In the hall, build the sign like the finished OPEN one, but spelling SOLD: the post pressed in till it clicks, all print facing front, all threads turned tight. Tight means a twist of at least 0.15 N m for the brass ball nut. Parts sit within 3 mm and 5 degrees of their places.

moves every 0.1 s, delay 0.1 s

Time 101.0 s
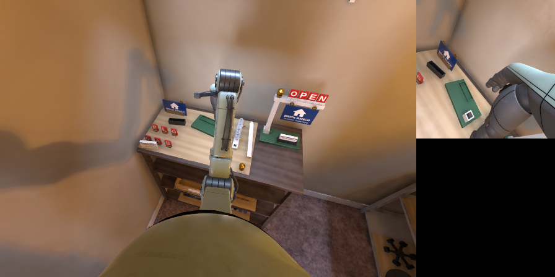C552 R507644403500600500495500600115t519487648i527625649m505626650r484626645e505643309 E497552

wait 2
Ri501500500m501500500r500488501
Ri502500500m502500500r500451492
Ri503500500m502500500r502431465
Rm502500500r503443438
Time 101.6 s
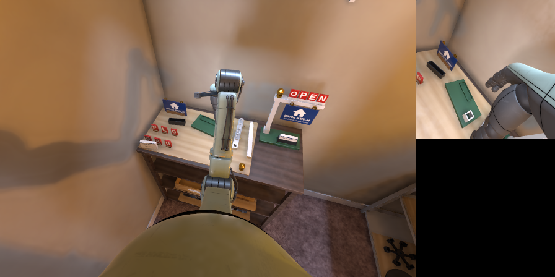C552 R507644403500600500495500600115t519487648i529625649m507626650r483574634e505643309 E497552

Rr504475446
Rr501495472
Rr500500492
hold
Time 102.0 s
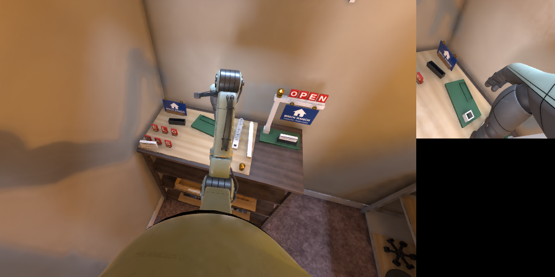C552 R507644403500600500495500600115t519487647i530625649m508626650r487548580e505644309 E497552

R504501497
R509504493499502499500
R517507486497505497500
R525510480494508495500
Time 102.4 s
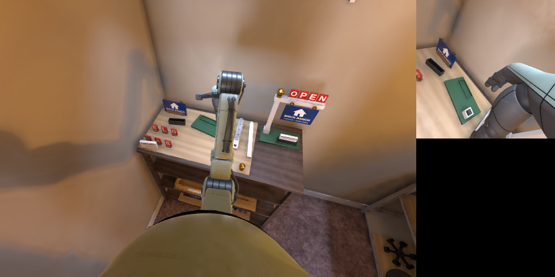C552 R511646399502600498498502600115t519487647i530625649m508626650r487549580e506645307 E497552

R531513475492511493500
R535515472491513491500
R537516470492514489500
R537516470493515489500
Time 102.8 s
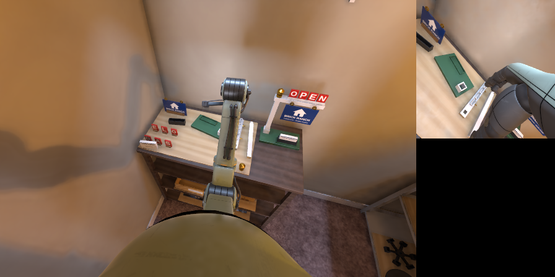C552 R527652387513598485518513598115t519487647i530625649m508626650r487549580e507648302 E497552

R538516470494516490500
R539516469495516490500
R539516469496516490500
R538517469498516491500
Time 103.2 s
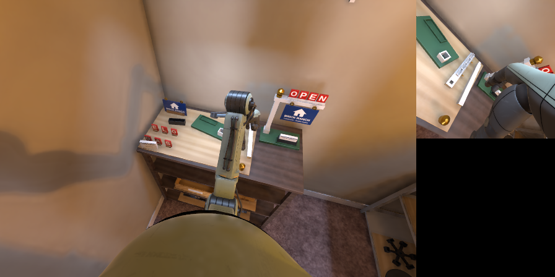C552 R544659373521594474543515589115t519487647i530625649m508626650r487549580e508653294 E497552

R538517469500516492500
R539516468502516493500
R540516468503516494500
R540516468504516495500
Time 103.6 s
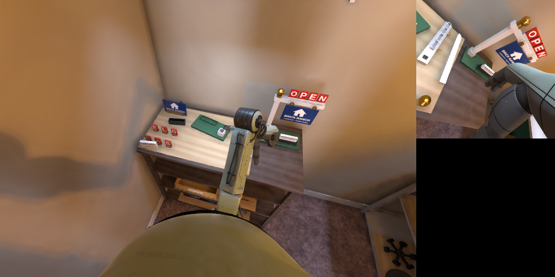C552 R561666358523593471565508576115t519487647i530625649m508626650r487549580e510659283 E497552

R539515468506517496500
R540515468507517498500
R540516468508517499500
R540516467509517500500
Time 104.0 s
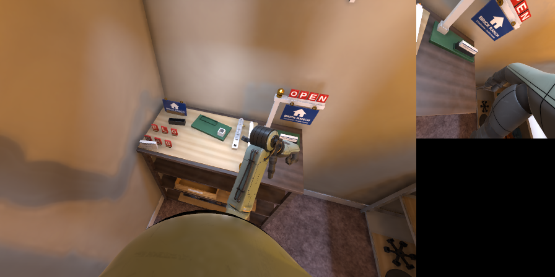C552 R578673344518595475582499557115t519487647i530625649m508626650r487549580e512662272 E497552

R540515467509517502500
R540515467510517503500
R537515469509515504500
R533513472507512504500
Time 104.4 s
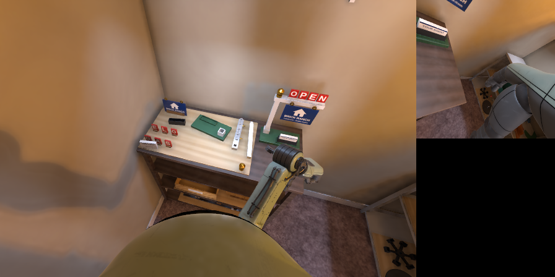C552 R595680330508599486594497534115t519487647i530625649m508626650r487549580e514663265 E497552

R526509479505509502500
R518507486503505501500
R510504493501502500500
hold
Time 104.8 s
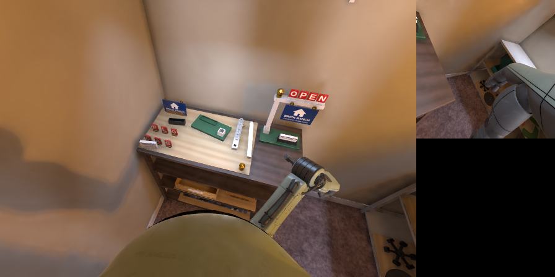C552 R604684324504599491597498526115t519487647i530625649m508626650r487549580e517663263 E497552

hold
R499500500
hold
hold
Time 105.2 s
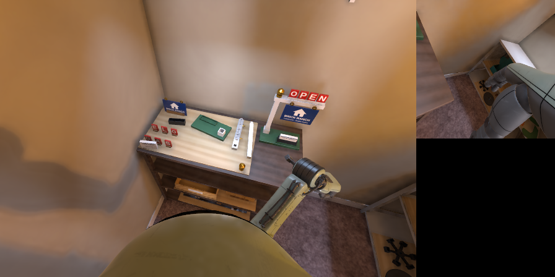C552 R604684323505599490597498526115t519487647i530625649m508626650r487549580e517663263 E497552

B503500505
B509500513
B515500522
B520501530
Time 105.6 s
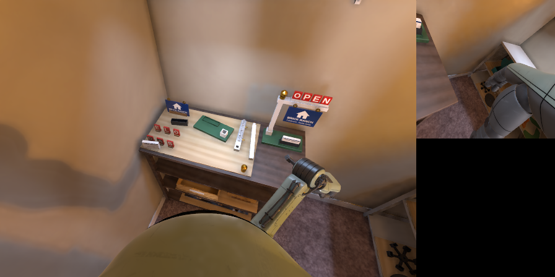C552 R604684324505599491597498526115t519487647i530625649m508626650r487549580e516663264 E497552

B525501538
R499500501 B529501543
B533501548
R499500501 B537502555
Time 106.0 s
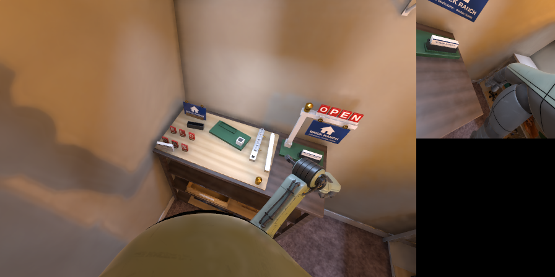C552 R603684324505599491597498526115t519487647i530625649m508626650r487549580e516663263 E497552

B540502560
R499500502 B542503562
B543503564
B544503564
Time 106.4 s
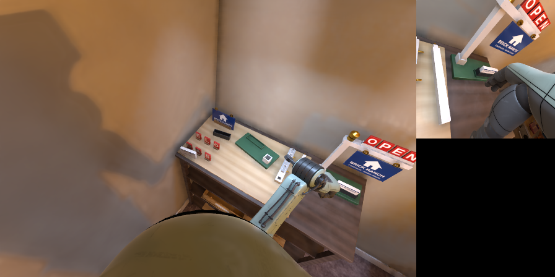C552 R603684324505599490597498526115t519487647i530625649m508626650r487549580e516663263 E497552

B544503564
B543503563
B541503560
B539502557
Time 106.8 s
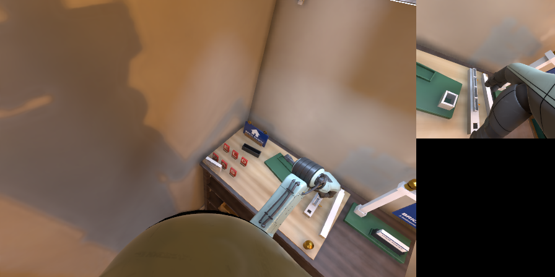C552 R603684324505599490597498526115t519487647i530625649m508626650r487549580e516663263 E497552

B536502552
B532502548
B528502542
B523501534
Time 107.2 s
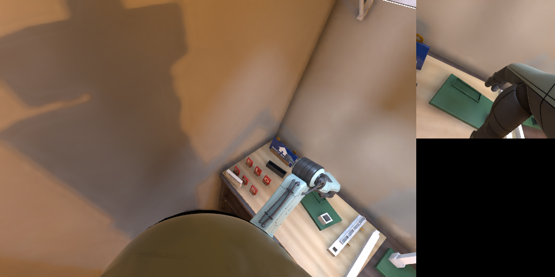C552 R603684324505599490597498526115t519487647i530625649m508626650r487549580e517663263 E497552

B518501525
R501499498 B513501519
B508501512
R501500498
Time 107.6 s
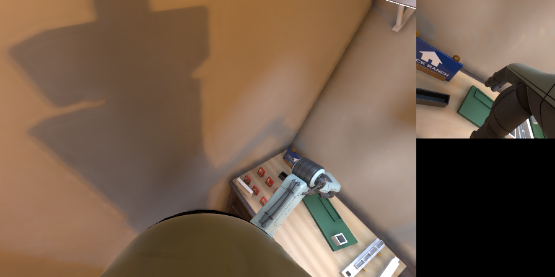C552 R604684324505599490597498526115t519487647i530625649m508626650r487549580e517663263 E497552

hold
hold
hold
hold
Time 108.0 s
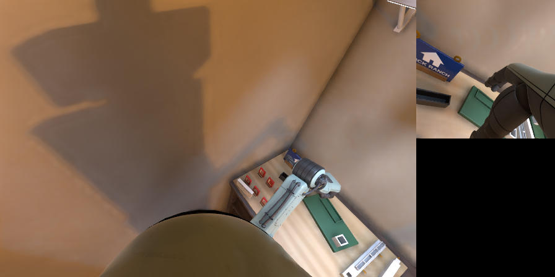C552 R604684324505599490597498526115t519487647i530625649m508626650r487549580e517663263 E497552

hold
hold
hold
B500500500 E495500
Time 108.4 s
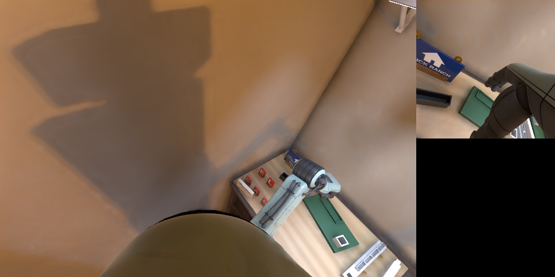C552 R604684323505599490597498526115t519487647i530625649m508626650r487549580e517663263 E497552

E477502
E447504
E413506
E384508
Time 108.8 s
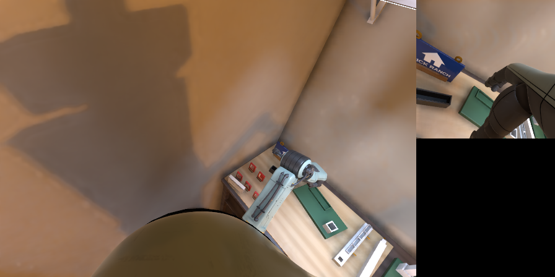C553 R585683342506599491590498543115t519487647i530625649m508626650r487549580e511663266 E486553

E365510
E359510
E366510
E387508
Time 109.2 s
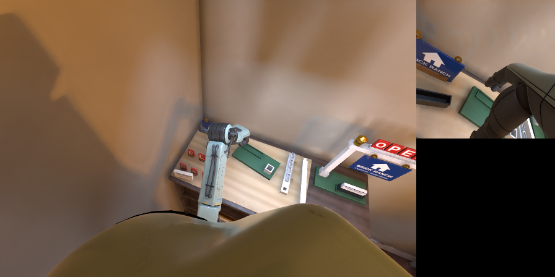C555 R508683372510599496551498586115t519487647i530625649m508626650r487549580e489662268 E452555

E418506
E453503
hold
hold
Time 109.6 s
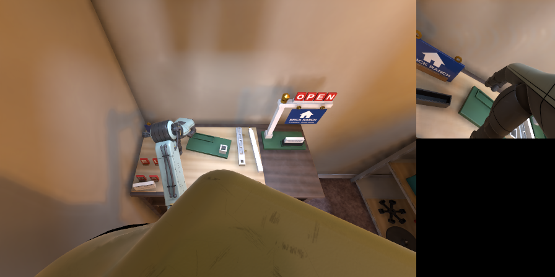C556 R469682370511599499525498597115t519487647i530625649m508626650r487549580e480662264 E436556

hold
hold
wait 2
R506502502500500499500
R513505505500500498500
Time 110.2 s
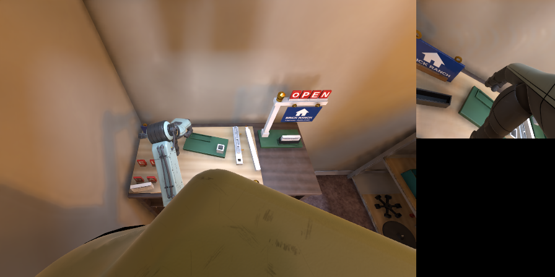C556 R469683370511599499524498597115t519487647i530625649m508626650r487549580e480662264 E435556

R520509508500499496500
R527513511500499494500
R534516514501499495500
R537517515
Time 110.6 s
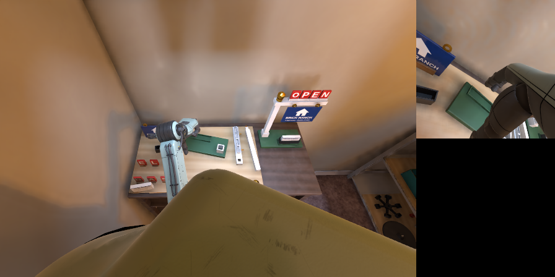C556 R481688375518598500522496597115t519487647i530625649m508626650r487549580e482662265 E435556

R536516513500500502500
R531513512500500506500
R522510508501500506500
R513508504501500503500
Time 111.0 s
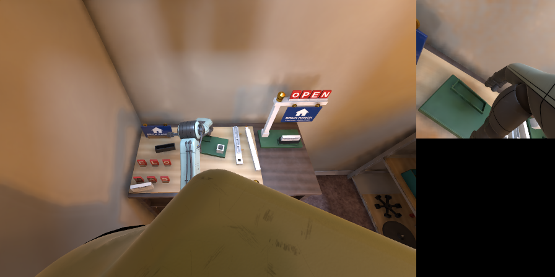C556 R494694380512599499522498597115t519487647i530625649m508626650r487549580e486661267 E435556

R505505501
hold
R500500500500500500500
hold
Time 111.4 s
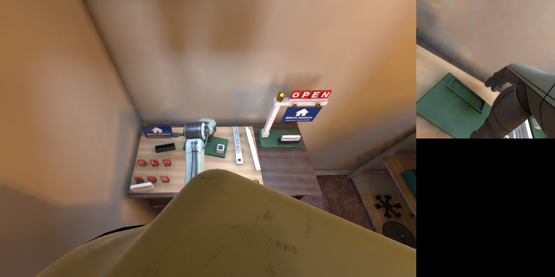C556 R495695380511599500522498597115t519487647i530625649m508626650r487549580e487661267 E435556

R500501500
R500508500
R500516499
R501522499500501501500
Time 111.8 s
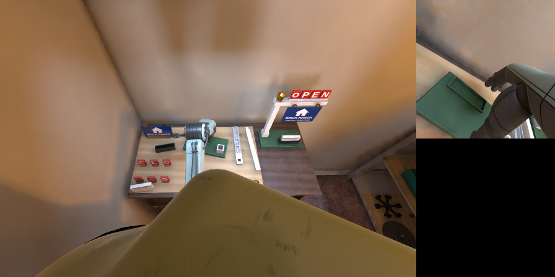C556 R495699380511599499522498598115t519487647i530625649m508626650r487549580e487662266 E435556

R501525499t500502501i500496501m500498500
R501521499t500505501i500493501m500495500
R501514500t500505501i500493500m500495500
Rt500505501i500498500m500495500
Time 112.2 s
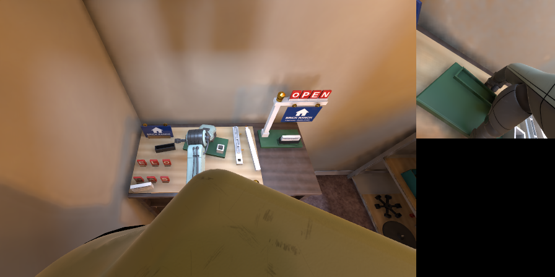C556 R496708380510600499523498597112t519489648i530619650m508621650r487549580e487662265 E435556

R500502499t500500501i500502500m500495500
R500501500m500495500
Rt500508502i500492501r500500499
Rt500531505i499482502m500486500r500500497
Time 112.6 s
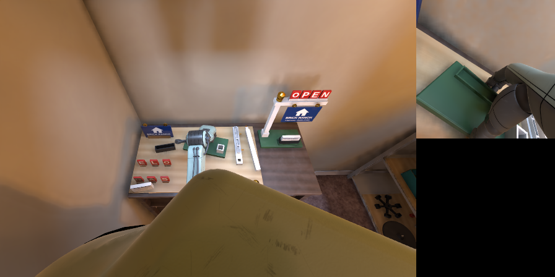C556 R496708380510600499523498597111t519489648i530619650m508618650r487549580e487662265 E435556

Rt501551503i499474502m500477499r500500496
Rt502557501i499472501m500474498
Ri499471501m499472498r500500497
Rm499472498r500500497
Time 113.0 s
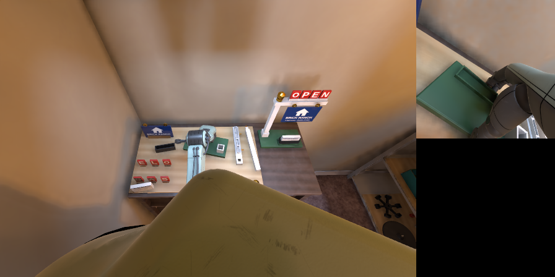C556 R496708380510599499523498597105t519494649i531618650m508618649r487549575e487662265 E435556

Rr500500497
Rr500501497
Rr500501497
hold
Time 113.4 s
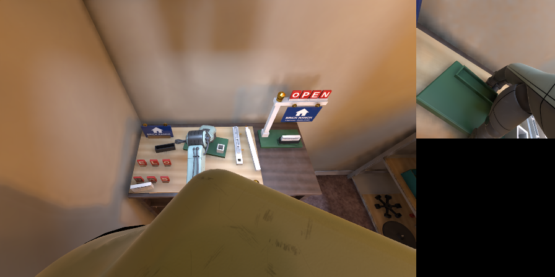C556 R496708380510599499523498597105t519494649i531618650m508618649r487550571e487662265 E435556

R500499500r500501497
R500495500
R500490500
R500485500r499501499
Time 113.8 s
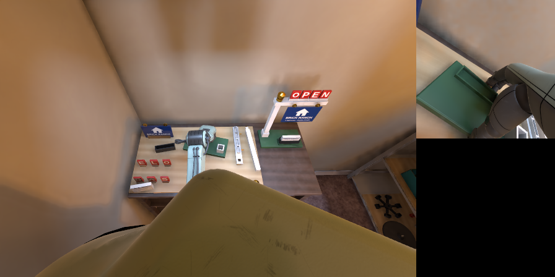C557 R496708379510599499523499597105t519494649i531618650m508618650r487551568e487662264 E435556

R500480500
R500478501502497499500t502555499m499473498
R500475500502494499500
R501480499502489499500
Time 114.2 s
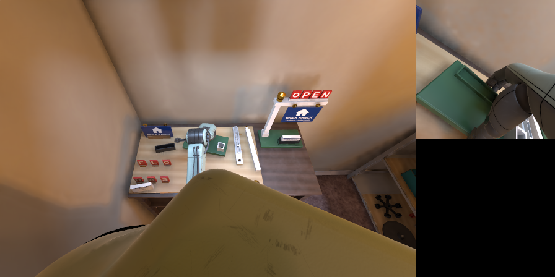C557 R496702379511599501519497598105t521494650i531618650m508618650r486551568e487662264 E435556

R502486499502484499500
R503492497502482498500
R502492497502482498500
R502493497502481498500
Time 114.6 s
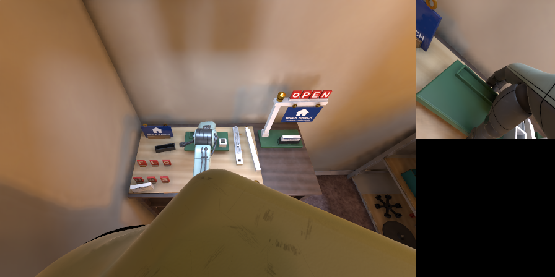C557 R497700379513599506492495600105t521494650i531618650m508618650r486551568e489663262 E435556

R502492498502481498500
R502493497502481499500
R502494497501481499500
R503494497501481498500
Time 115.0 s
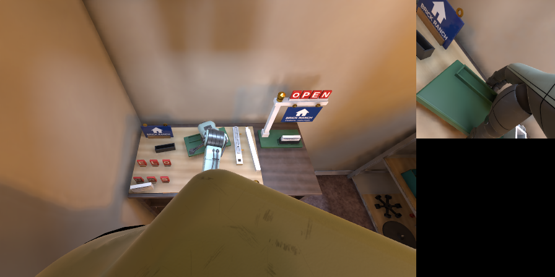C557 R498700379513598512463493593105t521494650i531618650m508618650r486551568e491662262 E435556

R503493498501481498500
R502494497500481498500
R502494497500481498500
R502494497500481498500
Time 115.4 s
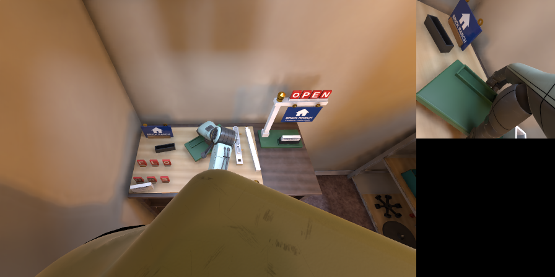C557 R499700378512598516438494578105t522494650i531618650m508618650r486551568e494661266 E435556

R503495498499481498500
R503494498499481498500
R503494497499481498500
R502494497499481499500
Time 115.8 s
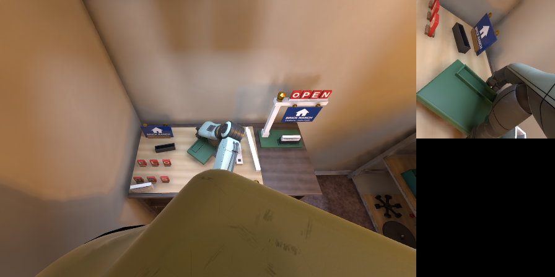C557 R500701378510598519417498556105t522494650i531618650m508618650r486551568e498658273 E435556

R502494498498481499500
R503494498498481499500
R503495498498482499500
R503495497498482499500
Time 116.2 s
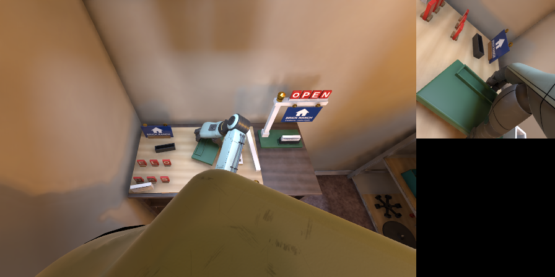C557 R501701378506598518405500530105t522494650i531618650m508618650r486551568e501654282 E435556

R503494497498481499500
R503494498497481500500
R503495498497481500500
R503495498497481500500
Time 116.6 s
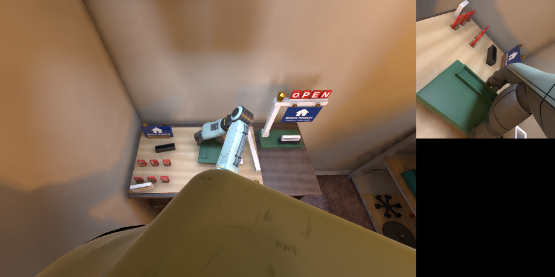C557 R503702377502599516400501501105t522494650i531618650m508618650r486551568e505648291 E435556

R503495498497481500500
R503495498498481500500
R503496498498482500500
R502496498497483501500
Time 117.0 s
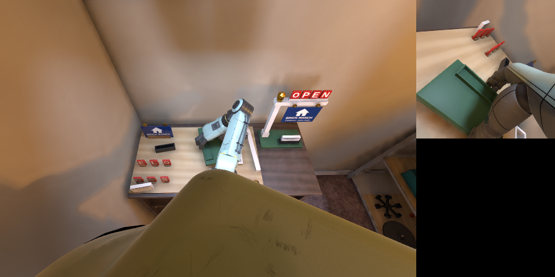C557 R504703377497599512404501472105t522494650i531618650m508618650r486551568e507640301 E435556

R502497498497483501500
R503499499498487501500
R502499499499492500500
hold
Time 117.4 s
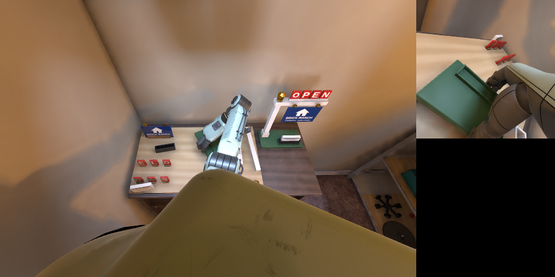C557 R504705376493599508412498453105t522494650i531618650m508618650r486551568e508632310 E435556

R500494498500499500500
hold
hold
R501498499501499500500
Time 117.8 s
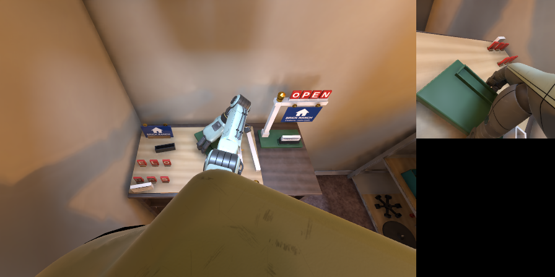C557 R504705376493599508412498452105t522494650i531618650m508618650r486551568e508632310 E435556

R501502499502498501500
R500502499502499501500
R500499500
hold
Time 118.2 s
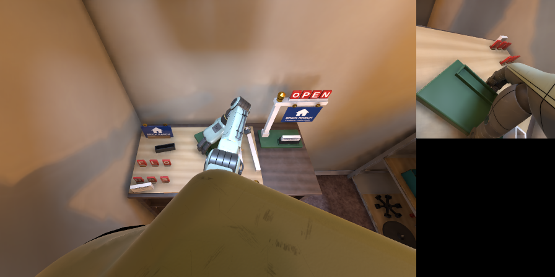C557 R504708377492599510413498451105t522494650i531618650m508618650r486551568e509631310 E435556

hold
R500501499500499500500t500541502i499478502m500479499
Rt500514502i500493501m500493500
Rt500499500i500500501m500500501
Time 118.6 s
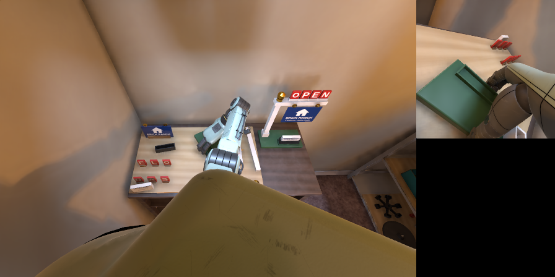C556 R504708377493599510413499450106t522494649i531619650m508618650r486551568e509631311 E435556

Ri500501500m500501500
hold
Rt500501500i500499500m500501500
R500500499t500499500i500502500m500502500
Ri500503500m500503500
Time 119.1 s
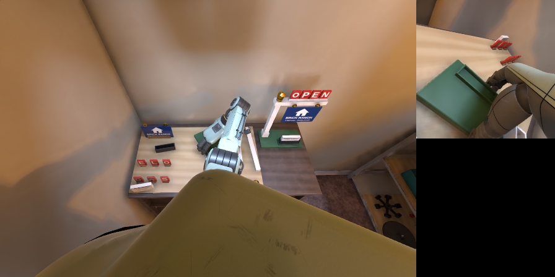C556 R504708377493599510413499450111t522491649i531621649m509621650r486551568e509631311 E435556

Rt500499500m500502500
hold
Ri500499500
hold
R500499500
R500492499t499499500i500503500m500503500r500498505
R501485500t499498500r500499506
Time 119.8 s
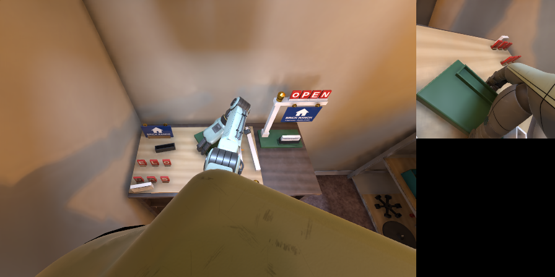C556 R504708377493599510413498450114t522490648i531623649m509623650r486551568e509632311 E435556

R504479502500502501500t498498499r501499506
R508476506499504502500t498502500i500495501m500498500r501499508
R514479509498510505500t499505501i500491501m500494500
R517485509496516507500t500509501i500490501m500491500r500499504
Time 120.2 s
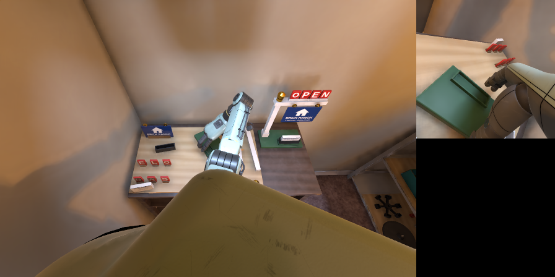C556 R507698379491599510411496454114t520490648i531622650m509624650r487549578e512630312 E435556

R510490502494519508500t500510501i500490500m500490500
R501492494494521508500t500511500i500490500m500490500
R492495486494521508500t500510500i500490500m500490500
R485497482493521507500t500509500i500490500m500489500
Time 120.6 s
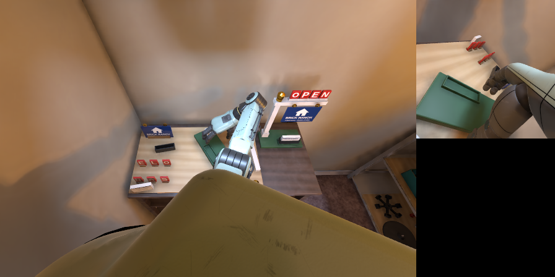C556 R509694378481598505403482484088t520503649i531608650m509611650r487548580e515635305 E435556

R480498479492521506500t500510500i500490500m500489500
R476498479491521506500t500509500i500490500m500489500
R472499479491520505500t500509500i500490500m500490500
R469499479491520504500t500509500i500489500m500490500
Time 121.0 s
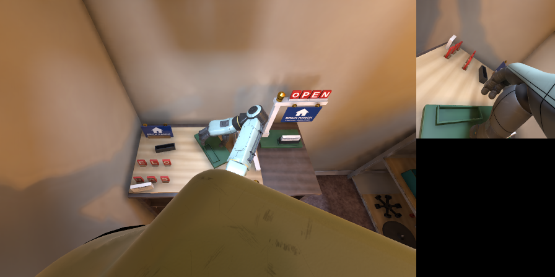C556 R500693370474596500405474518063t520514649i531595650m508597650r487548580e509649289 E435556

R467499480490521504500t500509500i500494500m500495500
R465499483491521503500t500508500i500496500m500495500
R464499487491521502500t500503500m500496500
R464500490491521502500m500499500
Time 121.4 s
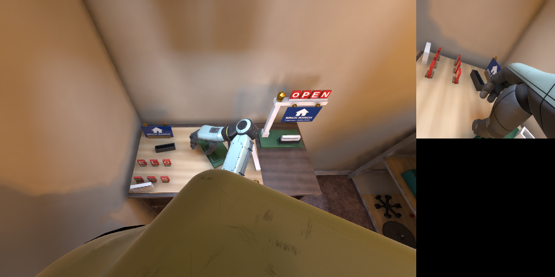C556 R486692362469595496417475550044t520525649i531586650m508589650r487548580e499659272 E435556

R464500494491521502500t500506499i500496499m500496499r500500498
R463500497491521501500t500502500i500500499m500499500r500500499
R462500502491522500500i500501500r500500501
R462500508491522500500r500500501
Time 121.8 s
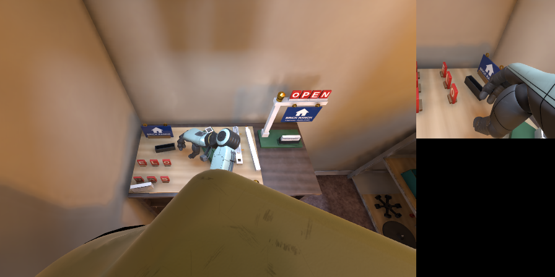C556 R469692360466594493439484577038t520528649i531584649m508586650r487548579e491663261 E435556

R463501514492521500500t500499500
R464502519493521499500
R468503524494519499500
R474504525495516499500
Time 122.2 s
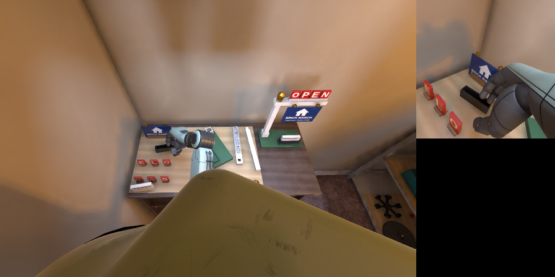C556 R453693367465593492466495594041t520526649i531586650m508586650r487548580e486663262 E435556

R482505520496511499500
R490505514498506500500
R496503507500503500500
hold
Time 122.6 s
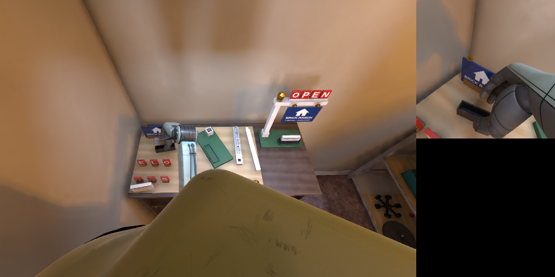C556 R446695375464593492480500598041t520526649i531586650m508586650r487548580e484662266 E435556

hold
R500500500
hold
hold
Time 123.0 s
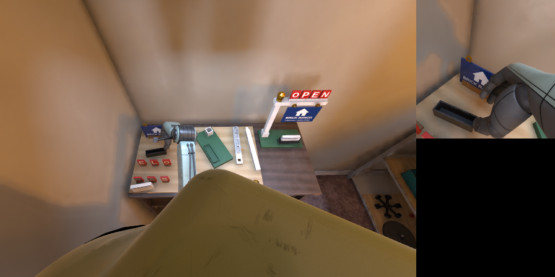C556 R446695375465593493481500598041t520526649i531586650m508586650r487548580e484662266 E435556

R497499496
R493498492
R489498489
R487498488500501500500
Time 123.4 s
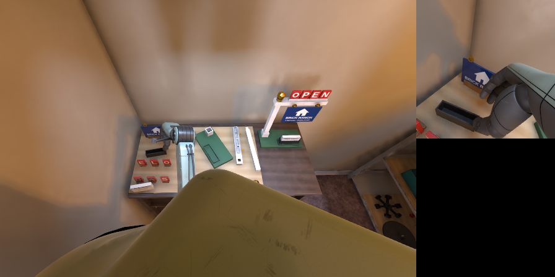C556 R444694373465593493481500598041t520526649i531586650m508586650r487548580e483662264 E435556

R489501490
R492503494
hold
hold
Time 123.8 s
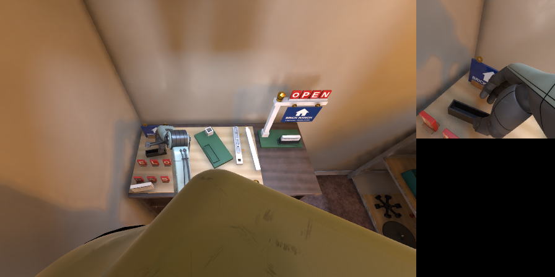C556 R440695369465593493482500598041t520526649i531586650m508586650r487548580e483663261 E435556

R500500500
hold
R500501499
R499506499
R497512500t500501500i500499500m500499500
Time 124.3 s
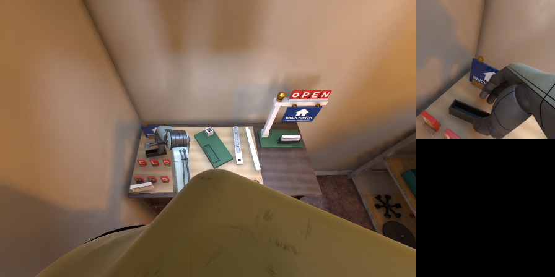C556 R440695369464593493482500598041t520526649i531586650m508586650r487548580e483663261 E435556

R496517499
R496519499t500503500i500498500m500498500
R497516499t500506500i500495500m500495500
R498510499i500495500m500495500
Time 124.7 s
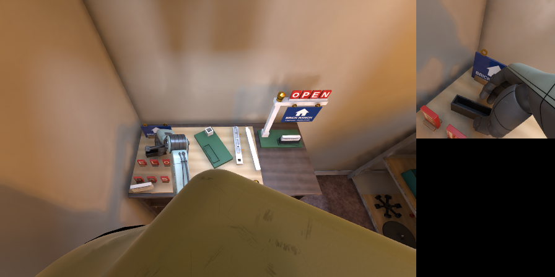C556 R438703369464593493481500598037t520528649i531584650m508584650r487548580e483663260 E435556

R500505499t500505500i500494500m500495500
R500502500t500505500i500494500m500495500
Rt500505500i500494500m500495500
Rt500500499i500499500m500495500
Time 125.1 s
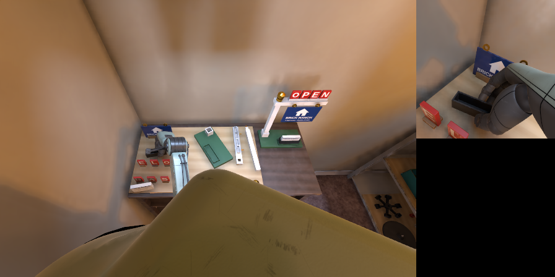C556 R438705368464593493481500598024t520534649i531577650m508578650r487548580e483663259 E435556

Rt500505498i499497499m500498499
Rt501513497i499494498m499496498r500500497
R500499500500499500500t501520494i499491497m499494496r500500496
R500492500t502520494i499491497m499492496
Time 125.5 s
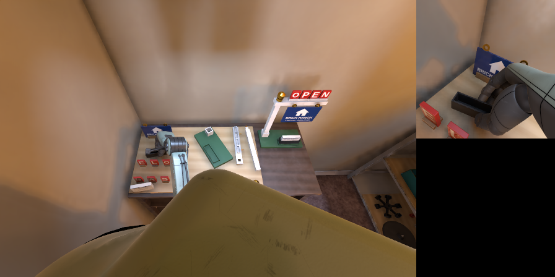C556 R438705368464593493481500598022t520536649i531576650m508576650r487548578e483663259 E435556

R502486500500501500500i499490497r500500497
R509482499501505501500m500491497r500500497
R519482497501510502500i498490497r500500497
R530486495501515503500r500501497
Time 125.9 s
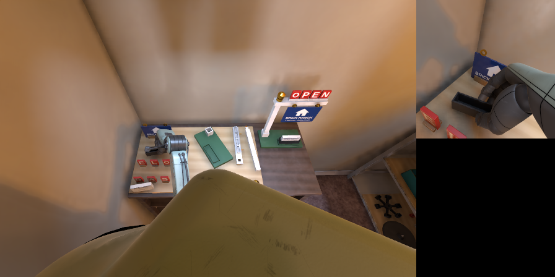C556 R441699368463593496486499599021t519537648i531576650m508577649r487548574e484664257 E435556

R537491494500519504500r500501497
R540495494500522505500
R541497494500523504500r500501497
R541498494499522502500
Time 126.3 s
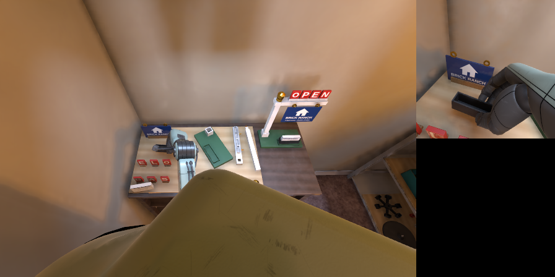C556 R456695366458590508516499599021t519537648i530576650m508576649r487549570e486665246 E435556

R541498495499522502500
R541498495498522501500r500502499
R541498495497523500500
R541499495497523499500
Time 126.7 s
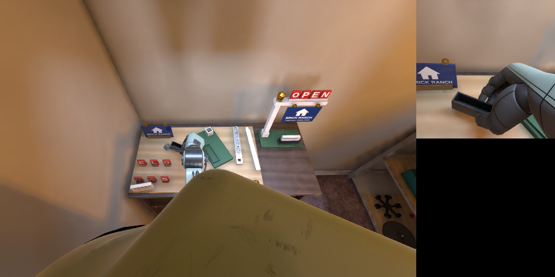C556 R475693364460589520548502588021t519537648i530576650m508576649r487551568e486666240 E435556

R540499494497522498500
R540499495497522497500
R539501496497522497500
R534503497497519496500
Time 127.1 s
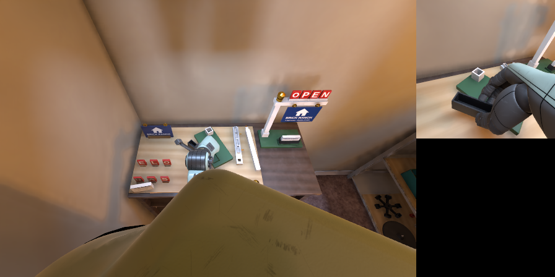C556 R493693362470591529574504567021t519537648i530576650m508576649r487552568e487666240 E435556

R528504497497516496500
R519507498498512497500
R512509499499507498500
hold
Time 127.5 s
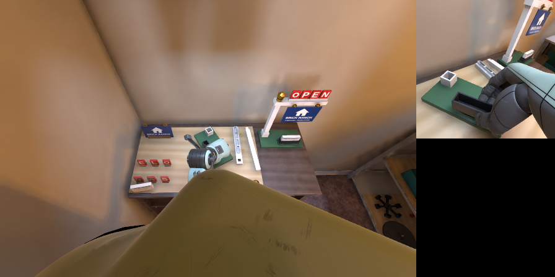C556 R504696361480593531587502549021t519537648i530576650m508576649r487552568e487666241 E435556

R501502500
hold
hold
R499502500500501499500
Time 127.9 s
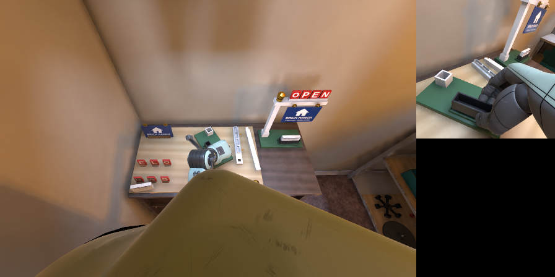C556 R505697361481593531588502548021t519537648i530576650m508576649r487552568e487666241 E435556

R498504500501502499500
R498505500501502499500
R499506500
R500506500
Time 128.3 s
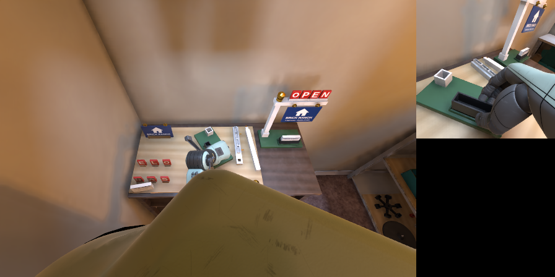C556 R505698361483593532589500546021t519537648i530576650m508576649r487552568e487666241 E435556

R500505500
hold
hold
hold
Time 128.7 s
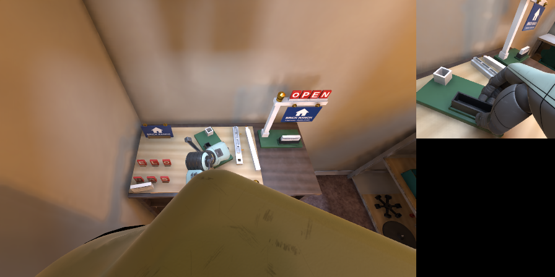C556 R505700361483593532589500546021t519537648i530576650m508576649r487552568e486666241 E435556

Rt501509498i499495499m500495499
Rt501500500i500499500m500499500
Rt500499500i500501500m500501500
hold
Rt500500499i500501500m500501500
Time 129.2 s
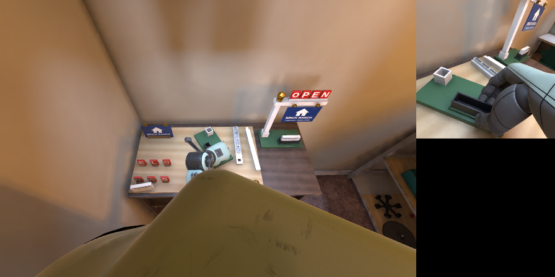C556 R505700361483593532589500546024t519534649i531577650m508578650r487552568e486666241 E435556

Ri500501500m500501500
Rt500496500i500504500m500504500
hold
Rr500500501
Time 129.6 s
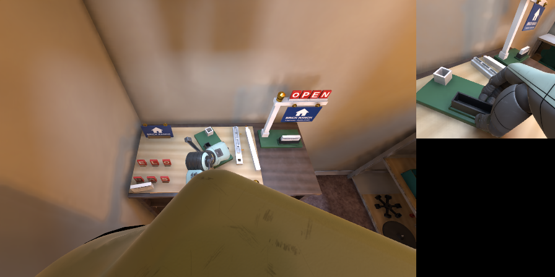C556 R505700361483593532589500546029t519532648i531580650m508581650r487552568e486666241 E435556

Rt500499500r500498505
R500496499t500497500i500503500m500503500r500497508
R501488499t500496501i500504500m500504500r500497508
R500481497501498500500r500499506
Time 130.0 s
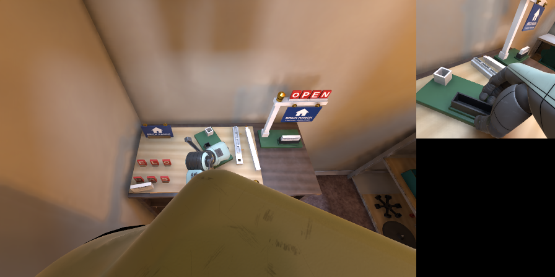C556 R505699361483593532589500546035t519529648i531583650m508584650r487549574e487666241 E435556

R497475496501496499500t500498500
R491477492502491497500t500498500i500502500m500502500r500500502
R483482489505484495500t500495500i500505500m500505500
R478488487506479494500t500492500i500508500m500508500
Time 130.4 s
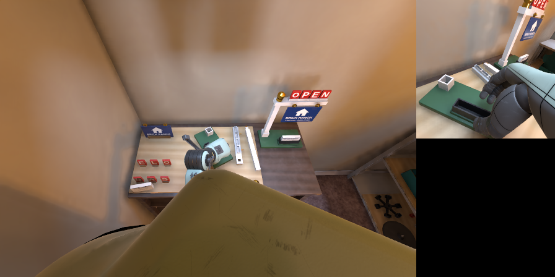C556 R502689358483593533583496555042t519526649i531587650m509587650r487549579e486666235 E435556

R476491486506478493500t500490500i500510500m500510500
R476494486507478492500t500489500i500511500m500510500
R476496487507477492500t500489500i500511500m500510500
R476497487506477493500t501489500i500511500m500511500
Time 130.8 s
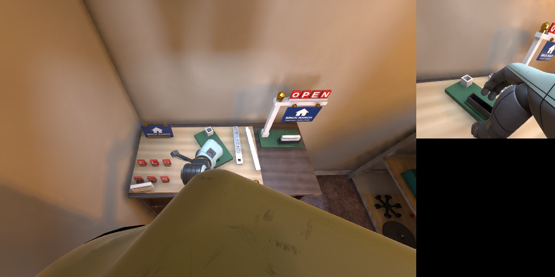C556 R491685353482592536559481578067t519514649i531599650m509599650r487549579e486664222 E435556

R476497487506478492500t501489500i500510500m500511500
R476497487506478492500t500489500i500510500m500511500
R476498487506478492500t500490500i500509500m500509500
R476499487505478491500
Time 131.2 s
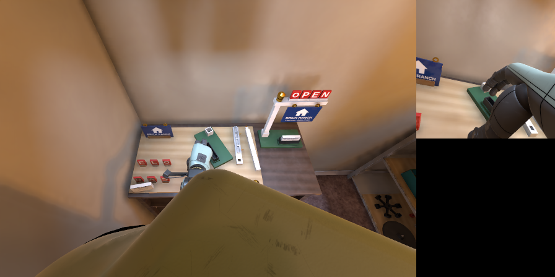C556 R481684347482591538526468591095t519499649i531613650m509613650r487549579e486662212 E435556

R476499487505478491500
R476498487505478491500
R476499487504478490500
R476500487503478490500
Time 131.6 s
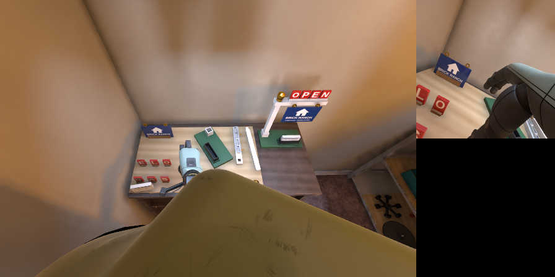C556 R470683341483591539490459591104t519495649i531617650m509617650r487549579e486661208 E435556

R476500488503478490500
R475500488503477490500
R475500488503477490500
R476500488502478490500
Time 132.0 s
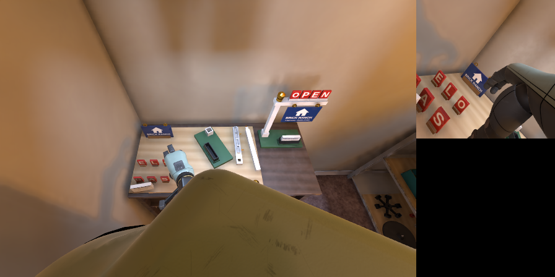C556 R459683336486591538454460579104t520495649i531617650m509617650r487549579e487661208 E435556

R476500488502478490500
R476500488501477490500
R476501488501478490500
R475501489501478490500
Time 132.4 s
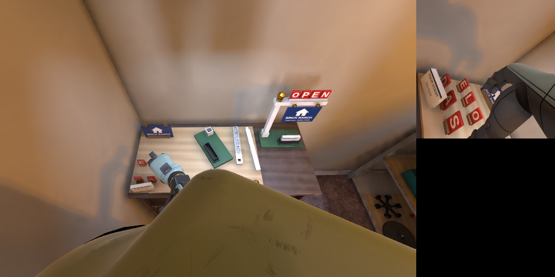C556 R449683330488592537425467558104t520495649i531617650m509617650r487549579e489663214 E435556

R476502488500477490500
R477502488500477490500
R476503489499478490500
R476504489499478490500
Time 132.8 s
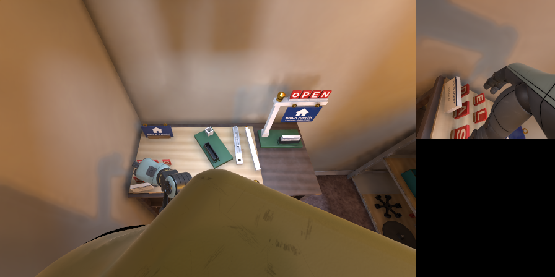C556 R439684325491593535406480528104t520495649i531617650m509617650r487549579e490664223 E435556

R477504490499477490500
R478506490499478491500
R480508492498481492500
R485511494498485494500
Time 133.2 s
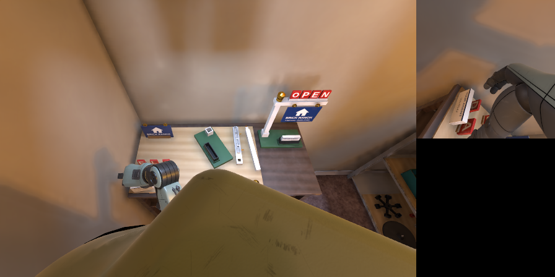C556 R429686320494594533400495496104t520495649i531617650m509617650r487549579e488666234 E435556

R490512497499490497500
R494509499499495498500
R498504500
hold
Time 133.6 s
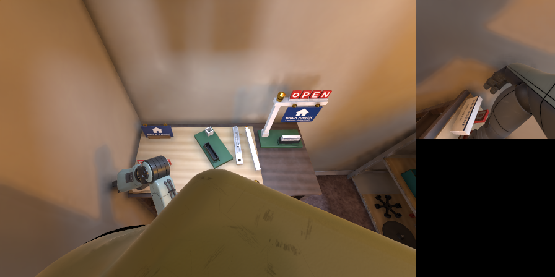C556 R425690319495595530401501483104t520495649i531617650m509617650r487549579e487666238 E435556

R500500500500500501500
R500500500
hold
R500503501
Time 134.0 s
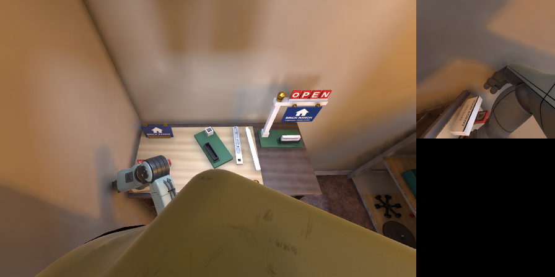C556 R425690319495595530401500483104t520495649i531617650m509617650r487549579e487666237 E435556

R500509502
R500515503i500501500
R500518503t500503501i500499500m499498500
R500517503t500500499i500500499m499499500
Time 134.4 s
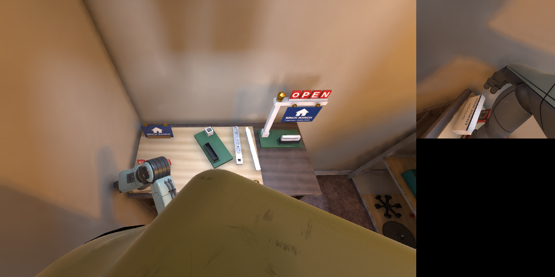C556 R425695320495595530401500483104t520495649i531618650m509617650r487549579e487666237 E435556

R500513503t500502500i500497500m500496500
R499508502t500502499i500496500m500496500
Rt500504500i500495500m500496500
R500500500t500504500i500496500m500496500
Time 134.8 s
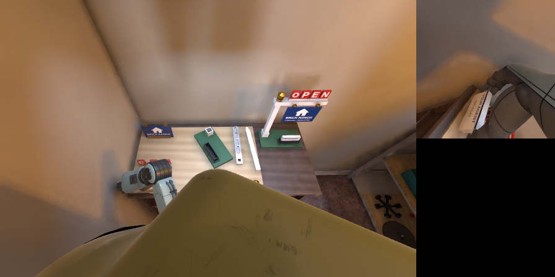C556 R425700321495595530401500483096t520498649i531614650m508613650r487549579e487666236 E435556

Rt500504500i500496500m500495500
Rt500504500i500496500m500495500
Rt500504500i500496500m500495500
Rt500499500i500496500m500500499
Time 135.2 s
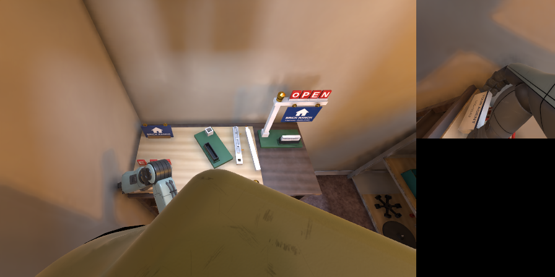C556 R425700321495595530401500483086t520502649i531608650m508607650r487549579e487666236 E435556

R500496500t499500500i500501500
R500488500t500507500i500498500m500497499r500500499
R501479500500501499500t500514500i500496500m500494500r500500496
R504470499501502499500t501516500i499492500m500492500
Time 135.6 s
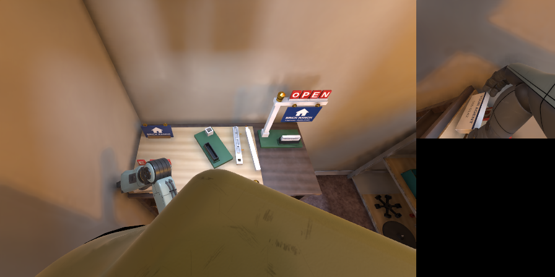C556 R425695321495595531401500484078t520508649i531606650m508605649r487549578e487666237 E435556

R513468500502507499500t500514500i499491500m500491500r500500496
R526472502504515497500t499497500i501500500m500500501r500500504
R536480506506521496500t499497500i501499500m500499501
R540489511507523496500t499500500i500497500m500496500
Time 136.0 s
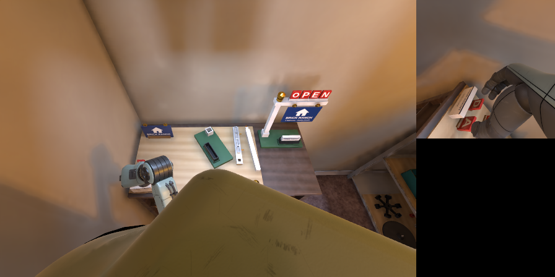C556 R436683323505593536400504504067t519515649i531601650m508600650r487548579e488665233 E435556

R542497517507523497500t500503500i500495500
R543501522506523498500t500504500i500495500m500495500
R544503525505523499500t500504500i500495500m500495500
R543503528505522500500i500495500m500495500
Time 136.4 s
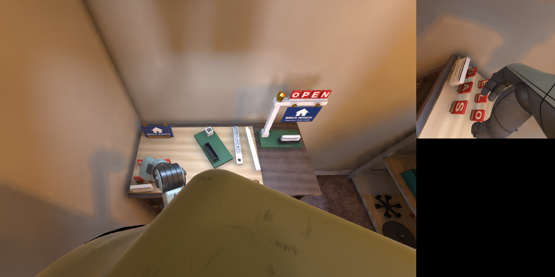C556 R455682332520590539408504538055t519519649i531594650m508593650r487549580e489665226 E435556

R543503530504521501500t500504500i500495500m500495500
R543503531502520502500t500504500i500495500m500495500
R543503532501519502500t500504500i500494500m500495500
R542503534500519503500t500505500i500494500m500495500
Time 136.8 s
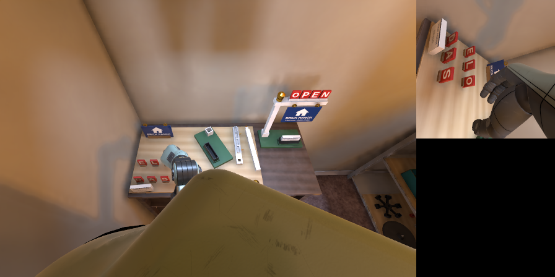C556 R474683344528590534423500564044t519524649i531587650m508586650r487549580e487665231 E435556

R542502535499518504500t500505500i500494500m500495500
R542502535497517505500t500505500i500494500m500495500
R540502533496516505500t500505500i500494500m500495500
R536501529495514504500t500506500i500494500m500495500
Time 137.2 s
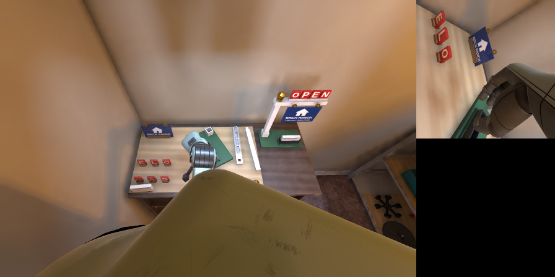C556 R492684359528593523442498582031t519530649i531579650m508580650r487549580e487665246 E435556

R529502522496510503500t500506500i500494500m500495500
R520504515497507502500t500506500i500494500m500495500
R511504508498504501500t500505500i500494500m500495500
Rt500506500i500494500m500495500
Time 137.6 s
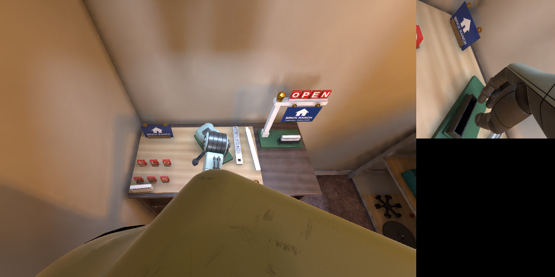C556 R501686365527595514452500588017t520537649i531572650m508573650r487549580e490664255 E435556

Rt500506500i500494500m500495500
Rt500506500i500494500m500495500
R500500500t500506500i500493500m500495500
Rt500506500m500495500
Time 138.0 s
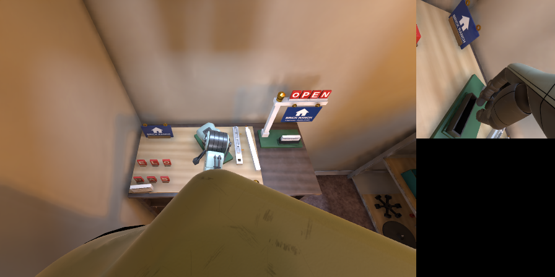C556 R502686365527595514452500588003t520544649i531564651m508567650r487549580e490664256 E435556

R495499497t500506499i500497499m500495499
R487498493t500506498i499497498m500497499r500500499
R478497487501501500500t501511496i499495498m500496498r500500497
R471497481501502501500t501512496i498494498m500495498r500500497
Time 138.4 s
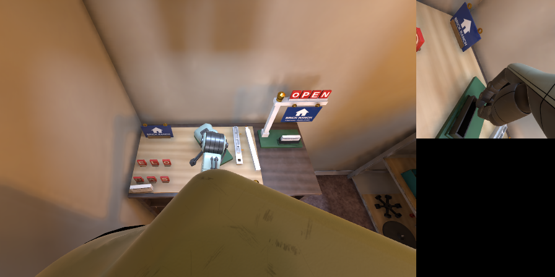C556 R496685362527595515453500588000t520550648i531561650m508562649r487549579e488665252 E435556

R464497477502503501500t501505498i499499499m500500499
R460498475503504501500t500492500i501510500m500510500r500500501
R458500474504505502500t500483501i500513500m500517501r500500503
R457501473504507503500t500482501i501516501m500516501
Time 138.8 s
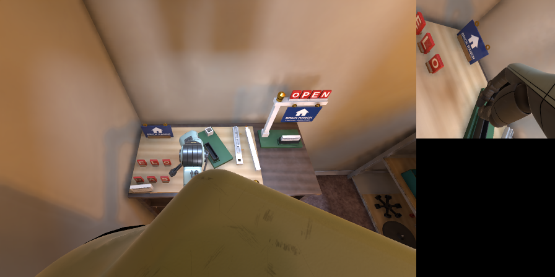C556 R479684352526595518458495591008t520544648i531569650m508571649r487549578e486666238 E435556

R458502474504508504500i500511501
R460503475504507505500i500506500m500503500
R460503475502507507500
R459504474500508509500
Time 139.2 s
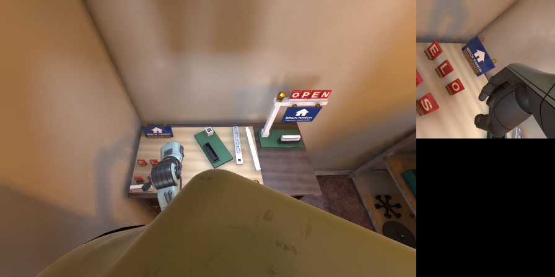C556 R461685341522596520470487595029t520532648i531580650m508580650r487549580e491665228 E435556

R459504475499508510500
R460505475497507512500
R460505475494506514500
R461505476491505516500
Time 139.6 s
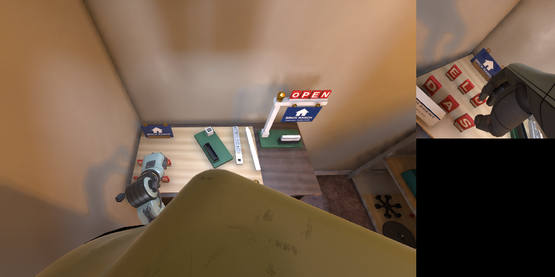C556 R442687329507599515483487598029t520532648i531580650m508580650r487549580e495665227 E435556

R465504479490505516500
R470505482489504514500
R478506487491502510500
R486507492494502507500
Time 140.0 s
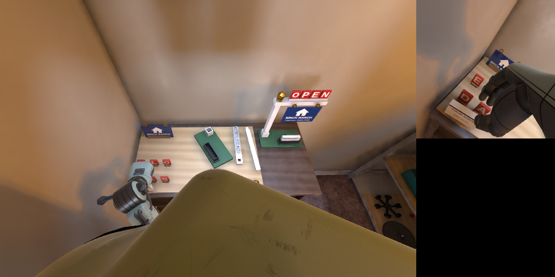C556 R428689320488599501491498600029t520532648i531580650m508580650r487549580e494665229 E435556

R493504496497501504500
hold
R500500500
hold
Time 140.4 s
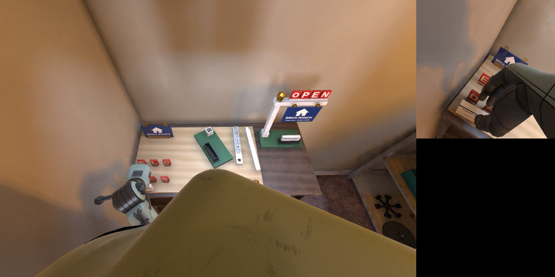C556 R426690319485599499492500600029t520532648i531580650m508580650r487549580e494665229 E435556

hold
R498504500502500499500
R496509499504500497500
R494514498505501496500
R493517498506501495500
R495516499505500496500
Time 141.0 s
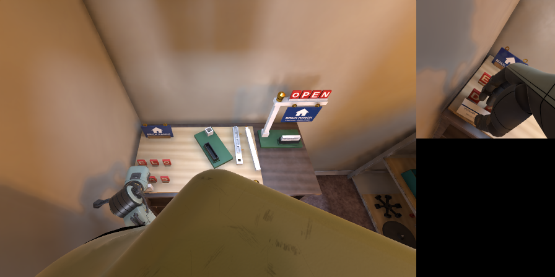C556 R424695319489599505493495600029t520532648i531580650m508580650r487549580e496665229 E435556

R498513500i500499500m500499500
R499509502t500504500i500495500m500496500
R499505504500500500500i500495500m500495500
Rt500504500i500494500m500495500
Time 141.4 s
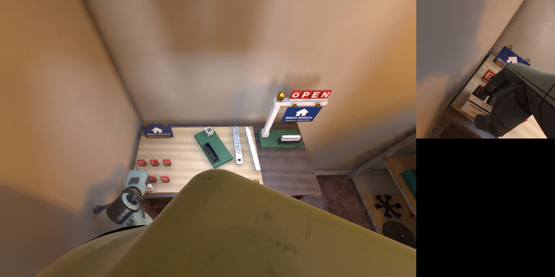C556 R423700320492599508492492599025t520534648i531577650m508578650r487549580e496665229 E435556

R500501501t500503500i500494500m500495500
Rt500503500i500494500m500495500
Rt500503500i500494500m500495500
Rt500504500i500494500m500495500
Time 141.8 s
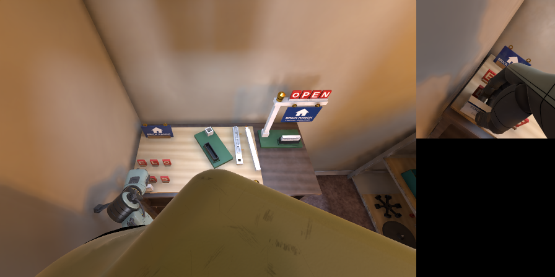C556 R423701320492599508492491599014t520538648i531570650m508571650r487549580e496665229 E435556

Rt499499500i499499499m500495500
R500500500t500503499i499497499m500499499
R500494500t501510497i499495498m500498498r500500498
R501487500t501516495i499493497m500496497r500500496
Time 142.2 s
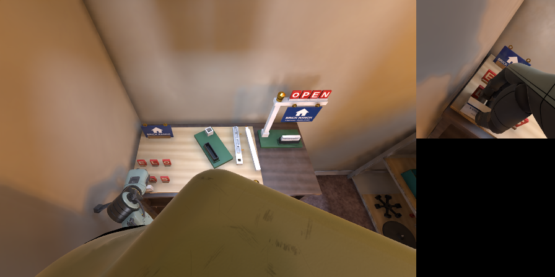C556 R423700320492599508492492599012t520537649i531568650m508569650r487549580e496665229 E435556

R504478502501502501500t501516495i498492497m500494497
R510472505501504501500r500500496
R521471510502507503500m499493497r500500497
R532473515502510505500r500500497
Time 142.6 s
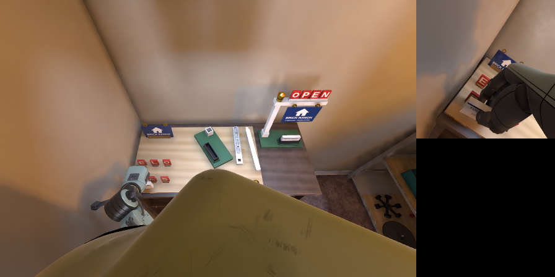C556 R426690322491599510497490599010t519539648i531568650m509569649r487549575e495665229 E435556

R539476519502513505500r500501497
R541479522502514505500
R542482523501515505500r500501497
R542484524501516504500
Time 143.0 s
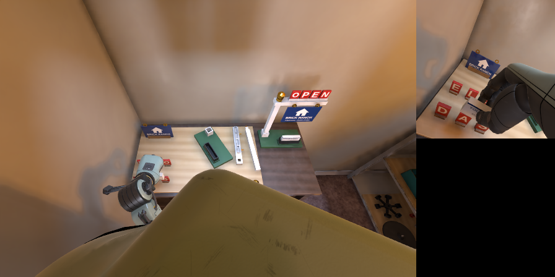C556 R443680331485598514517488598010t519539648i530568650m508569649r487550571e493665227 E435556

R542486525500517503500t502514496r500501497
R543487526499518503500
R542488526498518502500
R542490527497518500500
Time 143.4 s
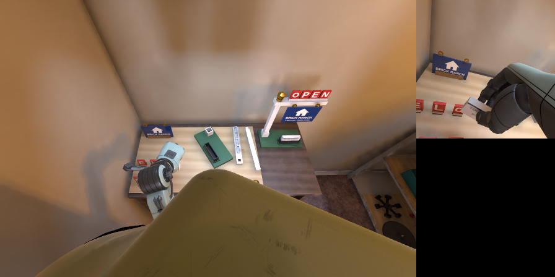C556 R462674342482597517542491590010t519539648i530568650m508569649r487551568e488665234 E435556

R542492528496519499500
R542493528495520498500
R542496529495520497500
R541499529494520496500
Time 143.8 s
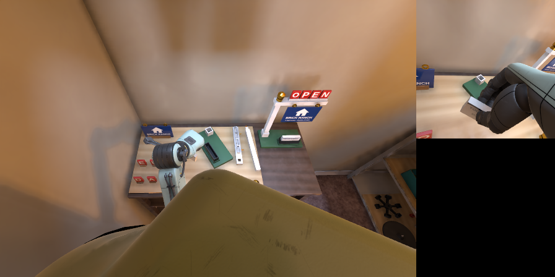C556 R481670353487598515566497575010t519539648i530568650m508569649r487551568e484665251 E435556

R540507528494520495500
R537516527495520495500
R528525520496515496500
R517529513498510496500
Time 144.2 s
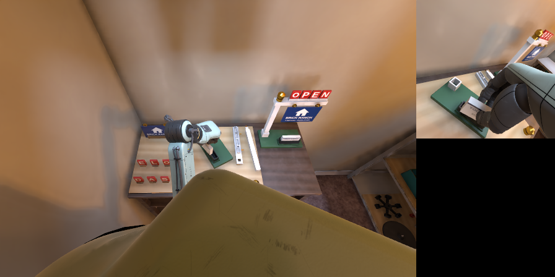C556 R498675364496600509584499554010t519539648i530568650m508569649r487551568e484662265 E435556

R508526506499505497500
R502519502
R500511500
R500504501
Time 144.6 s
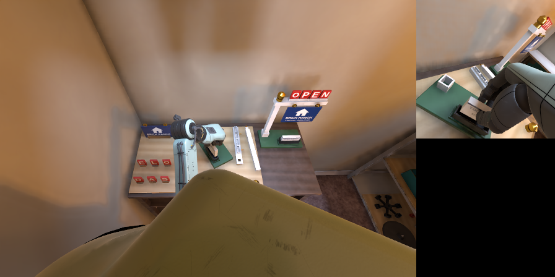C556 R502685367499600507588497548010t519539648i530568650m508569649r487551568e484662265 E435556

hold
R500500500
hold
R499501500501502500500
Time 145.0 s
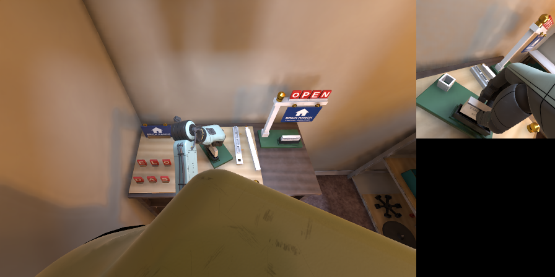C556 R502686367499600507587497548010t519539648i530568650m508569649r487551568e484662264 E435556

R499503500501503499500
R499505500501502499500
R499506500
R500506500
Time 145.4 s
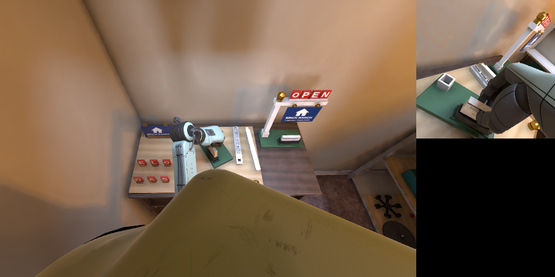C556 R502688367501600509589496546010t519539648i530568650m508569649r487551568e484662264 E435556

R501507500
R501509500
R500511499
R499512499
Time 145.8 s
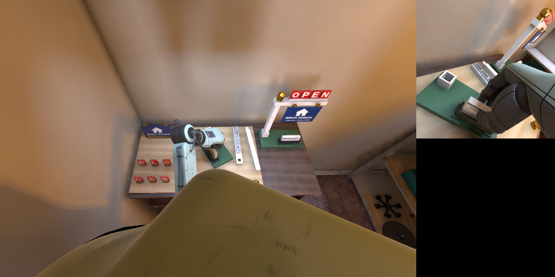C556 R502692367501600509589496546010t519539648i530568650m508569649r487551568e484663263 E435556

R500511500
R500506500
hold
hold
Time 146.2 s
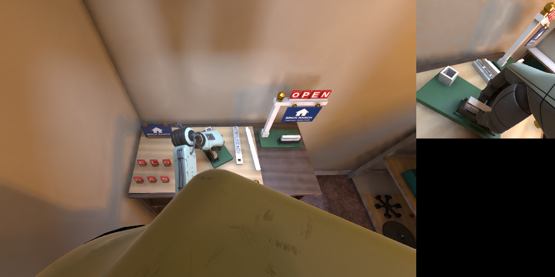C556 R502695367501600509589496546010t519539648i530568650m508569649r487551568e484663262 E435556

Rt502513496i499494498m500494497r500501499
Rt501505499i500497499m500498499r500501500
Rt500499500i500501500m500501500r500499500
Rr500499501
Rm500501500
Rt500499500i500501500
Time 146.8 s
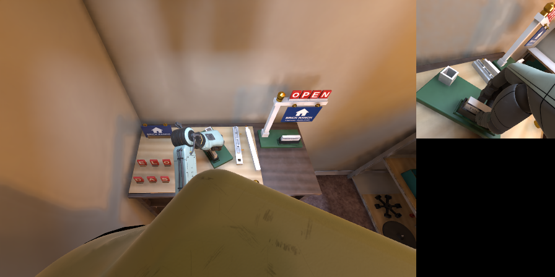C556 R502695367501600509589496546014t519537648i531569650m508570650r487551568e484663262 E435556

Rt500498500i500502500m500502500
Rt500496500i500504500m500503500
Rt500497500i500504500m500504500r500500501
Rt500499500i500505500m500504500r500498506
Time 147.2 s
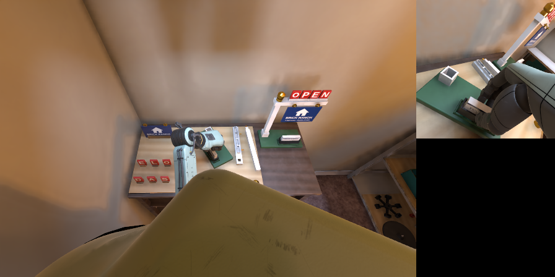C556 R502695367501600509589496546019t519534648i531572650m508573650r487551568e484663262 E435556

Rt500501500r500499506
R500494500t500498500i500505500m500505500r500499507
R500485499i500504500r500499506
R503478500498501499500i500503500
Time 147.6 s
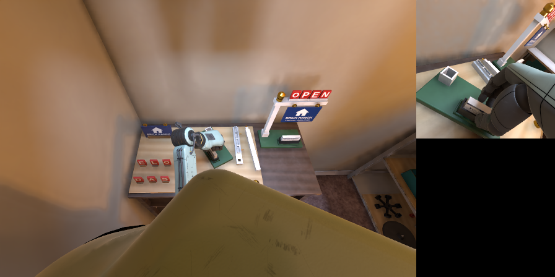C556 R502693367501600509589496546026t519533648i531578650m508578650r487549576e484663262 E435556

R507475502496502497500
R517483508490504494500t500497500i500504500m500504500r500500501
R527494515484507492500t500495500i500505500m500505500
R533501519483509491500
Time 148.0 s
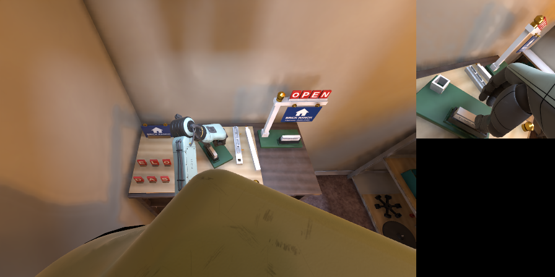C556 R508685369507600498591495542032t519531648i531582650m508582650r487548579e484658276 E435556

R534505519486509492500
R535507518488508493500
R541507517492509495500
R546508518496510497500
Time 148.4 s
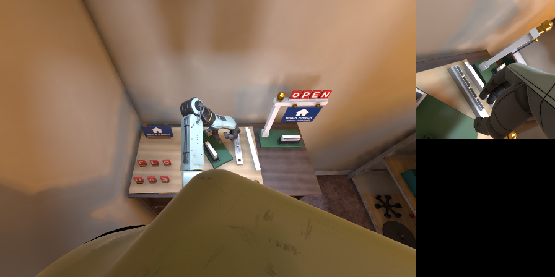C556 R523687376516596475595492531038t519527648i531585650m508585650r487548580e487649294 E435556

R549510519500511501500
R550510518504510504500
R546512514507508505500
R539514510508507506500
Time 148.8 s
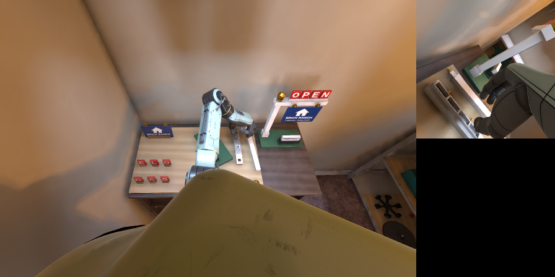C556 R545691383509596473599495515038t519527648i531585650m508585650r487548580e498639305 E435556

R525515505506504504500
R512514502503502502500
R503510501
hold
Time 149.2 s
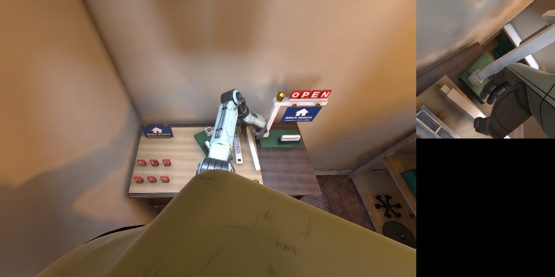C556 R554697386502598478600500509038t519527648i531585650m508585650r487548580e503637307 E435556

hold
hold
R500506499
R500513498t501501500i500498500m500499500
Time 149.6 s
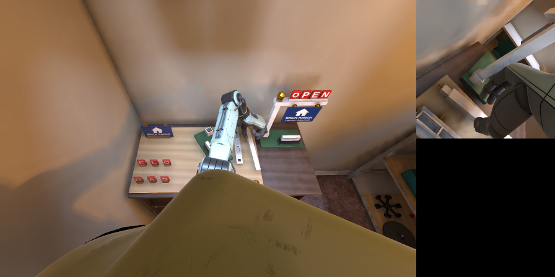C556 R554698386502598479600500509038t519527648i531585650m508585650r487548580e503637307 E435556

R500517498t501503500
R500518498501499500500t501512498i499494498m500495498r500501498
R500515498t500501500i500497500m500498500r500501500
R500511498t500502501i500496501m500496501r500500501
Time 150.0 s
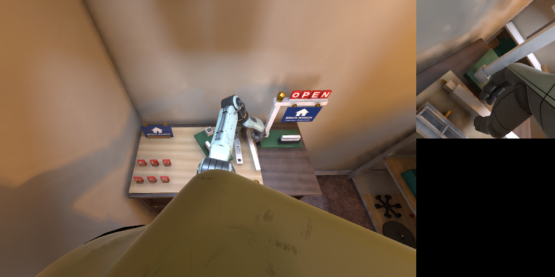C556 R554705385502598479600500510028t520534647i530580649m508582649r487549578e503638306 E435556

R500506499i501498501
Rt500503501i500495500m500495500
Rt500505500i500494500m500494500
Rt500505500i500493500m500495500
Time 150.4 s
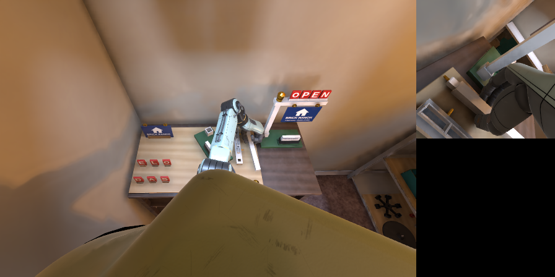C556 R554707385502598480600500510024t520534649i531578651m508577650r487548580e503638306 E435556

Rt500505500i500492499m500495500
Rt500500499i500491499m500500499
R499500499t501513496i499491497m500494497r500500499
R499494499t503532488i497483493m499485493r500500497
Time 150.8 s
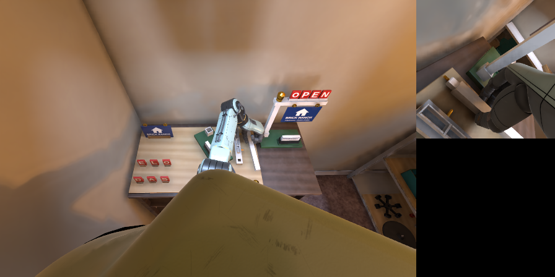C556 R554707385503598480600499510019t520535649i531573651m508574650r487548580e503638306 E435556

R499485500t506548477i496477489m498478489r500500496
R498476500502500501500t507550475i496475489m498478489r500500496
R495471500505499502500t507547477i496477490m499479490r500500497
R491472500509498503500r500500497
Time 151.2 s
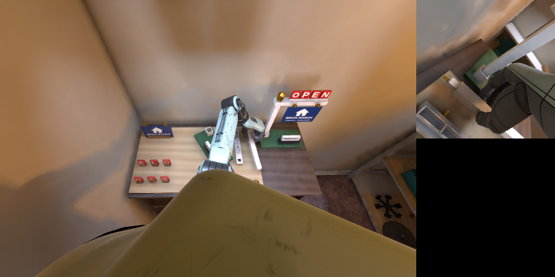C556 R553700385501598482599500510015t519538648i534571650m507573649r487549575e502641303 E435556

R487475500512498504500t508549475i492477490m499477488r500500497
R484476500514497505500r500501497
R482474501516496505500r500501497
R481473501519496506500
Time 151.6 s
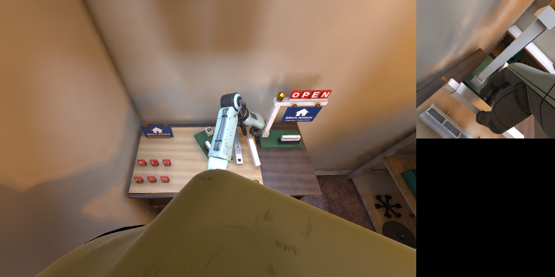C556 R547688386496600502599504515015t519538648i532571650m512573649r487549571e500649293 E435556

R479472501521496507500t509548475r500501497
R477471500522496507500
R476471501522495507500
R475472502522495508500r499502499
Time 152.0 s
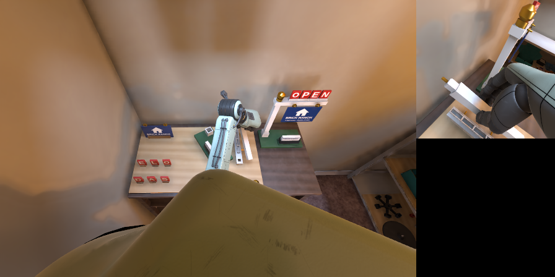C556 R537675388486593533597507523015t519538648i532571650m512573649r487550568e497656280 E435556

R475472502522495508500
R475472502523495507500
R474473503523494507500
R473474503523494508500t510548475m494476488
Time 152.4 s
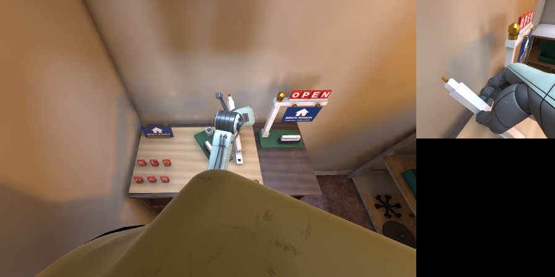C556 R525662390473575560594507533015t519538648i532572650m512573649r486552567e494661267 E435556

R473476503523494508500
R473478504523494508500
R472483504523494508500
R471489504522495507500
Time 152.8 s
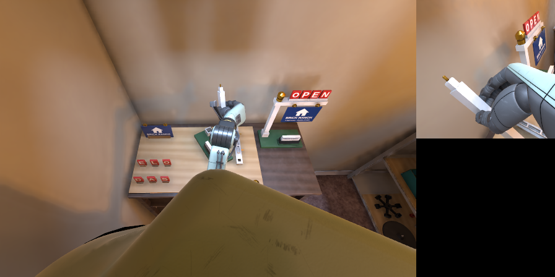C556 R512650393459547578590504544015t520538648i532572650m511573649r486552567e490664256 E435556

R475505504519495506500
R481521504515496505500
R489525502509498504500
R495521500
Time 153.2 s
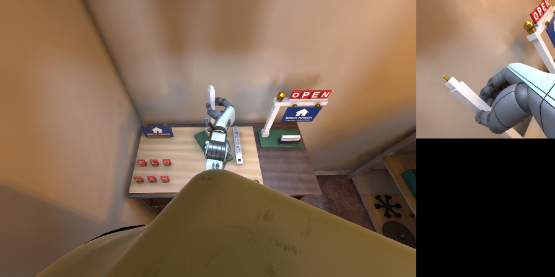C556 R502653395451522584587499550015t520538648i532572650m511573649r486552567e488665248 E435556

R499512500
Rt510549474i495475489
hold
R501500500
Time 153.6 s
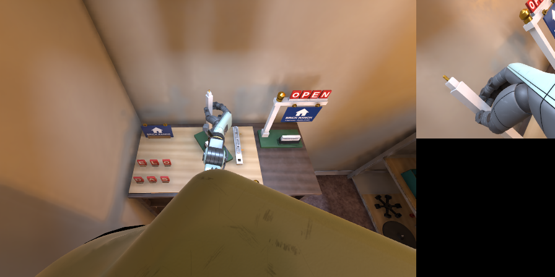C556 R501657395451520585586499550015t520538648i533572650m511573649r486552567e488665247 E435556

hold
hold
hold
R500501500498501500500
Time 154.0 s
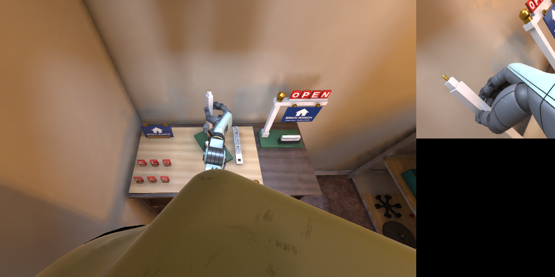C556 R501657395451520585586499550015t521538648i533572650m512573649r486552567e488665247 E435556

R500502500497501500500
R499502500497501500500
R499502500498501501500
R500503500498501500500
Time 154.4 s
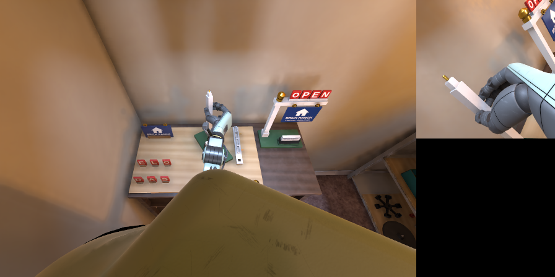C556 R501658395452524585587502549015t521538648i533572650m512573649r486552567e488665247 E435556

R500503500t511549474m495476487
R500504500
R500504500
R500504499m501481490
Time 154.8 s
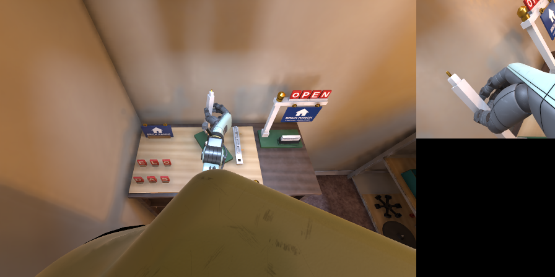C556 R501660395453525585587502548015t524538649i533573650m505570648r486552567e488665247 E435556

hold
R499503500
Rt505549474i493473488
hold
hold
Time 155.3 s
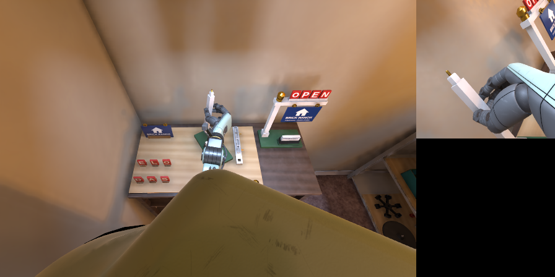C556 R501660395453525585587502548015t526538649i535573650m507570649r486552567e488665247 E435556

R500500500
R500497500t503549474
R500495501
R500494501
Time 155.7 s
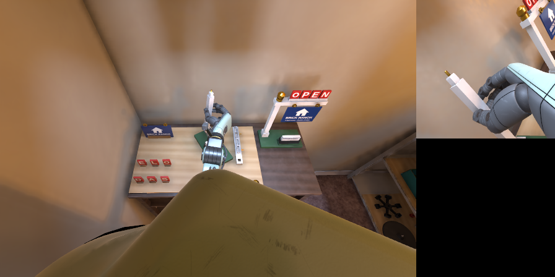C556 R501660395453525584587502548015t525538649i536572650m508571649r486552567e488665247 E435556

hold
hold
hold
R501501500
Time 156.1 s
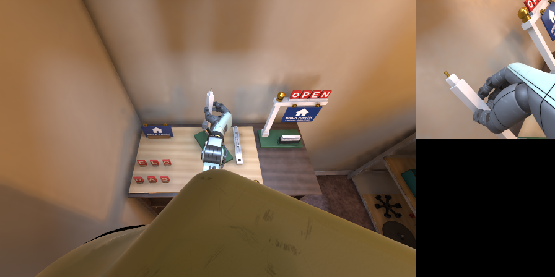C556 R501658395453525584587502548015t525538649i536572650m508571649r486552567e488665248 E435556

R502502501t503549474
R502503501
R501503500
R500503499
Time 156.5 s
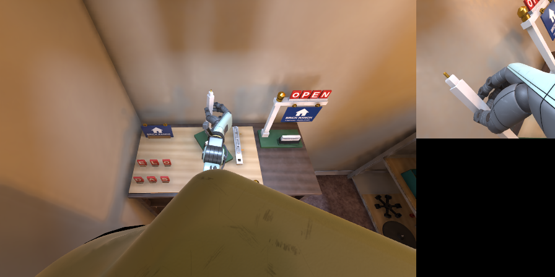C556 R502660395452525584587502549015t524538649i536572650m508572649r486552567e488665248 E435556

R500503500
hold
Rt503549475i490473488
hold
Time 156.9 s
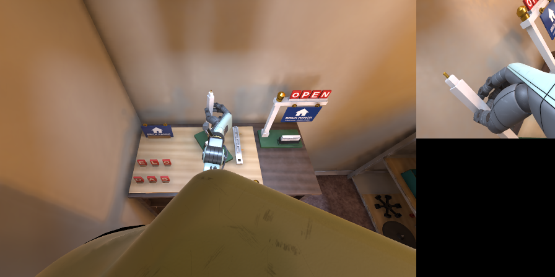C556 R502660395453524585587502548015t523538649i534572650m508572649r486552567e488665248 E435556

hold
R499501500t503549474i498474488
R499499499499500501500
R499497500
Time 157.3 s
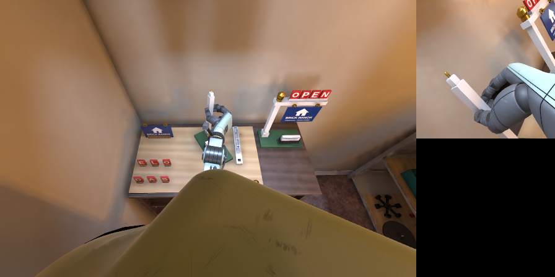C556 R502660395453525585587502548015t523538648i528572650m507572649r486552567e488665248 E435556

R500495500
R500496500
Rt502548475i498474489
hold
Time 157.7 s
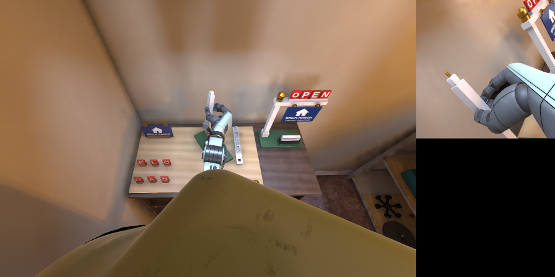C556 R502658395452525584587503548015t523538648i528572650m507572649r486552567e488665248 E435556

hold
R501501501t501548475
R503502501
R502502500
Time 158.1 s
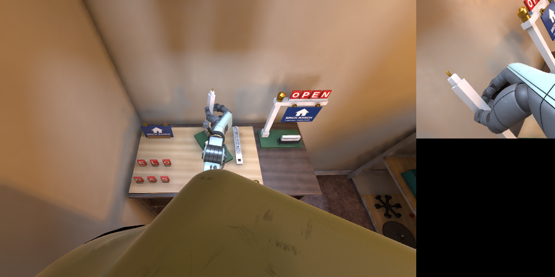C556 R503659395452525584587503548015t522538648i526573650m507572649r486552567e488665248 E435556

R501503500t500548475
R500504500
R500504500
hold
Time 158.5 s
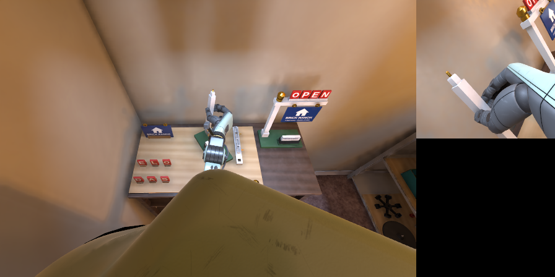C556 R503660396452524585587502548015t522538648i526573650m507572649r486552567e488665249 E435556

hold
R499501500t498548475
R499499500
R499497501
R500496501
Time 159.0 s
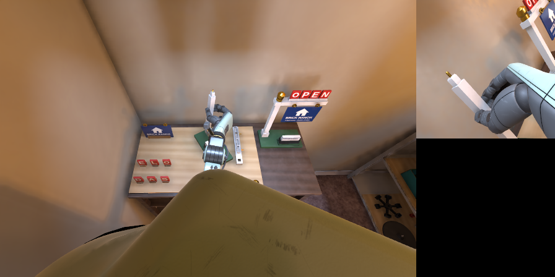C556 R503659395452525584587503548015t521538648i526573650m507572649r486552567e488665248 E435556

hold
hold
R500499499
hold
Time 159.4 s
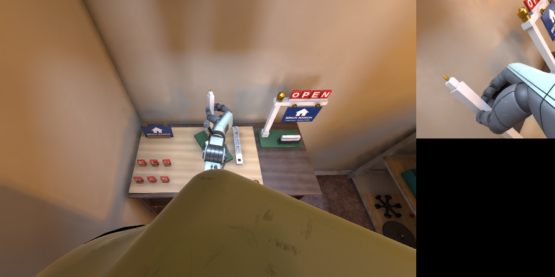C556 R503659396452525584587503548015t519539648i526572650m507574650r486552567e488665248 E435556

Rt501547476m499477489
R501501500
R503502500
R502503500t502547476m503476488
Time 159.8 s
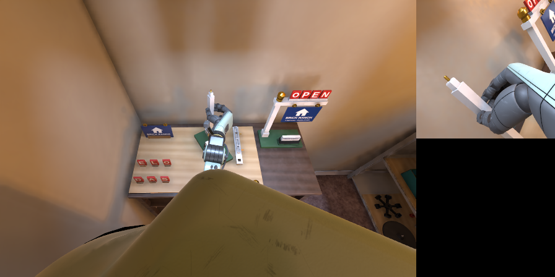C556 R503659395452524585587503548015t517539648i526573650m503573650r486552567e488665249 E435556

R501505500
R500507500
R499508500
R499508500
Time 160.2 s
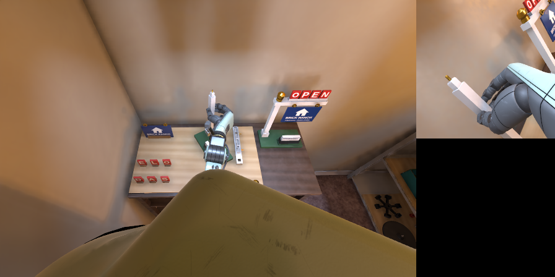C556 R504659396453523585587502548015t517539648i526572650m500573649r486552567e488665249 E435556

Rt501547476m506476488
hold
Rm502477489
Ri500475489m495480490
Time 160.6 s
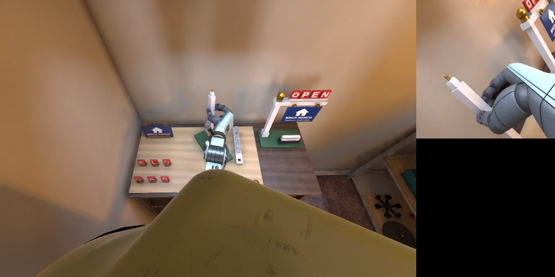C556 R503659396452523585587503548015t518539648i527572650m512573649r486552567e489665249 E435556

R500504501
R500502501m498478489
R500501501i493478490
R501499501
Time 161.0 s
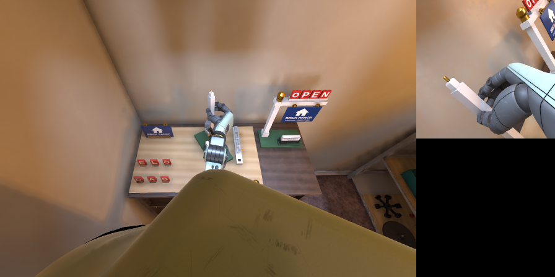C556 R503659396452524584587504548015t516539648i536571650m510574650r486552567e489665249 E435556

R501499500t503547476
hold
R500501500
Rt507546476i494477490
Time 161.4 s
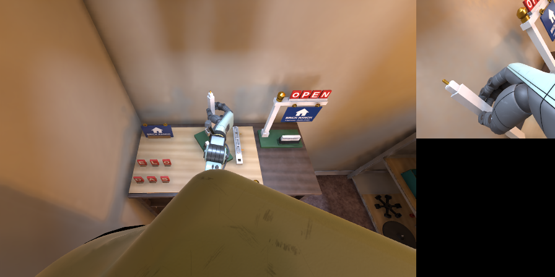C556 R504658396452524584587503548014t514539648i532571650m511574650r486552567e489665249 E435556

Rt507544478i495479491m496479490
R500500500t506538483i496482493m496482492
R500498500t505533486i498484494m496484493
R500497500t505530489i497485495m497485494
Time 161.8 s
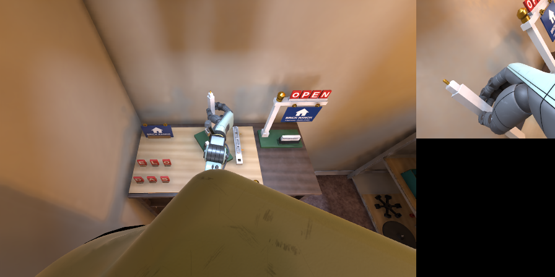C556 R503658395452525584587503548015t513539648i531572650m509574650r486552567e488665249 E435556

R500497500t506528490i498486495
R500497500t507526491i498487496m499486494
Rt508526491i498488496
Rt508525492i498489496m499487494
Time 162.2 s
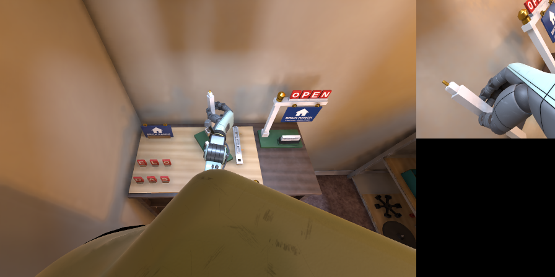C556 R503657395452525584587503548016t514538648i531572650m509574650r486552567e489665249 E435556

hold
Rt508524492m499488495
hold
hold
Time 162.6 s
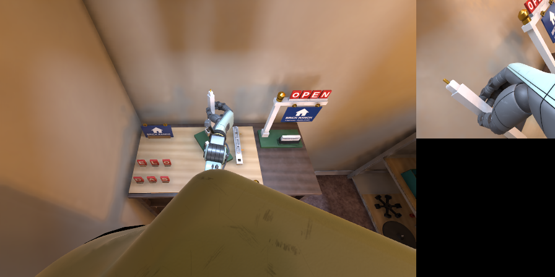C556 R503657395452525584587503548016t515538648i531572650m509574650r486552567e488665249 E435556

R498500500500501501500t507524492
R497500499500502502500t508524492
R496500499500503502500
R496500499501503502500
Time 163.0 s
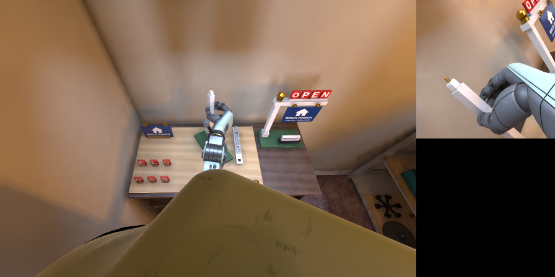C556 R503657395454524586589505546016t517538648i531573650m509573650r486552567e488665248 E435556

R495500499501503502500
R496500499500502502500
hold
hold
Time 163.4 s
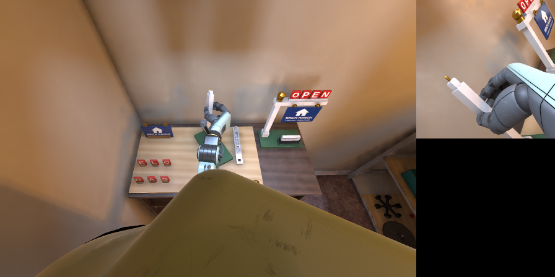C556 R501657395456522587590507543016t517538648i531573650m509573650r486552567e488665248 E435556

R500500499t508524493m499490496
hold
R500500500500501500500
R500500500
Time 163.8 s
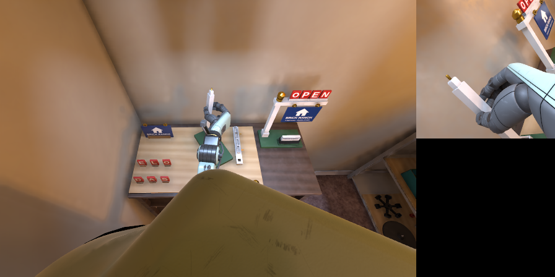C556 R501657395457522587590507543017t519538649i531574651m508573650r486552567e488665248 E435556

Rt506522493m499491496
R500500500501499499500t506520494i498488496m499492497
Rt506519494i498489496m499493497
R500500500501499498500t506518494
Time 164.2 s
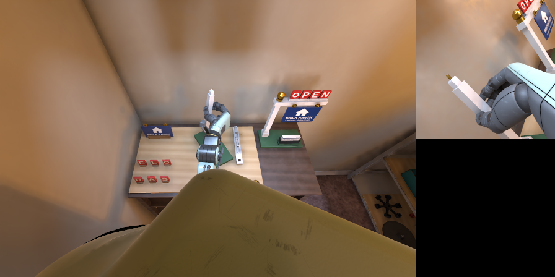C556 R501657395456522587590506543017t519538649i531574651m508573650r486552567e488665248 E435556

R500500500501499498500t506517495i498489497
R501500499501499498500t505517495m500494498
R501500499501499498500t505516495i498489497
R500500500502499498500t504516495m500495498
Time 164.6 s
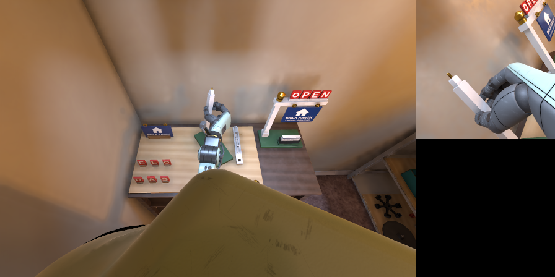C556 R501657395456522587589502545017t521537649i531574651m508573650r486552567e488665247 E435556

hold
R500500500501499499500
hold
R501500500500500499500t503516496
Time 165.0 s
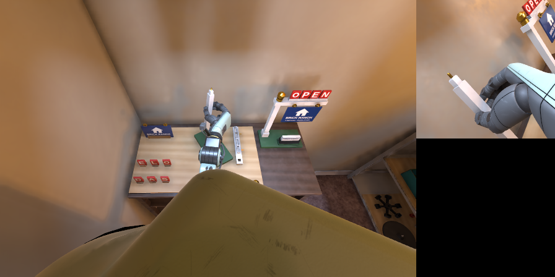C556 R501657395455521587589499546017t521537649i531574651m508573650r486552567e488665247 E435556

hold
hold
hold
hold
R500500499501499499500
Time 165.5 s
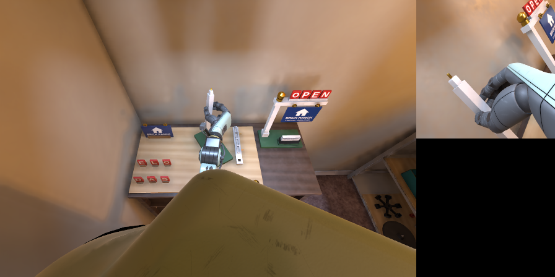C556 R501657395455521587589499546017t520537649i531574651m508573650r486552567e488665247 E435556

hold
R500500500501499498500
R500500500502499498500
R500500500502500498500
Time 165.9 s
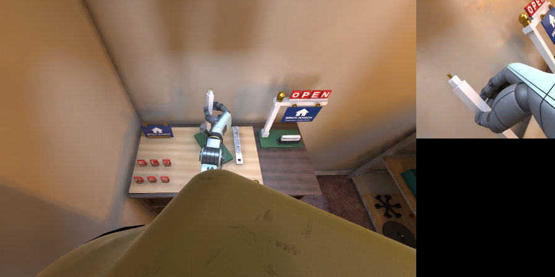C556 R501657395454521587588496547017t520537649i531574651m508573650r486552567e488665247 E435556

R500500499502500498500
hold
R500500500501499499500
R500500500501499498500
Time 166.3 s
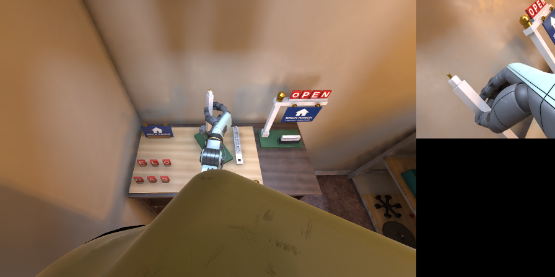C556 R501657395454520587588493548017t520537649i531574651m508573650r486552567e488665246 E435556

R500500500501499498500
R500500500
hold
hold
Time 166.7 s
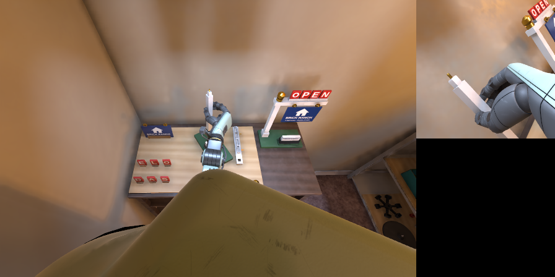C556 R501657395454520586587491548017t520537649i531574651m508573650r486552567e488665246 E435556

R500502500
R500504500
R500504500t502516495m500496498
R500504500
R500504499
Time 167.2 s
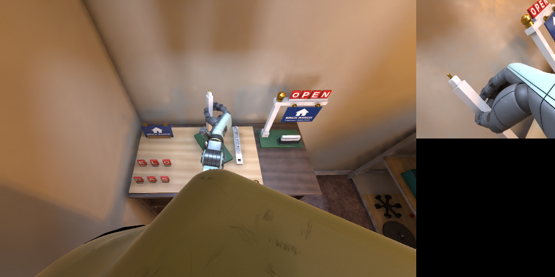C556 R501659395454520586587491548017t520537649i531574651m508573650r486552567e488665246 E435556

R500504499
R500504500
R500504500
R500502500
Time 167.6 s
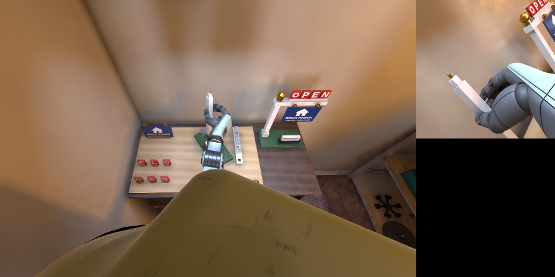C556 R501661395454520586587491548017t520537649i531574651m508573650r486552567e488665246 E435556

hold
R500500500
hold
Rt503519494i498487496m500494498r500499500
R500502500t504531488i497482493m499488495r501499501
R500504500t505538484i496478491m499485493
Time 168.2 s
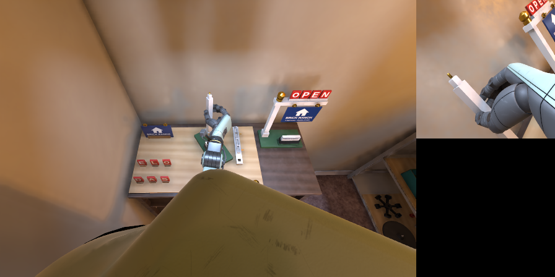C556 R501662395454520586587491548017t520538649i531574651m508573650r486552568e488665246 E435556

R500505500
R500505500t505538483i497477491m499485493r500500499
R500505500
R500504500
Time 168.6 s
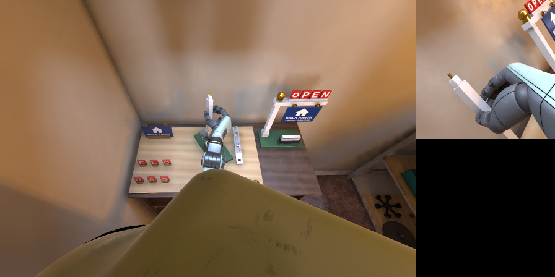C556 R501664395454520586587491548016t520538648i531574651m508572649r487551568e488665246 E435556

hold
hold
hold
R500503500501501499500
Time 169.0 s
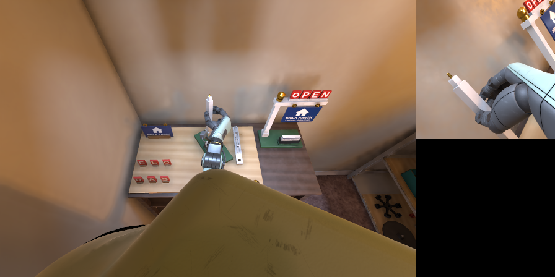C556 R501665395454520586587491548016t520538648i532574651m508572649r487551567e488665246 E435556

R499507500
R499508500501501500500
R500507500
R500508501
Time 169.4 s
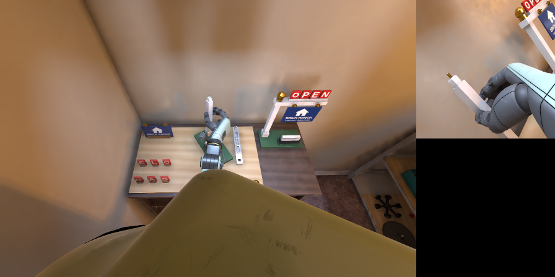C556 R501666395455518587588490547016t521539648i532574651m508572649r487551567e488665246 E435556

R500510501
R499512501
R499512501
Rt501537484i494476490r500501500
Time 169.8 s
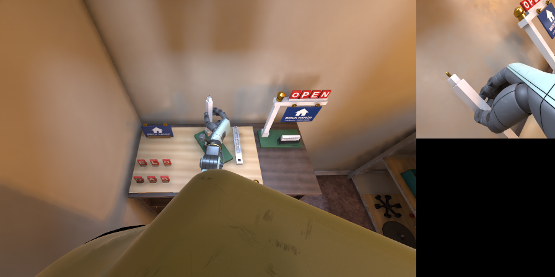C556 R501667396455518588588489547015t524539648i533574651m508572649r487551567e488665247 E435556

hold
hold
R500508501t499536484
R500505501
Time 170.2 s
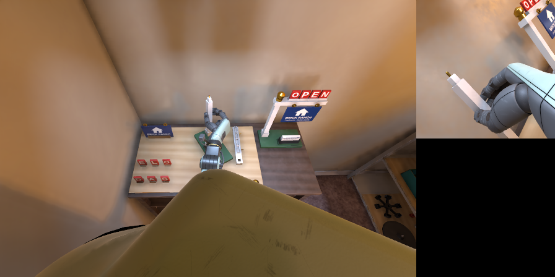C556 R501667396455518588588489547015t524539648i530574651m508573649r487552567e488665246 E435556

R500503501
R500501501
R501499500t498536484i498476491
R501497500
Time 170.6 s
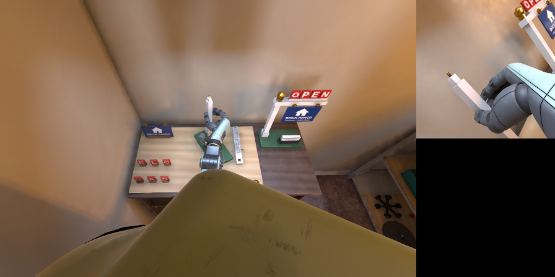C556 R501667395455519587588490547015t523539648i530574651m508572650r487552567e487665245 E435556

hold
R500497501
hold
R500497501501500499500
Rt498528489i497483494m500489495
Rt499510497i499494498m500496498
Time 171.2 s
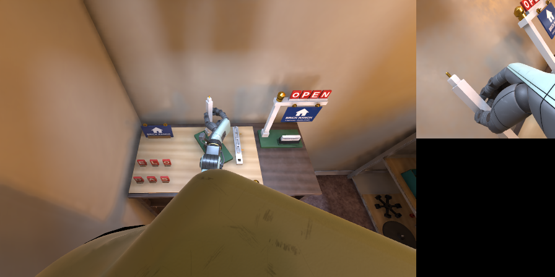C556 R501667395455520587588491547016t522538648i531574651m508572650r487552567e488665245 E435556

Rt500499500i500501500m499500500
Rm500501500
Rt501500500i500501500m500501500
Ri500501500m500501500
Rt501499500i500503500m500503500
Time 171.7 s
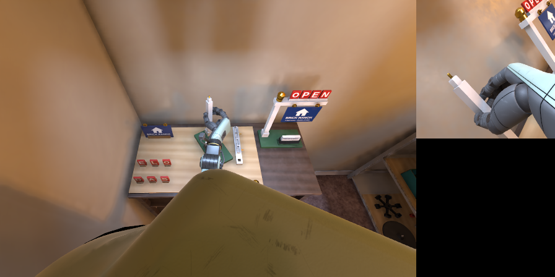C556 R501666395455519587588490547021t522536649i532576651m508574650r487552567e488665245 E435556

Rt499495499i500507499m500506500r500498503
Rt498494500i499505499r500497507
Rt498497500i499502499r500497508
R500499499t498499500i500501500m500502500r500499507
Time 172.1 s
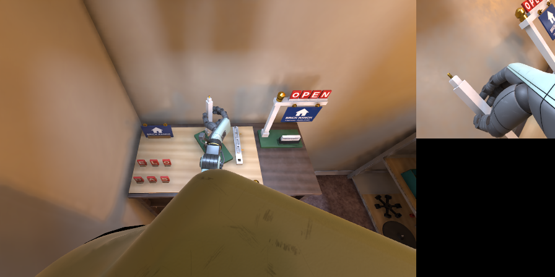C556 R501666395455519587588490547031t521530648i531581650m508580650r487549574e488665245 E435556

R501493498t499497500i500503500m500505500r500500505
R503487496
R505489492499498499500r500500502
R507493490498496497500
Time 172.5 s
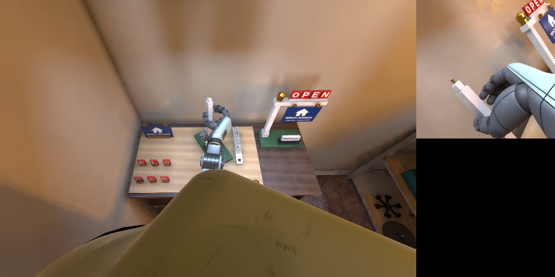C556 R502662393455520587587489548038t520528648i531584650m508585650r487549579e488665244 E435556

R508495489498495496500t500499500i500501500m500501500
R507499490498494495500t500497500i500503500m500503500
R507503492498494494500i500503500
R508505492498493494500
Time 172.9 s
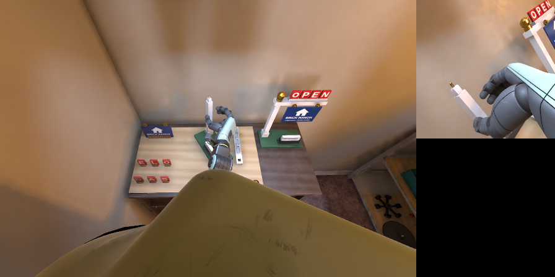C556 R505662389449527582582485556042t519526648i531587650m508587650r487549579e488665242 E435556

R508505492498492494500
R508505492499492494500
R510507493499490492500
R511509492498487490500
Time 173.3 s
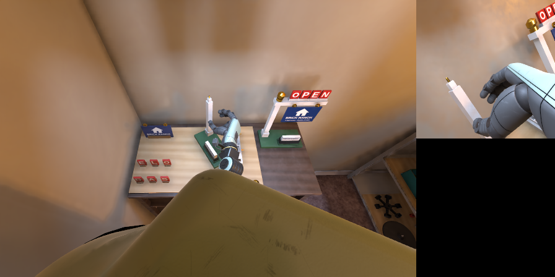C556 R509665385442534574572479566044t519525648i531587650m508588650r487549579e489665243 E435556

R513509492498485489500
R514510493499483488500
R514511494501481487500
R514511496501481486500
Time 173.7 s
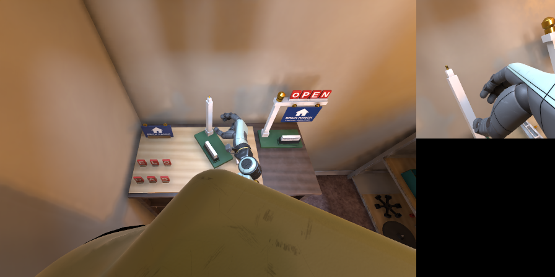C556 R514670381432546558548468582044t519525648i531588650m508588650r487549579e495664251 E435556

R513511497502481486500
R512511498502481486500
R512510498503481486500
R511509499504481487500
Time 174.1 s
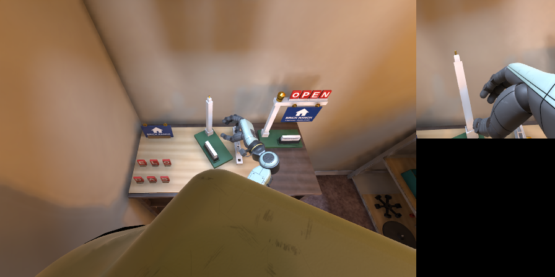C556 R520675379429559540515458589044t519525648i531588650m508588650r487549579e506661262 E435556

R510509500504481487500
R510509501505481486500
R509509501506481486500
R508509501506482486500
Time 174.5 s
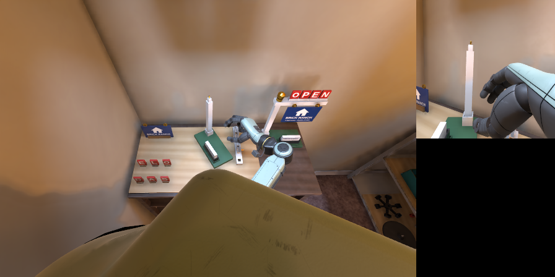C556 R524680378433570525480451585044t519525648i531588650m508588650r487549579e517654275 E435556

R508508501506483486500
R507508501506483486500
R507508501507482485500
R506507501507483485500
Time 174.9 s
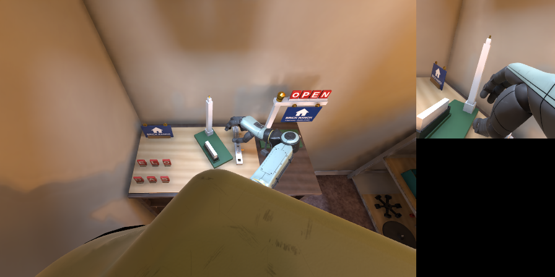C556 R528684378444581516448451570044t519525648i531588650m508588650r487549579e525646285 E435556

R506507501507483485500
R506508500507483485500
R505507501508484485500
R504507501508484484500
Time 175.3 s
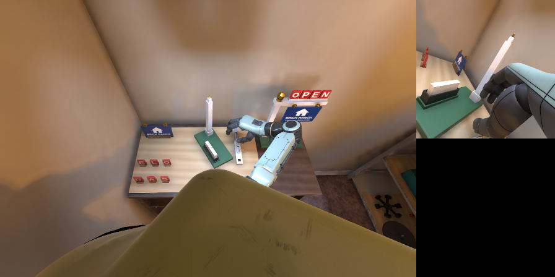C556 R531688378460591514423458548044t519525648i531588650m508588650r487549579e528639292 E435556

R505508500508484484500
R505508500508485484500
R504509500508485484500
R503508499508485484500
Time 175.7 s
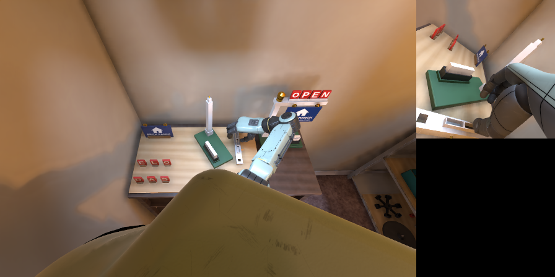C556 R534692379479596519406475523044t519525648i531588650m508588650r487549579e527637296 E435556

R503508499507486484500
R503509499506488485500
R503508499505490488500
R502507499504493492500
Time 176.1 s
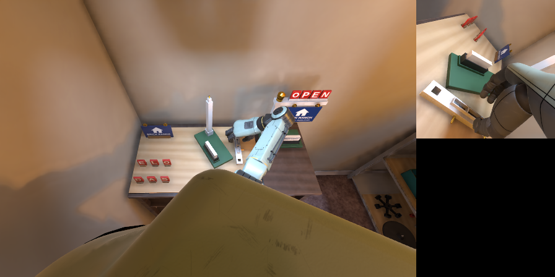C556 R536696379496597526400496502044t519525648i531588650m508588650r487549579e523639296 E435556

R501506500502496495500
R500503500
hold
R500500500500500500500
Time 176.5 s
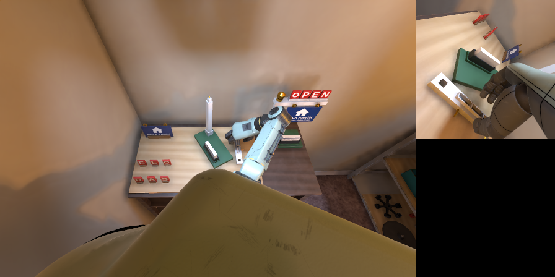C556 R536698379500596528400500499044t519525648i531588650m508588650r487549579e522640295 E435556

hold
R500502500
R500507501
R500513502t500501500i500499500m500499500
R499518503
R499518503t500503500i500498500m500497500
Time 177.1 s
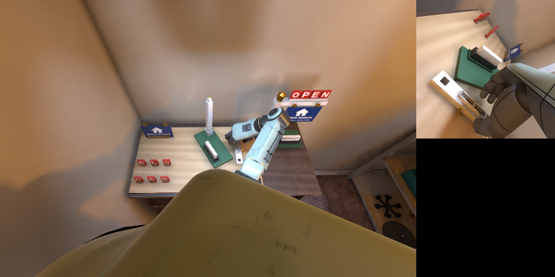C556 R536702379500596527400500499043t519525648i531587650m508587650r487549579e523639296 E435556

R500514502t500504500i500495500m500495500
R500509501t500504500m500495500
Rt500504500i500495500m500495500
Rt500503500i500495500m500495500
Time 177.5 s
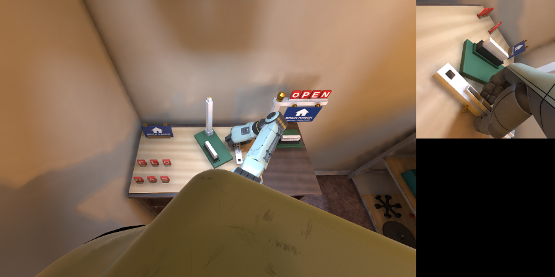C556 R536707380499596528400500498034t520530648i531583650m508582650r487549579e523638298 E435556

Rt500503500i500495500m500495500
Rt500503500i500494500m500495500
Rt500499500i500493500m501500500
Ri500492499m500501499
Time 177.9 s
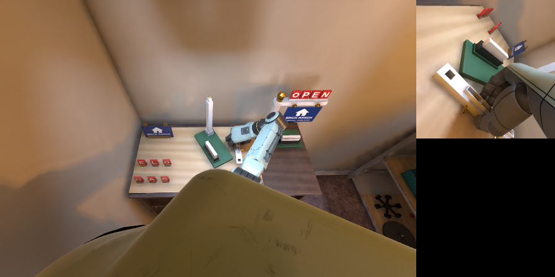C556 R536707380499596528400500498029t520531649i531581651m508578650r487549579e523638298 E435556

Ri500491499
Ri499491499
Ri499491499
Rt500503499i499494498
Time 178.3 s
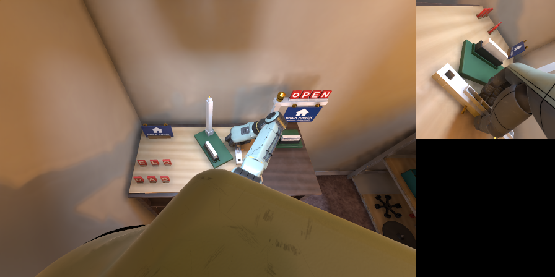C556 R536707380499596528400499499029t520530649i531577651m508579649r487549579e523638298 E435556

Rt501513497i499491497m500495499r500500498
Rt502523494i498487496m500491497r500500496
Rt502526493i498484495m500490496
R501501499t502524493r500500497
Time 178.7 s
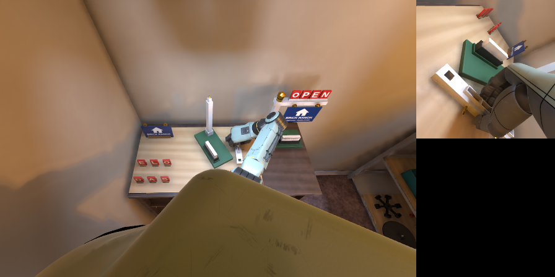C556 R536707380499596528400499499025t519533648i531576651m508577649r487549576e523638298 E435556

R501497499i497482494m499489496r500500497e499495499
R501489499t503524493r500500497e500487499
R501480500t503519495i497486496m499492497r500501497e500481500
R500474500t503517496i498487496m500493498r500501497e499481499
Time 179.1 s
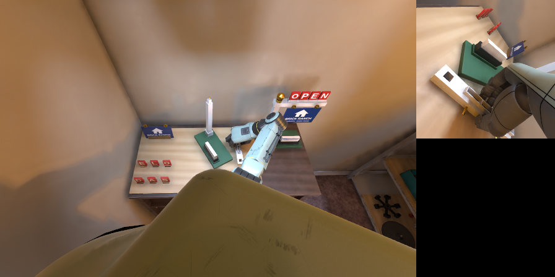C556 R536708380499596527400500499024t519533648i531575651m508577649r487549573e523637297 E435556

R500475500t503518495m500493497r500501497e499482499
R499479500t503521494i498486495m500492496r500501497e499482499
R500481500t504523493i498485495m499491496e500481499
R500481500t504524493r500501498e500481500
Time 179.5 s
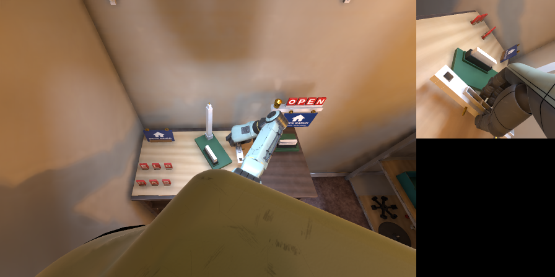C556 R536706380500596528400500499025t519532648i531575651m508577649r487550569e523637297 E435556

R500482500t504525493i497485495m499490497e500481500
R500482499e500481500
R500481500t504525492m500490496e500481500
R500482500e500481500
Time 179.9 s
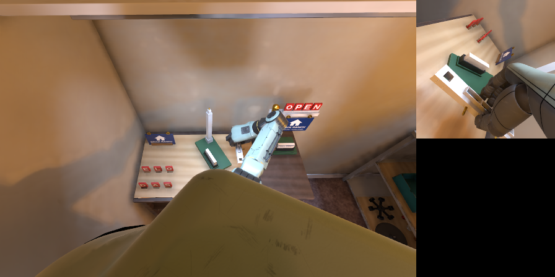C556 R536706380500596528400500499024t519532648i531575651m508576649r487551567e523637297 E435556

R500483500e500481500
R500487499e500481500
Re500488500
hold
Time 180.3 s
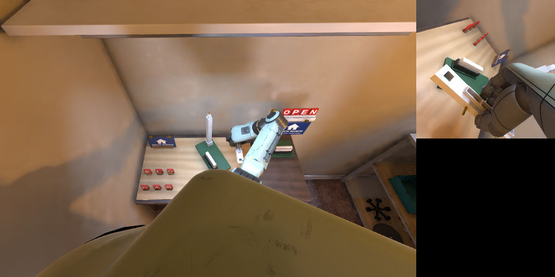C556 R536707380500596528400500499024t519532648i531575651m508576649r487551567e523638297 E435556

hold
hold
hold
R499491500500501500500
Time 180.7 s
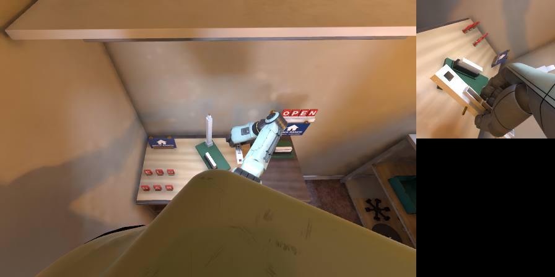C556 R536708380500596528400500499024t519532648i531575651m508576649r487551567e523638297 E435556

R497483500501503500500
R494478499502506499500
R492475498502510499500
R490473497502513500500
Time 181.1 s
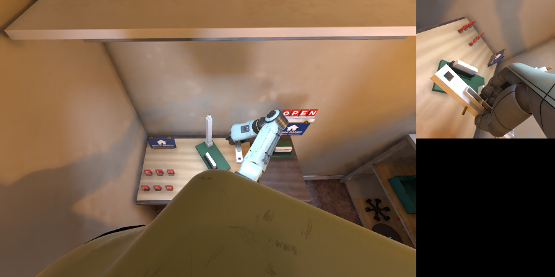C556 R535700380503596529400501506024t519532648i531575651m508576649r487551567e519644292 E435556

R488474497503516500500
R487475497503519500500
R487476497503522500500
R488477498503523501500
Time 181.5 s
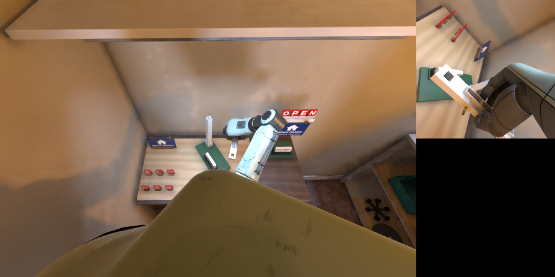C556 R530689379511594531405501532024t519532648i531575651m508576649r487551567e511652282 E435556

R489480498503523501500
R490482499502523501500
R490483499501522502500
R490484499501522502500
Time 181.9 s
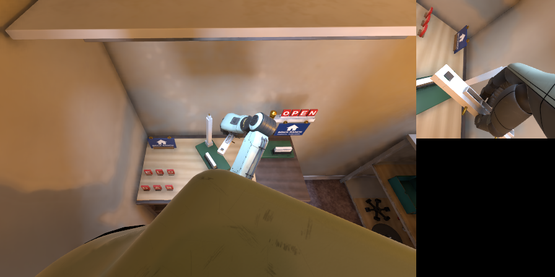C556 R526680378521594529422498563024t519532648i531575651m508576649r487551567e504657274 E435556

R491485499501523501500
R491485499501523501500
R492486499501523502500
R493487500501523502500
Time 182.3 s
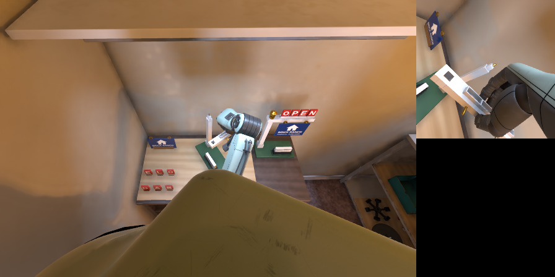C556 R522673377527594521449495586024t519532648i531575651m508576649r487551567e498660270 E435556

R493489500501523502500
R493489500500523502500
R493489500500523501500
R493489501500523501500
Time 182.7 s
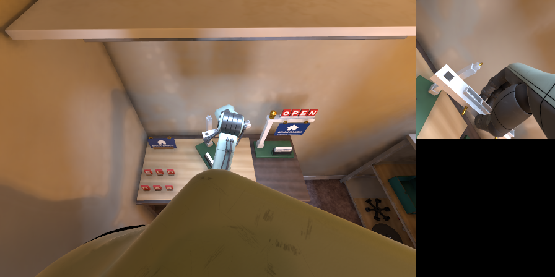C556 R519668377530595512483493598024t519532648i531575651m508576649r487551567e494660271 E435556

R494490501500523502500
R494490500499523502500
R495491500499523501500
R495492501499523501500
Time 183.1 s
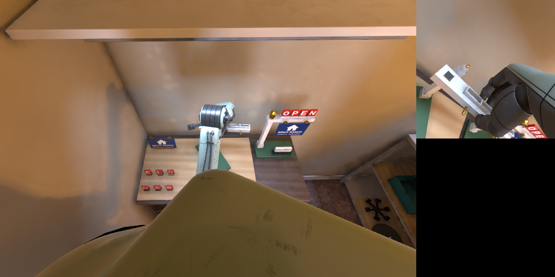C556 R517664377530596500518494598024t519532648i531575651m508576649r487551567e490658276 E435556

R495493501499523501500
R495493501499523501500
R496494500499523501500
R497495500499523501500
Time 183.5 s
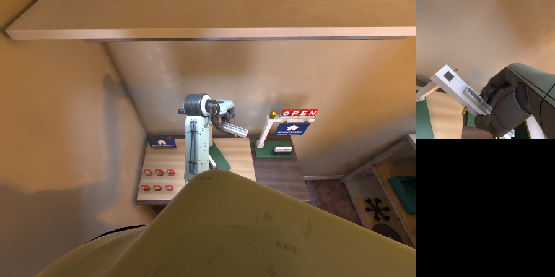C556 R515661376526596490552495586024t519532648i531575651m508576649r487551567e487654284 E435556

R497496501498523501500
R497497501498522501500t505525492i498485495
R497499501499519501500
R497501500499516500500
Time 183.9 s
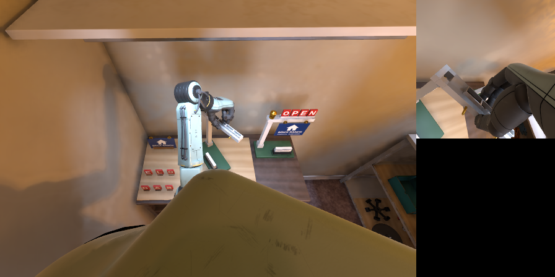C556 R513660376519596480578498563024t520532648i531575651m508576649r487551567e484649293 E435556

R498504500499512500500
R499505500499508500500
R500504499
hold
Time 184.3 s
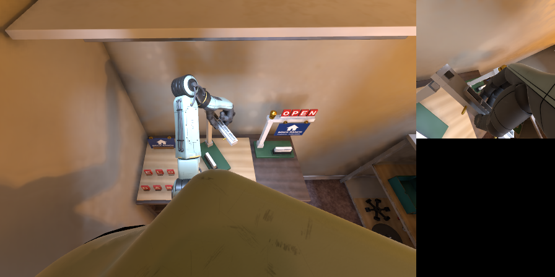C556 R512662376515596476587499549024t520532648i531575651m508576649r487551567e483647296 E435556

R500500500
hold
R500500500
R500504500
R501507500501499500500
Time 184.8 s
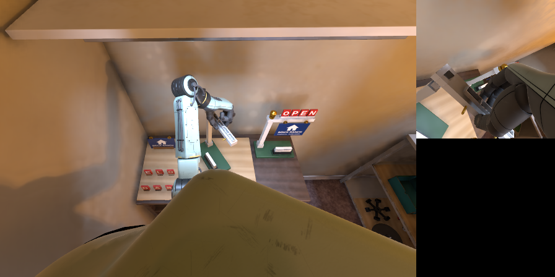C556 R512663376515596476587499550024t520532648i531575651m508576649r487551567e483648296 E435556

R501509499
R500509499
R500507500
R500505500
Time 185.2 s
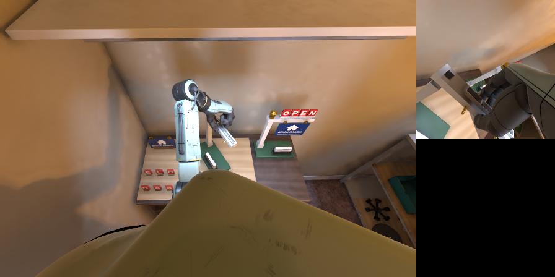C556 R513666376515596477586498550024t520532648i531575651m508576649r487551567e483649294 E435556

R500507500
R500509500
R500509500
R499508500
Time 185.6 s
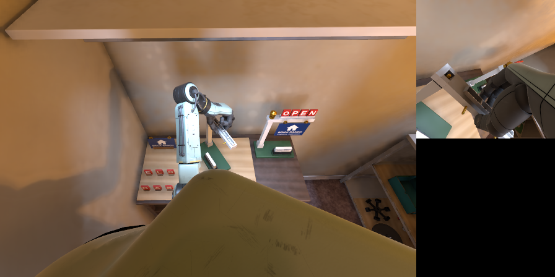C556 R513670376515596477586498550024t520532648i531575651m508576649r487551567e484650292 E435556

R499505500
hold
R500499500
hold
Rt502518495i499490497m499493497
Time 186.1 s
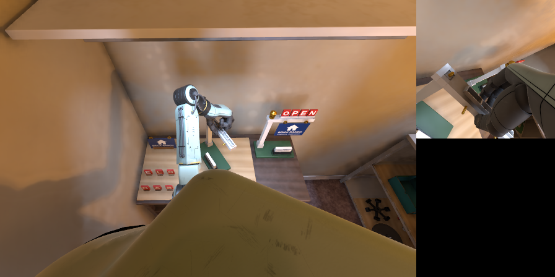C556 R512671376515596477586498550024t520532648i531575651m508576649r487551567e484650292 E435556

Rt501505499i500497499m500498499
Rt500499500i500501500m500501500
hold
Ri499501500m500501500
Rt500500499
Rt500497500i500503500m500503500
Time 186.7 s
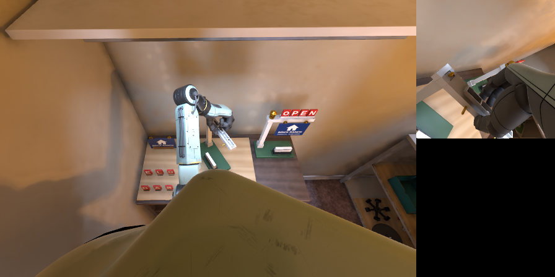C556 R512671376515596477586498550028t520530648i531578651m508578649r487551567e484650292 E435556

Rt500494500i500507499m500505500r500499504
Rt500496500i500507499m500505500r500499506
Rt500499500i500504499r500499506
R500498500i500502500m500503501r500499507
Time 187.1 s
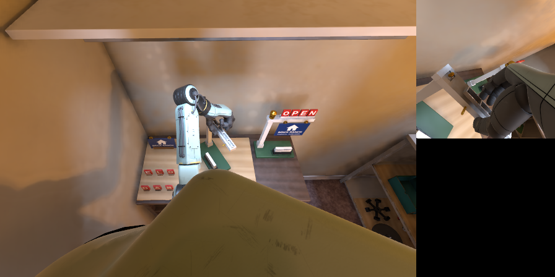C556 R512671376515596477586498550039t520526648i531584650m508583649r487550572e484650292 E435556

R499492502t500499500i500503500m500505500r500499506
R498484503m500504500r500499504
R500476502501499499500r500499502
R506473498503496497500i499500500
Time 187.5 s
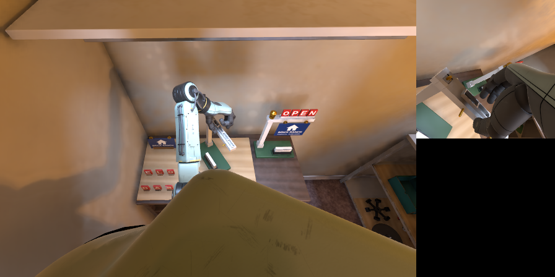C556 R512666377516596477586498551043t520525648i531587650m508587649r487549579e483649294 E435556

R520478487506491492500t500506500i499496500m500497500
R532486476509487488500t500501500i500498500m500499500
R535495469509486487500t500505500i500497500m500498500
R534503468508486488500t500498500i500501500
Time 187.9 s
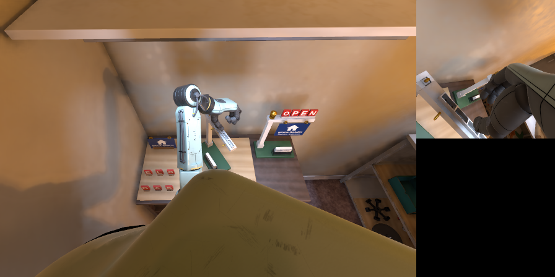C556 R523658371530595491576481562039t520528648i530585650m508586649r487548579e486657279 E435556

R532510469507486489500i500501500
R531515469506487490500
R530520468505487492500m500501500
R529525465503488494500
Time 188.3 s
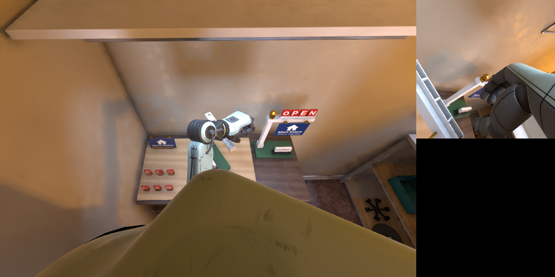C556 R537662358545589508558465573040t520526648i530586650m508585649r487548579e488665251 E435556

R527530464502489497500
R524535466500490501500
R520539469498492504500
R516542472496494508500
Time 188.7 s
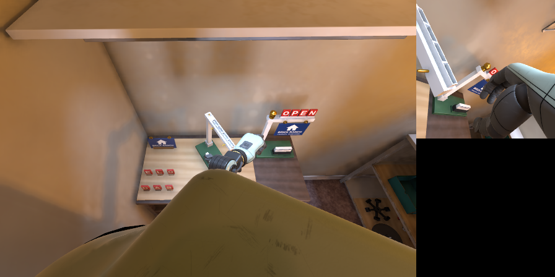C556 R548676344544588516544463582041t520526648i530586650m508586649r487548579e483665231 E435556

R513545474494496511500
R510546477494498514500
R507547480493499515500
R504549483493500516500
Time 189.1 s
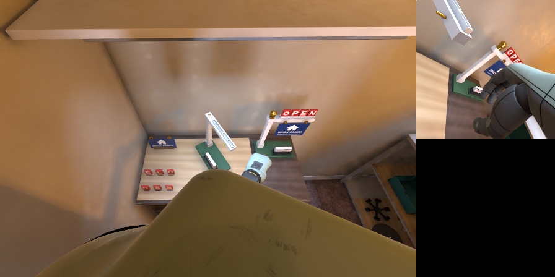C556 R553696332526596511545478586041t520526648i530586650m508586649r487548579e480665229 E435556

R502548486493500516500
R499544489494501514500
R498537492496501510500
R498526496498501506500
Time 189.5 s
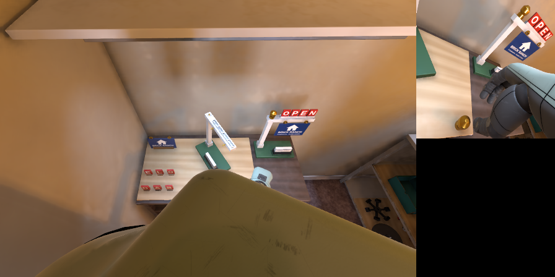C556 R552717326504600502548497587041t520526648i530586650m508586649r487548579e482665233 E435556

R499516498
hold
R500501499499500500500
hold
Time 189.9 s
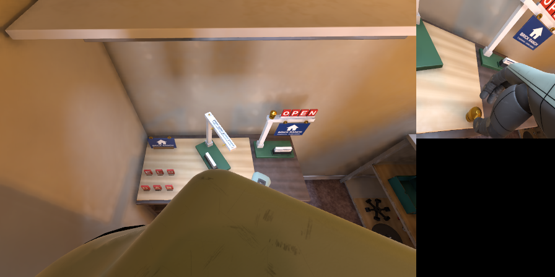C556 R552723325500600501549499587041t520526648i530586650m508586649r487548579e482665234 E435556

R500500500
R500502500
R500508500
R500514500
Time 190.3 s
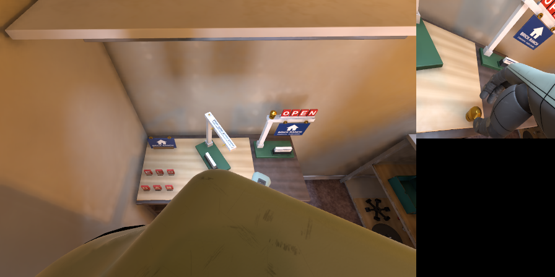C556 R552724325500600500549500587041t520526648i530586650m508586649r487548579e482665234 E435556

R500518500
R500518500t500501500i500497500m500498500
R500515500t500504500i500495500m500496500
R500509500i500495500m500496500
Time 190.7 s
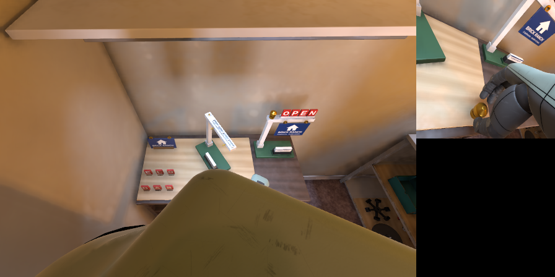C556 R552731325500600500549500587039t520527648i530584650m508585649r487548579e483665234 E435556

R500503500i500495500m500496500
R500501500t500503500i500495500m500496500
Ri500495500m500496500
Rt500503500i500495500m500496500
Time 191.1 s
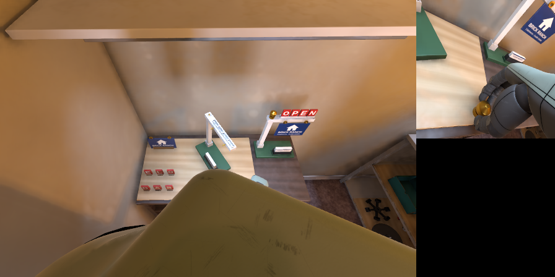C556 R552733325500600500549500587029t520531648i531578650m508580649r487548579e483665234 E435556

Rt499503501i500495500m500496501
Rt500499500i500500499m500496500
R500497499t500501500i500498500m500499500
R500491499t501507499i500496499m500498499
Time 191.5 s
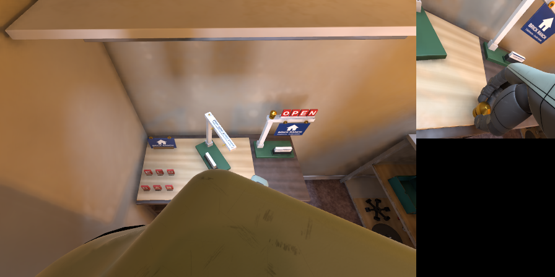C556 R552733325500600500549500587026t519531649i531575650m508576650r487548579e483665234 E435556

R501482501502499501500t501512497i499493498m499496498r500500497
R502472505506498502500t501512497i499494498r500500496
R502465509510496503500t501511498i499494499m500494498
R501460513514493504500t501512497i499493498r500500497
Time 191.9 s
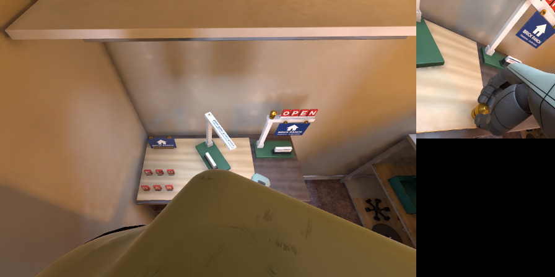C556 R552723327498600506547495588021t520534648i531573650m508575650r487548576e482665234 E435556

R499456517517490504500t501514497i499492498m500493498r500500497
R497456520519488503500t501515496m499492497r500500497
R495457522518487502500r500501497
R493458524517486500500r500501497
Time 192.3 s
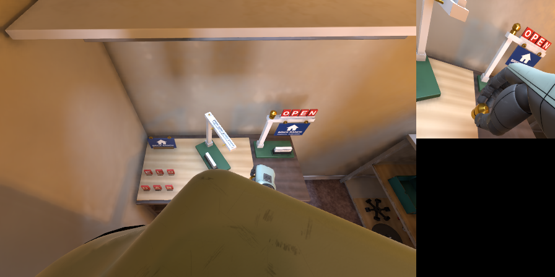C556 R551704336491595531533474591020t520534649i531572650m508575650r487548572e484666236 E435556

R490460526516485498500m500493497r500501497
R487462528514484496500
R484464529512483494500r500501498
R482466530510482492500
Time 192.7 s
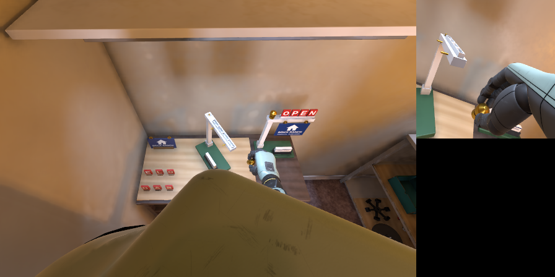C556 R546686348486587548510453588020t520534648i531572650m508575650r487550569e491665242 E435556

R480468530508481491500
R479471529505480490500r500502499
R479473529502480489500
R478476529500480488500
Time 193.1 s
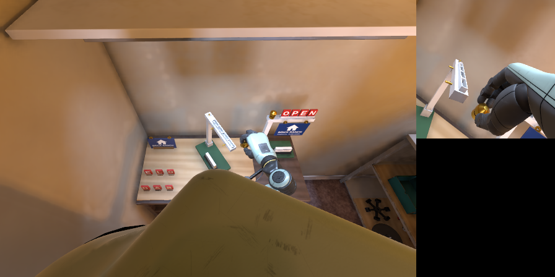C556 R537673362484584552477446581020t520534648i531572650m508575650r487551567e500664252 E435556

R477479527498480488500
R477481526497480489500
R477483525496480489500
R477485524494480490500
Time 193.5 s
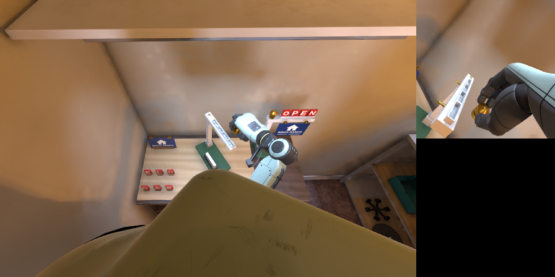C556 R527664373485588544444456570020t520534648i531572650m508575650r487552567e509658269 E435556

R477486524493481490500
R477488523493481491500
R477490522493480492500
R477492521492480492500
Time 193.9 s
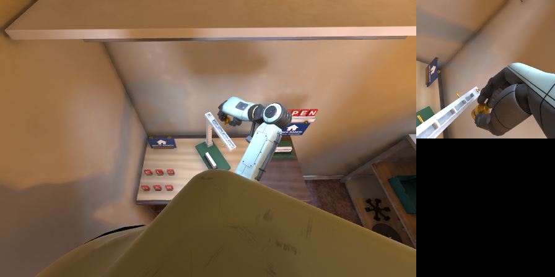C556 R517659383488594530420472553020t520534648i531572650m508575650r487552567e514648288 E435556

R477493521491480492500
R476495520491480493500
R477498519492481494500
R479501517492484495500i498492497
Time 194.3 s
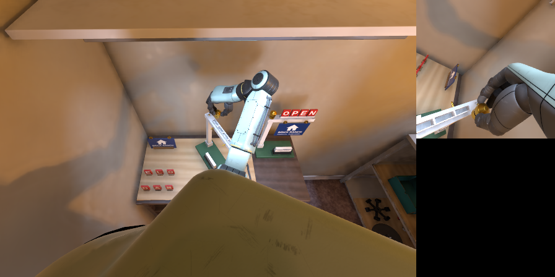C556 R506657392492599514405488528020t520534648i531572650m508575650r487552567e512633308 E435556

R483502513494487497500
R488504508496491498500
R493505504498494499500
R498503501
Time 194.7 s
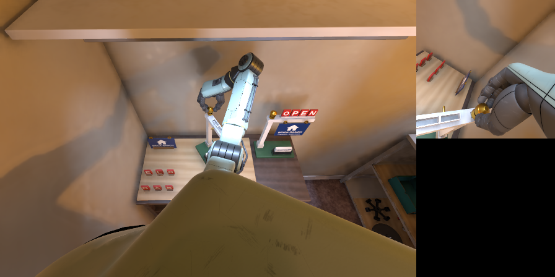C556 R500659396495600504401494511020t519534648i531571650m508575650r487552567e510624316 E435556

hold
hold
hold
R500501499
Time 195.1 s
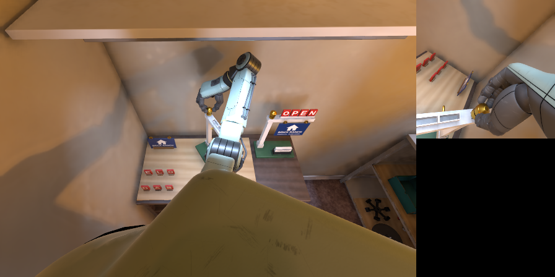C556 R500659397495600504401494510020t519534648i531571650m508575650r487552567e510624317 E435556

R500503499
R500504499
R500504499
hold
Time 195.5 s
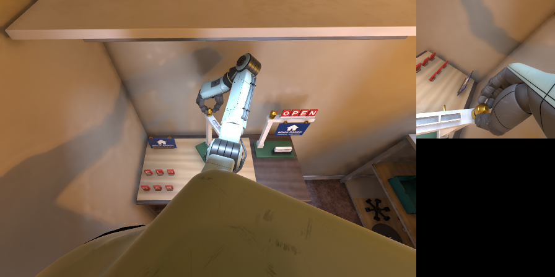C556 R500661396495600504401494510020t519534648i531571650m508575650r487552567e510625316 E435556

hold
R500500500500508500500
R499501500500518500500
R499501500500527500500
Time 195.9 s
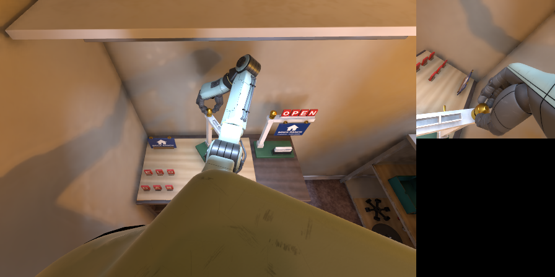C556 R500661396495600504402495519020t519535648i531572650m508575650r487552567e509629313 E435556

R499501500500534500500
R499501500500538500500
R499501500500540500500
R499501500500541500500
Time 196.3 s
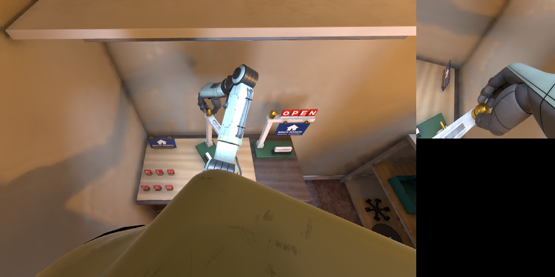C556 R499661397498600505424495565020t519535648i531572650m508575650r487552567e504642301 E435556

R499501501500541500500
R499501501500541500500
R500501501500541500500
R500501501500541499500
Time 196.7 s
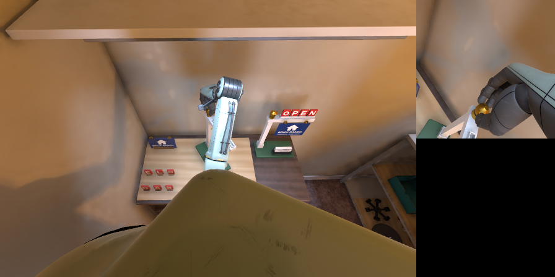C556 R499661397501600505476495597020t519535648i531572650m508575650r487552567e496649293 E435556

R500501501499541499500
R500501500499540500500
R500501500500540500500
R500501501500541499500
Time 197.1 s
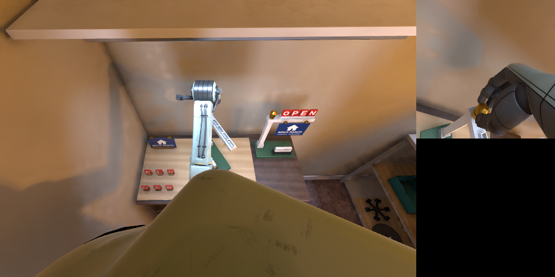C556 R499661397503600503537496593020t519535648i531572650m508575650r487552567e487650293 E435556

R500501500499542499500
R500501500499543500500
R501501500499543500500
R501501500499539500500
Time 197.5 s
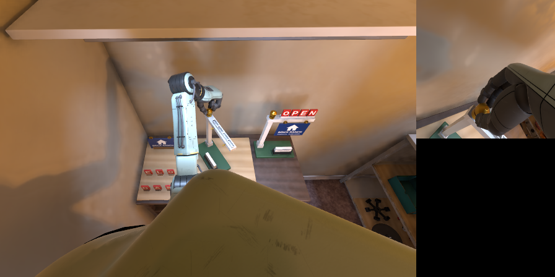C556 R499661397503600501585497552020t519535648i531572650m508575650r487552567e480642303 E435556

R500500500499529500500
R500500499499518500500
R500500499500508500500
hold
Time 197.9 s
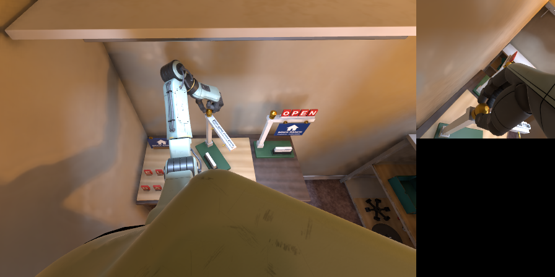C556 R500661397503600499599497516020t519535648i531572650m508575650r487552567e478636309 E435556

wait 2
Rt501508498i499495498m500495498
Rt500501500i500499500m500499500
Rt500499500i500501500m500501500
hold
R499501499t500499500i500501500m500501500
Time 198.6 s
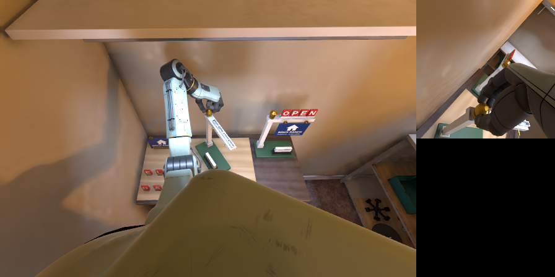C556 R500661398503600499599497516023t519533649i531573650m508577650r487552567e478636309 E435556

Ri500501500m500501500
Rt500495500i500504500m500505500
Ri499509500m500506500r500498505
Rt500497500i499509500m500504500r500496508
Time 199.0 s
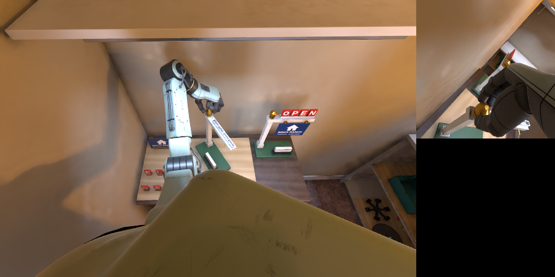C556 R499661397503600499599497516032t519529649i531578650m508581650r487551568e478636309 E435556

Rt500501500i499505500r500497508
R500499500500496500500i500501500r500499507
R500499500500487500500i500499500
R500499500500477500500r500500503
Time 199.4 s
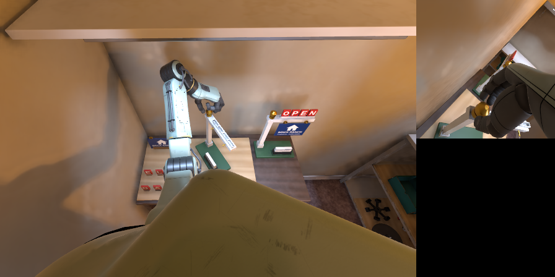C556 R499661397503600499597497525034t519530649i531583650m508583650r487548578e478638307 E435556

R500500499500466501500i500499500
R500501498500459501500
R501501498500457501500
R501501499501458501500
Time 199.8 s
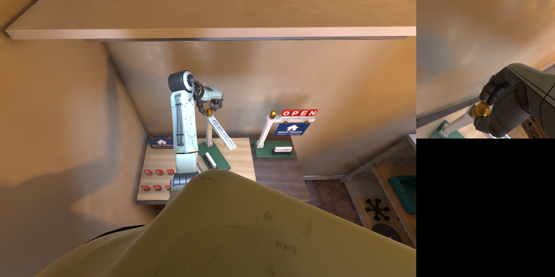C556 R499661397503600500568498574034t519530649i531582650m508583650r487548580e484647297 E435556

R501501499501460501500
R501501499500461501500
R501501500500461501500
R501501500500461501500
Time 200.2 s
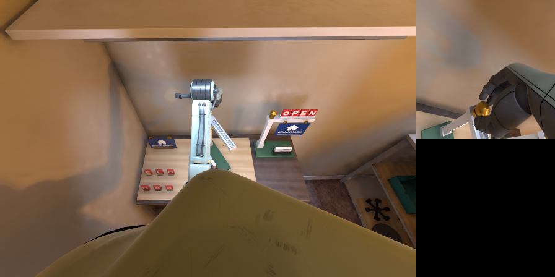C556 R499662397502600501513499599033t519530649i531582650m508583650r487548580e492650293 E435556

R501501500500461501500
R501501500499460501500
R501500500499460501500
R501501500499460501500
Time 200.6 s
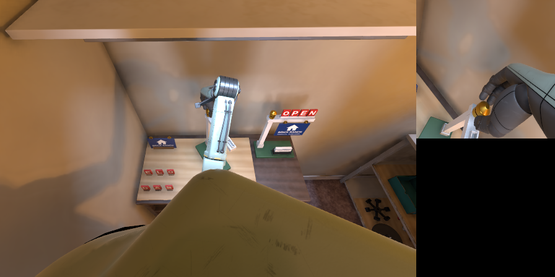C556 R499662397501600501455500589033t519530649i531582650m508583650r487548580e500645298 E435556

R501501500499460501500
R502500500499459501500
R501500501499459501500t500501500i500499500m500498500
R501500501499466501500t500504500i500495500m500495500
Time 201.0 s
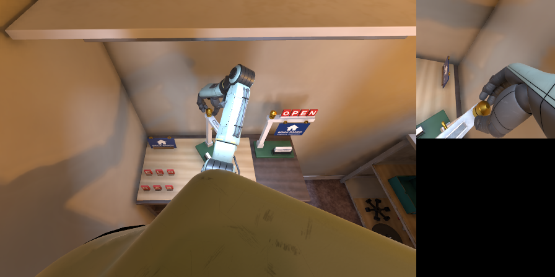C556 R500663397500600501411500546033t519530649i531582650m508582650r487548580e507634309 E435556

R500500500499475500500t500505500i500495500m500494500
R500500499500486500500t500504500i500495500m500494500
Rt500501500i500500499m500494500
R500499499500507500500t500503499i500498499m500498499
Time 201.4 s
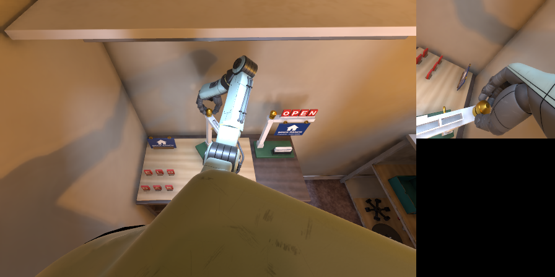C556 R500663397500600501403500523025t519533649i531578650m508576651r487548580e508627315 E435556

R500500500499517500500t501512497i499494498m500495497r500500498
R500500499499527500500t502519495i499491498m500492496r500500496
R500500499500536500500t502519495i499491498
R499500499501540500500t503521494i498489498m500490496r500500496
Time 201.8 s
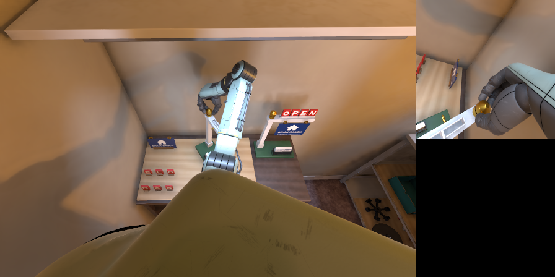C556 R500663397500600500419500558022t519536648i531577650m508576650r487548576e506637306 E435556

R499500499500541500500t503523492i498488496m500489495r500500497
R499500499500540500500i498488496r500500497
R499500499500540499500r500501497
R499500500500540499500r500501497
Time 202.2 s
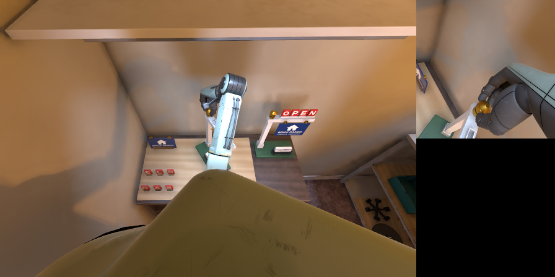C556 R500663397499600500468500595021t519536648i531576650m508576649r487549572e499647296 E435556

R498500500500539499500
R499500499500539499500r500501497
R499500500500539499500
R498500500500539499500
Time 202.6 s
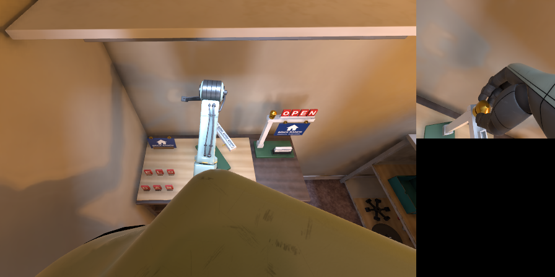C556 R500663397499600500527500596021t519536648i531576650m508575649r487550568e491650292 E435556

R499500500499540499500t504523493r499502499
R499500500499540499500
R499500501499541499500
R499500501499542499500
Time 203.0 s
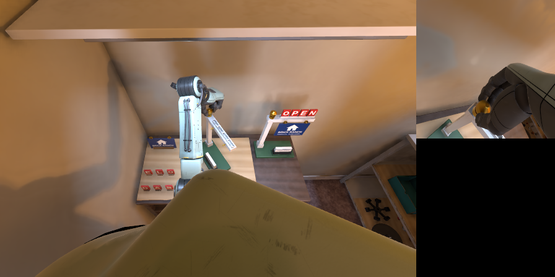C556 R500663397499600501578500563021t519536648i531576650m508575649r486552567e483646298 E435556

R499500501499540499500t503517495i498492498m499492497
R499500501499532500500t501505499i500498499m500498499
R499500501499523500500t500499500i500501500m500501500
R499500500499512500500
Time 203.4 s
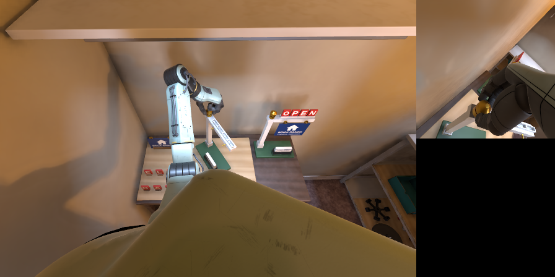C556 R500663397500600501598500518024t518534648i531577649m508576650r486552567e479638307 E435556

R499500500499502500500t501500500i500501500m500501500
R499500500499490500500t501500500i500501500
R500500500499480500500t501497500i500503500m500503500
R500500499500469500500t501496500i500503500m500504500
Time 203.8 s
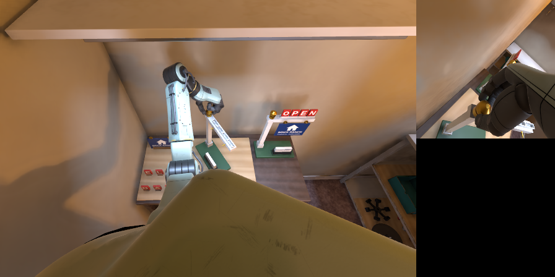C556 R499663397500600500595500530027t519533648i531579650m508579650r486552567e480640305 E435556

R500500499500461500500t500497500
R500500499500459500500t500499500r500499503
R501500499500459500500r500499506
R501500499501459500500i500501500r500499506
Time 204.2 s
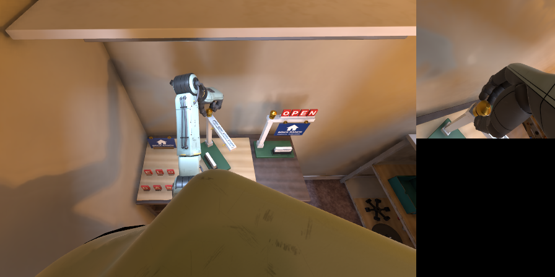C556 R499663397500600499561500579033t519530648i531581650m508582650r486551571e486648296 E435556

R501500500501460501500r501499506
R500500500500460501500r501498505
R500500500500461501500r500498505
R501500500500461501500r500499503
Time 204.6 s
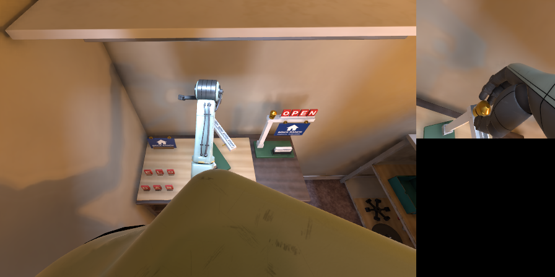C556 R499663397501600500505500600033t519530648i531582650m508582650r487549578e493649293 E435556

R501500500500461501500
R501500500500460501500
R501500500500460501500
R501499500500460501500
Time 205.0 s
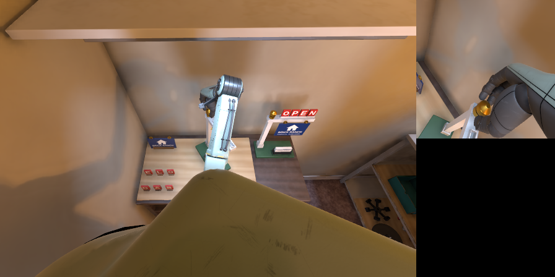C556 R500663397501600500447500585033t519530648i531582650m508582650r487549579e501644299 E435556

R501500500499458501500
R500500501499457500500
R500499501500463501500t500503500i499497500m500497500
R500499500500471501500t500504500i499496500m500495500
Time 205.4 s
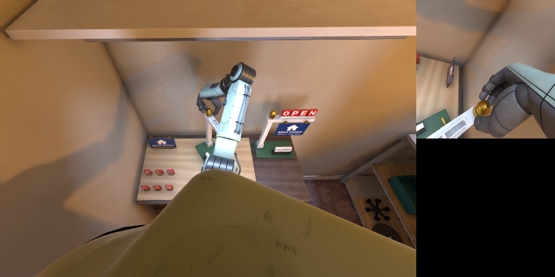C556 R500663397500600501408500539032t519531648i531581650m508581650r487549579e507632311 E435556

R500499499499482500500t500504500i500496500m500495500
R500499499499493500500t500504500i500496500m500495500
R500499499500503500500t500499500i500496500m500498500
R500499499500513500500t500503499i500499500m500498499
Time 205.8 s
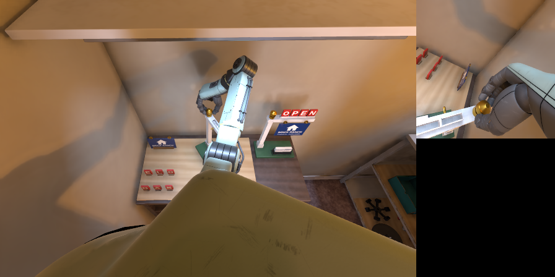C556 R500663397500600500403500526025t519533649i531577650m508577650r487549579e508628314 E435556

R500500499500525500500t501514496i499495498m500494497r500500498
R500501499500535500500t502523493i498491497m499489495r500500496
R500500499500540500500t503524492i498489496m499488495
R499500499500541500500t503523493r500500497
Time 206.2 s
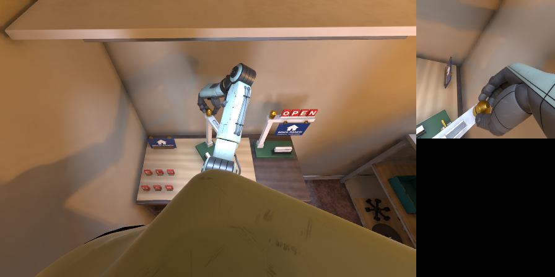C556 R500663397500600500427500568021t519536648i530577649m507576649r487549576e505639304 E435556

R499500500500541500500r500500497
R499500500500540500500r500500497
R499500499500540499500r500501497
R499500499500539499500r500501497
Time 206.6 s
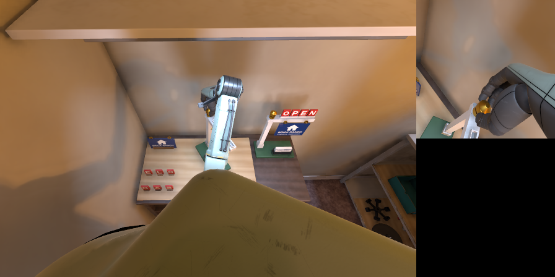C556 R500663397500600500480500598021t519536648i530577649m507576649r487549572e497648295 E435556

R499500500500539499500
R499500500500539499500r500501497
R499500500500539499500
R499500500500539499500
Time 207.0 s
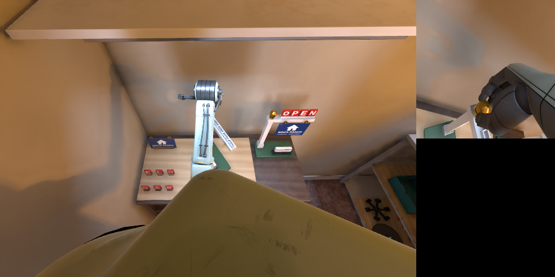C556 R500663397500600500539500592021t519536648i531577649m507576649r487551569e489650293 E435556

R499500501499540499500r500501499
R499500501499541500500
R499500501499542500500
R499500501499541499500t502518495i499491498m500491497
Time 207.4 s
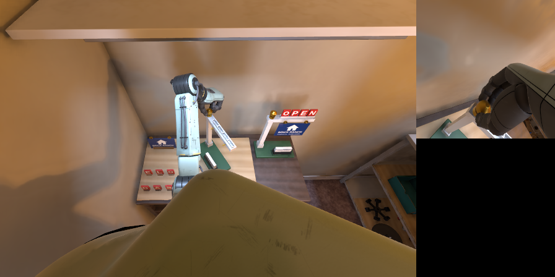C556 R500663397499600501585500552021t519536648i531577649m507576649r487551568e482644300 E435556

R499500501499534499500t501507498i500497499m500496499
R499500500499525500500t500499500i500501500m500501500
R500500500499514500500
Ri499501500m500501500
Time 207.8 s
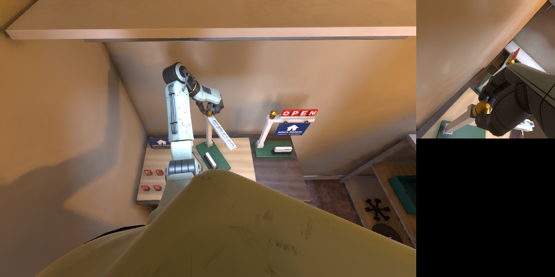C556 R500663397500600501599500515025t519534648i531578649m507577650r487551568e479637308 E435556

Rt501500500i500501500
Rt501498500i500503500m500503500
Ri500503500
R500500500500496500500t500498500i500502500
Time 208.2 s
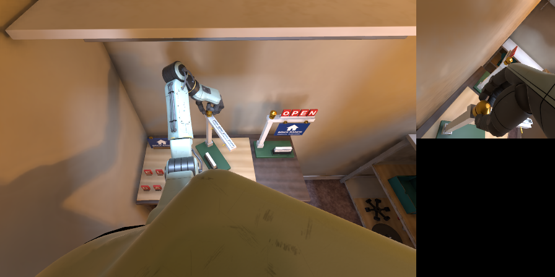C556 R499663397500600500599500515029t519532648i531581650m507580650r487551568e479637308 E435556

R500500500500488500500m500502500r500498505
R500500500500479500500t500499500r500497508
R501500499500468500500m501502500r500497508
R501500499500461500500t500499500i500501500r500499506
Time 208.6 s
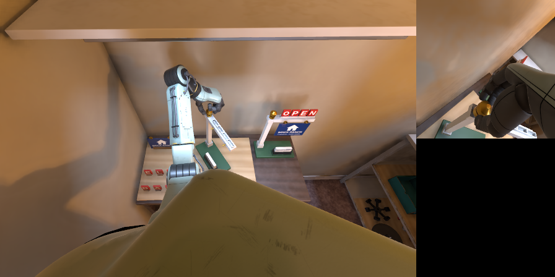C556 R500663397500600500589500545031t519531648i531581650m508582650r487548575e481643302 E435556

R501500499501459500500r500500504
R501500499501459501500
R500500499500459501500
R500500500500460500500r500500501
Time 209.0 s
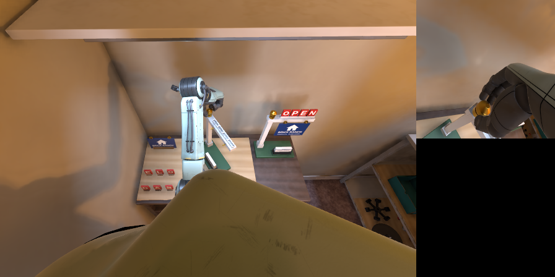C556 R500663397500600499546500589033t519531648i531582650m508582650r487548579e488649294 E435556

R500500500501461501500
R501500500500461501500
R501500500500461501500
R501500500500462501500
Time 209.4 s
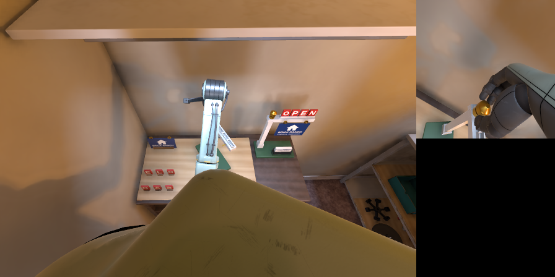C556 R500663397501600500487500599033t519531648i531582650m508582650r487548580e496648294 E435556

R501500500500461501500
R501500500500460501500
R501499500500459501500
R500499500499459501500
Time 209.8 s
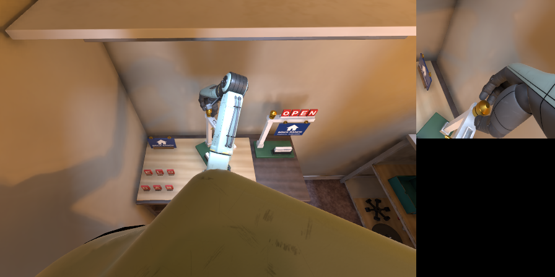C556 R500663397501600501433500574033t519531648i531582650m508582650r487548580e504641302 E435556

R500500500499458501500t500499500i500501500
R500500501499464501500t500503500i500497500m500496500
R500499500499474500500m500495500
R500498499500485500500i500496500m500495500
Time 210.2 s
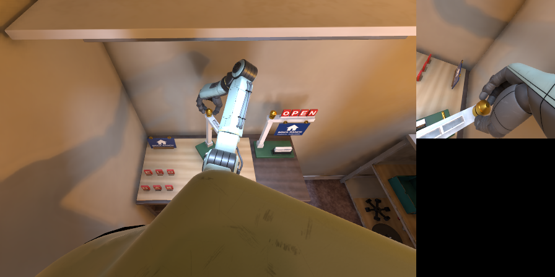C556 R500663397500600500405500530028t519533648i531580650m508579650r487548580e508629313 E435556

Rt500503500i500496500m500495500
R500500499500505500500i500496500m500495500
R500500500499515500500t500499500i500501500m500499499
R500500499499527500500t501509498i499497499m499495498r500500498
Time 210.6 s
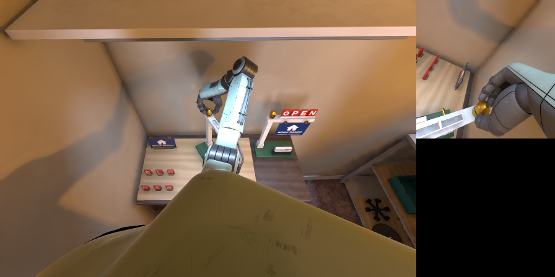C556 R500663397500600500406500535025t519533648i531578650m508576650r487548580e508630312 E435556

R500501499500536500500t503519495i499492498m499491496r500500496
R500501498501541500500t503524493i498489497m499489496
R499500498501541500500t503522493i498489497r500500496
R498500499500541500500t503523492i498487496m500488495r500500497
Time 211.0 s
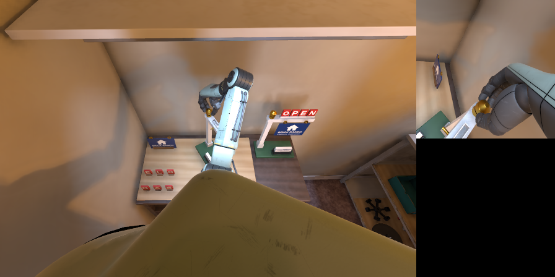C556 R500663397500600500441500581021t519536648i530578650m507575649r487548575e503643300 E435556

R498500500500540500500t503522493r500500497
R499500500500539499500r500501497
R498500500500539499500r500501497
R498500500500540499500
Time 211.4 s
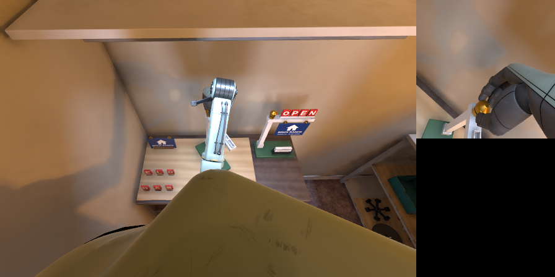C556 R500663397500600500498500600021t519536648i531577650m508575649r487549571e495649293 E435556

R498500500500539499500r500501497
R498501501500539499500
R499500501500540500500
R499500501500540500500t503523493m499489496r500502499
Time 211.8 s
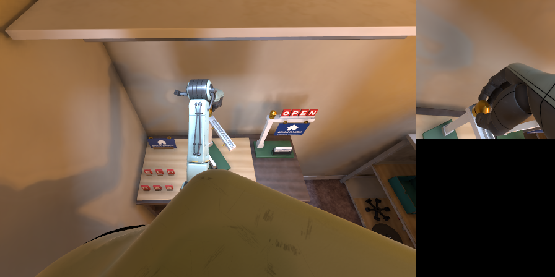C556 R500663397499600500555500583021t519536648i531577650m508575649r487550568e487649295 E435556

R498500501499541499500
R498500502499542499500
R499501502499540499500t502516495i499491497m500492497
R499500501499532499500t501505499i500498499m500498499
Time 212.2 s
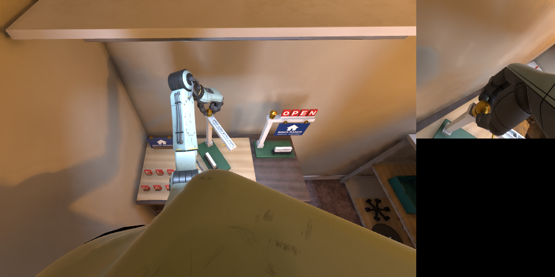C556 R500663397499600500593500536021t518536648i531577649m507574650r487552568e480641304 E435556

R499500501500523499500t501500500i500501500m500501500r500499500
R500500501500512500500t501500500
R500500501499502500500t501500500i500501500m500501500
R500500500499491500500t501500500i500502500
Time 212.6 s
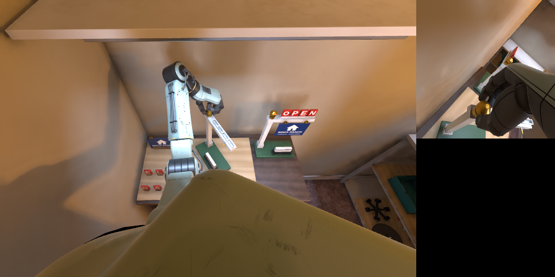C556 R500663397500600500599500516025t518533648i531578649m507576650r487551568e479637308 E435556

R499500500500480500500t501497500i500504500m500503500
R500501500500469500500i500503500m500503499
R500500499500462500500i500501500m500503499
R500500499500459500500r500500502
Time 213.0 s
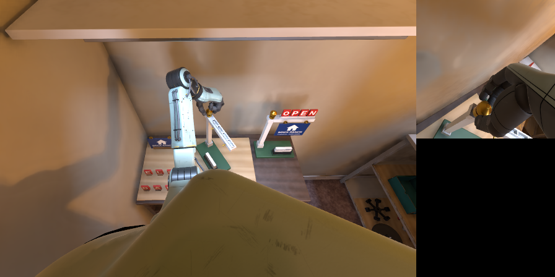C556 R499663397500600500583500556031t519531648i531581649m507580649r487551568e482644300 E435556

R501500499501459500500i500500501m501502501r500499506
R501500499501460501500i500501500r500497508
R500500500500460501500i500501500r500498508
R500500500500460500500r500499505
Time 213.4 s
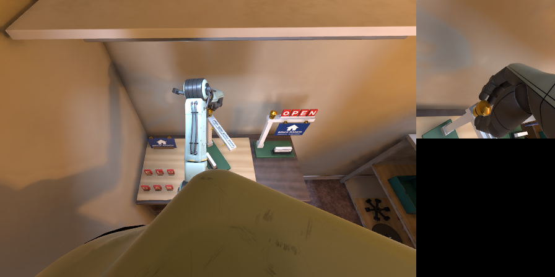C556 R500663397501600500535500594032t519531648i531582650m508582650r487548576e489649293 E435556

R501500500501459501500r500500503
R501500500500459501500r500500502
R501499500500460501500
R501499500500460501500
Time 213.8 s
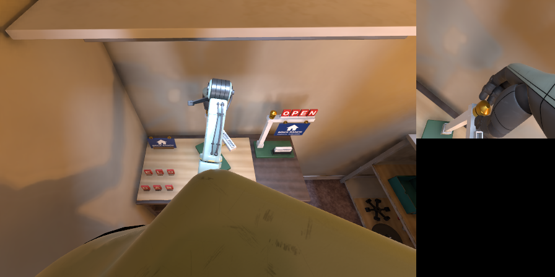C556 R500663397501600500474500597032t519531648i531582650m508582650r487548579e497647295 E435556

R501500500500460501500
R500500501499460501500
R500500500499459501500
R500499500499458501500t501500500m500499500
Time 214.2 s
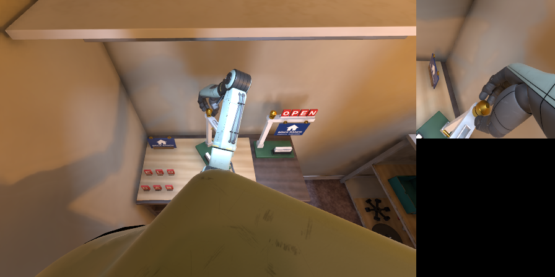C556 R500663397501600500423500564032t519531648i531582650m508582650r487548580e505639305 E435556

R501499500500464501500t501503500i500496500m500495500
R501499500500473501500t501504500m500495500
R500499499499484500500t500504500i500495500m500495500
R499499499t500503500i499500500m500499500
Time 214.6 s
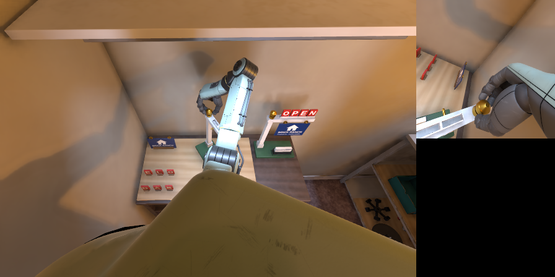C556 R500663397500600500404500527025t520534648i531579650m508577650r487548580e508628314 E435556

R499500499500506500500t499500500i499499500m500499499
R500500499500516500500t501510498i499495499m500494498r500500498
R500500499500526500500t502519494i499490497m499490496r500500496
R500500499500536500500t504524492i499488496m499488495
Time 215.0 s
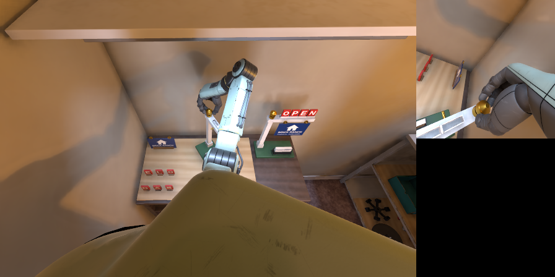C556 R500663397500600500412500547022t519535648i531578650m508576650r487548577e507634309 E435556

R499500499500541500500r500500496
R499500499500541500500t503523493i498487497m500488496r500500497
R499500499500540500500m500489496r500500497
R498500500500540499500r500501497
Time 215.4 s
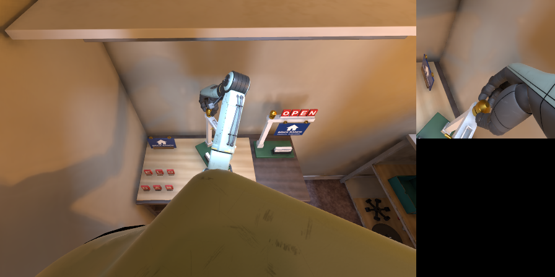C556 R500663397499600500456500590021t519536648i531577650m508575649r487548573e501645298 E435556

R498500500500540499500
R499500500500540499500t503524492i498488496r500501497
R499500500500540499500
R498500500500540499500r500501497
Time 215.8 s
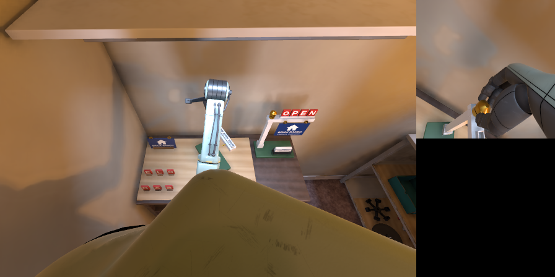C556 R500663397499600500516500599021t519536648i531577650m508574649r487550570e492650293 E435556

R498500500500540499500
R499500501500540499500
R499500501499541499500t504524492r500501499
R498500501499541499500
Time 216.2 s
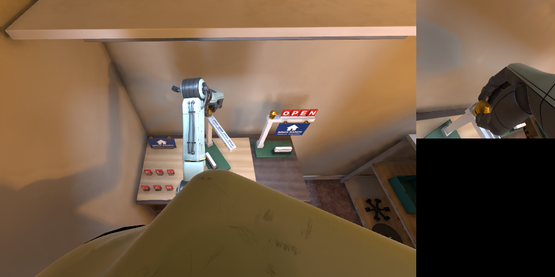C556 R500663397499600501570500572021t519536648i531577650m508574649r487551567e485647296 E435556

R498500502499542499500
R499500502499539500500t502515496i499493498m500494498
R499500501499530500500t501503500i500499500m500499500
R499500501499520499500t501500500i500501500m500501500
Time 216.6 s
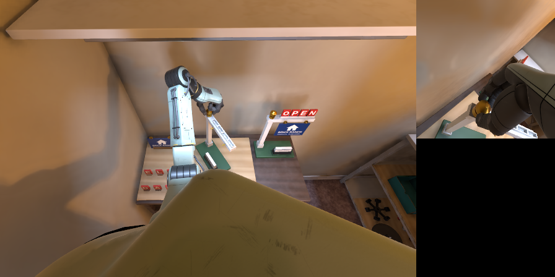C556 R500663397500600501597500524022t518535648i531577650m508575650r487551567e479639306 E435556

R500500501499510499500t501500500
Rt501500500i500501500m500501500
Rt501500500i500502500
Rt501497500i500504500m500504500
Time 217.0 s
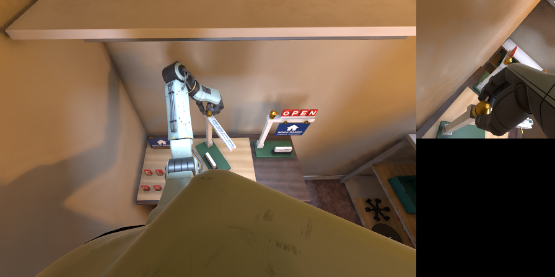C556 R500663397501600500599499515026t518533649i531578650m508577650r487551567e479637308 E435556

Rt501496499m500504499
hold
Rt500499500m500502500r500498505
R499500500500494500500r500498506
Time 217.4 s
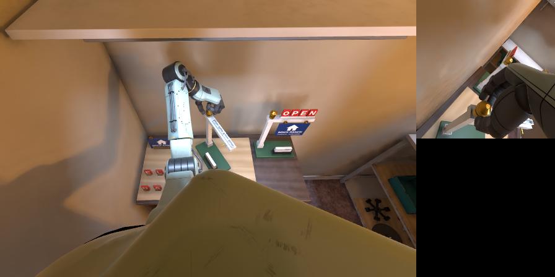C556 R500663397501600500599499515033t519529648i531582650m508581649r487551568e479637308 E435556

R499500500500485500500m500501501r500500508
R500500499500474501500r500499507
R501500499500464501500r500499506
R501500499500460500500
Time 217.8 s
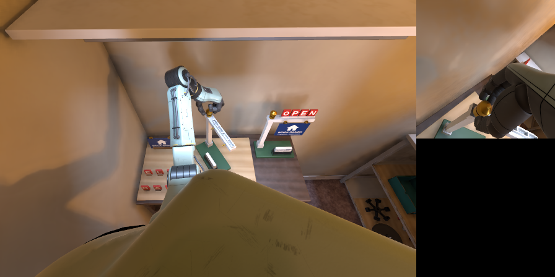C556 R500663397500600499586500550033t519530648i531582650m508582650r487549578e482644301 E435556

R500500499501459500500
R500500499501459500500
R501500500501460500500
R501500500500461501500
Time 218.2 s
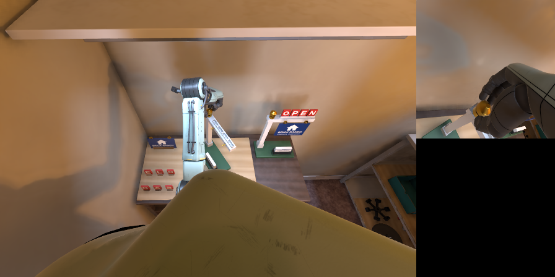C556 R500663397501600500541500591033t519530648i531582650m508582650r487549579e488649293 E435556

R501500500500460501500
R501500499500460501500
R501500500500460501500
R501500500500460501500
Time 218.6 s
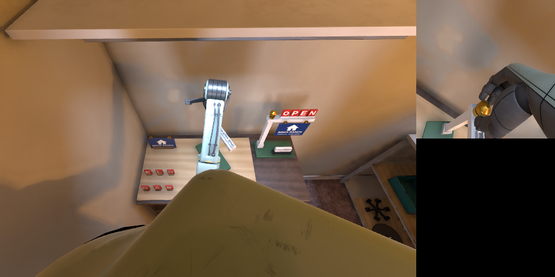C556 R500663397501600500481500598033t519530648i531582650m508582650r487549579e496648294 E435556

R500500500500459501500
R500499501500458501500
R501499501499459501500
R501500500499459501500
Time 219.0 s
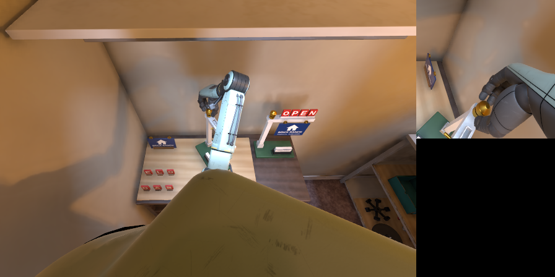C556 R500663397501600501427500568033t519530648i531582650m508582650r487549579e504640304 E435556

R500500500499462501500t501503500i500496500m500496500
R500499500500471501500t501505500i500495500m500495500
R500499500500481500500i500494500m500495500
R500499499t500501500i500494500m500495500
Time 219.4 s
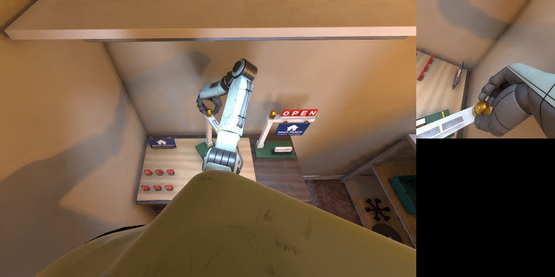C556 R500663397500600501404500529025t520533649i531578650m508577650r487549579e508629313 E435556

R500499499500502500500t500498500i499499500m500494500
R500500499500512500500t500503499i499497499m500498499
R501500499499523500500t501514497i499493498m500495497r500500498
R501500499499533500500t502523493i498489496m500491495r500500496
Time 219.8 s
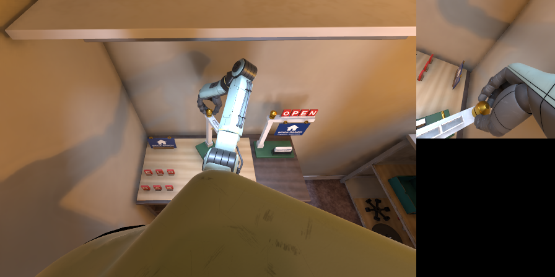C556 R500663397500600500411500545023t519534648i531576650m508575650r487549579e507633310 E435556

R500500499500540500500t503525492i498486496m500488495
R499500499501542500500r500500497
R499500499501541500500i498486496r500500497
R499500499500541500500r500500497
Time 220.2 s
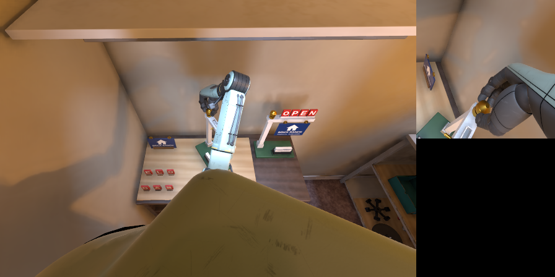C556 R500663397500600500454500589021t519535648i532575650m508575650r487549574e501645298 E435556

R499500500500541500500r500501497
R499500500500540499500r500501497
R499500500500539499500
R498500500500539499500t504524493r500501497
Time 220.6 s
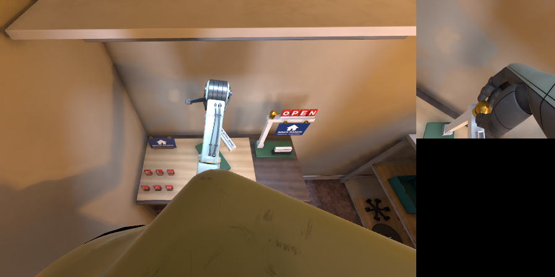C556 R500663397499600501514500599021t519535648i532575650m508575650r487550570e493650292 E435556

R498500500499540499500
R499500500499540499500
R499500501499540499500m499488495r500501499
R498500501499540499500
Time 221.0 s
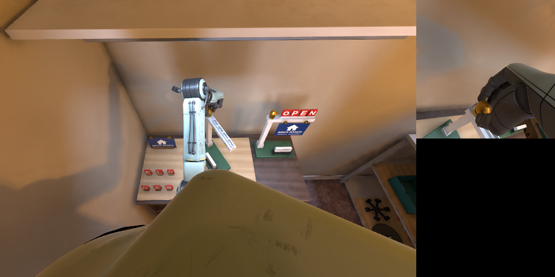C556 R500663397499600501568500573021t519535648i532575650m508575650r487551568e485648296 E435556

R498500501499541500500
R499500501499540500500t503517495i498491497m500492497
R499500501499532499500t501505499i499497499m500497499
R498500501499522499500t500499500i500501500m500501500
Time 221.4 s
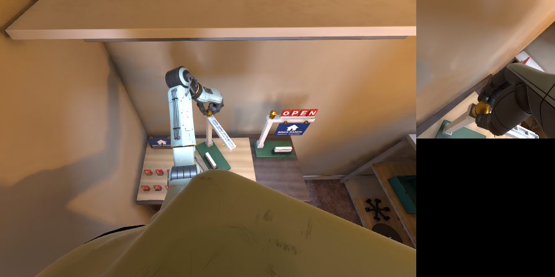C556 R500663397500600501597500525022t518534648i532575650m508575650r487551568e479640306 E435556

R499500500499511500500
R499500500t501500500i500501500m500501500
R499500500499500500500t501500500i500501500
Rt501497500i500504500m500503500
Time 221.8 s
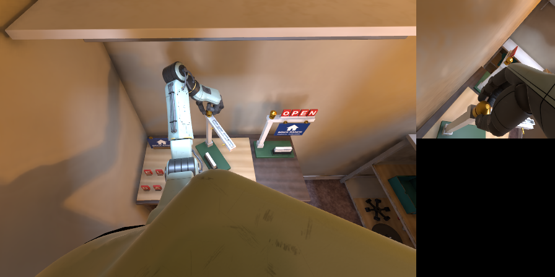C556 R499663397500600501599500515025t518533649i532577650m508577650r487551568e479637308 E435556

Rt501495500i500507500m500506500r500498504
Rt501496500i499505500m500506499r500497507
Rt501499500i499502500m500503500r500497508
R500500500500499500500t501501500r500499507
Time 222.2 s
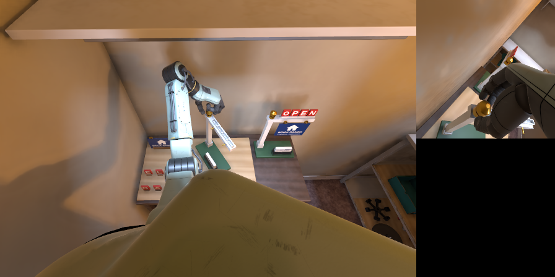C556 R499663397500600500599500515035t519529649i531583650m508583650r487548574e479637308 E435556

R500500500500492500500m500499500
R500500499500482500500t500501500r500501503
R500501498500471500500
R501500499500463500500r500500501
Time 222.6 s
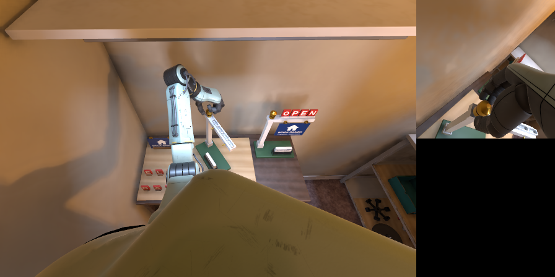C556 R499663397500600500591500541034t520530649i531583650m508582650r487549579e480642303 E435556

R501499499500459500500
R501499499501459500500
R501500500501460501500
R501500500500460501500
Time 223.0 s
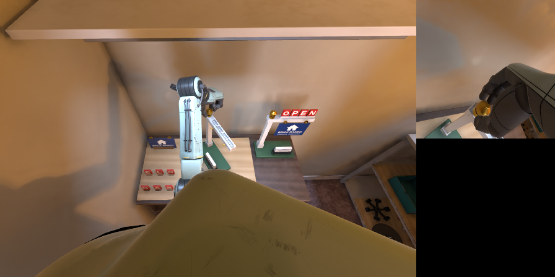C556 R500663397500600500551500586034t520530649i531583650m508582650r487548580e487649294 E435556

R500500500500461500500
R500500500501461501500
R501501499500460501500
R501500500500460501500
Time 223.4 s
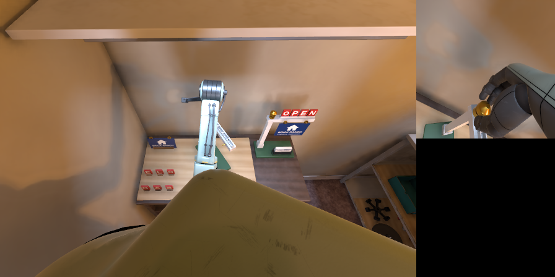C556 R500663397501600500493500600034t520530649i531583650m508582650r487548580e495649293 E435556

R501499501500460501500
R501500500500460501500
R501500500500459501500
R500500500499458501500
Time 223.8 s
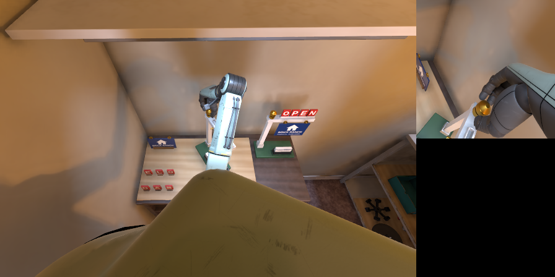C556 R500664397501600501436500577034t520530649i531583650m508582650r487548580e503642301 E435556

R500499500499460501500t500502500i500496499m500498500
R500499500499468501500t500504500i500493499m500495500
R501499500500478500500t500504500i500494500
R500499500500489500500t500504500i500496500m500495500
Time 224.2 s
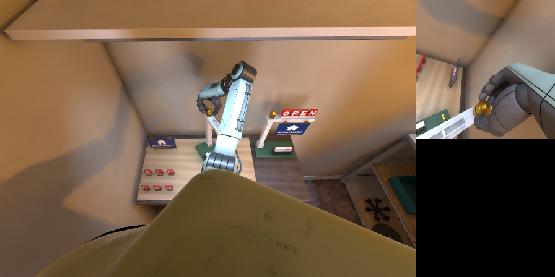C556 R500664397500600501407500538026t520533649i531578650m508578650r487548580e507632311 E435556

R500499500499499500500t500499500i500501500m500495500
R500500499499510500500m500495500
R500500499500519500500t500506499i499496499m500498499
R500501499500530500500t501515496i499491498m500495497r500500497
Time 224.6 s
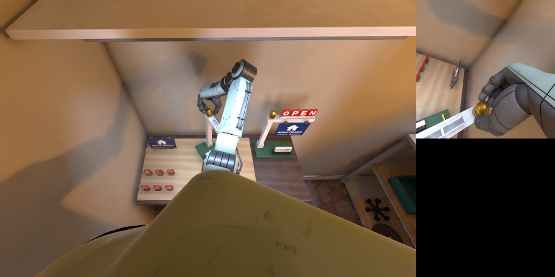C556 R500663397500600500413500549025t519533649i531578650m508576650r487548580e507634309 E435556

R500500499500539500500t502523493i498488497m500490495r500500496
R500500498501541500500t503525492i498487496m499488495
R499500499501541500500r500500497
R499500499500541500500r500500497
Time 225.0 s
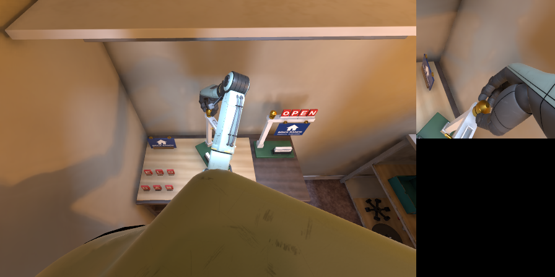C556 R500663397500600500456500590021t518536648i531576650m507575649r487549575e501645297 E435556

R499500500500540500500i498487496r500500497
R499500500500539499500t504523493r500501497
R498500500500539499500r500501497
R498500500500539499500
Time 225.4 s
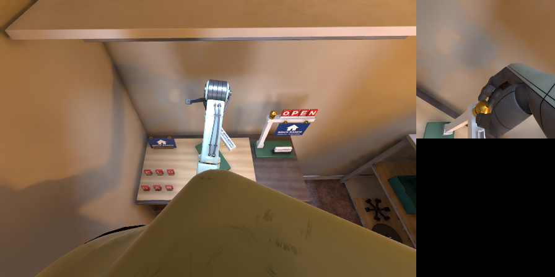C556 R500663397499600500515500599021t518536648i531576650m507574649r487549571e492650292 E435556

R499500500500539499500r500501497
R499500501499539499500
R498500501499540499500
R498500501500541499500i498486496m500490496r500502499
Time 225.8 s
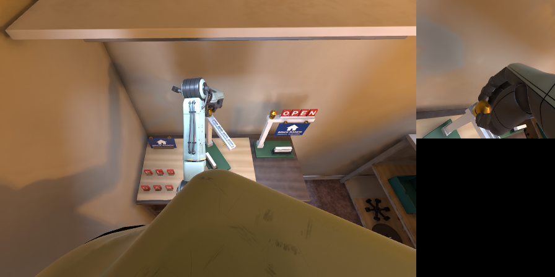C556 R500663397500600500568500573021t519536648i531576650m507574649r487550568e485647296 E435556

R499500501500541499500
R499500501499540500500t503517495i498491497m500493497r500500499
R499500501499532500500t501505499i499498499m500498499r500499500
R499500501499522499500t500499500i500501500m500501500r500499501
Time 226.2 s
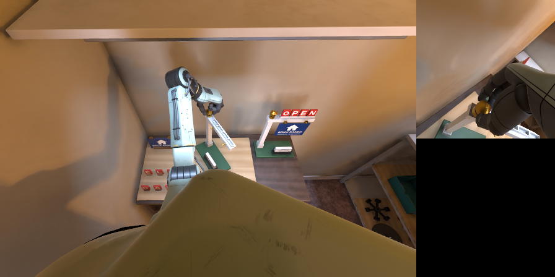C556 R500663397500600501597500525022t518535648i531576650m507575649r487551567e480640306 E435556

R499500501499512500500i500501500
Rt501500500i500501500m500501500
Rt501500500i500501500
Rt501497500i500504500m500503500
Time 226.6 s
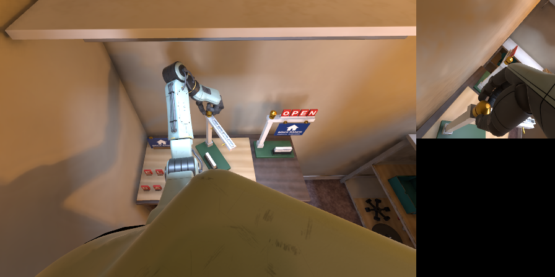C556 R499663397500600500599500515025t518533648i532578650m507577650r487551568e479637308 E435556

Rt501496500i500505500m500504500
Ri500503500
Rt500499500m500502500r500499501
Rm500502500r500498505
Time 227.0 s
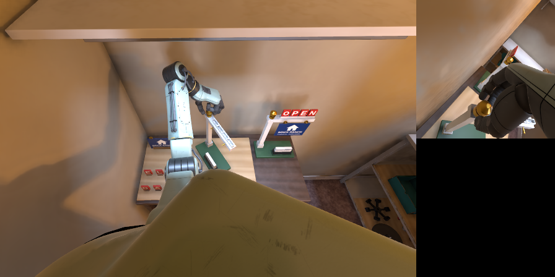C556 R499664397500600500599500515033t519530648i532582650m507581650r487551569e479637308 E435556

R500499499500495500500t501501500i499500500m501501500r500499506
R500500500500488500500m501501500r500499507
R501500500500478500500t501500500r500499506
R501500499500467500500
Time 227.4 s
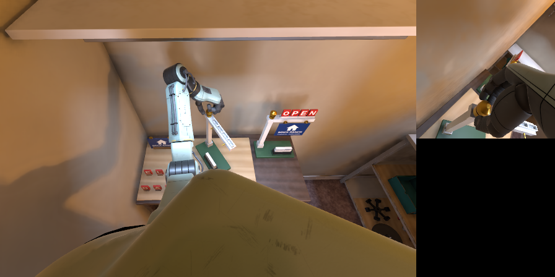C556 R499663397500600500594500533033t519530648i531582650m508582650r487548577e480641305 E435556

R501500499501460500500r500500502
R500500499501459500500r500500501
R500500499500460500500
R501500499500460500500
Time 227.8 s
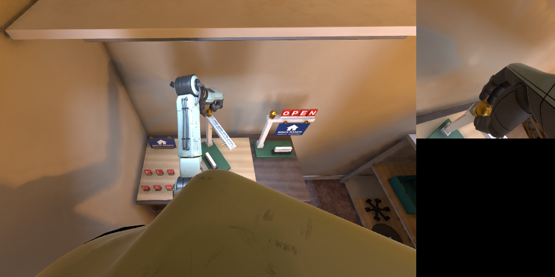C556 R499663397501600499558500581033t520530648i531582650m508582650r487548579e486648295 E435556

R501500500501460501500
R500500500501460501500
R501500499500460501500
R501500500500460501500
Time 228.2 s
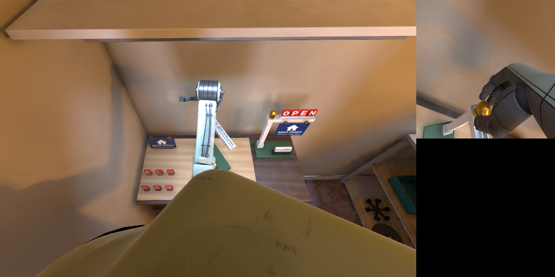C556 R500663397501600500501500600033t520530648i531582650m508582650r487548579e494649293 E435556

R501500500500460501500
R501500501500459501500
R500500500499459501500
R500500500499459501500
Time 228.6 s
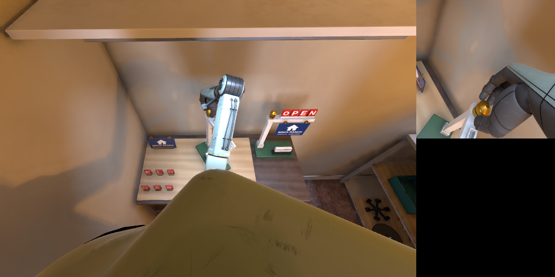C556 R500664397501600500442500582033t520530648i531582650m508582650r487548579e502643300 E435556

R501500500500459501500
R501499500500460501500
R500499500499462500500i500499500m500499500
R500499500499468500500t500504500i500496500m500496500
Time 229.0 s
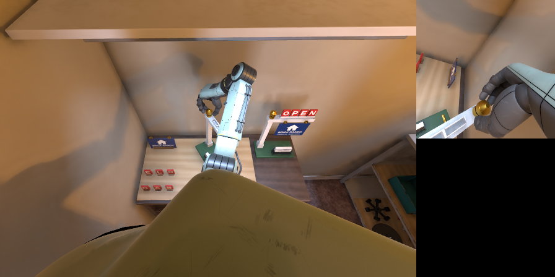C556 R500664397501600501406500534033t520530648i531582650m508582650r487548579e508630312 E435556

R500499500500476500500i500495500m500495500
R500499500500487500500t500504500i500495500m500495500
Rt500503500i500499500m500495500
R500500499500505500500t500499500i500501500m500495500
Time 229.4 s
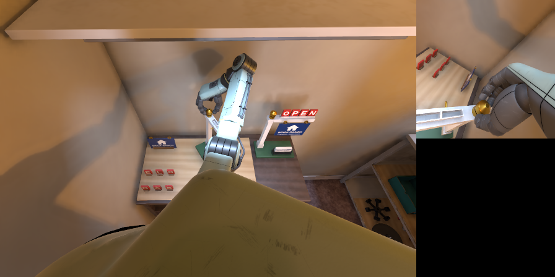C556 R500663397500600500401500511025t520533649i531578650m508577650r487548579e509623318 E435556

R500500499500514500500t501511497i499493498m500495498r500500499
R500500499500524500500t502526492i498486496m499489495r500500497
R500500499500533500500t504538484i497480493m499483491r500500496
R500500499500538500500t505536486i498482494m499484492r500500496
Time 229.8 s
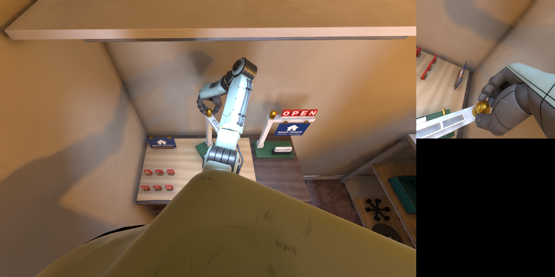C556 R500664397500600500410500544021t519536648i531576650m508575649r487548577e507633310 E435556

R500500499500540500500t506538483i497480492m499482491r500500497
R499500499500540500500t506538484i497480493r500500497
R499500500500540500500r500501497
R499500500500541500500r500501497
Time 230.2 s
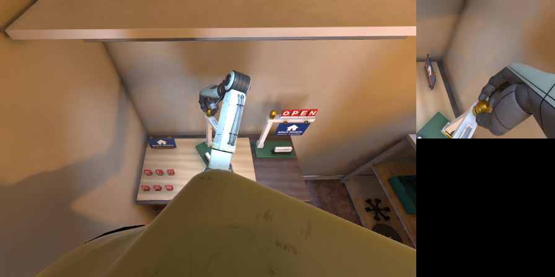C556 R500664397500600500452500588020t519537648i531576650m507574649r487549572e501645298 E435556

R498500500500540499500m500483492r500501497
R498500500500537499500
R498500500500529499500i496479492r500501498
R498500501500519499500
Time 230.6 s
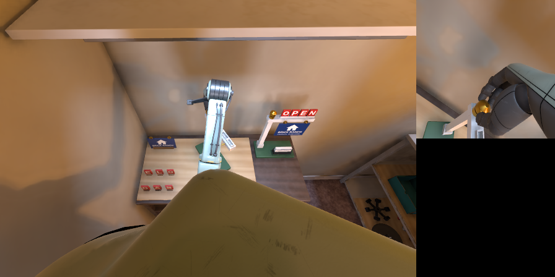C556 R500663397500600500505500600019t519537648i531576650m507574649r487550569e494649293 E435556

R499500501500510499500r500501498
hold
R499500501500500500500
hold
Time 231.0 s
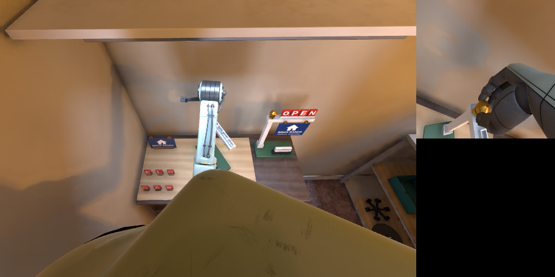C556 R500664397500600500514500599019t518537648i531576650m507574649r487551567e492650292 E435556

hold
R499500501500504500500
R499500501500509500500
R498500500500515500500
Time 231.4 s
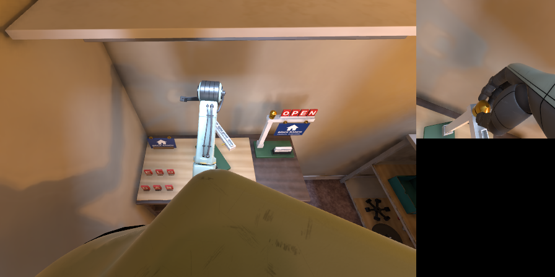C556 R500664397500600501520499598019t518537648i531576650m507574649r487551567e492650292 E435556

R498500501499520500500
R499500501499517499500
R499500501500512499500
hold
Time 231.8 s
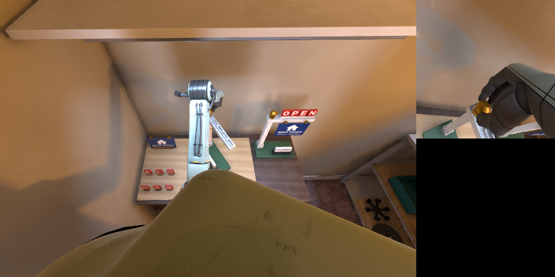C556 R500664397500600501543500590019t517537648i531576650m507574649r487551567e488650293 E435556

Rt509538483r500501500
hold
hold
R499500501500506500500
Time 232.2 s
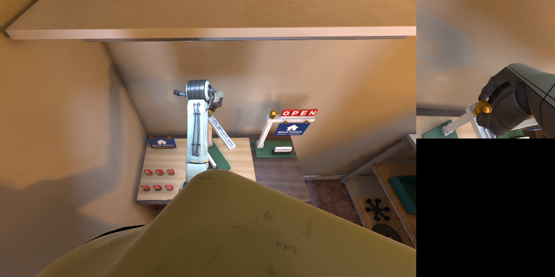C556 R500664397500600500544500590019t518537648i531576650m507574649r487552567e488649293 E435556

R499500501500512500500
R499500501500514500500
R499500501499513500500
R499500501499508500500
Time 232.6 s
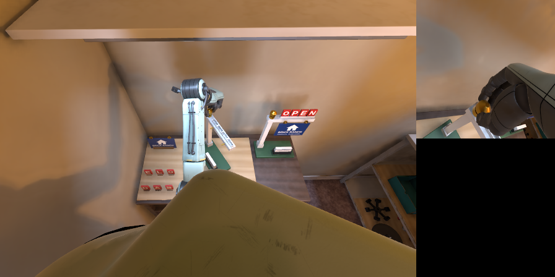C556 R500664397500600500560500580019t517537648i531576650m507574649r487552567e486648295 E435556

hold
R500500501500501500500
hold
R499500501500501500500
R499500501500505500500
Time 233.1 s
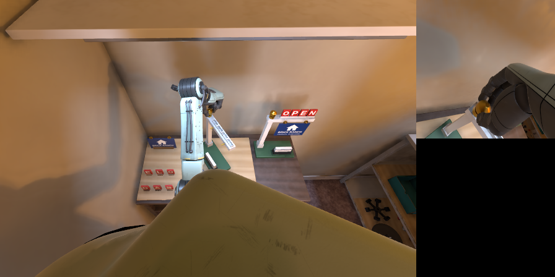C556 R500664397500600501562500578019t517537648i531576650m507574649r487552567e486648295 E435556

R500500501499510500500t511538484i497479492m500484493
R499500501499512500500
R499500501500511499500
R499500501500507499500
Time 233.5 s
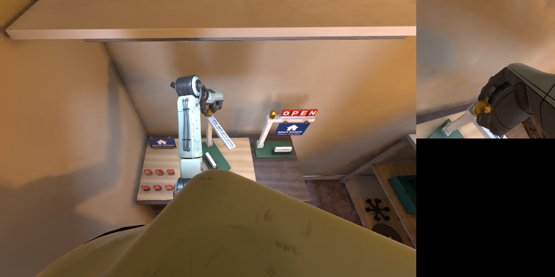C556 R500663397500600500572500569019t517537648i532576650m507574649r487552567e484647297 E435556

hold
hold
R500500501500506501500
R500500501500512501500
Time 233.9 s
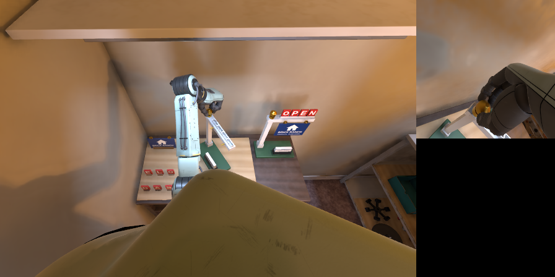C556 R500663397500600501575499566019t517537648i532576650m507574649r487552567e483646298 E435556

R499500501499514500500t512538483i495479492
R499500501499513499500
R500500501500509500500
hold
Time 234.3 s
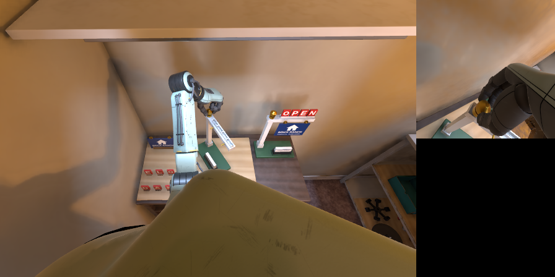C556 R500663397500600501586499551019t516537648i530576650m507574649r487552567e482644300 E435556

Rt514538483m500483492
hold
hold
R500500501499505500500
R499500501499509500500t515539483
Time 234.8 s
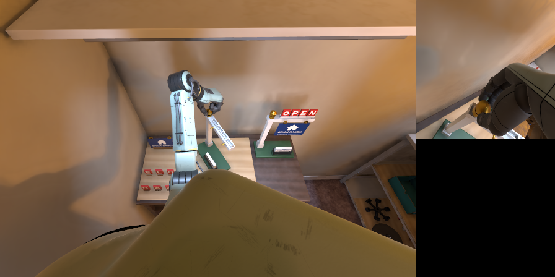C556 R500663397500600501587500549019t516537648i530576650m508574649r487552567e481644301 E435556

R499500501500511500500
R500500501500511500500
hold
R500500501499503500500
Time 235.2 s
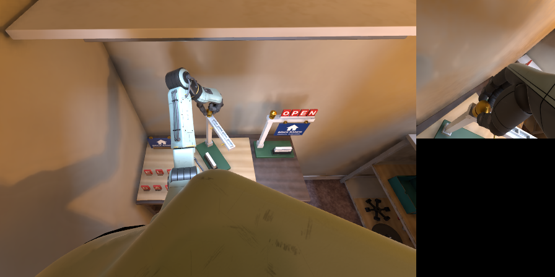C556 R500663397500600501593500537019t516537648i530576650m508574649r487552567e480642303 E435556

hold
Rt516539482
R500500501500502500500
R499500501500504500500
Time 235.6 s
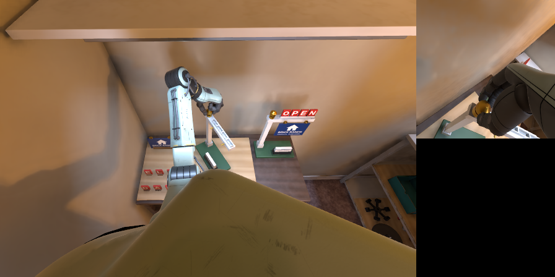C556 R500663397500600500593500536019t516537648i530576650m508574649r487552567e480642304 E435556

R499500501500507500500
R500500501499508500500
R500500501499508500500t517539482
hold
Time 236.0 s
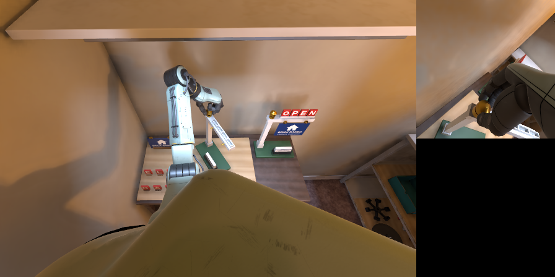C556 R499663397500600500596500528019t516537648i530576650m508575649r487552567e479640306 E435556

R500500501500503500500
hold
Rt518539482i497478491
Rt515530488i498483494m499487494
Rt505511497i499494498m500495498
Rt499500500i499501500m500501500
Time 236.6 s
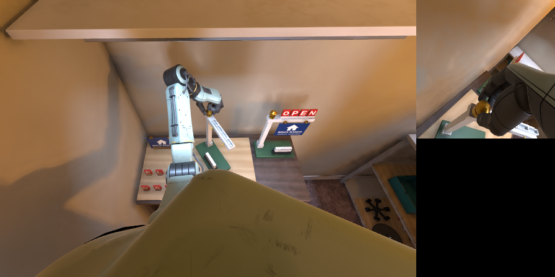C556 R499663397501600500596499527020t516536648i531576650m508574649r487552567e479640306 E435556

R499500501t500499500
Ri499501500m500501500
Rt501500500i500501500m500501500
Rt501498500i500503500m500503500
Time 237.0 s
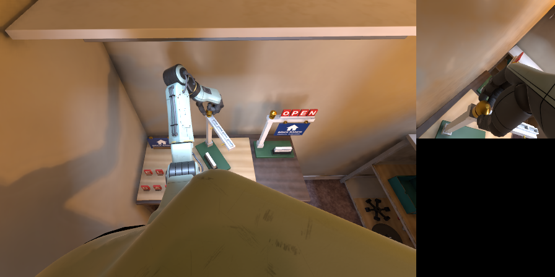C556 R499663397500600500597499525024t515534648i530578650m508577649r487552567e479639306 E435556

Rt503494500i500507500m500506500r500499503
Rt504494500m501507500r500499506
Rt503497500i500502500m500504500r500499506
R501500500500498500500i500499500m500501500r500499507
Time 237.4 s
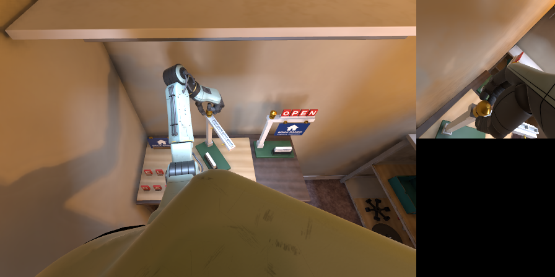C556 R499663397500600500597500525037t518528648i530584650m508583649r487551572e479639306 E435556

R501500499500491500500t500501500m500499500r500499506
R500500499500482500500t500501501r500498505
R500500499500471501500
R501500499500462501500
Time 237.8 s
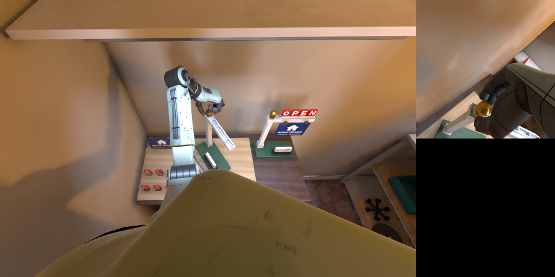C556 R499664397500600500590500544035t519529649i530583650m508583649r487549579e482644301 E435556

R501500499500458500500
R501499499501458500500
R500500500501460501500t500502500i500499500m500499500
R500500500501467501500t500505500i500496500m500496500
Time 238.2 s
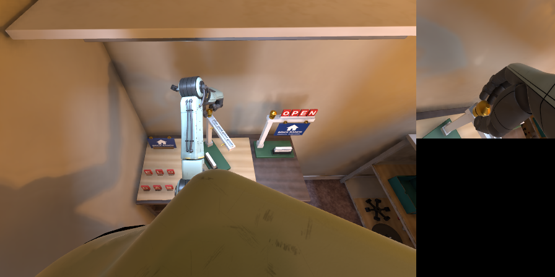C556 R500663397501600500547500588035t519529649i530583650m508583649r487548580e488649293 E435556

R500500500501476500500t500506500i500496500
R500500499500487500500t500505500i500496500m500496500
R500500500500495501500t500500499i500496500m500496500
Ri500496500m500496500
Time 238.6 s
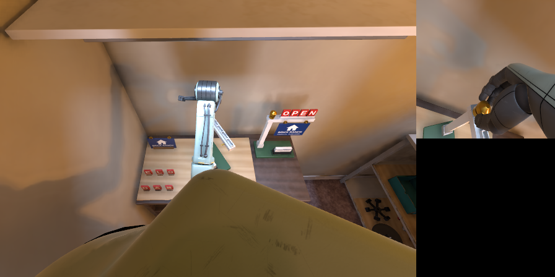C556 R500663397501600500518500598026t519534649i531578650m508579650r487548580e492650292 E435556

Rt500502499i500501500m500501500
Rt502517496i499495498m500496498r500500499
R500500499t503532490i498488496m499488495r500500497
Rt505542483i498480493m499482492r500500496
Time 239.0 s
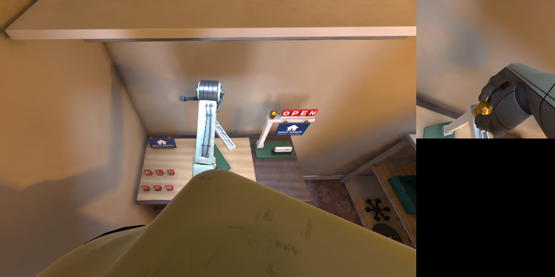C556 R500663397500600500517500598023t519535648i530577650m508577649r487548579e492650292 E435556

Rm499482492r500500496
R500500501500501500500i497480493m499481492r500500497
R500500501500507500500r500500497
R500500501500514500500r500500497
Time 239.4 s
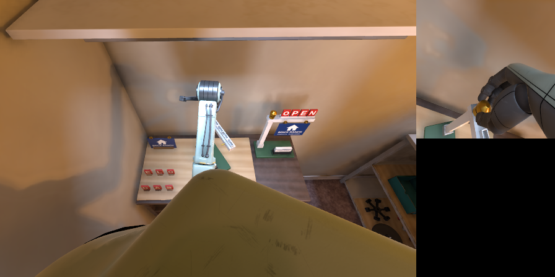C556 R500663397500600500519500598020t519537648i531575649m507577649r487548574e491650292 E435556

R500500501500517500500r500501497
R501500501500517499500t509540482m500481491r500501497
R502500500500511499500
Ri497483494m499480491r500501498
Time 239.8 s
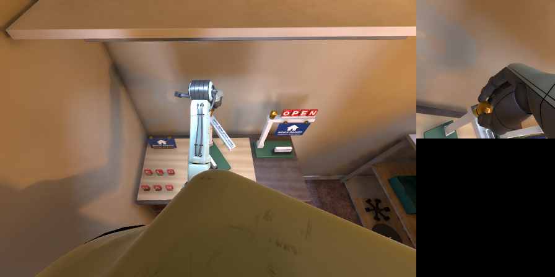C556 R499663397500600500541499591020t514537648i531574649m508578650r487549570e489650293 E435556

hold
R502500500500501500500t513540482m498479490r500501498
hold
Rt514540482i496483493r499502499
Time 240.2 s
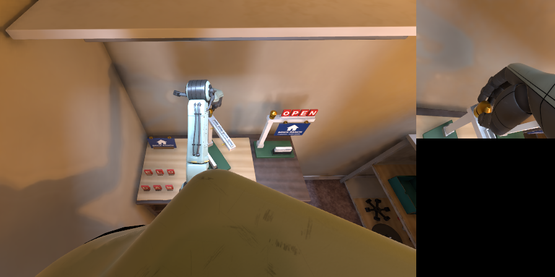C556 R499663397500600501542499591019t514538648i532574649m507577649r487550568e488650293 E435556

R501500500499503500500
R501500500499505500500
R502500500500506500500
R502500500500507500500t515540482
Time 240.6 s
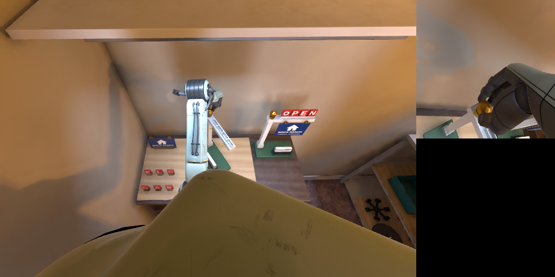C556 R499663397500600500546500589019t514538648i531574649m507577649r486552567e488649293 E435556

hold
Rt517540482i496483493
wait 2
Rt511523493i498490497m500488496
Rt501502500i500499500m500499500
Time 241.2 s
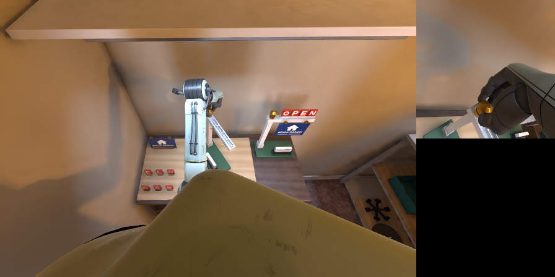C556 R499663397500600500549500587019t513538648i532574649m507577649r486552567e488649294 E435556

Rt500499500i500501500m500501500
hold
Ri499501500m500501500
Rt500500499m500501500
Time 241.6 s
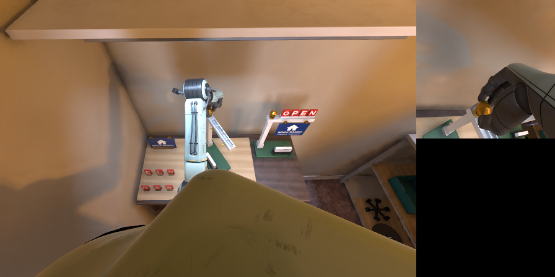C556 R500663397500600500550500587024t513535648i532576649m507579649r486552567e487649294 E435556

Rt500497500i500504500m500504500
Rt503494500i500507500m500505500r500498505
Rt505495500i499507500r501497508
Rt505498500i499503500m501501500r501497508
R499496500t503497500i499502500m501502500r500499506
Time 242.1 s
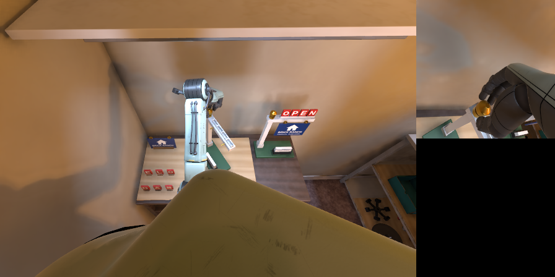C556 R500664397500600500550500587035t517529648i531584650m507584650r486549574e487649294 E435556

R499489500i500502500r500500504
R499481499r500500503
R499475498500500501500
R495476491501497504500t500502500i500498500m500497500
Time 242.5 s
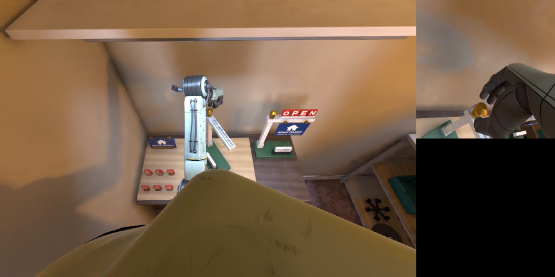C556 R499658397500600500550500587039t519527648i531585650m508585650r487549579e487647297 E435556

R487481477502493509500t500504500i500496500m500496500
R480491465503491513500m500496500
R477503459504489515500i500496500m500496500
R475513458504489515500t500502500i500496500m500496500
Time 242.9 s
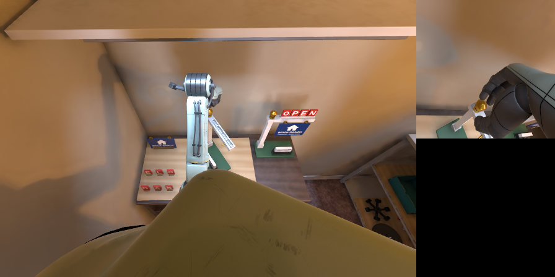C556 R492651386485599504540502591032t519531648i531582650m508581650r487548579e489653287 E435556

R476521459503490514500i500496500
R476526462502490513500t500503500m500498500
R477530464502491511500
R478533465502492509500t500500501i500501500m500501500
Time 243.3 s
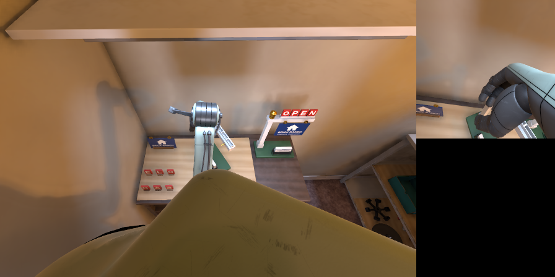C556 R481660369466594505525504597026t519533648i531577650m508578650r487548579e490662266 E435556

R479535466502492508500t501505499i500497499m500497499r500500499
R480536469502493507500t500499500i500500501m500499500r500500501
R481538470502494505500t500501500i500501500m499500500
R481539472502494504500t501510498i499497499m500496499r500500498
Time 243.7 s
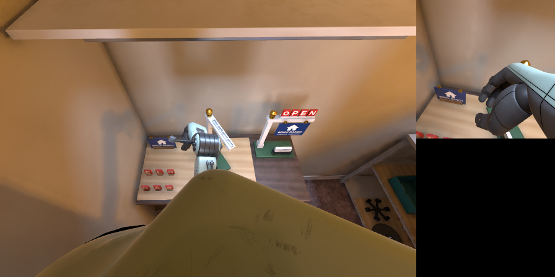C556 R471676355456590504514502599023t519535648i531577650m508576649r487548580e487665243 E435556

R481540473501495503500t500499501i500499500m500501501r500500499
R482541474501495503500t500501500m500499500
R483543475501495502500t499495501i500502501m500503501r500500501
R484543477501496502500i500501500r500500501
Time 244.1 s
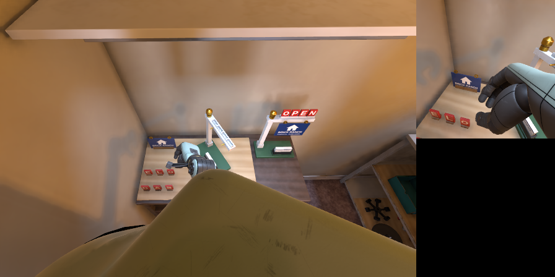C556 R463693343452587502505501600020t520537648i531576650m508576649r487548579e485665226 E435556

R484544479500497501500
R485542482500497501500
R487538486
R490532490501498500500
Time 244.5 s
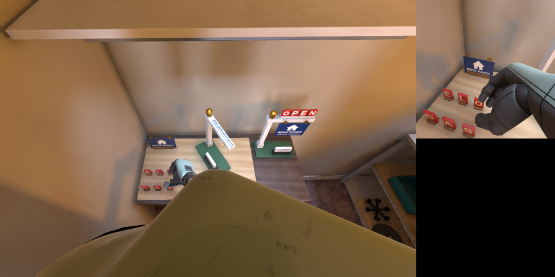C556 R456712334450587500500500600023t519535648i531577650m508577650r487548580e486663217 E435556

R493523494
R496513497500500500500
R498505499
R500501500
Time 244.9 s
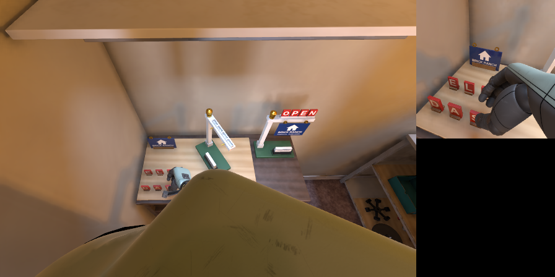C556 R453721332450587500499500600023t519535648i531577650m508577650r487548580e487663216 E435556

hold
hold
R498506500
R496512500t500501500i500499500m500498500
R495516500t500503500
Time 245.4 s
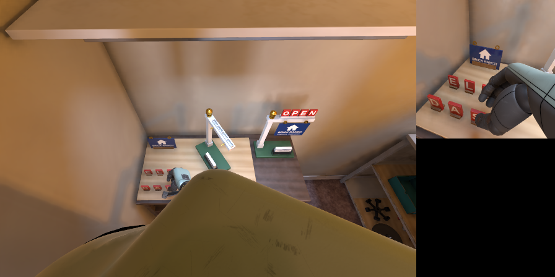C556 R452724332450587500499500600023t519535648i531577650m508577650r487548580e487663217 E435556

R495518500t501507499i500497500m500497499r500500497
R496515500t500502500i500498500m500497500r500500501
R497510500t500503500i500496500m500495500r500500501
R499505500i500496500
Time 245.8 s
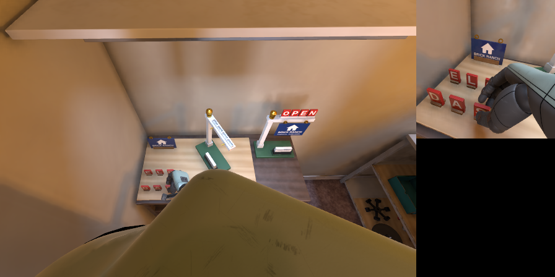C556 R450730332450587500499500600015t520539648i531574650m508573650r487548580e487664218 E435556

Rt500503500i500496500m500495500
R500500500t500503500i500495500m500495500
Rt500503500i500495500m500495500
Rt500503500i500495500m500495500
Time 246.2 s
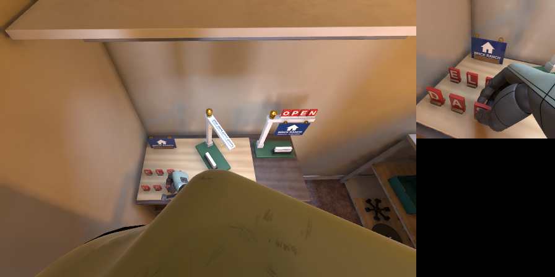C556 R450731332450587500499500600006t520542648i531568650m508567650r487548580e487664218 E435556

Rt500499500i500495500m500500499
R500499500t500503499i500499499m500498498
R500493500t501509497i499497498m500496497r500500498
R500485500t501515495i499496497m499493497r500500496
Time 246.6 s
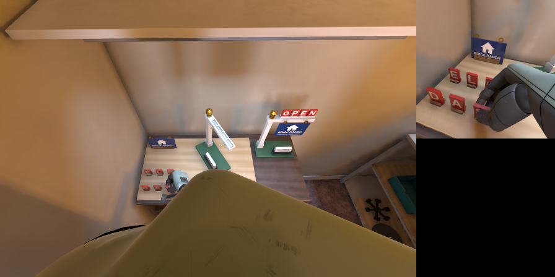C556 R450729332450587500499500600005t520542648i531566650m508566649r487548579e487664218 E435556

R504476504500502500500t501515495i498494498m499493497
R509468508500505500500r500500496
R516464514500509500500i499493498r500500497
R522462519500512500500r500500497
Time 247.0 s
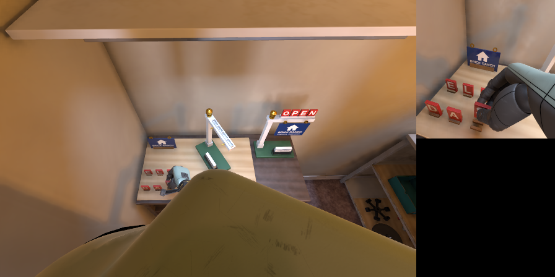C556 R454716335450587504507500600003t520544648i530566650m508566649r487549574e487663217 E435556

R524462521500513500500r500501497
R525464522500513500500
R526465523500514500500r500501497
R527465524500515500500
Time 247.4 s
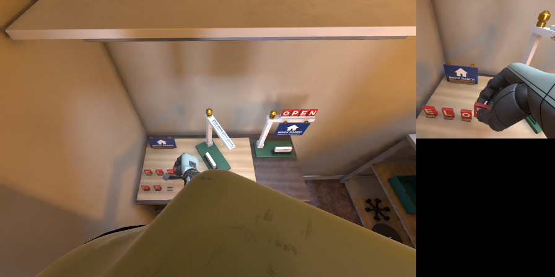C556 R466700345452586514527500596003t520544648i531566650m508566649r487550571e486664222 E435556

R526465524500515500500r500501497
R526466524500515500500
R527467524500515499500
R527467525500515499500m500493498r500501499
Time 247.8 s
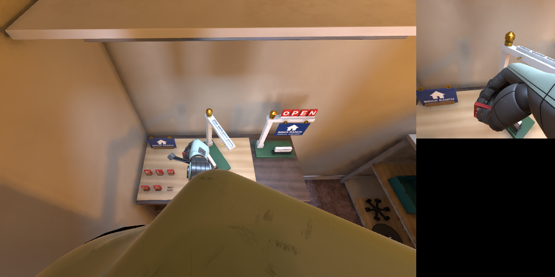C556 R478685356456586525549500587003t520544648i531566650m508566649r487551568e486665232 E435556

R526467525500515500500
R527467525500515500500
R528467525500515499500
R527468525500515499500
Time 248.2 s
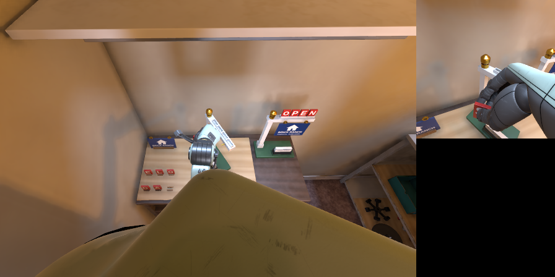C556 R490670368463586534567500574003t520544648i531566650m509566650r486551567e487665248 E435556

R527469525500516500500
R527470525500516500500
R526475524500514499500
R522482521500512499500
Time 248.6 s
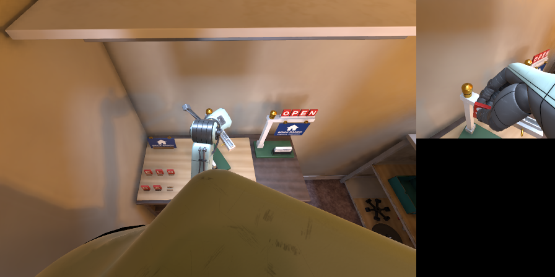C556 R503657379472586542583500556003t520544648i531566650m509566650r486551567e489662266 E435556

R515493514500509500500
R509501508500506500500
R504503503
hold
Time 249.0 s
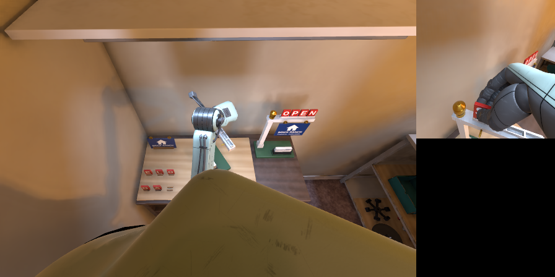C556 R508656383476586544588500548003t520544648i531566650m509566650r486551567e490660271 E435556

hold
R499501500500501498500
R499501500500501497500
R499501500500501497500
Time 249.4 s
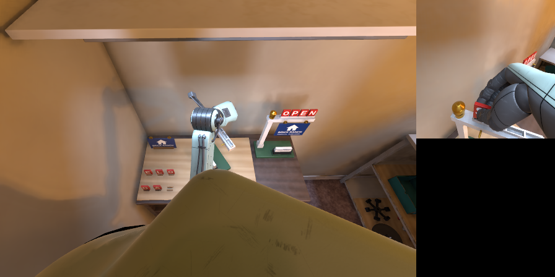C556 R508657383478587544588498547003t520544648i531566650m509566650r486551567e489660271 E435556

R499501500500501497500
R499502500500502497500
R499502500500502497500
R499503500500501498500
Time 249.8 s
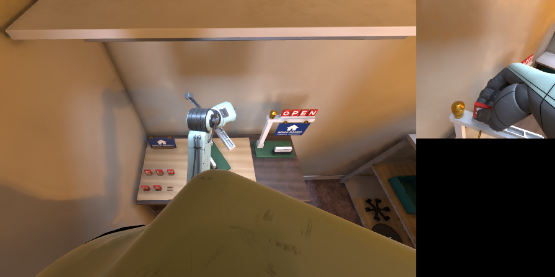C556 R507657383483588545589494545003t520544648i531566650m509566650r486551567e488660270 E435556

R500505500
R500505499
R500505499
R500505500
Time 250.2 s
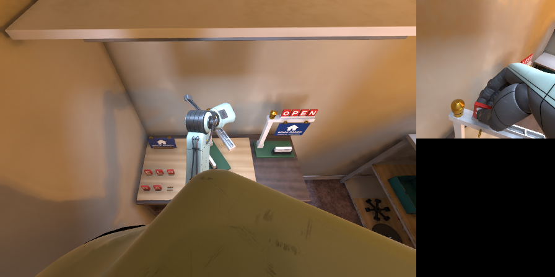C556 R507659383484588545589493545003t520544648i531566650m509566650r486551567e488661269 E435556

R500505500
hold
hold
hold
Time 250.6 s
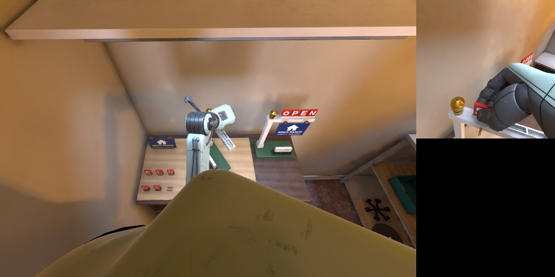C556 R507661383484588545589494545003t520544648i531566650m509566650r486551567e488661268 E435556

hold
R500500500
Rt502514496i498493497m499493496
hold
Rt501508498i499496499m499496498
Rt500501499i500499500m500500501
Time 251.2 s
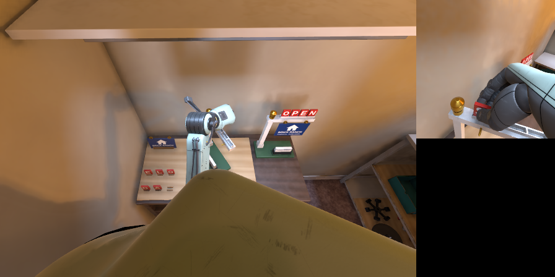C556 R507661383484588545589494545003t520544648i531566650m508565650r486551567e488661268 E435556

Rt500499500i501500500m500501501
Ri500501500
Rt500500499m500501500
Rt500499499i500502499m500501499
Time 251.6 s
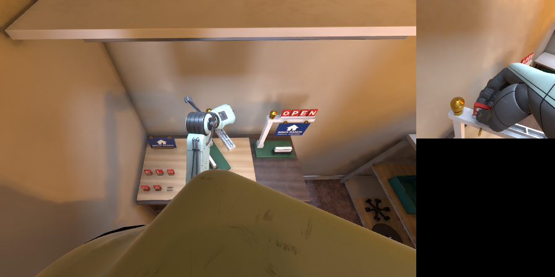C556 R507661383484588545589494545007t520541648i531567650m508567651r486551567e488661268 E435556

Rt500497500i500503500m501504499
Rt500497500i500503500
Ri500504500m500504500r500498504
Rt500499501i500503500m499503500r500497507
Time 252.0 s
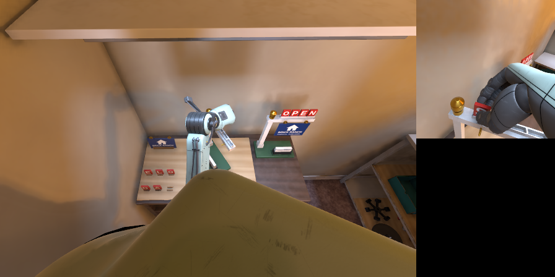C556 R507661383484588545589494545013t520539648i531570650m509571650r487551567e488661268 E435556

R501497498t500497501i500505500m499505500r500498509
R502491495t500497501i500505501m500505500r500499507
R502485492i500504500r500500505
R502479489
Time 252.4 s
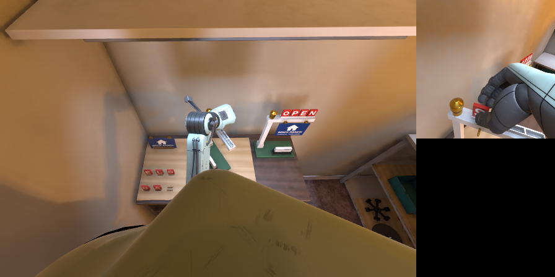C556 R508658382484588545589493545021t520536649i531576650m508576650r487548577e488661268 E435556

R496480484499499499500
R482490479499497499500r500500501
R470504478499494499500
R465517480499491499500
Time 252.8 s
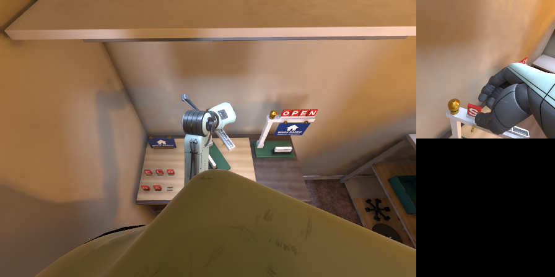C556 R503652374483588544588493548023t520535649i531577650m508577650r487548579e486662264 E435556

R464527483499489500500
R466532485499487500500
R469535487499486501500
R471537488499484502500
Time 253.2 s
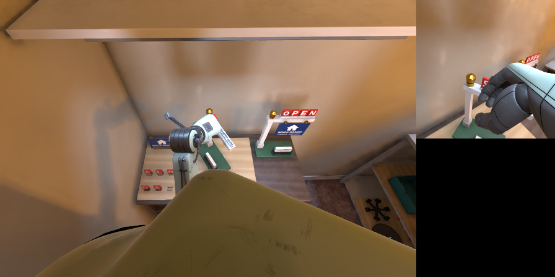C556 R488664367477589539578493562023t520535649i531577650m508577650r487548580e486665249 E435556

R472538489499483502500
R473539489499482502500
R474540490499481502500
R475541490499481502500
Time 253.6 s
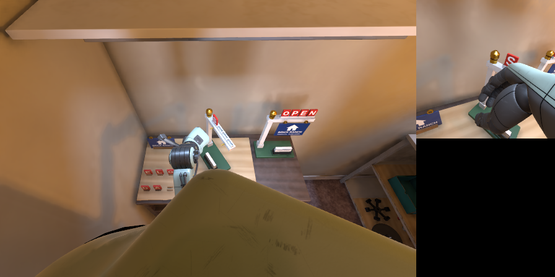C556 R475681362466589530559495581023t520535649i531577650m508577650r487548580e487666237 E435556

R476541491499480503500
R477542492500479503500
R477543492500479503500
R478543492499480503500
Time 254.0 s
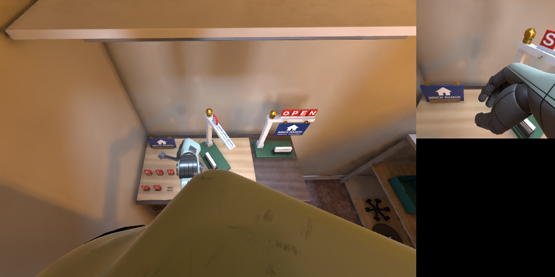C556 R463700357456589516532498595023t520535649i531577650m508577650r487548580e487665233 E435556

R481540494499481503500
R483535496500483502500
R487529497500487502500
R492521497500492501500
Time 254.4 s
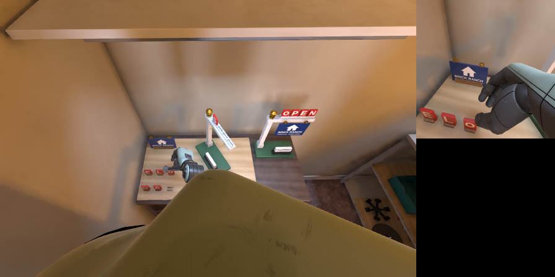C556 R454717353451587503505500600023t520535649i531577650m508577650r487548580e486666236 E435556

R496512499500496501500
R498505500
hold
hold
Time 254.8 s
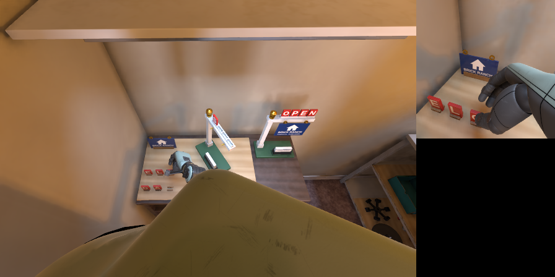C556 R453721353450586500499500600023t520535649i531577650m508577650r487548580e486666237 E435556

R499506500
R497512500t500501500i500499500m500499500
R495516500t500504499m500498499
R494518500t500508498i499498499m500497498r500500498
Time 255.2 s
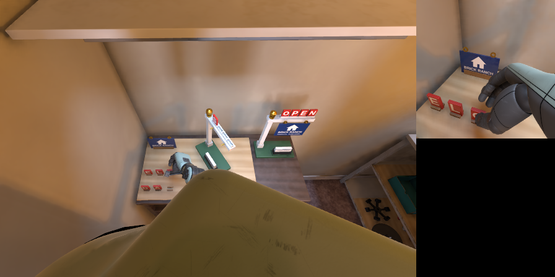C556 R451726353450587500499500600021t520537649i531577650m508576650r487548580e486666238 E435556

R495515499t500503500i500498500m500497500r500499500
R497510499t500502501i500497501m500497501r500500501
R499505500t500501501m500497501r500500501
Rt500504500i500495500m500495500
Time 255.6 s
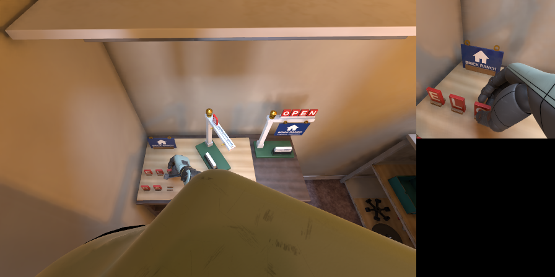C556 R450731353450586500499500600013t520541649i531574650m508572650r487548580e486666239 E435556

R500500500t500505500i500494500m500495500
Rt500505500i500494500m500495500
Rt500502500i500494500m500498500
Rt500504499i499497499m500498499
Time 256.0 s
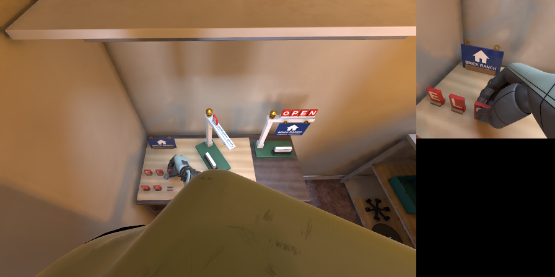C556 R450731353450586500500500600005t520544649i531568651m509568650r487548580e486666239 E435556

R500499500t501510497i499496498m499496498r500500497
R500493500t501516494i498494497m499494497r500500496
R501484500t502516494m499493496
R508474499500503499500i499492497m500492496r500500496
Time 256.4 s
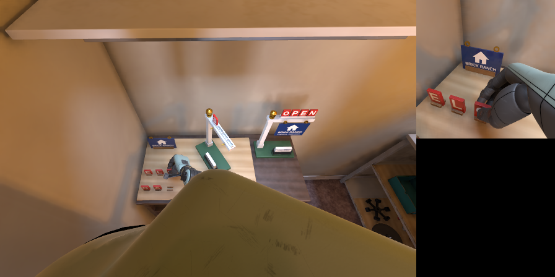C556 R450727353450587500500500600003t519546648i530568650m508568650r487548576e486666238 E435556

R517466499500506499500t502515495
R525461499500510500500r500500497
R530459499500512500500m499492497r500501497
R533459500500514500500
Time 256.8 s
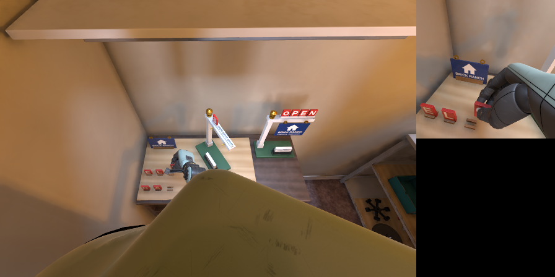C556 R460711353451587507514500599003t520546648i531567650m509568650r487549572e486665232 E435556

R534460501500515499500r500501497
R534460501500515499500
R534460502500515499500r500501497
R534460504500516499500
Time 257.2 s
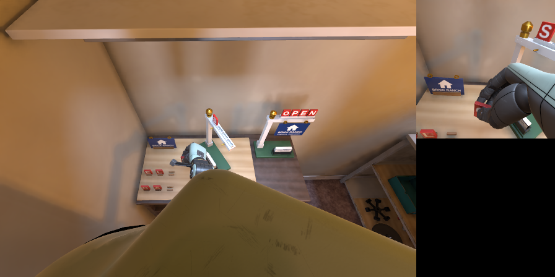C556 R476693353455587518536499593003t520545648i531567650m508567650r487550569e486665230 E435556

R534461506500516499500
R535461507500516499500r500502499
R535461508500517499500
R535461511500517499500
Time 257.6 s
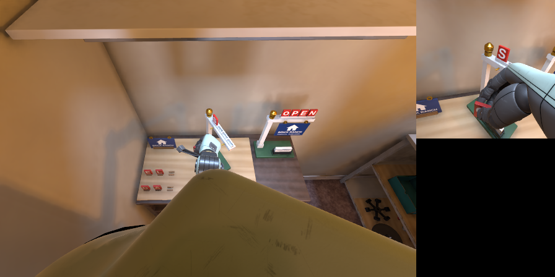C556 R491676356462587529558498581003t520545648i531567650m508567650r486552567e486666236 E435556

R534462513501517500500
R533464517501518500500
R531466521501518500500
R525472526501516500500
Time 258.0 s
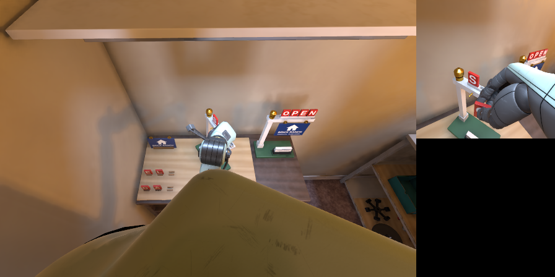C556 R506660364470587540578498563003t520545648i531567650m508567650r487552567e489665251 E435556

R519481528500514500500
R511494523500510500500
R504503515501506500500
R501503506
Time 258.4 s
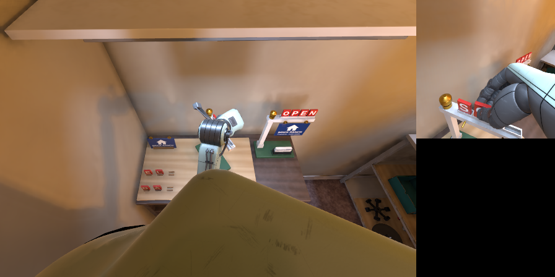C556 R512656373476586545587498550003t520545648i531567650m508567650r487552567e490663262 E435556

R500500501
hold
hold
R499502500500501499500
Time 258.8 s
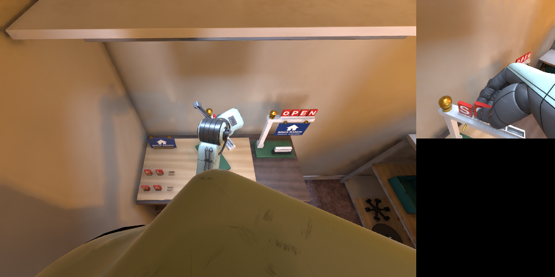C556 R512656374477586545587497550003t520545648i531567650m508567650r487552567e490663262 E435556

R499502500499502499500
R499503500499502498500
R500503500499502498500
R500504500
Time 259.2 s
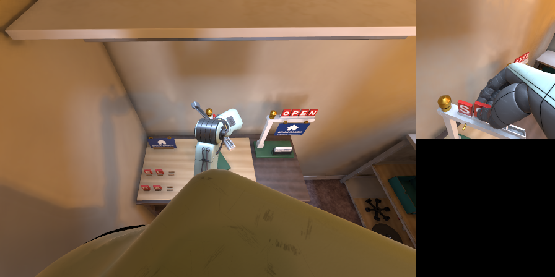C556 R512658374480587545588496547003t520545648i531567650m508567650r486552567e490663262 E435556

R500504501
R500505500
R500505499
R500504500
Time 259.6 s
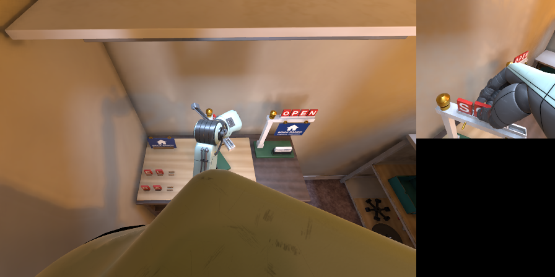C556 R512660374480587544588496547003t520545648i531567650m508567650r487552567e489663261 E435556

R500504500
hold
hold
hold
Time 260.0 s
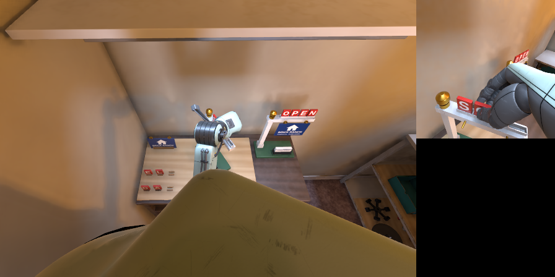C556 R512661374480587545588496547003t520545648i531567650m508567650r487552567e489663260 E435556

Rt502512496i498494498m499494497
Rt501504499i499498499m500498499
Rt500499500i500501500m500501500
hold
Ri500501500m500501500
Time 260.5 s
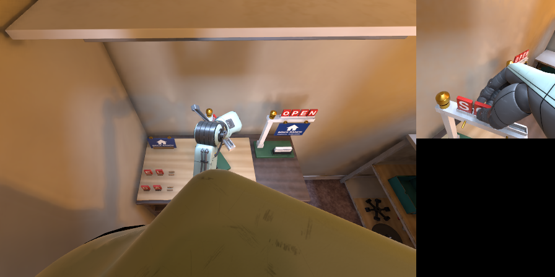C556 R512661374480587545588496547006t520544649i531569650m508569650r487552567e489663261 E435556

Rt500499500i500501500m500501500
Rt500497500i500503500m500503500
Rt500496500i500504500m500504500
Rr500499503
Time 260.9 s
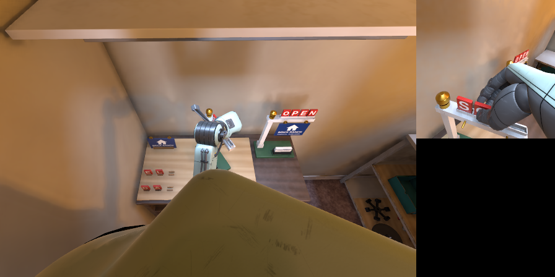C556 R512661374480587545588496547012t519541649i531572650m508572650r487552567e489663261 E435556

Rr500497507
R500499500t500499500r500497508
R500493499t500496500i500503500m500504500r500498508
R500486498i500504500
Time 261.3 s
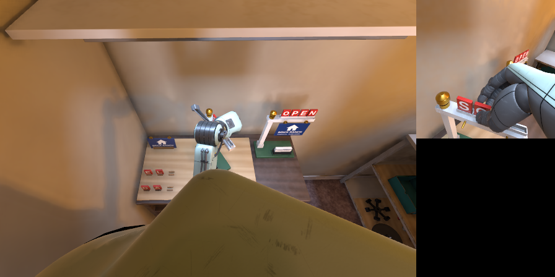C556 R512660374480587545588496547017t519538649i531574650m508574650r487549576e489663261 E435556

R500478497r500500503
R496475496t500498500r500500502
R482482492500496500500t500499500
R468493489500493500500
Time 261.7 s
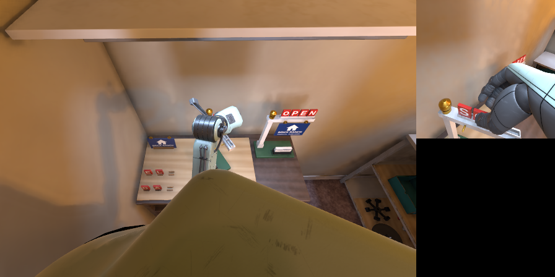C556 R509651372479587544587496549023t519535649i531577650m508577650r487549579e489662264 E435556

R461507487500491500500
R459519488500489500500
R460526489500487501500
R462529490500487501500
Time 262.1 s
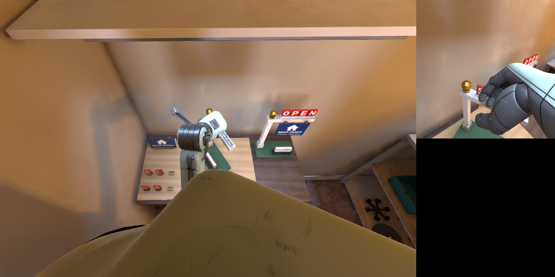C556 R491657367473587540578496562023t519535649i531577650m508577650r487548579e486664254 E435556

R464532491500487501500
R465534491500486501500
R466534491500485501500
R467535492500485501500
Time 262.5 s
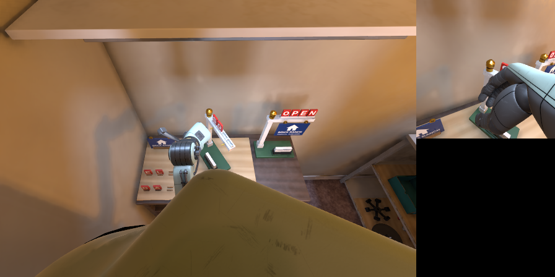C556 R475672362465587533564496577023t519535649i531577650m508577650r487548580e486666242 E435556

R468536492500484501500
R469537492499484501500
R470538493499484501500
R470539494499484501500
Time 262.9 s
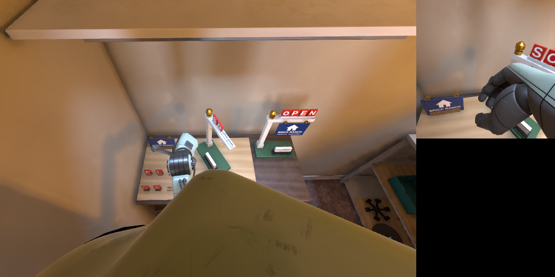C556 R460688359457588523543497590023t519535649i531577650m508577650r487548580e487666235 E435556

R471540493500483501500
R472540493500483501500
R473540494499483501500
R474539495499484501500
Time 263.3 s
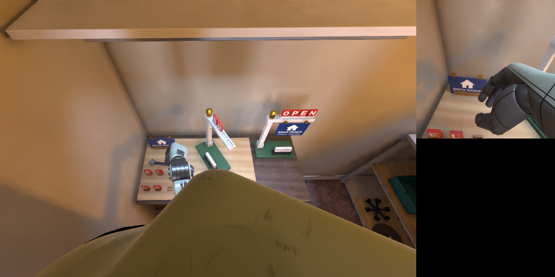C556 R447706355453587510518499598023t519535649i531577650m508577650r487549580e487666234 E435556

R477535496499486502500
R481531497500489501500
R487523498500492501500
R492515498500495501500
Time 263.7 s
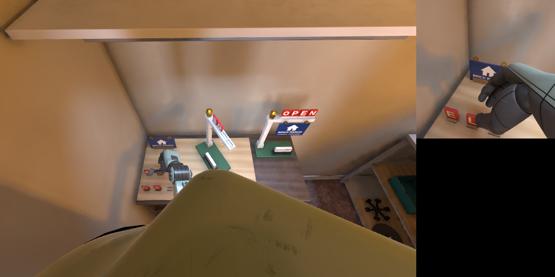C556 R439719353450587500501500600023t519535649i531577650m508577650r487548580e487666238 E435556

R497507499
hold
hold
R499506500
R496513500t500501500i499499500m500499500
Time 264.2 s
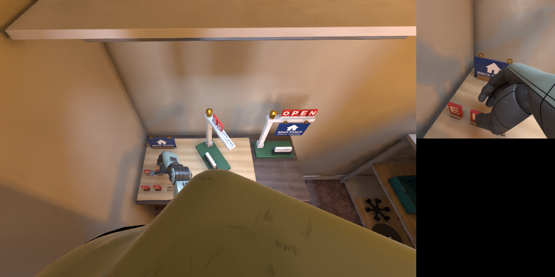C556 R438721353450587500499500600023t519535649i531577650m508577650r487548580e486666238 E435556

R495517501i499498500
R495518501t500502500i500497500m500497500
R496515500t500505500i500495500m500494500
R497510500i500494500m500494500
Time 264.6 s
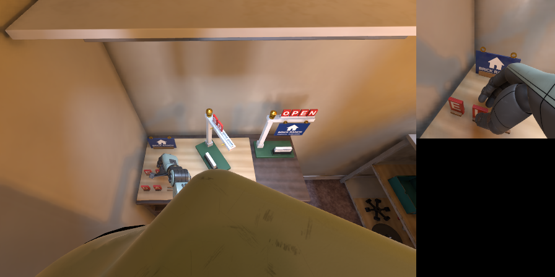C556 R436729353450587500499500600019t519537649i531575650m508575650r487549580e486666240 E435556

R498505500t500505500i500494500m500494500
Rt500504500i500494500m500494500
Rt500504500i500494500m500494500
Rt500505500i500493499m500494499
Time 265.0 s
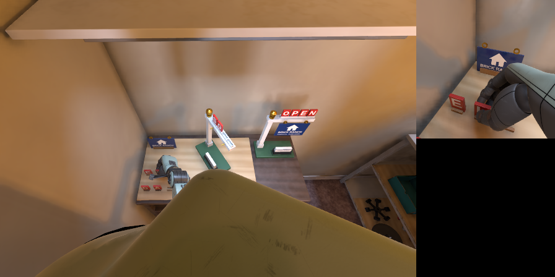C556 R435731353450587500499500600006t519542649i531568651m509567651r487548580e486666240 E435556

Rt501505498i499497498m499497498
Rt501512496i499496498m499495497r500500497
R500499499t502517494i498495497m499493496r500500496
R500492500t502515495i499494498
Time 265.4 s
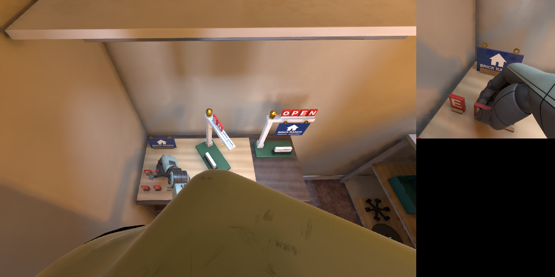C556 R435731353450587500499500600004t519543649i531566650m508566650r487549578e486666240 E435556

R501483500t502515495i499492497m499492496r500500497
R504472499500501500500r500500497
R508462499499503500500r500500497
R516457498499507500500r500501497
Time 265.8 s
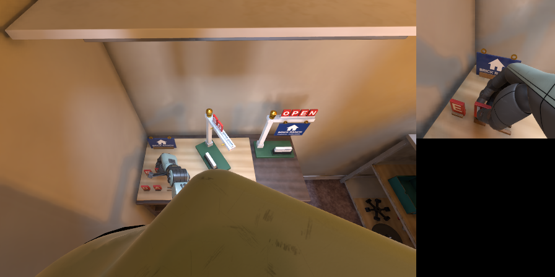C556 R436721352450587501501500600003t519544648i531566650m508566650r487549574e487666238 E435556

R525456497499511501500r500501497
R532458497498514501500
R536461496498516501500r500501497
R539463497498518501500
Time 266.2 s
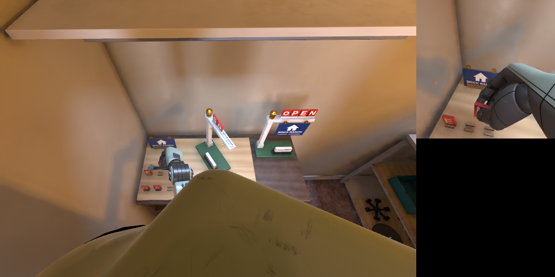C556 R448702352450586508519502598003t519544648i532566650m508566650r487550570e487665231 E435556

R541466498498519501500
R542467499498519501500r500501499
R543469500498519500500
R544470501497519500500
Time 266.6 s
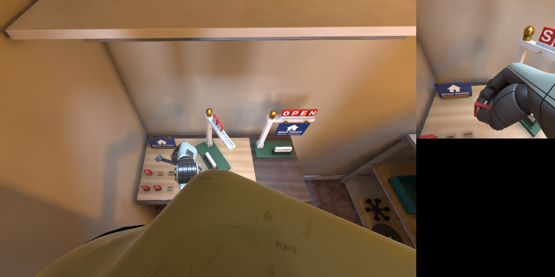C556 R466687351452585520545505589003t519544648i531566650m508566650r487551568e487665229 E435556

R545470502498519500500
R544470504498518499500
R544471505498518499500
R544472507499517499500
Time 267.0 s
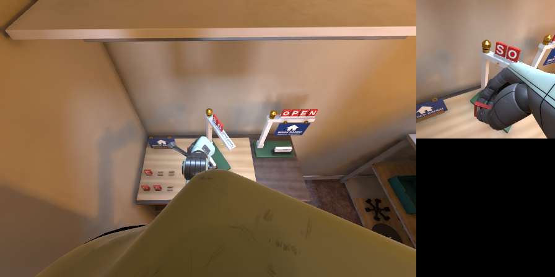C556 R485674352459586530568507573003t519544648i531566650m508566650r487551568e486666236 E435556

R544472510500515498500
R543471513500514498500
R542473516500512498500
R538478519501510497500
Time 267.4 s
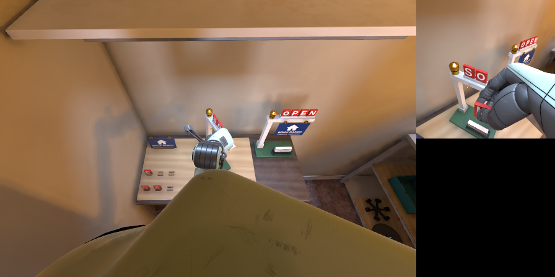C556 R505661357468586539583506556003t519544648i531566650m508566650r487551568e489665250 E435556

R532483520502508497500
R521492516502505498500
R511501511
R505503506
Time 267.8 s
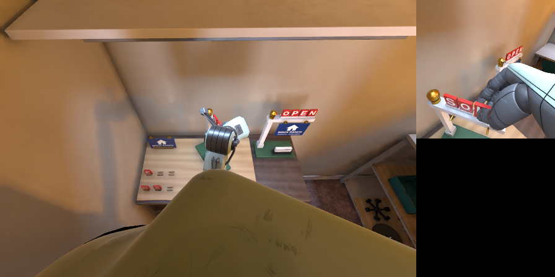C556 R517656364474586543588503548003t519544648i531566650m508566650r487551568e491663258 E435556

hold
hold
hold
R499501499501501498500
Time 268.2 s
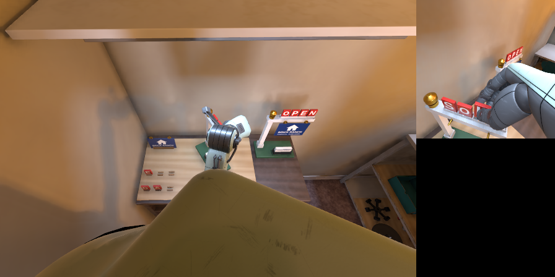C556 R518657366474586543588503548003t519544648i531566650m508566650r487551568e492663258 E435556

R498503499501501497500
R498505499500501497500
R498506500500501498500
R499506500
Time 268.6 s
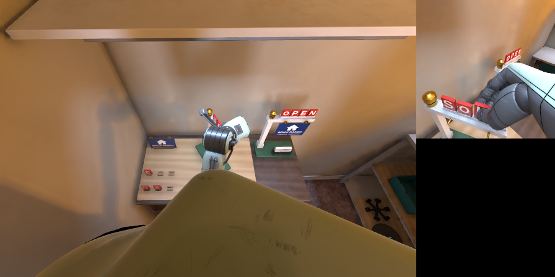C556 R517659366478587544589499546003t519544648i531566650m508566650r487551568e490664256 E435556

R500505500
R500505500
R500505500
R500503499
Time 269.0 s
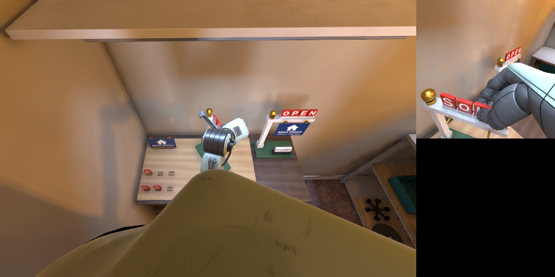C556 R517661366478587544589499546003t519544648i531566650m508566650r487551568e490664254 E435556

R500501499
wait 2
Rt501512496i498493498m500493497
R500500500t500505499i499497499m500497499
Rt500499500i500501500m500501500
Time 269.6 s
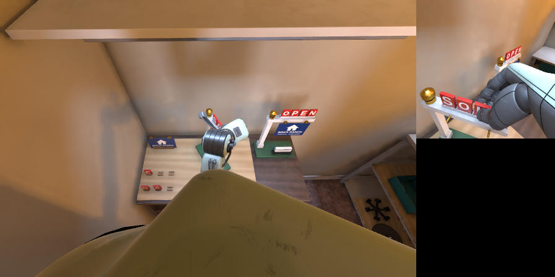C556 R517661365478587544589499546003t519544648i531566650m508566650r487551568e490664254 E435556

hold
Ri500501500m500501500
Rt500500499i500501500m500501500
Rt500498500i500503500m500503500
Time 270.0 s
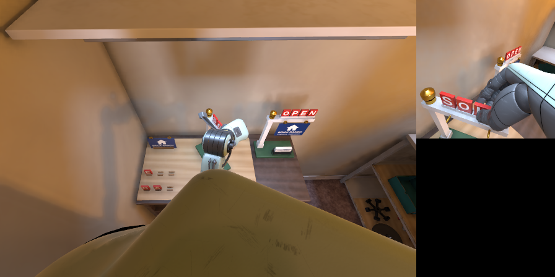C556 R517661365478587544589499546007t519542649i531567650m508568651r487551568e490664254 E435556

R500500500t500495500i500504500m500504500
Rt500496500i500504500r500499501
Rt500499500i500503500m500503499r500498506
R500499500r500497508
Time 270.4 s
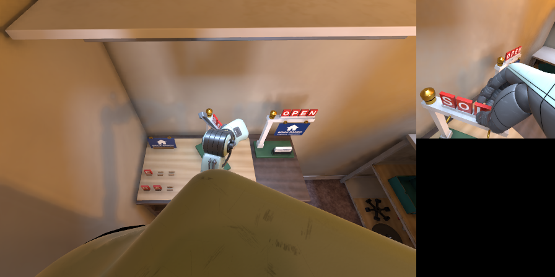C556 R517661365478587544589499546015t519538648i531572650m508572651r487551568e490664254 E435556

R502494497t500498501i499505500m500505500r500498508
R503487493t500497500r500500506
R501480489500498500500m500503500
R497476486499496500500r500500502
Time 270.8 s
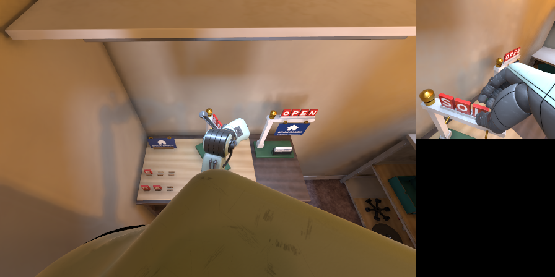C556 R518657363478587544589499546021t519536649i530576650m508577650r487548578e490664255 E435556

R482480484497492500500
R465488484496487501500
R455499485495483501500
R451507486495482501500
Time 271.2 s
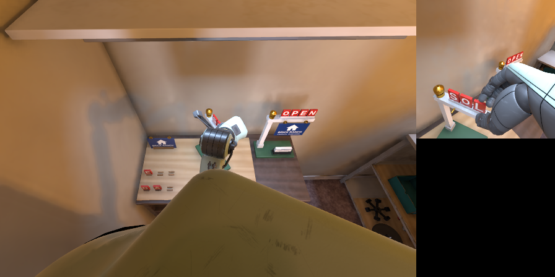C556 R507650356472588537581501559022t519536648i530577650m508577650r487548579e489664255 E435556

R451514487496483501500
R452519487497483501500
R454522488497484501500
R455524488498485501500
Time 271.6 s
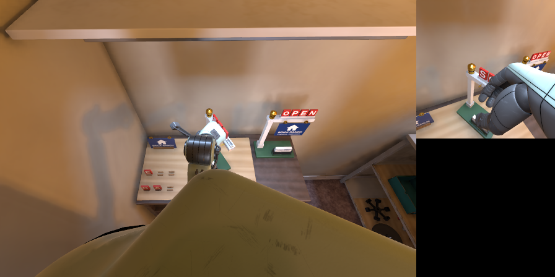C556 R486657350464590524564505577023t519536648i530577650m508577650r487548579e487665247 E435556

R455528488499485501500
R456530488499486501500
R458531489500486501500
R459533489500487500500
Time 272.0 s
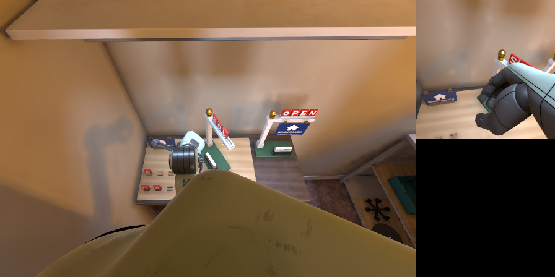C556 R467669345460590514546507589023t519536648i530577650m508577650r487548579e487666236 E435556

R460534489501487500500
R461536489501488500500
R462537489501489499500
R463538489502489499500
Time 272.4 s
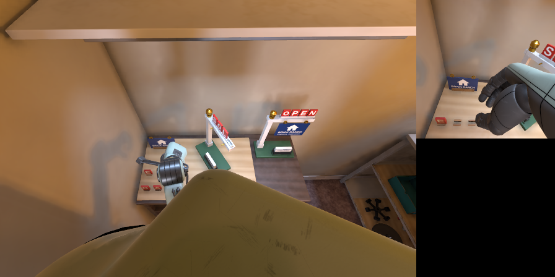C556 R449684340459591507528505596023t519536648i530577650m508577650r487548579e489665228 E435556

R464540489502489499500
R465541489502489499500
R467542489502490499500
R469543489501491499500
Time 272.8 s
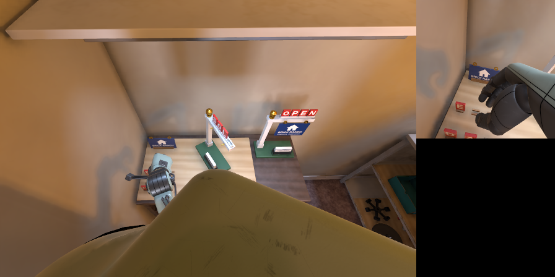C556 R434701335461592503512502599023t519536648i530577650m508577650r487548579e492665226 E435556

R473540491501493499500
R478536493502494499500
R485528495501496499500
R491519497
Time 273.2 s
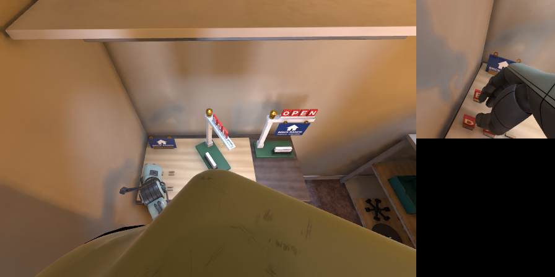C556 R423717332463593500502500600023t519536648i530577650m508577650r487548579e493665228 E435556

R496510498
R499504499
hold
hold
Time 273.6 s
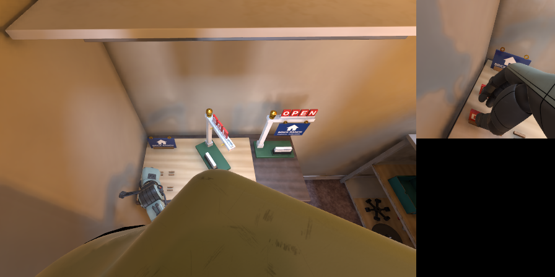C556 R422721331463593500501500600023t519536648i530577650m508577650r487548579e493665228 E435556

R498506500500499500500
R497513500t501501500i500499500m500499500
R496517500t501503499i500498499m500498499
R496518500t500501500i500498500m500499500
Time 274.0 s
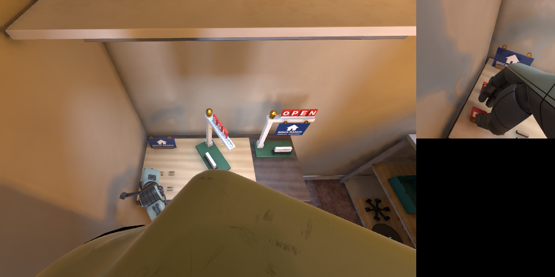C556 R420726331463593500500500600021t519537648i530576650m508576650r487548579e492665229 E435556

R497515500t500503500i500496500m500496500
R498510500t500502501
R499505500t500503500i500495500m500495500
Rt500503500i500495500m500495500
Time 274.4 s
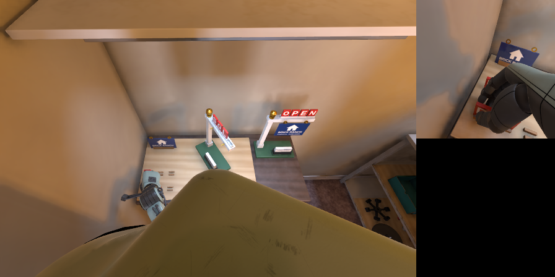C556 R419731331463593500500500600014t520539649i530572650m508572650r487548579e492665230 E435556

Rt500504500i500495500m500495500
Ri500495500m500495500
Rt500504500i500495500m500495500
Rt499500500i500498500m500499500
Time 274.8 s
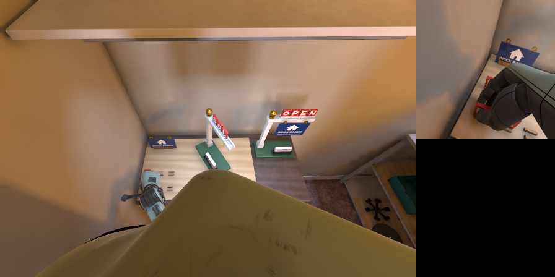C556 R419731331463593500501500600006t520542649i531566650m508567650r487548579e492665230 E435556

R500499499t500506498i499498499m500498498r500500499
R500493499t501513496i499496498m500496497r500500497
R501484500t502516494i499494497m499493496r500500496
R503474502500501501500t502515495i499493497r500500496
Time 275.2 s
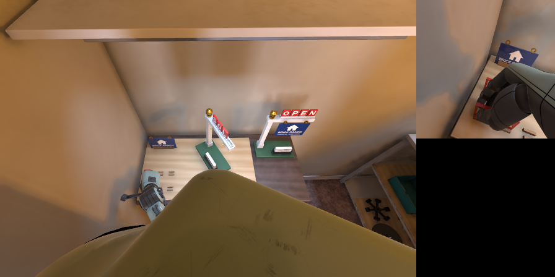C556 R420727331463593500501500600003t520544648i531566650m508567649r487548577e492665229 E435556

R506465504500502502500i498492497m499492497r500500497
R514459507499504503500r500500497
R522457509498507504500r500501497
R529459509498509506500
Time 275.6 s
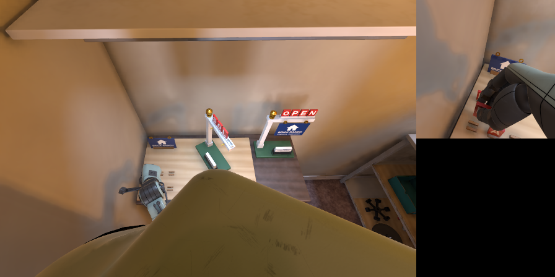C556 R425710334458591502507501600003t520544648i530566650m508566650r487549572e493665227 E435556

R534462508497510507500i499492497m500493497r500501497
R538466507497511506500
R540468507497512506500r500501497
R542470505496513505500
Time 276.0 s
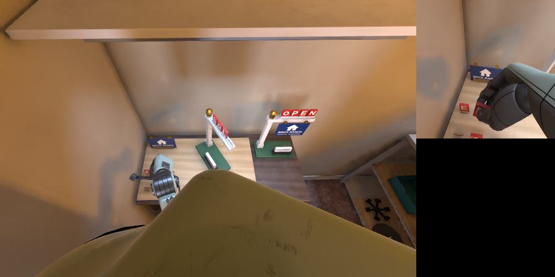C556 R441694337450586506523507597003t520544648i531566650m508566650r487550569e491664223 E435556

R543471504496513504500
R544473504496513503500r500502499
R545474504497513502500
R545475503497513501500
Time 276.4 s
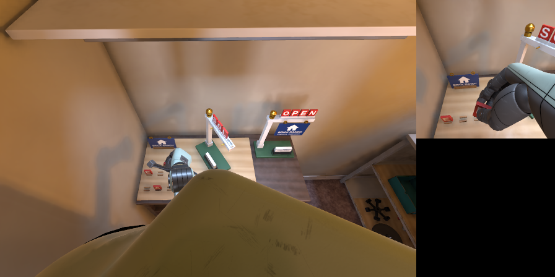C556 R460681339446584511541514590003t520544648i531566650m508566650r487552567e487665223 E435556

R546475504496514500500
R546476505496514498500
R545477506497514496500
R545478507498514495500
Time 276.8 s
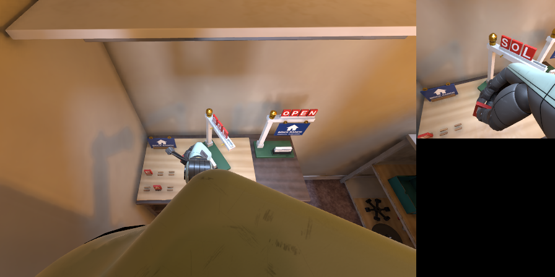C556 R481671341451585518559517579003t520544648i531566650m508566650r487552567e486665231 E435556

R546478509498514495500
R546479511498514494500
R545480514499514492500
R544481517500514491500
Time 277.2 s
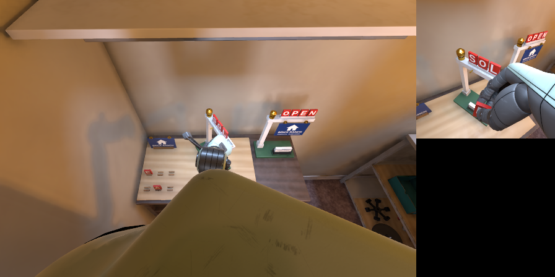C556 R501662345463589526575513565003t520544648i531566650m508566650r487552567e488665244 E435556

R543483519500514491500
R537488521500512492500
R531492521501510493500
R522497517501507494500
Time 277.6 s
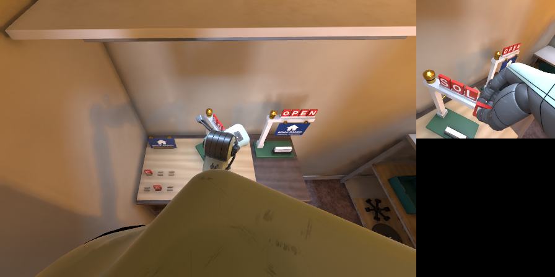C556 R518656354478592532586504550003t520544648i531566650m508566650r487552567e491664257 E435556

R514501511501505496500
R506502506
hold
hold
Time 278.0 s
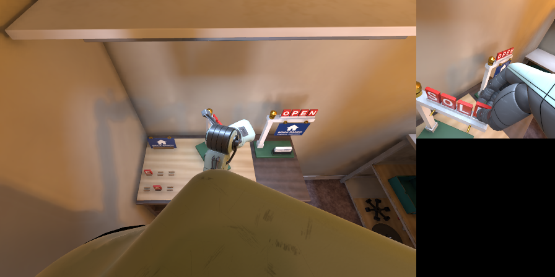C556 R522656357482593533589500546003t520544648i531566650m508566650r487552567e492663259 E435556

hold
R500502500500500498500
R499503500501501497500
R499505499501501497500
R499506499
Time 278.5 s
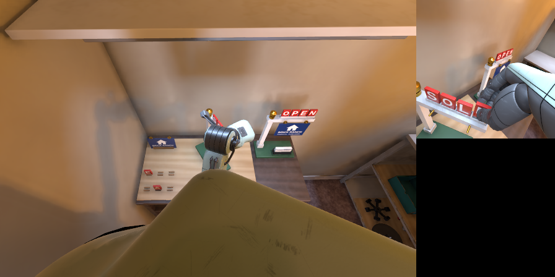C556 R522657357485593534589497546003t520544648i531566650m508566650r487552567e491664257 E435556

R499506499
R500505500
R501505501
R500505500
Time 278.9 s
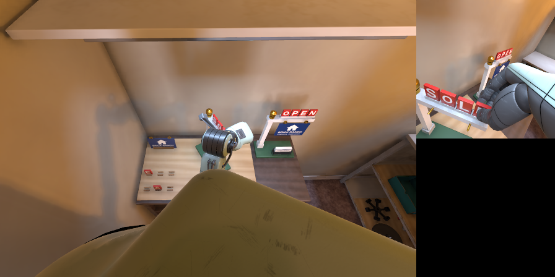C556 R522660357486593534589496546003t520544648i531566650m508566650r487552567e490664255 E435556

R500503499m499492496
hold
R500500500
hold
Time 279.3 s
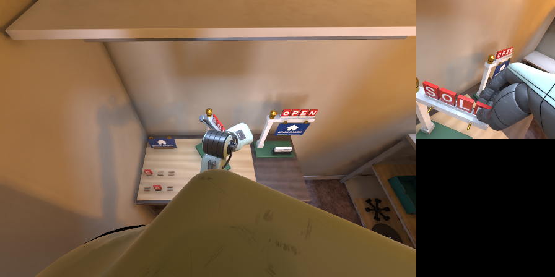C556 R522661357486593534589497546003t520544648i531566650m508566650r487552567e490664254 E435556

Rt501510497i499494498m499494497
Rt500503499i500498499m500498499
Rt500499500i500501500m500501500
hold
Ri500501500m500501500
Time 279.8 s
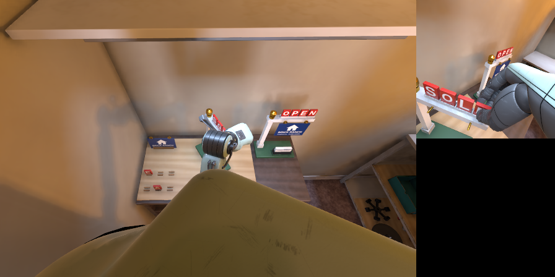C556 R522661357486593534589496546006t520542648i531567650m508567650r487552567e490664254 E435556

Rt500499500i500501500m500501500
Rt500497500i500503500m500503500
Rt500496500i500504500m500503500
Rt500498500i500504500m500504500r500499503
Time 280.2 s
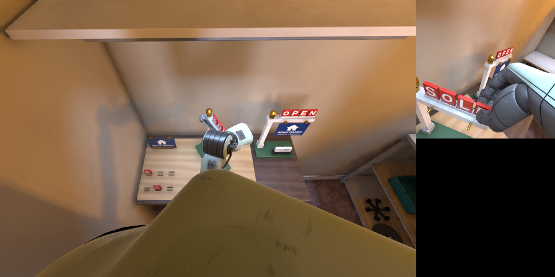C556 R522661357486593534589496546012t520539648i531570650m508570650r487552567e490664254 E435556

Ri500503500r500499506
R500499499i500502500m500503500r500499506
R501493497t500496500i500505500m500505500r500499506
R502487495r500498505
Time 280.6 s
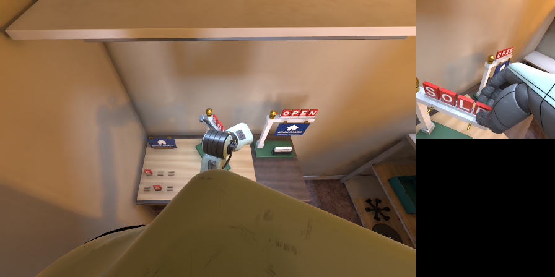C556 R522660356486593534589496546017t520538648i531574650m508575650r487551574e490664254 E435556

R502486495r500498505
R502487496
R501492497
hold
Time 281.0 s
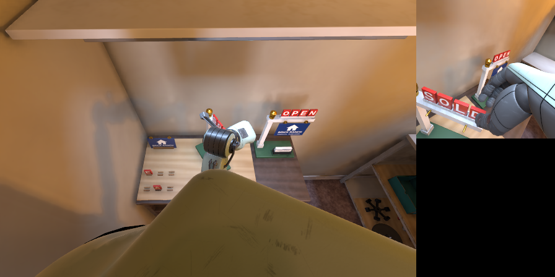C556 R523655354486593534589496546023t519535648i531577650m508577650r487549579e491664257 E435556

R500500500
hold
R500499500
R497493500501500499500
R494484500503500499500
R489474500506500498500
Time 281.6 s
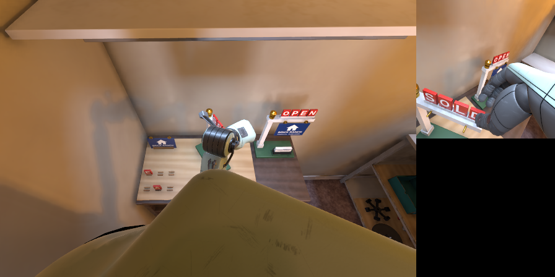C556 R521651354487592536589495546023t519535648i531577650m508577650r487549579e491664258 E435556

R483472500508500498500
R472493498506500499500
R463519497
R462535497498499500500
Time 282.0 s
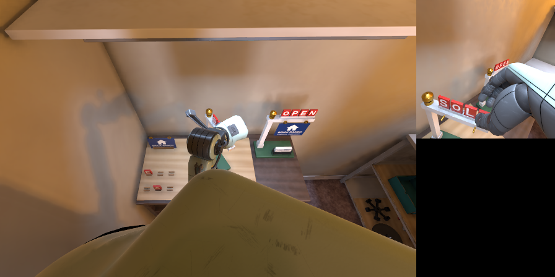C556 R510648354489589543589489545023t519535648i531577650m508577650r487549579e487664253 E435556

R465541497496499501500
R467543498495500502500
R467542498496500502500
R466540498496500502500
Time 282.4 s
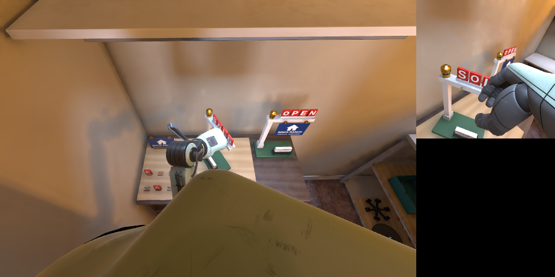C556 R495667353488592538589493545023t519535648i531577650m508577650r487549579e486665243 E435556

R464538498
R465533498498499501500
R469527498
R476519499499500501500
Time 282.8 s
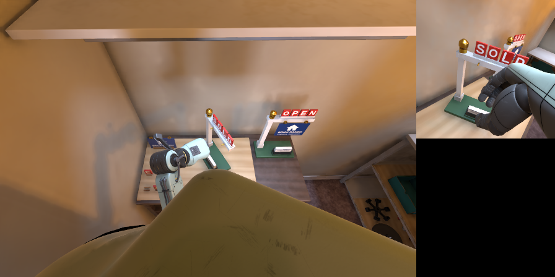C556 R480682352487593535589495546023t519535648i531577650m508577650r487549579e486666239 E435556

R484511499
R492505499
hold
hold
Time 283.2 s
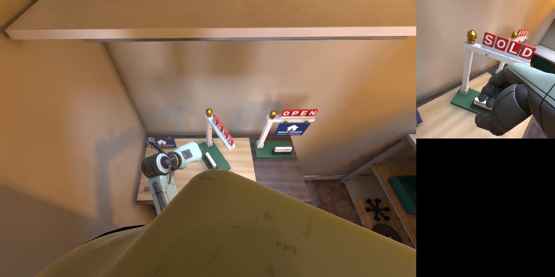C556 R475685352487593534589496546023t519535648i531577650m508577650r487549579e486666239 E435556

hold
R500502501
R500508501e500508500
R500516500e500517500
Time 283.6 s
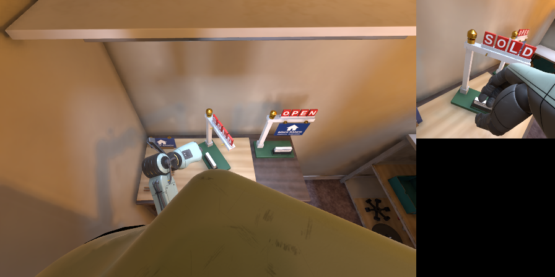C556 R475685352486593534589496546023t519535648i531577650m508577650r487549579e486666239 E435556

R500523499e500521499
R500525500e501521498
R500524500e501520499
R500521500e500520500
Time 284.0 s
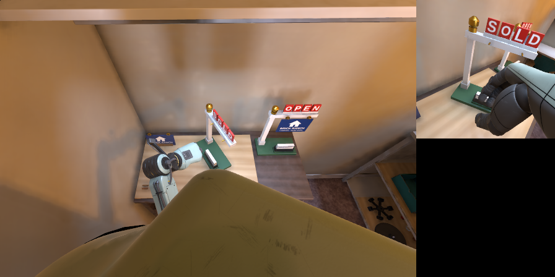C556 R475687352486593534589496546023t519535648i531577650m508577650r487549579e486666239 E435556

R500519500e500520500
R500517500e500520501
R500512500e499520502
hold
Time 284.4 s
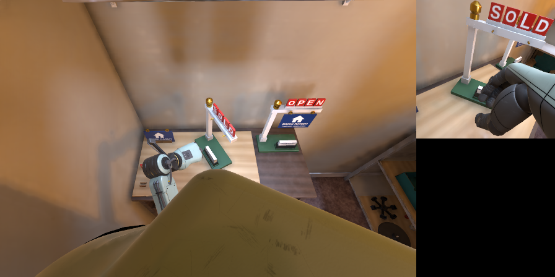C556 R475685352486593534589496546023t519535648i531577650m508577650r487549579e486666239 E435556

hold
hold
hold
hold
R494500505501501502500
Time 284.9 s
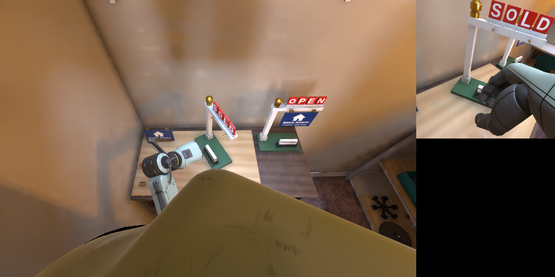C556 R475685352486593534589496546023t519535648i531577650m508577650r487549579e486666240 E435556

R488498509502502505500t500501501i500499500
R484496509505503510500
R482496506508504515500t500501500
R483498503510504519500
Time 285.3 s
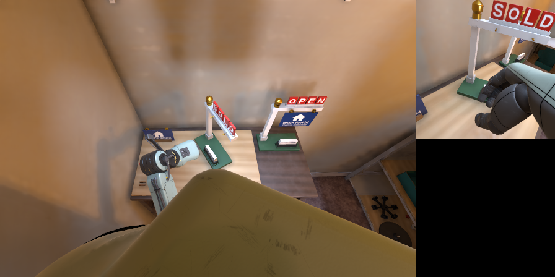C556 R470683355477589540591504542022t519536649i531576650m508577650r487549579e485666241 E435556

R486501501512504520500
R490504502515503519500
R493508503516501518500
R496510504516498516500
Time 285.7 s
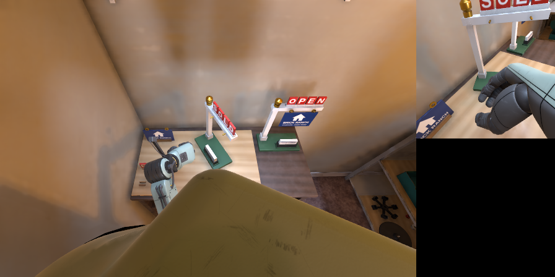C556 R463684358457569557589522541022t519536649i531576650m508577650r487549579e489665230 E435556

R499511505515496513500
R501513507514493509500
R503513510514490505500
R504513512513489503500
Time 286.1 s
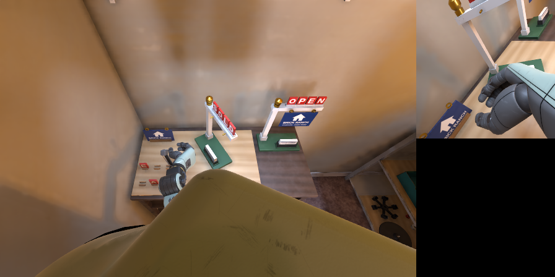C556 R461688361441547565580527553022t519536649i531576650m508577650r487549579e490664221 E435556

R504511512510490501500
R504507511508491500500
R504505510506491499500
R504505509504492498500
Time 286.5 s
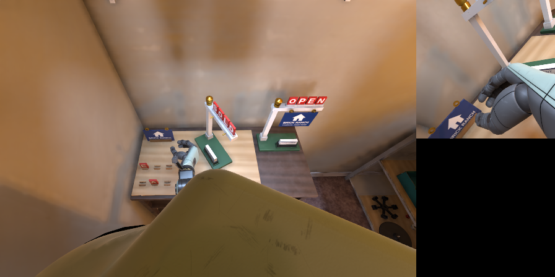C556 R462691366430537561570519568022t519536649i531576650m508577650r487549579e487664223 E435556

R503505509504492498500
R502504511504491498500
R502504512504490497500
R501503513504489497500
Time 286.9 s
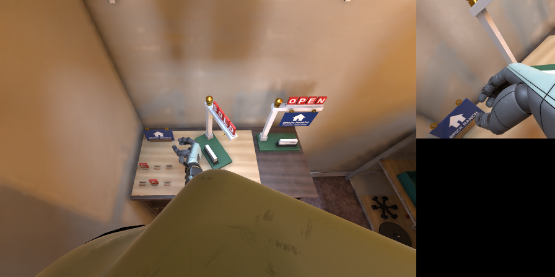C556 R463693370423535554561513578022t519536649i531576650m508577650r487549579e486665230 E435556

R501504513503489497500
R500504517503486496500
R499504523504481495500
R497503528503478494500
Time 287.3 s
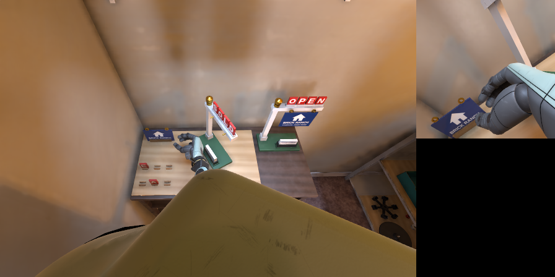C556 R463695377416537539544506590022t519536649i531576650m508577650r487549579e488665245 E435556

R495503530502478493500
R493503530501479494500
R490503528501480495500
R488504524500484495500
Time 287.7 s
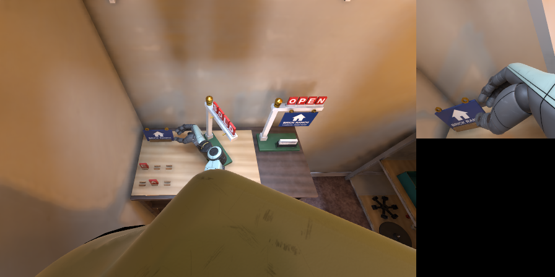C556 R460697388410543511512500599022t519536649i531576650m508577650r487549579e493660272 E435556

R488507517499490496500
R490508509499495498500
R495505503500498499500
R499501500
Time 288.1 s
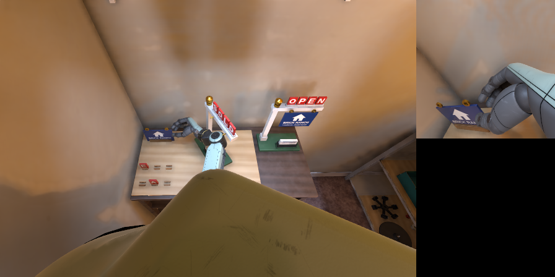C556 R455700394411547498498500600022t519536649i531576650m508577650r487549579e494655283 E435556

hold
hold
R496505500
R492510500t500501500i500498500m500498500
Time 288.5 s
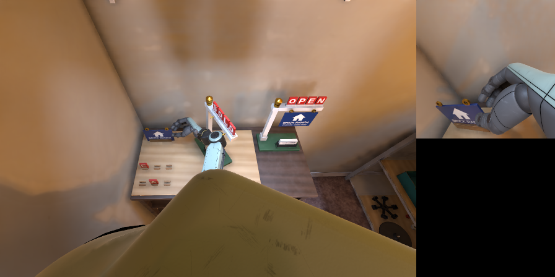C556 R455700394412547498498500600022t519536649i531576650m508577650r487549579e494655283 E435556

R489514499i499499500
R489516499500501500500t501506499i499497499m500496499r500500498
R491513500t500502500i500497500m500497500r500500501
R494508500t500503500i500496500m500495500r500500501
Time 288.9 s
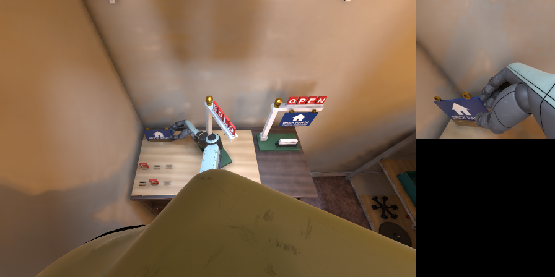C556 R450706394412547499499500600016t520539648i530574649m508574650r487549578e493654285 E435556

R497504500t499502500i500497500m500495500
Rt500503500i500495500m500495500
R500500500t500503500m500495500
Rt500503500i500496500m500495500
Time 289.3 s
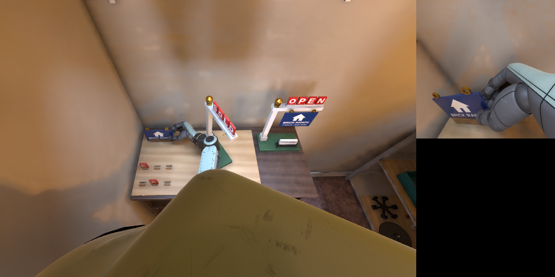C556 R449708394412547499499500600008t520542648i531569650m508568650r487549580e492654285 E435556

Rt500503500i500495500m500495500
Rt500504500i500495500m500500499
Rt500502500i500499500m500498499
Rt501508497i499498498m499495497r500500498
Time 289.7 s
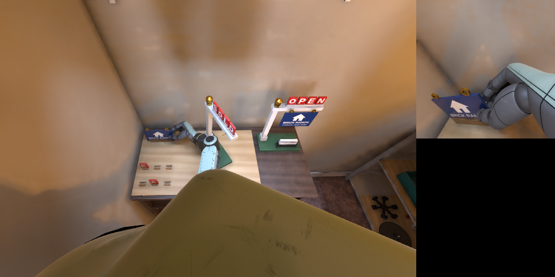C556 R449708394412547499499500600003t520544649i531565650m508566650r487549580e492654285 E435556

Rt501515495i498494497m499491497r500500496
Rt502516494i498493497m499491496
Rt502516494i498492497m499491496r500500496
Ri499492497r500500497
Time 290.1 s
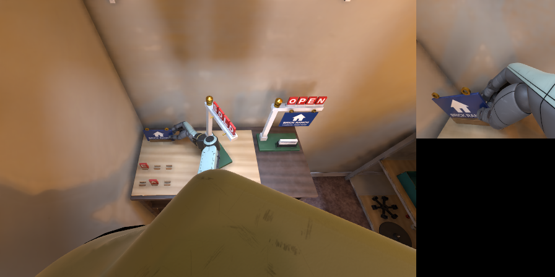C556 R449708394412547499499500600000t520546648i530565650m508565650r487549576e492654285 E435556

Rm499491496r500500497
R500498499r500501497
R500492499
R500485499t501516495r500501497
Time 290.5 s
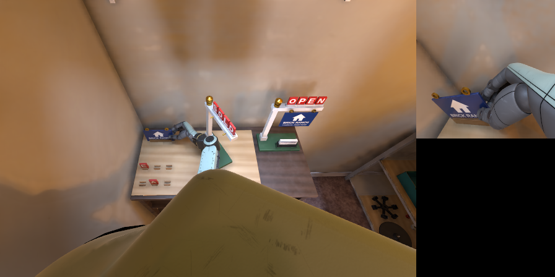C556 R449707394412547499499500600000t520546648i531564649m507565650r487549572e492654284 E435556

R500478498
R501474496m500491496r500501497
R504475487500503502500
R507479477500506503500
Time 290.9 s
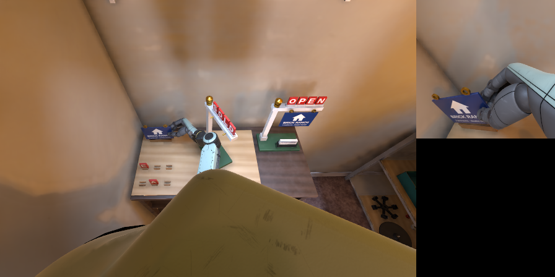C556 R450698393412547500500500600000t519545648i531564649m508564650r487551568e492658277 E435556

R509484470500509504500
R511488464501511505500
R513492459500513505500
R514494458500515505500
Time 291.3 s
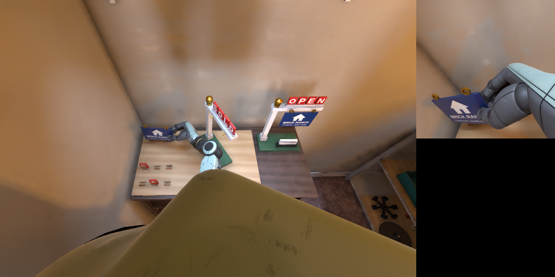C556 R454691379411543514515500599000t519545648i531564649m508564650r487551568e489664253 E435556

R515496459500516506500
R517497459499517505500
R519497459499519505500
R523495460498520504500
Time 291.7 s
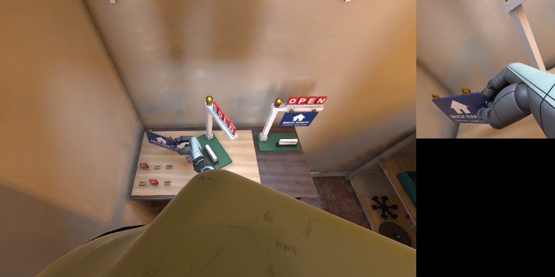C556 R462688362414537536540503592000t520545648i531564649m508564650r487551568e484665225 E435556

R528493463497521503500
R534489470498522501500
R538485478498521499500
R541482487497518497500
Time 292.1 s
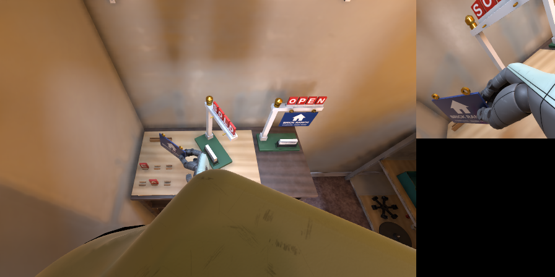C556 R475684348429537560567507574000t520545648i531564649m508564650r487551568e479660205 E435556

R544480496497516495500
R544480503498514495500
R544480508498512495500
R542482510499510495500
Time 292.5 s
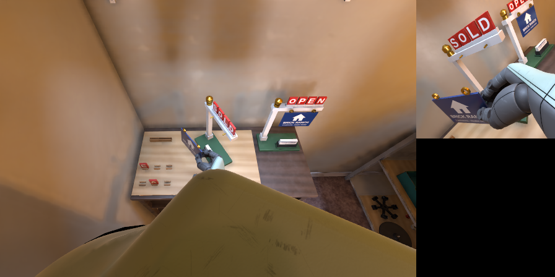C556 R495675347447543573582505557000t520545648i531564649m508564650r487551568e476660206 E435556

R537484511499508495500
R529488510499506497500
R521493508500504498500
R513497505500503499500
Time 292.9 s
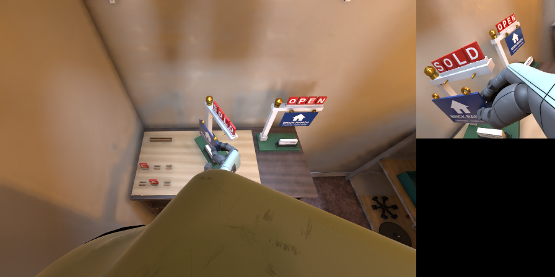C556 R510669351457547577587501549000t520545648i531564649m508564650r487551568e476662213 E435556

hold
R501499501
Rt502517494r500501499
hold
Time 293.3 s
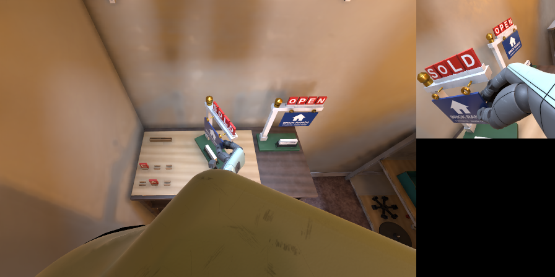C556 R512668352459547578588500547000t520545648i531564649m508564650r487551568e476662215 E435556

R500500500501500499500
R502500501502501499500
R504500502503501499500
R506500503
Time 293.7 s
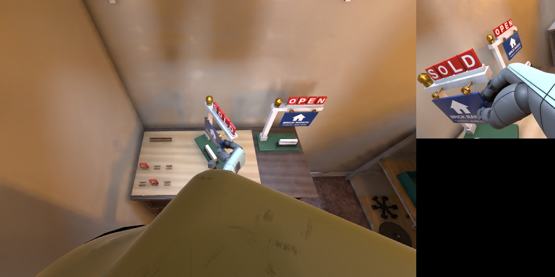C556 R513668353460546579589498546000t520545648i531564649m508564650r487552567e476662214 E435556

R506500503
R506500503
R506500503
R505500503
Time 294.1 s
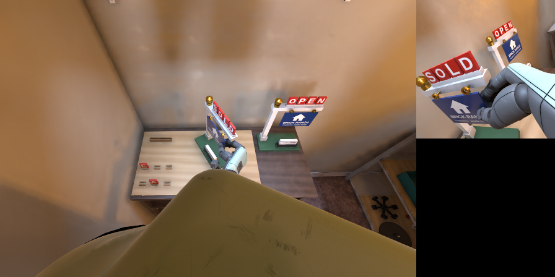C556 R515669354460545580589497546000t520545648i531564649m508564650r487552567e476663217 E435556

R504500502
hold
hold
hold
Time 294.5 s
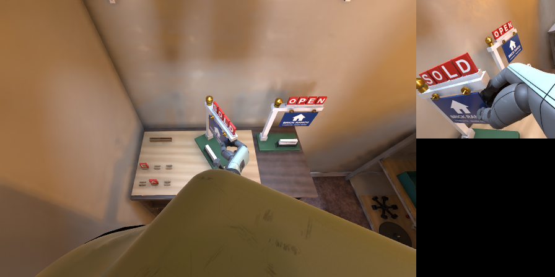C556 R517669355460545580589497546000t520545648i531564649m508564650r487552567e476663218 E435556

R500501500
R500502500t501513495i498495498m499494497
Rt500504498i499498499m500498499
Rt500499500i501500500m500501500
Ri501500500
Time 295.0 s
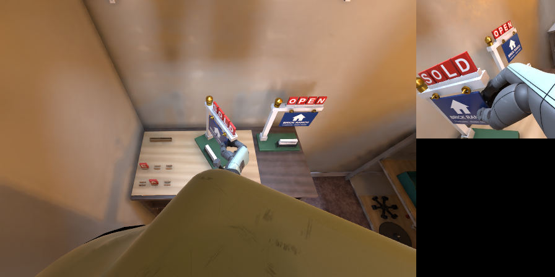C556 R517669355460545580589497546002t520544648i531565650m508565650r487552567e476663218 E435556

Rt500499500i500501500m500501500
R500500500m500501500
Rt500498500i500503500m500503500
Rt500496500i500504500m500504500
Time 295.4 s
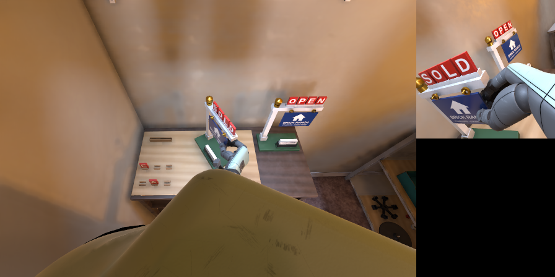C556 R517669355460545580589497546005t519542648i531567650m508567650r487552567e476663218 E435556

Rt500497500i500504500m500504500r500499502
Rt500499500i500503500m500504500r500498506
R500500499i500502500r500499507
R503500494t500497500i500505500m500505500r500499507
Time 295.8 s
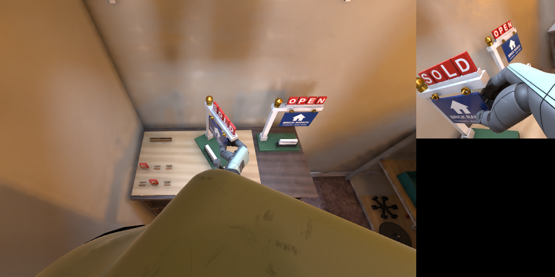C556 R517669355460545580589497546013t519540648i531571650m508572650r487550572e476663218 E435556

R507500488t500496500i500506500m500505500r500499506
R510500482r500499505
R510500479t500499500i500501500m500501500r500499503
R502499476499500501500t500496500i500503500m500504500
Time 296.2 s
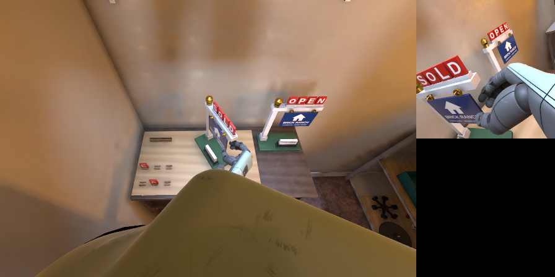C556 R521669348460545580589498546021t519536648i531577650m508576650r487549579e471662215 E435556

R491497476498499502500t500493500i500507500m500507499
R476495479498497503500t500490501i500510501m500510500
R463494483497495504500t500489500i500511500m500510500
R457494487497492504500m500507500
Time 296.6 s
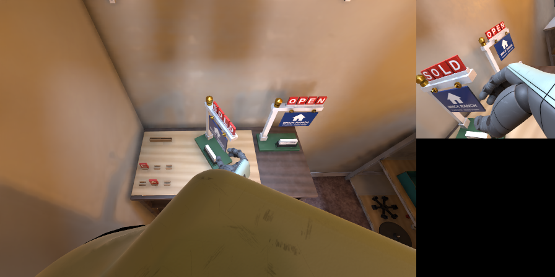C556 R511667338455546576587503549042t519526649i531587650m508587650r487548579e466658206 E435556

R457494491498488504500m500504500
R462495494499488504500
R468495496500490503500
R477496497500493502500
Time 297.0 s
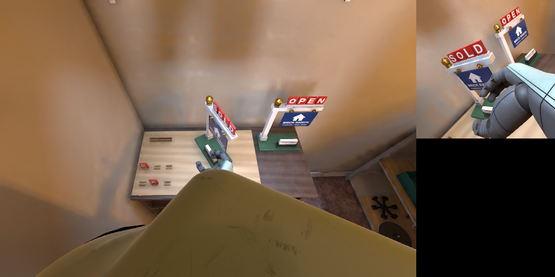C556 R493665334442545568578508562049t519522648i531590650m508591650r487548579e468656199 E435556

R485498497500496501500
R493499498500498501500
hold
hold
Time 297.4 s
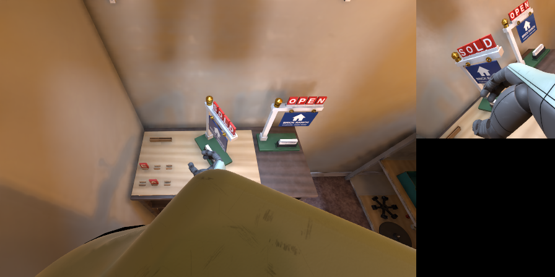C556 R489664334439545565576509565050t519522648i531590650m508591650r487548579e468655197 E435556

hold
R499500500
hold
R500500500
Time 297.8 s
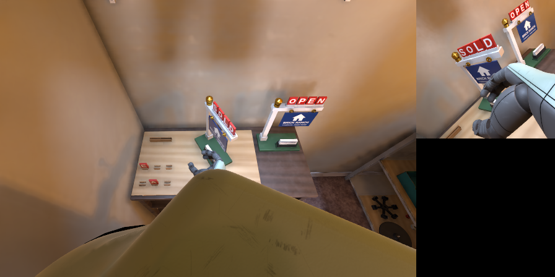C556 R489664334439545565576509565050t519522648i531590650m508591650r487548579e469655197 E435556

hold
hold
hold
hold
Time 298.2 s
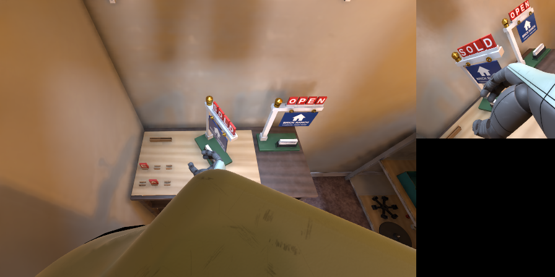C556 R489664334439545565576509565050t519522648i531590650m508591650r487548579e469655197 E435556

hold
hold
hold
hold
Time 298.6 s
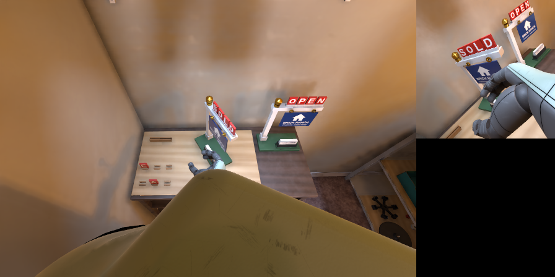C556 R489664334439544565576509565050t519522648i531590650m508591650r487548579e469655197 E435556

done
